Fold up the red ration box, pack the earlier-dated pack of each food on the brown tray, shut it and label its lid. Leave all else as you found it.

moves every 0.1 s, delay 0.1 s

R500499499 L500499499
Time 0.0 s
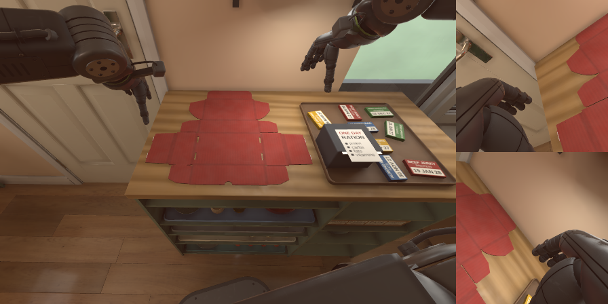C550 R554556355500600500476500597081t513490603i518589604m503590605r489590602l476588586e606503274 L453571348500600500524500403081t513510603i518411604m503410605r489410602l476412586e402516273 E486550

R500498499 L499498499
R500494499e499494501 L499494499e500495501
R499488499e499488501 L499488499e500489501
R499480498e499480501 L500481499e500482501
R499474498e499475501 L500475498e500476501
R500468498e499472501 L500469498e500472500
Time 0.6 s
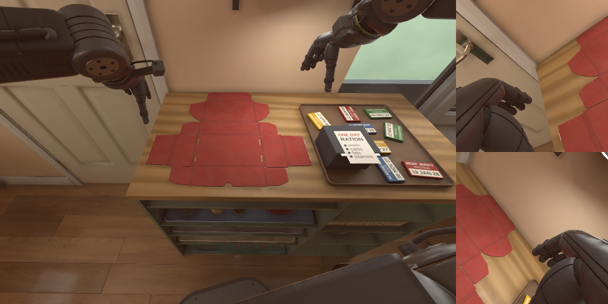C550 R554555356500600500476500597081t513490603i518589604m503590605r489590602l476588586e606503273 L453570348500600500524500403081t513510603i518411604m503410605r489410602l476412586e402516273 E486550

R500464499e499470501 L500464499e501469499
R500465499e499470501 L499465499e501470500
R499467499e499470501 L499467499e500470500
R499469499e499470501 L499469499e500471501
R499470499e499470501 L499470499e500471501
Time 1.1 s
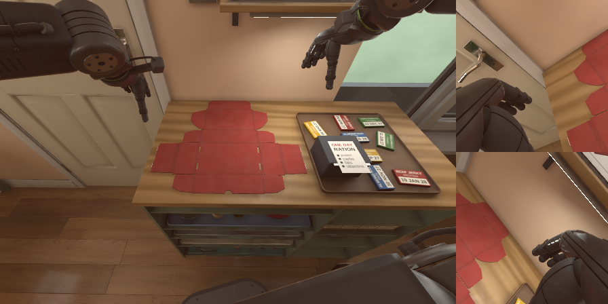C550 R554554356500600500476500597081t513490603i518589604m503590605r489590602l476588586e606503273 L453569348500600500524500403081t513510603i518411604m503410605r489410602l476412586e402515273 E486550

R500471498e499471501 L500471499e500471501
R500470498e499471501 L500471498e500472501
R500471498e500471501 L500471498e500472501
R499470499e499470502 L500470498e500471501
R499470499e499470502 L499470499e500471501
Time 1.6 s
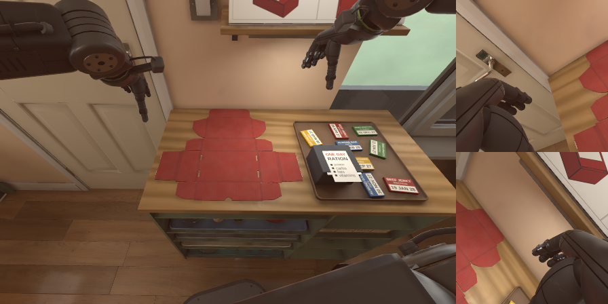C550 R554554355500600500476500597081t513490603i518589604m503590605r489590602l476588586e606503273 L453569347500600500524500403081t513510603i518411604m503410605r489410602l476412586e402515273 E486550

R499469499e499470502 L499470499e500471501
R499469499e499470501 L499470499e500471501
R500470498e499470501 L500470499e500471501
R500470498e499470501 L500470499e501471501
R500471498e499471501 L500470499e501471501
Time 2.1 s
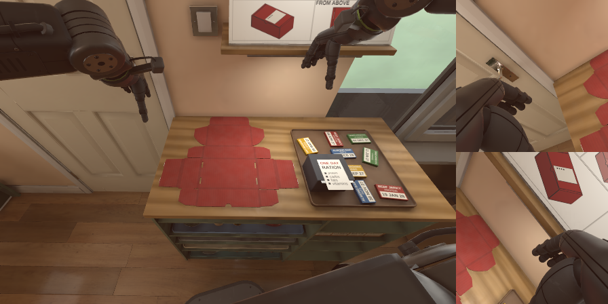C550 R554554355500600500476500597081t513490603i518589604m503590605r489590602l476588586e606503273 L453569347500600500524500403081t513510603i518411604m503410605r489410602l476412586e402515273 E486550

R499470499e499471502 L499471498e500472500
R499471499e499471502 L499471498e500472500
R499472499e499471502 L499472498e500472501
R500475498e500472502 L499475499e500473502
R500480498e500476502 L500481499e500477502
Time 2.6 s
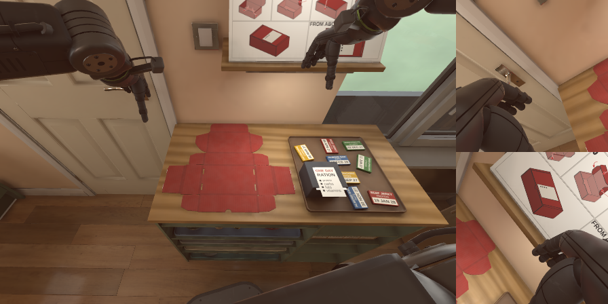C550 R554554355500600500476500597081t513490603i518589604m503590605r489590602l476588586e606501273 L453569347500600500524500403081t513510603i518411604m503410605r489410602l476412586e402514273 E486550

L500488499
hold
hold
hold
hold
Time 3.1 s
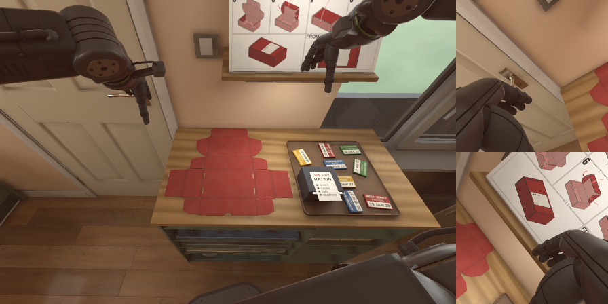C550 R554556355500600500476500597081t513490603i518589604m503590605r489590602l476588586e606503273 L453571348500600500524500403081t513510603i518411604m503410605r489410602l476412586e402516273 E486550

L500500497500501500500
L501505495498504498500
L504514492496508496500e490516502
L507524487493514493500e483529502
L509532481492520490500e475542500
L509539476492526487500e470555496
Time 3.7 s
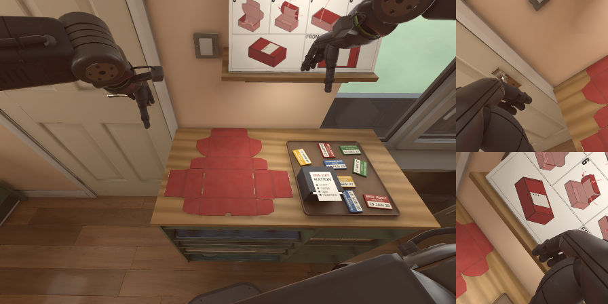C550 R554556355500600500476500597081t513490603i518589604m503590605r489590602l476588586e606503273 L454574346503600496517496402081t513510603i518411604m503410605r489410602l476412586e400519274 E486550

L507542471493530484500e465564488
L503544466496532483500e463569478
L496543463500532482500e463574468
L488541460505530483500e466573457
L479538459510528484500e468569444
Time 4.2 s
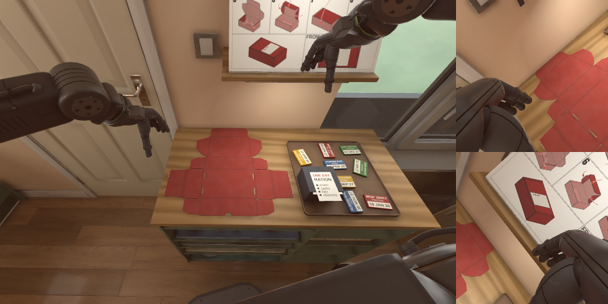C550 R554556355500600500476500597081t513490603i518589604m503590605r489590602l476588586e606503273 L457590335517597484477488403081t513510603i518411604m503410605r489410602l476412586e387542269 E486550

L472536458514524488500e472558435
L466532458517521492500e477547429
L462530459519518498500e482530429
L462526460519516502500e487518432
L464522463518513506500e491506439
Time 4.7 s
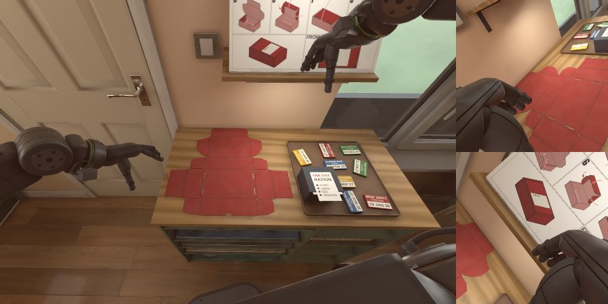C550 R554556355500600500476500597081t513490603i518589604m503590605r489590602l476588586e606503274 L448604320528596493447509416081t513510603i518411604m503410605r489410602l476412586e377564245 E486550

L468518466516512508500e494498447
L472514471514510510500e496493456
L478510476511509510500e498491467
L484506482508507508500e499491477
L491503488505505505500
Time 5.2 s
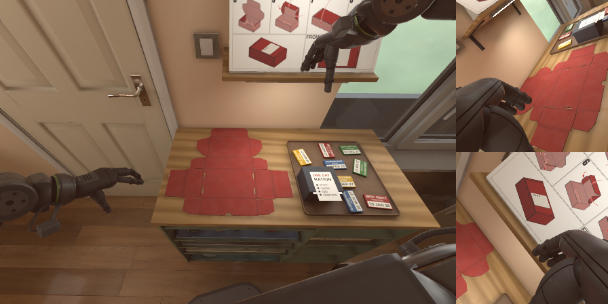C550 R554556356500600500476500597081t513490603i518589604m503590605r489590602l476588586e606503274 L435611309519598511433521429081t513510603i518411604m503410605r489410602l476412586e374564225 E486550

hold
hold
hold
L500500499
hold
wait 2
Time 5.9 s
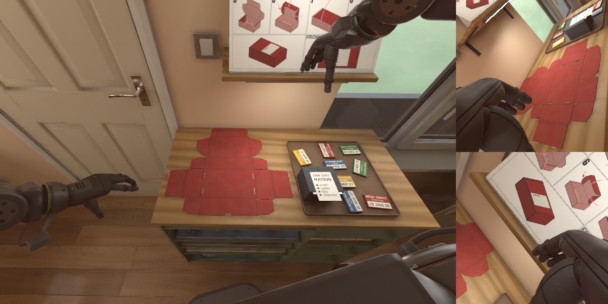C550 R554556356500600500476500597081t513490603i518589604m503590605r489590602l476588586e606503274 L432612306515598514429521433081t513510603i518411604m503410605r489410602l476412586e373562221 E486550

R505502498500499500500
R515509497500498500500
R528520494500495500500e520520490
R538535490499492501500e529532486
R541551485499487502500e536545484
R533566480499481503500
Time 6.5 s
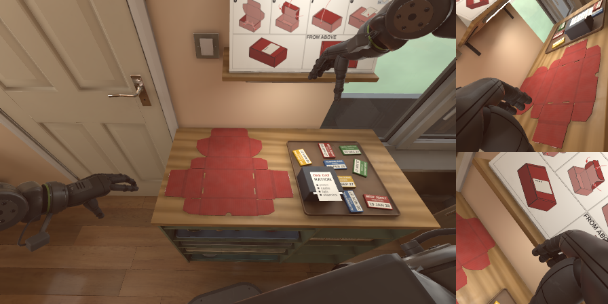C550 R562562354499600499471500596081t513490603i518589604m503590605r489590602l476588586e611508271 L432612306516598514429521433081t513510603i518411604m503410605r489410602l476412586e374562221 E486550

R514579475499474504500e536572493
R489586471501467506500e530581499
R461586468503461507500e521585509
R438579465505457508500e510584521
R423566463508455508500
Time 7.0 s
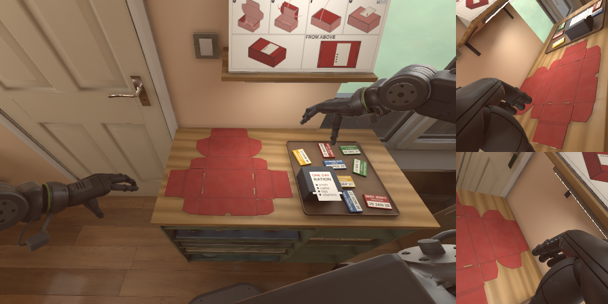C550 R562593345492600499438496578081t513490603i518589604m503590605r489590602l476588586e624534268 L432612306515598514429521433081t513510603i518411604m503410605r489410602l476412586e373562221 E486550

R418551462510457508500e492567532
R424537464511461508500e488552530
R438524469510469507500e486539526
R457514477507478505500e488525520
R476507485e493514511
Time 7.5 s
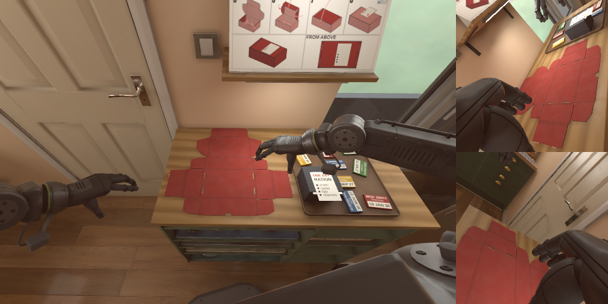C550 R534611332482598505408481535081t513490603i518589604m503590605r489590602l476588586e623559278 L432612306515598514429521433081t513510603i518411604m503410605r489410602l476412586e373562221 E486550

R489502493502494501500e497505506
R497500497
hold
hold
hold
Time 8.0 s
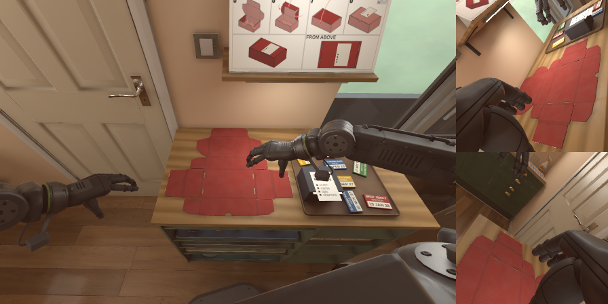C550 R529612330480598506406479527081t513490603i518589604m503590605r489590602l476588586e621562281 L432612306515598514429521433081t513510603i518411604m503410605r489410602l476412586e373562221 E486550

E501500
E515496
E538490
E557485
E557485
hold
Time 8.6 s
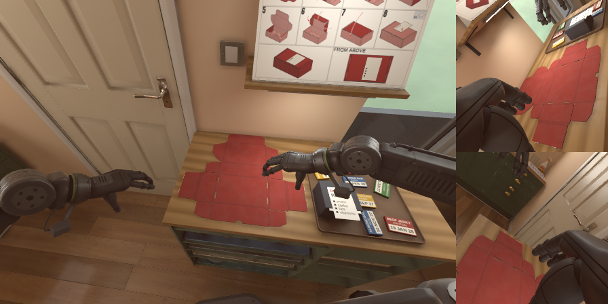C547 R546613323481598509412479543081t513490603i518589604m503590605r489590602l476588586e628563259 L446613317518598511418521446081t513510603i518411604m503410605r489410602l476412586e373563243 E496547

hold
hold
hold
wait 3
B501500497
B507501485
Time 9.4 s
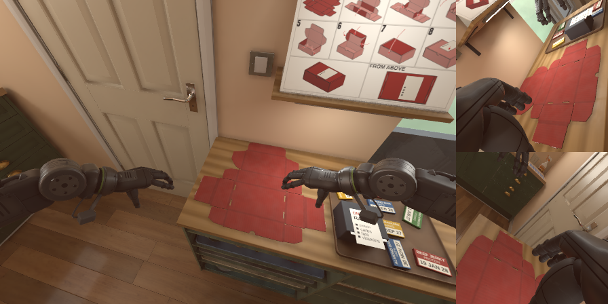C546 R552613319482598511416479549081t513490603i518589604m503590605r489590602l476588586e629563250 L452613320518598510415521452081t513510603i518411604m503410605r489410602l476412586e374563252 E500546

B517501467
L500500501 B526501450
B531501440
B532501437
B529501442
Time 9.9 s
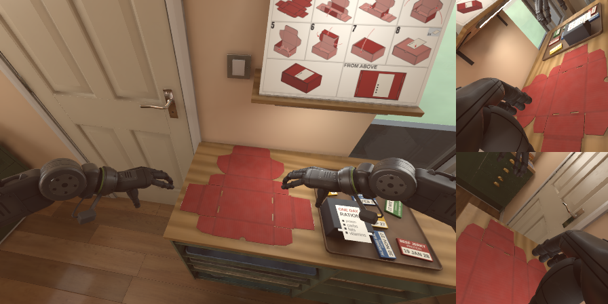C546 R552613320482598511416479549081t513490603i518589604m503590605r489590602l476588586e630564251 L452613320518598510415521452081t513510603i518411604m503410605r489410602l476412586e375564252 E500546

B523501454
B514501471
hold
hold
hold
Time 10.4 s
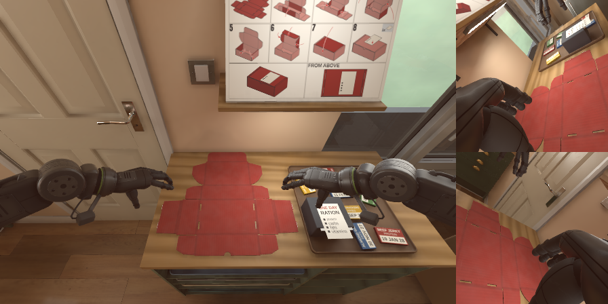C546 R552613319482598511416479549081t513490603i518589604m503590605r489590602l476588586e629563249 L452613319518598510415521452081t513510603i518411604m503410605r489410602l476412586e374563250 E500546

hold
hold
hold
hold
hold
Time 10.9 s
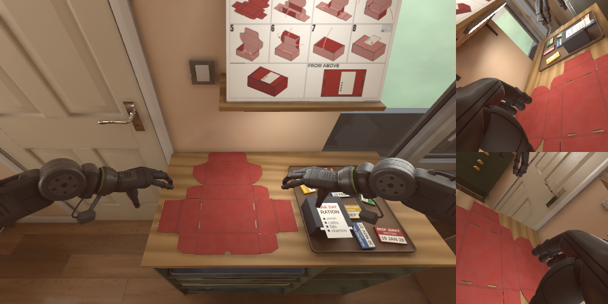C546 R552613319482598511415479549081t513490603i518589604m503590605r489590602l476588586e629564250 L452613320518598510415521452081t513510603i518411604m503410605r489410602l476412586e374563252 E500546

hold
Li499500500m500504500r500501500
Li498500500m500524497r500515501l500505502
Li496500500m501545480r500540492l502528506
Li496500500m501545466r502553468l506550491
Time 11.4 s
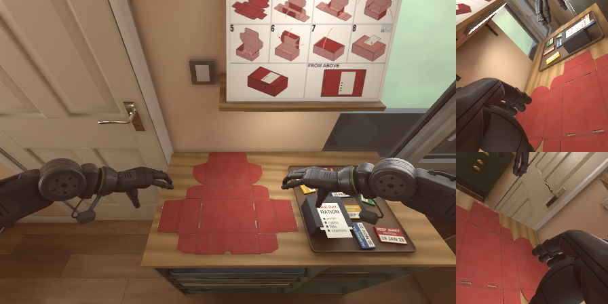C546 R552613319482598511416479549081t513490603i518589604m503590605r489590602l476588586e629563250 L452613320518598510415521452081t513510603i517411604m503418605r490414603l476413586e374563252 E500546

Lm501528462r502539454l506548467
Lm501510476l502527462
Ll501506475
Lm500500497l500498491
Lr500500498l501500496
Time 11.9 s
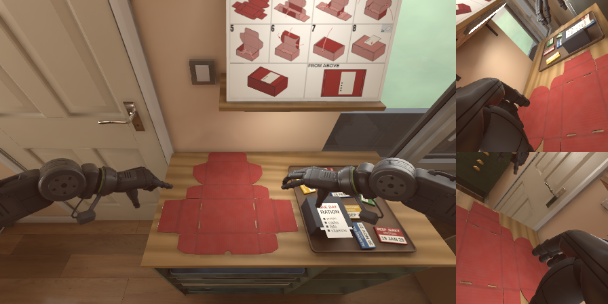C546 R552613319482598511416479549081t513490603i518589604m503590605r489590602l476588586e629563250 L452613320518598510415521452060t513511603i513412604m505463564r491467557l482468554e374563252 E500546

Ri499500500m500496500r500499500 Lm500500499l500499498
Ri498500500m500476497r500485501l500495502 Ll501500498
Ri496500500m501455480r500459492l503472506
Ri496500500m501455466r502447467l506450491
Rm501472462r502462457l506452467
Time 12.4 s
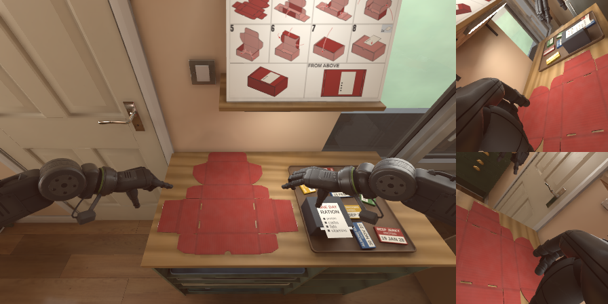C546 R552613319482598511416479549069t513490603i515589604m504554595r489561600l478571591e629563250 L452613320518598510415521452060t513511603i513412604m505463563r491467555l482467550e374563252 E500546

Rr502484463l502472461
Rl501495473
Rr500500494l500501492
R500500499t500502501i500498501m500500499r500500498l501501496 L500500499t500498501i500502501
R499504498500499500500t500507501i500493499 L501504498500501500500t500493501i500507499
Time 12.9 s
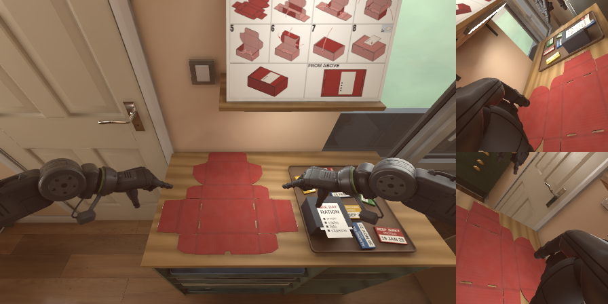C546 R552613319482598511416479549060t513489603i513588604m505537563r492533556l482532552e629563250 L452613320518598510415521452060t513511603i513412604m505463563r491467555l482467550e374563252 E500546

R497510496500497500500t500510498i500488494r500500499 L503510496500503500500t500490498i500512494
R494521493500494500500t500512494i500487489 L506521494500506500500t500488494i500513489
R491531491500490499500i500490488 L509531491500510501500i500510488
R488540489500488499500i500497494 L511540489500512501500i500503494
R487545487500486499500i499498496 L512545487500514501500i499502496
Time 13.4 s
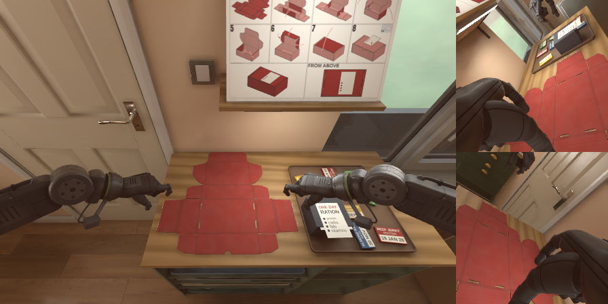C546 R551620318482598509412480543031t517509604i513570594m505537563r492533555l482533550e629566251 L454620318519598508412521458031t517491604i513430594m505463563r491467555l482467550e375566253 E500546

R486548486500486499500t499496490i500500498 L513548486500515501500t499504490i500500498
R486549485500485499500t499499489 L514549485500515501500t499501489
R486550485500485499500t499502493 L514550485500515501500t499498493
R486550485500485499500t500503495 L514550485500515501500t500497495
R486550485499485499500t500503501i500496500m500500499 L514550486500515501500t500497501i500504500m500500499l500500499
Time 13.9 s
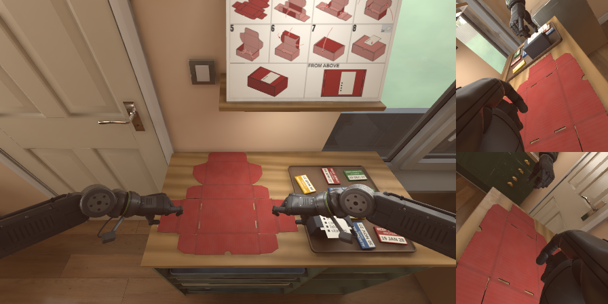C546 R545638313481598506405481526033t513507594i513570591m505537563r492533555l482533550e625576255 L459638313519598505405519476033t513493594i513430591m505463563r491467555l482467550e379576257 E500546

R486550485499485499500t500499500i500499500 L514550485500515502500t500501500i500501500m500500499l500500499
R486548486500485499500t500501498 L513548486500515502500t500499498m500501500l501500500
R487545486500486499500i500502500 L512545487500514502500i500498500m500500501l500500501
R489537489500489499500 L510537489500511501500
R492527491500491499500 L508528491500508501500e511515507
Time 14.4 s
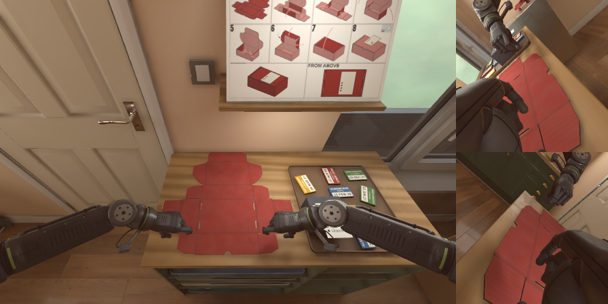C546 R540657307482598501402482507031t513509591i513569591m505537562r492533555l482533550e619589259 L464657308518598501402518495031t513491591i513431591m505464563r491467555l482467550e385588260 E500546

R495516494m500500501e493508506 L505516494501505500500
hold
hold
hold
hold
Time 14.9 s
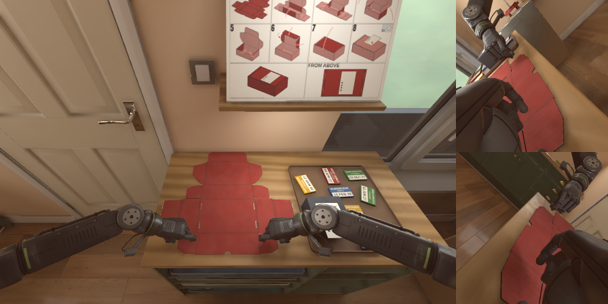C546 R538663306482598500402482501031t513510591i513569591m505537563r492533555l482533550e616592260 L466663306518598500402518501031t513490591i513431591m505463563r491467555l482467551e388592262 E500546

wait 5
R500500499 L500500499
R500502499 L500502499
R500503499 L500504499
R500505499 L500505499
R500505499 L500505499
R500505499 L501505499
R500505499 L501505499
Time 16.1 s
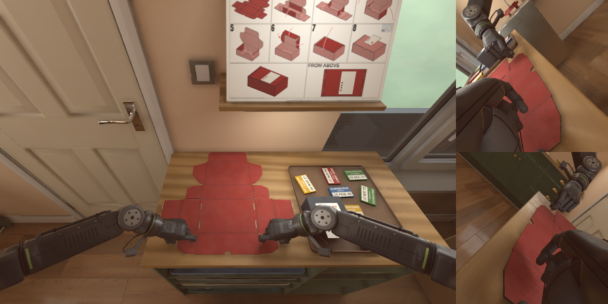C546 R538664306482598500402482501031t513510591i513569591m505537563r492533555l482533550e615593260 L466664306518598500402518501031t513490591i513431591m505463563r491467555l482467551e388593262 E500546

R500506499 L500506499
R500506499 L500506499
R500506499 L500506499
R500505499 L500505499
R500499499 L500499499
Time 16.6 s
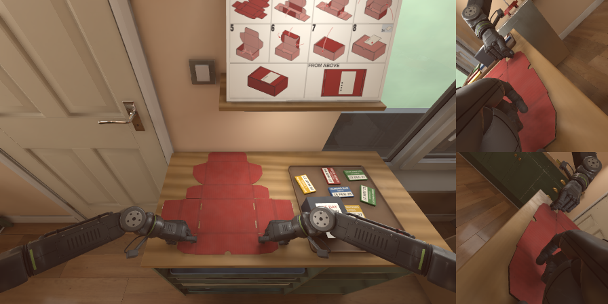C546 R538666306482598500402482501031t513510591i513569591m505537563r492533555l482533550e615594260 L466666306518598500402518501031t513490591i513431591m505463563r491467555l482467551e389594262 E500546

hold
Rt500499500 Lt500501500
hold
hold
Rt500499500
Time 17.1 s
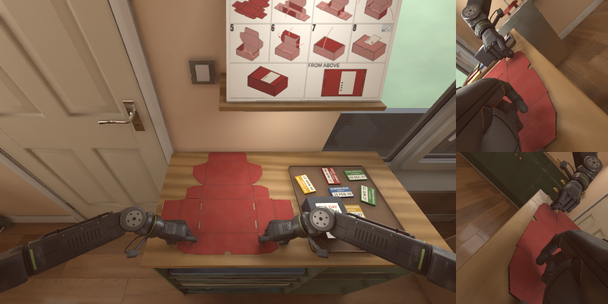C546 R538666305483598500402483501031t513509591i513569591m505537563r492533555l482533550e615594260 L466666306518598500402518501031t513491591i513431591m505463563r491467555l482467551e389594262 E500546

R500500499 L500500499
R499500501 L501500500
R498501502 L502501502
R496501503 L504501502499500501500
R495501502t500501500 L506501501
R494501501 L507500501
R494500500 L507500500500500500500
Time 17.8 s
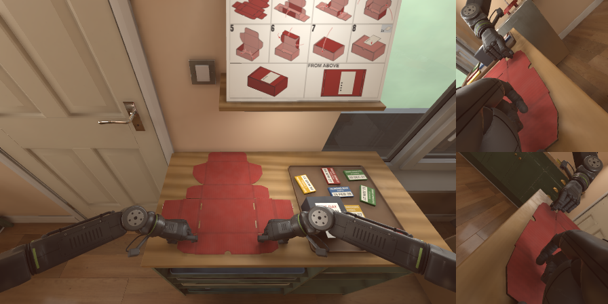C546 R538666307483598500402483501031t513509591i513569591m505537563r492533555l482533550e614595261 L467666307517599500401517501031t513491591i513431591m505463563r491467555l482467551e390595263 E500546

R495498499t499500500 L505498500
R495496499 L504496499
R496492499 L504492499
R496487499t499503499 L504487499t499497499
R495483499 L505483499t499496499
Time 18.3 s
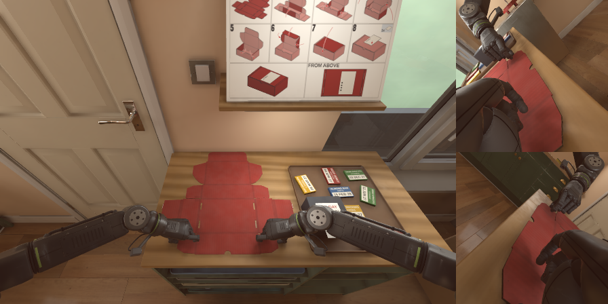C546 R536665307483599500401483501034t513507592i513569591m505537563r492533555l482533550e614595262 L468666307516599500401516501034t513493592i513431591m505463563r491467555l482467551e390595263 E500546

R493481498t498504498 L506481499
R490480498t498505498 L509480499t499495498
R488480499 L511480499
R490481499t499506498 L510481499t499494498
R494485499 L506484499t499494498
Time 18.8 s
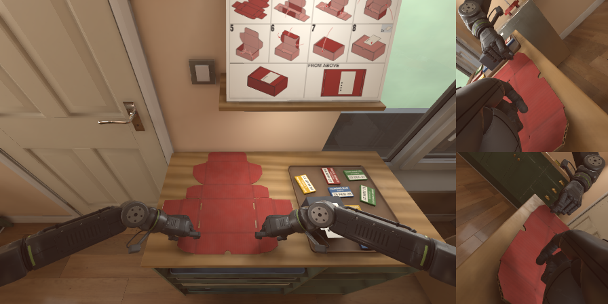C546 R535659307483599500401483501033t513507591i513569591m505537563r492533555l482533550e615592262 L469659307516599500401516500033t513493591i513431591m505463563r491467555l482467551e388592264 E500546

R505497499t499505498 L495496499
R515510499 L485509499
R519522499t501499500 L481523498t500502500
R515530499t501496501 L485531498t501503501
R507527499 L493527499t501504501
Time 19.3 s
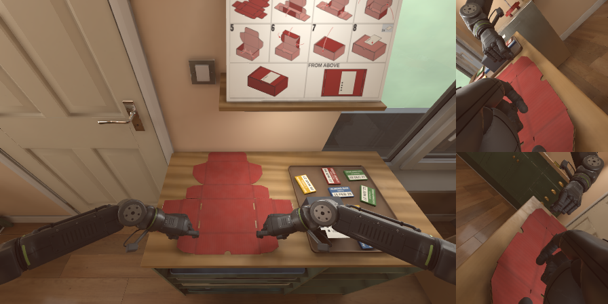C546 R537658306482598500402482501027t512513590i513569591m505537563r492533555l482533550e616591261 L468658307517599500401517501027t512487590i513431591m505463563r491467555l482467551e387591263 E500546

R500519499 L500518500
R494509499 L506508500t500501500
R490503499 L510503499
R486499499 L514499498
R485496499 L515497499
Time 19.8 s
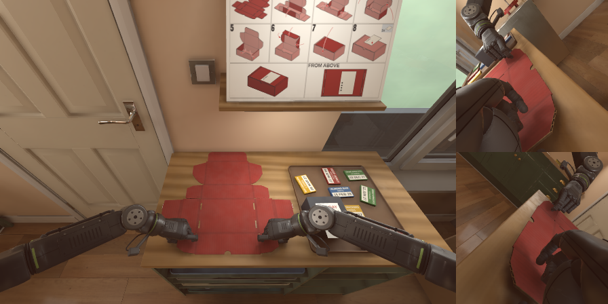C546 R537665306482598500402482501031t513510591i513569591m505537563r492533555l482533550e614595261 L467665307517599499401517501031t513491591i513431591m505463563r491467555l482467551e390595262 E500546

R485492500 L515493499
R486488500 L514489499
R485484499 L515484499
R483481498e499496509 L518480499e502496509
R478481499500500502500 L522481499500500498500e504498510
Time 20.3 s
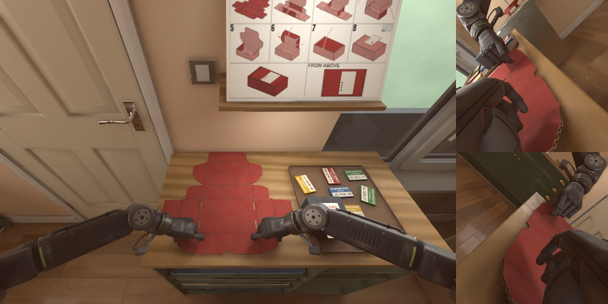C546 R531662306483598500402483501031t513509591i513569591m505537563r492533555l482533550e613595263 L473662307517599500401517501031t513491591i513431591m505463563r491467555l482467551e391595265 E500546

R474483499500500504500 L526483499500500496500
R471489499500500507500 L529489499500500493500
R470496499500500509500 L529495499500500490500
R473504499500500511500 L527504499500500489500t499500500
R477511499501500511500 L522511499500500489500
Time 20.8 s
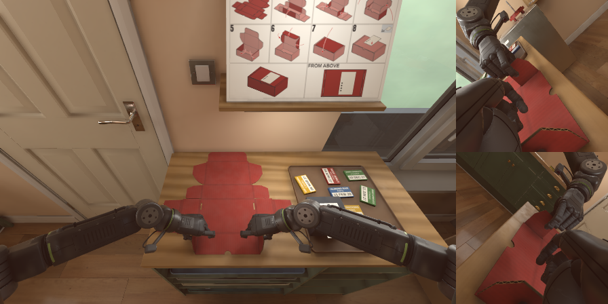C546 R521657306476597500403476501031t513509591i513569591m505537563r492533555l482533550e609598266 L483657307524597499403524501031t513491591i513431591m505463563r491467555l482467551e395598268 E500546

R483515499501500509500 L517515499500500491500
R489516499501500506500 L511516499501500493500
R494515499500501504500 L506515499m500500499
R497512499 L504512499
L502508499
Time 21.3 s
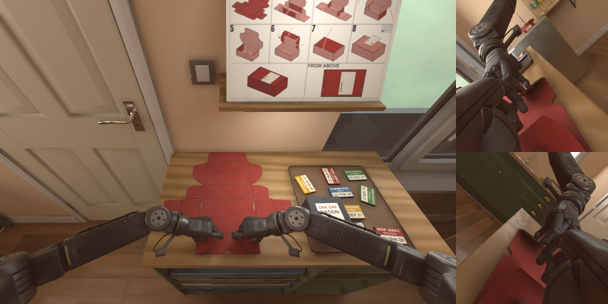C546 R515662307467594500406467501031t513510591i513569591m505537563r492533555l482533550e605603265 L489662307533594500406533501031t512491591i513431591m505463563r491467555l482467551e399603266 E500546

R499504499500500500500
Lt501500500
hold
hold
R501495500500500499500t501499500 L499495500499500501500t501501500
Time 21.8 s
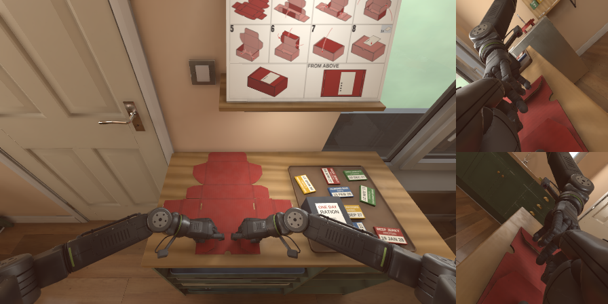C546 R515664307466594500406466501031t512510591i513569591m505537563r492533555l482533550e604604265 L490664307534594500406534501031t512490591i513431591m505463562r491467555l482467551e400604266 E500546

R503489500500500498500 L497489499499500502500t501501500
R509478500500500495500 L491478500500500506500
R517471502500500491500 L483471501500500509500t501501500
R528470509500500489500t500499500 L472470510500500511500
R537476520500500488500 L464476521500500512500
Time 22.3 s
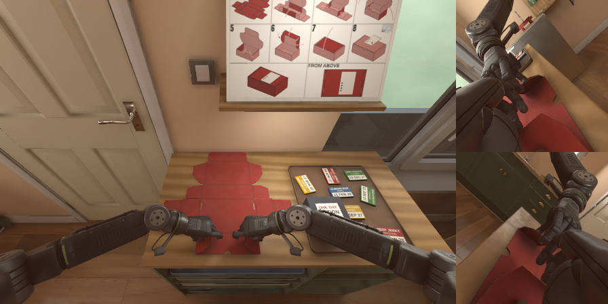C546 R517659307470596500405470501031t513509591i513569591m505537563r492533555l482533550e607601266 L487659307529596500404529501031t513491591i513431591m505463562r491467555l482467551e397600267 E500546

R538488537500500490500t499500500 L462488537500500510500t499500500
R534498552500500493500e495491521 L466498551
R528506563e483500528 L471507562e517500527
R524510569 L476510569
R521512571 L479512571
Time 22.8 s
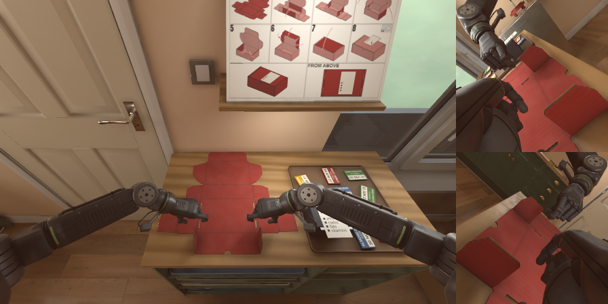C546 R531655324482598500402482501032t512509591i513569591m505537563r492533555l482533550e607595274 L473655324518598499402518501031t513491591i513431591m505463562r491467555l482467551e397595275 E500546

R520513570 L480513570
R517515565 L483515565501499501500
R513517556 L487517556
R507517541 L492517542
R503515527501500499500 L497515527
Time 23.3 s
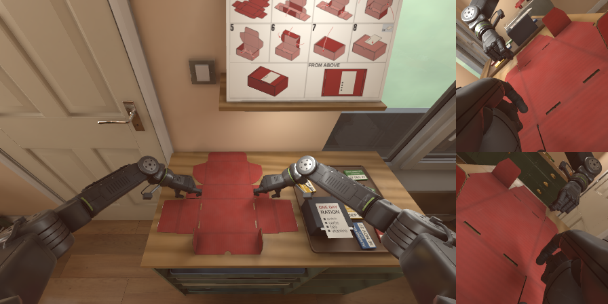C546 R538660347482598500402482501032t512509591i513569591m505537563r492533555l482533550e594597284 L467660347518598499402518501031t513491591i513431591m505463562r491467555l482467551e410597286 E500546

R501510513 L499510513
hold
hold
hold
hold
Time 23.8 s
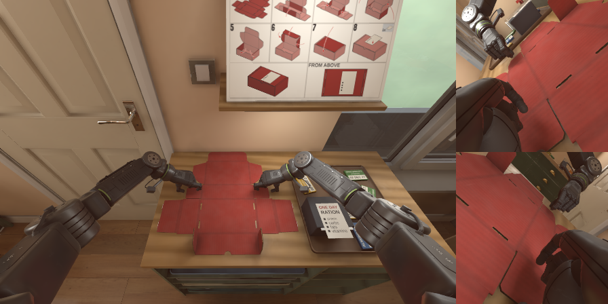C546 R539664354483598500402483501032t512509591i513569591m505537563r492533555l482533550e586598290 L466664354517598500402517500031t513491591i513431591m505463562r491467555l482467551e418598291 E500546

R498503499 L502503499
R498506499 L502506499
R497507499 L503507499
R497505499 L503506499
R496503499 L504503499
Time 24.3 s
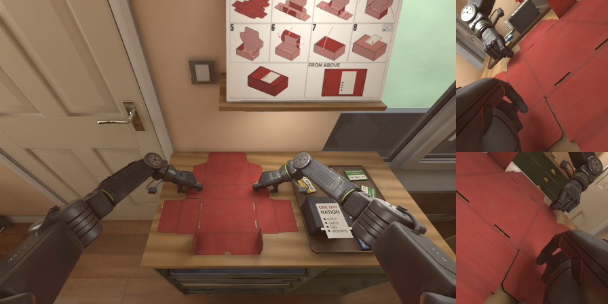C546 R538666354483598500402483501032t512509591i513569591m505537563r492533555l482533550e585598290 L466666355517599500401517500031t513491591i513431591m505463562r491467555l482467551e419598291 E500546

R495501499 L505501498
R494500499 L506501498
R494500499 L506500499
R495498499 L505498499
R496495499t501501500 L505496499t501499500
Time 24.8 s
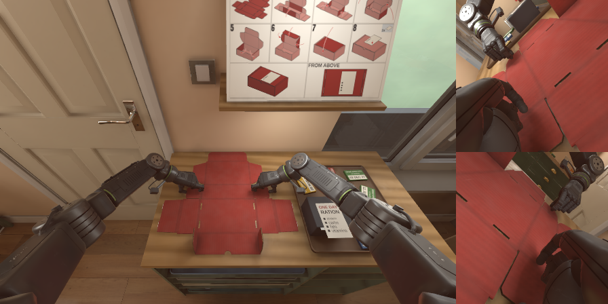C546 R537666354483599500401483501032t512508591i513569591m505537563r492533555l482533550e583599291 L468666355517599500401517500032t512492591i513431591m505463562r491467555l482467551e421598292 E500546

R497493499 L504493499
R497491498 L503491498t500497499
R497492498t500504499 L503492498t499496499
Rt499504498
Rt499505498 Lt499495498
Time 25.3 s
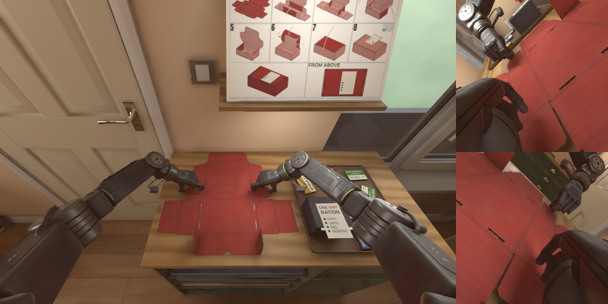C546 R537664354483599500401483501034t514507592i513569591m505537563r492533555l482533550e585598290 L468664354517599500401517500034t514493592i513431591m505463562r491467555l482467551e419598291 E500546

R498498499t498505498 Lt499495498
Rt498505498
Rt498506497 Lt499494497
Lt498494497
B500501499
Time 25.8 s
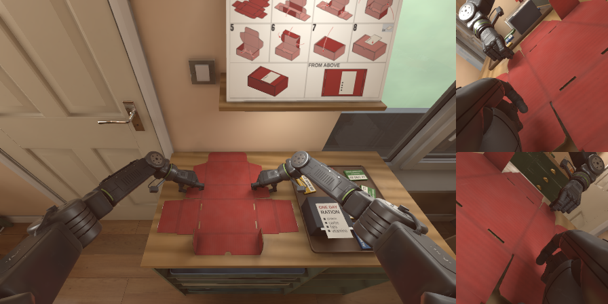C546 R537664354483599500401483501032t513508591i513569591m505537563r492533555l482533550e585598290 L468664355517599500401517500032t514492592i513431591m505463562r491467555l482467551e419598291 E500546

Rt498505497 B498507494
B496519483
Rt498505497 B494534470
Lt498494497 B492547458
B490556450
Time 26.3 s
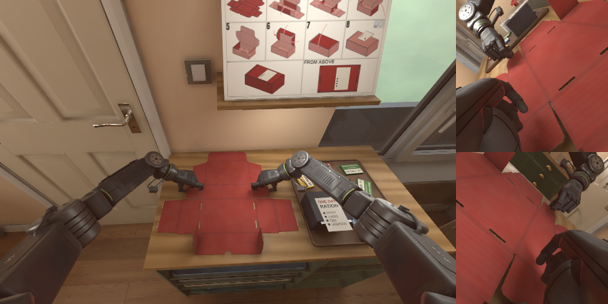C546 R536664354483599500401483501031t512509591i513569591m505537563r492533555l482533550e585598291 L467664354516599500401516500032t513491591i513431591m505463562r491467555l482467551e418598290 E500546

Rt500505497 B489561445
Lt499495497 B489563443
B490562445
Rt500504497 B490557450
B492547458
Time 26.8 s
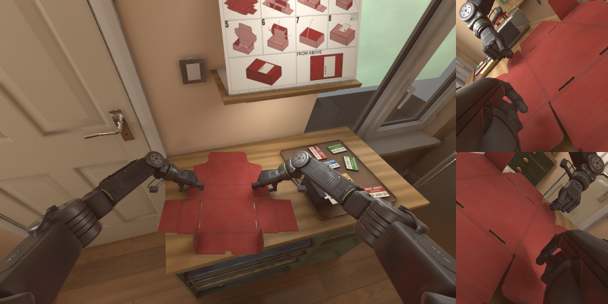C546 R538663355484599501401483501031t512509591i513569591m505537563r492533555l482533550e586598290 L468664355517599500401517500031t512490591i513431591m505463562r491467555l482467551e419598292 E500546

Rt500504497 B493535468
B496521480
hold
hold
hold
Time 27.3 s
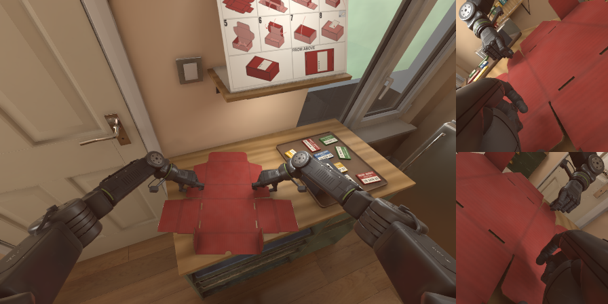C546 R538663354484599501401484501031t513509591i513569591m505537563r492533555l482533550e586598290 L468664355517599500401517500031t512491591i513431591m505463562r491467555l482467551e420598292 E500546

hold
hold
R492496498500499501500 L505497498500501498500t500496496
R492494498 L506494498
R490489498 L509489499500501498500
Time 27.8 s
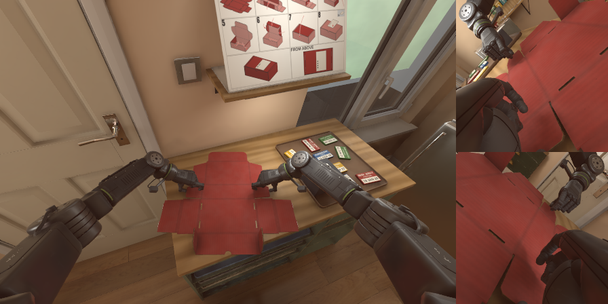C546 R537663354483599500401483501031t513509591i513569591m505537563r492533555l482533550e586598290 L468664355517599500401517500031t513490591i513431591m505463562r491467555l482467551e419598291 E500546

R489485498 L511484499
R486482498 L514481498t499496497
R485481498 L515481498
R488483499 L512483498
R494488499 L506488499t499497497
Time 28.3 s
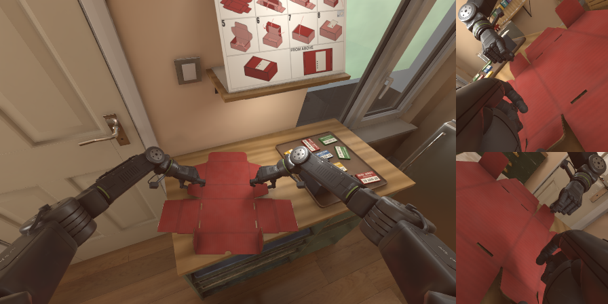C546 R535657355483599501401483501030t513510591i513569591m505537563r492533555l482533550e588596291 L470657355517598500402517501030t513489590i513431591m505463562r491467555l482467551e417596292 E500546

R506501499t499503498 L495501499
R516514499t499500498 L484514499
R518525499t500497500 L482525498t500503500
R513530498t501495501 L487530498t501505501
R504525498 L495525498
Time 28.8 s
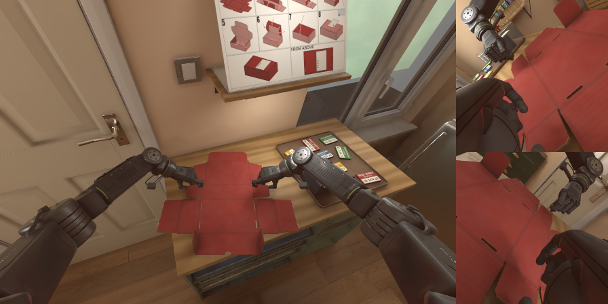C546 R538661354482598500402482500028t512512590i513569591m505537563r492533555l482533550e587597289 L467661354519598499402519501028t512487590i513431591m505463562r491467555l482467551e418597291 E500546

R498516499 L502516499
R493507499 L508507499t500502500
R489501498t500499500 L512502499
R486498498 L514498498t500501500
R485496498 L515496498
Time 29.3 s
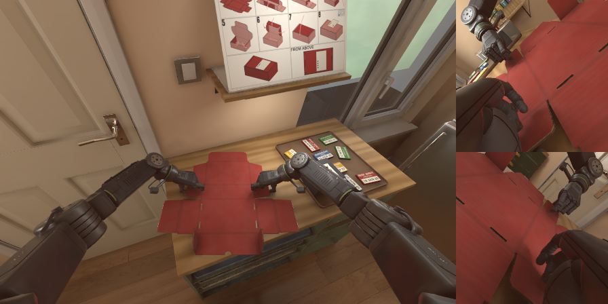C546 R536665354482598500402482500031t513510591i513569591m505537563r492533555l482533550e584599290 L469665354518598499402518501031t513490591i513431591m505463562r491467555l482467551e421599291 E500546

R485492499 L514491498
R486487499 L513487499
R485482499 L515482499
R482480498500500501500e502493504 L518480499e497493504
R477481498500500503500 L523481499500500498500
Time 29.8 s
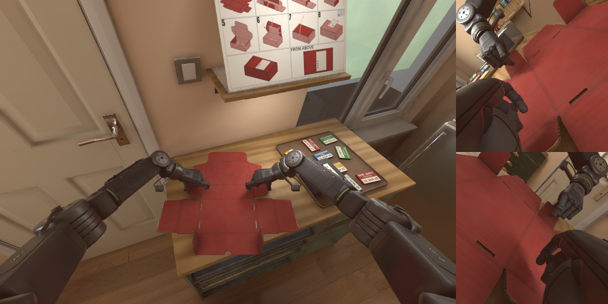C546 R531661354483598500402483500032t513509591i513569591m505537563r492533555l482533550e583599290 L474662354518598500402518501032t513491591i513431591m505463562r491467555l482467551e421599291 E500546

R473484499500500505500 L527484499500500495500
R471490499500500508500 L529489499500500492500
R470496499500500510500 L530496498500500490500
R474505498500500511500 L526505498500500489500
R478511498500500510500 L522512498500500489500t500499500
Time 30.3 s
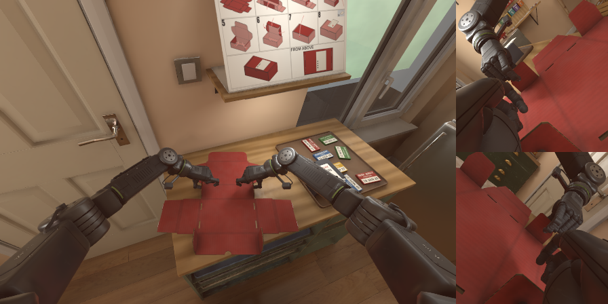C546 R520657354475597500403475500032t513509591i513569591m505537563r492533555l482533550e582598291 L485657354526597500403526501032t513491591i513431591m505463562r491467555l482467551e423598293 E500546

R485515498500500508500t500501500 L515515499500500491500
R490516498500500506500 L510516499
R494514499 L506513499
R497511499 L504511498t499500500
L502507498501500499500
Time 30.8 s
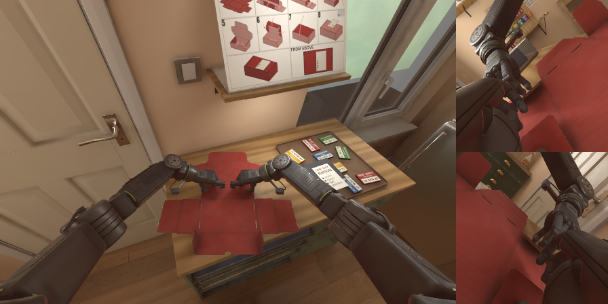C546 R515662354465594500406465500030t513510591i513569591m505537563r492533555l482533550e574602292 L490662354535594499406535501030t513490591i513431591m505463562r491467555l482467551e431602293 E500546

Rt500499500
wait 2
Lt500501500
Rt501498500
R500499499 L500500499
R502495499500500499500 L499495499499500501500
R506488499500500497500 L496488499499500503500
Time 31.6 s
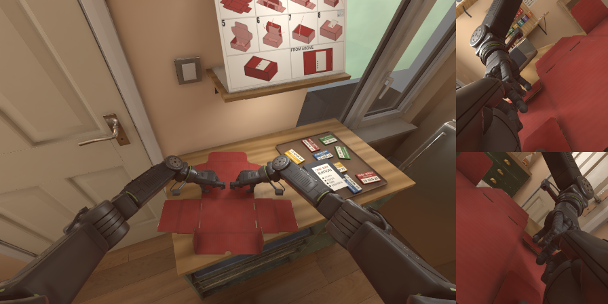C546 R514663354466594500406466500030t512510591i513569591m505537563r492533555l482533550e572602292 L490663355535594500406535501030t512490591i513431591m505463562r491467555l482467551e432603293 E500546

R513477498500500494500 L489477498500500506500t500502500
R521470496500500491500t500499500 L480470495500500509500
R534471488501500489500e545482493 L466471488501500511500e454482493
R547479480501500488500t500501500 L453479480501500512500t501500500
R557492469502500491500 L443493469502500509500
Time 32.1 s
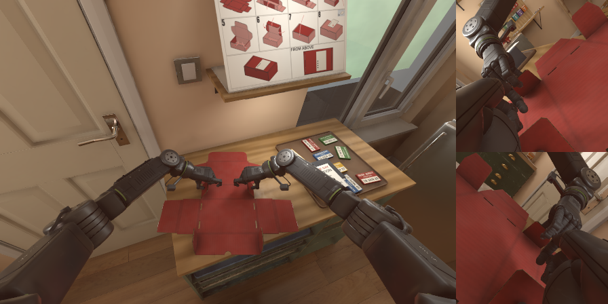C546 R520656353474596500404474500032t513508591i513569591m505537563r492533555l482533550e582599290 L485656353527596500404527501032t512492591i513431591m505463562r491467555l482467551e422599291 E500546

R562503462503500494500 L438504461503500506500t500499500
R564512456504500497500 L436512456504500503500
R564516454505500499500 L436516454505500501500
R560519456504500500500 L440519456504500500500
R555520460504499500500e533493461 L446520460504501500500
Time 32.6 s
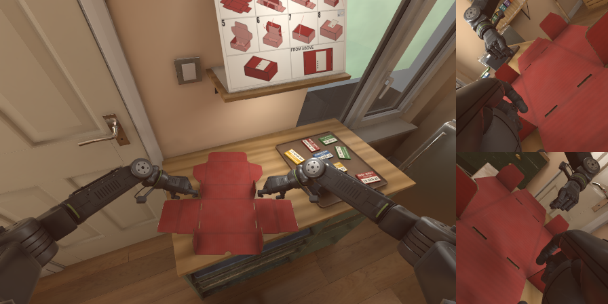C546 R543656340482598505402482500031t513509591i513569591m505537563r492533555l482533550e603596276 L462657341518598505402518502031t513491591i513431591m505463562r491467555l482467551e401596278 E500546

R541519469 L458520469
R528517479 L472518479e488497483
R515512488 L485512488
hold
hold
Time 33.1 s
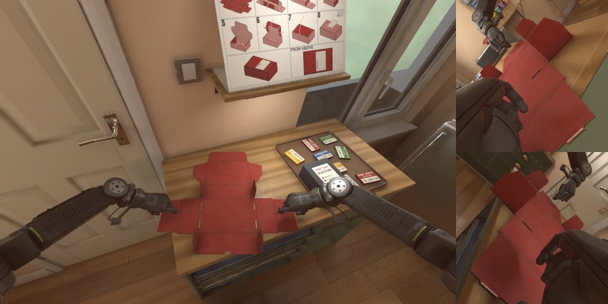C546 R558663329482598509402482498031t513509591i513569591m505537563r492533555l482533550e612594265 L446664330519598508402518503031t512491591i513431591m505463562r491467555l482467551e392595267 E500546

hold
hold
hold
R499502499 L500502499500499501500
R498505499500501499500 L501505498
R497506498 L502506498
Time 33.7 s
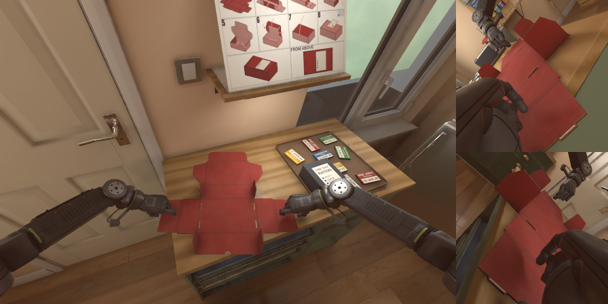C546 R559664329482598508402482498031t513509591i513569591m505537563r492533555l482533550e612594265 L446665329518598508402518503031t512491591i513431591m505463562r491467555l482467551e392595267 E500546

R497506498 L503505498
R496503499 L504503499
R495502499 L505501499
R494500499 L506500499
R493499499 L506499499
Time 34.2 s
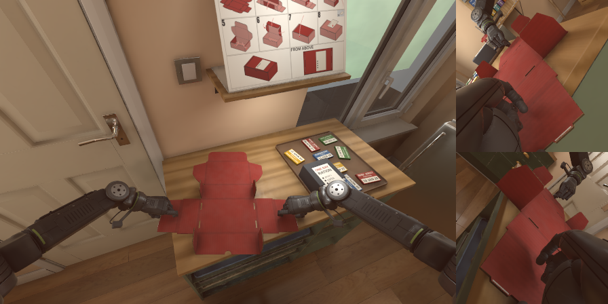C546 R558666329483598509401483499031t513509591i513569591m505537563r492533555l482533550e611595265 L447666329518598508402517502031t512491591i513431591m505463562r491467555l482467551e392596267 E500546

R495497499 L505497499
R496494499 L503494499
R497490499 L503490499
R496485499t499502499 L503485499t500498499
R495482499 L505481499
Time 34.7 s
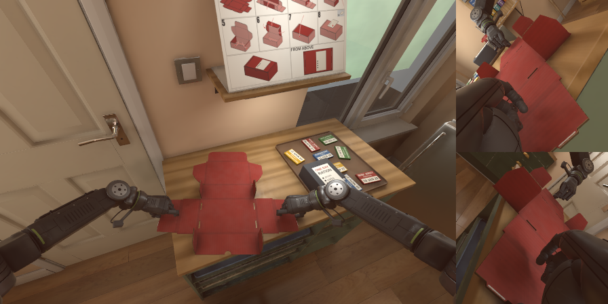C546 R557664328483598508401483499033t514507592i513569591m505537563r492533555l482533550e612595265 L448664329517598508402517502033t513493592i513431591m505463562r491467555l482467551e392595266 E500546

R493479499t499503498 L507479499t500497498
R490478499t499504498 L510479499
R487479499 L512479499t500496498
R485481499t499505498 L515481499
R483484499 L516484499
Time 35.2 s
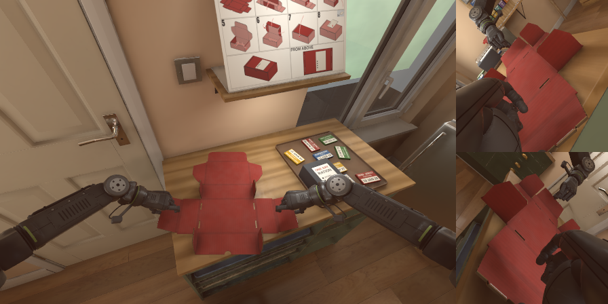C546 R554656329484598509401484500032t513508591i513569591m505537563r492533555l482533550e614592265 L451656329517598509401517502031t513491591i513431591m505463562r491467555l482467551e390592267 E500546

R483488499 L515488499t499497499
R486493500 L512493499t499498499
R495500500 L503499499
R506507500 L493506500
R515515500 L484514500
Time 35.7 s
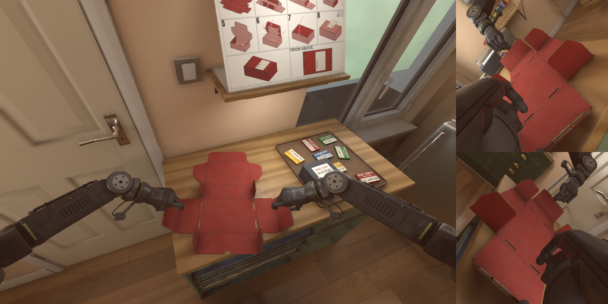C546 R551653329484598509401484500030t513511590i513569591m505537563r492533555l482533550e614591267 L454653329517598508401517502030t512489590i513431591m505463562r491467555l482467551e390591268 E500546

R520521500 L479520500
R520527499t499500499 L479527499t501500500
R517530499 L482530499t500501500
R506526499t500499500e492509502 L494525499e508509502
R493517499t501498500 L507517499e508507505
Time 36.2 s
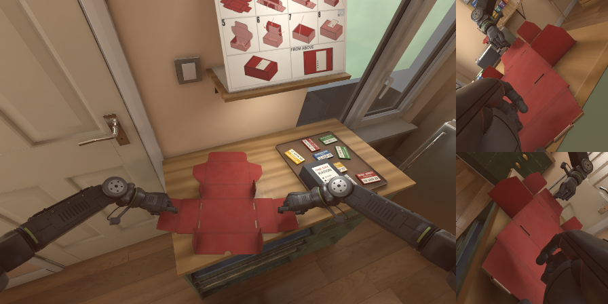C546 R558662328483598508401483499028t512512590i513569591m505537563r492533555l482533550e613593264 L447662329518598508402518502030t513489590i513431591m505463562r491467555l482467551e391593266 E500546

R484506499501500500500 L516506499t500501500
R481496499501500501500t501498500 L519497499
R483486499501500504500 L516486499501500496500
R486478499500499508500t500499500 L513478499501500492500
R488472499500499511500 L512472499500501489500
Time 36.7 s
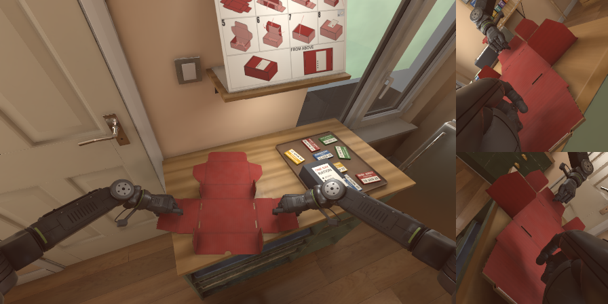C546 R552662329480598509402480499031t513509591i513569591m505537563r492533555l482533550e612595265 L453662329520597509402520502031t513491591i513431591m505463562r491467555l482467551e392595267 E500546

R488469499500499512500 L512469499500501488500
R486468499500499513500 L514468499500501487500
R484468499500499513500 L516468499500501487500
R481468499500499513500 L520468499500501488500
R478469499500499512500 L522469499500501489500
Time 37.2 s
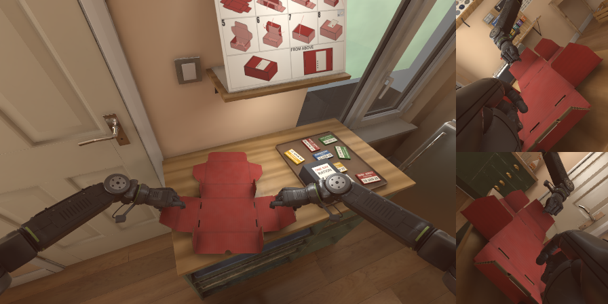C546 R546651328466594509406466498031t513509591i513569591m505537563r492533555l482533550e613595264 L458651329535593508406534503031t513491591i513431591m505463562r491467555l482467551e391594266 E500546

R475472499500499511500e497501504 L525472499500501489500
R474475499500499510500t499500500 L526475499500501490500
R473479499500499509500 L527479499500501490500e506504506
R474483499500499508500 L526483499500501492500
R478488498 L522488499
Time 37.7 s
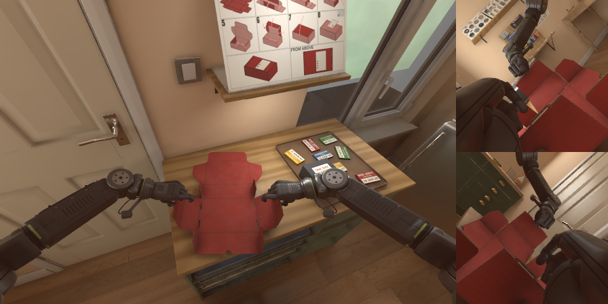C546 R536640329452588508412452497032t512509591i513569591m505537563r492533555l482533550e611595266 L469640329548588507412548504031t513491591i513431591m505463562r491467555l482467551e392595267 E500546

Rt500501500
R501500499500500498500 L499500499500500501500
R516507499500501494500 L484507499500499505500
R529512499500501489500 L471512499500499511500
R536514499500502485500 L465514499500498515500
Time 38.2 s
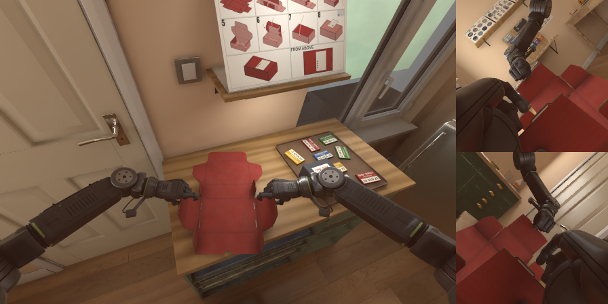C546 R535640329453588508412453497031t512509591i513569591m505537563r492533555l482533550e611596266 L470640329547588507412547504031t513491591i513431591m505463562r491467555l482467551e393595267 E500546

R535509499500502481500 L465509499500498519500
R531502500500502479500 L469502499500498521500t500501500
R518491500500502480500 L481491499501498521500
R505484500500501481500 L495484499500498519500
R491482499500501484500e501484515 L509482500500499517500
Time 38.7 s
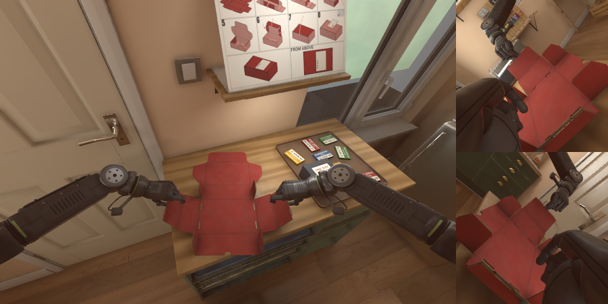C546 R547642329476597509403476499031t512510591i513569591m505537563r492533555l482533550e616589265 L457642329524597509403524502032t513491591i513431591m505463562r491467555l482467551e388589267 E500546

R482485499501501486500 L518485500500499514500t500499500
R483490500501501490500 L517490500
L512494500501499505500
R495497499 L505497499
hold
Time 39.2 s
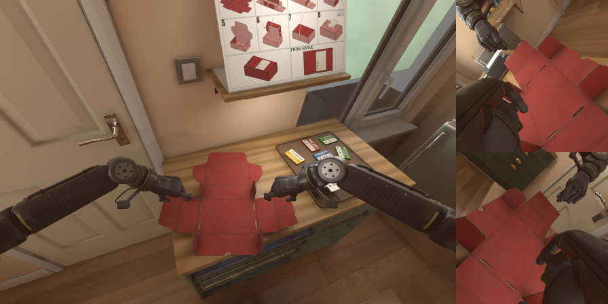C546 R543638329491599509400491500031t512510591i513569591m505537563r492533555l482533550e615585270 L462638329509599509400509501031t513490591i513431591m505463562r491467555l482467551e388585271 E500546

L500499498500500500500
hold
hold
Lt501502503i500498505m500500504
Lt502507509i502491511m499497519
Lt501513512i502485512m499478536
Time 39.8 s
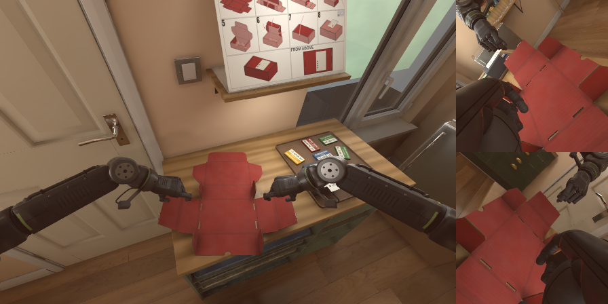C546 R543637329491599509400491500031t512510591i513569591m505537563r492533555l482533550e615585270 L462637329509599509400509501033t513491593i513429594m505463565r491467555l482467551e388585271 E500546

Lt499517509i504484508m500456538
Lt500512504i505493503m501453523
Lt499507500i502497500m501466507
Li503499500
hold
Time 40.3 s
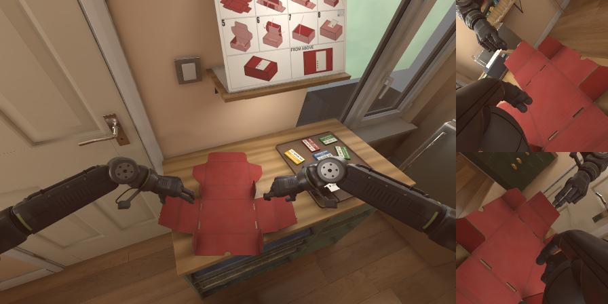C546 R543637329491599509400491500031t512510591i513569591m505537563r492533555l482533550e615585270 L462637329509599509400509501081t513509604i518412604m505414606r491467555l482467551e388585271 E500546

Lm500498500
Lt500501500
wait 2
Rt501499502i500502504m500500502
Rt502494509i501508511m500503517
Rt503487512i502515513m499519534
Rt499483509i504515508m500540538
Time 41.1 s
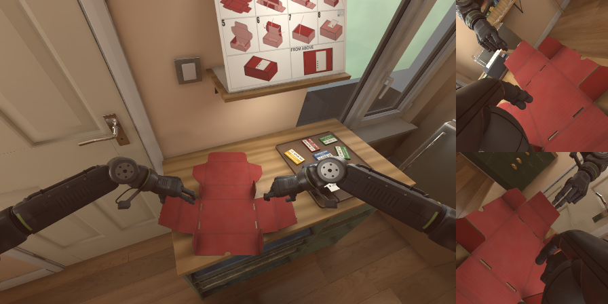C546 R543637329491599509400491500034t513508594i513573596m505536567r492533555l482533550e615585270 L462637329509599509400509501081t513511603i520411604m505410605r491467555l482467551e389585271 E500546

Rt499486504i505510502m499543525
Rt499493501i505504500m502536509
Rt499497500m501519501
hold
R499500500t499502500i501495501m500498499 L501500500t500498501i500505501m500502500
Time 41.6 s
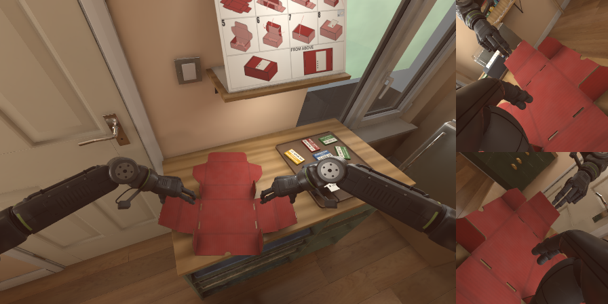C546 R543637329491599509400491500081t513490603i519590604m505586606r492533555l482533550e615585270 L462637329509599509400509501081t513511603i520411604m505410605r491467555l482467551e389585271 E500546

R497501504t500508501i500489501m500490499 L508500500502500501500t500492501i500511501m500508500
R493504511501500499500t500512501i500486501m500489500 L518501501505500501500t500489501i500515501m500512500e506502508
R486508524502500498500t500514501i500488500m500487500 L535503502510500503500t500488501i500513500m500512500
R479511536503500496500t500512500i500489500m500488500 L551505504515499504500t500488500i500512500m500512500
R474514547505501495500t500512500i500489500m500488500 L565506505518499504500t500488500i500512500m500512500
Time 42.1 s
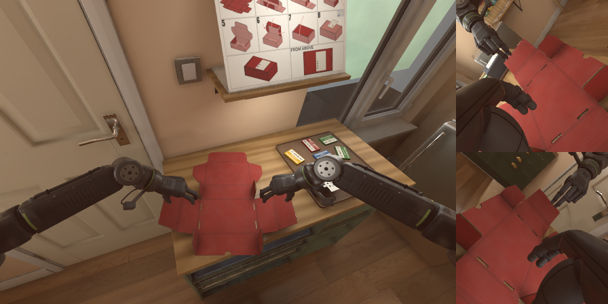C546 R540639333492599510400492500058t513503605i520573605m505575605r492533555l482533550e611588275 L468638330507599515400507501061t513499605i520428605m505423605r491467555l482467551e392587275 E500546

R471516551505501495500t500512500i500488500m500488500 L573506505521499504500t500488500i500512500m500512500
R472515549506501495500t500512500i500493500m500490500 L576505500522499504500t500488500i500505500m500512500
R475513543505501496500t500509499i500496499m500496499 L575505492523499504500t500491500i500504500m500505500
R482509531504500497500t500499500i500498500m500499500 L571505478523499502500t500497500i500502500m500505500
R488505520503500498500t500501500i500498500m500499500 L566505464523499501500i500501500m500501500
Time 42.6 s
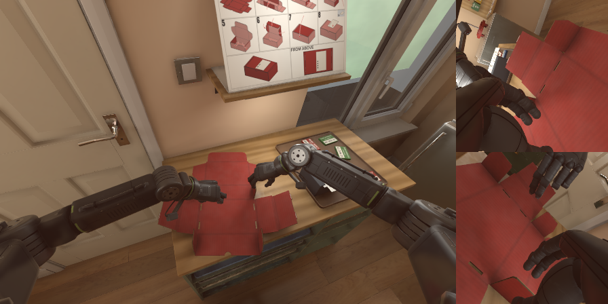C546 R530645351498599515400498501029t513519604i520561605m505560605r492533555l482533550e595592288 L495641331501592540400500501030t513482605i520440605m505439606r491467555l482467551e407599281 E500546

Rt501511498i500494499m500494499r500500499 L562505452522499500500t500494499i500504500m500505499r500500499l501500499
Rt500501500i500499500m500499500r500501500 L560505446522499500500t500498500i500501500m500501500r501500500
Rt500508498i500496499m500497499 L557505444521499499500t500494499i500503499m500503499
Rt499496501i500502501m500502501r500500501 L554505446520500499500t500501500i500499500m500499500
L544504454517500499500
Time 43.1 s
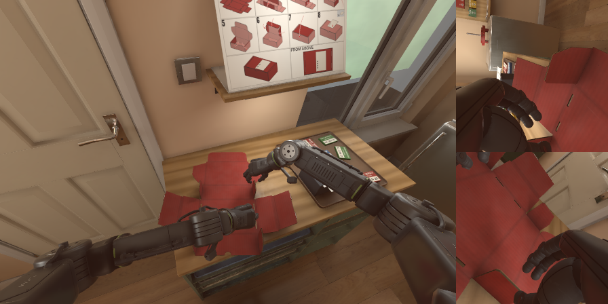C546 R528646356500599517400500500020t513524603i520557605m505557604r492534555l482533550e592592290 L518644314500577564400499500023t513478604i520443605m505442605r492467555l483467550e425617271 E500546

L533502465513500499500r499500500
L520501478508500500500
hold
L503500495502500500500
hold
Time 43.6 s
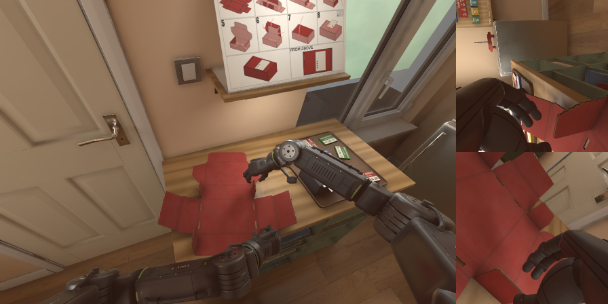C546 R528646356500599517400500500026t512521605i520559606m505559605r492534556l482533550e592592290 L529644304500567574400500500026t513480604i520442605m505441605r491467555l482467550e432623265 E500546

hold
hold
R499503499 L500504499
R499507500 L499510498501500500500
R499514500 L499519498502500500500
R499518500 L498525498503500500500
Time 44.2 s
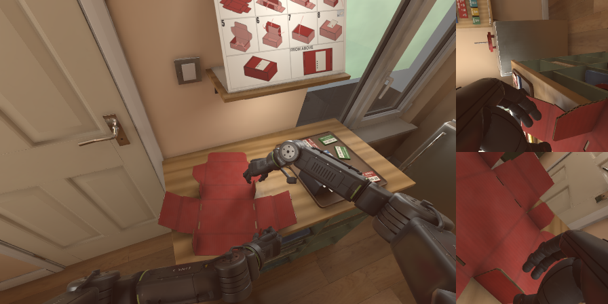C546 R528647356500599517400500500026t512521605i520559606m505559605r492534556l482533550e592593290 L529645304500567575400500500026t513480604i520442605m505441605r491467555l482467550e432623264 E500546

R499518500 L498525498
R499515500 L499521498
R499509499 L499514498501500500500
R499505499
hold
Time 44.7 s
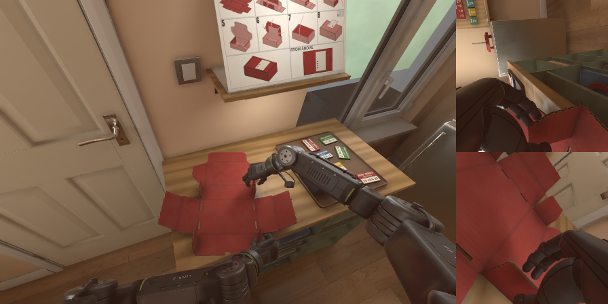C546 R528653356500599517400499500026t512521605i520559606m505559605r492534556l482533550e589595290 L529654303500565576400500500026t513480604i520442605m505441605r491467555l482467550e432624260 E500546

R500500499
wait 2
Rt500506500i500494500m500495500 Lt500495500i500505500m500504500
hold
Ri500494500m500495500 Li500506500m500505500
Rt500505500i500493500m500495500 Lt500496500i500506500m500505500
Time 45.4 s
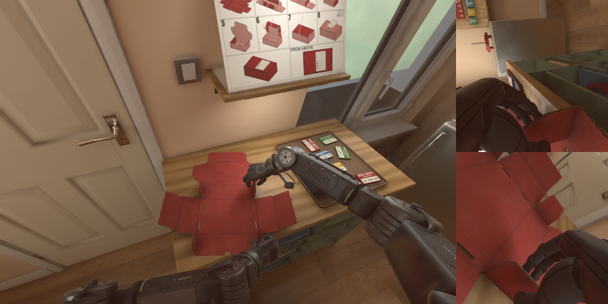C546 R528654356500599517400500500018t512524605i520555606m505555605r492534556l482533550e589595290 L529654303500564576400500500020t513477604i520445605m505444605r491467555l482467550e432624260 E500546

Rt500505500i500494500m500495500 Lt500497500i500506500m500504500
Rt500505500i500493500m500495500 Lt500496500i500506500m500505500
Rt500505500i500493500m500495500 Lt500496500i500506500m500505500
Rt500505500i500494499m500495500 Lt500496500i500506500m500505500
Rt500505500m500495500 Lt500496500i500505499m500505500
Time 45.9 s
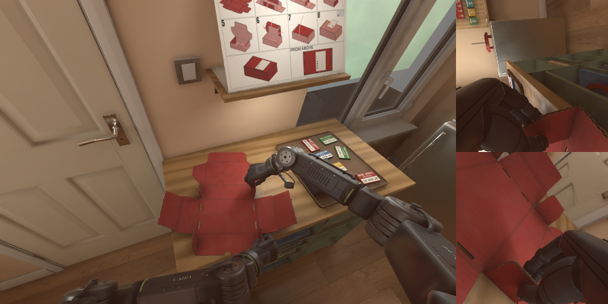C546 R528654356500599517400500500003t512531605i520546606m505548605r492534556l482533550e589595290 L529654303500564576400500500007t513472604i520453606m505451605r491467555l482467550e432624260 E500546

Rt500502499 Lt500496500m500505500
Rt502515494i497491497m500495497r500500499 Lt500499500m500501500
Rt504528486i495485494m499489493r500500497l500500498 Lt501487495i498509497m500505497r500499499
Rt506536478i494480490m499485489 Lt503474487i495515494m499510493r500500498l500500498
Rt505534479m500486490 Lt505467480i494519490m499514490r500500497
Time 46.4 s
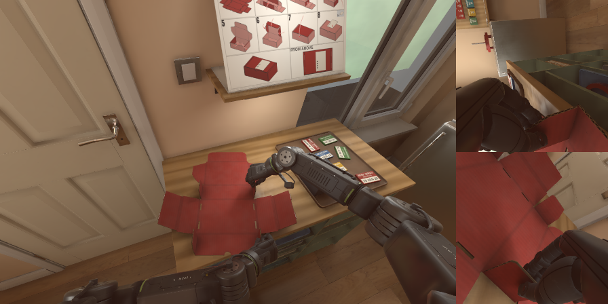C546 R528654356500599517400500501000t513533605i521543606m504544605r492534555l482533549e589595290 L529654303500564576400500500000t513469605i521457606m505456605r491467555l482467550e432624260 E500546

Rt505536478i491481490m501486491r500500498l501500498
Rt505535479i492480489m500486492r500500498 Lt505467481i492519490m499516491r500500498l501500498
Ri493479489r500500498l501500498 Lr500500498
Lr500500498l501500498
Rr500500498l500500498
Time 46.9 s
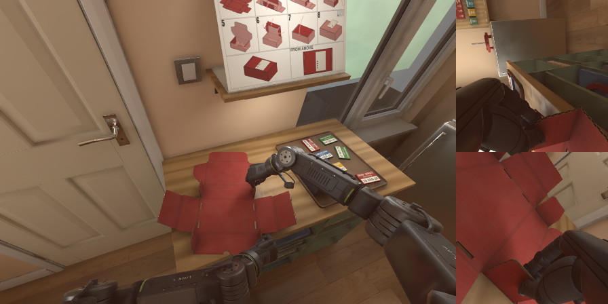C546 R528654356500599517400499501000t513534604i521543606m505543604r492533551l483533546e589595290 L529654303500564576400500500000t512467604i520458606m505457605r492467551l483467546e432624260 E500546

Li493520490r500500498l500500498
hold
R499499498501500499500t504535479r500501498l500501499 L499499501
R499497495 L499498504t506467480i493518490r500499498l500499499
R499496491502500500500e509497497 L499496507
R499495488502500500500 L499495510
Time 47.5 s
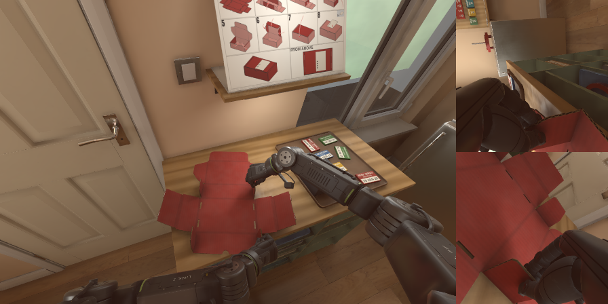C546 R528654356500598518400500501000t513534604i521543606m505543605r492534549l482534544e590595290 L529654304500564576400500500000t512467604i521459605m506457605r492467549l482467544e432624260 E500546

R500495485502500500500 L499494513
R500495483502500500500r499501499l500501499 L499495515
R500496481502500500500 L499496517
R499498480502500500500 L499497518501500500500
R499500479502500500500 L498499520
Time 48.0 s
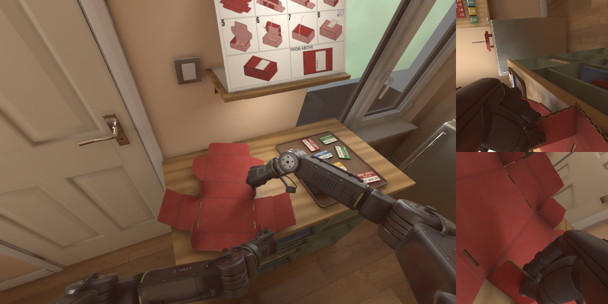C546 R528652352500598521400500501000t512534604i520543606m505543604r491535548l482535543e595594287 L529652307500565576400500500000t513467604i521459605m506456605r492466548l482466544e432623263 E500546

R499502479502499500500 L498501520m498517488r500499499l500499499
R499504479502499500500t507535479m499487493r500501499 L498503520
R499507480 L498505520
R499509480501500500500 L498507519
R500511481501500500500 L498509519r499499500
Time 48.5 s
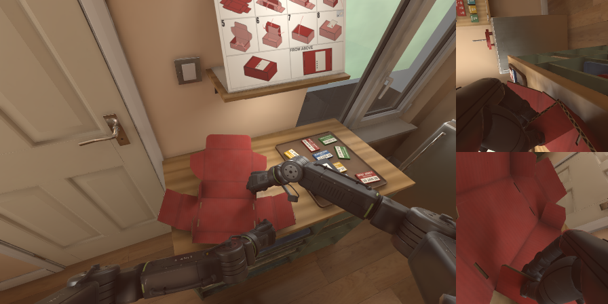C546 R528651346500596526400500501000t510534604i520543606m505543604r491536547l482535543e599594283 L529652314501565576400501500000t512467604i521459605m505456605r492465547l482465543e432622268 E500546

R500512482501499499500 L498511518
R500513484501499499500t509535479i493478489 L498512517
R500514486501499499500 L498511514t509467480r500499500
R500515487501500500500 L498511512
R500515488 L497510510
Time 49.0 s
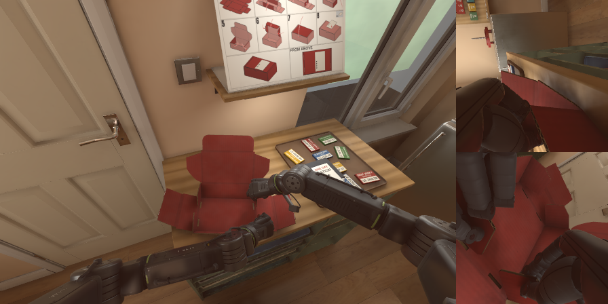C546 R528653341500595530400500501000t510534604i520542606m506543604r491536547l482535543e602595280 L529654320501564577400501500000t510467604i520459605m505456605r491464547l482465543e433621271 E500546

R500514491500500500500 L497508507
R500512493
Rt510536478m498488494
hold
R499506500 L498504502t511466480i493519490
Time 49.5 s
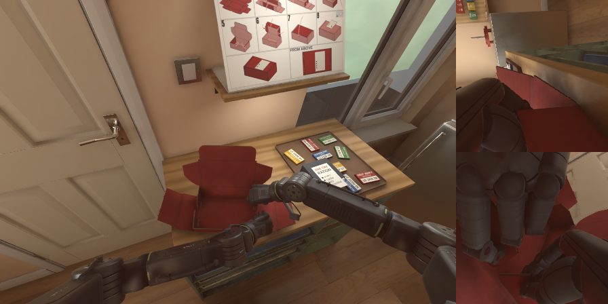C546 R528656338500595532400499501000t511533604i520542606m506543604r491536547l482535543e603596277 L529655322501564577400501500000t510467604i520459605m505457605r491464547l482465543e434621271 E500546

hold
hold
L499500501500500500500
hold
hold
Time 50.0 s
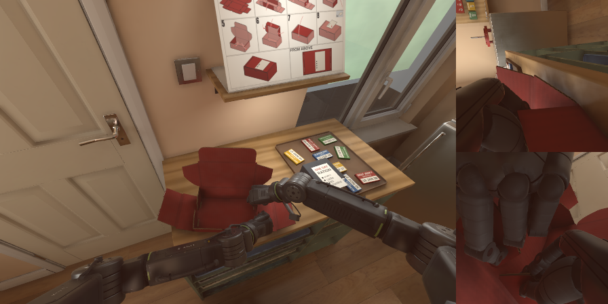C546 R528656337500595531400499501000t511533604i520542606m506543604r491536547l482535543e603596277 L529655322501565576400501500000t511467604i520459605m505457605r491464547l482465543e434621271 E500546

hold
L499502502
L499500501500500500500
hold
Rt510537478m498489495
Lt511466479
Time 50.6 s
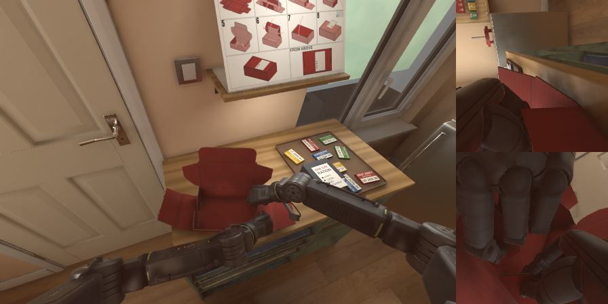C546 R528656337500595531400499501000t511533604i520542606m506543604r491536547l482535543e603596277 L529655322501565576400501500000t511467604i520459605m505457605r491464547l482465543e434621271 E500546

hold
Lt507478490i496512495m499510494
Lt501496499i499502499m500502499
Lt500501500i500499500m500499500
Rt511536477i493478488 Lt500501500i501499500m498498500
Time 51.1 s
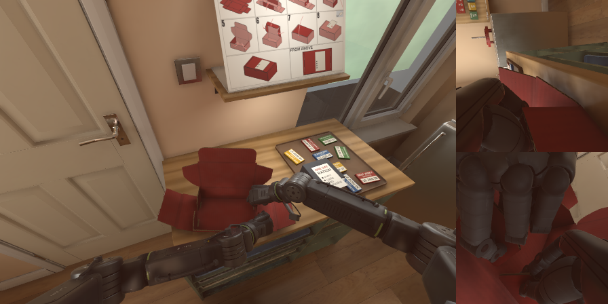C546 R528656337500595531400499501000t511534604i520543606m506543604r491536547l482535543e603596277 L529655322501565576400501500000t511469604i520458605m506457605r491464547l482465543e433621271 E500546

Lt500501500i500498501m499498500
L500501500t500502500i500498500m500497500
Lt500507500i501490500m500493500r500501502l500501502
R500505500500500499500 L500500499t501512500i500485500m500488500r500502503l500501503
Lt501510500i500485500m500488500r500502505l501502503
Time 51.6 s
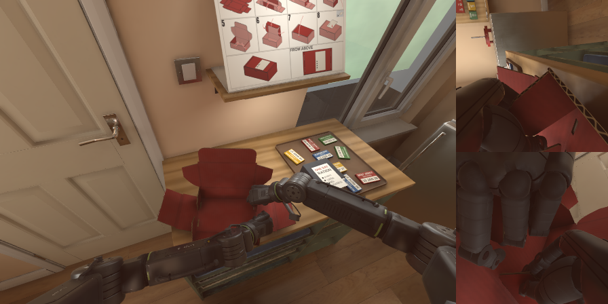C546 R528656337500595531400499501000t512534604i520543606m506543604r491536547l482535543e603596277 L529655322501565576400501500010t511474604i521452606m505451605r491465548l482466544e434621271 E500546

Lt501505500r500500504l501501504
Li500497499r500500502l500500503
Lr500500502
Ll500500501
Lr500500502l501501502
L499499500r500500502
L498497499499500501500
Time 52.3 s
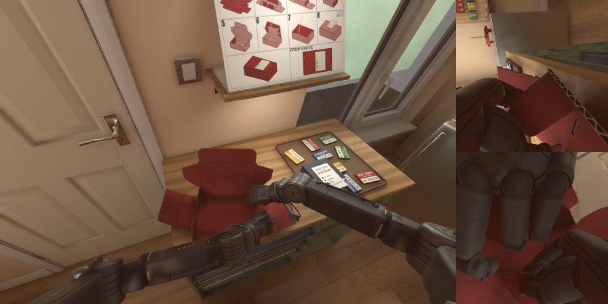C546 R528656337500595532400500501000t512534604i520543606m506543604r491536547l482535543e603597277 L529655322501565576400501500028t512481604i520441605m505441605r492466554l482467549e434621271 E500546

L497491497498501501500
L497480492497502501500
L494470489495503501500
L489462486493503500500
L479461486491503500500
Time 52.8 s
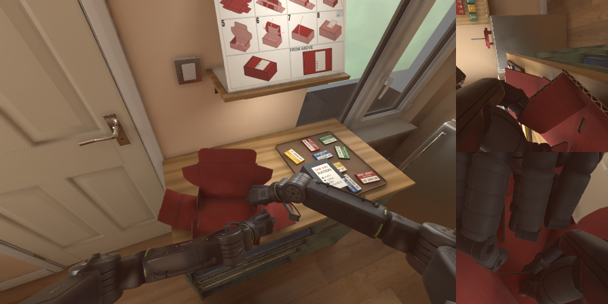C546 R528656337500595532400500501000t512534604i520543606m506543604r491536547l482535543e603597277 L528651320501567574400500502028t512481604i520441605m505441605r492466555l482468550e432619273 E500546

L464466487489502500500
L451472490488501500500
L439481494488500501500
L432488498489500501500
L428494501489500501500
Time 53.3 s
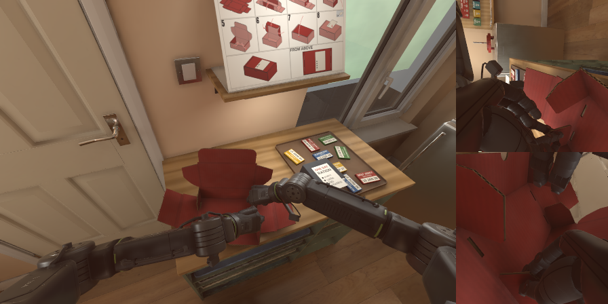C546 R528656337500595532400500501000t512534604i520543606m506543604r491536547l482535543e603597277 L515638315503576565400500504028t512481604i520441605m505441605r492466555l482468550e418612276 E500546

L428498503489500500500
L429501503490500500500
L433504503491499500500
L441507502493499501500
L453510501495499501500
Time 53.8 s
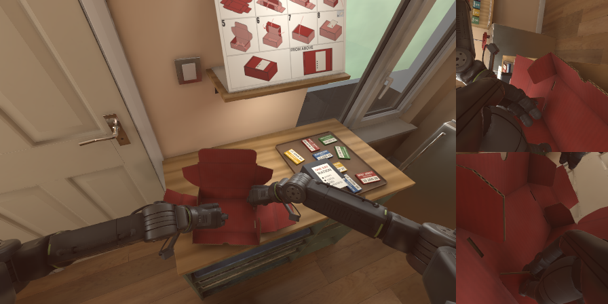C546 R528656337500595532400500501000t512534604i520543606m506543604r491536547l482535543e604597277 L488638316503584554400500505028t512481604i520440605m505441605r492466555l482468550e394596270 E500546

L467511500
L480510499
L490507499499500500500
L496504499
hold
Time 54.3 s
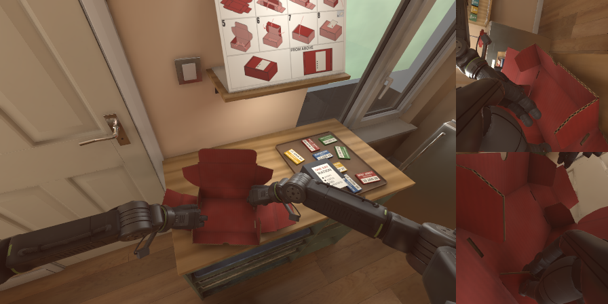C546 R528656337500595532400500501000t512534604i520543606m506543604r491536547l482535543e604597277 L475641316502586550400500504028t512481604i520440605m505441605r492466555l482468550e386588265 E500546

hold
hold
L500504499
L501509499
L501517498
L502522497500499500500
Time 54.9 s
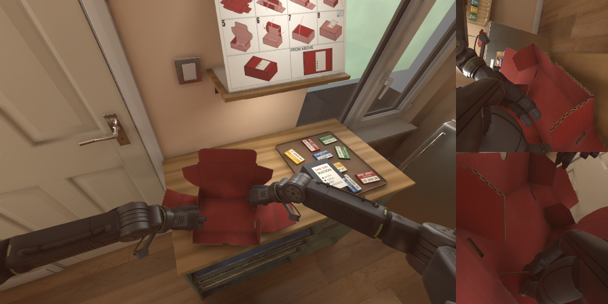C546 R528656337500595532400500501000t512534604i520543606m506543604r491536547l482535543e604597277 L475643316502587550400500504028t512481604i520440605m505441605r492466555l482468550e386588265 E500546

Rt511536477i492477487m499489495 L501523497
L501519498
Rm500490496 L501512498
Rm503492497
hold
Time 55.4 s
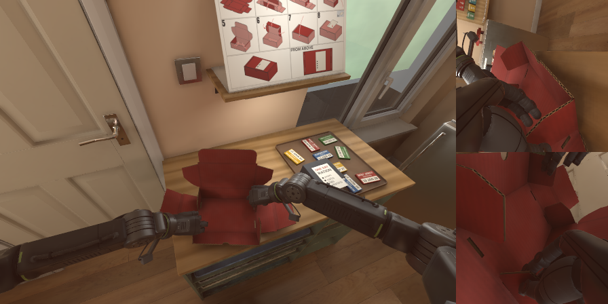C546 R528656337500595532400500501000t513534604i521543606m502544605r491536547l482535543e604597277 L475650315502587550400500503028t512481604i520440605m505441605r492466555l482468550e388591263 E500546

Rt509535478m500489494
L500500500
Ri491476486m499488493
Rt508535478m497487492
Rm498488493 Lt500497500i500502500m500502500
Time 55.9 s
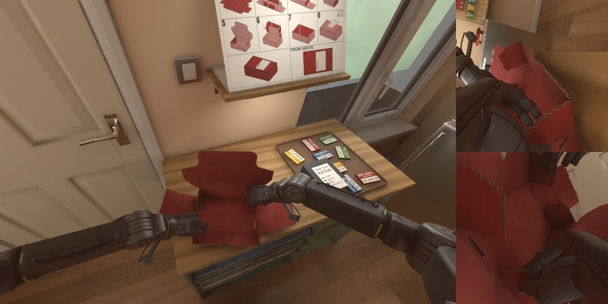C546 R528656337500595532400500501000t514535604i521544606m504544605r491536547l482535543e604597276 L475651315502587550400500503028t512481604i520441605m505441605r492466555l482468550e388592263 E500546

Rm501490495 Lt500495500i500504500m500504500
hold
Rm498488494 Lt500496500i500504500m500504500
Rm496487493 Lt500496500i500504500m500504500
Lt500496500i500504500m500504500
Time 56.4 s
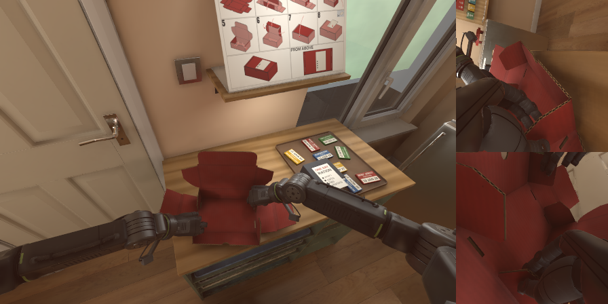C546 R528656337500595532400500501000t515535604i521544606m508544605r491536547l482535543e604597276 L475651315502587550400500503019t513476604i520445605m505445605r492466555l482468550e388592263 E500546

Lt500496500i500504500m500504500
Lt500496500i500504500m500504500
Lt500496500i500504500m500504500
Lt500496500i500504500m500504500
Lt500495500i500504500m500504500
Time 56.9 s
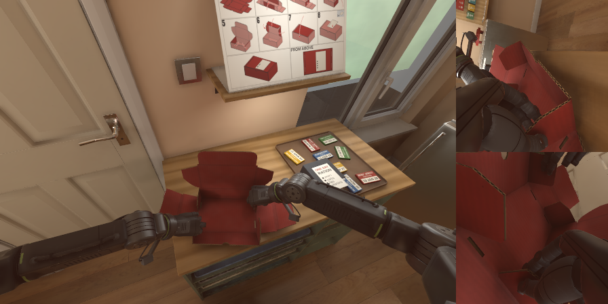C546 R528656337500595532400500501000t514535604i521544606m507544605r491536547l482535543e604597276 L475651315502587550400500503006t513470605i520451605m505451605r492466555l482468550e388592263 E500546

Lt500495500i499504500m500504500
Lt500495500i499505500m500505500
Rt507534479i491476487 Lt500498499i499502500m500501500
Lt502485493i498506497m499506496r500500499l500499499
Lt504472485i497511494m499511492r500500497l500500498
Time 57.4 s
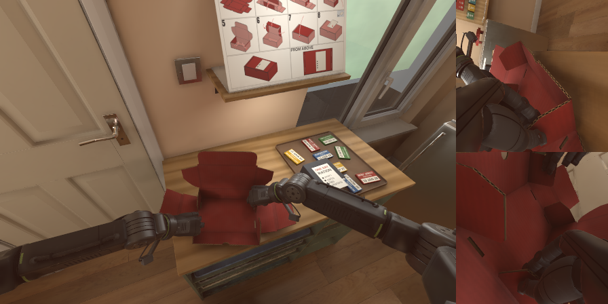C546 R528656337500595532400500501000t514535604i521544606m507544605r491536547l482535543e604597277 L475651315502587550400500503000t512468605i520455606m505455606r492466555l482468550e388592263 E500546

Lt505465479i496516491m499516490
Lt505467480l501500498
Lr500500498l501500498
Lr500500498
Lr500500498l500500498
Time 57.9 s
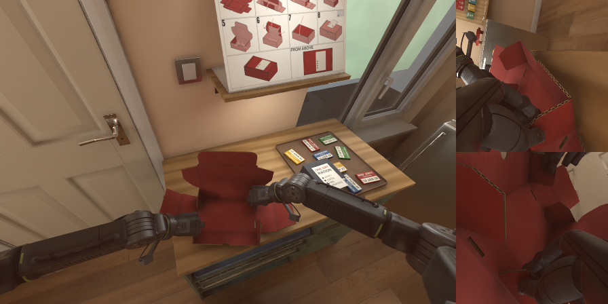C546 R528656337500595532400500501000t514535604i522544606m507544605r491536547l482535543e604597276 L475651315502587550400500503000t513465604i522456605m504456604r492466552l483467547e388592263 E500546

hold
Lr500500498l500500498
hold
R500502499500501500500 L500500503498500500500
R499502499500503500500 L500501507496500500500r500499498l500499499
R499502499502503501500 L500502511494500500500
R499503498503502501500 L501503514493500501500
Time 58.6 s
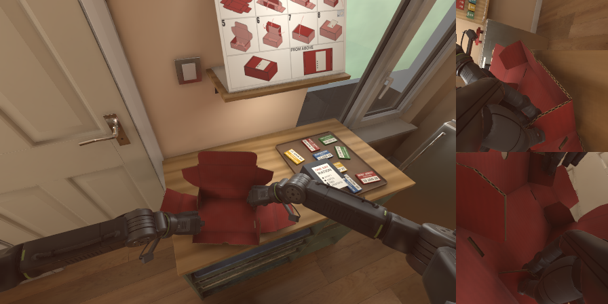C546 R528656337501595532400500503000t514535604i522544606m507544605r491536547l482535543e604597276 L475651316502588548400500503000t513465604i522456604m504455604r492466548l482467544e388591264 E500546

R500503498505501501500 L501504515492500501500
R500503497507500501500 L500506516492500501500
R500503497510500502500 L500509516491500500500e508495521
R500503497513500502500 L500511516491500500500
R500503497514501503500 L499513516492500500500
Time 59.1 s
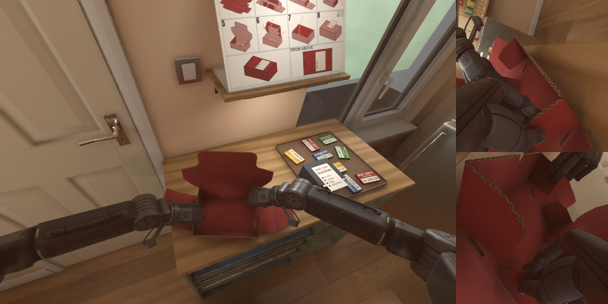C546 R527657337499591541400498504000t514535604i521544606m507544605r491536547l482535543e605598274 L476652321502592538400500503000t512465604i521457604m504455605r492465548l482466544e390590271 E500546

R500503497516501503500 L499514514492500501500
R500503497516501503500t507534479i491477488m497486492 L499514512493500501500m499517489r499499499l500499499
R500503497516501503500 L499514510494500501500
R500503498514501503500 L499513507495500500500
R500502498511500502500m499488493 L498512505496500500500
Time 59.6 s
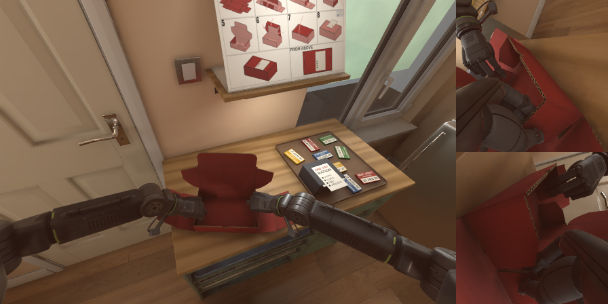C546 R527657336497581558400493504000t513535604i521543606m504545606r491536547l482535543e606601267 L476656326501596529400500503000t511465604i522457604m506455605r491465547l482465543e394589277 E500546

R500502499507500501500
Rm499486492
R500501499502500500500m496484490
hold
R499500500m499486492 Lt508468480r500499500
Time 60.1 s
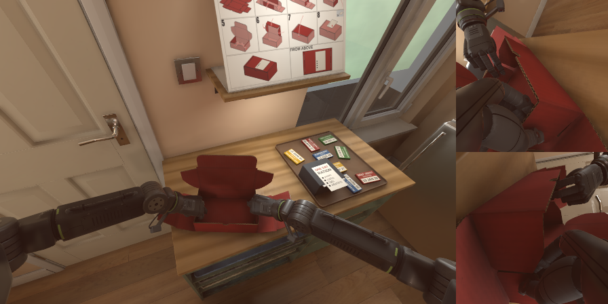C546 R528657336496577564400491504000t513535604i521543606m505545606r491536547l482535543e606603263 L476657327502597526400501503000t511465604i522457604m506455605r491465547l482465543e395590278 E500546

hold
hold
R498500500512501502500 L499504498502501501500
R498500499522503503500 L499503498503501501500
R499501498527503504500 L499502497505501501500
R500501497526503503500 L499501497505500500500
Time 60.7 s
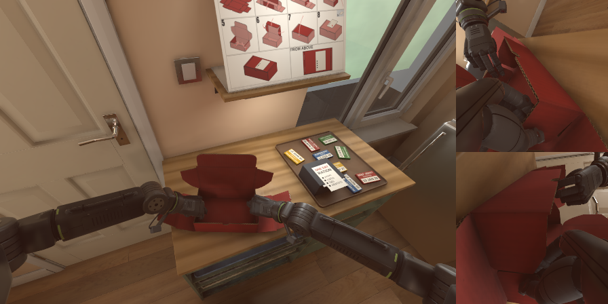C546 R527657336495571570401489504000t513535604i521543606m505545606r491536547l482535543e605606259 L476657327501596527400501503000t512465604i522457604m506455605r491464547l482465543e395590278 E500546

R500502497521503501500 L500501497504500500500
R500503497516503500500t508534480m499485490 L500501498503500500500
R501504498512502499500
R501503498509502500500
Lt508468480i494515492m497518488
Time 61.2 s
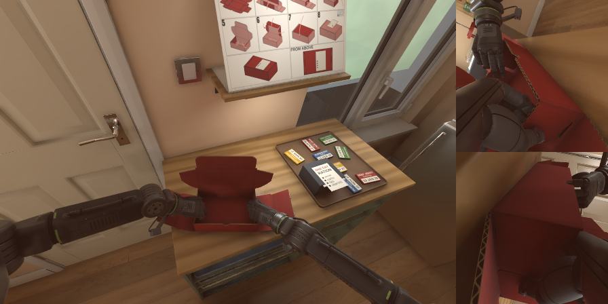C546 R527657336496550586401486504000t512534604i521542606m504545606r491536547l482535543e599615245 L476656327502595531400501503000t512465604i522457604m506455605r491464547l482465543e394590277 E500546

R501503499504501499500i492480489m500486492
hold
R501504500503500499500
hold
Rm500485490
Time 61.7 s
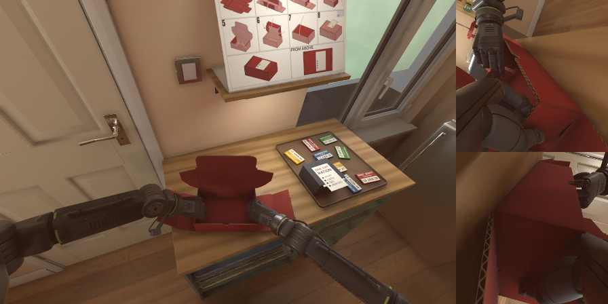C546 R527657336497548588401486505000t512534604i521542606m504545606r491536547l482535543e598616244 L476656327502595531400500503000t512465604i520456604m506455605r491464547l482465543e395590277 E500546

hold
R501504500500500500500
R501504501498500500500
R501504502498500500500
Lt509468480i496515493m498518487
hold
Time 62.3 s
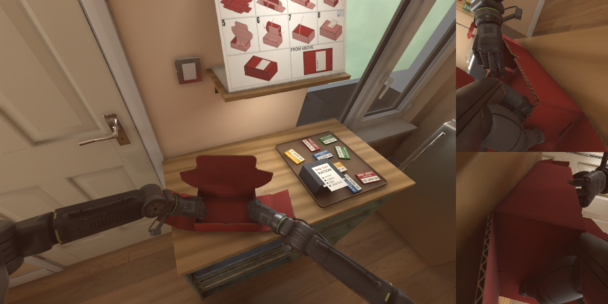C546 R527657336497551586401486505000t512534604i521542606m504545606r491536547l482535543e599615246 L476656327502595531400500504000t512465604i520456604m506455605r491464547l482465543e395590277 E500546

hold
hold
Lt509471484i498511495m499518487
Lt507483493i500498501m500509494r500501502
Lt503510503i501479504m500489502r500506520l503505510
Lt499532503i500462502m500473503r498487547l502501532
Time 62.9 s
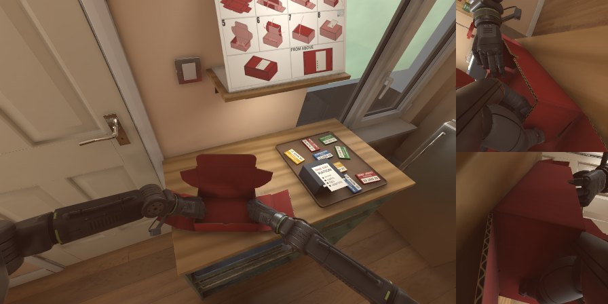C546 R527657337497551586401486505000t512534604i521542606m504545606r491536547l482535543e599615246 L476657327501595531400500504000t512465604i519455605m505455605r491464547l482465543e395590277 E500546

Lt498542500i499466500m499463501r497455553l498476546
Lt500531499i498479497m498467499r498442534l490446534
Ri492479488 Lt501521496i498488497r497451512
Lm498491498r501478498l498470497
Ll501489495
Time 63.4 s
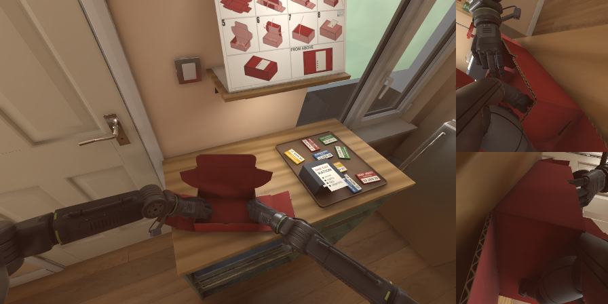C546 R527657336497551586401486505000t512534605i521542605m504545606r491536547l482535543e599615246 L476657327501595532400500504077t513505605i518416606m504414606r489416604l476425591e395590277 E500546

Lm500498499l501493496
hold
Ll500498499
hold
L500498499t500497501i500505501m500504500r500504500l500502502
L500493499t500491501i500511501m500509500r500510500l500507504
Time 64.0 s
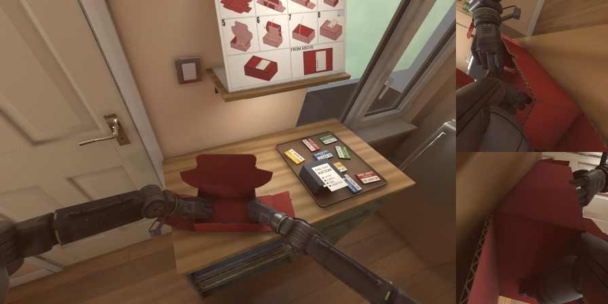C546 R527657336497551586401486505000t512534605i521542605m504545606r491536547l482535543e599615246 L476657327501595532400500504081t513511603i518411604m503410605r490410602l476412586e395590277 E500546

L499485499502500500500t500489501i500514500m500513500r500513500l500509504
L497473499503500500500t499488500i500511500m500512500r500513500l500510504
Rm500484490 L493462500504500500500t499488500i500511500m500512500r500513500l500509503
L483457502505499500500t500488500i500506500m500512500r500511500l500510502
L470458505505499499500t500494500i500505500m500505500r500505500
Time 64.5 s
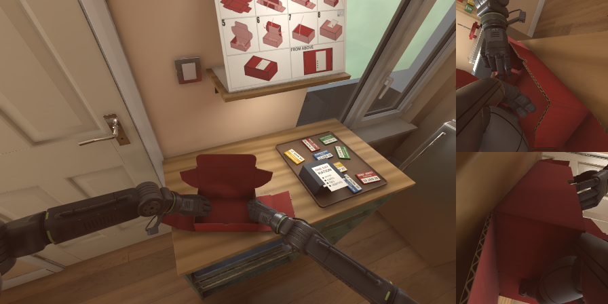C546 R527657336497551586401486505000t512534605i521542605m505545606r491536547l482535543e599615246 L475649327501594535400500503053t512494604i517430605m504428605r490429602l476426592e391586275 E500546

L453469507503499497500t500496500i500503500m500505500r500503500
Rm498483489 L439480510502500494500t500497500m500501500l500502500
L429494510499502491500t501485498i500508499m500504499
L425504510498503488500t500498500i500501500m500501500
L429511509498506484500t501489498i500506499m500504499
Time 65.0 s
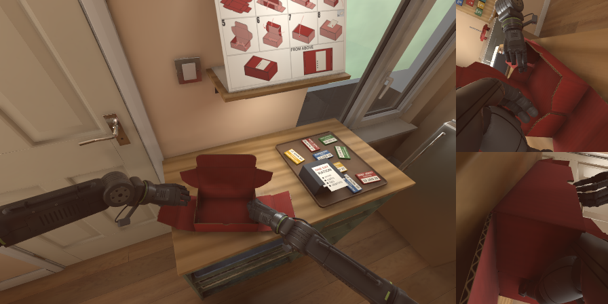C546 R527657337497551586401486505000t512534605i521542605m506545606r491536547l482535543e599615246 L458639329506593537400505504038t513486604i517435605m504434605r490433602l477432592e382576267 E500546

L438516508500508479500t500506501i500497501m500499501
L452521507502510474500i500497500
L467527506503511470500t499507501
L482533504504510471500
L493537503504509474500
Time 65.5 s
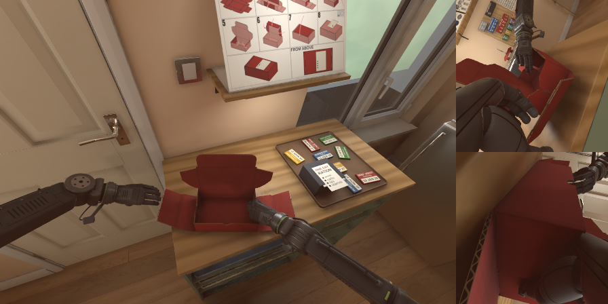C546 R528657337497551586401486505000t512534605i521542605m506545606r491536547l482535543e599615246 L435647333538586533408535515039t513486605i517435605m504434606r490434602l477432592e384584262 E500546

L501534501503507480500
L507526500502506485500
L521514499502505488500
L533503499502505490500
L540490500502504492500
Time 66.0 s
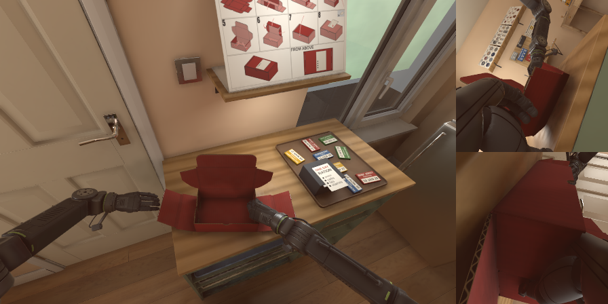C546 R528657336497551586401486505000t512534605i521542605m506545606r491536547l482535543e599615246 L436657333560573532420555524040t512487605i517434605m504434606r490434602l477432592e393596267 E500546

L540479500503503494500e503507495
L538473500502502496500e499503492
L537471499501502497500
L537473500501502497500e501504494
L538475500500502497500e503506497
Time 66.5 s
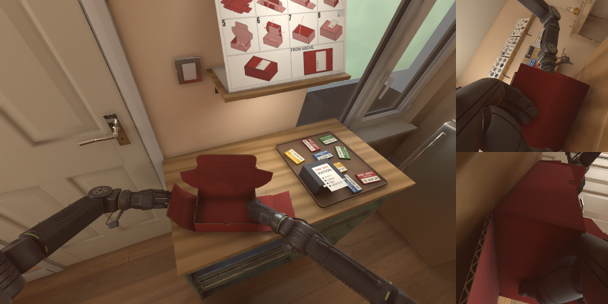C546 R528657337497551586401486505000t512534605i521542605m506544606r491536547l482535543e599615246 L450650333567567531426561529040t512487605i517434605m504435606r490434602l477432592e394599266 E500546

L538479500501501496500m500500499e506508499
L538483500500501496500e507507502
Rt510535479i493480489m498483488 L538490499500501496500m499499500
L536496499500501497500
L533502499m500499501
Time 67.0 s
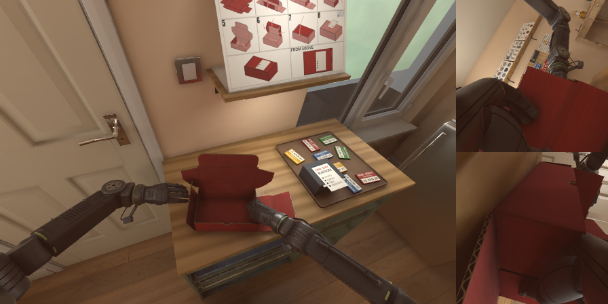C546 R528657337497551586401486505000t513534605i521542605m505544606r491536547l482535543e599615246 L465642334571564530429564530039t512487605i517436605m503435605r490434602l477432592e396601266 E500546

L529507499
L524512499500499502500i501497501
L520515499500497506500
L516517498500494513500
L513515497500493516500
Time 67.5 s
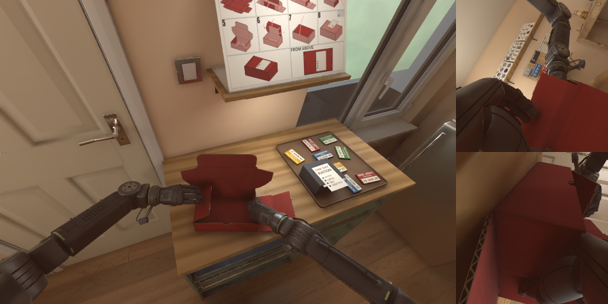C546 R528657337497551586401486505000t513534605i520542605m505544606r491536547l482535543e599615246 L475645333571564530429564530040t512487605i518435605m503434606r490434602l477432592e401605267 E500546

L508511497500494514500i500498500
hold
Lt501499500i500501500
hold
Lt502499500
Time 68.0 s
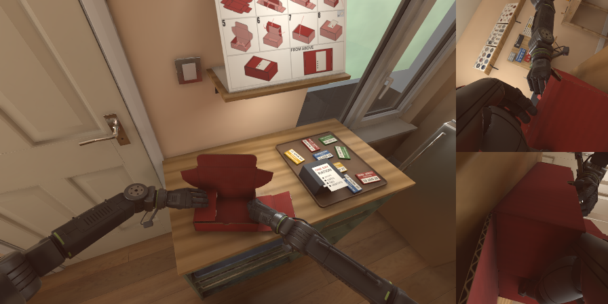C546 R527657337497551586401486505000t513534605i520542605m505544606r491536547l482535543e599615246 L478649333558574534418552525042t512488605i517432606m503434606r490434602l477432592e399603267 E500546

L501500500i501502500
L502501500501499502500
L504506500500497509500t502498500i501503500e495491506
L505511500501494516500i500503500e491484510
L506513498503491522500e488478512
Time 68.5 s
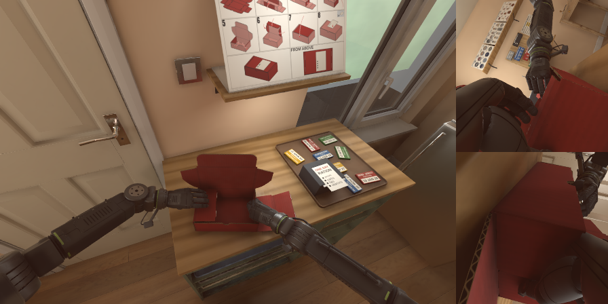C546 R528657337497551586401486505000t513534605i520542605m505544606r491536547l482535543e599615246 L478650333556575535417550524042t512488605i518433606m503434606r490434602l477432592e398602267 E500546

L505513496507489523500i500503500e487475513
L504513496510489520500
L502513498512490517500t501497500
L502512500513492513500
Rm498482487 L502510502513493511500
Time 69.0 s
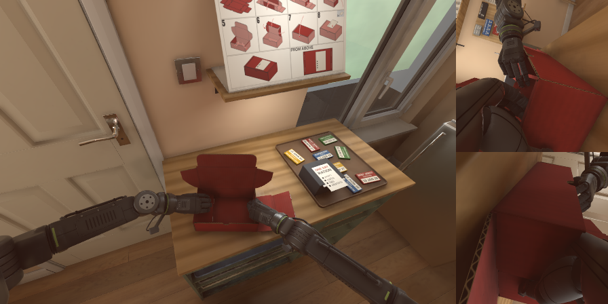C546 R527657337497551586401486505000t513534605i520542605m505544606r491536547l482535543e599615246 L479656333528584547404524515040t513487605i518435606m503434606r490434602l477432592e394594272 E500546

hold
Li500501499
Lt500500499
Li499501499
Li499501500
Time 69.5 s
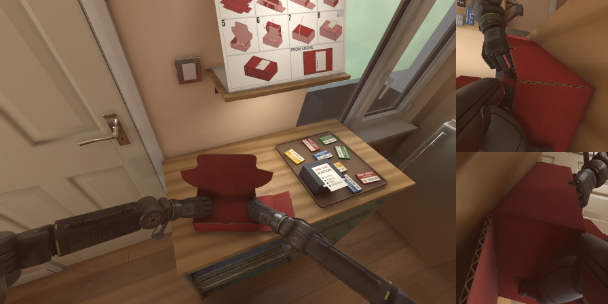C546 R527657337497551586401486505000t513534605i520542605m505544606r491536547l482535543e599615246 L479658333517580557402513511039t514486604i518435605m503434606r490434602l477432592e394593273 E500546

Lt499500500
hold
Ri493481490
L500500500501500501500t499497501i501500501m500504500r500503500l500502500
L499502499505499502500t500495501m500506500r500505500l500503500
L498503499508498503500
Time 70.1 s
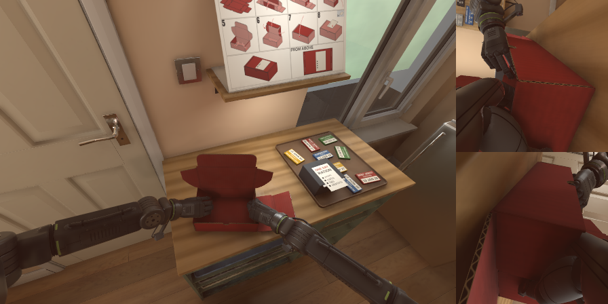C546 R527657337497551586401486505000t513534605i521542606m505544606r491536547l482535543e599615246 L479658333517580558401513511039t513486604i517434605m503435606r490434602l477433592e394593273 E500546

L498503498507496505500t500501500i500501500m500506500r500505500l500503500
L496503499505495506500t500498499m500501499r500504500l500505500
L496502500502495506500t501482495i500510498m500505498
L494501501501496504500t503466488i500518496m500509496
L494500501t505462482i499523494m500512496
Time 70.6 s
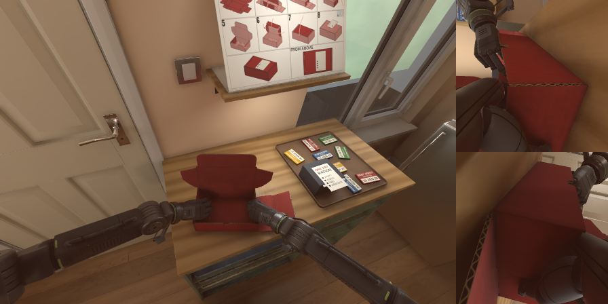C546 R527657337497551586401486505000t513534605i521542605m505544606r491536547l482535543e599615246 L478659333510576564401507508032t513481604i518434605m503439605r490441602l476439592e395600267 E500546

L496498499500500499500t505468484i499517495m500510496
L498497499500503497500t504470485i499519494m501513496r500504500l501504500
L499496499500505495500t504474488i500518495r500505500l500505500
L500496499500506493500t504471485i500520494m501514496
L498496500500505493500t503477490i500515496m500512496
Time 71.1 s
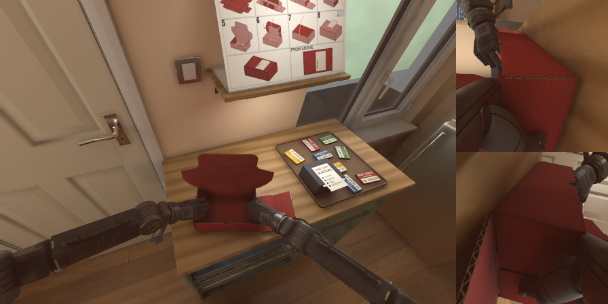C546 R527657337497551586401486505000t513534605i521542606m505544606r491536547l482535543e599615246 L476659333511576564401507509016t513471602i517441604m504444604r490445602l477443592e394598267 E500546

L498497500500504494500t502480492i499513497m500510497
L498497500500503496500t503479491
Lt503476488i499512496m501510496
Lt502482492i500510497m500508496
R500503499 Lt503479490i500512496m500510496r500505499
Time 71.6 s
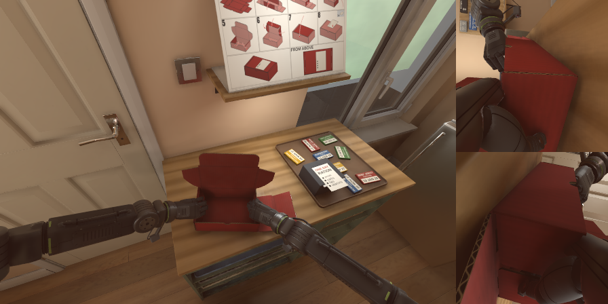C546 R527657337497551586401486505000t513534605i521542606m505544606r491536547l482535543e599615245 L475658333520575563402514514012t513469602i517444605m504446605r490446602l476445592e392588275 E500546

Lt503476488i500514495m500511495r500505498
Lt504473484i499516493m501512494r500506498
Lt504473485i499516494
Lt504470483i499519493m501515494l501504500
Lt504471484i499517494
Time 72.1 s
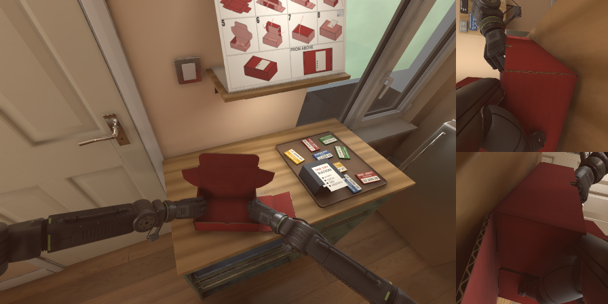C546 R527657337497551586401486505000t513534605i521542606m505544606r491536547l482535543e599615245 L475658334520575563402514514008t513468602i517447604m504447604r489448602l476445592e392587276 E500546

Lt504470484
L504499498501501498500t503474487i500510497m499511496r501504499l500503499
L506498497500503496500t502476488i501508497m499510496l500503499
L502497499501504494500t503472485i500510496
L499496500500505493500t504468481i499511495m501510495r500504499
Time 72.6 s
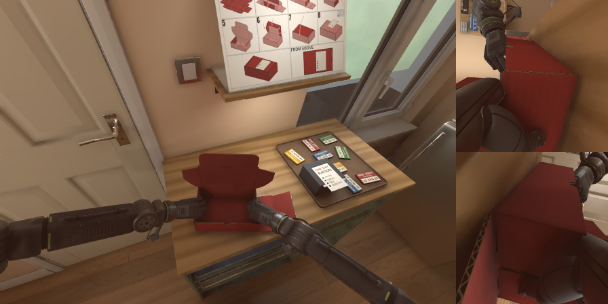C546 R528657337497551586401486505000t513534605i521542606m505544605r491536547l482535543e599615246 L476658333521575562402515515004t513468603i517451603m503451604r490450601l476448592e393586278 E500546

hold
Ll501503499
Lr500505498
R500503500501500499500 L500497497501502498500
R500503500
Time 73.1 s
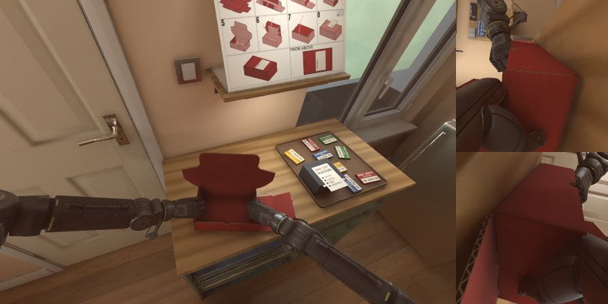C546 R527657336497551586401486505000t513534605i521542606m505544605r491536547l482535543e599615245 L475657334526575561404519518004t513468603i516452603m504452604r490450602l477448592e395577286 E500546

L501498498
L501498498
hold
hold
L502499498501499499500t503470483i501508497m500508496
L505500497501498501500t501477489i501504499m499506497l501502500
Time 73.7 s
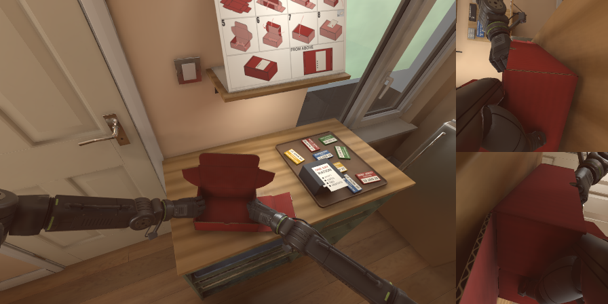C546 R527657336497551586401486505000t513534605i521542606m505544605r491536547l482535543e599615245 L475657334526575561404519518004t513468603i516452603m504452604r489450602l477448592e395576286 E500546

L510501496501497502500t500485494i501500500m499504498r501503499
L505502496501496505500t499489496i500497501m500503499e494551453
L502502497501495506500t499492497i500496501m500502499r500502499e497556447
L496503499501493508500t499495498i500495501
L494505500501493507500t499496499i500499500r500501500
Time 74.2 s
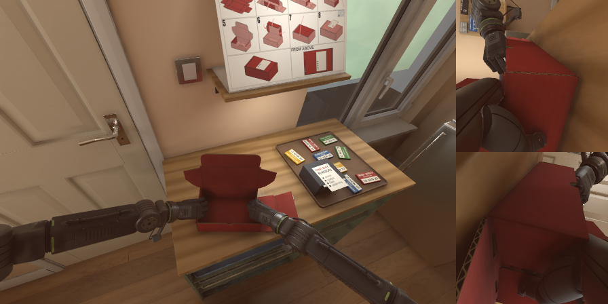C546 R528657337497551586401486505000t513533605i521542606m505543605r491536547l482535543e599615245 L477658333519576562402513514007t513469603i517448604m503451605r490450602l477449592e393589275 E500546

L495507501501493506500t499497500
L496508501i500502500
L497508501r500502499l500500499
L497509501m501504499
L497510501
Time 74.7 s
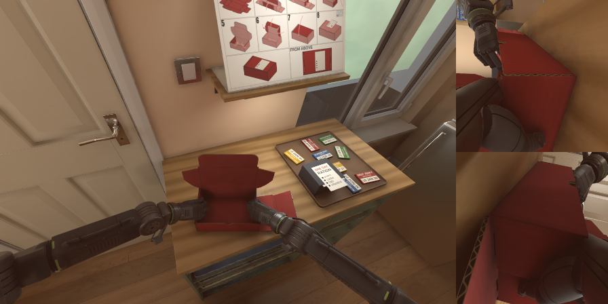C546 R527657337497551586401486505000t513534605i521542606m505544605r491536547l482535543e598615246 L476659334511576564401508508007t512468604i517448605m503450605r490449602l477448592e394599267 E500546

Lt501499500r500502499l500499500
Lt502497499m500504500r501500500
L496509500501500501500
Li500501500
hold
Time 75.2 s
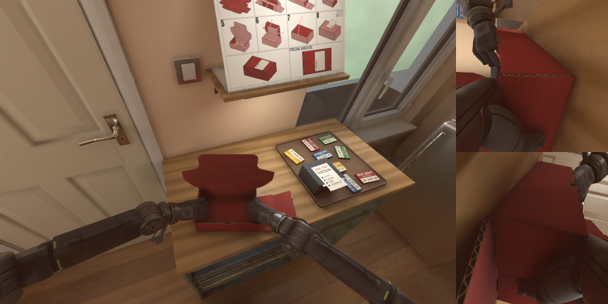C546 R527657337497551586401486505000t513534605i521542606m505544605r491536547l482535543e598615246 L476660334510577563401507507007t512469604i517448605m503450606r490449602l477447591e394600267 E500546

Lr499500500
L496509500
L497512500
L497514500
hold
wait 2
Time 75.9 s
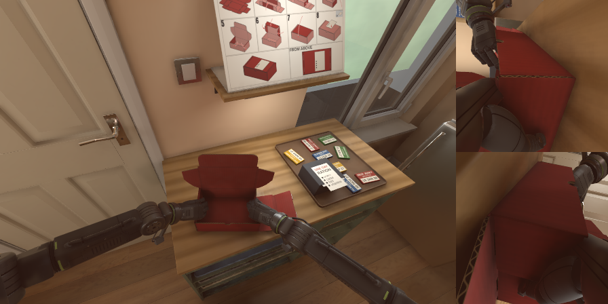C546 R527657337497551586401486505000t513534605i521542606m505544605r491536547l482535543e598616247 L476660334510577563400507507007t512469604i517449605m503450606r489448602l477447591e395600267 E500546

L498509500
L499507499t502488496i500504498m500506497r500501500
L500506499t504477490i500510496m501509496r501503499l500501500
Lt505469483i499515494m501511494r501504499
L500506499
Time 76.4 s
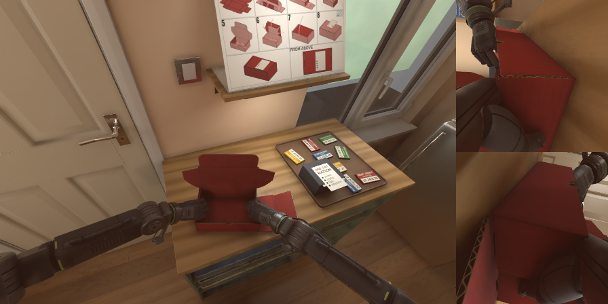C546 R527657337497551586401486505000t513534605i521542606m505544605r491536547l482535543e598615246 L476660334510578562400507507004t512468604i518451604m503451606r490450602l477448591e395600267 E500546

Lr500503499l501501500
Lr500503499
hold
Ll500501500
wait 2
L500503499t506466479i501515493m500512494r500504499l500501500
L500500499t507465478i500516493
L500499499502501499500t507465477i499516492
L500497499r501505498l500502500
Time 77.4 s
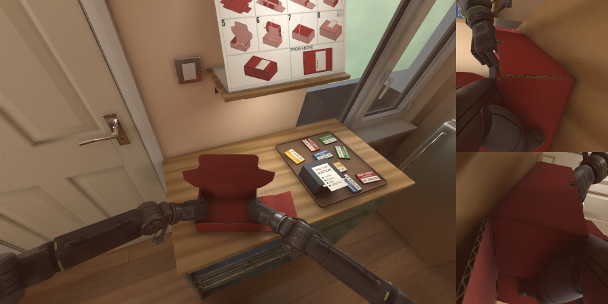C546 R527657337497551586401486505000t513534605i521542606m505544605r491536547l482535543e599615246 L476660333509578562400507507003t512468603i515452604m502452605r489451602l477449592e395600266 E500546

L500497500503502497500
L500497500503502497500
hold
hold
L500498499
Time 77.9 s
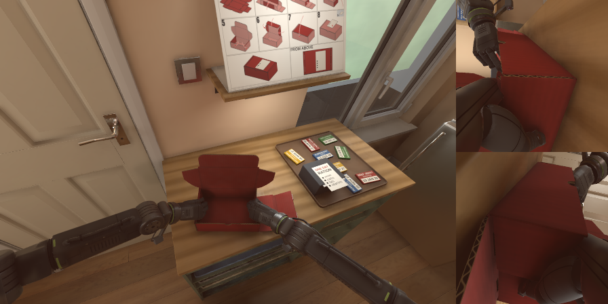C546 R527657337497550586401486505000t513534605i521542606m505544605r491536547l482535543e599615245 L476660333511577563401508508003t512468604i514452603m502452605r490451602l477450592e395599267 E500546

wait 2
L501501499502500500500t504470483i503512495m502510495r500503499l499502500
L501504499502499501500t502476488i503509497m502508496r500502499
L501507499t501480491i502507498m502507497
L501508498t500483493i500505498m501506497
L500509498t500484494i500503499r500501500l500502500
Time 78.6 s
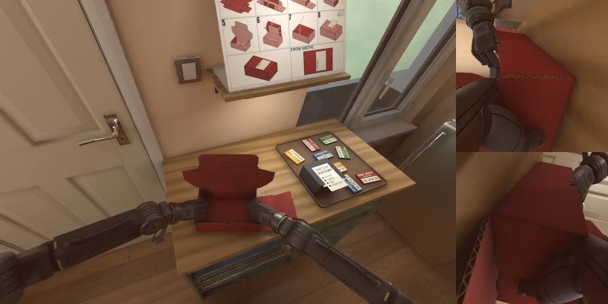C546 R527657337497551586401486505000t513534605i521542606m505544605r491536547l482535543e599615245 L476660333510577563401507507004t512468604i518452604m504452606r490451602l476451592e395600266 E500546

L500510498501500500500t500486495m500505498
Lt503486495i500502499l501503499
L500511499t503487495m500504498
hold
Lt503488496i500501500l501502500
L499510499
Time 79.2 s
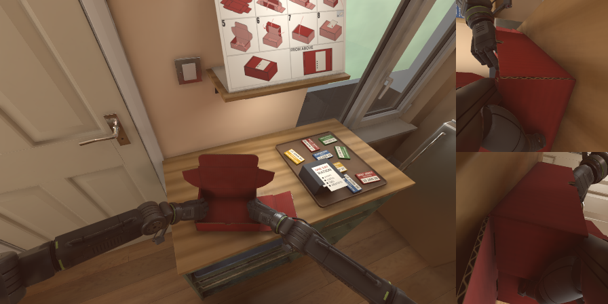C546 R527657337497551586401486505000t513534605i521542606m505544605r491536547l482535543e599616246 L477660334510577563401507507005t511470604i517452604m504452605r490451602l476452592e396600267 E500546

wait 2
R500501500500500500500 L499507499t501494498m500502499l500501500
R500501500499500500500 L499504499t501500500i500500499m500501500l500500499
R500499501497500500500 L499502499t500501500i500499500m500499500r500499500l500499500
R501498501496500500500 Lt500501500i500498500m500499500r500498500l500498500
R501498501495500500500 L499502499
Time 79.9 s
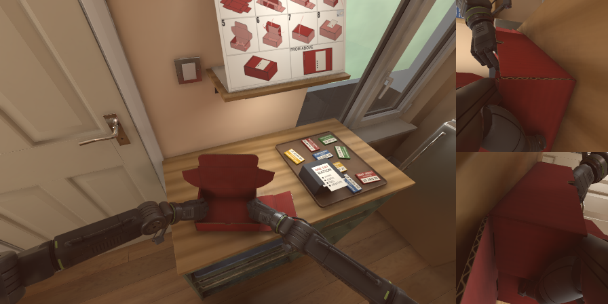C546 R527657337497552585401486505000t513534605i521542606m505544605r491536547l482535543e599615246 L477660333510578562401507507008t511472604i518451604m503451606r490451602l476451592e395600267 E500546

R500498501496500500500 L499502499
Li500501500
R500498500 Li500502500
L499504499i500503500
L499506499i500502500
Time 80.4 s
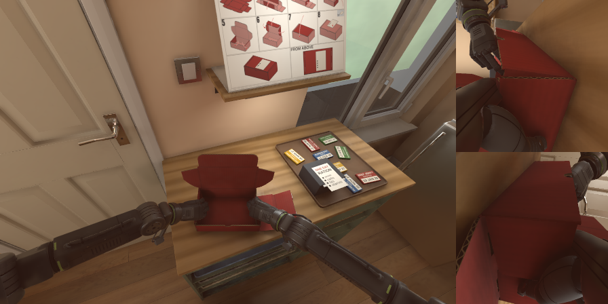C546 R527657337498556583401487506000t513534605i521542606m505544605r491536547l482535543e600614248 L476660333510577563401507507009t511472604i518450604m503451606r490449602l476449592e395600266 E500546

L499508499
L499510499
hold
Li500502500
Lt501498500
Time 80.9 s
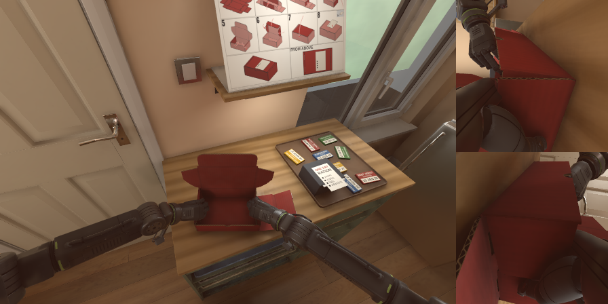C546 R527657337498556583401487506000t513534605i521542606m505544605r491536547l482535543e600614249 L477660333510577563401508507009t511473604i518451604m503451606r490449602l476449592e395600266 E500546

Lt501498499i500502499
hold
hold
R500500500499500500500t508535479m498482487 L499503499
L499498499503499501500
R500499501498500500500 L499495500t501497500
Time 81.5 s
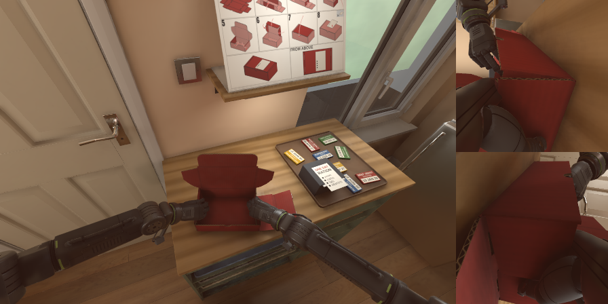C546 R527657337498557582401487506000t513534605i521542606m505544605r491536547l482535543e600614249 L477660333510578562401507507009t511473604i518452604m503451606r490449602l476449592e395600267 E500546

R500499500498500500500 L499494499
R500499500498500501500 L499495499
R500500499498500501500
L500498499
Lt500497499i499503499
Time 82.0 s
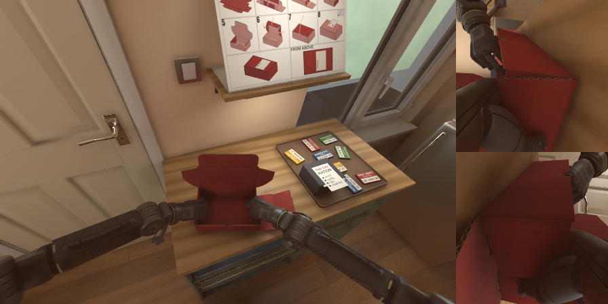C546 R527657337497559581401486506000t513534605i521542606m505544605r491536547l482535543e601612250 L476659333509576564400506506008t512472604i518452604m503451606r490449602l476449592e395601264 E500546

hold
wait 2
Rt506528486i494485493m499486491 L500501500i500503499
Rt502510497i498495498m500495497 L500503501
Rt500499500i500501500m500501500 Lt499497499i501503499
Ri500501500
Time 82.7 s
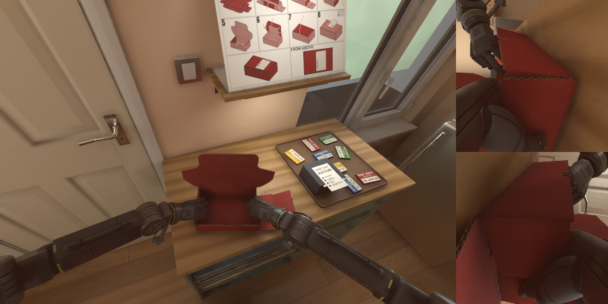C546 R527657337497559580401486507000t512533605i521543606m505544605r491536547l482535543e601612250 L477659333509576564400507506008t512472604i517452604m503451606r490449602l476449592e395601264 E500546

Rt501499499i500502500m500502499 L499501500500501500500
Rt501498499i500502500m500502499
Rt501495500i500507500m500505500r500499501l500500501
Rt500490500i500512500m500510501r500498503l501498502 L500500499
Ri499512499m500510500r500499505l500498504 Li499503499
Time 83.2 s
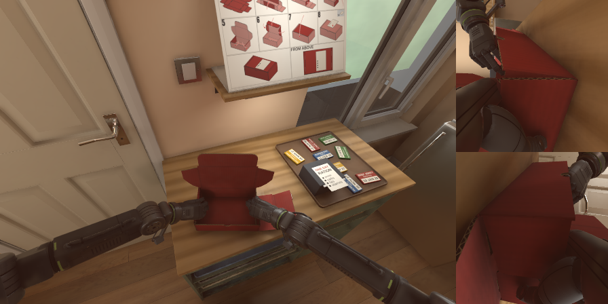C546 R527657337497559580401486507008t513528605i521548606m505549605r491535547l482535543e601612250 L476660334510577564400507507008t511472604i518452604m503451606r490449602l476449592e395600265 E500546

Rm500507500l500499503
Ri499503500r500500502l500500502
Rr500501503l500500501
Rl500500501
Rr500500502l500500501 Lt499496499
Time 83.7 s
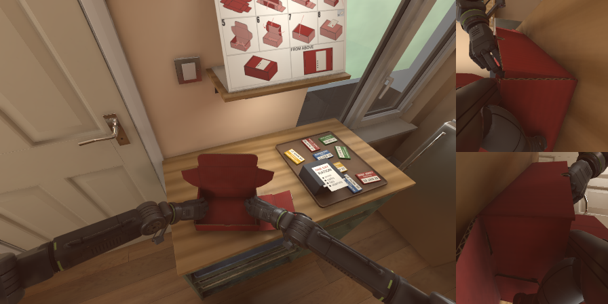C546 R527657337497559580401486507024t513521604i520558606m505558605r492535553l482533547e601612250 L476660334510577564400507507008t511472604i517452604m503451606r490449602l476449592e395600265 E500546

R500499500499500499500r500500501l501500501
R499501502493500497500l501500501 L499499499
R499502504485499494500r500500501l500500501
R498504505478499492500l500500501
R499504505475499491500r500499501l500500502 L499499500
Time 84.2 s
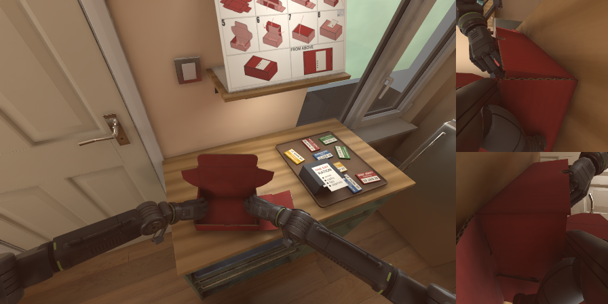C546 R527658338499566575401490507024t513521604i520558606m505558605r492535555l482533548e602611253 L476660334510577564400507507008t511472604i517452604m503451606r490449602l476449592e395600266 E500546

R499504505474500491500
R498504505474500491500 Li500504499
R498504506474499491500
R498505506475499492500
R498506505480499494500
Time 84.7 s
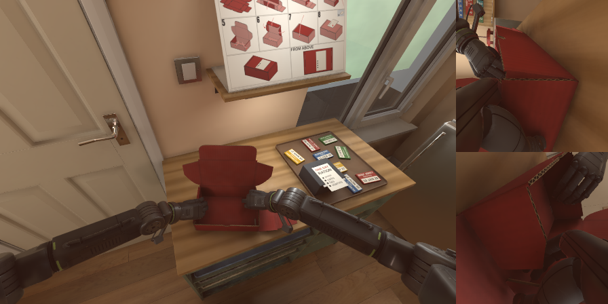C546 R527661339508587549400505508024t513521604i520558606m505558605r492534555l482533550e602604269 L476659334510577564400506507007t511472604i517453604m503451606r490449602l476449592e395600265 E500546

R498507503487500497500 Lt500497499i500503499
R499506501492500498500
R500507500494500499500
R501506501492500500500
R501506501489500500500
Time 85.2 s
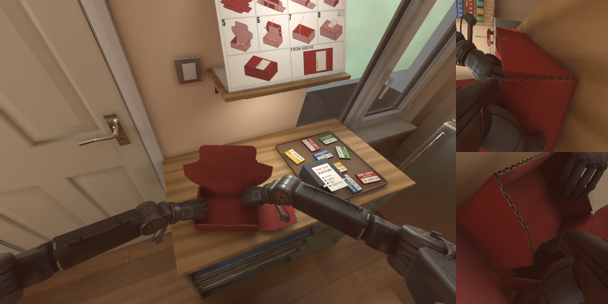C546 R526662341511593534401509506023t513521604i519555605m505558605r492534555l482533550e598602277 L476660334510576564400507507007t511472604i518452604m503451606r490449602l476449592e395600266 E500546

R502506502486500500500i501504501
R502505501486500499500
R502505501489500499500i501505501
hold
Ri502506502
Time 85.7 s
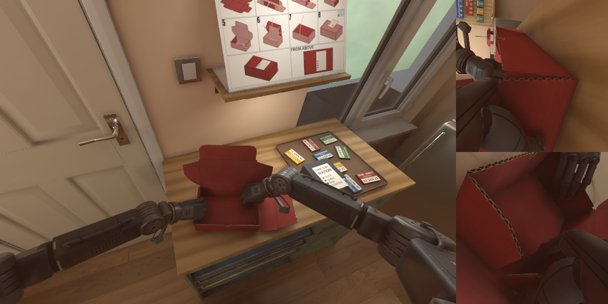C546 R526663341510598519401509504023t513521604i519555604m505558605r492534555l482533550e595600282 L476660334510576564400507507007t511472604i518452604m503451606r490449602l476449592e395600266 E500546

Li500502498
Ri502506502
Ri502507501
R502505498501500499500 Lt502500500i500496501m500503500r500503500l501505499
R501505497506501499500i502508502 L499501500t502501501i500495502m500505500r500505500l501507499
R499504495512501499500l500499500 L498502500500501500500i500495502m500504500
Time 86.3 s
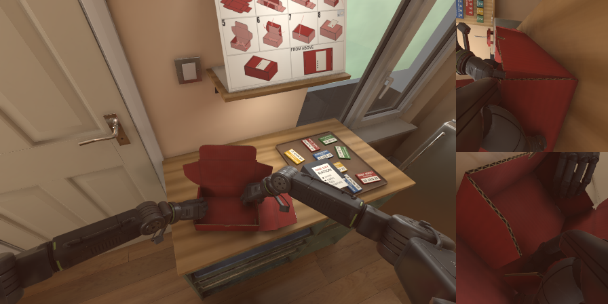C546 R526662341510598518401510504023t513521604i519556604m505558605r492534555l482533550e594600282 L476659334510576564400507507009t512472604i518450604m503451606r490451602l476452592e395600266 E500546

R499503494516501499500i503508502 L498504500t501495499i500499500m500501499l501500500
R499503495517500499500 L498506500t501491497i500503499r500501500
R499503496513500499500i503509502 L498508500t500491497
Ri502510502l500501500 L499509500i500503500m500502499l500502499
L499509500m500503499r500502499l500502499
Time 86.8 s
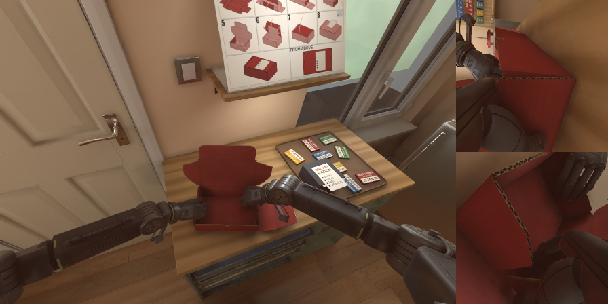C546 R526662341511593536401509507023t513521604i520555605m505558605r492534555l482532550e597602278 L476660334510576564401507508007t511471604i518450604m503452605r489452603l477452592e395599267 E500546

Ri502511501 L499509500l500501500
L498509500
Lt503492498l501501500
Ri502511501
Ll501502499
Ri502511502
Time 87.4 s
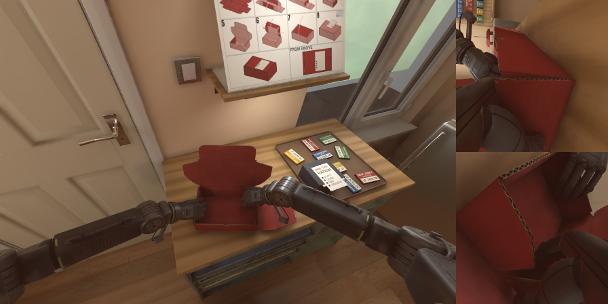C546 R526662341511592537401509507024t513521604i520557605m505558605r492534555l482533550e597602278 L476661335510577563401507508007t510471604i518451605m503453605r489453602l477452592e395599268 E500546

hold
Lt503493499l500501500
Ri503511502 L499510500t503494499
L499511500502501500500i500499500
L499512500m500502499
L499513500t502494499
Lr500501500
Lt503494499
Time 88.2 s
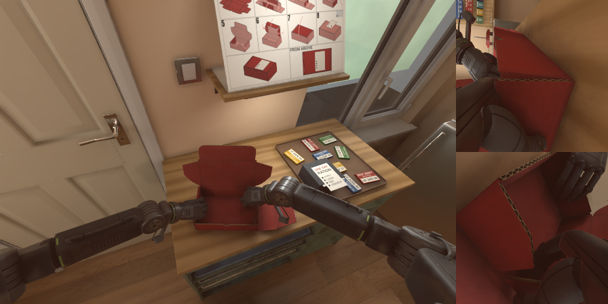C546 R526662341511592537401509507024t513521604i520557606m505558605r492534555l482533550e597602278 L476661335510578562401507508008t510472605i518450605m503453605r489453602l476453592e395599269 E500546

Ri502511501 Lm500501500
hold
L498512501l501501500
hold
R499501501i502512501 L499501501500500500500
hold
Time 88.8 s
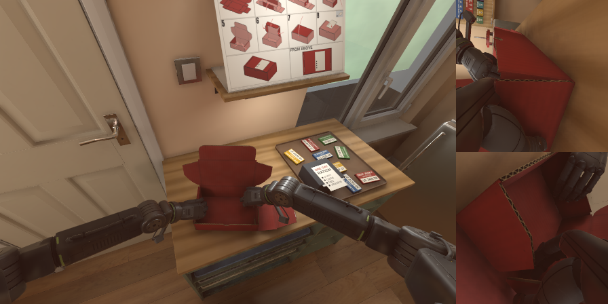C546 R526662341511592537401509507024t513521604i520557606m505558605r492534555l482533550e597602278 L476661335510578562401507508008t510473605i518450605m503454605r489453602l477453592e395599269 E500546

hold
Ri502510500 Lr500501499
Ri502508500 Lt502494498
Ri501506500
R500500500500500500500 L500500500500500500500
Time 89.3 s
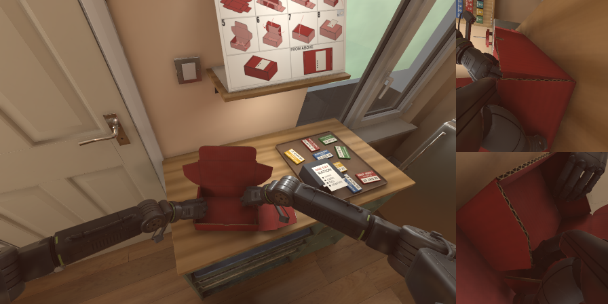C546 R526661341511592537401510507027t513521604i521563606m505558605r492534555l482533550e598602277 L476661334510579561401507508008t511472605i518450605m503453605r489453602l477453592e395598268 E500546

Ri500503501 Lr501500500
Ri500502501
R500500499i500499500 L500500499l499501499
Ri500498500 Lt501495499
R500499499i500497500 L500499499500500500500
Ri500496500 Ll500501500
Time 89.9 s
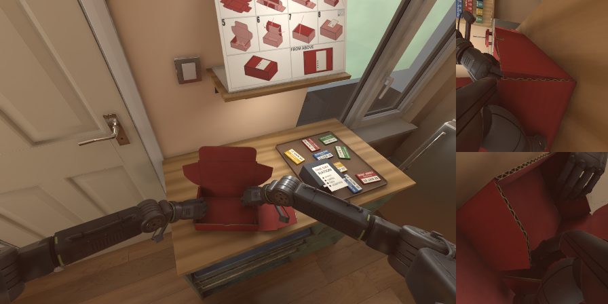C546 R526661340511592537401510507028t513520604i521563606m505558605r492534555l482533550e598602277 L476661334510579561401507508008t511473604i518450605m503453605r490453602l477453592e395598268 E500546

Ri499495500
Ri499496499
Rt500497500i499501499m500503500 Lt500496499
R500500499 Lt500499500m500501500l500501500
Rm500503500 Lt500501500m500499500r500499500l500499500
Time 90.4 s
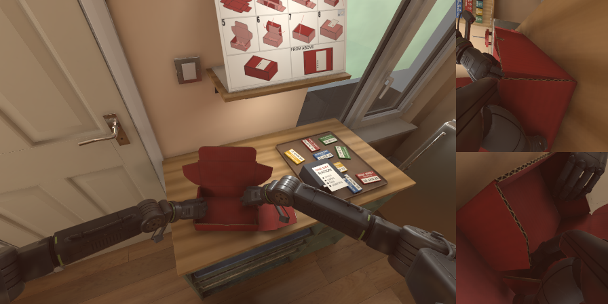C546 R526661340511592537401510507029t513519604i520560605m505560605r492534555l482533550e598602277 L476660334510579560401506508009t511473605i518450605m503453606r490453602l477453592e395598268 E500546

Lt500501500i500498500m500498500r500498500l500498500
Lt500502500i500497500m500497500r500497500
Lt500502500i500496500m500497500r500497500l500497500
Lt500505500i500494501m500493500r500493500l500493500
Lt501508500i500490501m500488500r500491500l500487500
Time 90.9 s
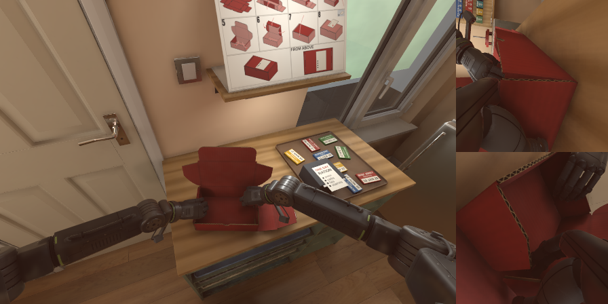C546 R526661340511592537401510507031t512518604i520561605m505561605r492534555l482533550e598602277 L476660334510579560401507508015t511476605i518447605m503450606r490450602l477450592e395598268 E500546

Li500493501r500490500l499489500
Lt501504500i500496500l500492500
hold
Lt501500500
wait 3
R501497498500500501500 L500503499502500500500
R502494497501499502500 L499503500
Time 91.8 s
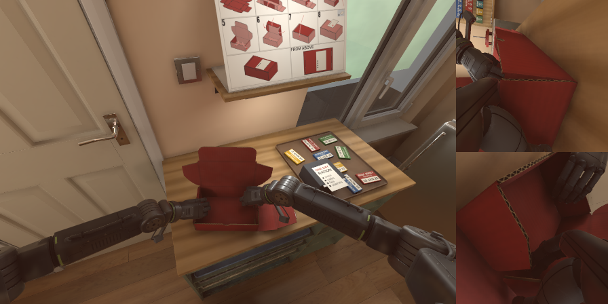C546 R526661340511592537401510507031t512518604i520561605m505561605r492534555l482533550e598602277 L476660334510579560401507508031t513482605i518439605m503439606r490439602l477437592e395598268 E500546

R504483495502499504500 L499492500499500500500
R505473494503498505500 L499478499494500501500
R507464492504498506500 L500462499489500501500
R508460490504498506500 L503452497485500501500
R514459484505498505500 L509452497485500500500
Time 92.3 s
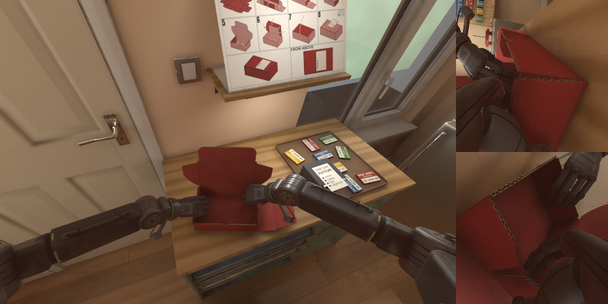C546 R527655339507592539400505505031t512518604i520561605m505561605r492534555l482533550e602599275 L476656334509581557400506507031t513482605i518439605m503439606r490439602l477437592e394596269 E500546

R520462479505498504500 L518458496486501498500
R529470477 L531473497490503495500
R534479478503499502500 L541489498493504493500
R533488484 L542501499496504493500
R527495489501499501500 L536506499498503494500
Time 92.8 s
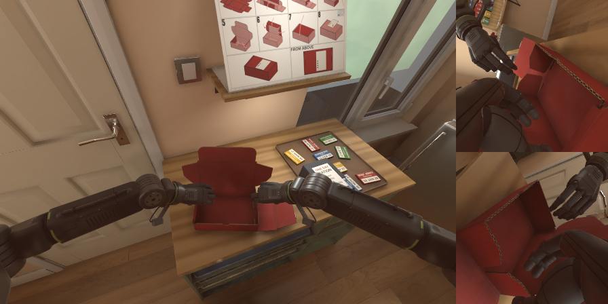C546 R535641332501589545400499504031t512518604i520561605m505561605r492534555l482533550e614591267 L483643333513589543401510508031t513482605i518439605m503439606r490439602l477437592e395592276 E500546

R517498494 L523505499
hold
hold
hold
hold
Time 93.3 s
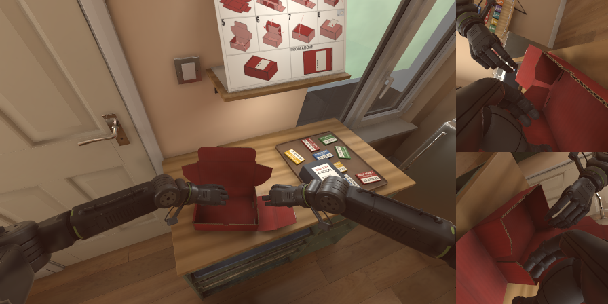C546 R542640330500589546400498503031t512518604i520561605m505561605r492534555l482533550e619586262 L493644332519589541402516510031t513482605i518439605m503439606r490439602l477437592e401596279 E500546

L500500499
hold
Rt500499500i500501501
Rt500493501i500508502m500504501r500499504l501499501
Rt500483501i499515501m499514501r499501521l502496511
Rt500476500i498523499m499522501r497523542l499508532
Rt500478498i498520498m498522500r496551542l494534539
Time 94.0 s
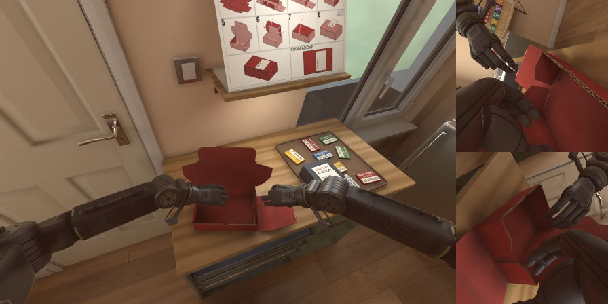C546 R542640330500589546400499503051t512507606i519572607m505570606r491532569l483530557e619586262 L493644332519589541402516510031t513482605i518439605m503439606r490439602l477437592e401596279 E500546

Rm499516499r499551525l492553525
Rr500531506l495544506
Rr501514498l498526494
Ri500502499m500501499r500508498l500511495
R504500499499500501500t500510501i500495500m500495499r500497499l501491503 L500501499
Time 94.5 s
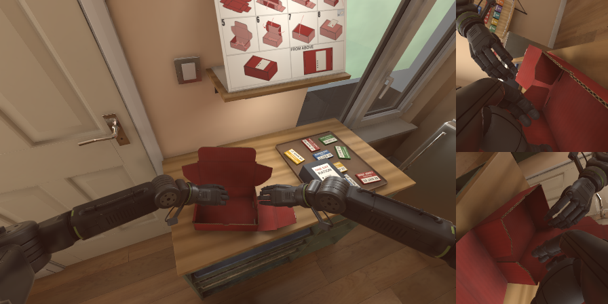C546 R542640330500589546400499503081t512489603i518587605m504589606r489586603l476585588e619586262 L493644332519589541402516510031t513482605i518439605m503439606r490439602l477437592e401596279 E500546

R513501499498499502500t500516501i500489500m500489499r500489500l501492504 L500504499
R529503499496498505500t500515501m500488500r500488500 L501509500
R547505500494497508500t500512500m500487500r500489500l500494501 L502515501
R560508501493495512500t500506500i500493499m500488500r500489500l500492501 L503521501
R565511502494493517500t500506500i500495500m500489500r500495500 L504525501
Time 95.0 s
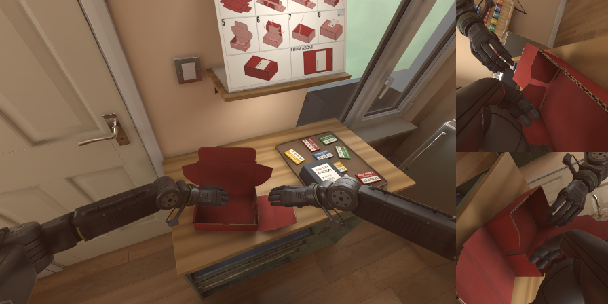C546 R553642329493591540400492500053t512508604i517574605m504572605r489572602l477573592e623581258 L493648333519589541402516510031t513482605i518439605m503439606r490439602l477437592e402598279 E500546

R558516503497491522500t500505500i500494500m500495500r500495500l500495500 L504529501
R545520503500489528500i500495500m500497500r500497500 L503531500
R530526504503489530500t500504500i500497500 L503529500
R516531503504489530500t501515498i500492500m500495500 L501526499
R505532502504491525500t500502500i500498500m500499500 L501521499
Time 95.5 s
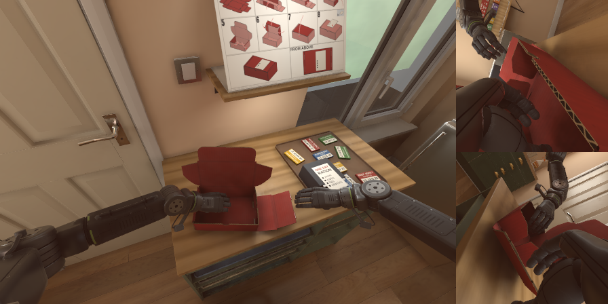C546 R569649330462585535408463488040t512514604i517567605m504566605r489567602l477568592e621586255 L494659333519589541402516510031t513482605i518439605m503439606r490439602l477437592e405601279 E500546

R499528501503493519500t500497500 L500515499
R487519500502494514500 L500510499
R473509500502495512500
R462497502503496510500e486513508
R458485502503497507500 Lt504501500
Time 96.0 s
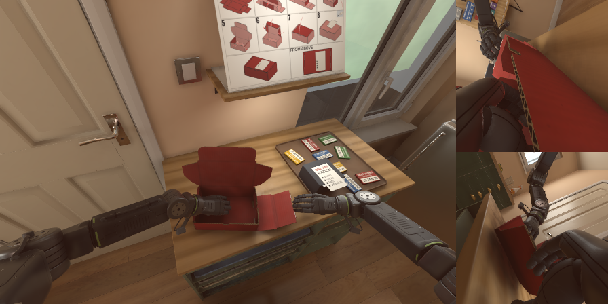C546 R566657331439571534421443478039t512514604i517565605m504564605r489566602l477568592e610600262 L495663334518589541402515510030t509481604i518439605m503439606r490439602l477437592e407603279 E500546

R457477502503497505500
R459473502m500502501 Lt506501501
R460472502501498503500
R461474501500498503500 Lt507502501
R461477501e494506500
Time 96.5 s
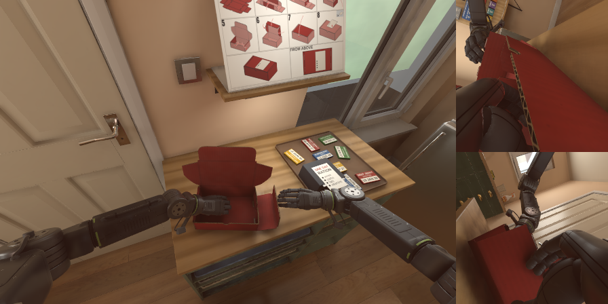C546 R550648333433566534426438474040t512513604i517565605m504566605r489566602l477568592e609601262 L495663334518589542402515510030t510481604i518439605m503439606r490439602l477437592e408603279 E500546

R460481501500498503500m499500500e492508501 Lt507503501
R461486501500499503500 Lt508503502
R462492502500499503500i500502500
R465498501500499503500m500500499
R469505501m501500499 Lt509503501
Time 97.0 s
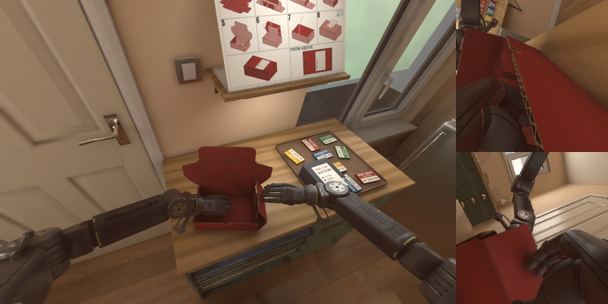C546 R536642333430564533428436473039t512513604i517564605m503566605r489566602l477568592e606603263 L495662334518589542402515510030t511481605i518439605m503439606r490439602l477437592e408603279 E500546

R474509501500500500500m501500500
R478513500500502496500
R482516499500504491500 Lt509504501
R486517498500507485500i501500501
R489517498500509480500e512487503
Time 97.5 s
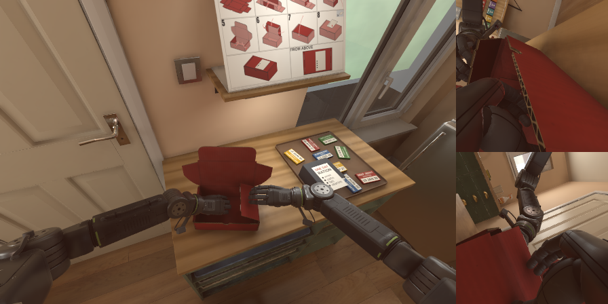C546 R526646333433566534426438474040t512513604i517566605m504566605r489566602l477568592e602607264 L495662334518589542402515510030t511481605i518439605m503439606r490439602l477437592e408603279 E500546

R491517498499511476500 Lt510505500
R493516496501512475500i501499500
R494514495504513475500i501498500
R496512495507512478500
R497512497510511481500i500498500 Lt511504501
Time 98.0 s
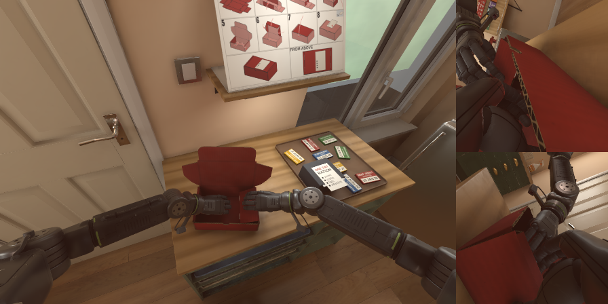C546 R524653332463583542407465486042t512512604i518567606m504566605r489566602l477568592e607601267 L495662334518589542402515510031t512482604i518439605m503439606r490439602l477437592e408603279 E500546

R498511499512509485500i500498500
R498511501513507487500
R498509502511506490500i500497499
Lt511505502
hold
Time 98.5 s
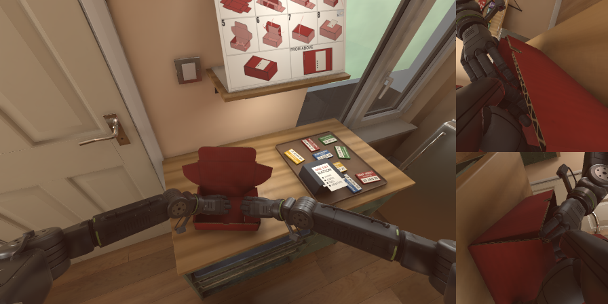C546 R524658332484581557401485494041t512513604i518565605m504566605r489566602l477568592e609597269 L495662334518589542402515510030t512482604i518439605m503439606r490439602l477437592e408603279 E500546

R501501501502501499500
Ri499499500 Lt512506501
hold
hold
Lt512506500
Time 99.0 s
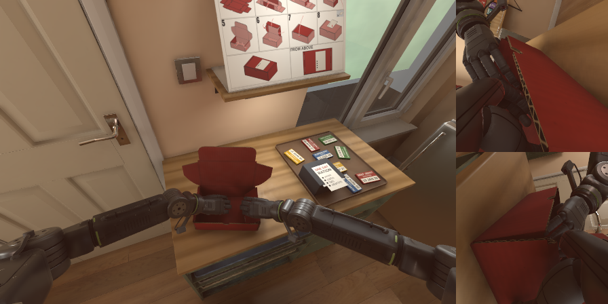C546 R524658333486580559401487495041t512513604i517566605m504566605r489566602l477568592e608599268 L495662334518589542402515510030t512482605i518439605m503439606r490439602l477437592e408603279 E500546

R500501501502501499500t500505500i500500501m500495500r500495500l500494500
R501502501506502497500
R502503500507503495500m500495500r500495500l500495500
R503503500506504494500t500499500i500499500m500495500r500494500l500495500 Lt512506501
R504502500503505494500m500495500r500494500l500495500
R505501501502504495500t501514497i500491498m500496498r500498500l500499500
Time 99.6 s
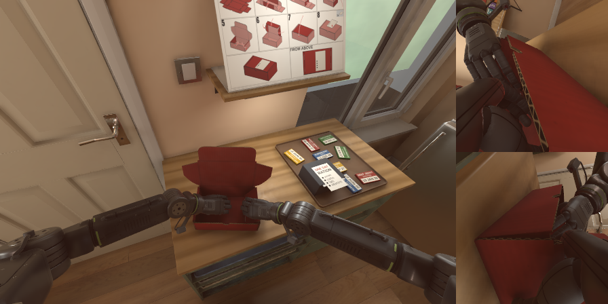C546 R525658333491577563400491496035t512516604i517567606m504561605r489560602l477561592e607603264 L495662334518589542402515510031t512482604i518439605m503439606r490439602l477437592e408603279 E500546

R505500501t503530490i500483496m500493497
R505500500t505540482i500477494m500489496
R504498499500499502500t503528487i500484496m500492497
R502497499500497504500t503527487i499481495m500488497r500497500l500497500 Lt512507501
R501495499500495506500t504527487i499480494m500487496
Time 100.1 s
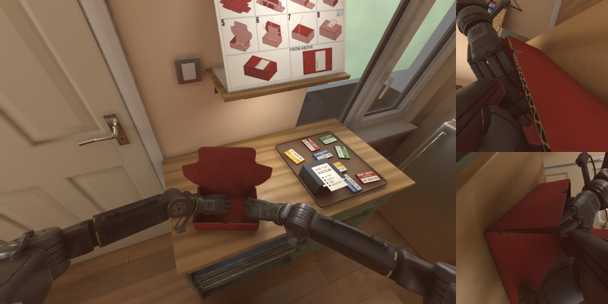C546 R527659333496576565400495499016t513530601i518559605m504557604r489558602l476560592e606604261 L495662334518589542402515510031t513482604i518439605m503439606r490439602l477437592e407603279 E500546

R501495499500494507500t504529485i499478492m500485495r500496500l500496500 Lt512506500
R501495500500494507500t504530484i499478492m501485494r500495500l500495500 Lt512507500
R502495500500496506500t504531483i499478492m501485494r500495500l501495500
hold
Rr501493497
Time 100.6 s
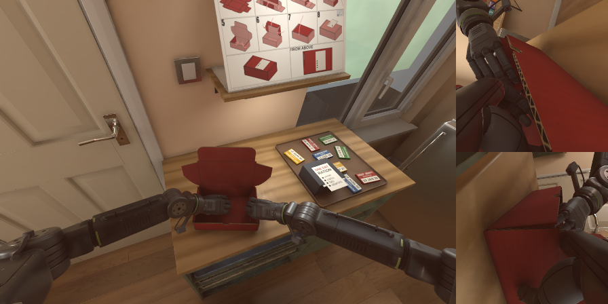C546 R527658333485576564401487493013t514530602i517556605m504555605r489553603l476554592e610598266 L495662334518589542402515510031t513482604i518439605m503439606r490439602l477437592e407603279 E500546

hold
R500497499501499501500
hold
Lt511507502
hold
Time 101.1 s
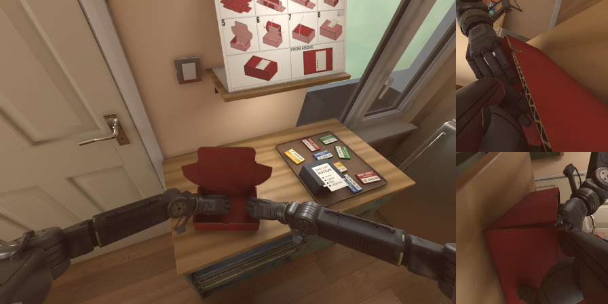C546 R527658333484575564401486492012t514530603i517556605m504554605r490552602l477552592e610596267 L495662334518589542402515510031t513482604i518439605m503439606r490439602l477437592e408603279 E500546

hold
R498496499500497504500 Lt511508501
R496495498500495507500
R500495499501494508500 Lt510508501
R502496500t503533481i500482493r500496499
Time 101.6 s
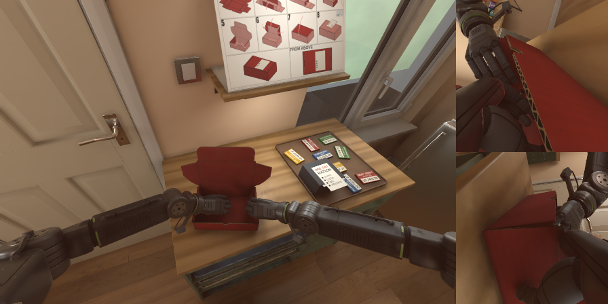C546 R526657333479575563402482488012t514529603i517554605m504553605r490551602l477552592e610592271 L495662334518589542402515510032t512484605i518439605m503439606r490439602l477437592e407603279 E500546

R503497501
hold
Lt510506501
Rt502532482r501494498
hold
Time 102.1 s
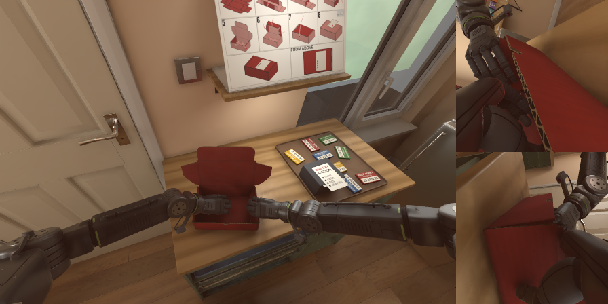C546 R527657333475574563403479486011t514530603i518555605m504553605r489552603l477552592e610582281 L495662334518589542402515510030t512482605i518439605m503439606r490439602l477437592e408603279 E500546

Lt509507500
hold
R498498499500501500500 Lt509508500
R497499499500502498500
R494500499500503496500
R497502499500505493500e495560445
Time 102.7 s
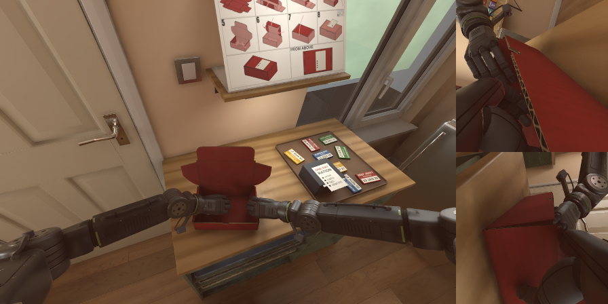C546 R527657333477574563403481487011t514530603i518555605m504553605r490552603l477552592e610584279 L495662334518589542402515510032t511483604i518439605m503439606r490439602l477437592e407603279 E500546

R499504499500507490500 Lt510505502
R502506500500510489500 Lt510502502
R503507501501510489500 Lt510500501
R502506501501509492500t501530482m500488494 Lt510499501
hold
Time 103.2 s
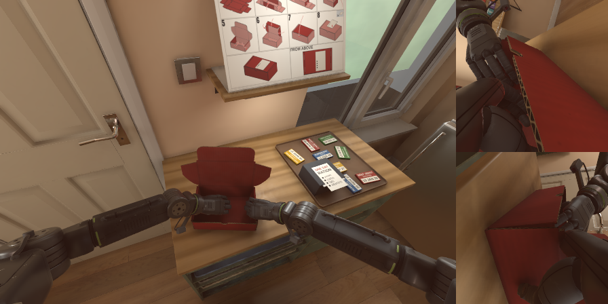C546 R527659333491576564400492495007t513532602i518552604m504551604r490550602l477552592e607602263 L495662334518589542402515510034t511486605i518439605m503439606r490439602l477437592e408603279 E500546

R501505501500504497500 Lt511499501
Rt503527485r500495498 Lt511499500
Lt511498500
hold
Rt504529483i499484493m501486494l500497500 Lt511497500
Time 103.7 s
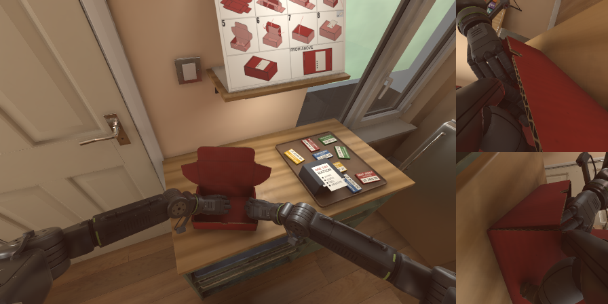C546 R527659334496576564400496499004t512534602i518550604m503550604r490550602l477552592e605606260 L495662335518589542402515510033t511485605i518439605m503439606r490439602l477437592e408603280 E500546

R500504501
R499507500500502499500 Lt511496500
R499509499500503498500
R499510499
R500510500t505530483i501487495m499488495l500497499 Lt511495499
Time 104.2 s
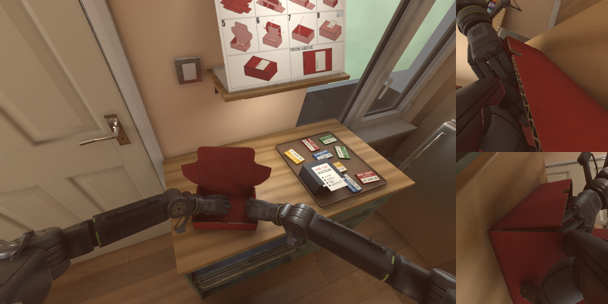C546 R527660334498576565400497501003t511533602i516549603m505549604r490550601l477550592e604607260 L495662335518589542402514510033t511485605i518439605m503439606r490439602l477437592e408603280 E500546

R500510500
Rt507532481i500485494m499490496 Lt511494499
hold
Lt512493500
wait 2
R500512500499500501500t506530483i499487494m501491496r500497499 Lt512492499
R500513500500499502500t505523489i499491497m501493498r500498500
R501515500500498503500t504515494i500496498m500496499r500499500l501499500 Lt512491499
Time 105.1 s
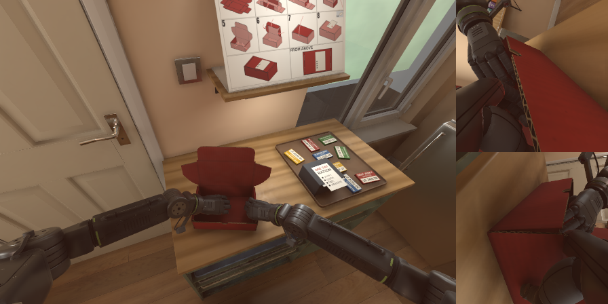C546 R527660334498576565400496502003t511533602i517548603m504549604r489549601l476549592e604608259 L495662335518589542402514510033t511484605i518439605m503439606r490439602l477437592e408603280 E500546

R501516501500498503500t504511496i500498499m500497499
R501516501t504508498i501500500m500498499
Rt504507499i500501501m500499500 Lt513491499
Rt504506499i500502501
Rt503505499i500502501r500500501 Lt513491499
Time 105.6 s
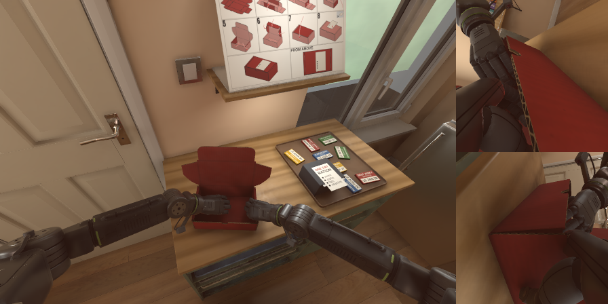C546 R527661334495577564400493501006t510529603i517549604m504548604r489549601l477549592e605607260 L495662335518589542402515510032t510483604i518439605m503439606r490439602l477437592e408603280 E500546

Rt503505499i500502500
Rt503504499m500501500
Rr500499500
Rt503504499i500501500 Lt513491498
hold
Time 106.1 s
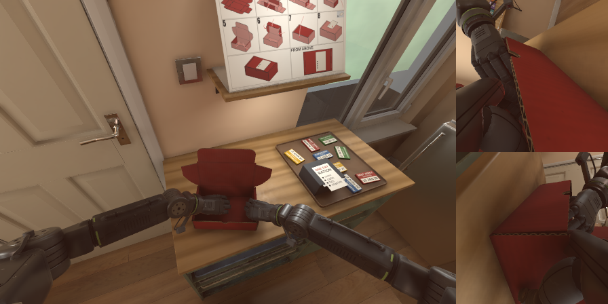C546 R527661334495577563400493501009t510528604i517551604m503549605r489549602l477549592e605607261 L495662335518589542402515510031t511483605i518439605m503439606r490439602l477437592e408603280 E500546

Rr500499500
Rt503504499
R501501501500500500500 L501501501500500500500
Rr500499499
Lt512495500
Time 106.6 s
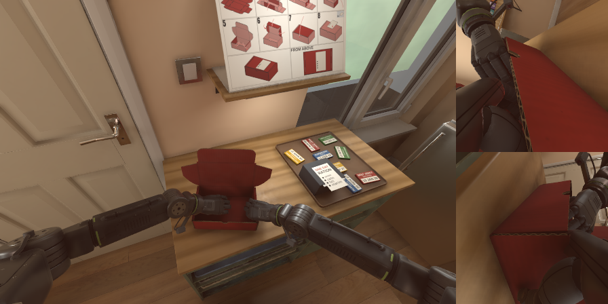C546 R527661333495578563400493501010t511528604i517552604m503549605r489548603l477549592e605607261 L495662335518589542402515510028t512479604i518439605m503439606r490439602l477437592e408603280 E500546

Lt510497500
Lt508499500
Lt506500500
R500500499500500500500 L500500499500500500500t506501500
Lt505502501
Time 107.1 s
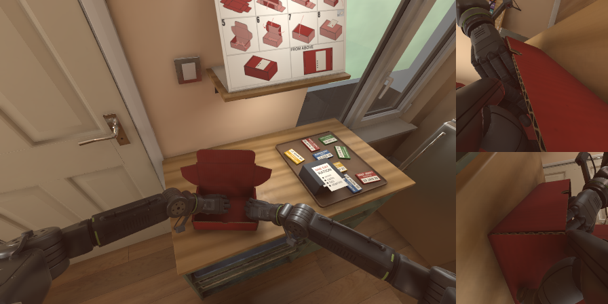C546 R526660333495578563400493501010t512528604i517552604m503549605r489548602l477549592e605607259 L494662335517589542402514511026t517477604i518439605m503439606r490439602l477437592e407602279 E500546

R500500499 Lt504503501
L500500499t502504501
Lt501505501
R500499499 L500499499t500506501
Lt499507501
Lt498507501
Lt497506500
Rt500503499i500501500r501500500 Lt497506500i500499500m500499500r500498500l500498500
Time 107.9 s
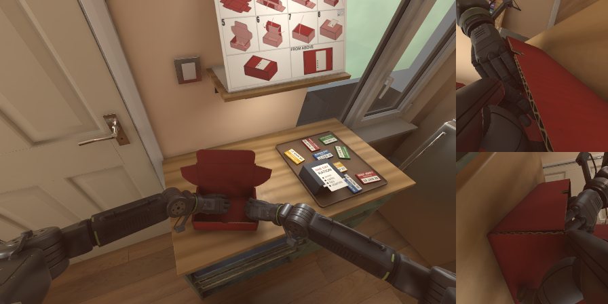C546 R526660333495578563400493501010t513528604i517552604m503549605r489548602l477549592e605607259 L494661334517589542402514511030t517482605i518439605m503439606r490439602l477437592e407602279 E500546

Rt500499500i500503501m500503501r500504500l499504500 Lt497506499i500497500m500498500r500497500l500497500
Rt500492501i500508501m500510501r500508500l499507501 Lt498501500
Rt500488501i500510501m500514501r500511500l499515500 Lt499498500
Rt500489500i500509500m500511500r500510500
Rt500493500i500505500r500509500l501509499
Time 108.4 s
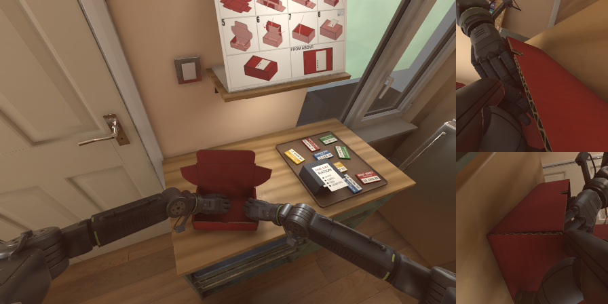C546 R526660333495578563400493501024t513522605i517559605m503558606r489556602l476556592e605606259 L494662334517589542402514510038t513487605i518436605m503437606r490436602l477434592e407602279 E500546

Rr500505500 L500500499
Rl500502500
hold
R500501499499499499500 L500498498499500499500
R501500499497499499500 L500493497499501498500
R501486499492500499500 L498479497
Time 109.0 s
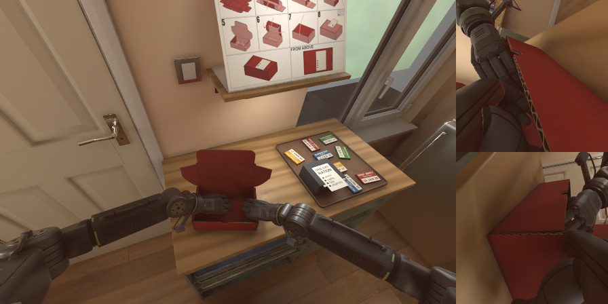C546 R526660333495578562400493501036t512515605i517564605m503563605r490564602l477566592e605606259 L494662334517589542402514510036t513485605i518436605m503437606r490436602l477434592e407602278 E500546

R501469500487501499500 L495463498
R503452498485502499500 L489449497499499500500
R507445495485503500500 L481444496498498500500
R516449492487505503500 L466450493497494499500
R526458489489508505500 L452460491496490499500
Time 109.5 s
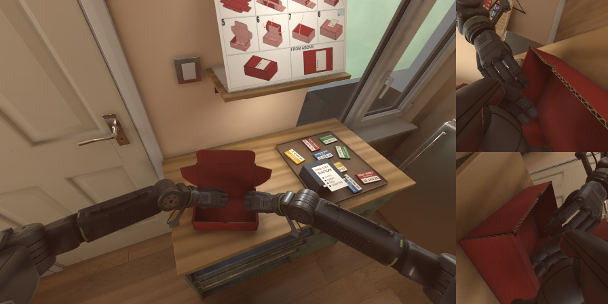C546 R527650332497586550400495503036t513515605i517564605m503563605r490564602l477566592e608601264 L492648333519589541402516510036t513485605i518436605m503437606r490436602l477434592e401597278 E500546

R536469487491511507500 L439471490494486499500
R541476486491514508500 L431479489493484499500
R543481486492515509500 L428485490492483498500
R542485487492514508500 L430487491493483498500
R535488490494512507500 L441490492494486499500
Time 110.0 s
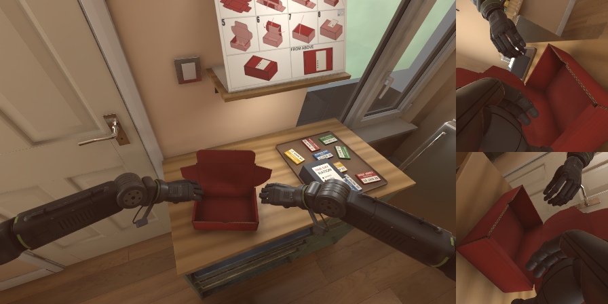C546 R540637327495592539403487518036t513515605i517564605m503563605r490564602l477566592e619589258 L470636330513592537402518492036t513485605i518436605m503437606r490436602l477434592e386585267 E500546

R527491492495509505500 L455492494495489499500
L473496496
hold
R503499499
L498500499
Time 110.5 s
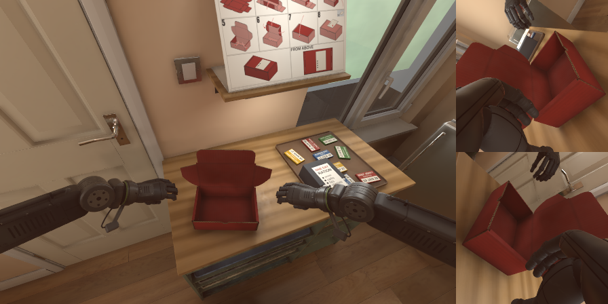C546 R550634324493594534406482530036t513515605i517564605m503563605r490564602l477566592e625580252 L453634329510594533404518478036t513485605i518436605m503437606r490436602l477434592e378575258 E500546

hold
hold
hold
Rt500495501i500508500m500503500r500501500
Rt500480500i500523497m500516499r500509500l500503500
Rt500466494i500535492m500530495r500520499l499512498
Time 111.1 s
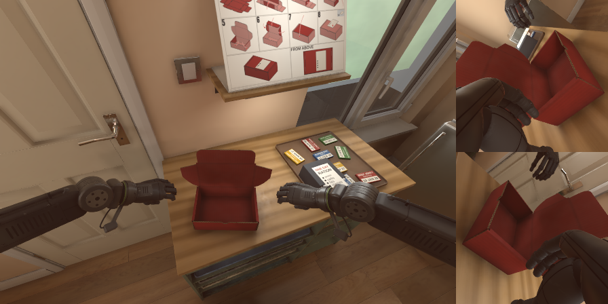C546 R550634324493594534406482531049t512509606i517572605m503568605r490566602l477567592e625580251 L452634328510594533404518477036t513485605i518436605m503437606r490436602l477434592e378575258 E500546

Rt499463486i500534488m500537490r500537491l497529488
Rt499472485i500525486m500531487r500536487l497531483
Rt500485489i500513491r500525488l499523484
Rt501495495m500509494r500513492l501511490
Rt501498497r500505496l500507492
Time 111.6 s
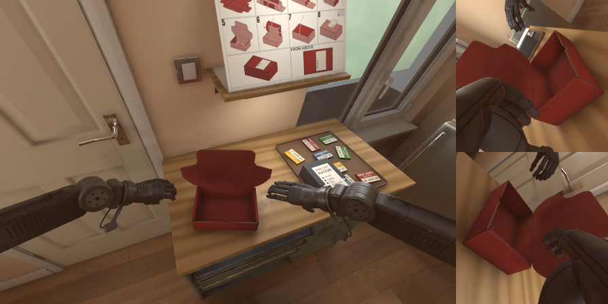C546 R550634324493594534406482531081t512470591i518609590m503608593r489608590l474601575e625580251 L452634328510594533404518477036t513485605i518436605m503437606r490436602l477434592e378575258 E500546

R501500499500501500500l500504495 L499499498
R506500500499503501500 L496499493
R512500502499506502500 L491499485
R520499504498510503500 L483500472
R525499506497513504500 L475500460
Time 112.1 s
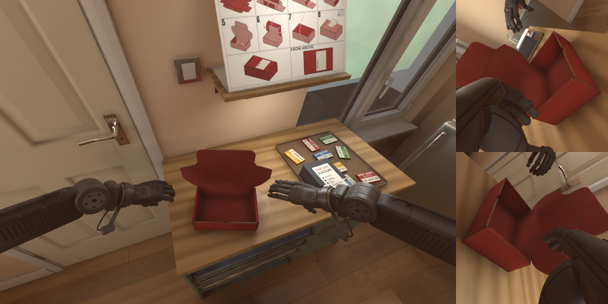C546 R552634325493594533408481534081t513469589i518610590m503610591r489611587l474606569e625579251 L451634326510594533404518477036t513485605i518436605m503437606r490436602l477434592e378574256 E500546

R525499506497513504500 L468500451
R522499505497511504500 L467499449
R515499503 L471499456
R509499502499504501500 L478500467
L487500480
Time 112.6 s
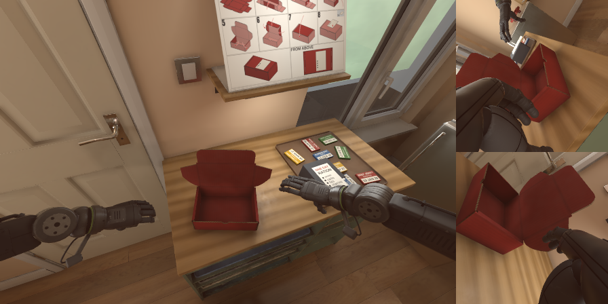C546 R560634327493595531415478547081t513469589i518610590m503610591r489611587l474606569e627575249 L440634310510594534404518478036t513485605i518436605m503437606r490436602l477434592e373559244 E500546

R501500500
hold
hold
hold
hold
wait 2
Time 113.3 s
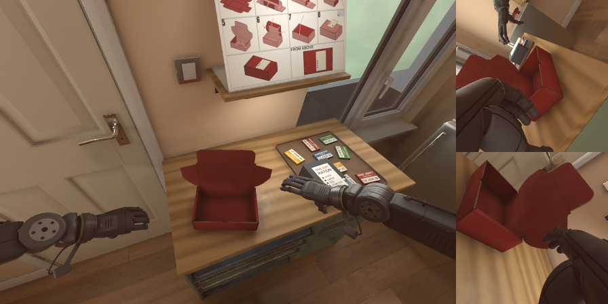C546 R561634327494595531415479548081t513469589i518610590m503610591r489611587l474606569e627574248 L437634306510594533404518477036t513485605i518436605m503437606r490436602l477434592e372554241 E500546

B500496504
B500488511
B499479519
B499471527
B499462534
L502499499 B500454541
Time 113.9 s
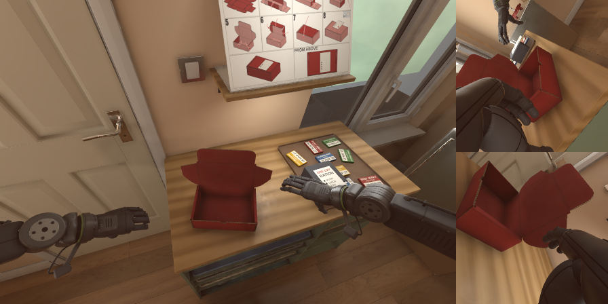C546 R561634327494595530415479548081t513469589i518610590m503610591r489611587l474606569e629574248 L438634306510594533404518478036t513485605i518436605m503437606r490436602l477434592e373554241 E500546

B500448548
B500443554
B500437558
B501433562
B501429565
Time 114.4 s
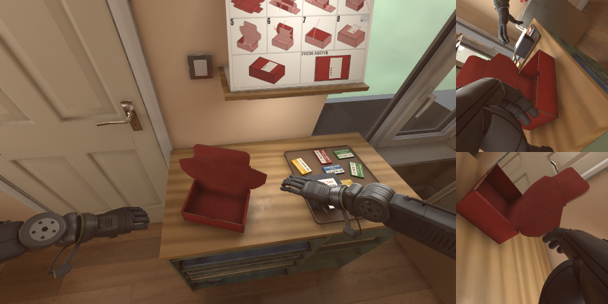C546 R561634327494595530415479548081t513469589i518610590m503610591r489611587l474606569e628575248 L437634306510594533404518477036t513485605i518436605m503437606r490436602l477434592e373554241 E500546

B501427567
B501426567
B501427567
B501429566
B501431564
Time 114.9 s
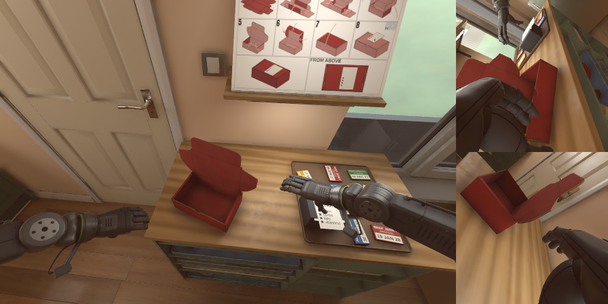C546 R561634327494595531415479548081t513469589i518610590m503610591r489611587l474606569e630575251 L437634306510594533404518477036t513485605i518436605m503437606r490436602l477434592e375554238 E500546

B501434561
B500438557
B500444552
B500450546
B500458539
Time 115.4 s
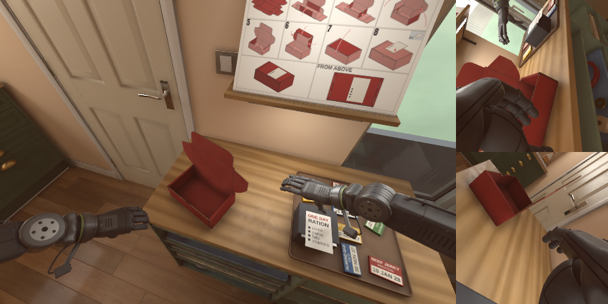C546 R560634327493595530415479548081t513469589i518610590m503610591r489611587l474606569e627575248 L437634306510594533404518477036t513485605i518436605m503437606r490436602l477434592e372554241 E500546

B499465532
B499474524
B499482516
B500491508
hold
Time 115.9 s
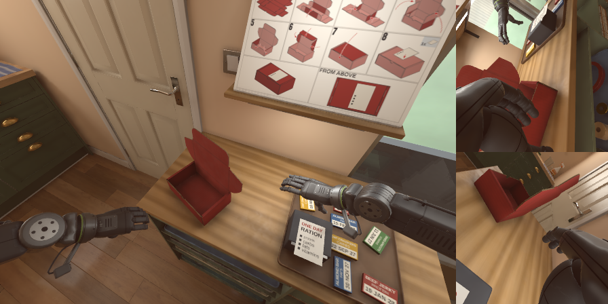C546 R560634327493595531415479548081t513469589i518610590m503610591r489611587l474606569e627575249 L437634306510594533404518477036t513485605i518436605m503437606r490436602l477434592e372554241 E500546

hold
hold
hold
hold
R503502501499504501500t500501501i500499501m500499501r500499501l500499501
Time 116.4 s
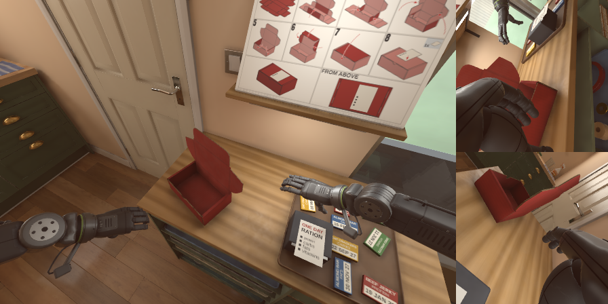C546 R561634327494595530415479548081t513469589i518610590m503610591r489611587l474606569e628574248 L437634306510594533404518477036t513485605i518436605m503437606r490436602l477434592e373554241 E500546

R505504504498510501500t500506506i500494505m500493505r500493506l502495506
R509508509495519502500t500511509i500489509m500488509r500488509l502491510
R513512513493527503500t500511508i500489508m500489508r500488509l502492509
R518515517492534504500t500508505i500494504m500495504r500495504l501496504
R520518519491539504500t500503502m500500499r500497502l500497503
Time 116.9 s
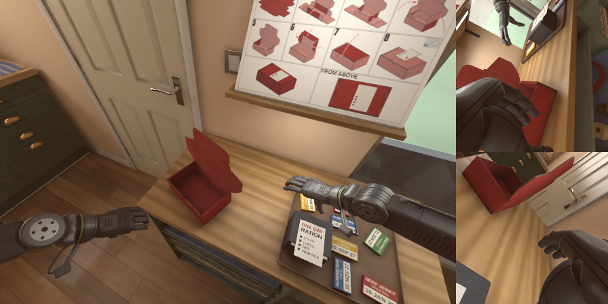C546 R563636329496596527424480562081t513478597i517600598m503600599r489601596l476598578e627577248 L437634306510594533404518477036t513485605i518436605m503437606r490436602l477434592e372554241 E500546

R521520520490542504500t500501499i500495502m500498500
R521521520490543504500t500494496i500498501m500498501
R521522519490543504500t500499499m500498502
R520523518490543504500t500506503i500499500m500501500
R519523517490542503500t501521508i500492503m500496501
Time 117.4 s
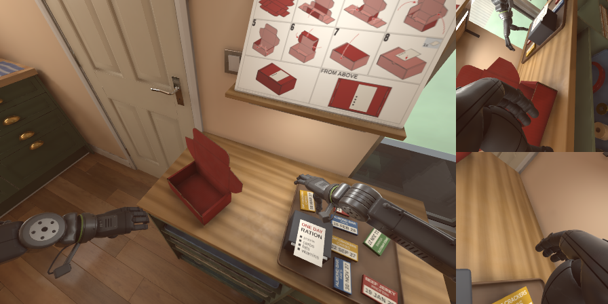C546 R571644336501599514467487594081t513478596i517596600m503598600r489598598l476595581e620591248 L437634306510594533404518477036t513485605i518436605m503437606r490436602l477434592e372554241 E500546

R517522515491539503500t500501501i500501500m500500501
R514518512493532502500t500503501i500500501m500498501
R510514509495523502500t500512502i500494502m500495501
R507508505497514501500t500495498i500502499m500501500
hold
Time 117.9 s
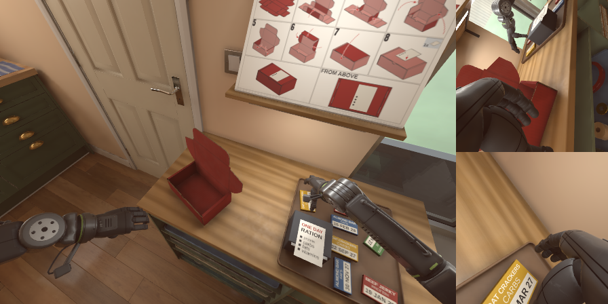C546 R577652342500600502515498599081t513490602i517593602m503595601r489598598l476595581e610604251 L437634306510594533404518477036t513485605i518436605m503437606r490436602l477434592e372554241 E500546

hold
hold
hold
R501506500500501500500
R502512500500502500500
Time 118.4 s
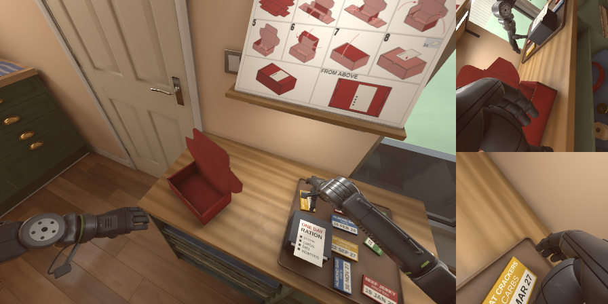C546 R578653343500600500521500598081t513482599i518596600m503597601r489598598l476595581e608606252 L437634306510594533404518477036t513485605i518436605m503437606r490436602l477434592e372554241 E500546

R502520500
R502524500500502500500
R502522500
R501517499
R501510499
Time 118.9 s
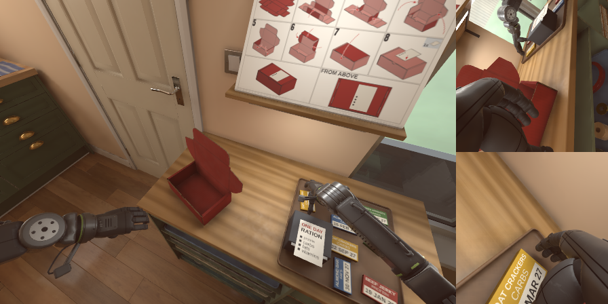C546 R579660343500600500523500597081t513482599i518596600m503597601r489598598l476595581e606608252 L437634306510594533404518477036t513485605i518436605m503437606r490436602l477434592e372554241 E500546

hold
hold
hold
hold
Rt500503502i500498501m500496502r500498502l500492506
Rt500509505i500493505m500491504r500492505l501488508
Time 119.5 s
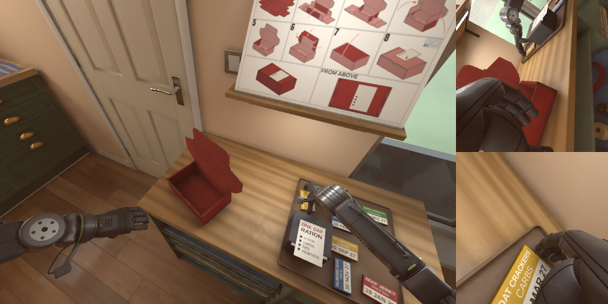C546 R579662343500600500523500597081t513482599i518596600m503597602r489597598l476594582e605609252 L437634306510594533404518477036t513485605i518436605m503437606r490436602l477434592e372554241 E500546

Rt500512505i500490505m500487503r500488504l501487508
Rt500512503i500489504m500488502r500486503l501491505
Rt500510502i500489502m500490501r500488501l500496502
Rt500498500i500503499m500499501r500499500l500502499
Rt499506502i500503500m500499501r500499500
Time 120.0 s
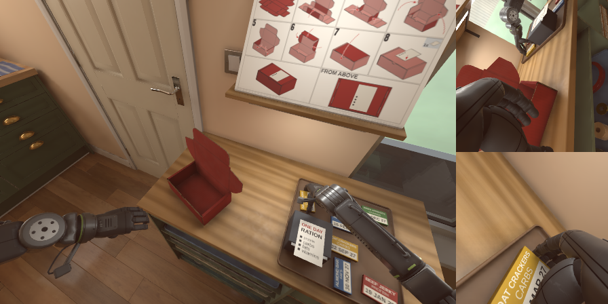C546 R579662343500600500523500597081t513489603i517585605m503584605r489584602l477581589e605609251 L437634306510594533404518477036t513485605i518436605m503437606r490436602l477434592e372554241 E500546

Rt499516503i500500501m500498500
Rt499520503i500493502m500496500
Rm500494500r500497501
Rt499520503i500489503m501488500l500497501
R500498500
R500494500r501497501
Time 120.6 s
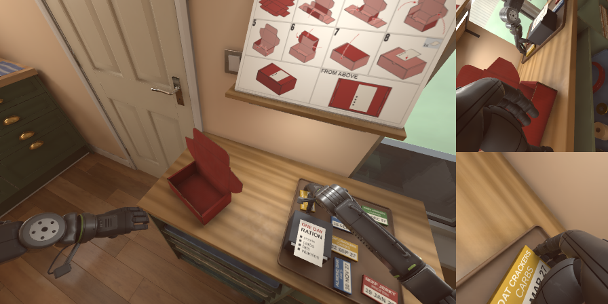C546 R579662343500600500523500597081t513492604i518587605m503586605r489586602l478580590e605609252 L437634306510594533404518477036t513485605i518436605m503437606r490436602l477434592e372554241 E500546

R500484499m500490500l499501500
R500473499
R501460499
R500452498
R495449495500498500500
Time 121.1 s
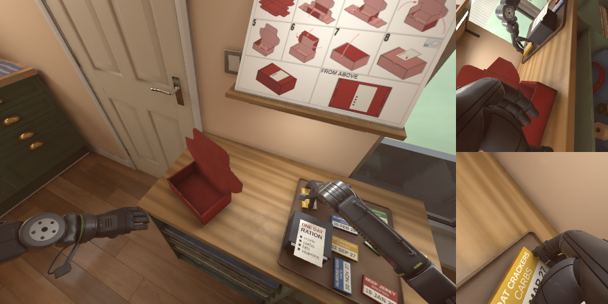C546 R579656343500600500523500597081t512491604i518586605m503585605r490585602l477579590e607607252 L437634306510594533404518477036t513485605i518436605m503437606r490436602l477434592e372554241 E500546

R488452490500495500500
R474463479500488500500
R459475468500482500500i499492502r500499500
R445487458499475500500e506495492
R434495452499470500500e502500493
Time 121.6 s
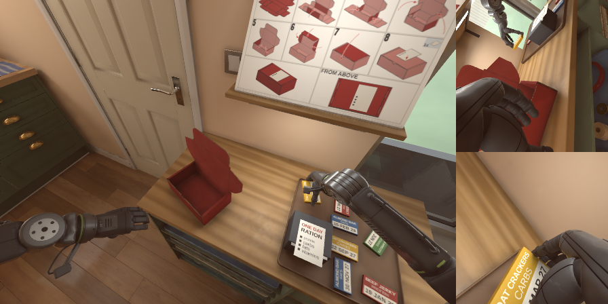C546 R573639338500600501514499599081t512491604i518586605m503585605r490585602l477579590e611602252 L437634306510594533404518477036t513485605i518436605m503437606r490436602l477434592e372554241 E500546

R427499451499467500500e496505498
R422501454499465500500
R419501459499463501500
R416500465499461501500
R416500472500462501500
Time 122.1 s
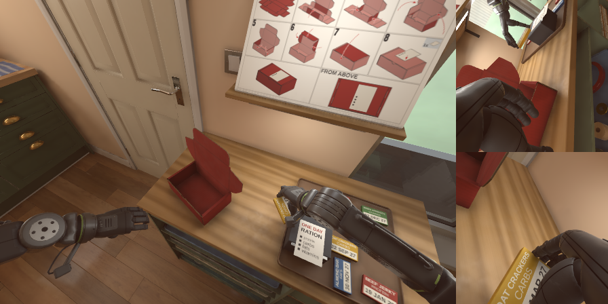C546 R545638322501600500473500596081t512491604i517586605m503585605r490586602l477579590e609605252 L437634306510594533404518477036t513485605i518436605m503437606r490436602l477434592e372554241 E500546

R416499480500464501500
R420499497500471501500e456513548
R424498516500479501500e454503560
R429498536500487501500e449495566
R432497549e441493562
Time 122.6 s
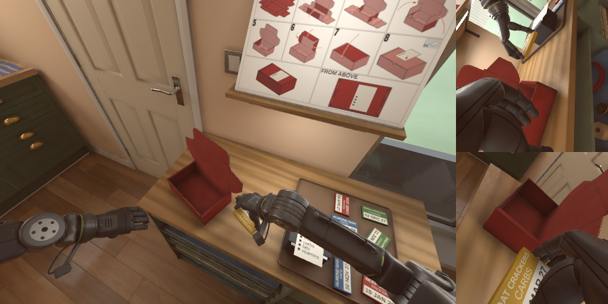C546 R514638317501600500435500576081t512491604i517586605m503585605r490586602l477579590e595612266 L437634306510594533404518477036t513485605i518436605m503437606r490436602l477434592e373554241 E500546

R433494556
R432493558501498501500
R433493556t501522504i500493502m501491500r500498500e431480546
R437497551e436474541
R449507542
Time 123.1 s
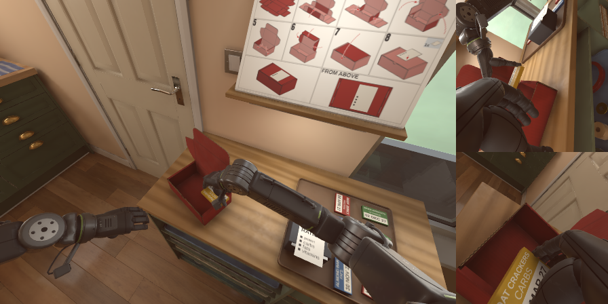C546 R486637339501600499430501571081t513491604i518586605m503585605r490585602l477579590e566606291 L437634306510594533404518477036t513485605i518436605m503437606r490436602l477434592e373553241 E500546

R462518532
R477532520501501501500t499522503r500497501
R488542510
R496548504501502501500
R499549501
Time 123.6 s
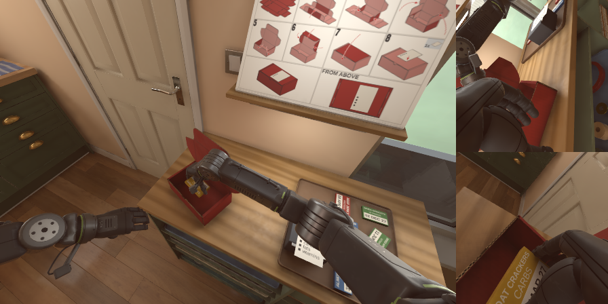C546 R474645350500600499430501572081t513492604i518587605m503585605r489585602l477579590e555604294 L437634306510594533404518477036t513485605i518436605m503437606r490436602l477434592e373554241 E500546

R500543501
R500536500501501500500
R500525500
R500516499
hold
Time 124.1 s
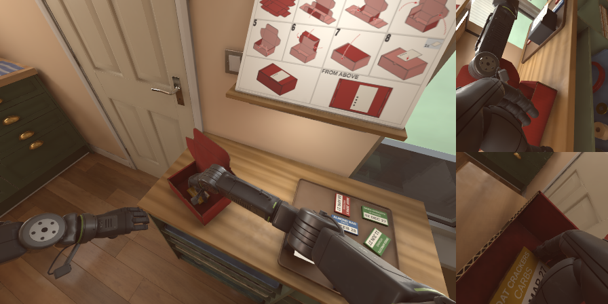C546 R474661351500600500431500573081t513492604i518586605m503585605r489585602l477579590e551607290 L437634306510594533404518477036t513485605i518436605m503437606r490436602l477434592e373554241 E500546

hold
R501501499
hold
hold
hold
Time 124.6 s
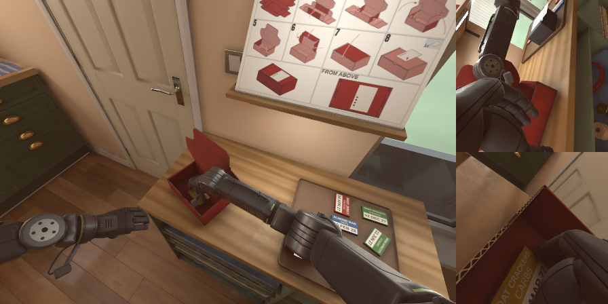C546 R473663351500600500431500573081t513492604i518587605m503585605r489585602l477579590e550608290 L437634306510594533404518477036t513485605i518436605m503437606r490436602l477434592e373554241 E500546

Rt499511502i500496501m500495500r500499500
Rt501500500i500501500m500499500r501500500
Rt500499500m500501500r500501500l500501500
Rt500499500i500502499m500502500r500502500l500502499
Rt500499500i500502499m500503500r500503500l500503499
Rt500499500i500503499m500503500r500503500l500503498
Rt500493496i500512494m500509497r500508497l499510494
Rt500492496i500514492r500508496l499513492
Rt500495497i500509494r500506497
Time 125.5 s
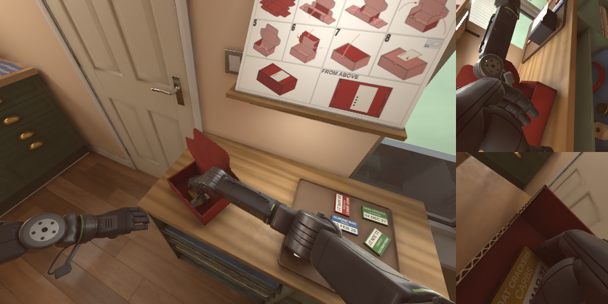C546 R473663351500600500431500573081t513487602i518591604m503590605r490590602l477583588e550608290 L437634306510594533404518477036t513485605i518436605m503437606r490436602l477434592e373554241 E500546

Rt500499499i500503498
Ri500500499l500501499
hold
R501495499
R501489499
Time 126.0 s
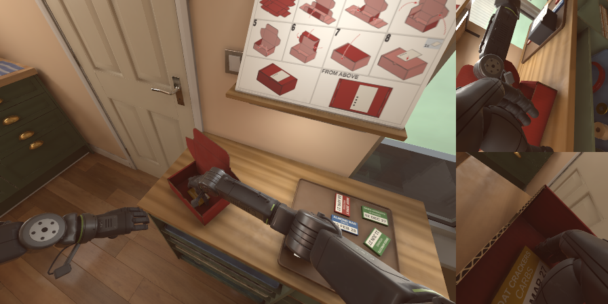C546 R473663351500600500431500573081t513483600i517595602m503596602r490596599l476594581e550608290 L437634306510594533404518477036t513485605i518436605m503437606r490436602l477434592e373554241 E500546

R501478499
R501465499
R503455497e513490511
R506450493
R516455483500499500500
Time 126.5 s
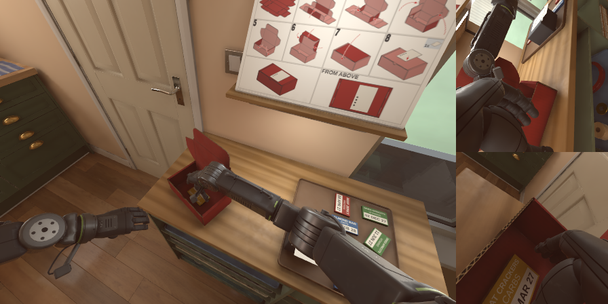C546 R474652350500600500431500573081t513483600i517594602m503596602r490596599l476594581e554605292 L437634306510594533404518477036t513485605i518436605m503437606r490436602l477434592e373554241 E500546

R529465469500497500500
R544478455499495500500
R555489443499494500500
R562495435499494500500
R565499431499493499500
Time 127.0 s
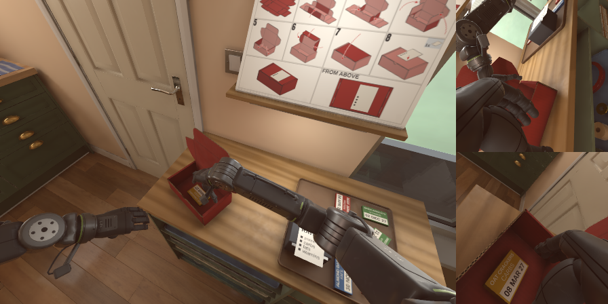C546 R484641339499600501429499570081t513483600i517594602m503596602r490596599l476594581e569607289 L437634306510594533404518478036t513485605i518436605m503437606r490436602l477434592e373554241 E500546

R567500435499493499500
R570500445499493499500e576484459
R575500462498493499500
R581501482498493499500
R586501500498493500500
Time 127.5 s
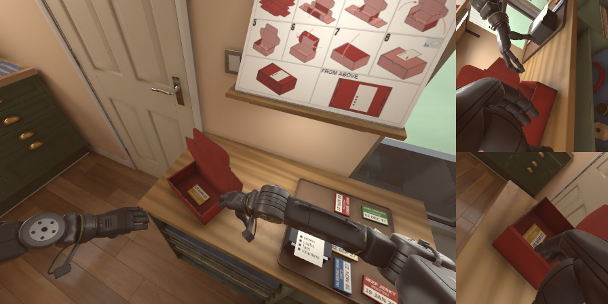C546 R510641317500600501423499564081t513483600i517594602m503596602r490596599l476594581e597605274 L437634306510594533404518477036t513485605i518436605m503437606r490436602l477434592e373554241 E500546

R590501513499493500500
R592499520500494500500i501503498
R593499523500494500500
R593498524500494500500
R593498524500494500500i500503498
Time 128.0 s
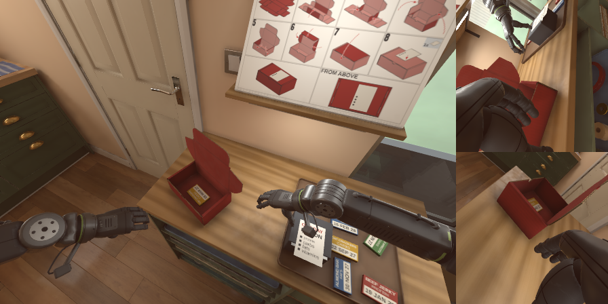C546 R543642320500600500417500556081t513483600i518594602m503596602r490596599l476594581e619586261 L437634306510594533404518477036t513485605i518436605m503437606r490436602l477434592e372554241 E500546

R592498524500494500500
R592499524500494500500
R591499524501494500500
R591499524501494500500
R587501522501494500500
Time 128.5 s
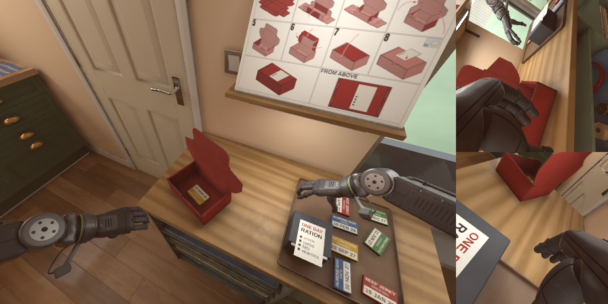C546 R578641329500600499413500549081t513483600i518594602m503596602r490596599l476594581e626574255 L437634306510594533404518477036t513485605i518436605m503437606r490436602l477434592e372554241 E500546

R580505520500494500500
R565513516500495500500
R545524511
R526529506500498499500
R512528502
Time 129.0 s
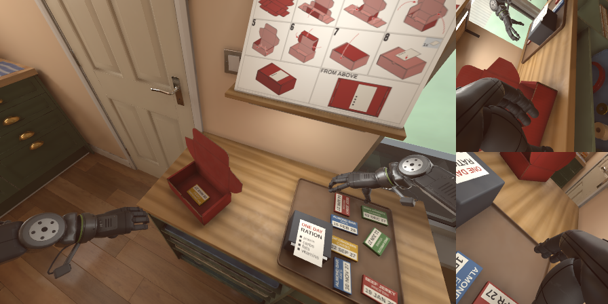C546 R609646337499600500410499543081t513483600i517594602m503596602r490596599l476594581e622580261 L437634306510594533404518477036t513485605i518436605m503437606r490436602l477434592e372554241 E500546

R504521500
R500513499
hold
hold
hold
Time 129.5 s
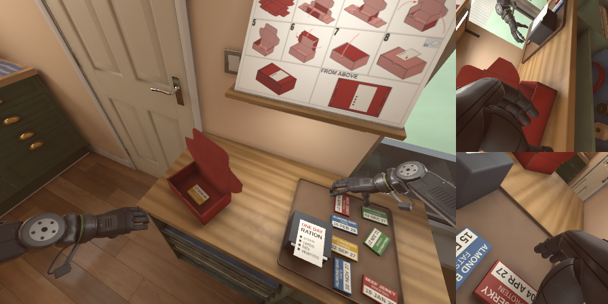C546 R611652338499600500409500542081t513483600i517594602m503596602r490596599l476594581e620583263 L437634306510594533404518477036t513485605i518436605m503437606r490436602l477434592e372554241 E500546

hold
R500505499t500503502i500494503m500497502r500497502l500497502
R500512499t500508504i500491503m500491503r500491503l500493505
R501519499t500511505m500487503r500487503l501490507e493507507
R501523499500501500500t500512503m500488501r500488502l501491506
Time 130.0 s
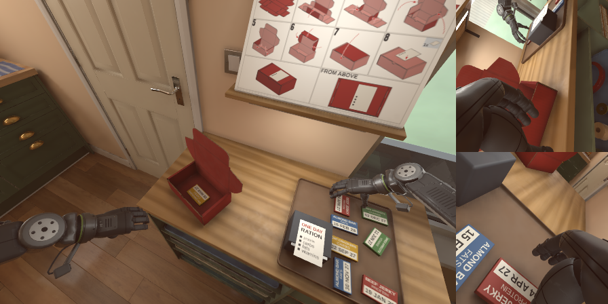C546 R611656338500600500409500542081t513489603i517586605m503588605r490588602l476588586e619584264 L437634306510594533404518477036t513485605i518436605m503437606r490436602l477434592e372554241 E500546

R500521499t500509501i500495500m500494500
R500517499t500499499i500498500m500501500r500497500
R499511499t500506502i500492501m500496501
Rt500504500i500499500m500498500
Rt500503500m500498500
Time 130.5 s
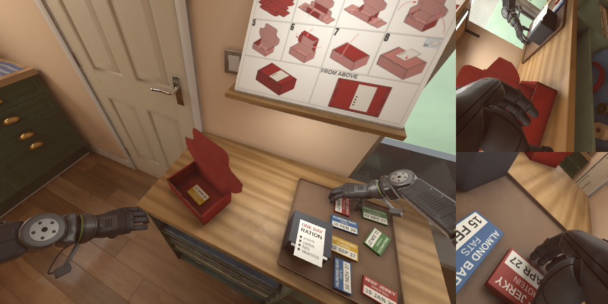C546 R611662338500600500410500543068t513499605i517579606m503580605r490581602l477581589e616587266 L437634306510594533404518477036t513485605i518436605m503437606r490436602l477434592e372554241 E500546

hold
R500499499
hold
Rt500503500i500497500m500497500r500497500l499497501
Rt500509500i500491500m500491500r500492500l500492502
Rt500513500i500488500m500488500r500488500l500488502
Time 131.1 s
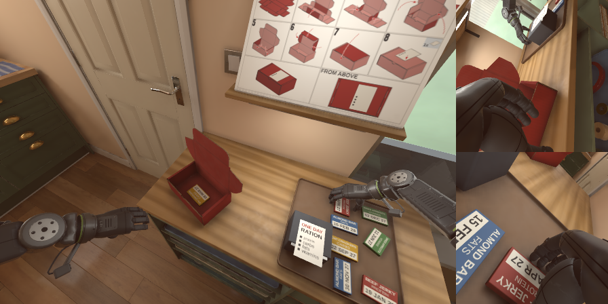C546 R611662338500600500410500543067t513500604i517579605m503579605r490579602l477578591e616587266 L437634306510594533404518477036t513485605i518436605m503437606r490436602l477434592e372554241 E500546

Rt500513500i500488500m500488500r500488500l500488500
Rt500512500i500488500m500488500r500488500l499492499
Rt500503500i500499500m500501500r499500500l499500499
Rt500512499i500498500m500501499r500499500
Rt500520497i500495499m500500499r500499500
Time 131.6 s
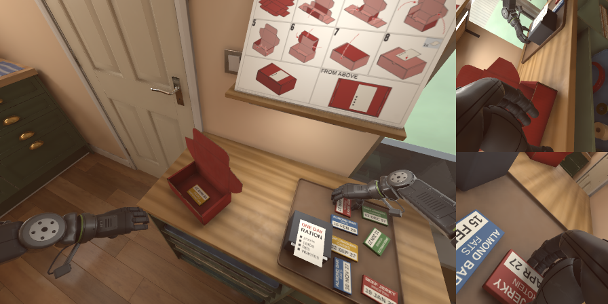C546 R611662338500600500410500543049t514507605i517569606m503569606r489568602l477566592e616587266 L437634306510594533404518477036t513485605i518436605m503437606r490436602l477434592e372554241 E500546

Rt500520497i500492499m500496499r501498500
Rt500519497i500489499m500493499l500498500
Ri500488499
R500497499
R500493499t499519497
R500483499
R500472499
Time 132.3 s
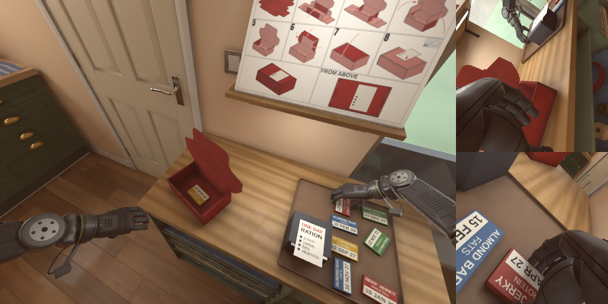C546 R611661338500600500410500543047t514510604i517570605m503570605r490570603l477565592e617586265 L437634306510594533404518477036t513485605i518436605m503437606r490436602l477434592e372554241 E500546

R500459499
R498450498
R492448496
R482452494500501500500
R463464489500502500500
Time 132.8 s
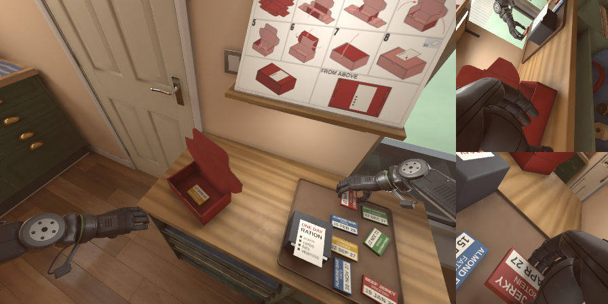C546 R611647338500600500410500543047t513510604i517569605m503570605r490570603l477565592e622580261 L437634306510594533404518477036t513485605i518436605m503437606r490436602l477434592e372554241 E500546

R445476485500504500500
R428487480500505501500
R418494477500506501500e506489490
R412497475500506501500
R410498474500506502500
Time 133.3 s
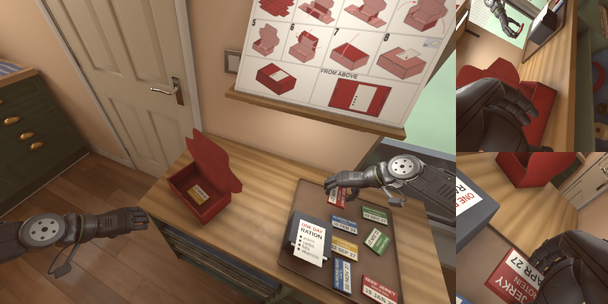C546 R591638333501600500412501548047t513510604i518569605m503570605r490570603l477565592e626573255 L437634306510594533404518477036t513485605i518436605m503437606r490436602l477434592e372554241 E500546

R409499474500506502500
R409499474501506502500
R409498475501506501500
R409498475501506501500
R409498475501506501500
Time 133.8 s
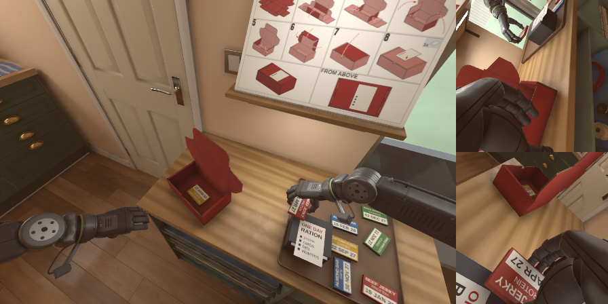C546 R557638324501600500416501555047t513510604i518569605m503570605r490570603l477565592e624577258 L437634306510594533404518477036t513485605i518436605m503437606r490436602l477434592e372554241 E500546

R410498476501506501500
R412498479501507501500
R414498486500507501500
R418498501501507501500
R423498518500506501500
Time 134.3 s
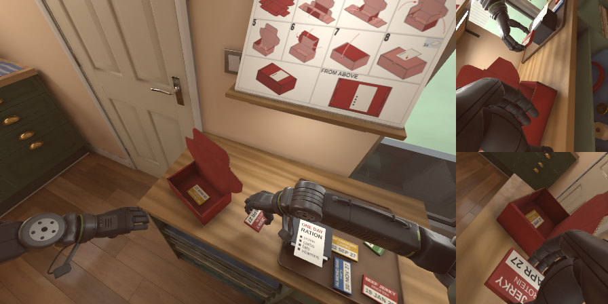C546 R519638315501600500421501562047t513510604i518569605m503570605r490570603l477565592e603600273 L437634306510594533404518477036t513485605i518436605m503437606r490436602l477434592e372554241 E500546

R428498538501506501500
R432498551500506501500
R435498560501506500500
R437499563501506500500
R442502560501506500500
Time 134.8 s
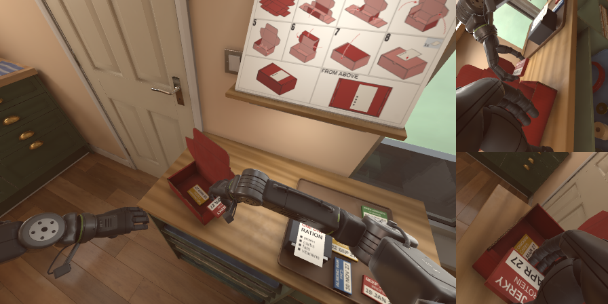C546 R494638329500600499426501568047t513510604i518569605m503570605r490570603l477565592e580606286 L437634306510594533404518477036t513485605i518436605m503437606r490436602l477434592e373554241 E500546

R448508554501505501500
R461518541501504501500
R475530528
R488540515e478503498
R497545507
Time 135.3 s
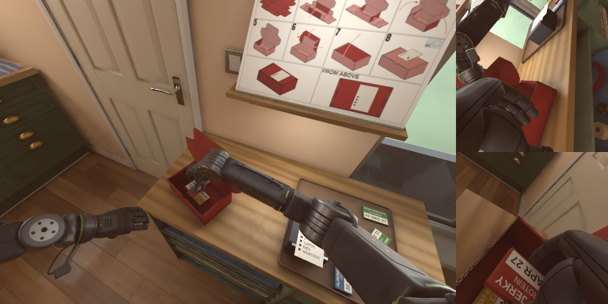C546 R475642348500600498431501572047t513510604i518569605m503570605r490570603l477565592e556603295 L437634306510594533404518477036t513485605i518436605m503437606r490436602l477434592e373553241 E500546

R501543503
R503537501
R503526500
R503517500
hold
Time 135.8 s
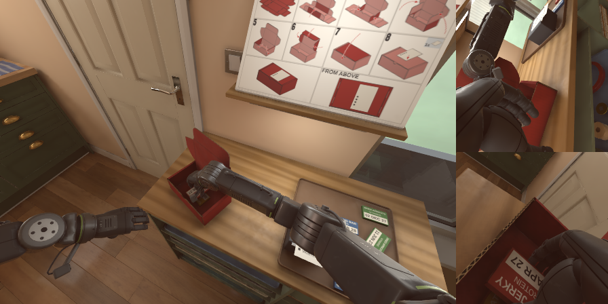C546 R473657351500600499431501572047t513510604i518569605m503570605r490570603l477565592e552605293 L437634306510594533404518477036t513485605i518436605m503437606r490436602l477434592e373553241 E500546

hold
R501501499
hold
hold
hold
Rt499510499i500494500m501497500r500499500
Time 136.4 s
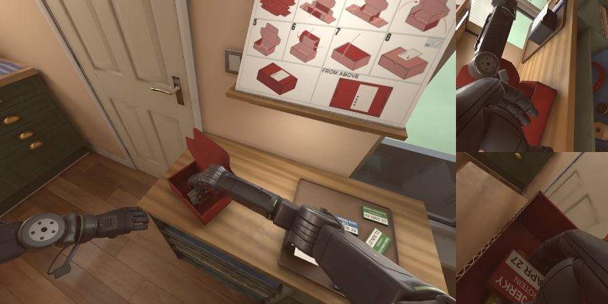C546 R474660351500600500431500572047t513510604i518569605m503570605r490570603l477565592e552606292 L437634306510594533404518477036t513485605i518436605m503437606r490436602l477434592e373553241 E500546

Rt500501500i500499500m500499500r500500501
Rt500499500i500501500m500501500r500501500l500501500
Rt500499500i500502500m500502500r500502500l500502500
Rt500499500i500503500m500503500r500503499l500503500
Rt500498500i500503500m500503500r500503500l500504500
Rt500491500i500508500m500508500r500508500l500509500
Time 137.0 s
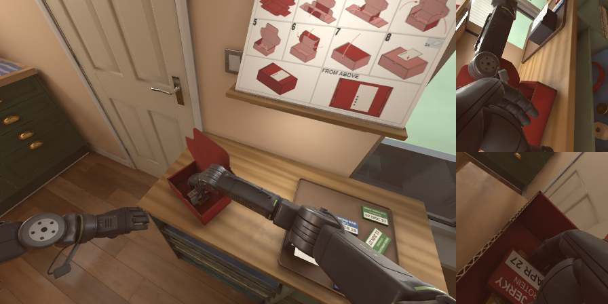C546 R474660351500600500431500572052t513507604i518572605m503573605r490573602l477567592e551606292 L437634306510594533404518477036t513485605i518436605m503437606r490436602l477434592e373553241 E500546

Rt500490500i500508500m500508500r500508500l500512498
Rt500493500
Rl500505498
R501496499
R501490499
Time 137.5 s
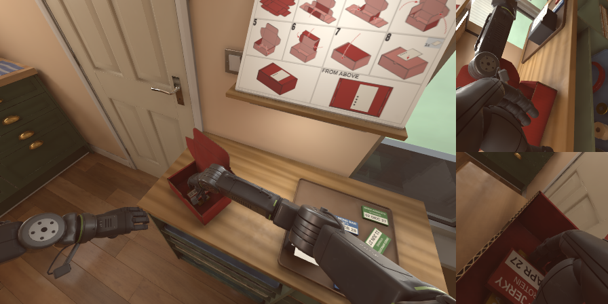C546 R474660351500600500431500572070t513498604i518581605m503581605r490581602l477579590e552606292 L437634306510594533404518477036t513485605i518436605m503437606r490436602l477434592e373553241 E500546

R501479499
R501466499
R504458496
R511456489
R522462478500501500500
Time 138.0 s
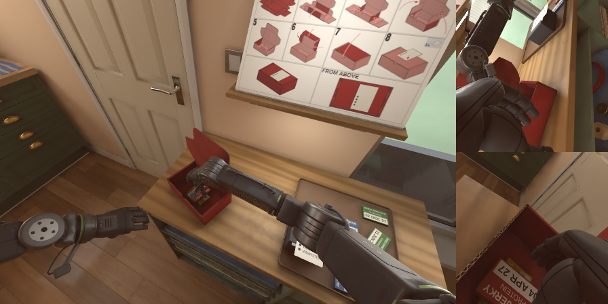C546 R474650350500600500431500572070t513498604i518581605m503581605r490581602l477581589e554604293 L437634306510594533404518477036t513485605i518436605m503437606r490436602l477434592e373553241 E500546

R536473463
R548484451500501500500e558510480
R557492441500501500500e566511472
R561497436e569508465
R563500434499501500500e569505459
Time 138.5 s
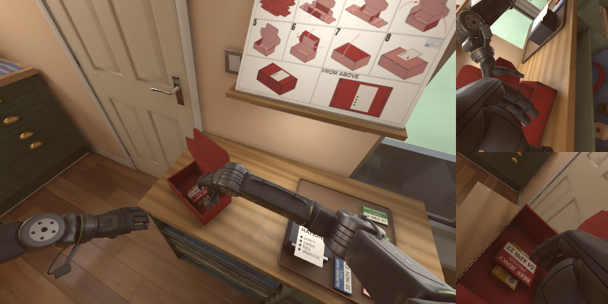C546 R489641335500600501432499573070t513498605i518581605m503581605r490581602l477581589e571606289 L437634306510594533404518477036t513485605i518436605m503437606r490436602l477434592e373553241 E500546

R566501437e570497456
R570501444498502499500
R575500456
R581500469
R586500480499501500500
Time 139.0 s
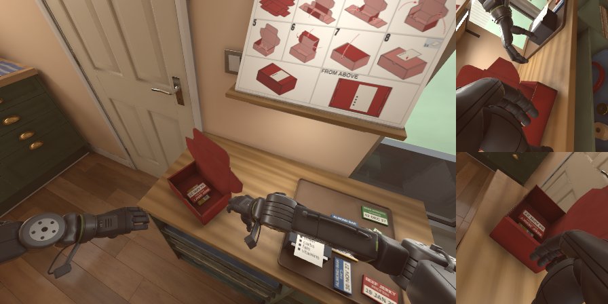C546 R514641314500600501434499575070t513498604i518581605m503581605r490581602l477581589e598606272 L437634306510594533404518477036t513485605i518436605m503437606r490436602l477434592e373554241 E500546

R590500487
R591500491499501500500
R592500493499502499500
R591499494
R591499494
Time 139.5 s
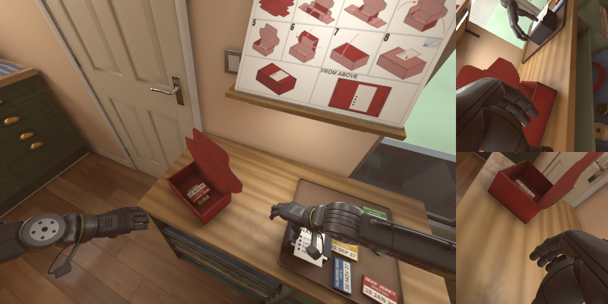C546 R551641309500600500435500576070t513498604i518581605m503581605r490581602l477581589e626577250 L437634306510594533404518477036t513485605i518436605m503437606r490436602l477434592e372554241 E500546

R591499494
R591499494500502500500
R590499494
R589499495
R588499496501502499500e501470480
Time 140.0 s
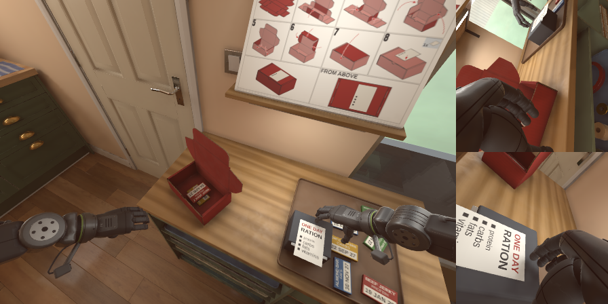C546 R582642307499600499435500576070t513498604i518581605m503581605r490581602l477581589e631556241 L437634306510594533404518477036t513485605i518436605m503437606r490436602l477434592e372554241 E500546

R588499497501503499500
R586500497
R579505495
R566511495
R546521497
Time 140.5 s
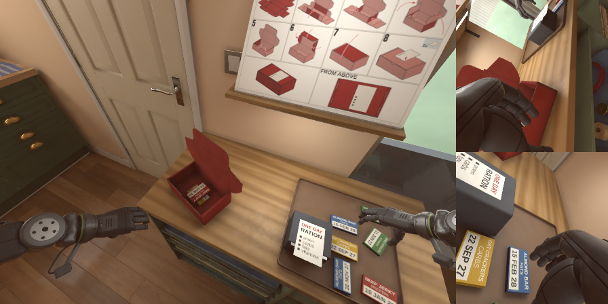C546 R618643305500600499438501578070t513498605i518581605m503581605r490581602l477581589e631550235 L437634306510594533404518477036t513485605i518436605m503437606r490436602l477434592e372554241 E500546

R528527498501500500500
R513528499
R505522498
R501513498
hold
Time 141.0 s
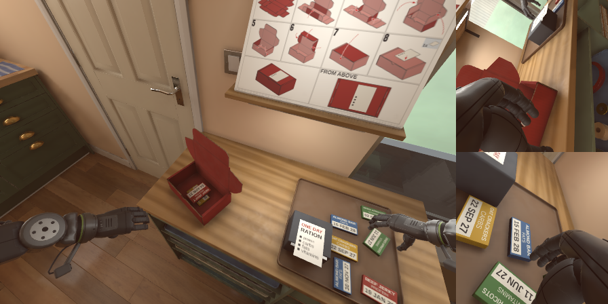C546 R625652305499600500438500578070t513498604i518581605m503581605r490581602l477581589e631555238 L437634306510594533404518477036t513485605i518436605m503437606r490436602l477434592e372554241 E500546

hold
R500500499
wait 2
R500506499
R500512499
R499520499
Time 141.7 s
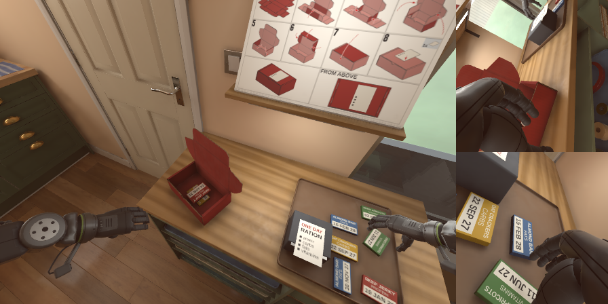C546 R625653305500600500438500578070t513498605i518581605m503581605r490581602l477581589e631556238 L437634306510594533404518477036t513485605i518436605m503437606r490436602l477434592e372554241 E500546

R499523499
R499522499
R500517499
R500510499
hold
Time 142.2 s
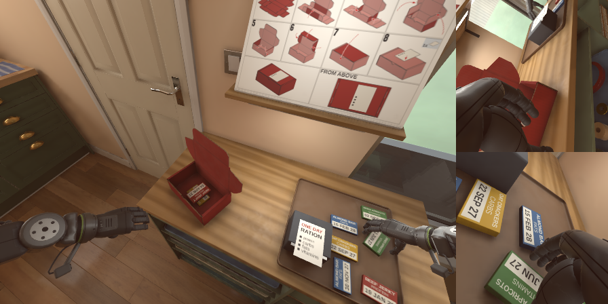C546 R625662305500600500438500578070t513498604i518581605m503581605r490581602l477581589e630561242 L437634306510594533404518477036t513485605i518436605m503437606r490436602l477434592e372554241 E500546

hold
R500500499
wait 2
Rt500503500i500498500m500497500r500498500l500498501
Rt500508500i500492500m500492500r500493500l500492502
Rt500512500i500489500m500488500r500489500l500489502
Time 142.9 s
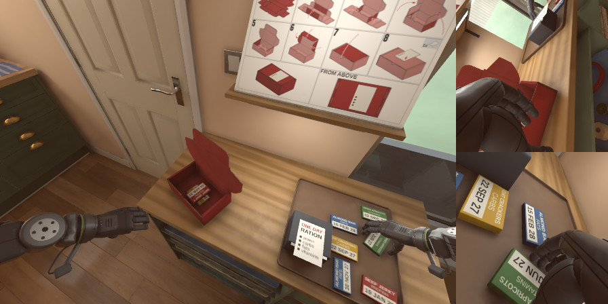C546 R625662305500600500438500578067t513500605i518580605m503580605r490580602l477580590e630562243 L437634306510594533404518477036t513485605i518436605m503437606r490436602l477434592e372554241 E500546

Rt499512500i500489500m500488500r500489500l500490501
Rt499511500i500489500m500488500r500489500l500494500
Rt500501500i500499500m500500499r500495500
Rt500509499i500498499m500500499r500499500
Rt501518498i500496499m500499499r500499499
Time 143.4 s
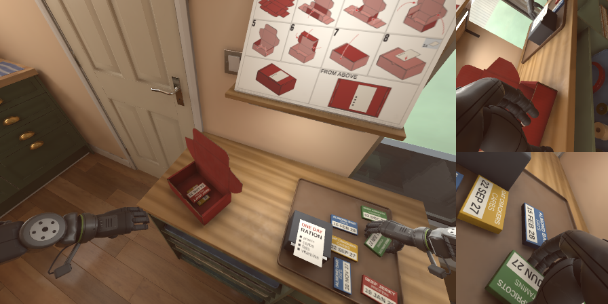C546 R625662305500600500438500578049t513507605i518569605m503570605r490568603l477568591e630562242 L437634306510594533404518477036t513485605i518436605m503437606r490436602l477434592e372554241 E500546

Rt501520498i500493500m500496500
Rt500520497i500490499m500493499l500499500
Ri500488499l500498500
R499497499t500518497m501492499
R500492499i500489499
R500482499l500499500
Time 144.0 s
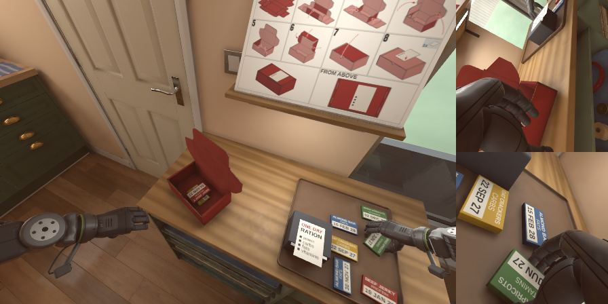C546 R625662305500600500438500578047t514510605i518569605m503569605r489570602l477566591e630562242 L437634306510594533404518477036t513485605i518436605m503437606r490436602l477434592e372554241 E500546

R500470499
R499457500
R498448499
R490448499
R478453500
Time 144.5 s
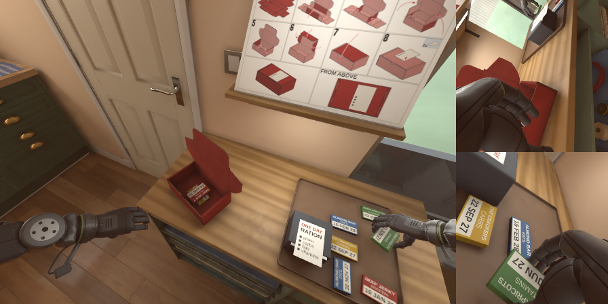C546 R625649305500600500438500578047t514510605i518569605m504569605r489569602l477565591e631554238 L437634306510594533404518477036t513485605i518436605m503437606r490436602l477434592e372554241 E500546

R457466502
R438478503
R421488504500499500500
R412494504500498501500
R408497504
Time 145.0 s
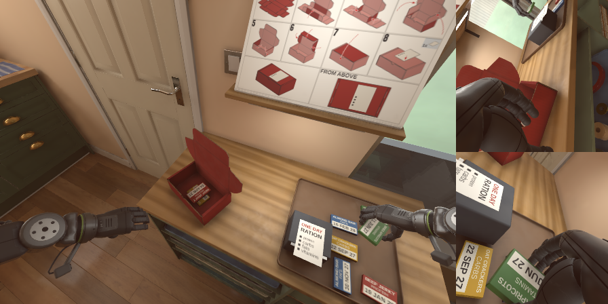C546 R606638306501600499437501578047t514510605i518569605m504569605r489569602l477565591e631546234 L437634306510594533404518477036t513485605i518436605m503437606r490436602l477434592e372554241 E500546

R409498504501498502500
R409498504
R408498505
R407497506502500500500
R407497507502500500500
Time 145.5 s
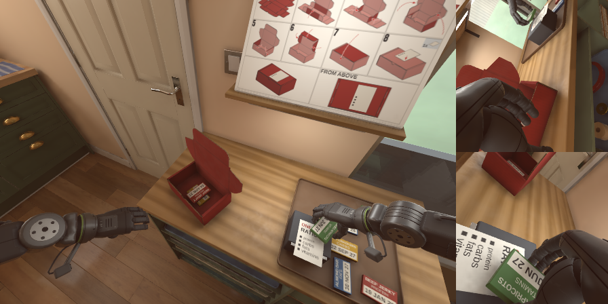C546 R570638307500600499435501576047t514510605i518569605m504569605r489569602l477565591e631557241 L437634306510594533404518477036t513485605i518436605m503437606r490436602l477434592e372554241 E500546

R407497506502499500500t499519497m500494499r501498500
R406497506
R406498505
R406498505501499500500
R408498510
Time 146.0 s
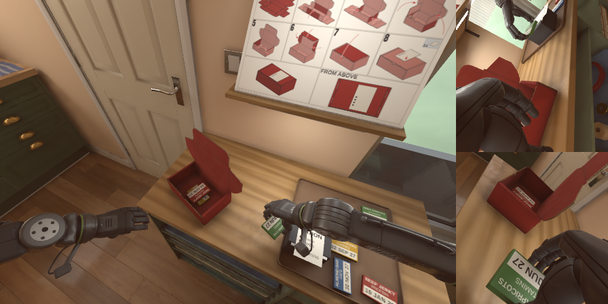C546 R535638310500600500434500576047t513510605i518569605m504569605r490570602l477565591e619589257 L437634306510594533404518477036t513485605i518436605m503437606r490436602l477434592e372554241 E500546

R411498518500498500500
R417498532e422533552
R424498545500498501500e424517552
R429498556501498501500
R433498562501498501500
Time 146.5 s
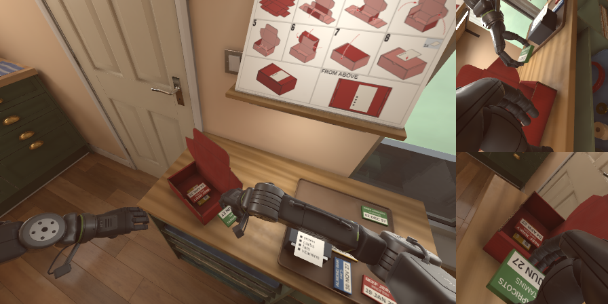C546 R502638321501600499433501574047t513510605i518569605m504569605r490570602l477565591e590608277 L437634306510594533404518477036t513485605i518436605m503437606r490436602l477434592e373554241 E500546

R436499564
R439501563501498501500e431479540
R448508555
R459518543
R475530528
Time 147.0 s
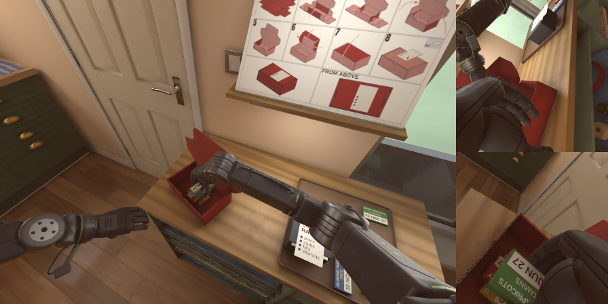C546 R477640346501600499431501572047t513510605i518569605m504569605r490570602l477565591e559602295 L437634306510594533404518477036t513485605i518436605m503437606r490436602l477434592e373554241 E500546

R488540515t501519497i499490499m500493499
R497542507
R502540502
R503530500
R503520500
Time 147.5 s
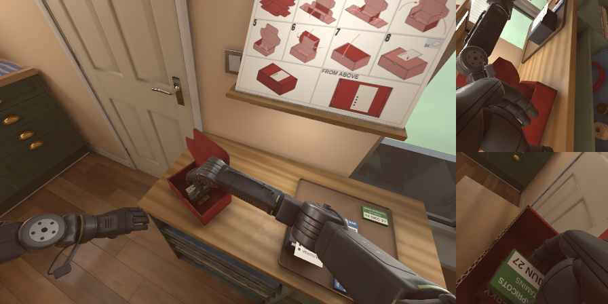C546 R473653350500600499431500572047t513510605i517569605m503569605r490570602l477565591e553604294 L437634306510594533404518477036t513485605i518436605m503437606r490436602l477434592e373554241 E500546

R502511500
hold
hold
hold
hold
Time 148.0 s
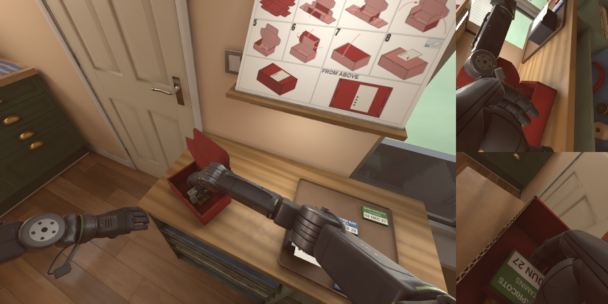C546 R473657351500600500431500573047t513510605i517569605m503569605r490570602l477565591e552606292 L437634306510594533404518477036t513485605i518436605m503437606r490436602l477434592e373554241 E500546

hold
hold
R502498499
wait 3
Rt501516498i500491500m500494499r500498500
Rt500507500i500496500m500498500r500499500
Rt500499500i500501500m500501500r500501500
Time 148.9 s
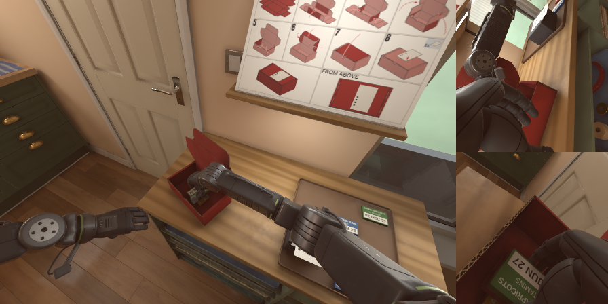C546 R474657351500600500431500573047t514510605i517569605m503569605r490570602l477565591e552606292 L437634306510594533404518477036t513485605i518436605m503437606r490436602l477434592e373554241 E500546

Rl500501500
Rt500499500i500502500m500502500r500502500l500503500
Rt500498500i500502500m500502500r500503500l500504500
Rt500495500i500504500m500504500r500505500l500506500
Rt500490500i500509500m500509500r500510500l500514498
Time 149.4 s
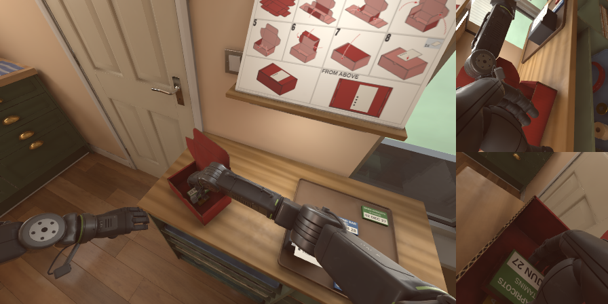C546 R474657351500600500431500573053t513507605i517572605m503572605r490572602l477568592e552606292 L437634306510594533404518477036t513485605i518436605m503437606r490436602l477434592e373554241 E500546

Rt499486499i500512500m500514500r500513500l500516496
Rt499484497i500516497m500517498r500517498
Rt500487496i500513496m500514497l500509495
Rt500492497i500508497m500508498r500508498
hold
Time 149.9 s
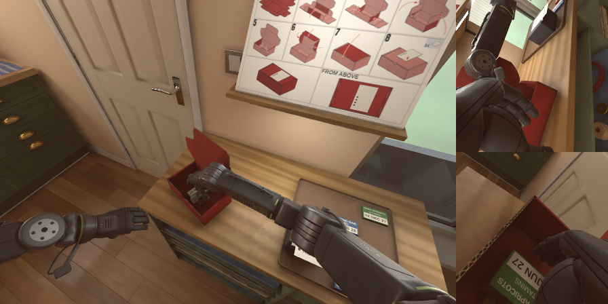C546 R474657351500600500431500573081t513488602i518591603m503592603r490592601l477586587e552606292 L437634306510594533404518477036t513485605i518436605m503437606r490436602l477434592e373554241 E500546

R501494499
R501487499l499502498
R501474499
R501462498
R506454494l500502499e514488510
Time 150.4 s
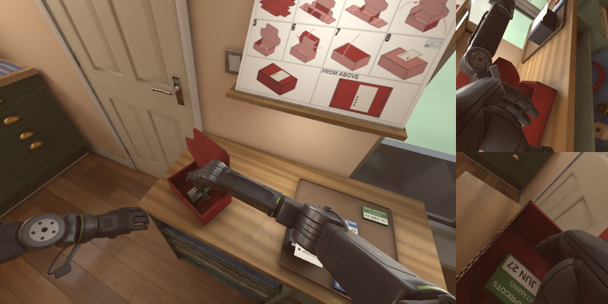C546 R474653351500600500431500573081t513485601i518593602m503594603r490594600l477588585e553605293 L437634306510594533404518477036t513485605i518436605m503437606r490436602l477434592e373554241 E500546

R513454488
R528463476
R543475464l499503498
R558486452
R567494444
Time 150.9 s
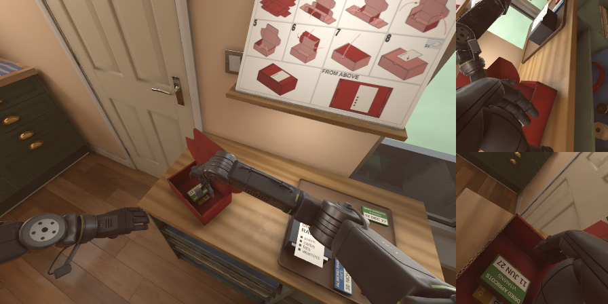C546 R482638343499600501431499573081t513485601i518593602m503594603r490594600l477591584e563603294 L438634306510594533404518477036t513485605i518436605m503437606r490436602l477434592e373554241 E500546

R571498440
R573500438
R574500439499499499500e578489454
R575500441499498499500
R578500445499495499500
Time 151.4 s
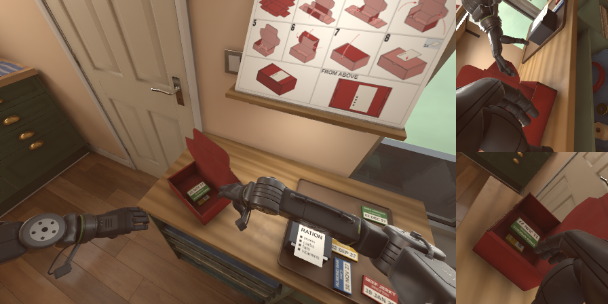C546 R508637322499600502431498573081t513485601i518593602m503594603r490594600l476592583e592605279 L437634306510594533404518477036t513485605i518436605m503437606r490436602l477434592e373554241 E500546

R580500449498492499500
R583500453498489499500
R585500456499487499500
R586500458499486500500
R586500459499486500500
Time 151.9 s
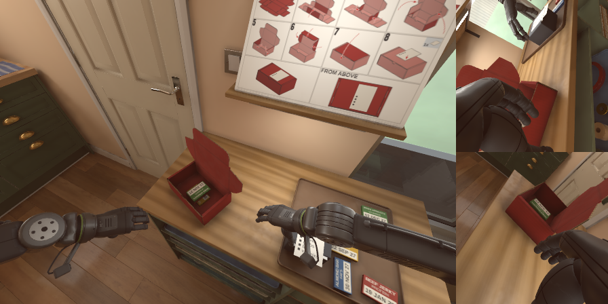C546 R539637303500600501423499564081t513485601i518593602m503594603r490594600l476592583e621586257 L437634306510594533404518477036t513485605i518436605m503437606r490436602l477434592e372554241 E500546

R584500461499486500500
R581499463499487500500
R578499466499489500500
R576500469500490499500e498441466
R572502472501491499500
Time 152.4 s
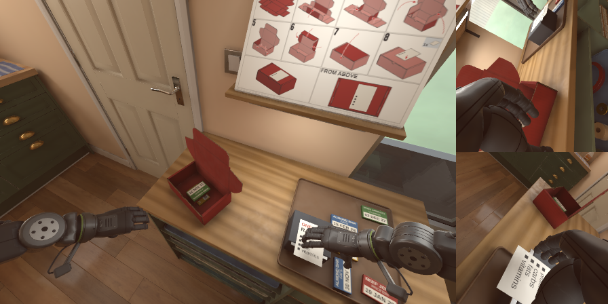C546 R569638288499600499412500548081t513485601i518593602m503594603r490594600l476592583e631551238 L437634306510594533404518477036t513485605i518436605m503437606r490436602l477434592e372554241 E500546

R563510476502492500500
R551519479501493500500
R534530486
R519537491
R508535496
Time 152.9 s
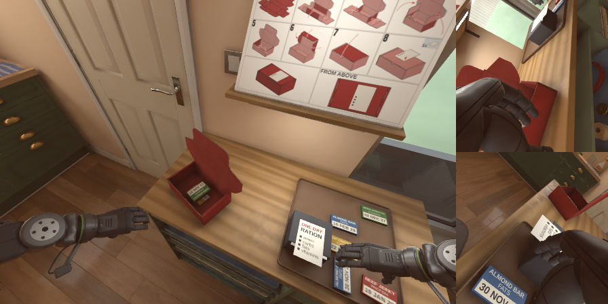C546 R590644280500600500408500539081t513485601i518593602m503594603r490594600l476592583e630543229 L437634306510594533404518477036t513485605i518436605m503437606r490436602l477434592e372554242 E500546

R503528498
R501517498
hold
hold
hold
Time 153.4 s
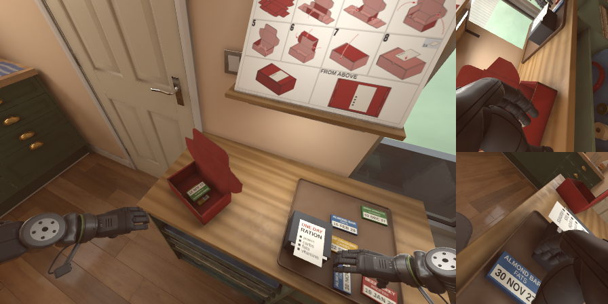C546 R591653279500600500408500539081t513485601i518593602m503594603r490594600l476592583e631549233 L437634306510594533404518477036t513485605i518436605m503437606r490436602l477434592e372554241 E500546

hold
hold
hold
R499500500
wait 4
Rt501509503
Rt501507503
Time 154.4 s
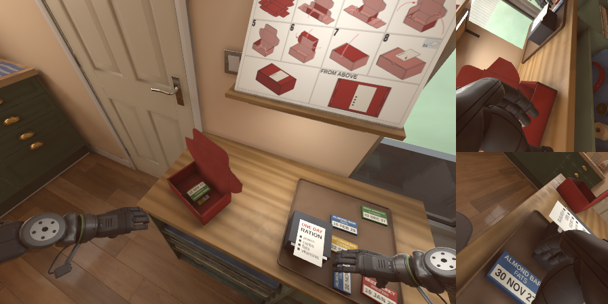C546 R591653279500600500408500539081t513485601i518593602m503594603r490594600l476592583e631550233 L437634306510594533404518477036t513485605i518436605m503437606r490436602l477434592e372554241 E500546

Rt502513504
Rt502511503
Rt501509502
Rt501507501
Rt501505500
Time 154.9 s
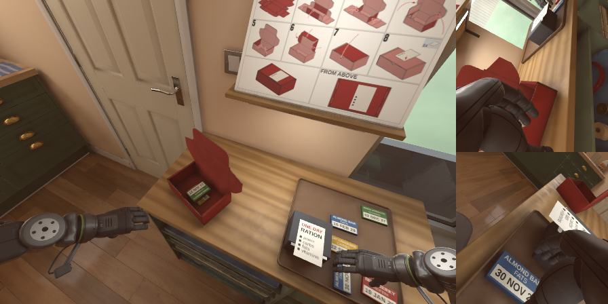C546 R591653279500600500408500539080t515501606i518593602m503594603r490594600l476592583e631550233 L437634306510594533404518477036t513485605i518436605m503437606r490436602l477434592e372554241 E500546

Rt501505500
Rt501506500
Rt501507500
Rt501508499
Rt501507499
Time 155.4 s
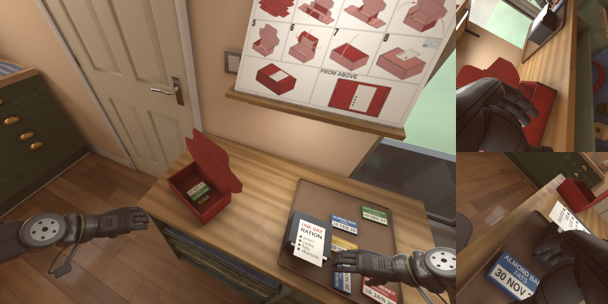C546 R591653279500600500408500539071t516510606i518593602m503594603r490594600l476592583e631550233 L437634306510594533404518477036t513485605i518436605m503437606r490436602l477434592e372554241 E500546

Rt500506499
hold
R499500499
R499505499
R499512499500499500500
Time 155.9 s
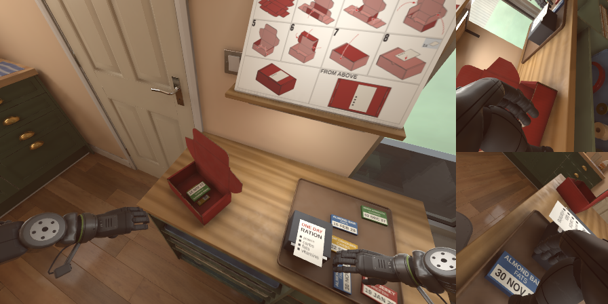C546 R591653279500600500408500539064t516517605i518593602m503594603r490594600l476592583e631550233 L437634306510594533404518477036t513485605i518436605m503437606r490436602l477434592e372554241 E500546

R499519500
R499523500
R499522500
R500517499
R500511499
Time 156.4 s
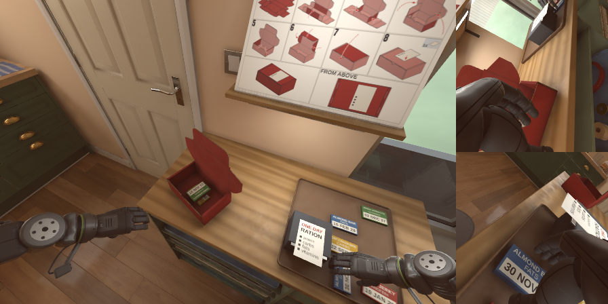C546 R590661279500600500408500538063t516518605i518593602m503594603r490594600l476592583e631556237 L437634306510594533404518477036t513485605i518436605m503437606r490436602l477434592e372554241 E500546

Rt500499500
hold
R500500499
Rt501497501
Rt501498501
Rt496504500i500497502m500497502r499497502l500495504
Ri500492503m500492502r499491502l501491506
Ri500487503m500488502r500487502l501489506
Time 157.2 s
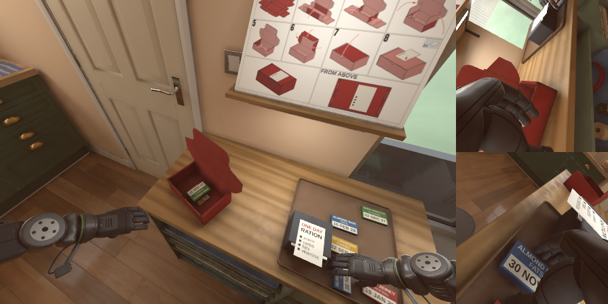C546 R590662279500600500408501538063t516518605i518593602m503593604r490594600l476591584e631557237 L437634306510594533404518477036t513485605i518436605m503437606r490436602l477434592e372554241 E500546

Ri500489502m500488501r500489501
Ri500499500m500488500r500488500l500492503
Ri500503500m500488500r500489500l499490502
Rm500488500r500489500l499488501
Ri500499500m500495500r500496500
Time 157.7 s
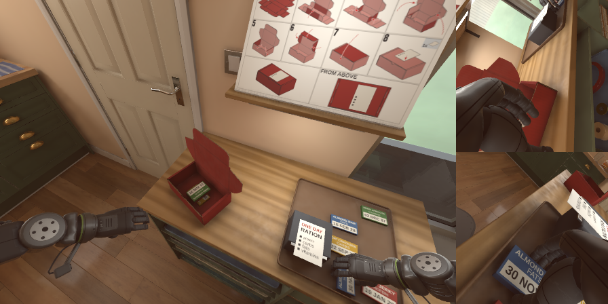C546 R591662279500600500408501538048t514519605i518583605m503576605r489575602l477573592e631557237 L437634306510594533404518477036t513485605i518436605m503437606r490436602l477434592e372554241 E500546

Rt500511498i500495501m500501500r500501500l500507498
Rt500518495i500491501m500500499r500503500
Rt501522493i500490501m500498499r500501500
Rt500518495m501495500r501497500
Rt499515496m501492500
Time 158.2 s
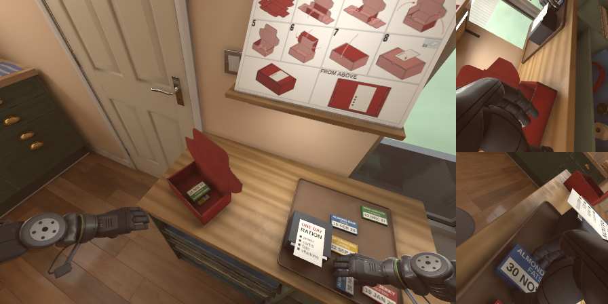C546 R590662279500600500408500538041t514524604i518578606m503577605r489576602l477576591e631557238 L437634306510594533404518477036t513485605i518436605m503437606r490436602l477434592e372554241 E500546

Rt499514496
hold
R500497499t499515495
R500493499
R500484499
R500473499
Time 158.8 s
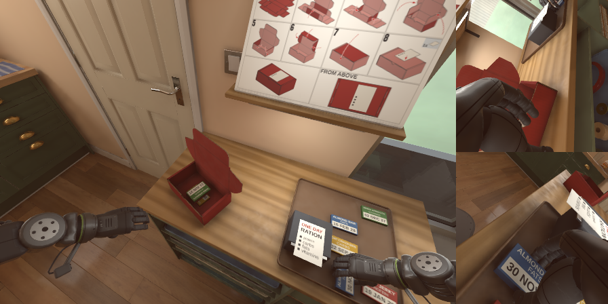C546 R590662279500600500408500538041t514524604i518578606m503577605r489576602l477576591e631556237 L437634306510594533404518477036t513485605i518436605m503437606r490436602l477434592e372554241 E500546

R500460499
R499451500
R493449502500501500500
R484453506500502500500
R468464513500505500500
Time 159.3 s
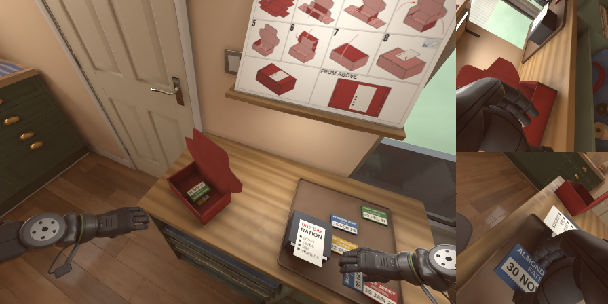C546 R590648280501600500408501539041t514524604i518578606m503577605r489576602l477576591e631546231 L437634306510594533404518477036t513485605i518436605m503437606r490436602l477434592e372554241 E500546

R452476521500508500500
R437487526500510501500
R429493530500511502500
R424496533501512502500t498514496
R421497536502514501500
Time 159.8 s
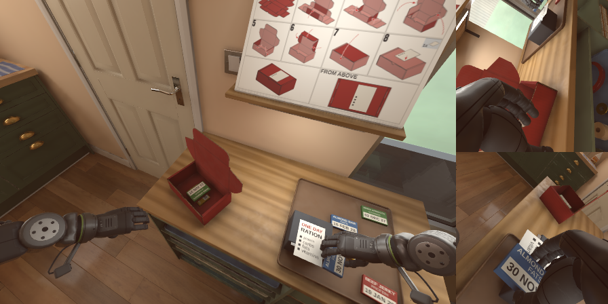C546 R573639287501600498411502546041t514524604i518578606m503577605r489576602l477576591e631547236 L437634306510594533404518477036t513485605i518436605m503437606r490436602l477434592e372554241 E500546

R419497538502515501500
R417497540503516500500
R417497540502516500500
R416497539502516500500e444586560
R417497540501514500500
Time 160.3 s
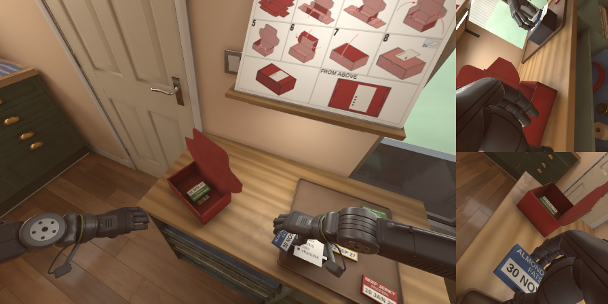C546 R542638301500600499421501561041t513523604i518578606m503577605r490576602l477576591e625579253 L437634306510594533404518477036t513485605i518436605m503437606r490436602l477434592e372554241 E500546

R418497542501511500500
R421498546501507500500
R424499550501504500500
R427499553
R428499555
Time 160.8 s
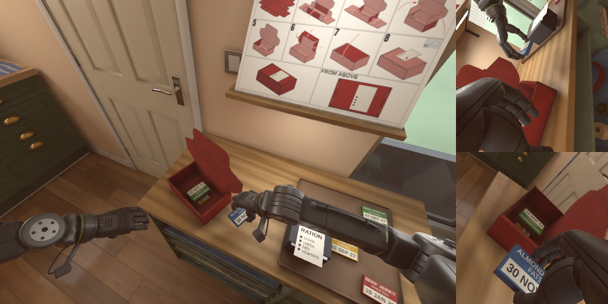C546 R512638319500600499431500572041t513523604i518577606m503577605r490576602l477576591e598603275 L437634306510594533404518477036t513485605i518436605m503437606r490436602l477434592e373554241 E500546

R429499555
R430500555
R437505549
R448512542
R464523529
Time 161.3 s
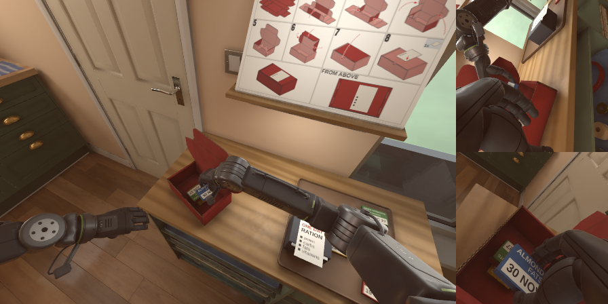C546 R485638340500600499431501573041t513523604i518577606m503576605r490576602l477576591e569604292 L437634306510594533404518477036t513485605i518436605m503437606r490436602l477434592e373554241 E500546

R479533517e471500503
R491538508
R497536502
R500529500
R501520499
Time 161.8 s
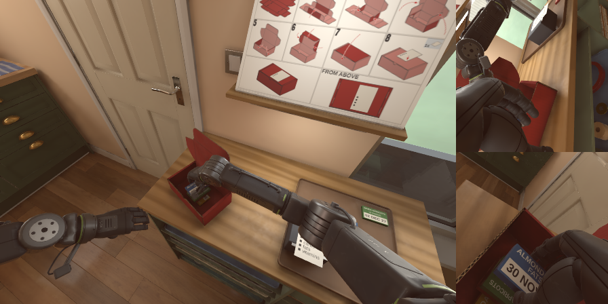C546 R475649349500600500431500573041t513523604i518577606m503576605r490576602l477576591e557604294 L437634306510594533404518477036t513485605i518436605m503437606r490436602l477434592e373554241 E500546

hold
R501504499
hold
hold
hold
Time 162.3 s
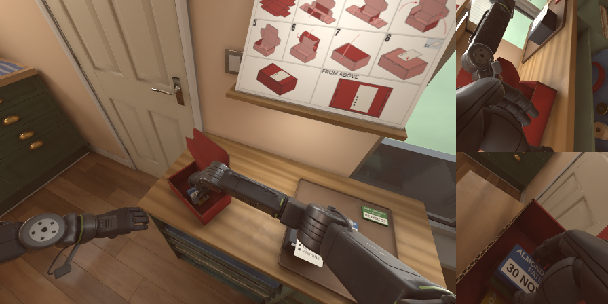C546 R475654349500600500431500572041t513523604i518577606m503576605r490576602l477576591e556605293 L437634306510594533404518477036t513485605i518436605m503437606r490436602l477434592e373554241 E500546

hold
hold
R502499499
Rt500515496i499496501
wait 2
Rt500513496m500494499r500497500
Rt500506499i500498500m500497500r500499500
Rt500499500i500501500m501500500r500501500
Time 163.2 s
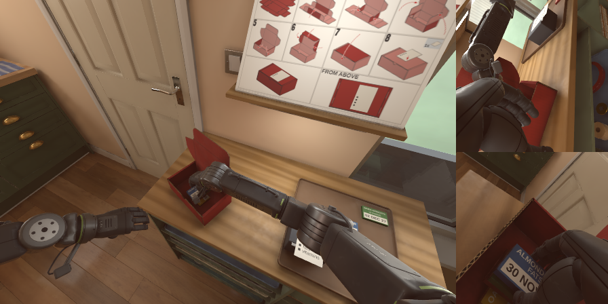C546 R476654349500600500431500572042t514523604i517578606m503577605r489576602l477576591e556605293 L437634306510594533404518477036t513485605i518436605m503437606r490436602l477434592e373554241 E500546

Rm500501500l500501500
Rt500499500i500502500m500502500r500502500l500502499
Rt500498500i500502500m500502500r500503500l500503499
Rt500496500i500504500m500504500r500504500l500504498
Rt499484500i500511496m500509500r500509500l499509496
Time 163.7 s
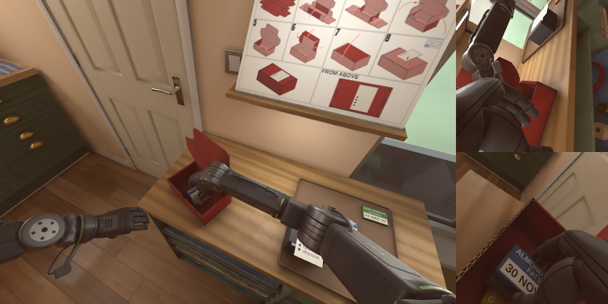C546 R476654349500600500431500572047t514520605i517581606m503579605r489579602l477577591e556605293 L437634306510594533404518477036t513485605i518436605m503437606r490436602l477434592e373554241 E500546

Rt499474500i500516493m500513498r500513498l500508496
Ri500512494m500509499r500509499
Ri500506497m500503500r500503500l499504498
Ri500500501m500498501r500498501l499502499
Ri500497502m500496501r500496501
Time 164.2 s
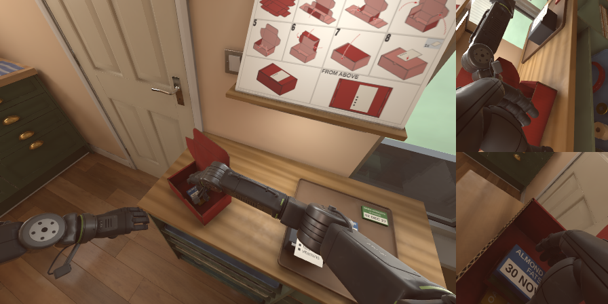C546 R476654349500600500431500572081t513494605i517596600m503591605r489591602l477585588e556605293 L437634306510594533404518477036t513485605i518436605m503437606r490436602l477434592e373554241 E500546

Rt500499500i500496503m500496501r500496500
Ri500495502m500497500
Ri500496502
Ri500496502
R501495498i500496502
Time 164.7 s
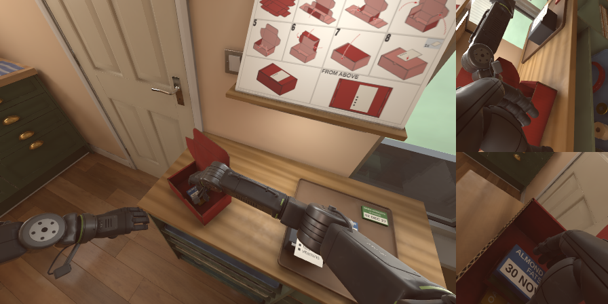C546 R476654349500600500431500572081t513493604i517590604m503586605r489586602l477585588e556605293 L437634306510594533404518477036t513485605i518436605m503437606r490436602l477434592e373554241 E500546

R501488498i500496502
R503477497
R506467494
R516465484502500501500
R528470471503500501500
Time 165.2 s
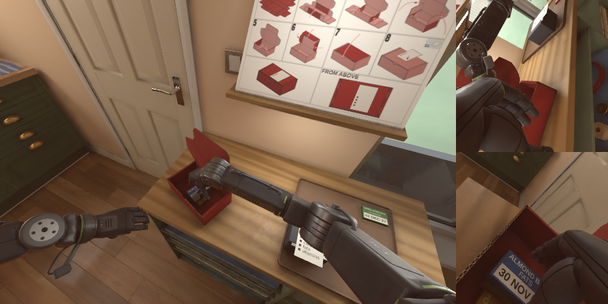C546 R476648348500600500431500572079t513493604i517584606m503586605r489586602l477584588e558604293 L437634306510594533404518477036t513485605i518436605m503437606r490436602l477434592e373554241 E500546

R541480457504501502500
R552489446505501502500
R558496439505501502500e569510462
R561499436505500502500
R562498440505500502500
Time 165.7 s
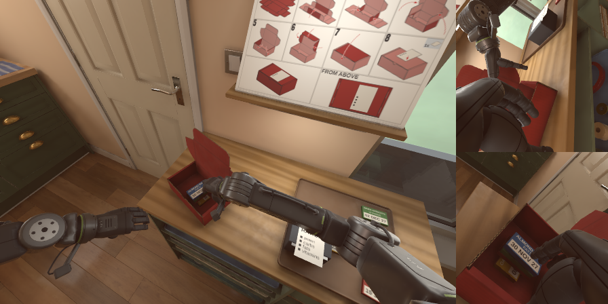C546 R492641331497600507432493573079t513493604i517584606m503586605r489586602l477584588e577608285 L437634306510594533404518477036t513485605i518436605m503437606r490436602l477434592e373554241 E500546

R563495448505500502500
R565488468506500502500
R566480490506500502500
R568473511506500502500
R569467525505500502500
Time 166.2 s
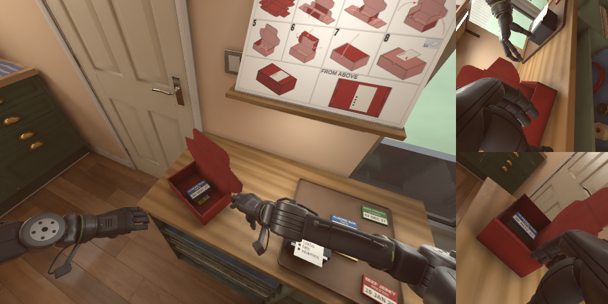C546 R516637317494599516433485572079t513493604i517584606m503586605r489586602l477584588e603603269 L437634306510594533404518477036t513485605i518436605m503437606r490436602l477434592e372554241 E500546

R570464533506501502500
R570463537506501502500
R568463537506501502500
R566464536506501502500
R556469531505501502500
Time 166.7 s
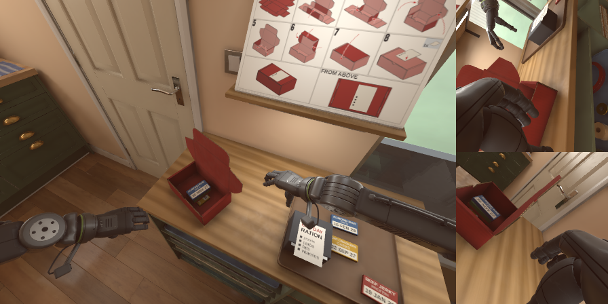C546 R545623331492597523433477571079t513493604i517584606m503586605r489586602l477584588e623578259 L437634306510594533404518477036t513485605i518436605m503437606r490436602l477434592e372554241 E500546

R544475524505501501500
R528483515
R515491508
hold
hold
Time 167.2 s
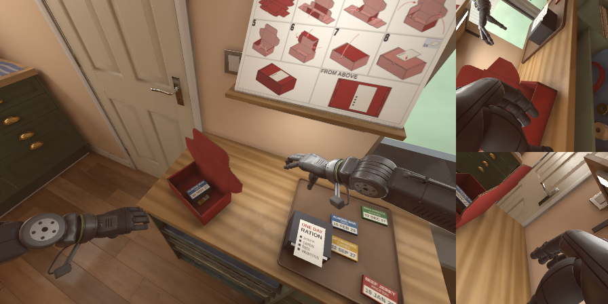C546 R556616338491596527434473570079t513493604i517584606m503586605r489586602l477584588e627571256 L437634306510594533404518477036t513485605i518436605m503437606r490436602l477434592e372554241 E500546

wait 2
R500499499
hold
B500502498
B500508493
B500517485
B500525478
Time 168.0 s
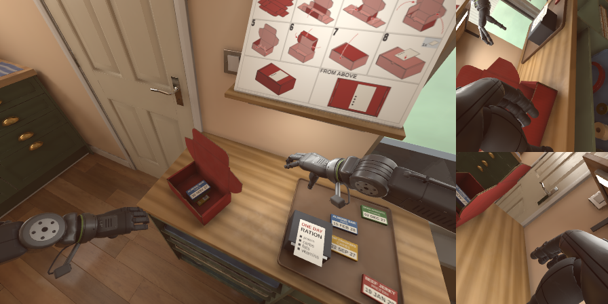C546 R556616338491596528434473570079t513493604i517584606m503586605r489586602l477584588e626571256 L437634306510594533404518477036t513485605i518436605m503437606r490436602l477434592e371554241 E500546

B500533471
B500540465
B501547458
B501553453
B502558448
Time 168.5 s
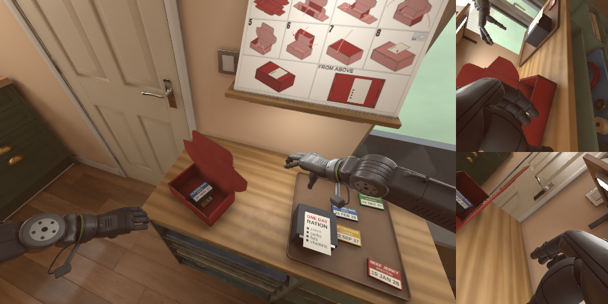C546 R556616338491596528434473570079t513493604i517584606m503586605r489586602l477584588e626571256 L437634306510594533404518477036t513485605i518436605m503437606r490436602l477434592e372554241 E500546

B502563444
B502567441
B502570438
B503571436
B503572435
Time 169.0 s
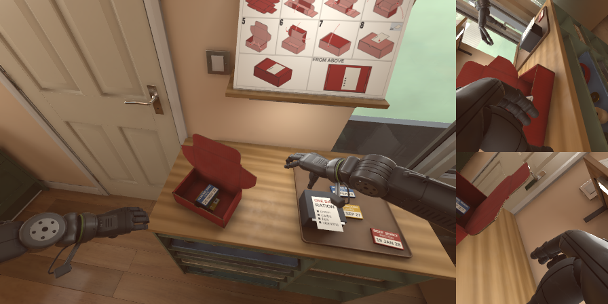C546 R557616339491596528434473570079t513493604i517584606m503586605r489586602l477584588e626571256 L437634306510594533404518477036t513485605i518436605m503437606r490436602l477434592e372554241 E500546

B503573435
B503572436
B503570438
B502567440
B502564443
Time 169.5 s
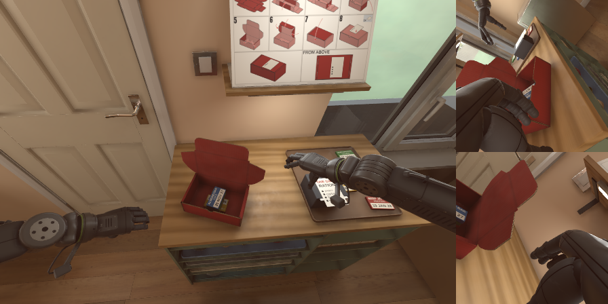C546 R557616339491596528434473570079t513493604i517584606m503586605r489586602l477584588e624571254 L437634306510594533404518477036t513485605i518436605m503437606r490436602l477434592e370554244 E500546

B501559447
B501554453
R502500499 B501547458
B501541463
B500534469
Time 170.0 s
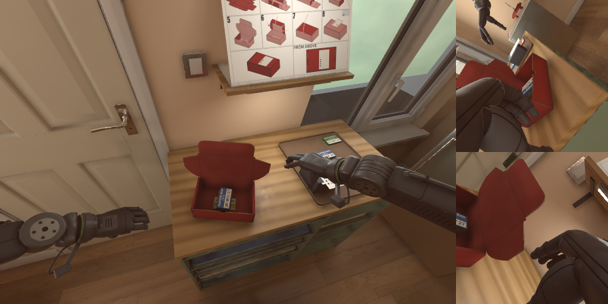C546 R557616339491596528434474570079t513493604i517584606m503586605r489586602l477584588e627571256 L437634306510594533404518477036t513485605i518436605m503437606r490436602l477434592e373554241 E500546

B500526477
B500518484
B500510491
hold
hold
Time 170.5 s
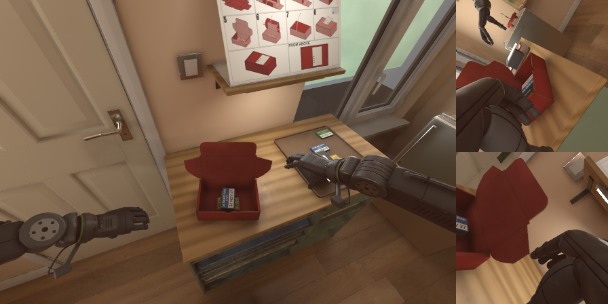C546 R557616338491596528434474570079t513493604i517584606m503586605r489586602l477584588e628571256 L438634306510594533404518477036t513485605i518436605m503437606r490436602l477434592e373554241 E500546

hold
hold
hold
hold
R498499501501501500500t500494498i501507497m500506499r500506499l499505497 L501498503498498498500t500498500i500502500m500501500r500504500l500503500
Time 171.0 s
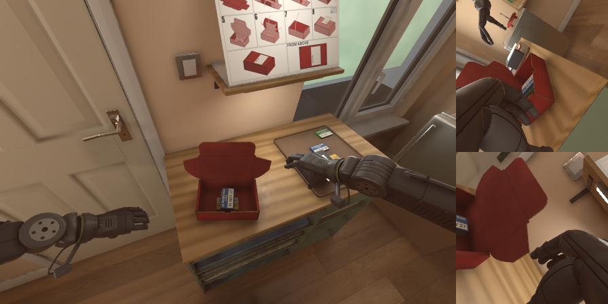C546 R557616338491596528434473570079t513493604i517584606m503586605r489586602l477584588e627571256 L437634306510594533404518477036t513485605i518436605m503437606r490436602l477434592e372554241 E500546

R497499504503503501500t500488495i501514494m500511496r500512496l499510493 L504497509496494495500t500489498i500505499m500503499l500504500
R494498508506505502500t500488495i501514494m500511496l500509494 L507494519491489491500t500497500i500502500m500503500r500502500l500500499
R490497513508507504500t500493496i500511494l500507495 L510492528487484487500t500492498i500503499m500503499r500501500l500502500
R487497516510509504500i500507496l499505496 L512489536484480483500t501485496i500508499m501505499
R485496519511510505500l499502498 L514488540482477481500t500502500i500501500m500501500
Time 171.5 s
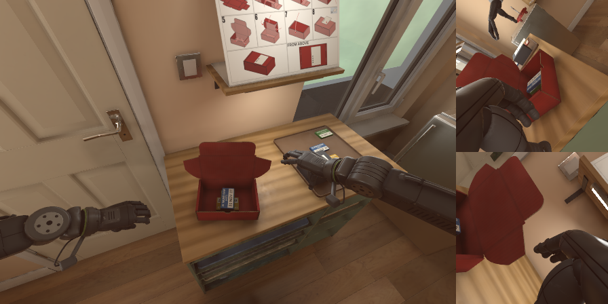C546 R555616341491594534439468572081t513481599i518595602m503598601r489598598l477594582e625575258 L439632312516596525410524465025t513477604i518440605m503440605r490439602l477437592e373559244 E500546

R485496519512511505500t501500500 L515488542482476480500
R485495520513512505500t500499500l500502499 L515488543481475480500
R485495520513512505500l500502498 L515488542481475480500m500499500
R485495520513512505500 L515488542481475480500
R484496520513512505500 L515488542481475480500
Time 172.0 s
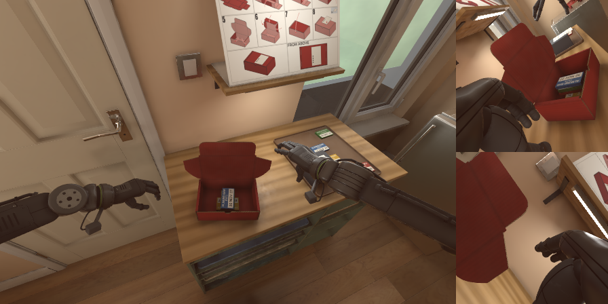C546 R549614349491588547450455574081t513481599i518596601m503598601r489598598l477595581e620585260 L445629326533594510431531435027t513480604i518441605m503441605r490439602l477438592e375567251 E500546

R484496520513512505500 L515488542481475479500
R484496520512512505500 L515489541481475479500
R484496520512512505500 L514489541481475479500
R485496520512511505500 L514489541481475480500e513508529
R484496519513511505500 L514489541481475480500e514506530
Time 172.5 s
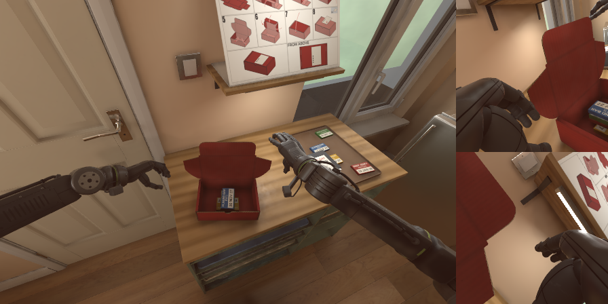C546 R543612358494578562465440572081t513481599i518596601m503598601r489598598l477595580e609600262 L452624342556583501465524410028t513481604i518440605m503440605r490439602l477438592e379574261 E500546

R481496518512511504500 L514490538482476481500
R475497516511510504500i500503498 L513491534484479483500
R464498512509508503500i500503498e451528511 L510493526488483487500
R452499507506505502500 L507495518492488491500
R440499502504503501500
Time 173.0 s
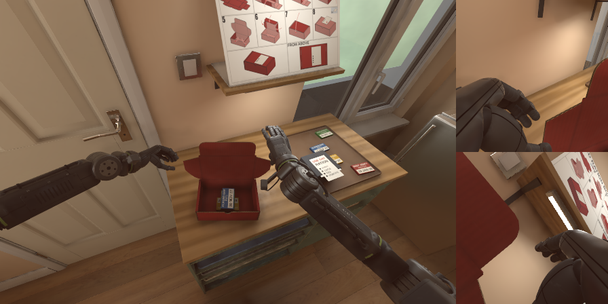C546 R535611365499568573479428566081t513481599i518596601m503598601r489598598l477595580e593614264 L457620356574567502497506400028t513481604i518440605m503440605r490439602l477438592e384577270 E500546

R432499498 L501498504498496497500
R430500496
R433500496e444508514
R446499496 L501499499500500500500
R460499497
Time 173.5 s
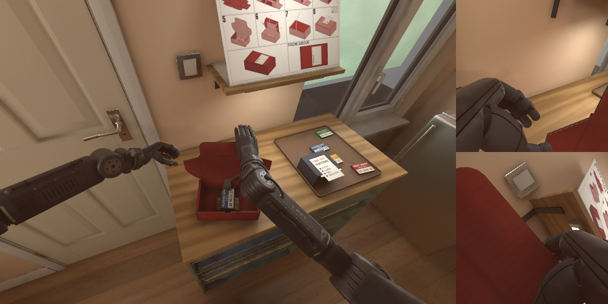C546 R511611366500566575481426564081t513481599i518596601m503598601r489598598l477595580e571620270 L458619359577564504503502400028t513481604i518440605m503440605r490439602l477438592e386577272 E500546

R477500497
R489499498
hold
hold
hold
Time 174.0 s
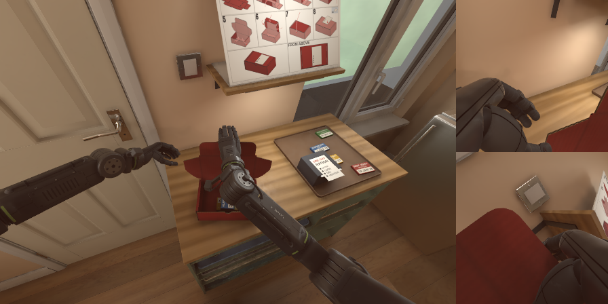C546 R500611366500565576481426564081t513481599i518596601m503598601r489598598l477595580e562621272 L458619359577564504503502400028t513481604i518440605m503440605r490439602l477438592e386577272 E500546

hold
hold
L502499498
hold
hold
L502499499
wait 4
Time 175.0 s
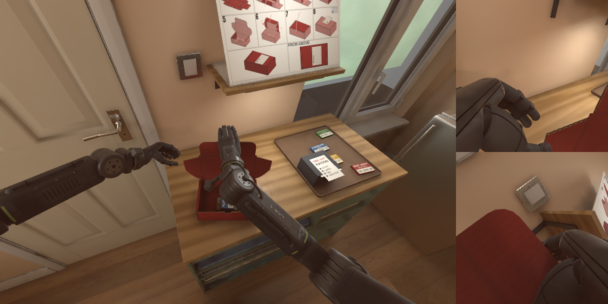C546 R500611366500565576481426564081t513481599i518597601m503598601r489598598l477595580e562621272 L459619359577564504503502400028t513481604i518440605m503440605r490439602l477438592e386577272 E500546

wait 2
R501505502
R501509504502500500500
R501512502505500500500
R501510497509500500500i500502498
R501507490515500500500i500502498
R501504484520500500500i500502498e502509479
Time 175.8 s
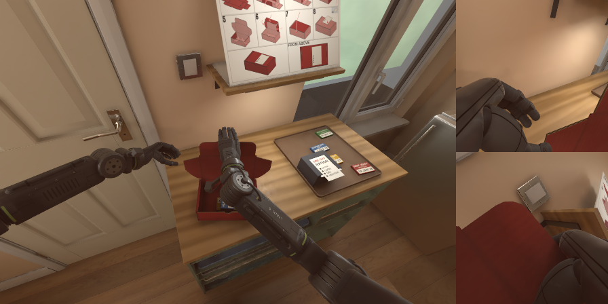C546 R500614367500562578481423561081t513481599i518597601m503598601r489598598l477595580e562621270 L459619359577564504503502400028t513481604i518440605m503440605r490439602l477438592e386577272 E500546

R501505480522500500500t500501500i501503498
R501507479522500500500i501503497
R501512477517500500500i501502497
R501517476512499499500t500501500i501501497
R501523476507499499500i501500497
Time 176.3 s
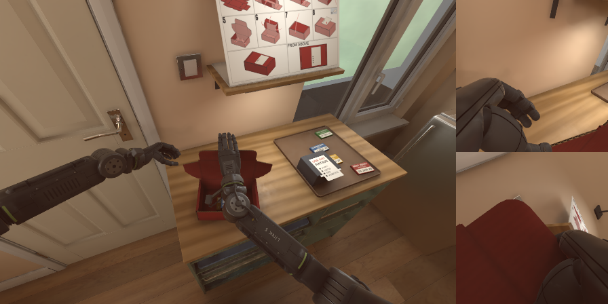C546 R500614361500541591482410540081t513481599i518602598m503598601r489598598l477595580e563625263 L459619359577564504503502400028t513481604i518440605m503440605r490439602l477438592e386577273 E500546

R501527478505500499500i501497500
R501531484505500499500i501494502
R501532490506500499500i500492504
R501530495507500499500i500493504
R501526498507500499500i500494504
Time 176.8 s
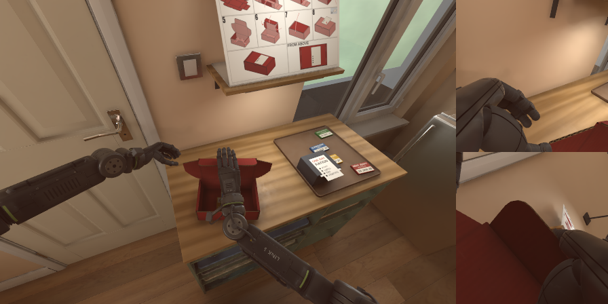C546 R500623353500534594482407533081t513482599i518600596m503598601r489598598l477595580e565626258 L459619359577564504503502400028t513481604i518440605m503440605r490439602l477438592e386577273 E500546

R501518499i500496504
Rt500499500
R501504500502501500500
hold
Ri501499501
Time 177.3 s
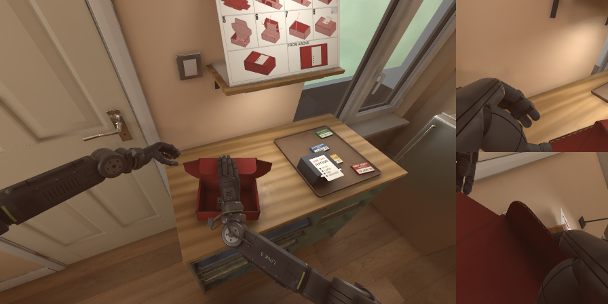C546 R500629352500528596481406527081t513481599i518596600m503598601r489598598l477595580e565626259 L459619359577564504503502400028t513481604i518440605m503440605r490439602l477438592e386577273 E500546

hold
R502499500t500503502i500501500m500496502r500496502l500497503
R504493501498500500500t500509504i500501499m500490504r500490504l500492506
R508485503495500500500t500512505i500501499m500487504r500487504l500490507
R518474505491500500500t500513504m500488503r500488502l500491506
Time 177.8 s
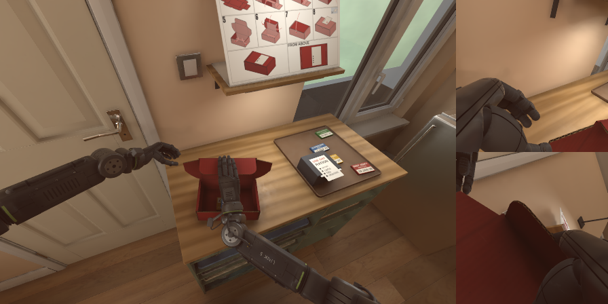C546 R500629352500528596481406527081t512484601i518597599m503594603r489594600l476593582e565626259 L459619359577564504503502400028t513481604i518440605m503440605r490439602l477438592e386577273 E500546

R529466507489500500500t500511502i500501500m500503499r500490501l500492504
R543467505491500500500i500501500r500488500l500494503
R554474503493500500500t500502500r500488500l500492503
R564484500r500488500l500497502
R569492498498500501500t500503500r500488500l500493502e555484486
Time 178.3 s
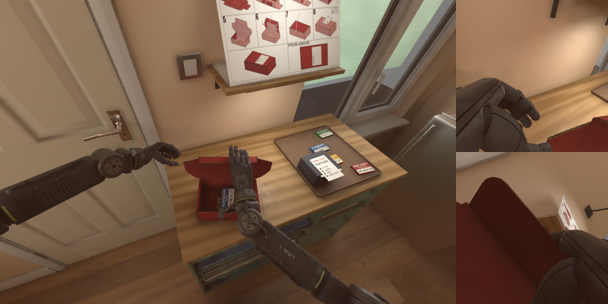C546 R511619354500540592481410539081t512499605i518599599m503592604r489574602l477580590e573625255 L459619359577564504503502400028t513481604i518440605m503440605r490439602l477438592e386577272 E500546

R566497498495499504500t500509500r500489500l500490501
R558499499490497508500t500511500r500495500l500485501 L502500499
R543500502482495515500t500510500r500496500 L503501499
R530501504474493521500t500510500l500495500e541472509 L504503499
R519502506468491526500t500510500l500498500e541465520 L505503499
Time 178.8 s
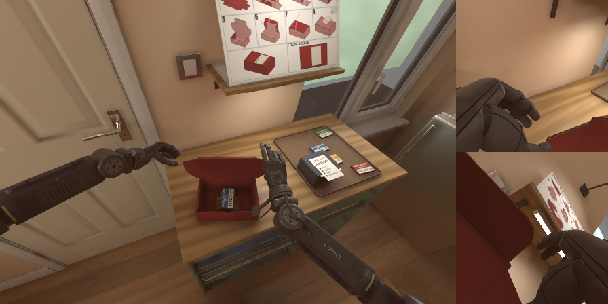C546 R535618354495549587486413548075t512509605i518599599m503593603r489562602l477564592e593618250 L459619359577564504503502400028t513481604i518440605m503440605r490439602l477438592e386577273 E500546

R513502508464490528500t500501500i500496502m500499501r500529500l500520497 L505504499
R511504508462489529500t501505499i499492504m500496502r500528500l500524495 L506503499
R510504508461488530500t500501500i500494504m500495502r500495499l501497499 L506503499
R510505508461488530500t500502500i500491505m500491501r500493498l501484501 L506503499
R510505508461489531500t500502500i500488503m500488500r500493499l500493502 L506503499
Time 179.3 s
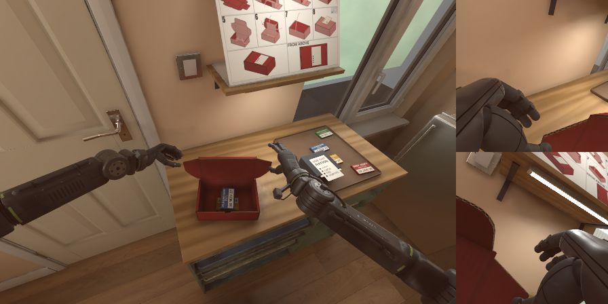C546 R539621356462574556504441581062t513517604i518593602m503590605r489581604l477580590e608604259 L461621359577564504503502400028t513481604i518440605m503440605r490439602l477438592e386579273 E500546

R509505508462490529500t500502500i500487502m500488500r500498499l500499500 L506505499
R507506508465491527500i500491501m500488500r500490500l500496500 L508506499
R502508508473494522500i500490500m500488500r500488500l500496500 L512509499
R496510507481496516500i500488500m500488500r500495500l500495500 L515512500
R491511505489498509500i500489500m500488500r500496500 L516512500
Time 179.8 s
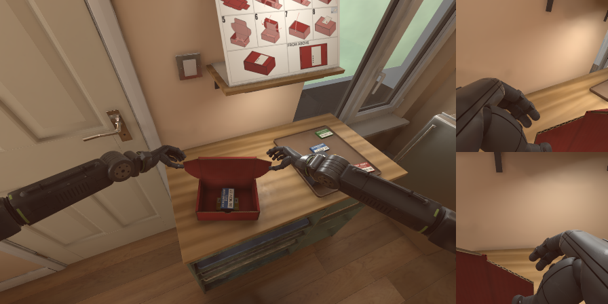C546 R540624358427568510505491599041t513519605i518575606m503570605r489562603l477565592e615582272 L464624359577564504503502400028t513481604i518440605m503440605r490439602l477438592e388581274 E500546

R489510502i500489500m500495500 L514511499
R492507500i500495500m500495500 L509507499
Ri500495500
Rt500503500m500499500
R499500498t501511498i500494499m500498499
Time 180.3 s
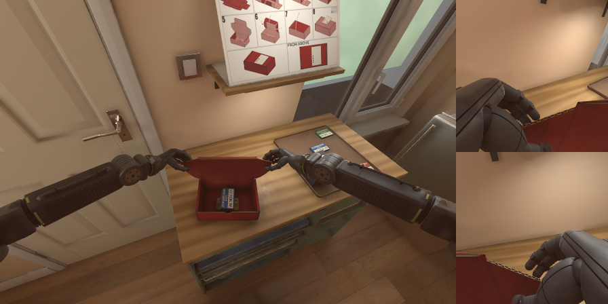C546 R537627359424564504504498600030t513519605i518563605m503561605r489560603l477562592e613583275 L468627359577564504503502400028t513481604i518440605m503440605r490439602l477438592e391584276 E500546

Rt500501500i500498500m500499500
Rt500497500i500499500
hold
hold
L500499499
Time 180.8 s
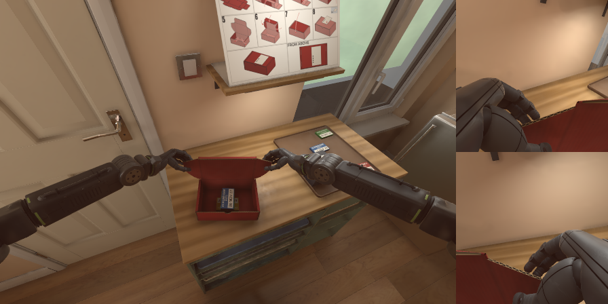C546 R537627359424564504504498600026t513521604i518560605m503559605r489560603l477562592e613583275 L468627359577564504503502400028t513481604i518440605m503440605r490439602l477438592e391584276 E500546

R499499499 L499499499
hold
hold
R499500498
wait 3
R499499499499500500500t500504500i500495500m500495500r500494500l500495500 L500499499499500500500t500495500i500504500m500505500r500505500l500504500
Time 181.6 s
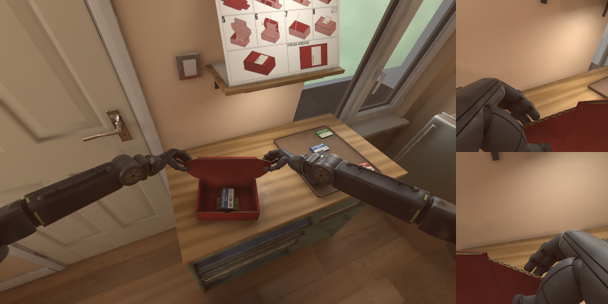C546 R536627359424564504504498600028t513519604i518560605m503559605r489560603l477562592e613583275 L468627359577564504503502400028t513481604i518440605m503440605r490439602l477438592e391584276 E500546

R499499500498500500500 L500499500498500500500
Rt500504500i500495500m500495500r500494500l500495500 Li500504500m500505500r500505500
Rt500504500i500495500m500495500r500494500l500495500 Lt500496500i500504500m500505500r500505500l500505500
Ri500495500m500495500r500494500l500495500 Li500504500m500505500r500505500l500505500
Rt500504500i500495500m500495500r500494499l500495500 Lt500497500i500504500m500505500r500505500l500506500
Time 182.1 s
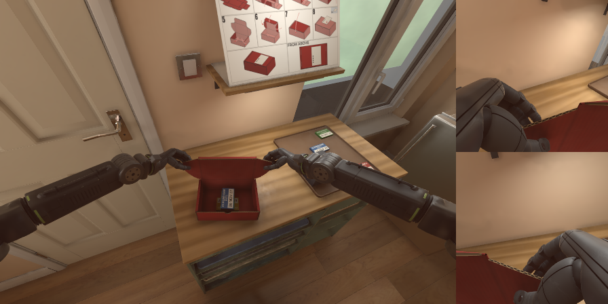C546 R536627359424565503504500600016t513524604i518553605m503553605r489552603l477555592e613583276 L468627359577564502503500400016t513475604i518446605m503447605r490446602l477444592e391584276 E500546

R500499498500501500500t500504500i500494500m500495500r500494499l500495500 L500499498500499500500t500496500i500504500m500505500r500505500l500506500
R499499497500503500500t500504500i500495500m500495500r500494500l500495500 L500499497500498500500i500504500m500505500r500505500l500506500
R498500493499509500500t499504500i500494500m500495500l500495500 L501500493500491500500t500496500i500504500m500505500r500505500l500506500
R497500489499516500500t499504500i500494500m500495500l500495500 L502501489500484500500t499496500i500504500m500505500r500505500l500506499
R497500486500525500500t500505500m500496500r501499499l500496500 L504500486500475500500t499496500i500504500m500504500r500505500e508538474
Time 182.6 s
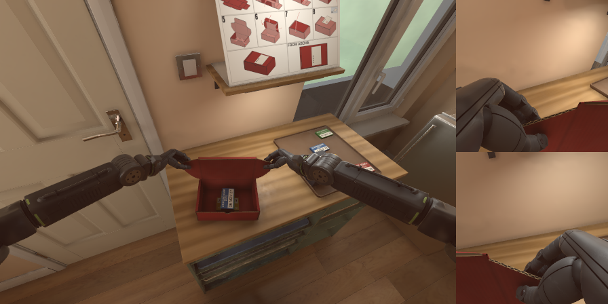C546 R536627358424565506508501600003t513530604i518545606m503545606r489544603l477547592e613584274 L468628359576564505507499400004t513470604i518452605m503455605r490454602l477453592e391584275 E500546

R496499484501531500500t501506498i500496498m500498499r501497499l500494500e486547471 L504499485501469500500t500501500i500505500m500501500r499500500
R495498484502533501500t503519492i499491495m501496497r501496498l500495500e481546474 L505498485501468500500i500505500
R494498485502531501500t505530484i498486493m501492495r501495498e478542479 L506498486501469500500t502486495i499505498m501504498r500503498l500503500
R493498487502527501500t506534481i498486492m501492495r501493497 L507498486501473499500t504473488i499510494m501508496r501505498
R491499487501524501500t506534481i498485492m500490495 L510498486501476499500t506465481i499514491m501511494r501507497l501501500
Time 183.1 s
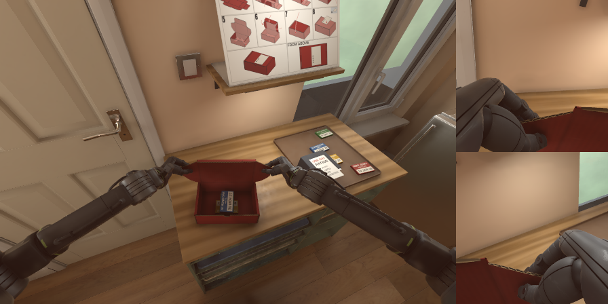C546 R535627354432565533544500590000t512532604i518541605m504543605r489545603l477541592e609599265 L469628354569565532543500410000t512469604i517458605m504456606r489454603l476457592e395599266 E500546

R488499488500521501500t506532482i497483491l500499500 L512498487501479499500t505468482l502502499
R487499489500519501500i497482491r501492496 L513498489501481499500t505470483i499516491m500511494r501507497l503503499
R488499491500514501500i498480490r501493497 L512499492501486499500m499512494l503502499
L510499495l502500500
R497500499500498500500i498478488r501498499 L503500500500502499500i499518491r501504498
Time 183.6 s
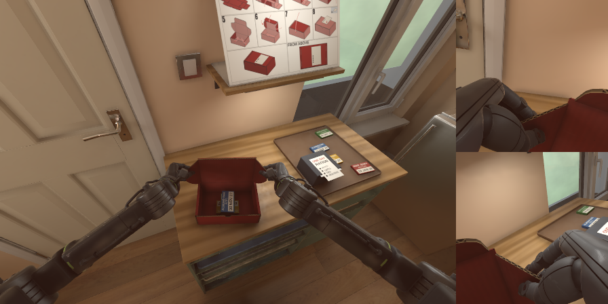C546 R532627351442564550565500576000t513533604i517544606m501542605r489540601l477540592e600610262 L472627351558564549564501424000t513466603i517456604m505456605r489457601l477461590e404610262 E500546

R503501504500489500500 L497500504500511499500
R508501509500482500500 L491500509500518500500r501501500l500499500
R510500511500479500500t504532482r500500501 L490499511500521500500
R509499509500484500500 L491498509500516500500
hold
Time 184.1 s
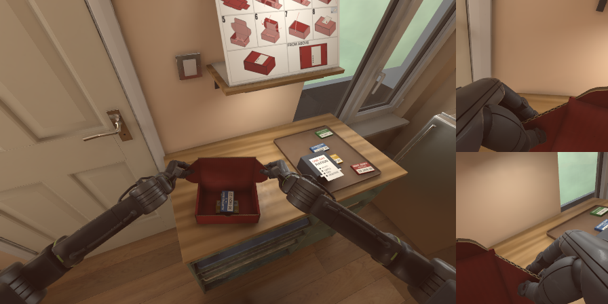C546 R533627353435564540552500585000t513533604i517543605m502541604r490541602l477540592e603606263 L471628353565565540552500414000t514467604i518457605m506457605r490458601l478459591e401607263 E500546

Ri498480489r500498499
Li498516491m498511493
hold
R502499498500500500500
hold
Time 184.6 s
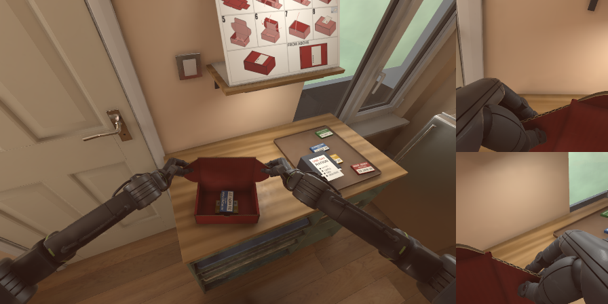C546 R534627354433564537548500588000t513532604i518542605m502542605r489542602l477540592e606603263 L470627354568564536547500412000t514467604i518457604m506457605r490457602l478458591e398603264 E500546

hold
R501499499
R500499499500500500500 L500499499500500500500t503469483i499515492l502500500
hold
hold
hold
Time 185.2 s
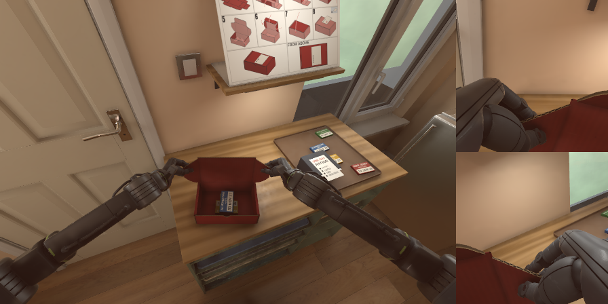C546 R534627353432564536547500588000t513532604i518542605m502542605r489542602l477540592e606603263 L470627354568564536546500411000t513467604i517457604m505457605r490457602l478458591e398603264 E500546

Rt503529485i498483492 Lt502473486i500513493
Rt501513495i499493497m501497498r500499500 Lt501488496i500506498m499504498r500501500
Rt500499500i501500500m500501500r500501500 Lt500501500i500499500m500499500r500499500l500499500
Ri501501500m500501500l500501500 Lt500501500
Rt500499500i500502500m500502500r500502500l500503500 Lt500501500i500498500m501498500r500498500l500498500
Rt500499500i500502500m500502500r500503500l500504500 Lt500501500i500498500m501498500r500497500l500497500
Rt501497500i500505500m499505500r500505500l500506501 Lt500503500i500495500m501495500r500495500l500495500
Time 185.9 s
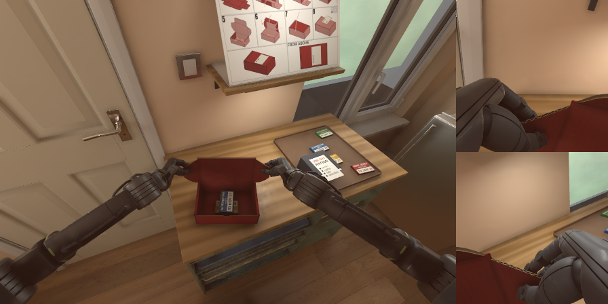C546 R534627354432564536547500588002t512529605i518544606m501544605r489544603l477541592e606603263 L470627354568564536547500412002t513470604i517455605m506455605r490455602l478456591e398603264 E500546

Rt501490500i500511500m500512500r501508499l499515500 Lt500509500i500489501m500491500r500492500l500489501
Rt500487500i499516500m500512500r500517501l499516500 Lt500514500i500484501m500488500r500484500l499484501
Rt500484500i499518500m501516500r499516500l500519500 Lt500517500i501482501m499486500r500481500l499484501
Rt500484500i499518500m500516500r500517500l501518500 Lt500516500i501483500m499487500l499483500
Rt500490500m502514500l500514499 Lm499489500r500489500l500487499
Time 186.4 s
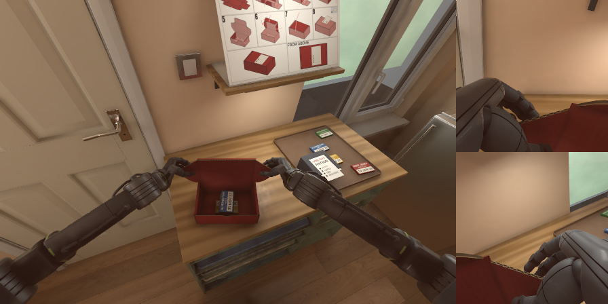C546 R534627354432564536547500588034t512515605i518562606m502560605r489561603l477562593e606603263 L470627354568564536547500412034t513485605i517437606m506440606r490436602l477438593e398603264 E500546

Rr501509500l500508499 Lm498491500
Ll500496499
hold
Ll500499500
hold
R502498497502497496500 L498498497502503504500
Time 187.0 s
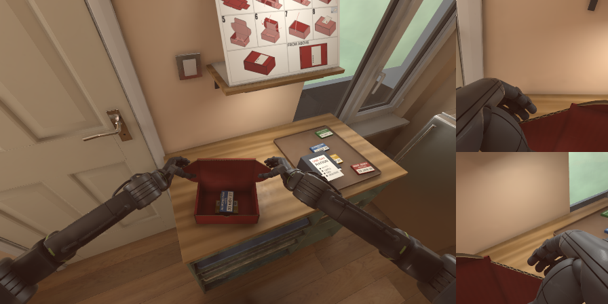C546 R534627354432564536547500588052t512507605i517572606m503571605r490572603l477574592e606603263 L470627354568564536547500412052t513493605i518429605m503429606r490428602l477426591e398603264 E500546

R504497496505494491500 L495497495505506508500
R506495493509488484500 L491495493509512516500
R508493490513483476500 L488493490513518523500
R511492490517479471500 L485492491516521530500
R512492492519478467500 L485492492519522533500
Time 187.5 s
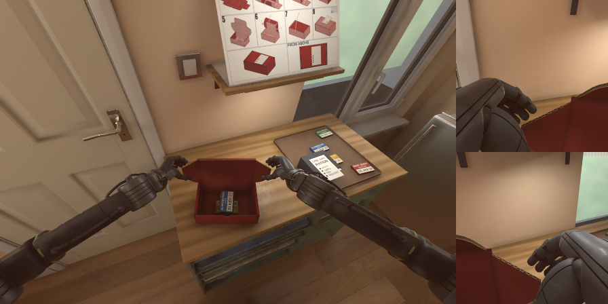C546 R536626352440572535535484592052t512507605i517572606m503571605r490572603l477574592e609600263 L467626352561572534534516407052t513493605i518429605m503429606r490428602l477426592e394600263 E500546

R513493498521480466500 L485493498521520534500
R512494504523482466500 L487495503523518534500
R506496512526485467500e501496505 L493496512526515533500
R500497520528488469500 L500497520528512531500e509508507
R495498523526491475500 L505498523527508526500e515515509
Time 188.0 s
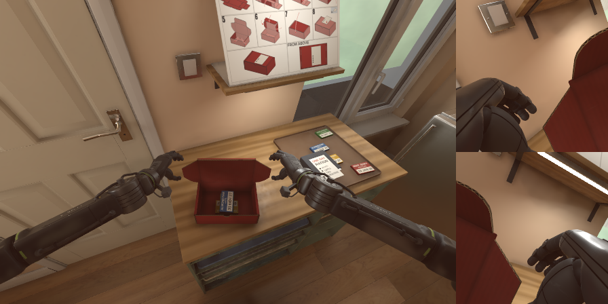C546 R541624353466582546496450586052t512507605i517572606m503571605r490572603l477574592e614593263 L461624354535582546495550414052t513493605i518429605m503429606r490428602l477426592e389593263 E500546

R493498521522494481500 L507499521522506520500e516516508
R494499514515496488500 L506499514515503513500e513513505
R497499507509498493500 L503499507
hold
hold
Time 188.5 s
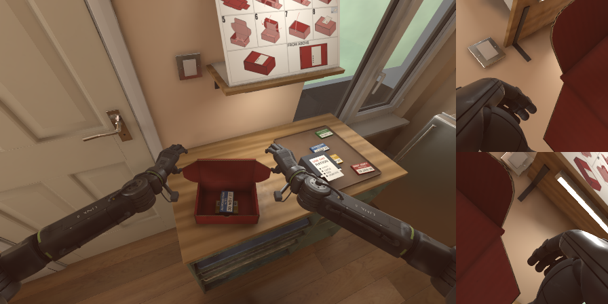C546 R540624360479575563477434571052t512507605i517572606m503571605r490572603l477574592e610598265 L463624361521575563477566429052t513493605i518429605m503429606r490428602l477426592e393598265 E500546

L500499499501500500500
hold
hold
hold
R493499497 L507499498
R488499494500501501500 L512499495500500499500
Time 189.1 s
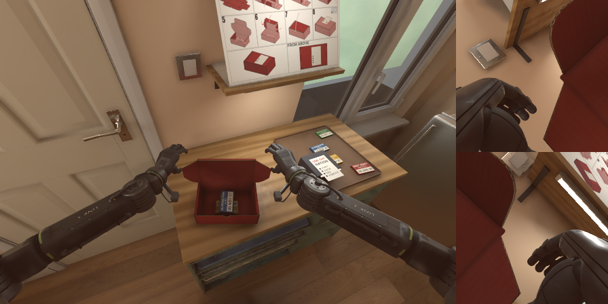C546 R540624360480575564477433571052t512507605i517572606m503571605r490572603l477574592e609598265 L463624361521574564477567429052t513493605i518429605m503429606r490428602l477426592e394599265 E500546

R485500490498504503500 L515500491498497497500
R487501486496508505500 L513500487496493495500
R487501485494512508500 L512501485494489492500
R487502486493514510500 L513502485492486490500
R486502489490513512500t503501500 L515503488489487488500t503499500
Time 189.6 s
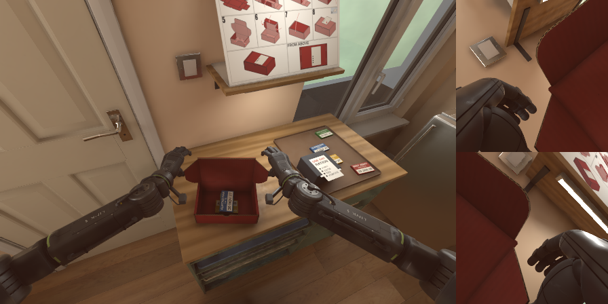C546 R535624357481576562487435575052t511507605i517572606m503571605r490572603l477574592e607601265 L467624357520576562485565425052t510494604i518429605m503429606r490428602l477426592e396601265 E500546

R484503492486510513500 L517503492486490487500t504499500
R484503496483503513500t504501500 L517504496483497487500
R484503500481496512500 L516504500482504488500t505499500
R485502502483487509500 L515503502484513491500
R487501502487482505500t503500500 L513502502487518495500
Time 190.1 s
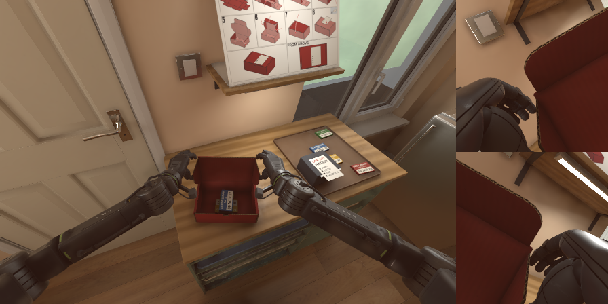C546 R529626354472583548501450587052t512507604i517572606m503571605r490572603l477574592e602605267 L474626355529583548500550413052t512493604i518429605m503429606r490428602l477426592e400605267 E500546

R491500501492484502500 L509500501492515497500
hold
Rt504500500 L501498499498504499500t503499501
Lt503499501
hold
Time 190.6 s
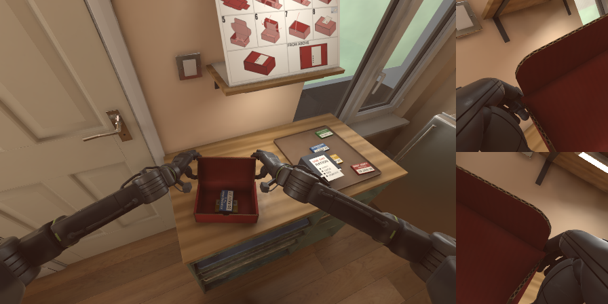C546 R526626354463586535488459590052t512507604i517572606m503572605r490572603l477574592e605598272 L477626355538586535488542410052t513493604i518429605m503429606r490428602l477426592e398598271 E500546

hold
R498500497501496497500t502504500i500498499m500497500r500498500l500498500 L502500498501505503500t502498500i500503500m500503500r500503500l500503500
R496502495501491494500t501506500i500496500m500495500r500496500l500495500 L504502495502509507500t500496500i500505500m500505500r500505500l500506500
R495503492503488491500i500495500r500496500 L505504492503512510500i500505500m500505500
R496505488504487490500t501506500i500495500m500495500r500495500l500496500 L505506488504513511500i500499500m500505500r500505500l500504500
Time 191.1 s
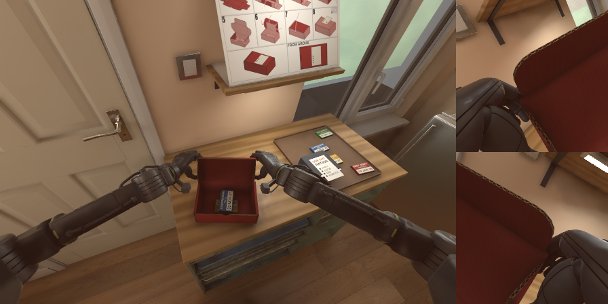C546 R525627353465588533480458589046t511509604i517568605m503567605r490569603l477569592e606597273 L477627354536587533479542412047t512492605i518432605m503433606r490432602l477432592e397596273 E500546

R497506484506489490500i500496500r500495500l500497500e506494500 L504507484506511511500
R497509481508492490500t502507500i500497500m500499500r500494500l500496500e505500494 L504509480508508510500t501497500e495500494
R498512479509495491500t503522496i500489498m500496499r500495500l500496500 L503512478509505508500t501496500e497506488
R497514477509496493500t504535490i500483496m500492498 L503514477509503507500e498510484
R498516477509498495500t504529491i500486497m500493498 L502517477509502505500t502494499i500504500m500503499r499502500l500503500e500515480
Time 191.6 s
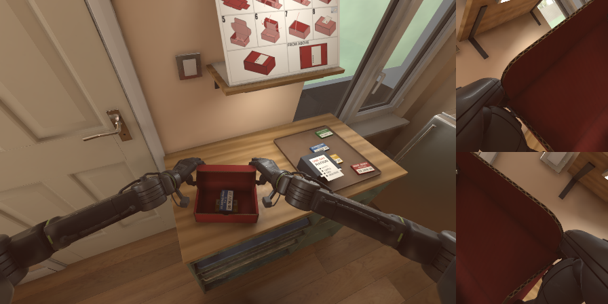C546 R524630348472588537466454582030t511519603i517561605m503563605r490562603l477564592e608595272 L478630348529588537465546418044t511490605i518429605m503436606r490436602l477433592e395595271 E500546

R498519477508499496500t503516496i500488498m500493499r500497500l500497500 L502519478508501504500t503478496i500512499m500507498r499503500e502518478
R498521479506502496500t501499501i500490499m500496500r500492500l500492500 L501519480506499504500t505465489i500520497m500510497l500503500
R498521481502504495500t500494503i500492499m500499501 L501519483503496505500t504470491i500515498
R499518483497504494500t500492502i500495499m500501501 L500516483497496506500t503483495i500513498m500509499r500503500l500503500
R501515484491502493500t501494501i500498500m500502501 L499513484491497507500t502499501i499508499r500508500l500508500
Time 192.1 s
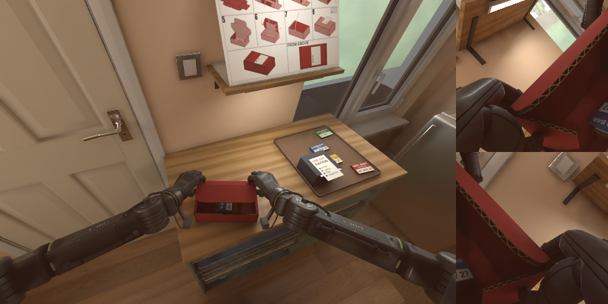C546 R524636341477586545464450578016t511528603i517557604m503555604r490555603l477557592e607601265 L478636341523586545462550422012t512466600i518440605m503444603r489438602l477437592e395601264 E500546

R502512486486501492500t502496501i500500501m500502501 L498511486486499508500t501504502i499505500m500505501r500508500l500508500
R502510487483500491500t503500501i500499501m500500501l500499500 L497510487482500508500t501506502i499501500m500503500
R502509489482500491500t502500500r500498500l500498500 L497510489482500508500t502506501i500497500m500502500
R501507491483500492500t502501500l500497500 L498509490483500507500i500496501
R501505494r500498500 L499506493488500506500i500498500m500502500
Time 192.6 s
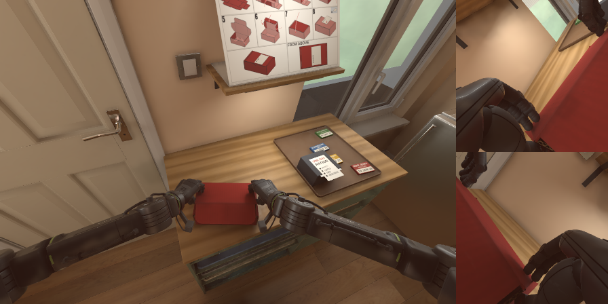C546 R525641335487595529460469586023t511522604i517557605m503556605r490553603l477555592e607600267 L477641336514595529460532414021t510477604i517442605m503445605r489447602l477445592e395599267 E500546

R500503496493500497500 L500503496t502500500i500499500
R500501498 Lt502500500m500501500
Lt502501500
Rt501494501i500506500m500508500r500513500l500514500 L500500499499500500500t502505500i500497500m500496500r500495500l500495500
L500500499m500492500r500489500l500489500
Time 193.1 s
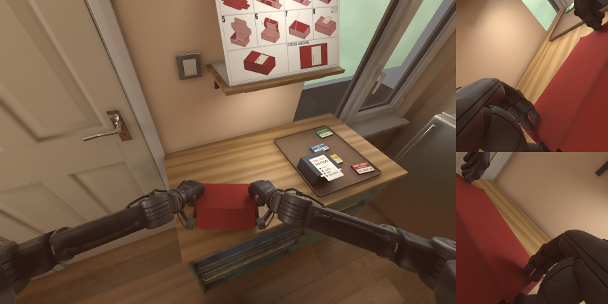C546 R525642334491597521459477589023t512522604i517557606m503556605r490552603l477553592e606598270 L477642334510597521458523412024t511479604i517440605m503444605r489447602l477445592e396598270 E500546

hold
Lt501497500i500502500m500500501r500498500l500499500
Rm500499500r500497500l500497500 Lm500506500r500508500l500508500
Rt500498500i500501500m500501500r500501500l499500500 Lm500509499r500511500l500511500
Rm500501500 Lm500508499
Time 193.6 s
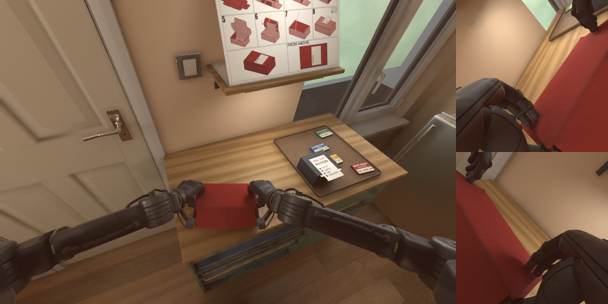C546 R525642334491597520459478589035t513516605i517563606m503564605r490563603l477565592e606598270 L477642334510597520458523412030t512482604i517439605m503439606r489442602l476441592e396598270 E500546

Rm500501500l500502500
hold
L500499499t501498500
hold
hold
L500500499
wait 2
R502500499 L500502499
R502500500
hold
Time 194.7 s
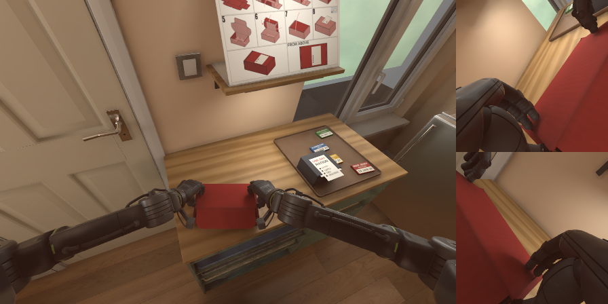C546 R525642334491597520459478589037t513514605i517564606m503565605r490565603l477567592e606598270 L477642334510597520458523412027t512481604i517440605m503443606r489448602l476446592e396598270 E500546

hold
hold
L500499499
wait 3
L500500499
hold
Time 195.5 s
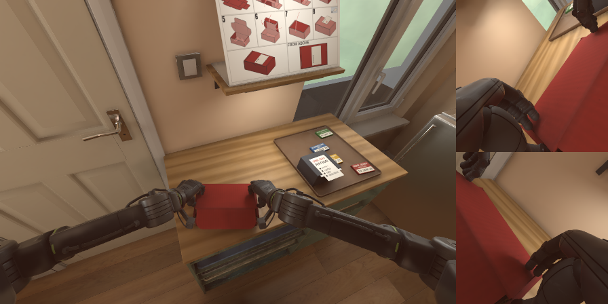C546 R526642334491597520459478589037t513514605i517564606m503565605r490565603l477567592e607598270 L477642334510597520458523412027t512481604i517440605m503444606r489448602l476446592e396598270 E500546

L500502499
L501502498
hold
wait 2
R503496500t500496500i500505500m500504500r500504500l500504500 L498498500t501500500i500499501m500501500r500499500l500499500
R507492502t500490500i500510500m500509500r500510500l500507500 L494493502t501507501i500492501m500492501r500488501l499489501
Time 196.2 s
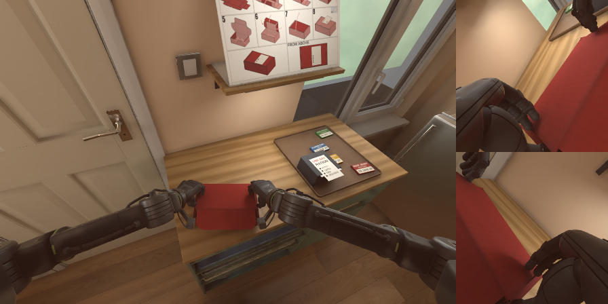C546 R526642334491597520459478589039t513514605i517565606m503565605r490566603l477568592e607598270 L477642334510597520458523412027t512481604i517440605m503444606r489448602l476446592e396598270 E500546

R517485505t500485500i500515500m500514500r500515500l500510498 L484486506t501517501i500483501m500484501r500481501l499480500
R527478507t500482500i500517500m500517500r500515499l500512496 L473481509t500520500i500482500m501480500r501478500l500477498
R536470506501499501500t500482498i500517498m500518499r500515499l500514494 L463481514499500501500m501484499r501485500l501483496
R540464502502498503500t500483494i500516494m500518496r500516496l499517491 L460486518497502502500t500507499m500489498r500488499
R530457496504495506500t500484492i500516491m500517492r500516494l499517488 L467494523497506503500
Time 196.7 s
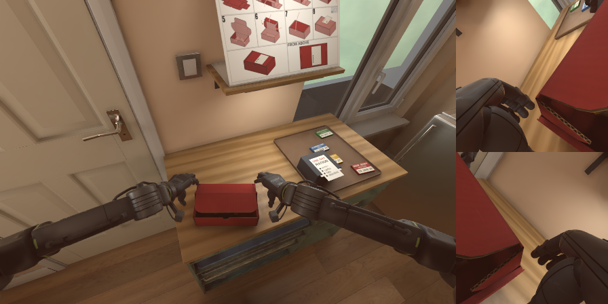C546 R534635336490597521459477588081t513492604i517588605m503587605r490586602l477585587e612592269 L469637338509598520458522412066t512501605i517420606m504423606r490424603l476421590e392593269 E500546

R516453492506492508500t501484491i500514492m500513493r500514493 L478502526498512503500l500497499
R497454491508488509500t499489493i500510492m500510493r500510494 L490506523502519503500
R485457493509486510500t500494495i500506495m500506496r500508495 L498506518506524502500
R480466495508486508500l499503497 L502505512508524501500
R483475496506489507500 L502503507508519500500
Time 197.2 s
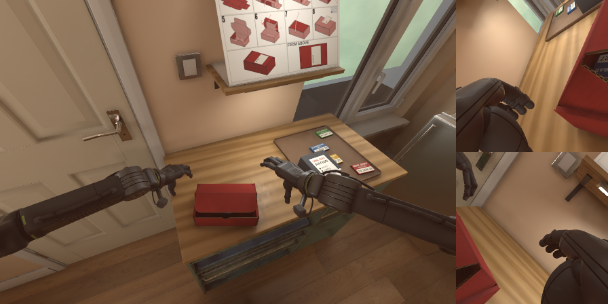C546 R537619334477594527451465580081t513473594i517604594m503605595r490605593l477597579e621581263 L463638346509598518440520423070t513502605i517420606m503419605r489419602l476419589e389585272 E500546

R489485497504493504500l499503497 L502501504506512499500
hold
Rl499503497
hold
Rl499503497
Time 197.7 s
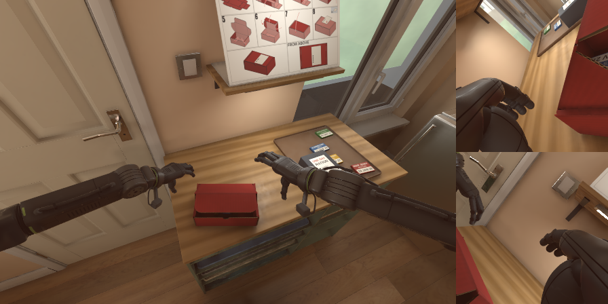C546 R533614334471591529447459574081t513473593i517605594m503605595r490606592l476599577e621579263 L463639348513596523430525433070t513502605i517420606m503419605r489419602l476419589e388582274 E500546

Rl499503497
R498500499 L501500500500501501500
R490503496497498500500 L507501505500505502500
R480506493494496499500 L515503512499511504500
R465511489490494498500e481512528 L527506523499520506500
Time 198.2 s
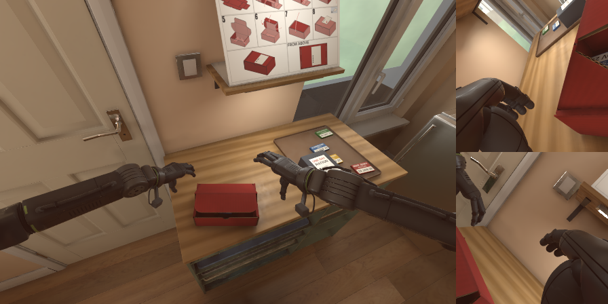C546 R532614333471591528446460574081t513473593i517605594m503605595r490606592l475602574e621579264 L464639349512597522428524435070t513502605i517420606m503419605r489419602l476419589e389582275 E500546

R452515486488493497500e472518536 L537508530499527508500
R443513487489493497500 L544510530500532509500
R439509490492495498500 L548511524501534508500
R438505493 L547516514501535505500
R438503495 L545519506501533503500
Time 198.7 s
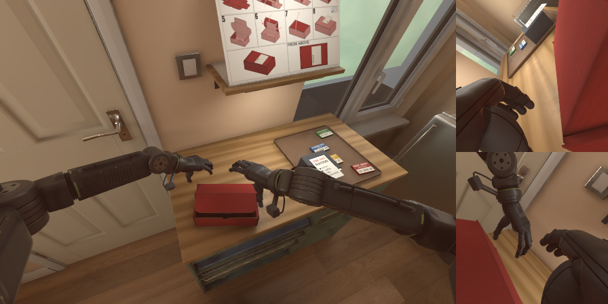C546 R510619329472595512439472574081t513473593i517605594m503605595r490606592l475602574e607589278 L480644359509598517406514469070t513502605i517420606m503419605r489419602l476419589e407581294 E500546

R443504497 L536522500501528500500
R452507499 L527522496502521499500
R468512501 L517518493501513499500
R482517502501500501500 L510512492501507499500
R493520502502500502500 L505506493
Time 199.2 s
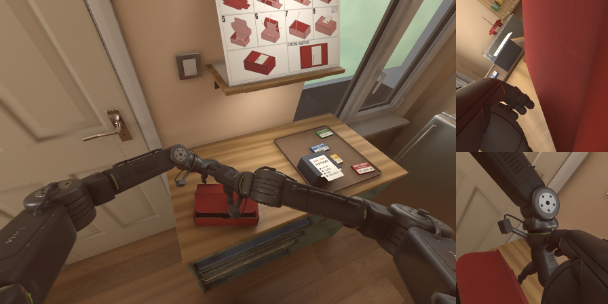C546 R494622329472595512439473574081t513473593i517605594m503605595r490606592l475602574e593596286 L491652358514598514401514496070t513502605i517420606m503419605r489419602l476419589e419588298 E500546

R499522502503500503500e500509492 L502503495
R501520502504500503500t500500501
R501517502
R500511501t499502501
R500506501502500501500t498502501
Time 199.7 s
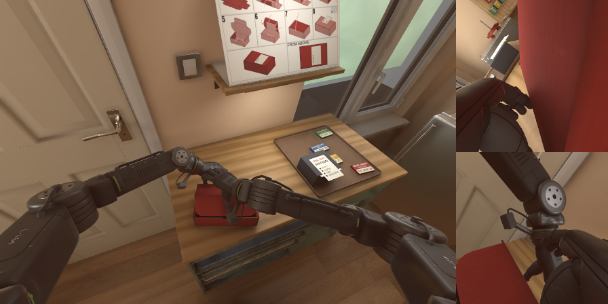C546 R493629330469594515440469573081t514472593i517605594m503605595r490606592l475602574e592600284 L492653358514598515401515498070t513502605i517420606m503419605r489419602l476419589e419590297 E500546

R500503500
Rt497503502
hold
hold
R503504499504498501500t499504502i500497502m500498502r500496503l501497503
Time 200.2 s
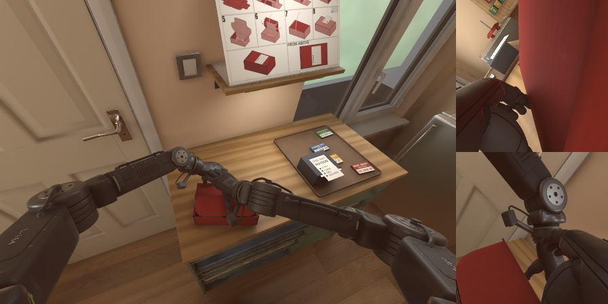C546 R493630331469594516440467573081t513473593i517605594m503605595r490606592l475602574e592601283 L492653358514598514401515498070t512502605i517420606m503419605r489419602l476419589e420590297 E500546

R506509498507497501500t499508505i500492506m500492506r500491506l501492507
R507513498510496499500t499512508i500488508m500488508r500487508l501489509
R506515499511495497500t499510507i500488508m500488508r500487507l501490508
R503515500511495494500t498508505i500493504m500495503r500495503l500495504
R500515499511495492500t497507503i500495503m500495503r500496502l500496503 Lt501500500
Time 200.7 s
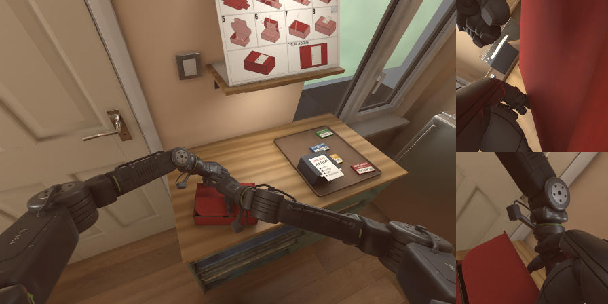C546 R495634331469592524437462567081t516480599i517593602m503594604r490592601l476591584e594602280 L491653358514598514401515498070t512502605i517420606m503419605r489419602l476419589e419590298 E500546

R497515498510495488500t496507503m500497501
R495515496509495485500t497506502i500497501m500498500
R494515495507495481500t497516504i500490503m500494501 Li501499499m500501500
R494515494505495480500t498528505i500484504m500491502 Li502499499
R494513493499495482500t499533504i500484504m500490502
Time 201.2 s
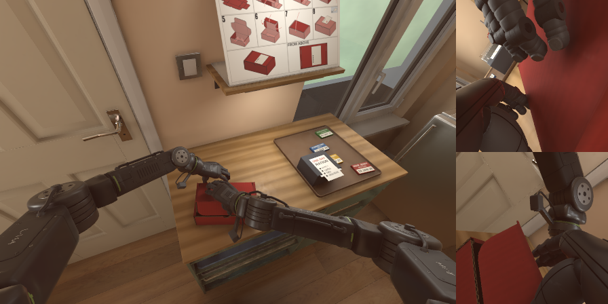C546 R494640330484593533426467559081t515488602i517585605m503588605r490590602l476588586e591604280 L491653358514598514401515497070t512502604i517420605m503419605r489419602l476419589e420590298 E500546

R495511492493496485500t497499500i501506498m500504499
R496509491485496490500t495490498i502509497m500507499 Lt502500500
R498509491480497493500t493486497i503511497 Li502498500
R499509492477497496500t493492497i503508497e493483519
R499510494477498498500t498497499i503505498 L500499498i500499500
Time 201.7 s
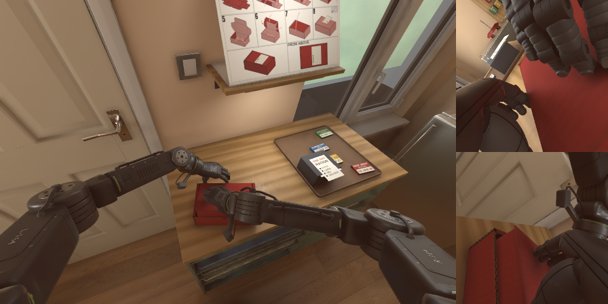C546 R493644327498598519420487558081t512489603i517591604m503589605r490590602l476588586e586601286 L492653357514598514401515497070t513502604i519419605m503420605r489419602l476419589e420590297 E500546

R499509496480498500500t501501501 Lt499500500i499500500
R499508497486499501500i500498501
R500507498i499496501m502498500 Li499501500
R500506498496500500500i499496502
Ri499498501
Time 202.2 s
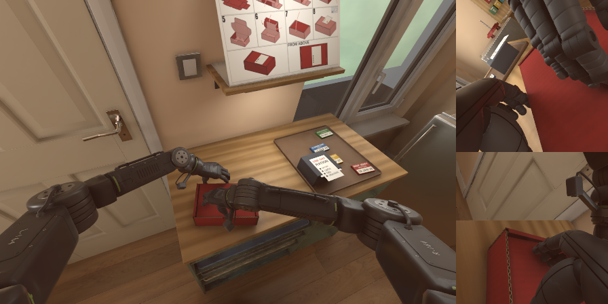C546 R493647325497600499419498558081t512489603i518590604m502591604r490590602l476588586e585597291 L492653357514598514401515497070t513502604i518419605m503420605r489419602l476419589e419590297 E500546

Rm502497501
Rm502496502
hold
Rm503495502
Rm503495502
R500503498t500502501i500497501m502496502r500496500l500499500 L500498499t500497500i500505500m500504500r500502500l500502501
R500499498t500507501i500492501m501492501r500491500l500495503 L499494500t500491500i500510500m500509500r500508500l500507503
R501493498t500511501i500489501m501488501r500487500l500493504 L497487501t500488500i500514500m500513500r500511500l500511502e495491503
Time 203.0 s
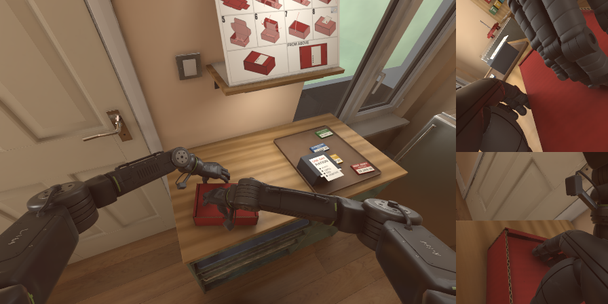C546 R493647325497600499419498558081t512490603i518588605m503591604r490588602l476587586e585598291 L492653357514598514401515497066t513501605i517422605m503422605r489420602l476420590e419590297 E500546

R507484499500500501500t500512501i500488500m501488501r500487500l500495503 L492477501500497500500t500488500i500513500m500512500r500511500l501512501e487485502
R518476501503500504500i500489500m500490501r500487500l501494503 L486469499500494500500t500489500i500511500m500512500r500511500l500512500e477479498
R537476503508501511500i500488500m500490500r500488500l501492503 L473466494500486499500t500491500i500505500m500505500r500507500l500504500
R556481505513502516500t500502499i500488500m500488500r500488500l500489502 L460468487500479499500t500497500i500503500m500504500r500505500l500504500
R573488506518503521500t500503498i500490500m500488500r500495500l500489501 L448473480499473498500t500497500r500504500
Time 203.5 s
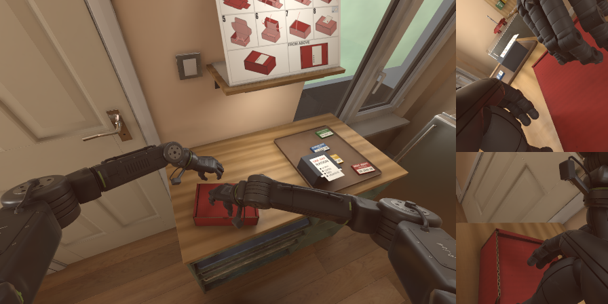C546 R501641326489599504420489559053t512504605i518567605m504573605r490566602l477574592e596594285 L485643357513598516402515486033t513484605i517438605m503438605r489436603l477435592e409582295 E500546

R583492507521503524500t500507499i500495500m500488500r500495500l500489500 L441476474499472497500t500494499i500503500m500502500
R589494508522503526500t500510500i500497500m500495500l500497500 L438480468500479496500t502478494i500511498m500506499
R591496508522503526500t500511500m500495500r500498500l500496500 L437483463500487496500t500496499i500502500m500501500e449478448
R591497509522504526500t501509499i500494499m500497499 L438487460501497496500t500505501i500497501m500499501e456481446
R589499509522504525500t500501500i500499500m500498500l500499500 L442489461501503496500m500497501
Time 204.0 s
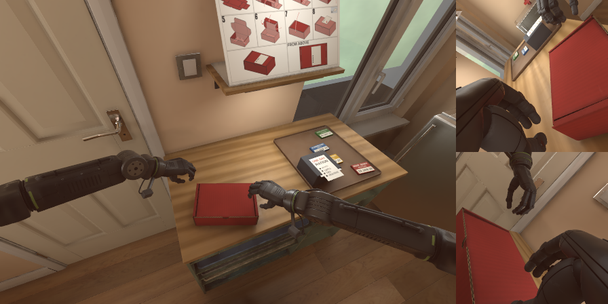C546 R529638330462588529431452554034t512515605i518561605m504562605r490561602l477564592e616588265 L463635347512597520410519462017t513472602i517444604m503442605r489439602l477437592e390574282 E500546

R584501510520506521500t500501500l500499500 L452492467501505497500
R579503511517509517500t500501500i500503500 L465494475501505498500
R572506513514512512500t500502500 L479497484
R568508515511514509500i500501500 L489498492500502499500
R565510516510515507500
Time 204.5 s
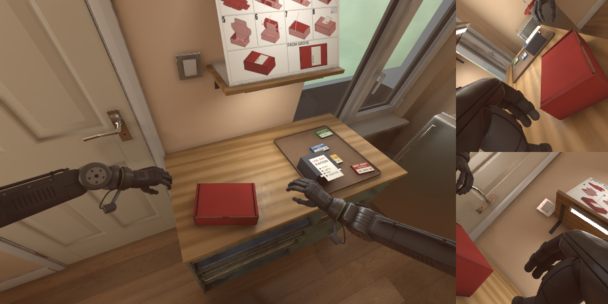C546 R559638336446567552451425546030t513518604i518560605m504561605r490561602l477563592e624583252 L448633337516597521409522466029t513481604i517440606m503439605r489439602l477437592e380569266 E500546

R563510516509516506500
R562510516509516506500
R561510515509517506500 L500500499
R562510516509517506500
R561510516509517506500
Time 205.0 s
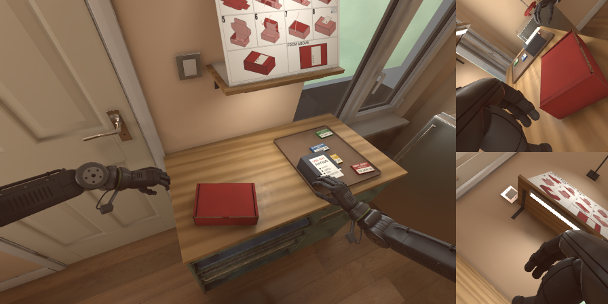C546 R583641343453555569467417544030t513518604i518561605m504561605r490561602l477563592e622586250 L447632337516596521409523466029t513482604i517440606m503439605r489439602l477437592e379569265 E500546

R560510516508516506500
R555509514508515505500
R546508511506513504500
R534506508505510503500
R521503505
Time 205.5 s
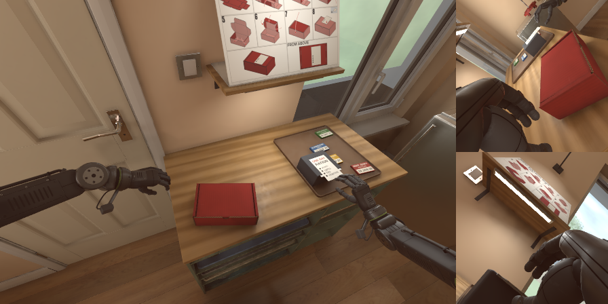C546 R605644349464544582482410540030t513518604i518561605m504561605r490561602l477563592e617594253 L447633337516597520409523466029t513482604i517440606m503439605r489439602l477437592e379569265 E500546

hold
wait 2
R500500499
hold
Rt500502500i500497500m500497500r500498500l500498500
R498499503t500505500i500495500m500495500r500495500l500496500
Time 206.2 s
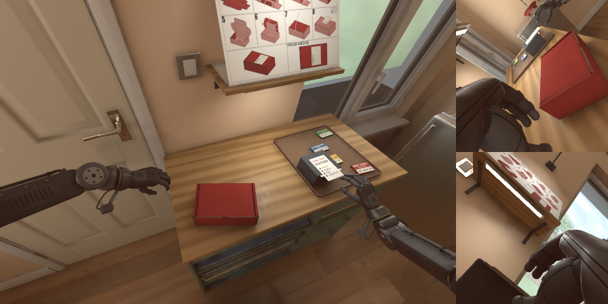C546 R609645350467542584485409539030t513518604i518561605m504561605r490561602l477563592e615597254 L447633337516597520409523466029t513482604i517440606m503439605r489439602l477437592e379569265 E500546

R496499509t500501500i500499500m500499500l500495500
R492499517t501511498i500495499m500497499
R490499523t500501500i500498500m500498500
R489499523t500508498i500495499m500497499
R491499519t501515495i500491498m500494499
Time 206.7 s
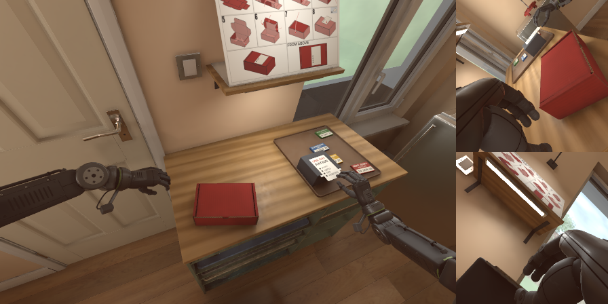C546 R607645355467542584485409539018t513525604i518555605m504556605r490556602l477558592e613598257 L447633337516597520409523466029t513482604i517440606m503439605r489439602l477437592e379569265 E500546

R494499512t499498501i500501500m499500500
R497499505
Rm500503501
Rt500495501
hold
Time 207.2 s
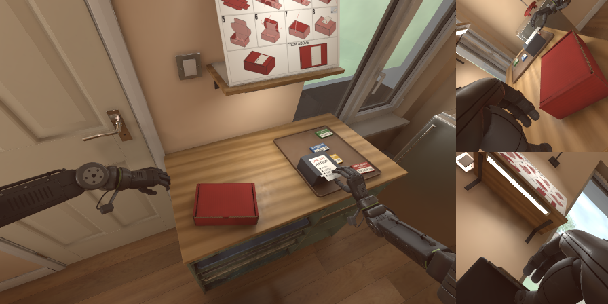C546 R605645359467542584484409539019t512524605i518555605m503555605r490556602l477558592e610599261 L447633337516596521409523466029t513482604i517440606m503439605r489439602l477437592e379569265 E500546

hold
Rt500506500i500497501m500495500r500495500l500495500
Rt500506500
Rt500506500i500495500m500495500r500495500l500495500
Rt500505500i500493500m500495500r500495500l500495500
Rt500505500i500493500m500495500r500495500l500495500
Rt500505500i500494500m500495500r500495500l500494500
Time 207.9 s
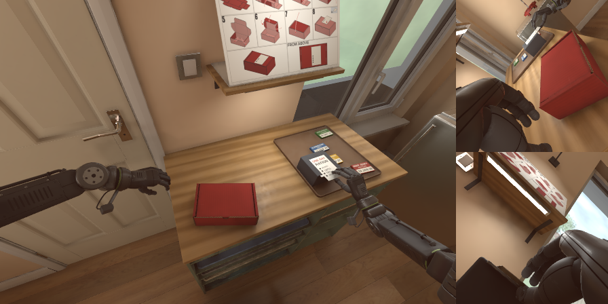C546 R605645359467542584484409540008t513530605i518550606m504550605r490550602l477552592e610599261 L447633337516597520409523466029t513482604i517440606m503439605r489439602l477437592e379569265 E500546

Rt500505500i500493500m500494500r500495500l500494500
Rt500503499i500497499m500499499r500495500
Rt501507497i500495498m500499499r500494500l500495500
Rt501510496i499495497m500499498
R500498500i500497498r500498499
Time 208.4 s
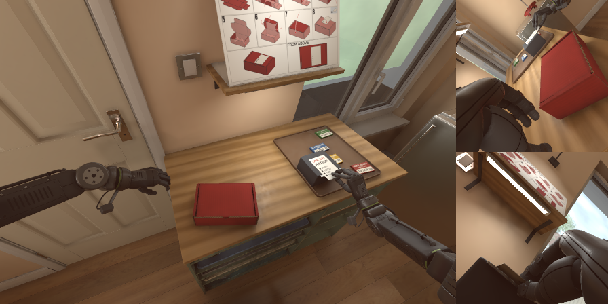C546 R605645359467542584484409539000t513533605i518543606m503545605r490543602l477544592e611599261 L447633337516597520409523466029t513482604i517440606m503439605r489439602l477437592e379569265 E500546

R500496500t501512496i500496498m500497499r500498499l500498499
R499490502t501511497
R498483504t501512496m500498500l500499500
R496475507
R495469510
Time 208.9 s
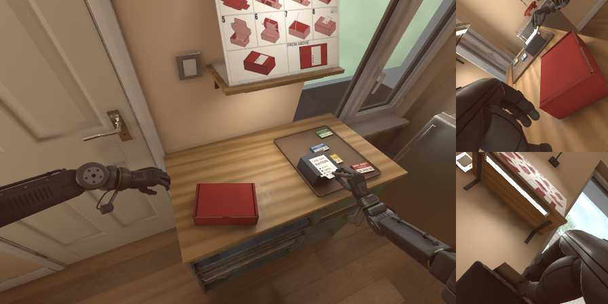C546 R605642360467543584484410540000t513534605i518542605m503543605r489541602l477540592e613597260 L447633337516597520409523466029t513482604i517440606m503439605r489439602l477437592e379569265 E500546

R494464512
R494460513e514479498
R492459508
R489460502500501500500
R478466494501502500500
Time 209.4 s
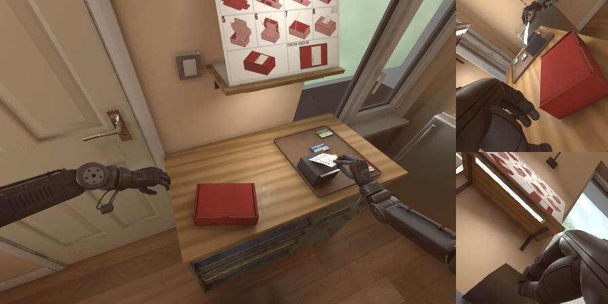C546 R603630364467543584484410540000t512534605i518542605m503544605r489540602l477540592e617591258 L447633337516597520409523466029t513482604i517440606m503439605r489439602l477437592e379569264 E500546

R462476487501504500500t501510496i499498499m500497498r500499500
R447486481501505500500
R434495477500506501500e497516478
R428500474500507500500e490526479
R425502473500508500500e482535480
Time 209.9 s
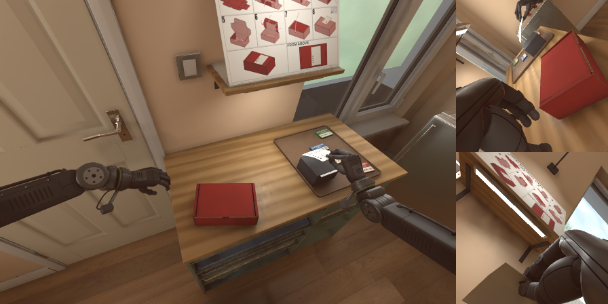C546 R589621361472542586487409540000t512534604i517542605m503544604r489540602l477540592e620589251 L447633337516597520409523466029t513482604i517440606m503439605r489439602l477437592e379569265 E500546

R424503473500508500500e475542481
R424502473500508500500e467546483
R424503473500508500500e461547485
R424502473500508500500
R424503473500508499500
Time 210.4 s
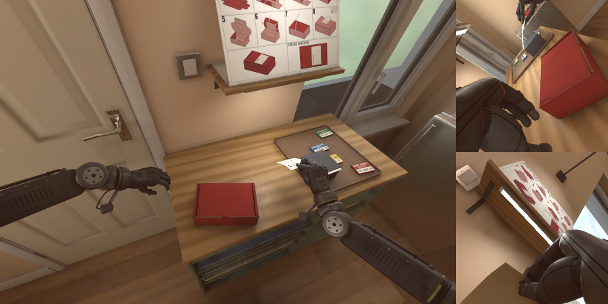C546 R560622351482542589492409542000t512534604i517542605m503543604r489539602l477540592e611605243 L447632337516597520409523466029t513482604i517440606m503439605r489439602l477437592e379569265 E500546

R424503474501508499500
R425503474500507499500
R425503474500507500500
R426502474500507500500
R427502474500507500500
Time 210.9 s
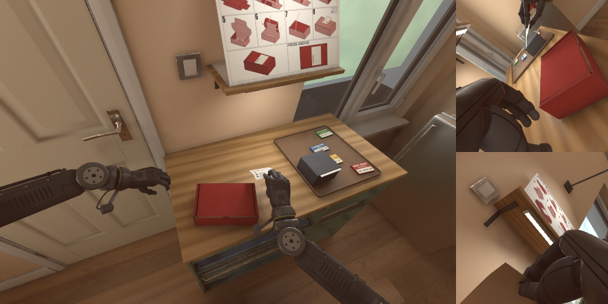C546 R531624342492542590496409542000t512534604i517542605m503544604r489539602l477540592e590621240 L447633337516597520409523466029t513482604i517440606m503439605r489439602l477437592e379569265 E500546

R436502477500507500500e441519496 L500499499500499500500
R449501482500505500500
R466500488
R482500493
Rt502510497i500498499m501496498r500499500
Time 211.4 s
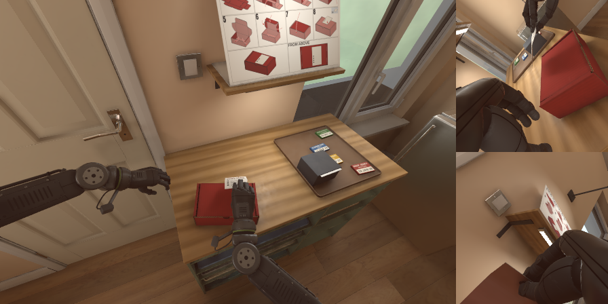C546 R508625334500542591499409542000t512534604i517542605m503544604r489539602l477540592e569629238 L447633337516596521409523466029t513482604i517440606m503439605r489439602l477437592e380569265 E500546

R498500498500500501500
hold
hold
R501499499
hold
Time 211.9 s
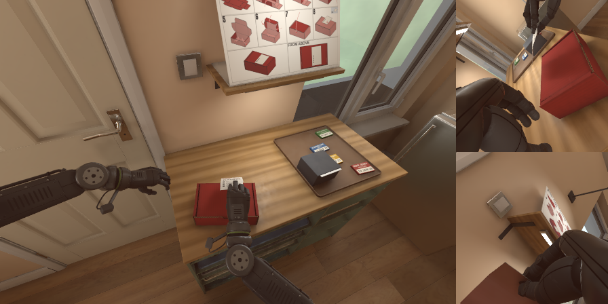C546 R506625334500542591500409542000t512534605i517542605m504543604r489539602l477540592e567629238 L447632337516597521409523466029t513482604i517440606m503439605r489439602l477437592e380569265 E500546

R502499499
R503499499
hold
hold
hold
hold
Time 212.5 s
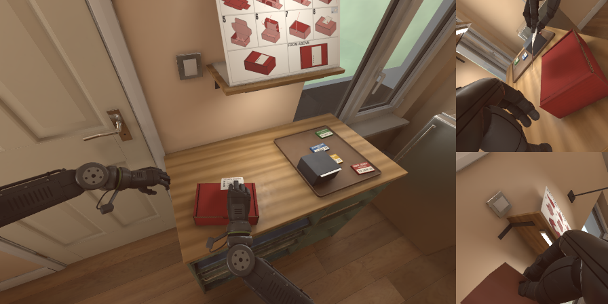C546 R506625334499542591500409542000t512534605i517542605m504543604r489539602l477540592e567629238 L447633337516597521409523466029t513482604i517440606m503439605r489439602l477437592e380569265 E500546

R501506496500501501500 L508500502499502501500
R500512494 L517502505498503502500
R499520493500501502500 L533504511497506503500
R499524493500501502500 L547505516496508504500
R500525492 L557506519495510505500e533512551
R501525490 L560506520495511505500e538509553
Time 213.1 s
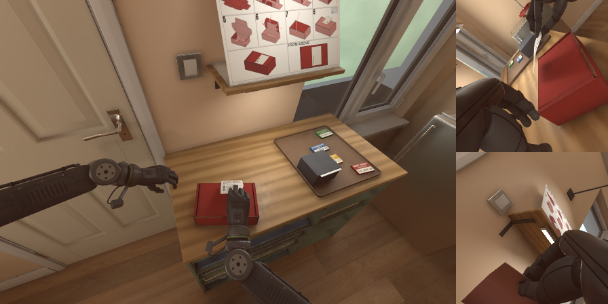C546 R506629332500542591502409542000t512534605i517542605m504543604r489539602l477540592e567629237 L455634340515597517407520470030t513482604i517440606m503439605r489439602l477437592e384572272 E500546

R501523488 L551505516496509505500e536507545
R501522488 L539503512497507504500
R501519490 L524501506
R500515492
R500510495
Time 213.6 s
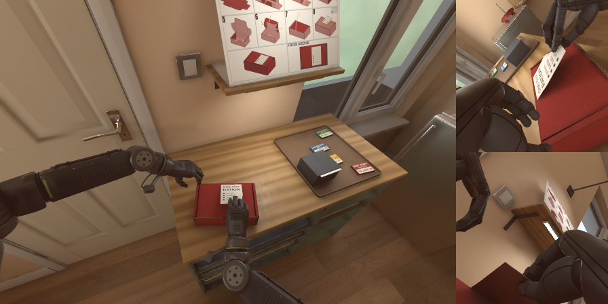C546 R506639328500542591503409542000t512534605i517542605m504543604r489539602l477540592e567629235 L472636345511599509403512480030t513482604i517439606m503439605r489439602l477437592e395575287 E500546

hold
L501500499500500500500
R501500499
hold
L501499499
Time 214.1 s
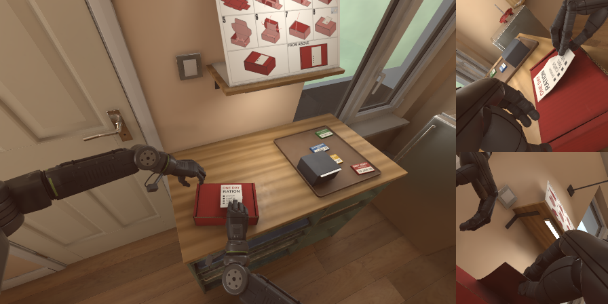C546 R506641327500543591503410543000t512534605i517542605m504543604r489539602l477540592e567629235 L473637346510599509403512480030t513482604i517439606m503439605r489439602l477437592e396575288 E500546

L502499499
L510500500499502501500
L521502502498503502500
R501499499500501500500 L539505504497506504500
L553507505496508505500
L564508506495510506500e555506538
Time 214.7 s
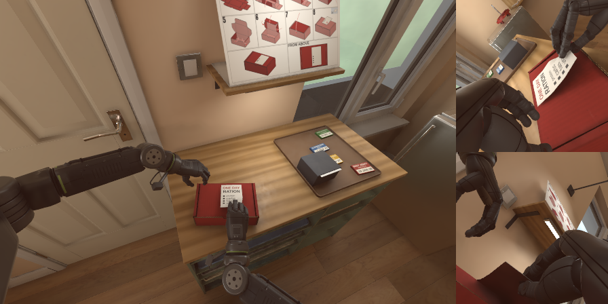C546 R506641327500543590503410543000t512534605i517542605m504543604r489539602l477540592e567629235 L480638346509599506402510484030t513482604i517439606m503439605r489439602l477437592e404577294 E500546

R501500499500501500500 L567509506495510506500e561506536
L561510505495509505500e561504532
L552513504496508505500e555507522
L535514502
L520514500
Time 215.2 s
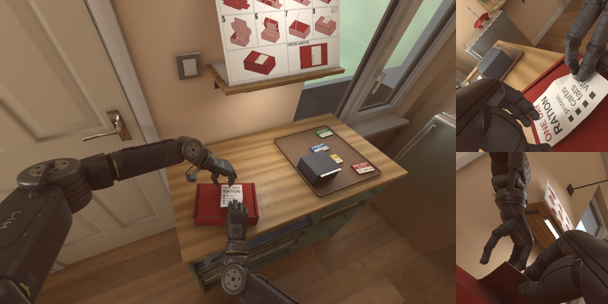C546 R506641327501543590503410543000t513534605i517542606m504543604r489539602l477540592e566629235 L501641348502600499400502495030t513482604i517439606m503439605r489439602l477437592e422578304 E500546

L508512500
L502510499
R500500499 L501508499
R500501500 L500507499
L500505499
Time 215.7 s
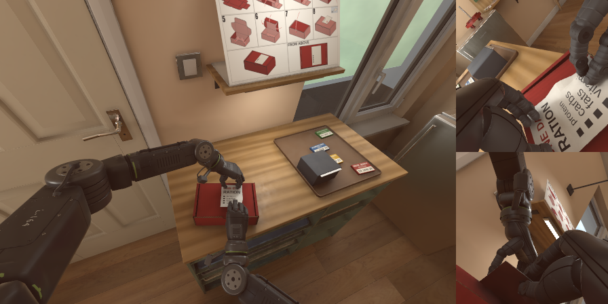C546 R506641327501543590503410543000t513534605i518543606m504543604r489539602l477540592e566629235 L506646349501600498400501497030t513482604i517439606m503439605r489439602l477437592e428581305 E500546

L500505499
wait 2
Lt499500500
Li501499500
hold
Lt499499500
R500500500 Lm501498501
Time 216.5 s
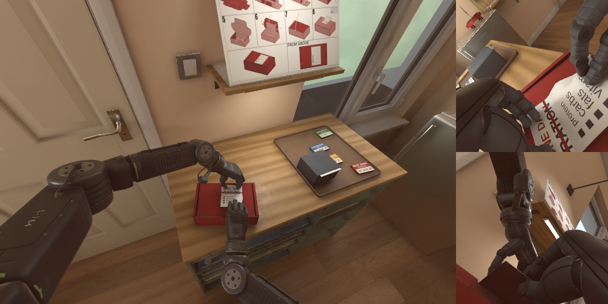C546 R506641328501543590503410543000t513534605i518543606m504543604r489539602l477540592e566629236 L506646349501600499400501497030t513483604i518440605m503440605r489439602l477437592e429582306 E500546

R499500501
Li500499499
hold
Lt499499501
Rt503510497i500498499r500499500 Lt499499500i499499500m500498501
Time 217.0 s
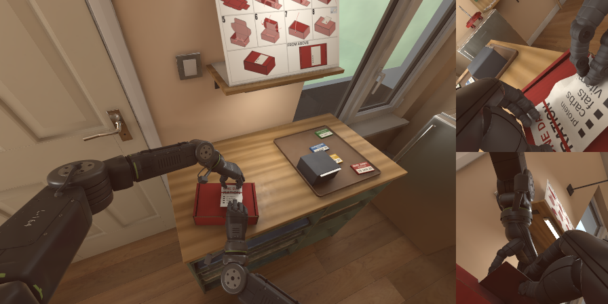C546 R505641328501543590503410543000t512534605i518543606m504543604r489539602l477540592e565629236 L506646349501600499400501497030t513483604i518439605m504440605r489439602l477437592e429581306 E500546

Lt500494499i499502500m499500500
Lt500491498i500504500m500502500
Rt501505498i500499499m500498499 Li500504500m500502500
Rt499500500i500501500m500500501r500501500
Rt500499500m500501500r500502500l500501500
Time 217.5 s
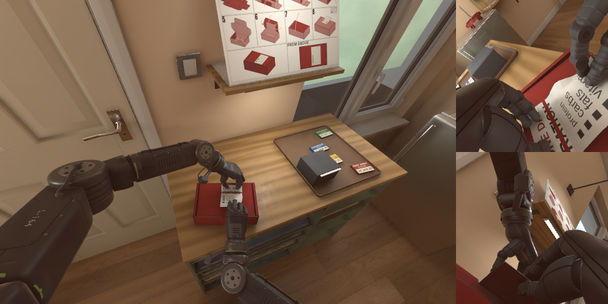C546 R505641328501543590503410543000t513534605i518543606m504543604r489538602l477540592e565629236 L506646349501600499400501497022t513476603i518442605m504441604r489439602l477437592e429582306 E500546

Rt500499500i500503501m500502500r500503500l500502500 Lt500500501m500500501
Rt500499500i500504501m500503500r500503500l500503500 Lt500503501i500499501
Rt500498499i500506501m500504500r500503500l500504500 Lt500504501m500499501
Rt500491499i500513500m500509500r500512500l499512500 Lt500505501i500498500
Rt501487499i500514500m500511500r500515500l499515500 Li500498500
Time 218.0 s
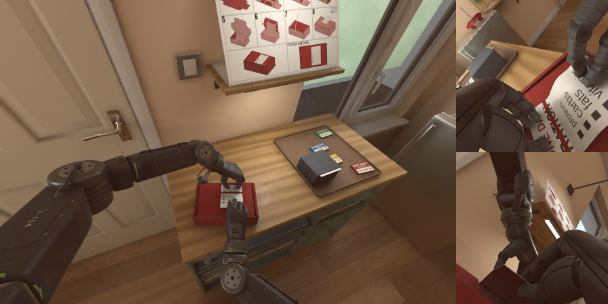C546 R505642328501543590503410543002t512531605i517545606m504547605r489542602l477544592e565629236 L506646349501600499400501497020t513475603i518443605m504441604r489439602l477437592e429582306 E500546

Rt501487499i500510499m500508501l500510500 Lt499505501
Rt501490499r500507500l500507500
hold
Li500498500
R499499497t501500501
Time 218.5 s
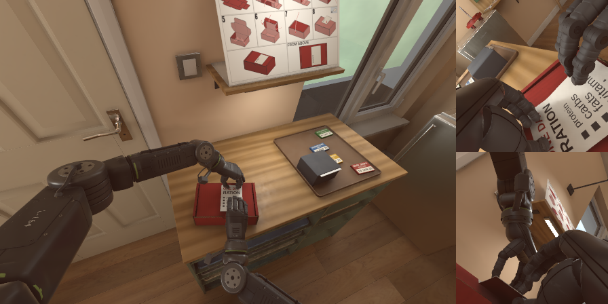C546 R505642328501543590503410543028t512516603i517557606m504557605r489557602l477558592e565629236 L506646349501600499400501497021t513475603i518442605m504441604r489439602l477437592e429582305 E500546

R500499494t501502501 Lt499506501
R500498489t501503501
R500497482t501504500
R499498472t500504500
R500501464499500500500t500504500e508497480 Lt499505501
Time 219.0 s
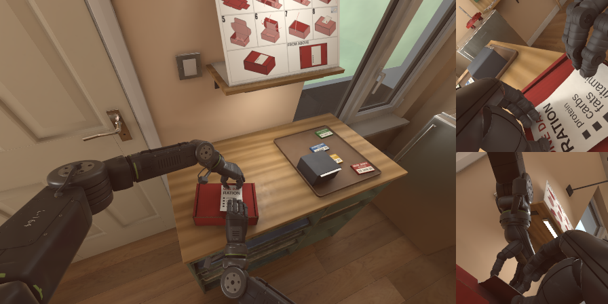C546 R505641325501543590503410543026t513518604i517557606m504557605r489557602l477558592e566629234 L506646349501600499400501497023t514476603i518440605m504441604r489439602l477437592e429582305 E500546

R498511463495500500500t499503500e507497479
R497524468488499499500 Lm500498501
R495533477484499498500
R495535486482498498500
R495528492485498498500
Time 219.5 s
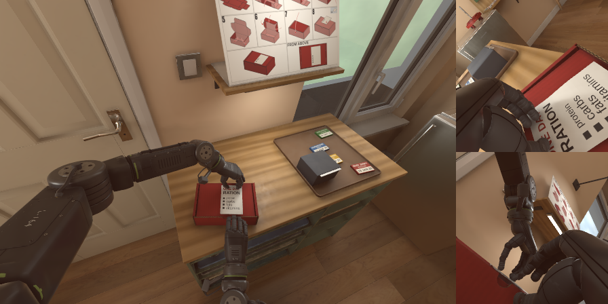C546 R504648313501553585502415553022t513522604i517557606m504557605r489557602l477558592e567628226 L506646349501600499400501497023t513476603i518440605m504441604r489439602l477437592e429582306 E500546

hold
hold
hold
hold
R500500499
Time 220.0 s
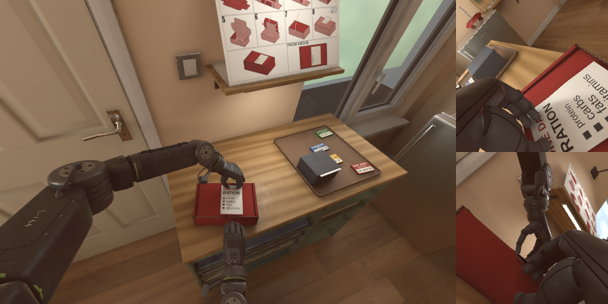C546 R503654311500562579500421562022t513522604i517557606m504557605r489557602l477558592e566628224 L506646349501600499400501497023t513476603i518440605m504441604r489439602l477437592e429582306 E500546

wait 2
R500502504
R500504508
R500506512 L498504496
R500506513 L498504492
R500505510 L498504485
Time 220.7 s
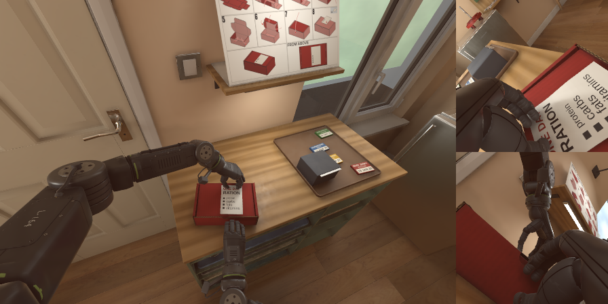C546 R503655314500561579500421562022t513522604i517557606m504557605r489557602l477558592e566628225 L506646349501600499400501497023t513476603i518440605m504441604r489439602l477437592e429582306 E500546

L498504479
R500501502 L498505474500501500500
L498505473
Rm499501500 L498505473500500500500e486498495
L498505473e487497496
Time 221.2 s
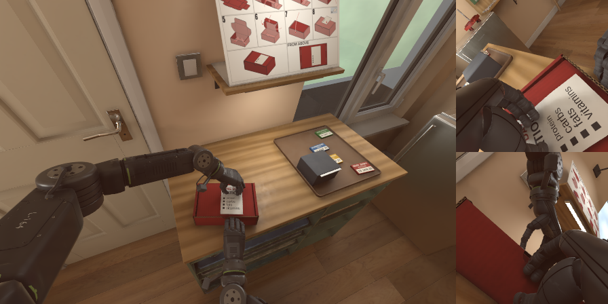C546 R503656316500561579500421561022t513522604i517557606m504555605r489557602l477558592e565629227 L506647342501600500400501497026t510479603i517440605m504440605r489439602l477437592e424581304 E500546

Rm499502500 L499505472i500500501
L499505472
Ri500500499m500503501 L500504472
L500504473
L500504474
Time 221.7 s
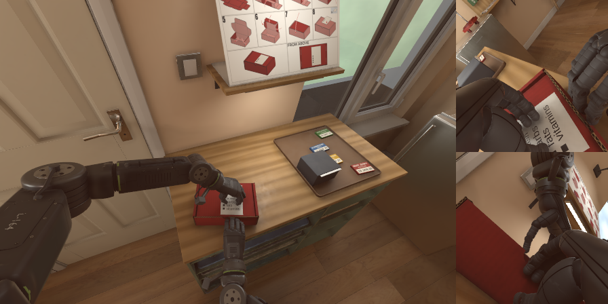C546 R503656316500561579500421561021t513522604i517556605m503555605r489557602l477558592e565629227 L506647332501600500400501497027t511480604i517441605m504440605r489439602l477437592e420580303 E500546

Rm500504501 L500503477
R500499498 L499500483
R501497494 L499494489
R502492486 L498483495500500500500
R505487479i500500501m500503501 L495472500501499500500
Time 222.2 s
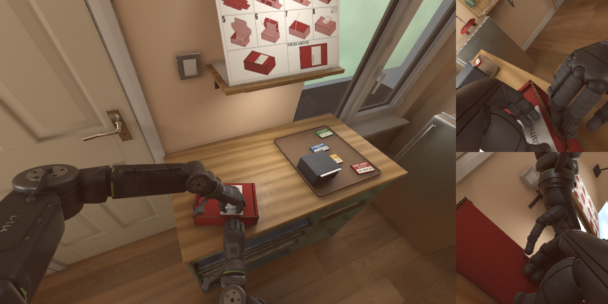C546 R503656315500561579500421561023t513522604i517557605m503558605r489557602l477558592e565629226 L505647325501600499400501497028t512481604i517440605m504440605r489439602l477437592e417580301 E500546

R517483480499498500500m500499500 L480470501503496498500t500501500i500499500e476481493
R531481486498497500500 L464474500504493497500
R529485494498497500500m500498499 L465483499504493497500
R519491498 L476491499502495498500
R508496499m500499500
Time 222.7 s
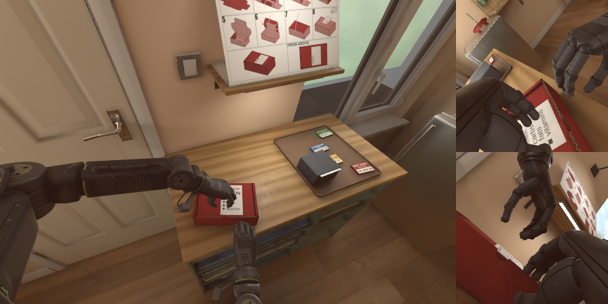C546 R511650309498563577498423563023t513522604i517557606m503557605r489557602l477558592e574626220 L496637326503600504400504491030t512482604i517439606m504439605r489439602l477437592e407574298 E500546

hold
hold
hold
R519493501499498500500 L478496498503495498500
R538486504497496500500 L455493497505490496500
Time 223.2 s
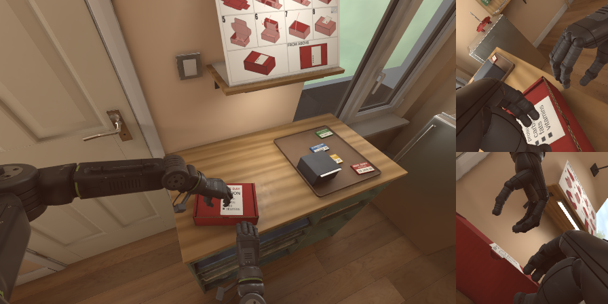C546 R512650309498563577498423563022t513522604i517557606m503557605r489557602l477558592e576625219 L495637326504600504401504489030t512482604i517439606m504439605r489439602l477437592e404573296 E500546

R556480507496494500500 L435490497507486494500
R562477508495493499500 L426489496508485494500
R565476508495492499500 L423490496509484493500
R564476508496492499500 L424490496509484494500
R555479507496493500500 L433492497508486494500
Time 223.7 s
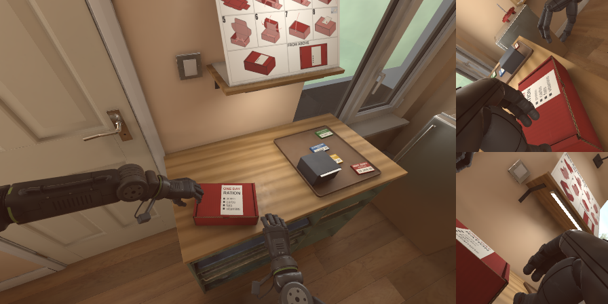C546 R533643312492568573492427568022t513522604i517557606m503557605r489557602l477558592e595616219 L470633326510598515405514473030t512482604i517439606m504439605r489439602l477437592e387570279 E500546

R544482506497495500500 L446493497506488496500
R528488504 L465496498
L481497499502496499500
hold
L498499499
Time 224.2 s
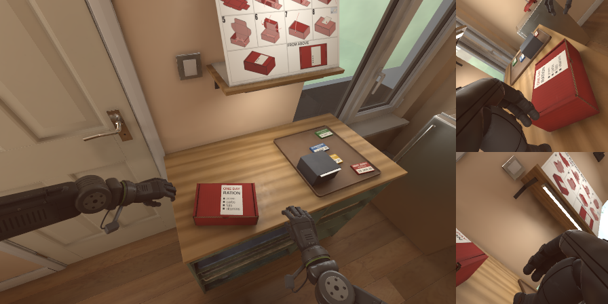C546 R547638314488571570488429570022t513522604i517557606m503557605r489557602l477558592e612602222 L453631326513597523410521462030t512482604i517439606m504439605r489439602l477437592e377565262 E500546

hold
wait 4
R500500498
hold
hold
hold
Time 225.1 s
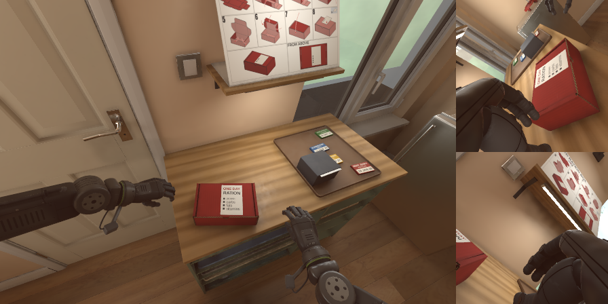C546 R547638314488571570488429570022t513522604i517557606m503557605r489557602l477558592e612602222 L453631326513596523410521462030t512482604i517439606m504439605r489439602l477437592e377564261 E500546

hold
hold
hold
hold
hold
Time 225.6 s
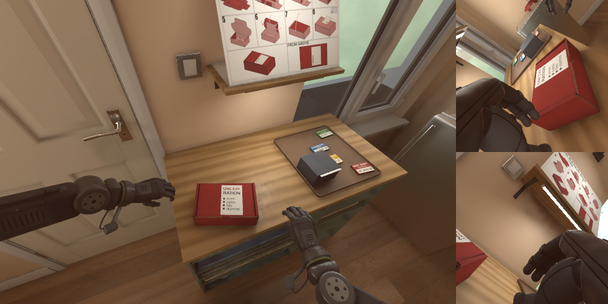C546 R547638313488571570488429570022t513522604i517557606m503557605r489557602l477558592e612602222 L453631326513596523410521462030t512482604i517439606m504439605r489439602l477437592e377564261 E500546

hold
hold
hold
hold
hold
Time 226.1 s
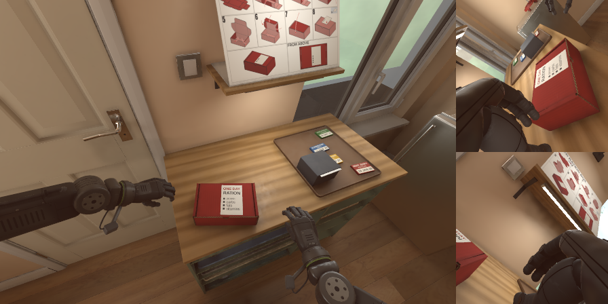C546 R547638313488571570488429570022t513522604i517557606m503557605r489557602l477558592e612602222 L453631326513596523410521462030t512482604i517439606m504439605r489439602l477437592e377564261 E500546

done
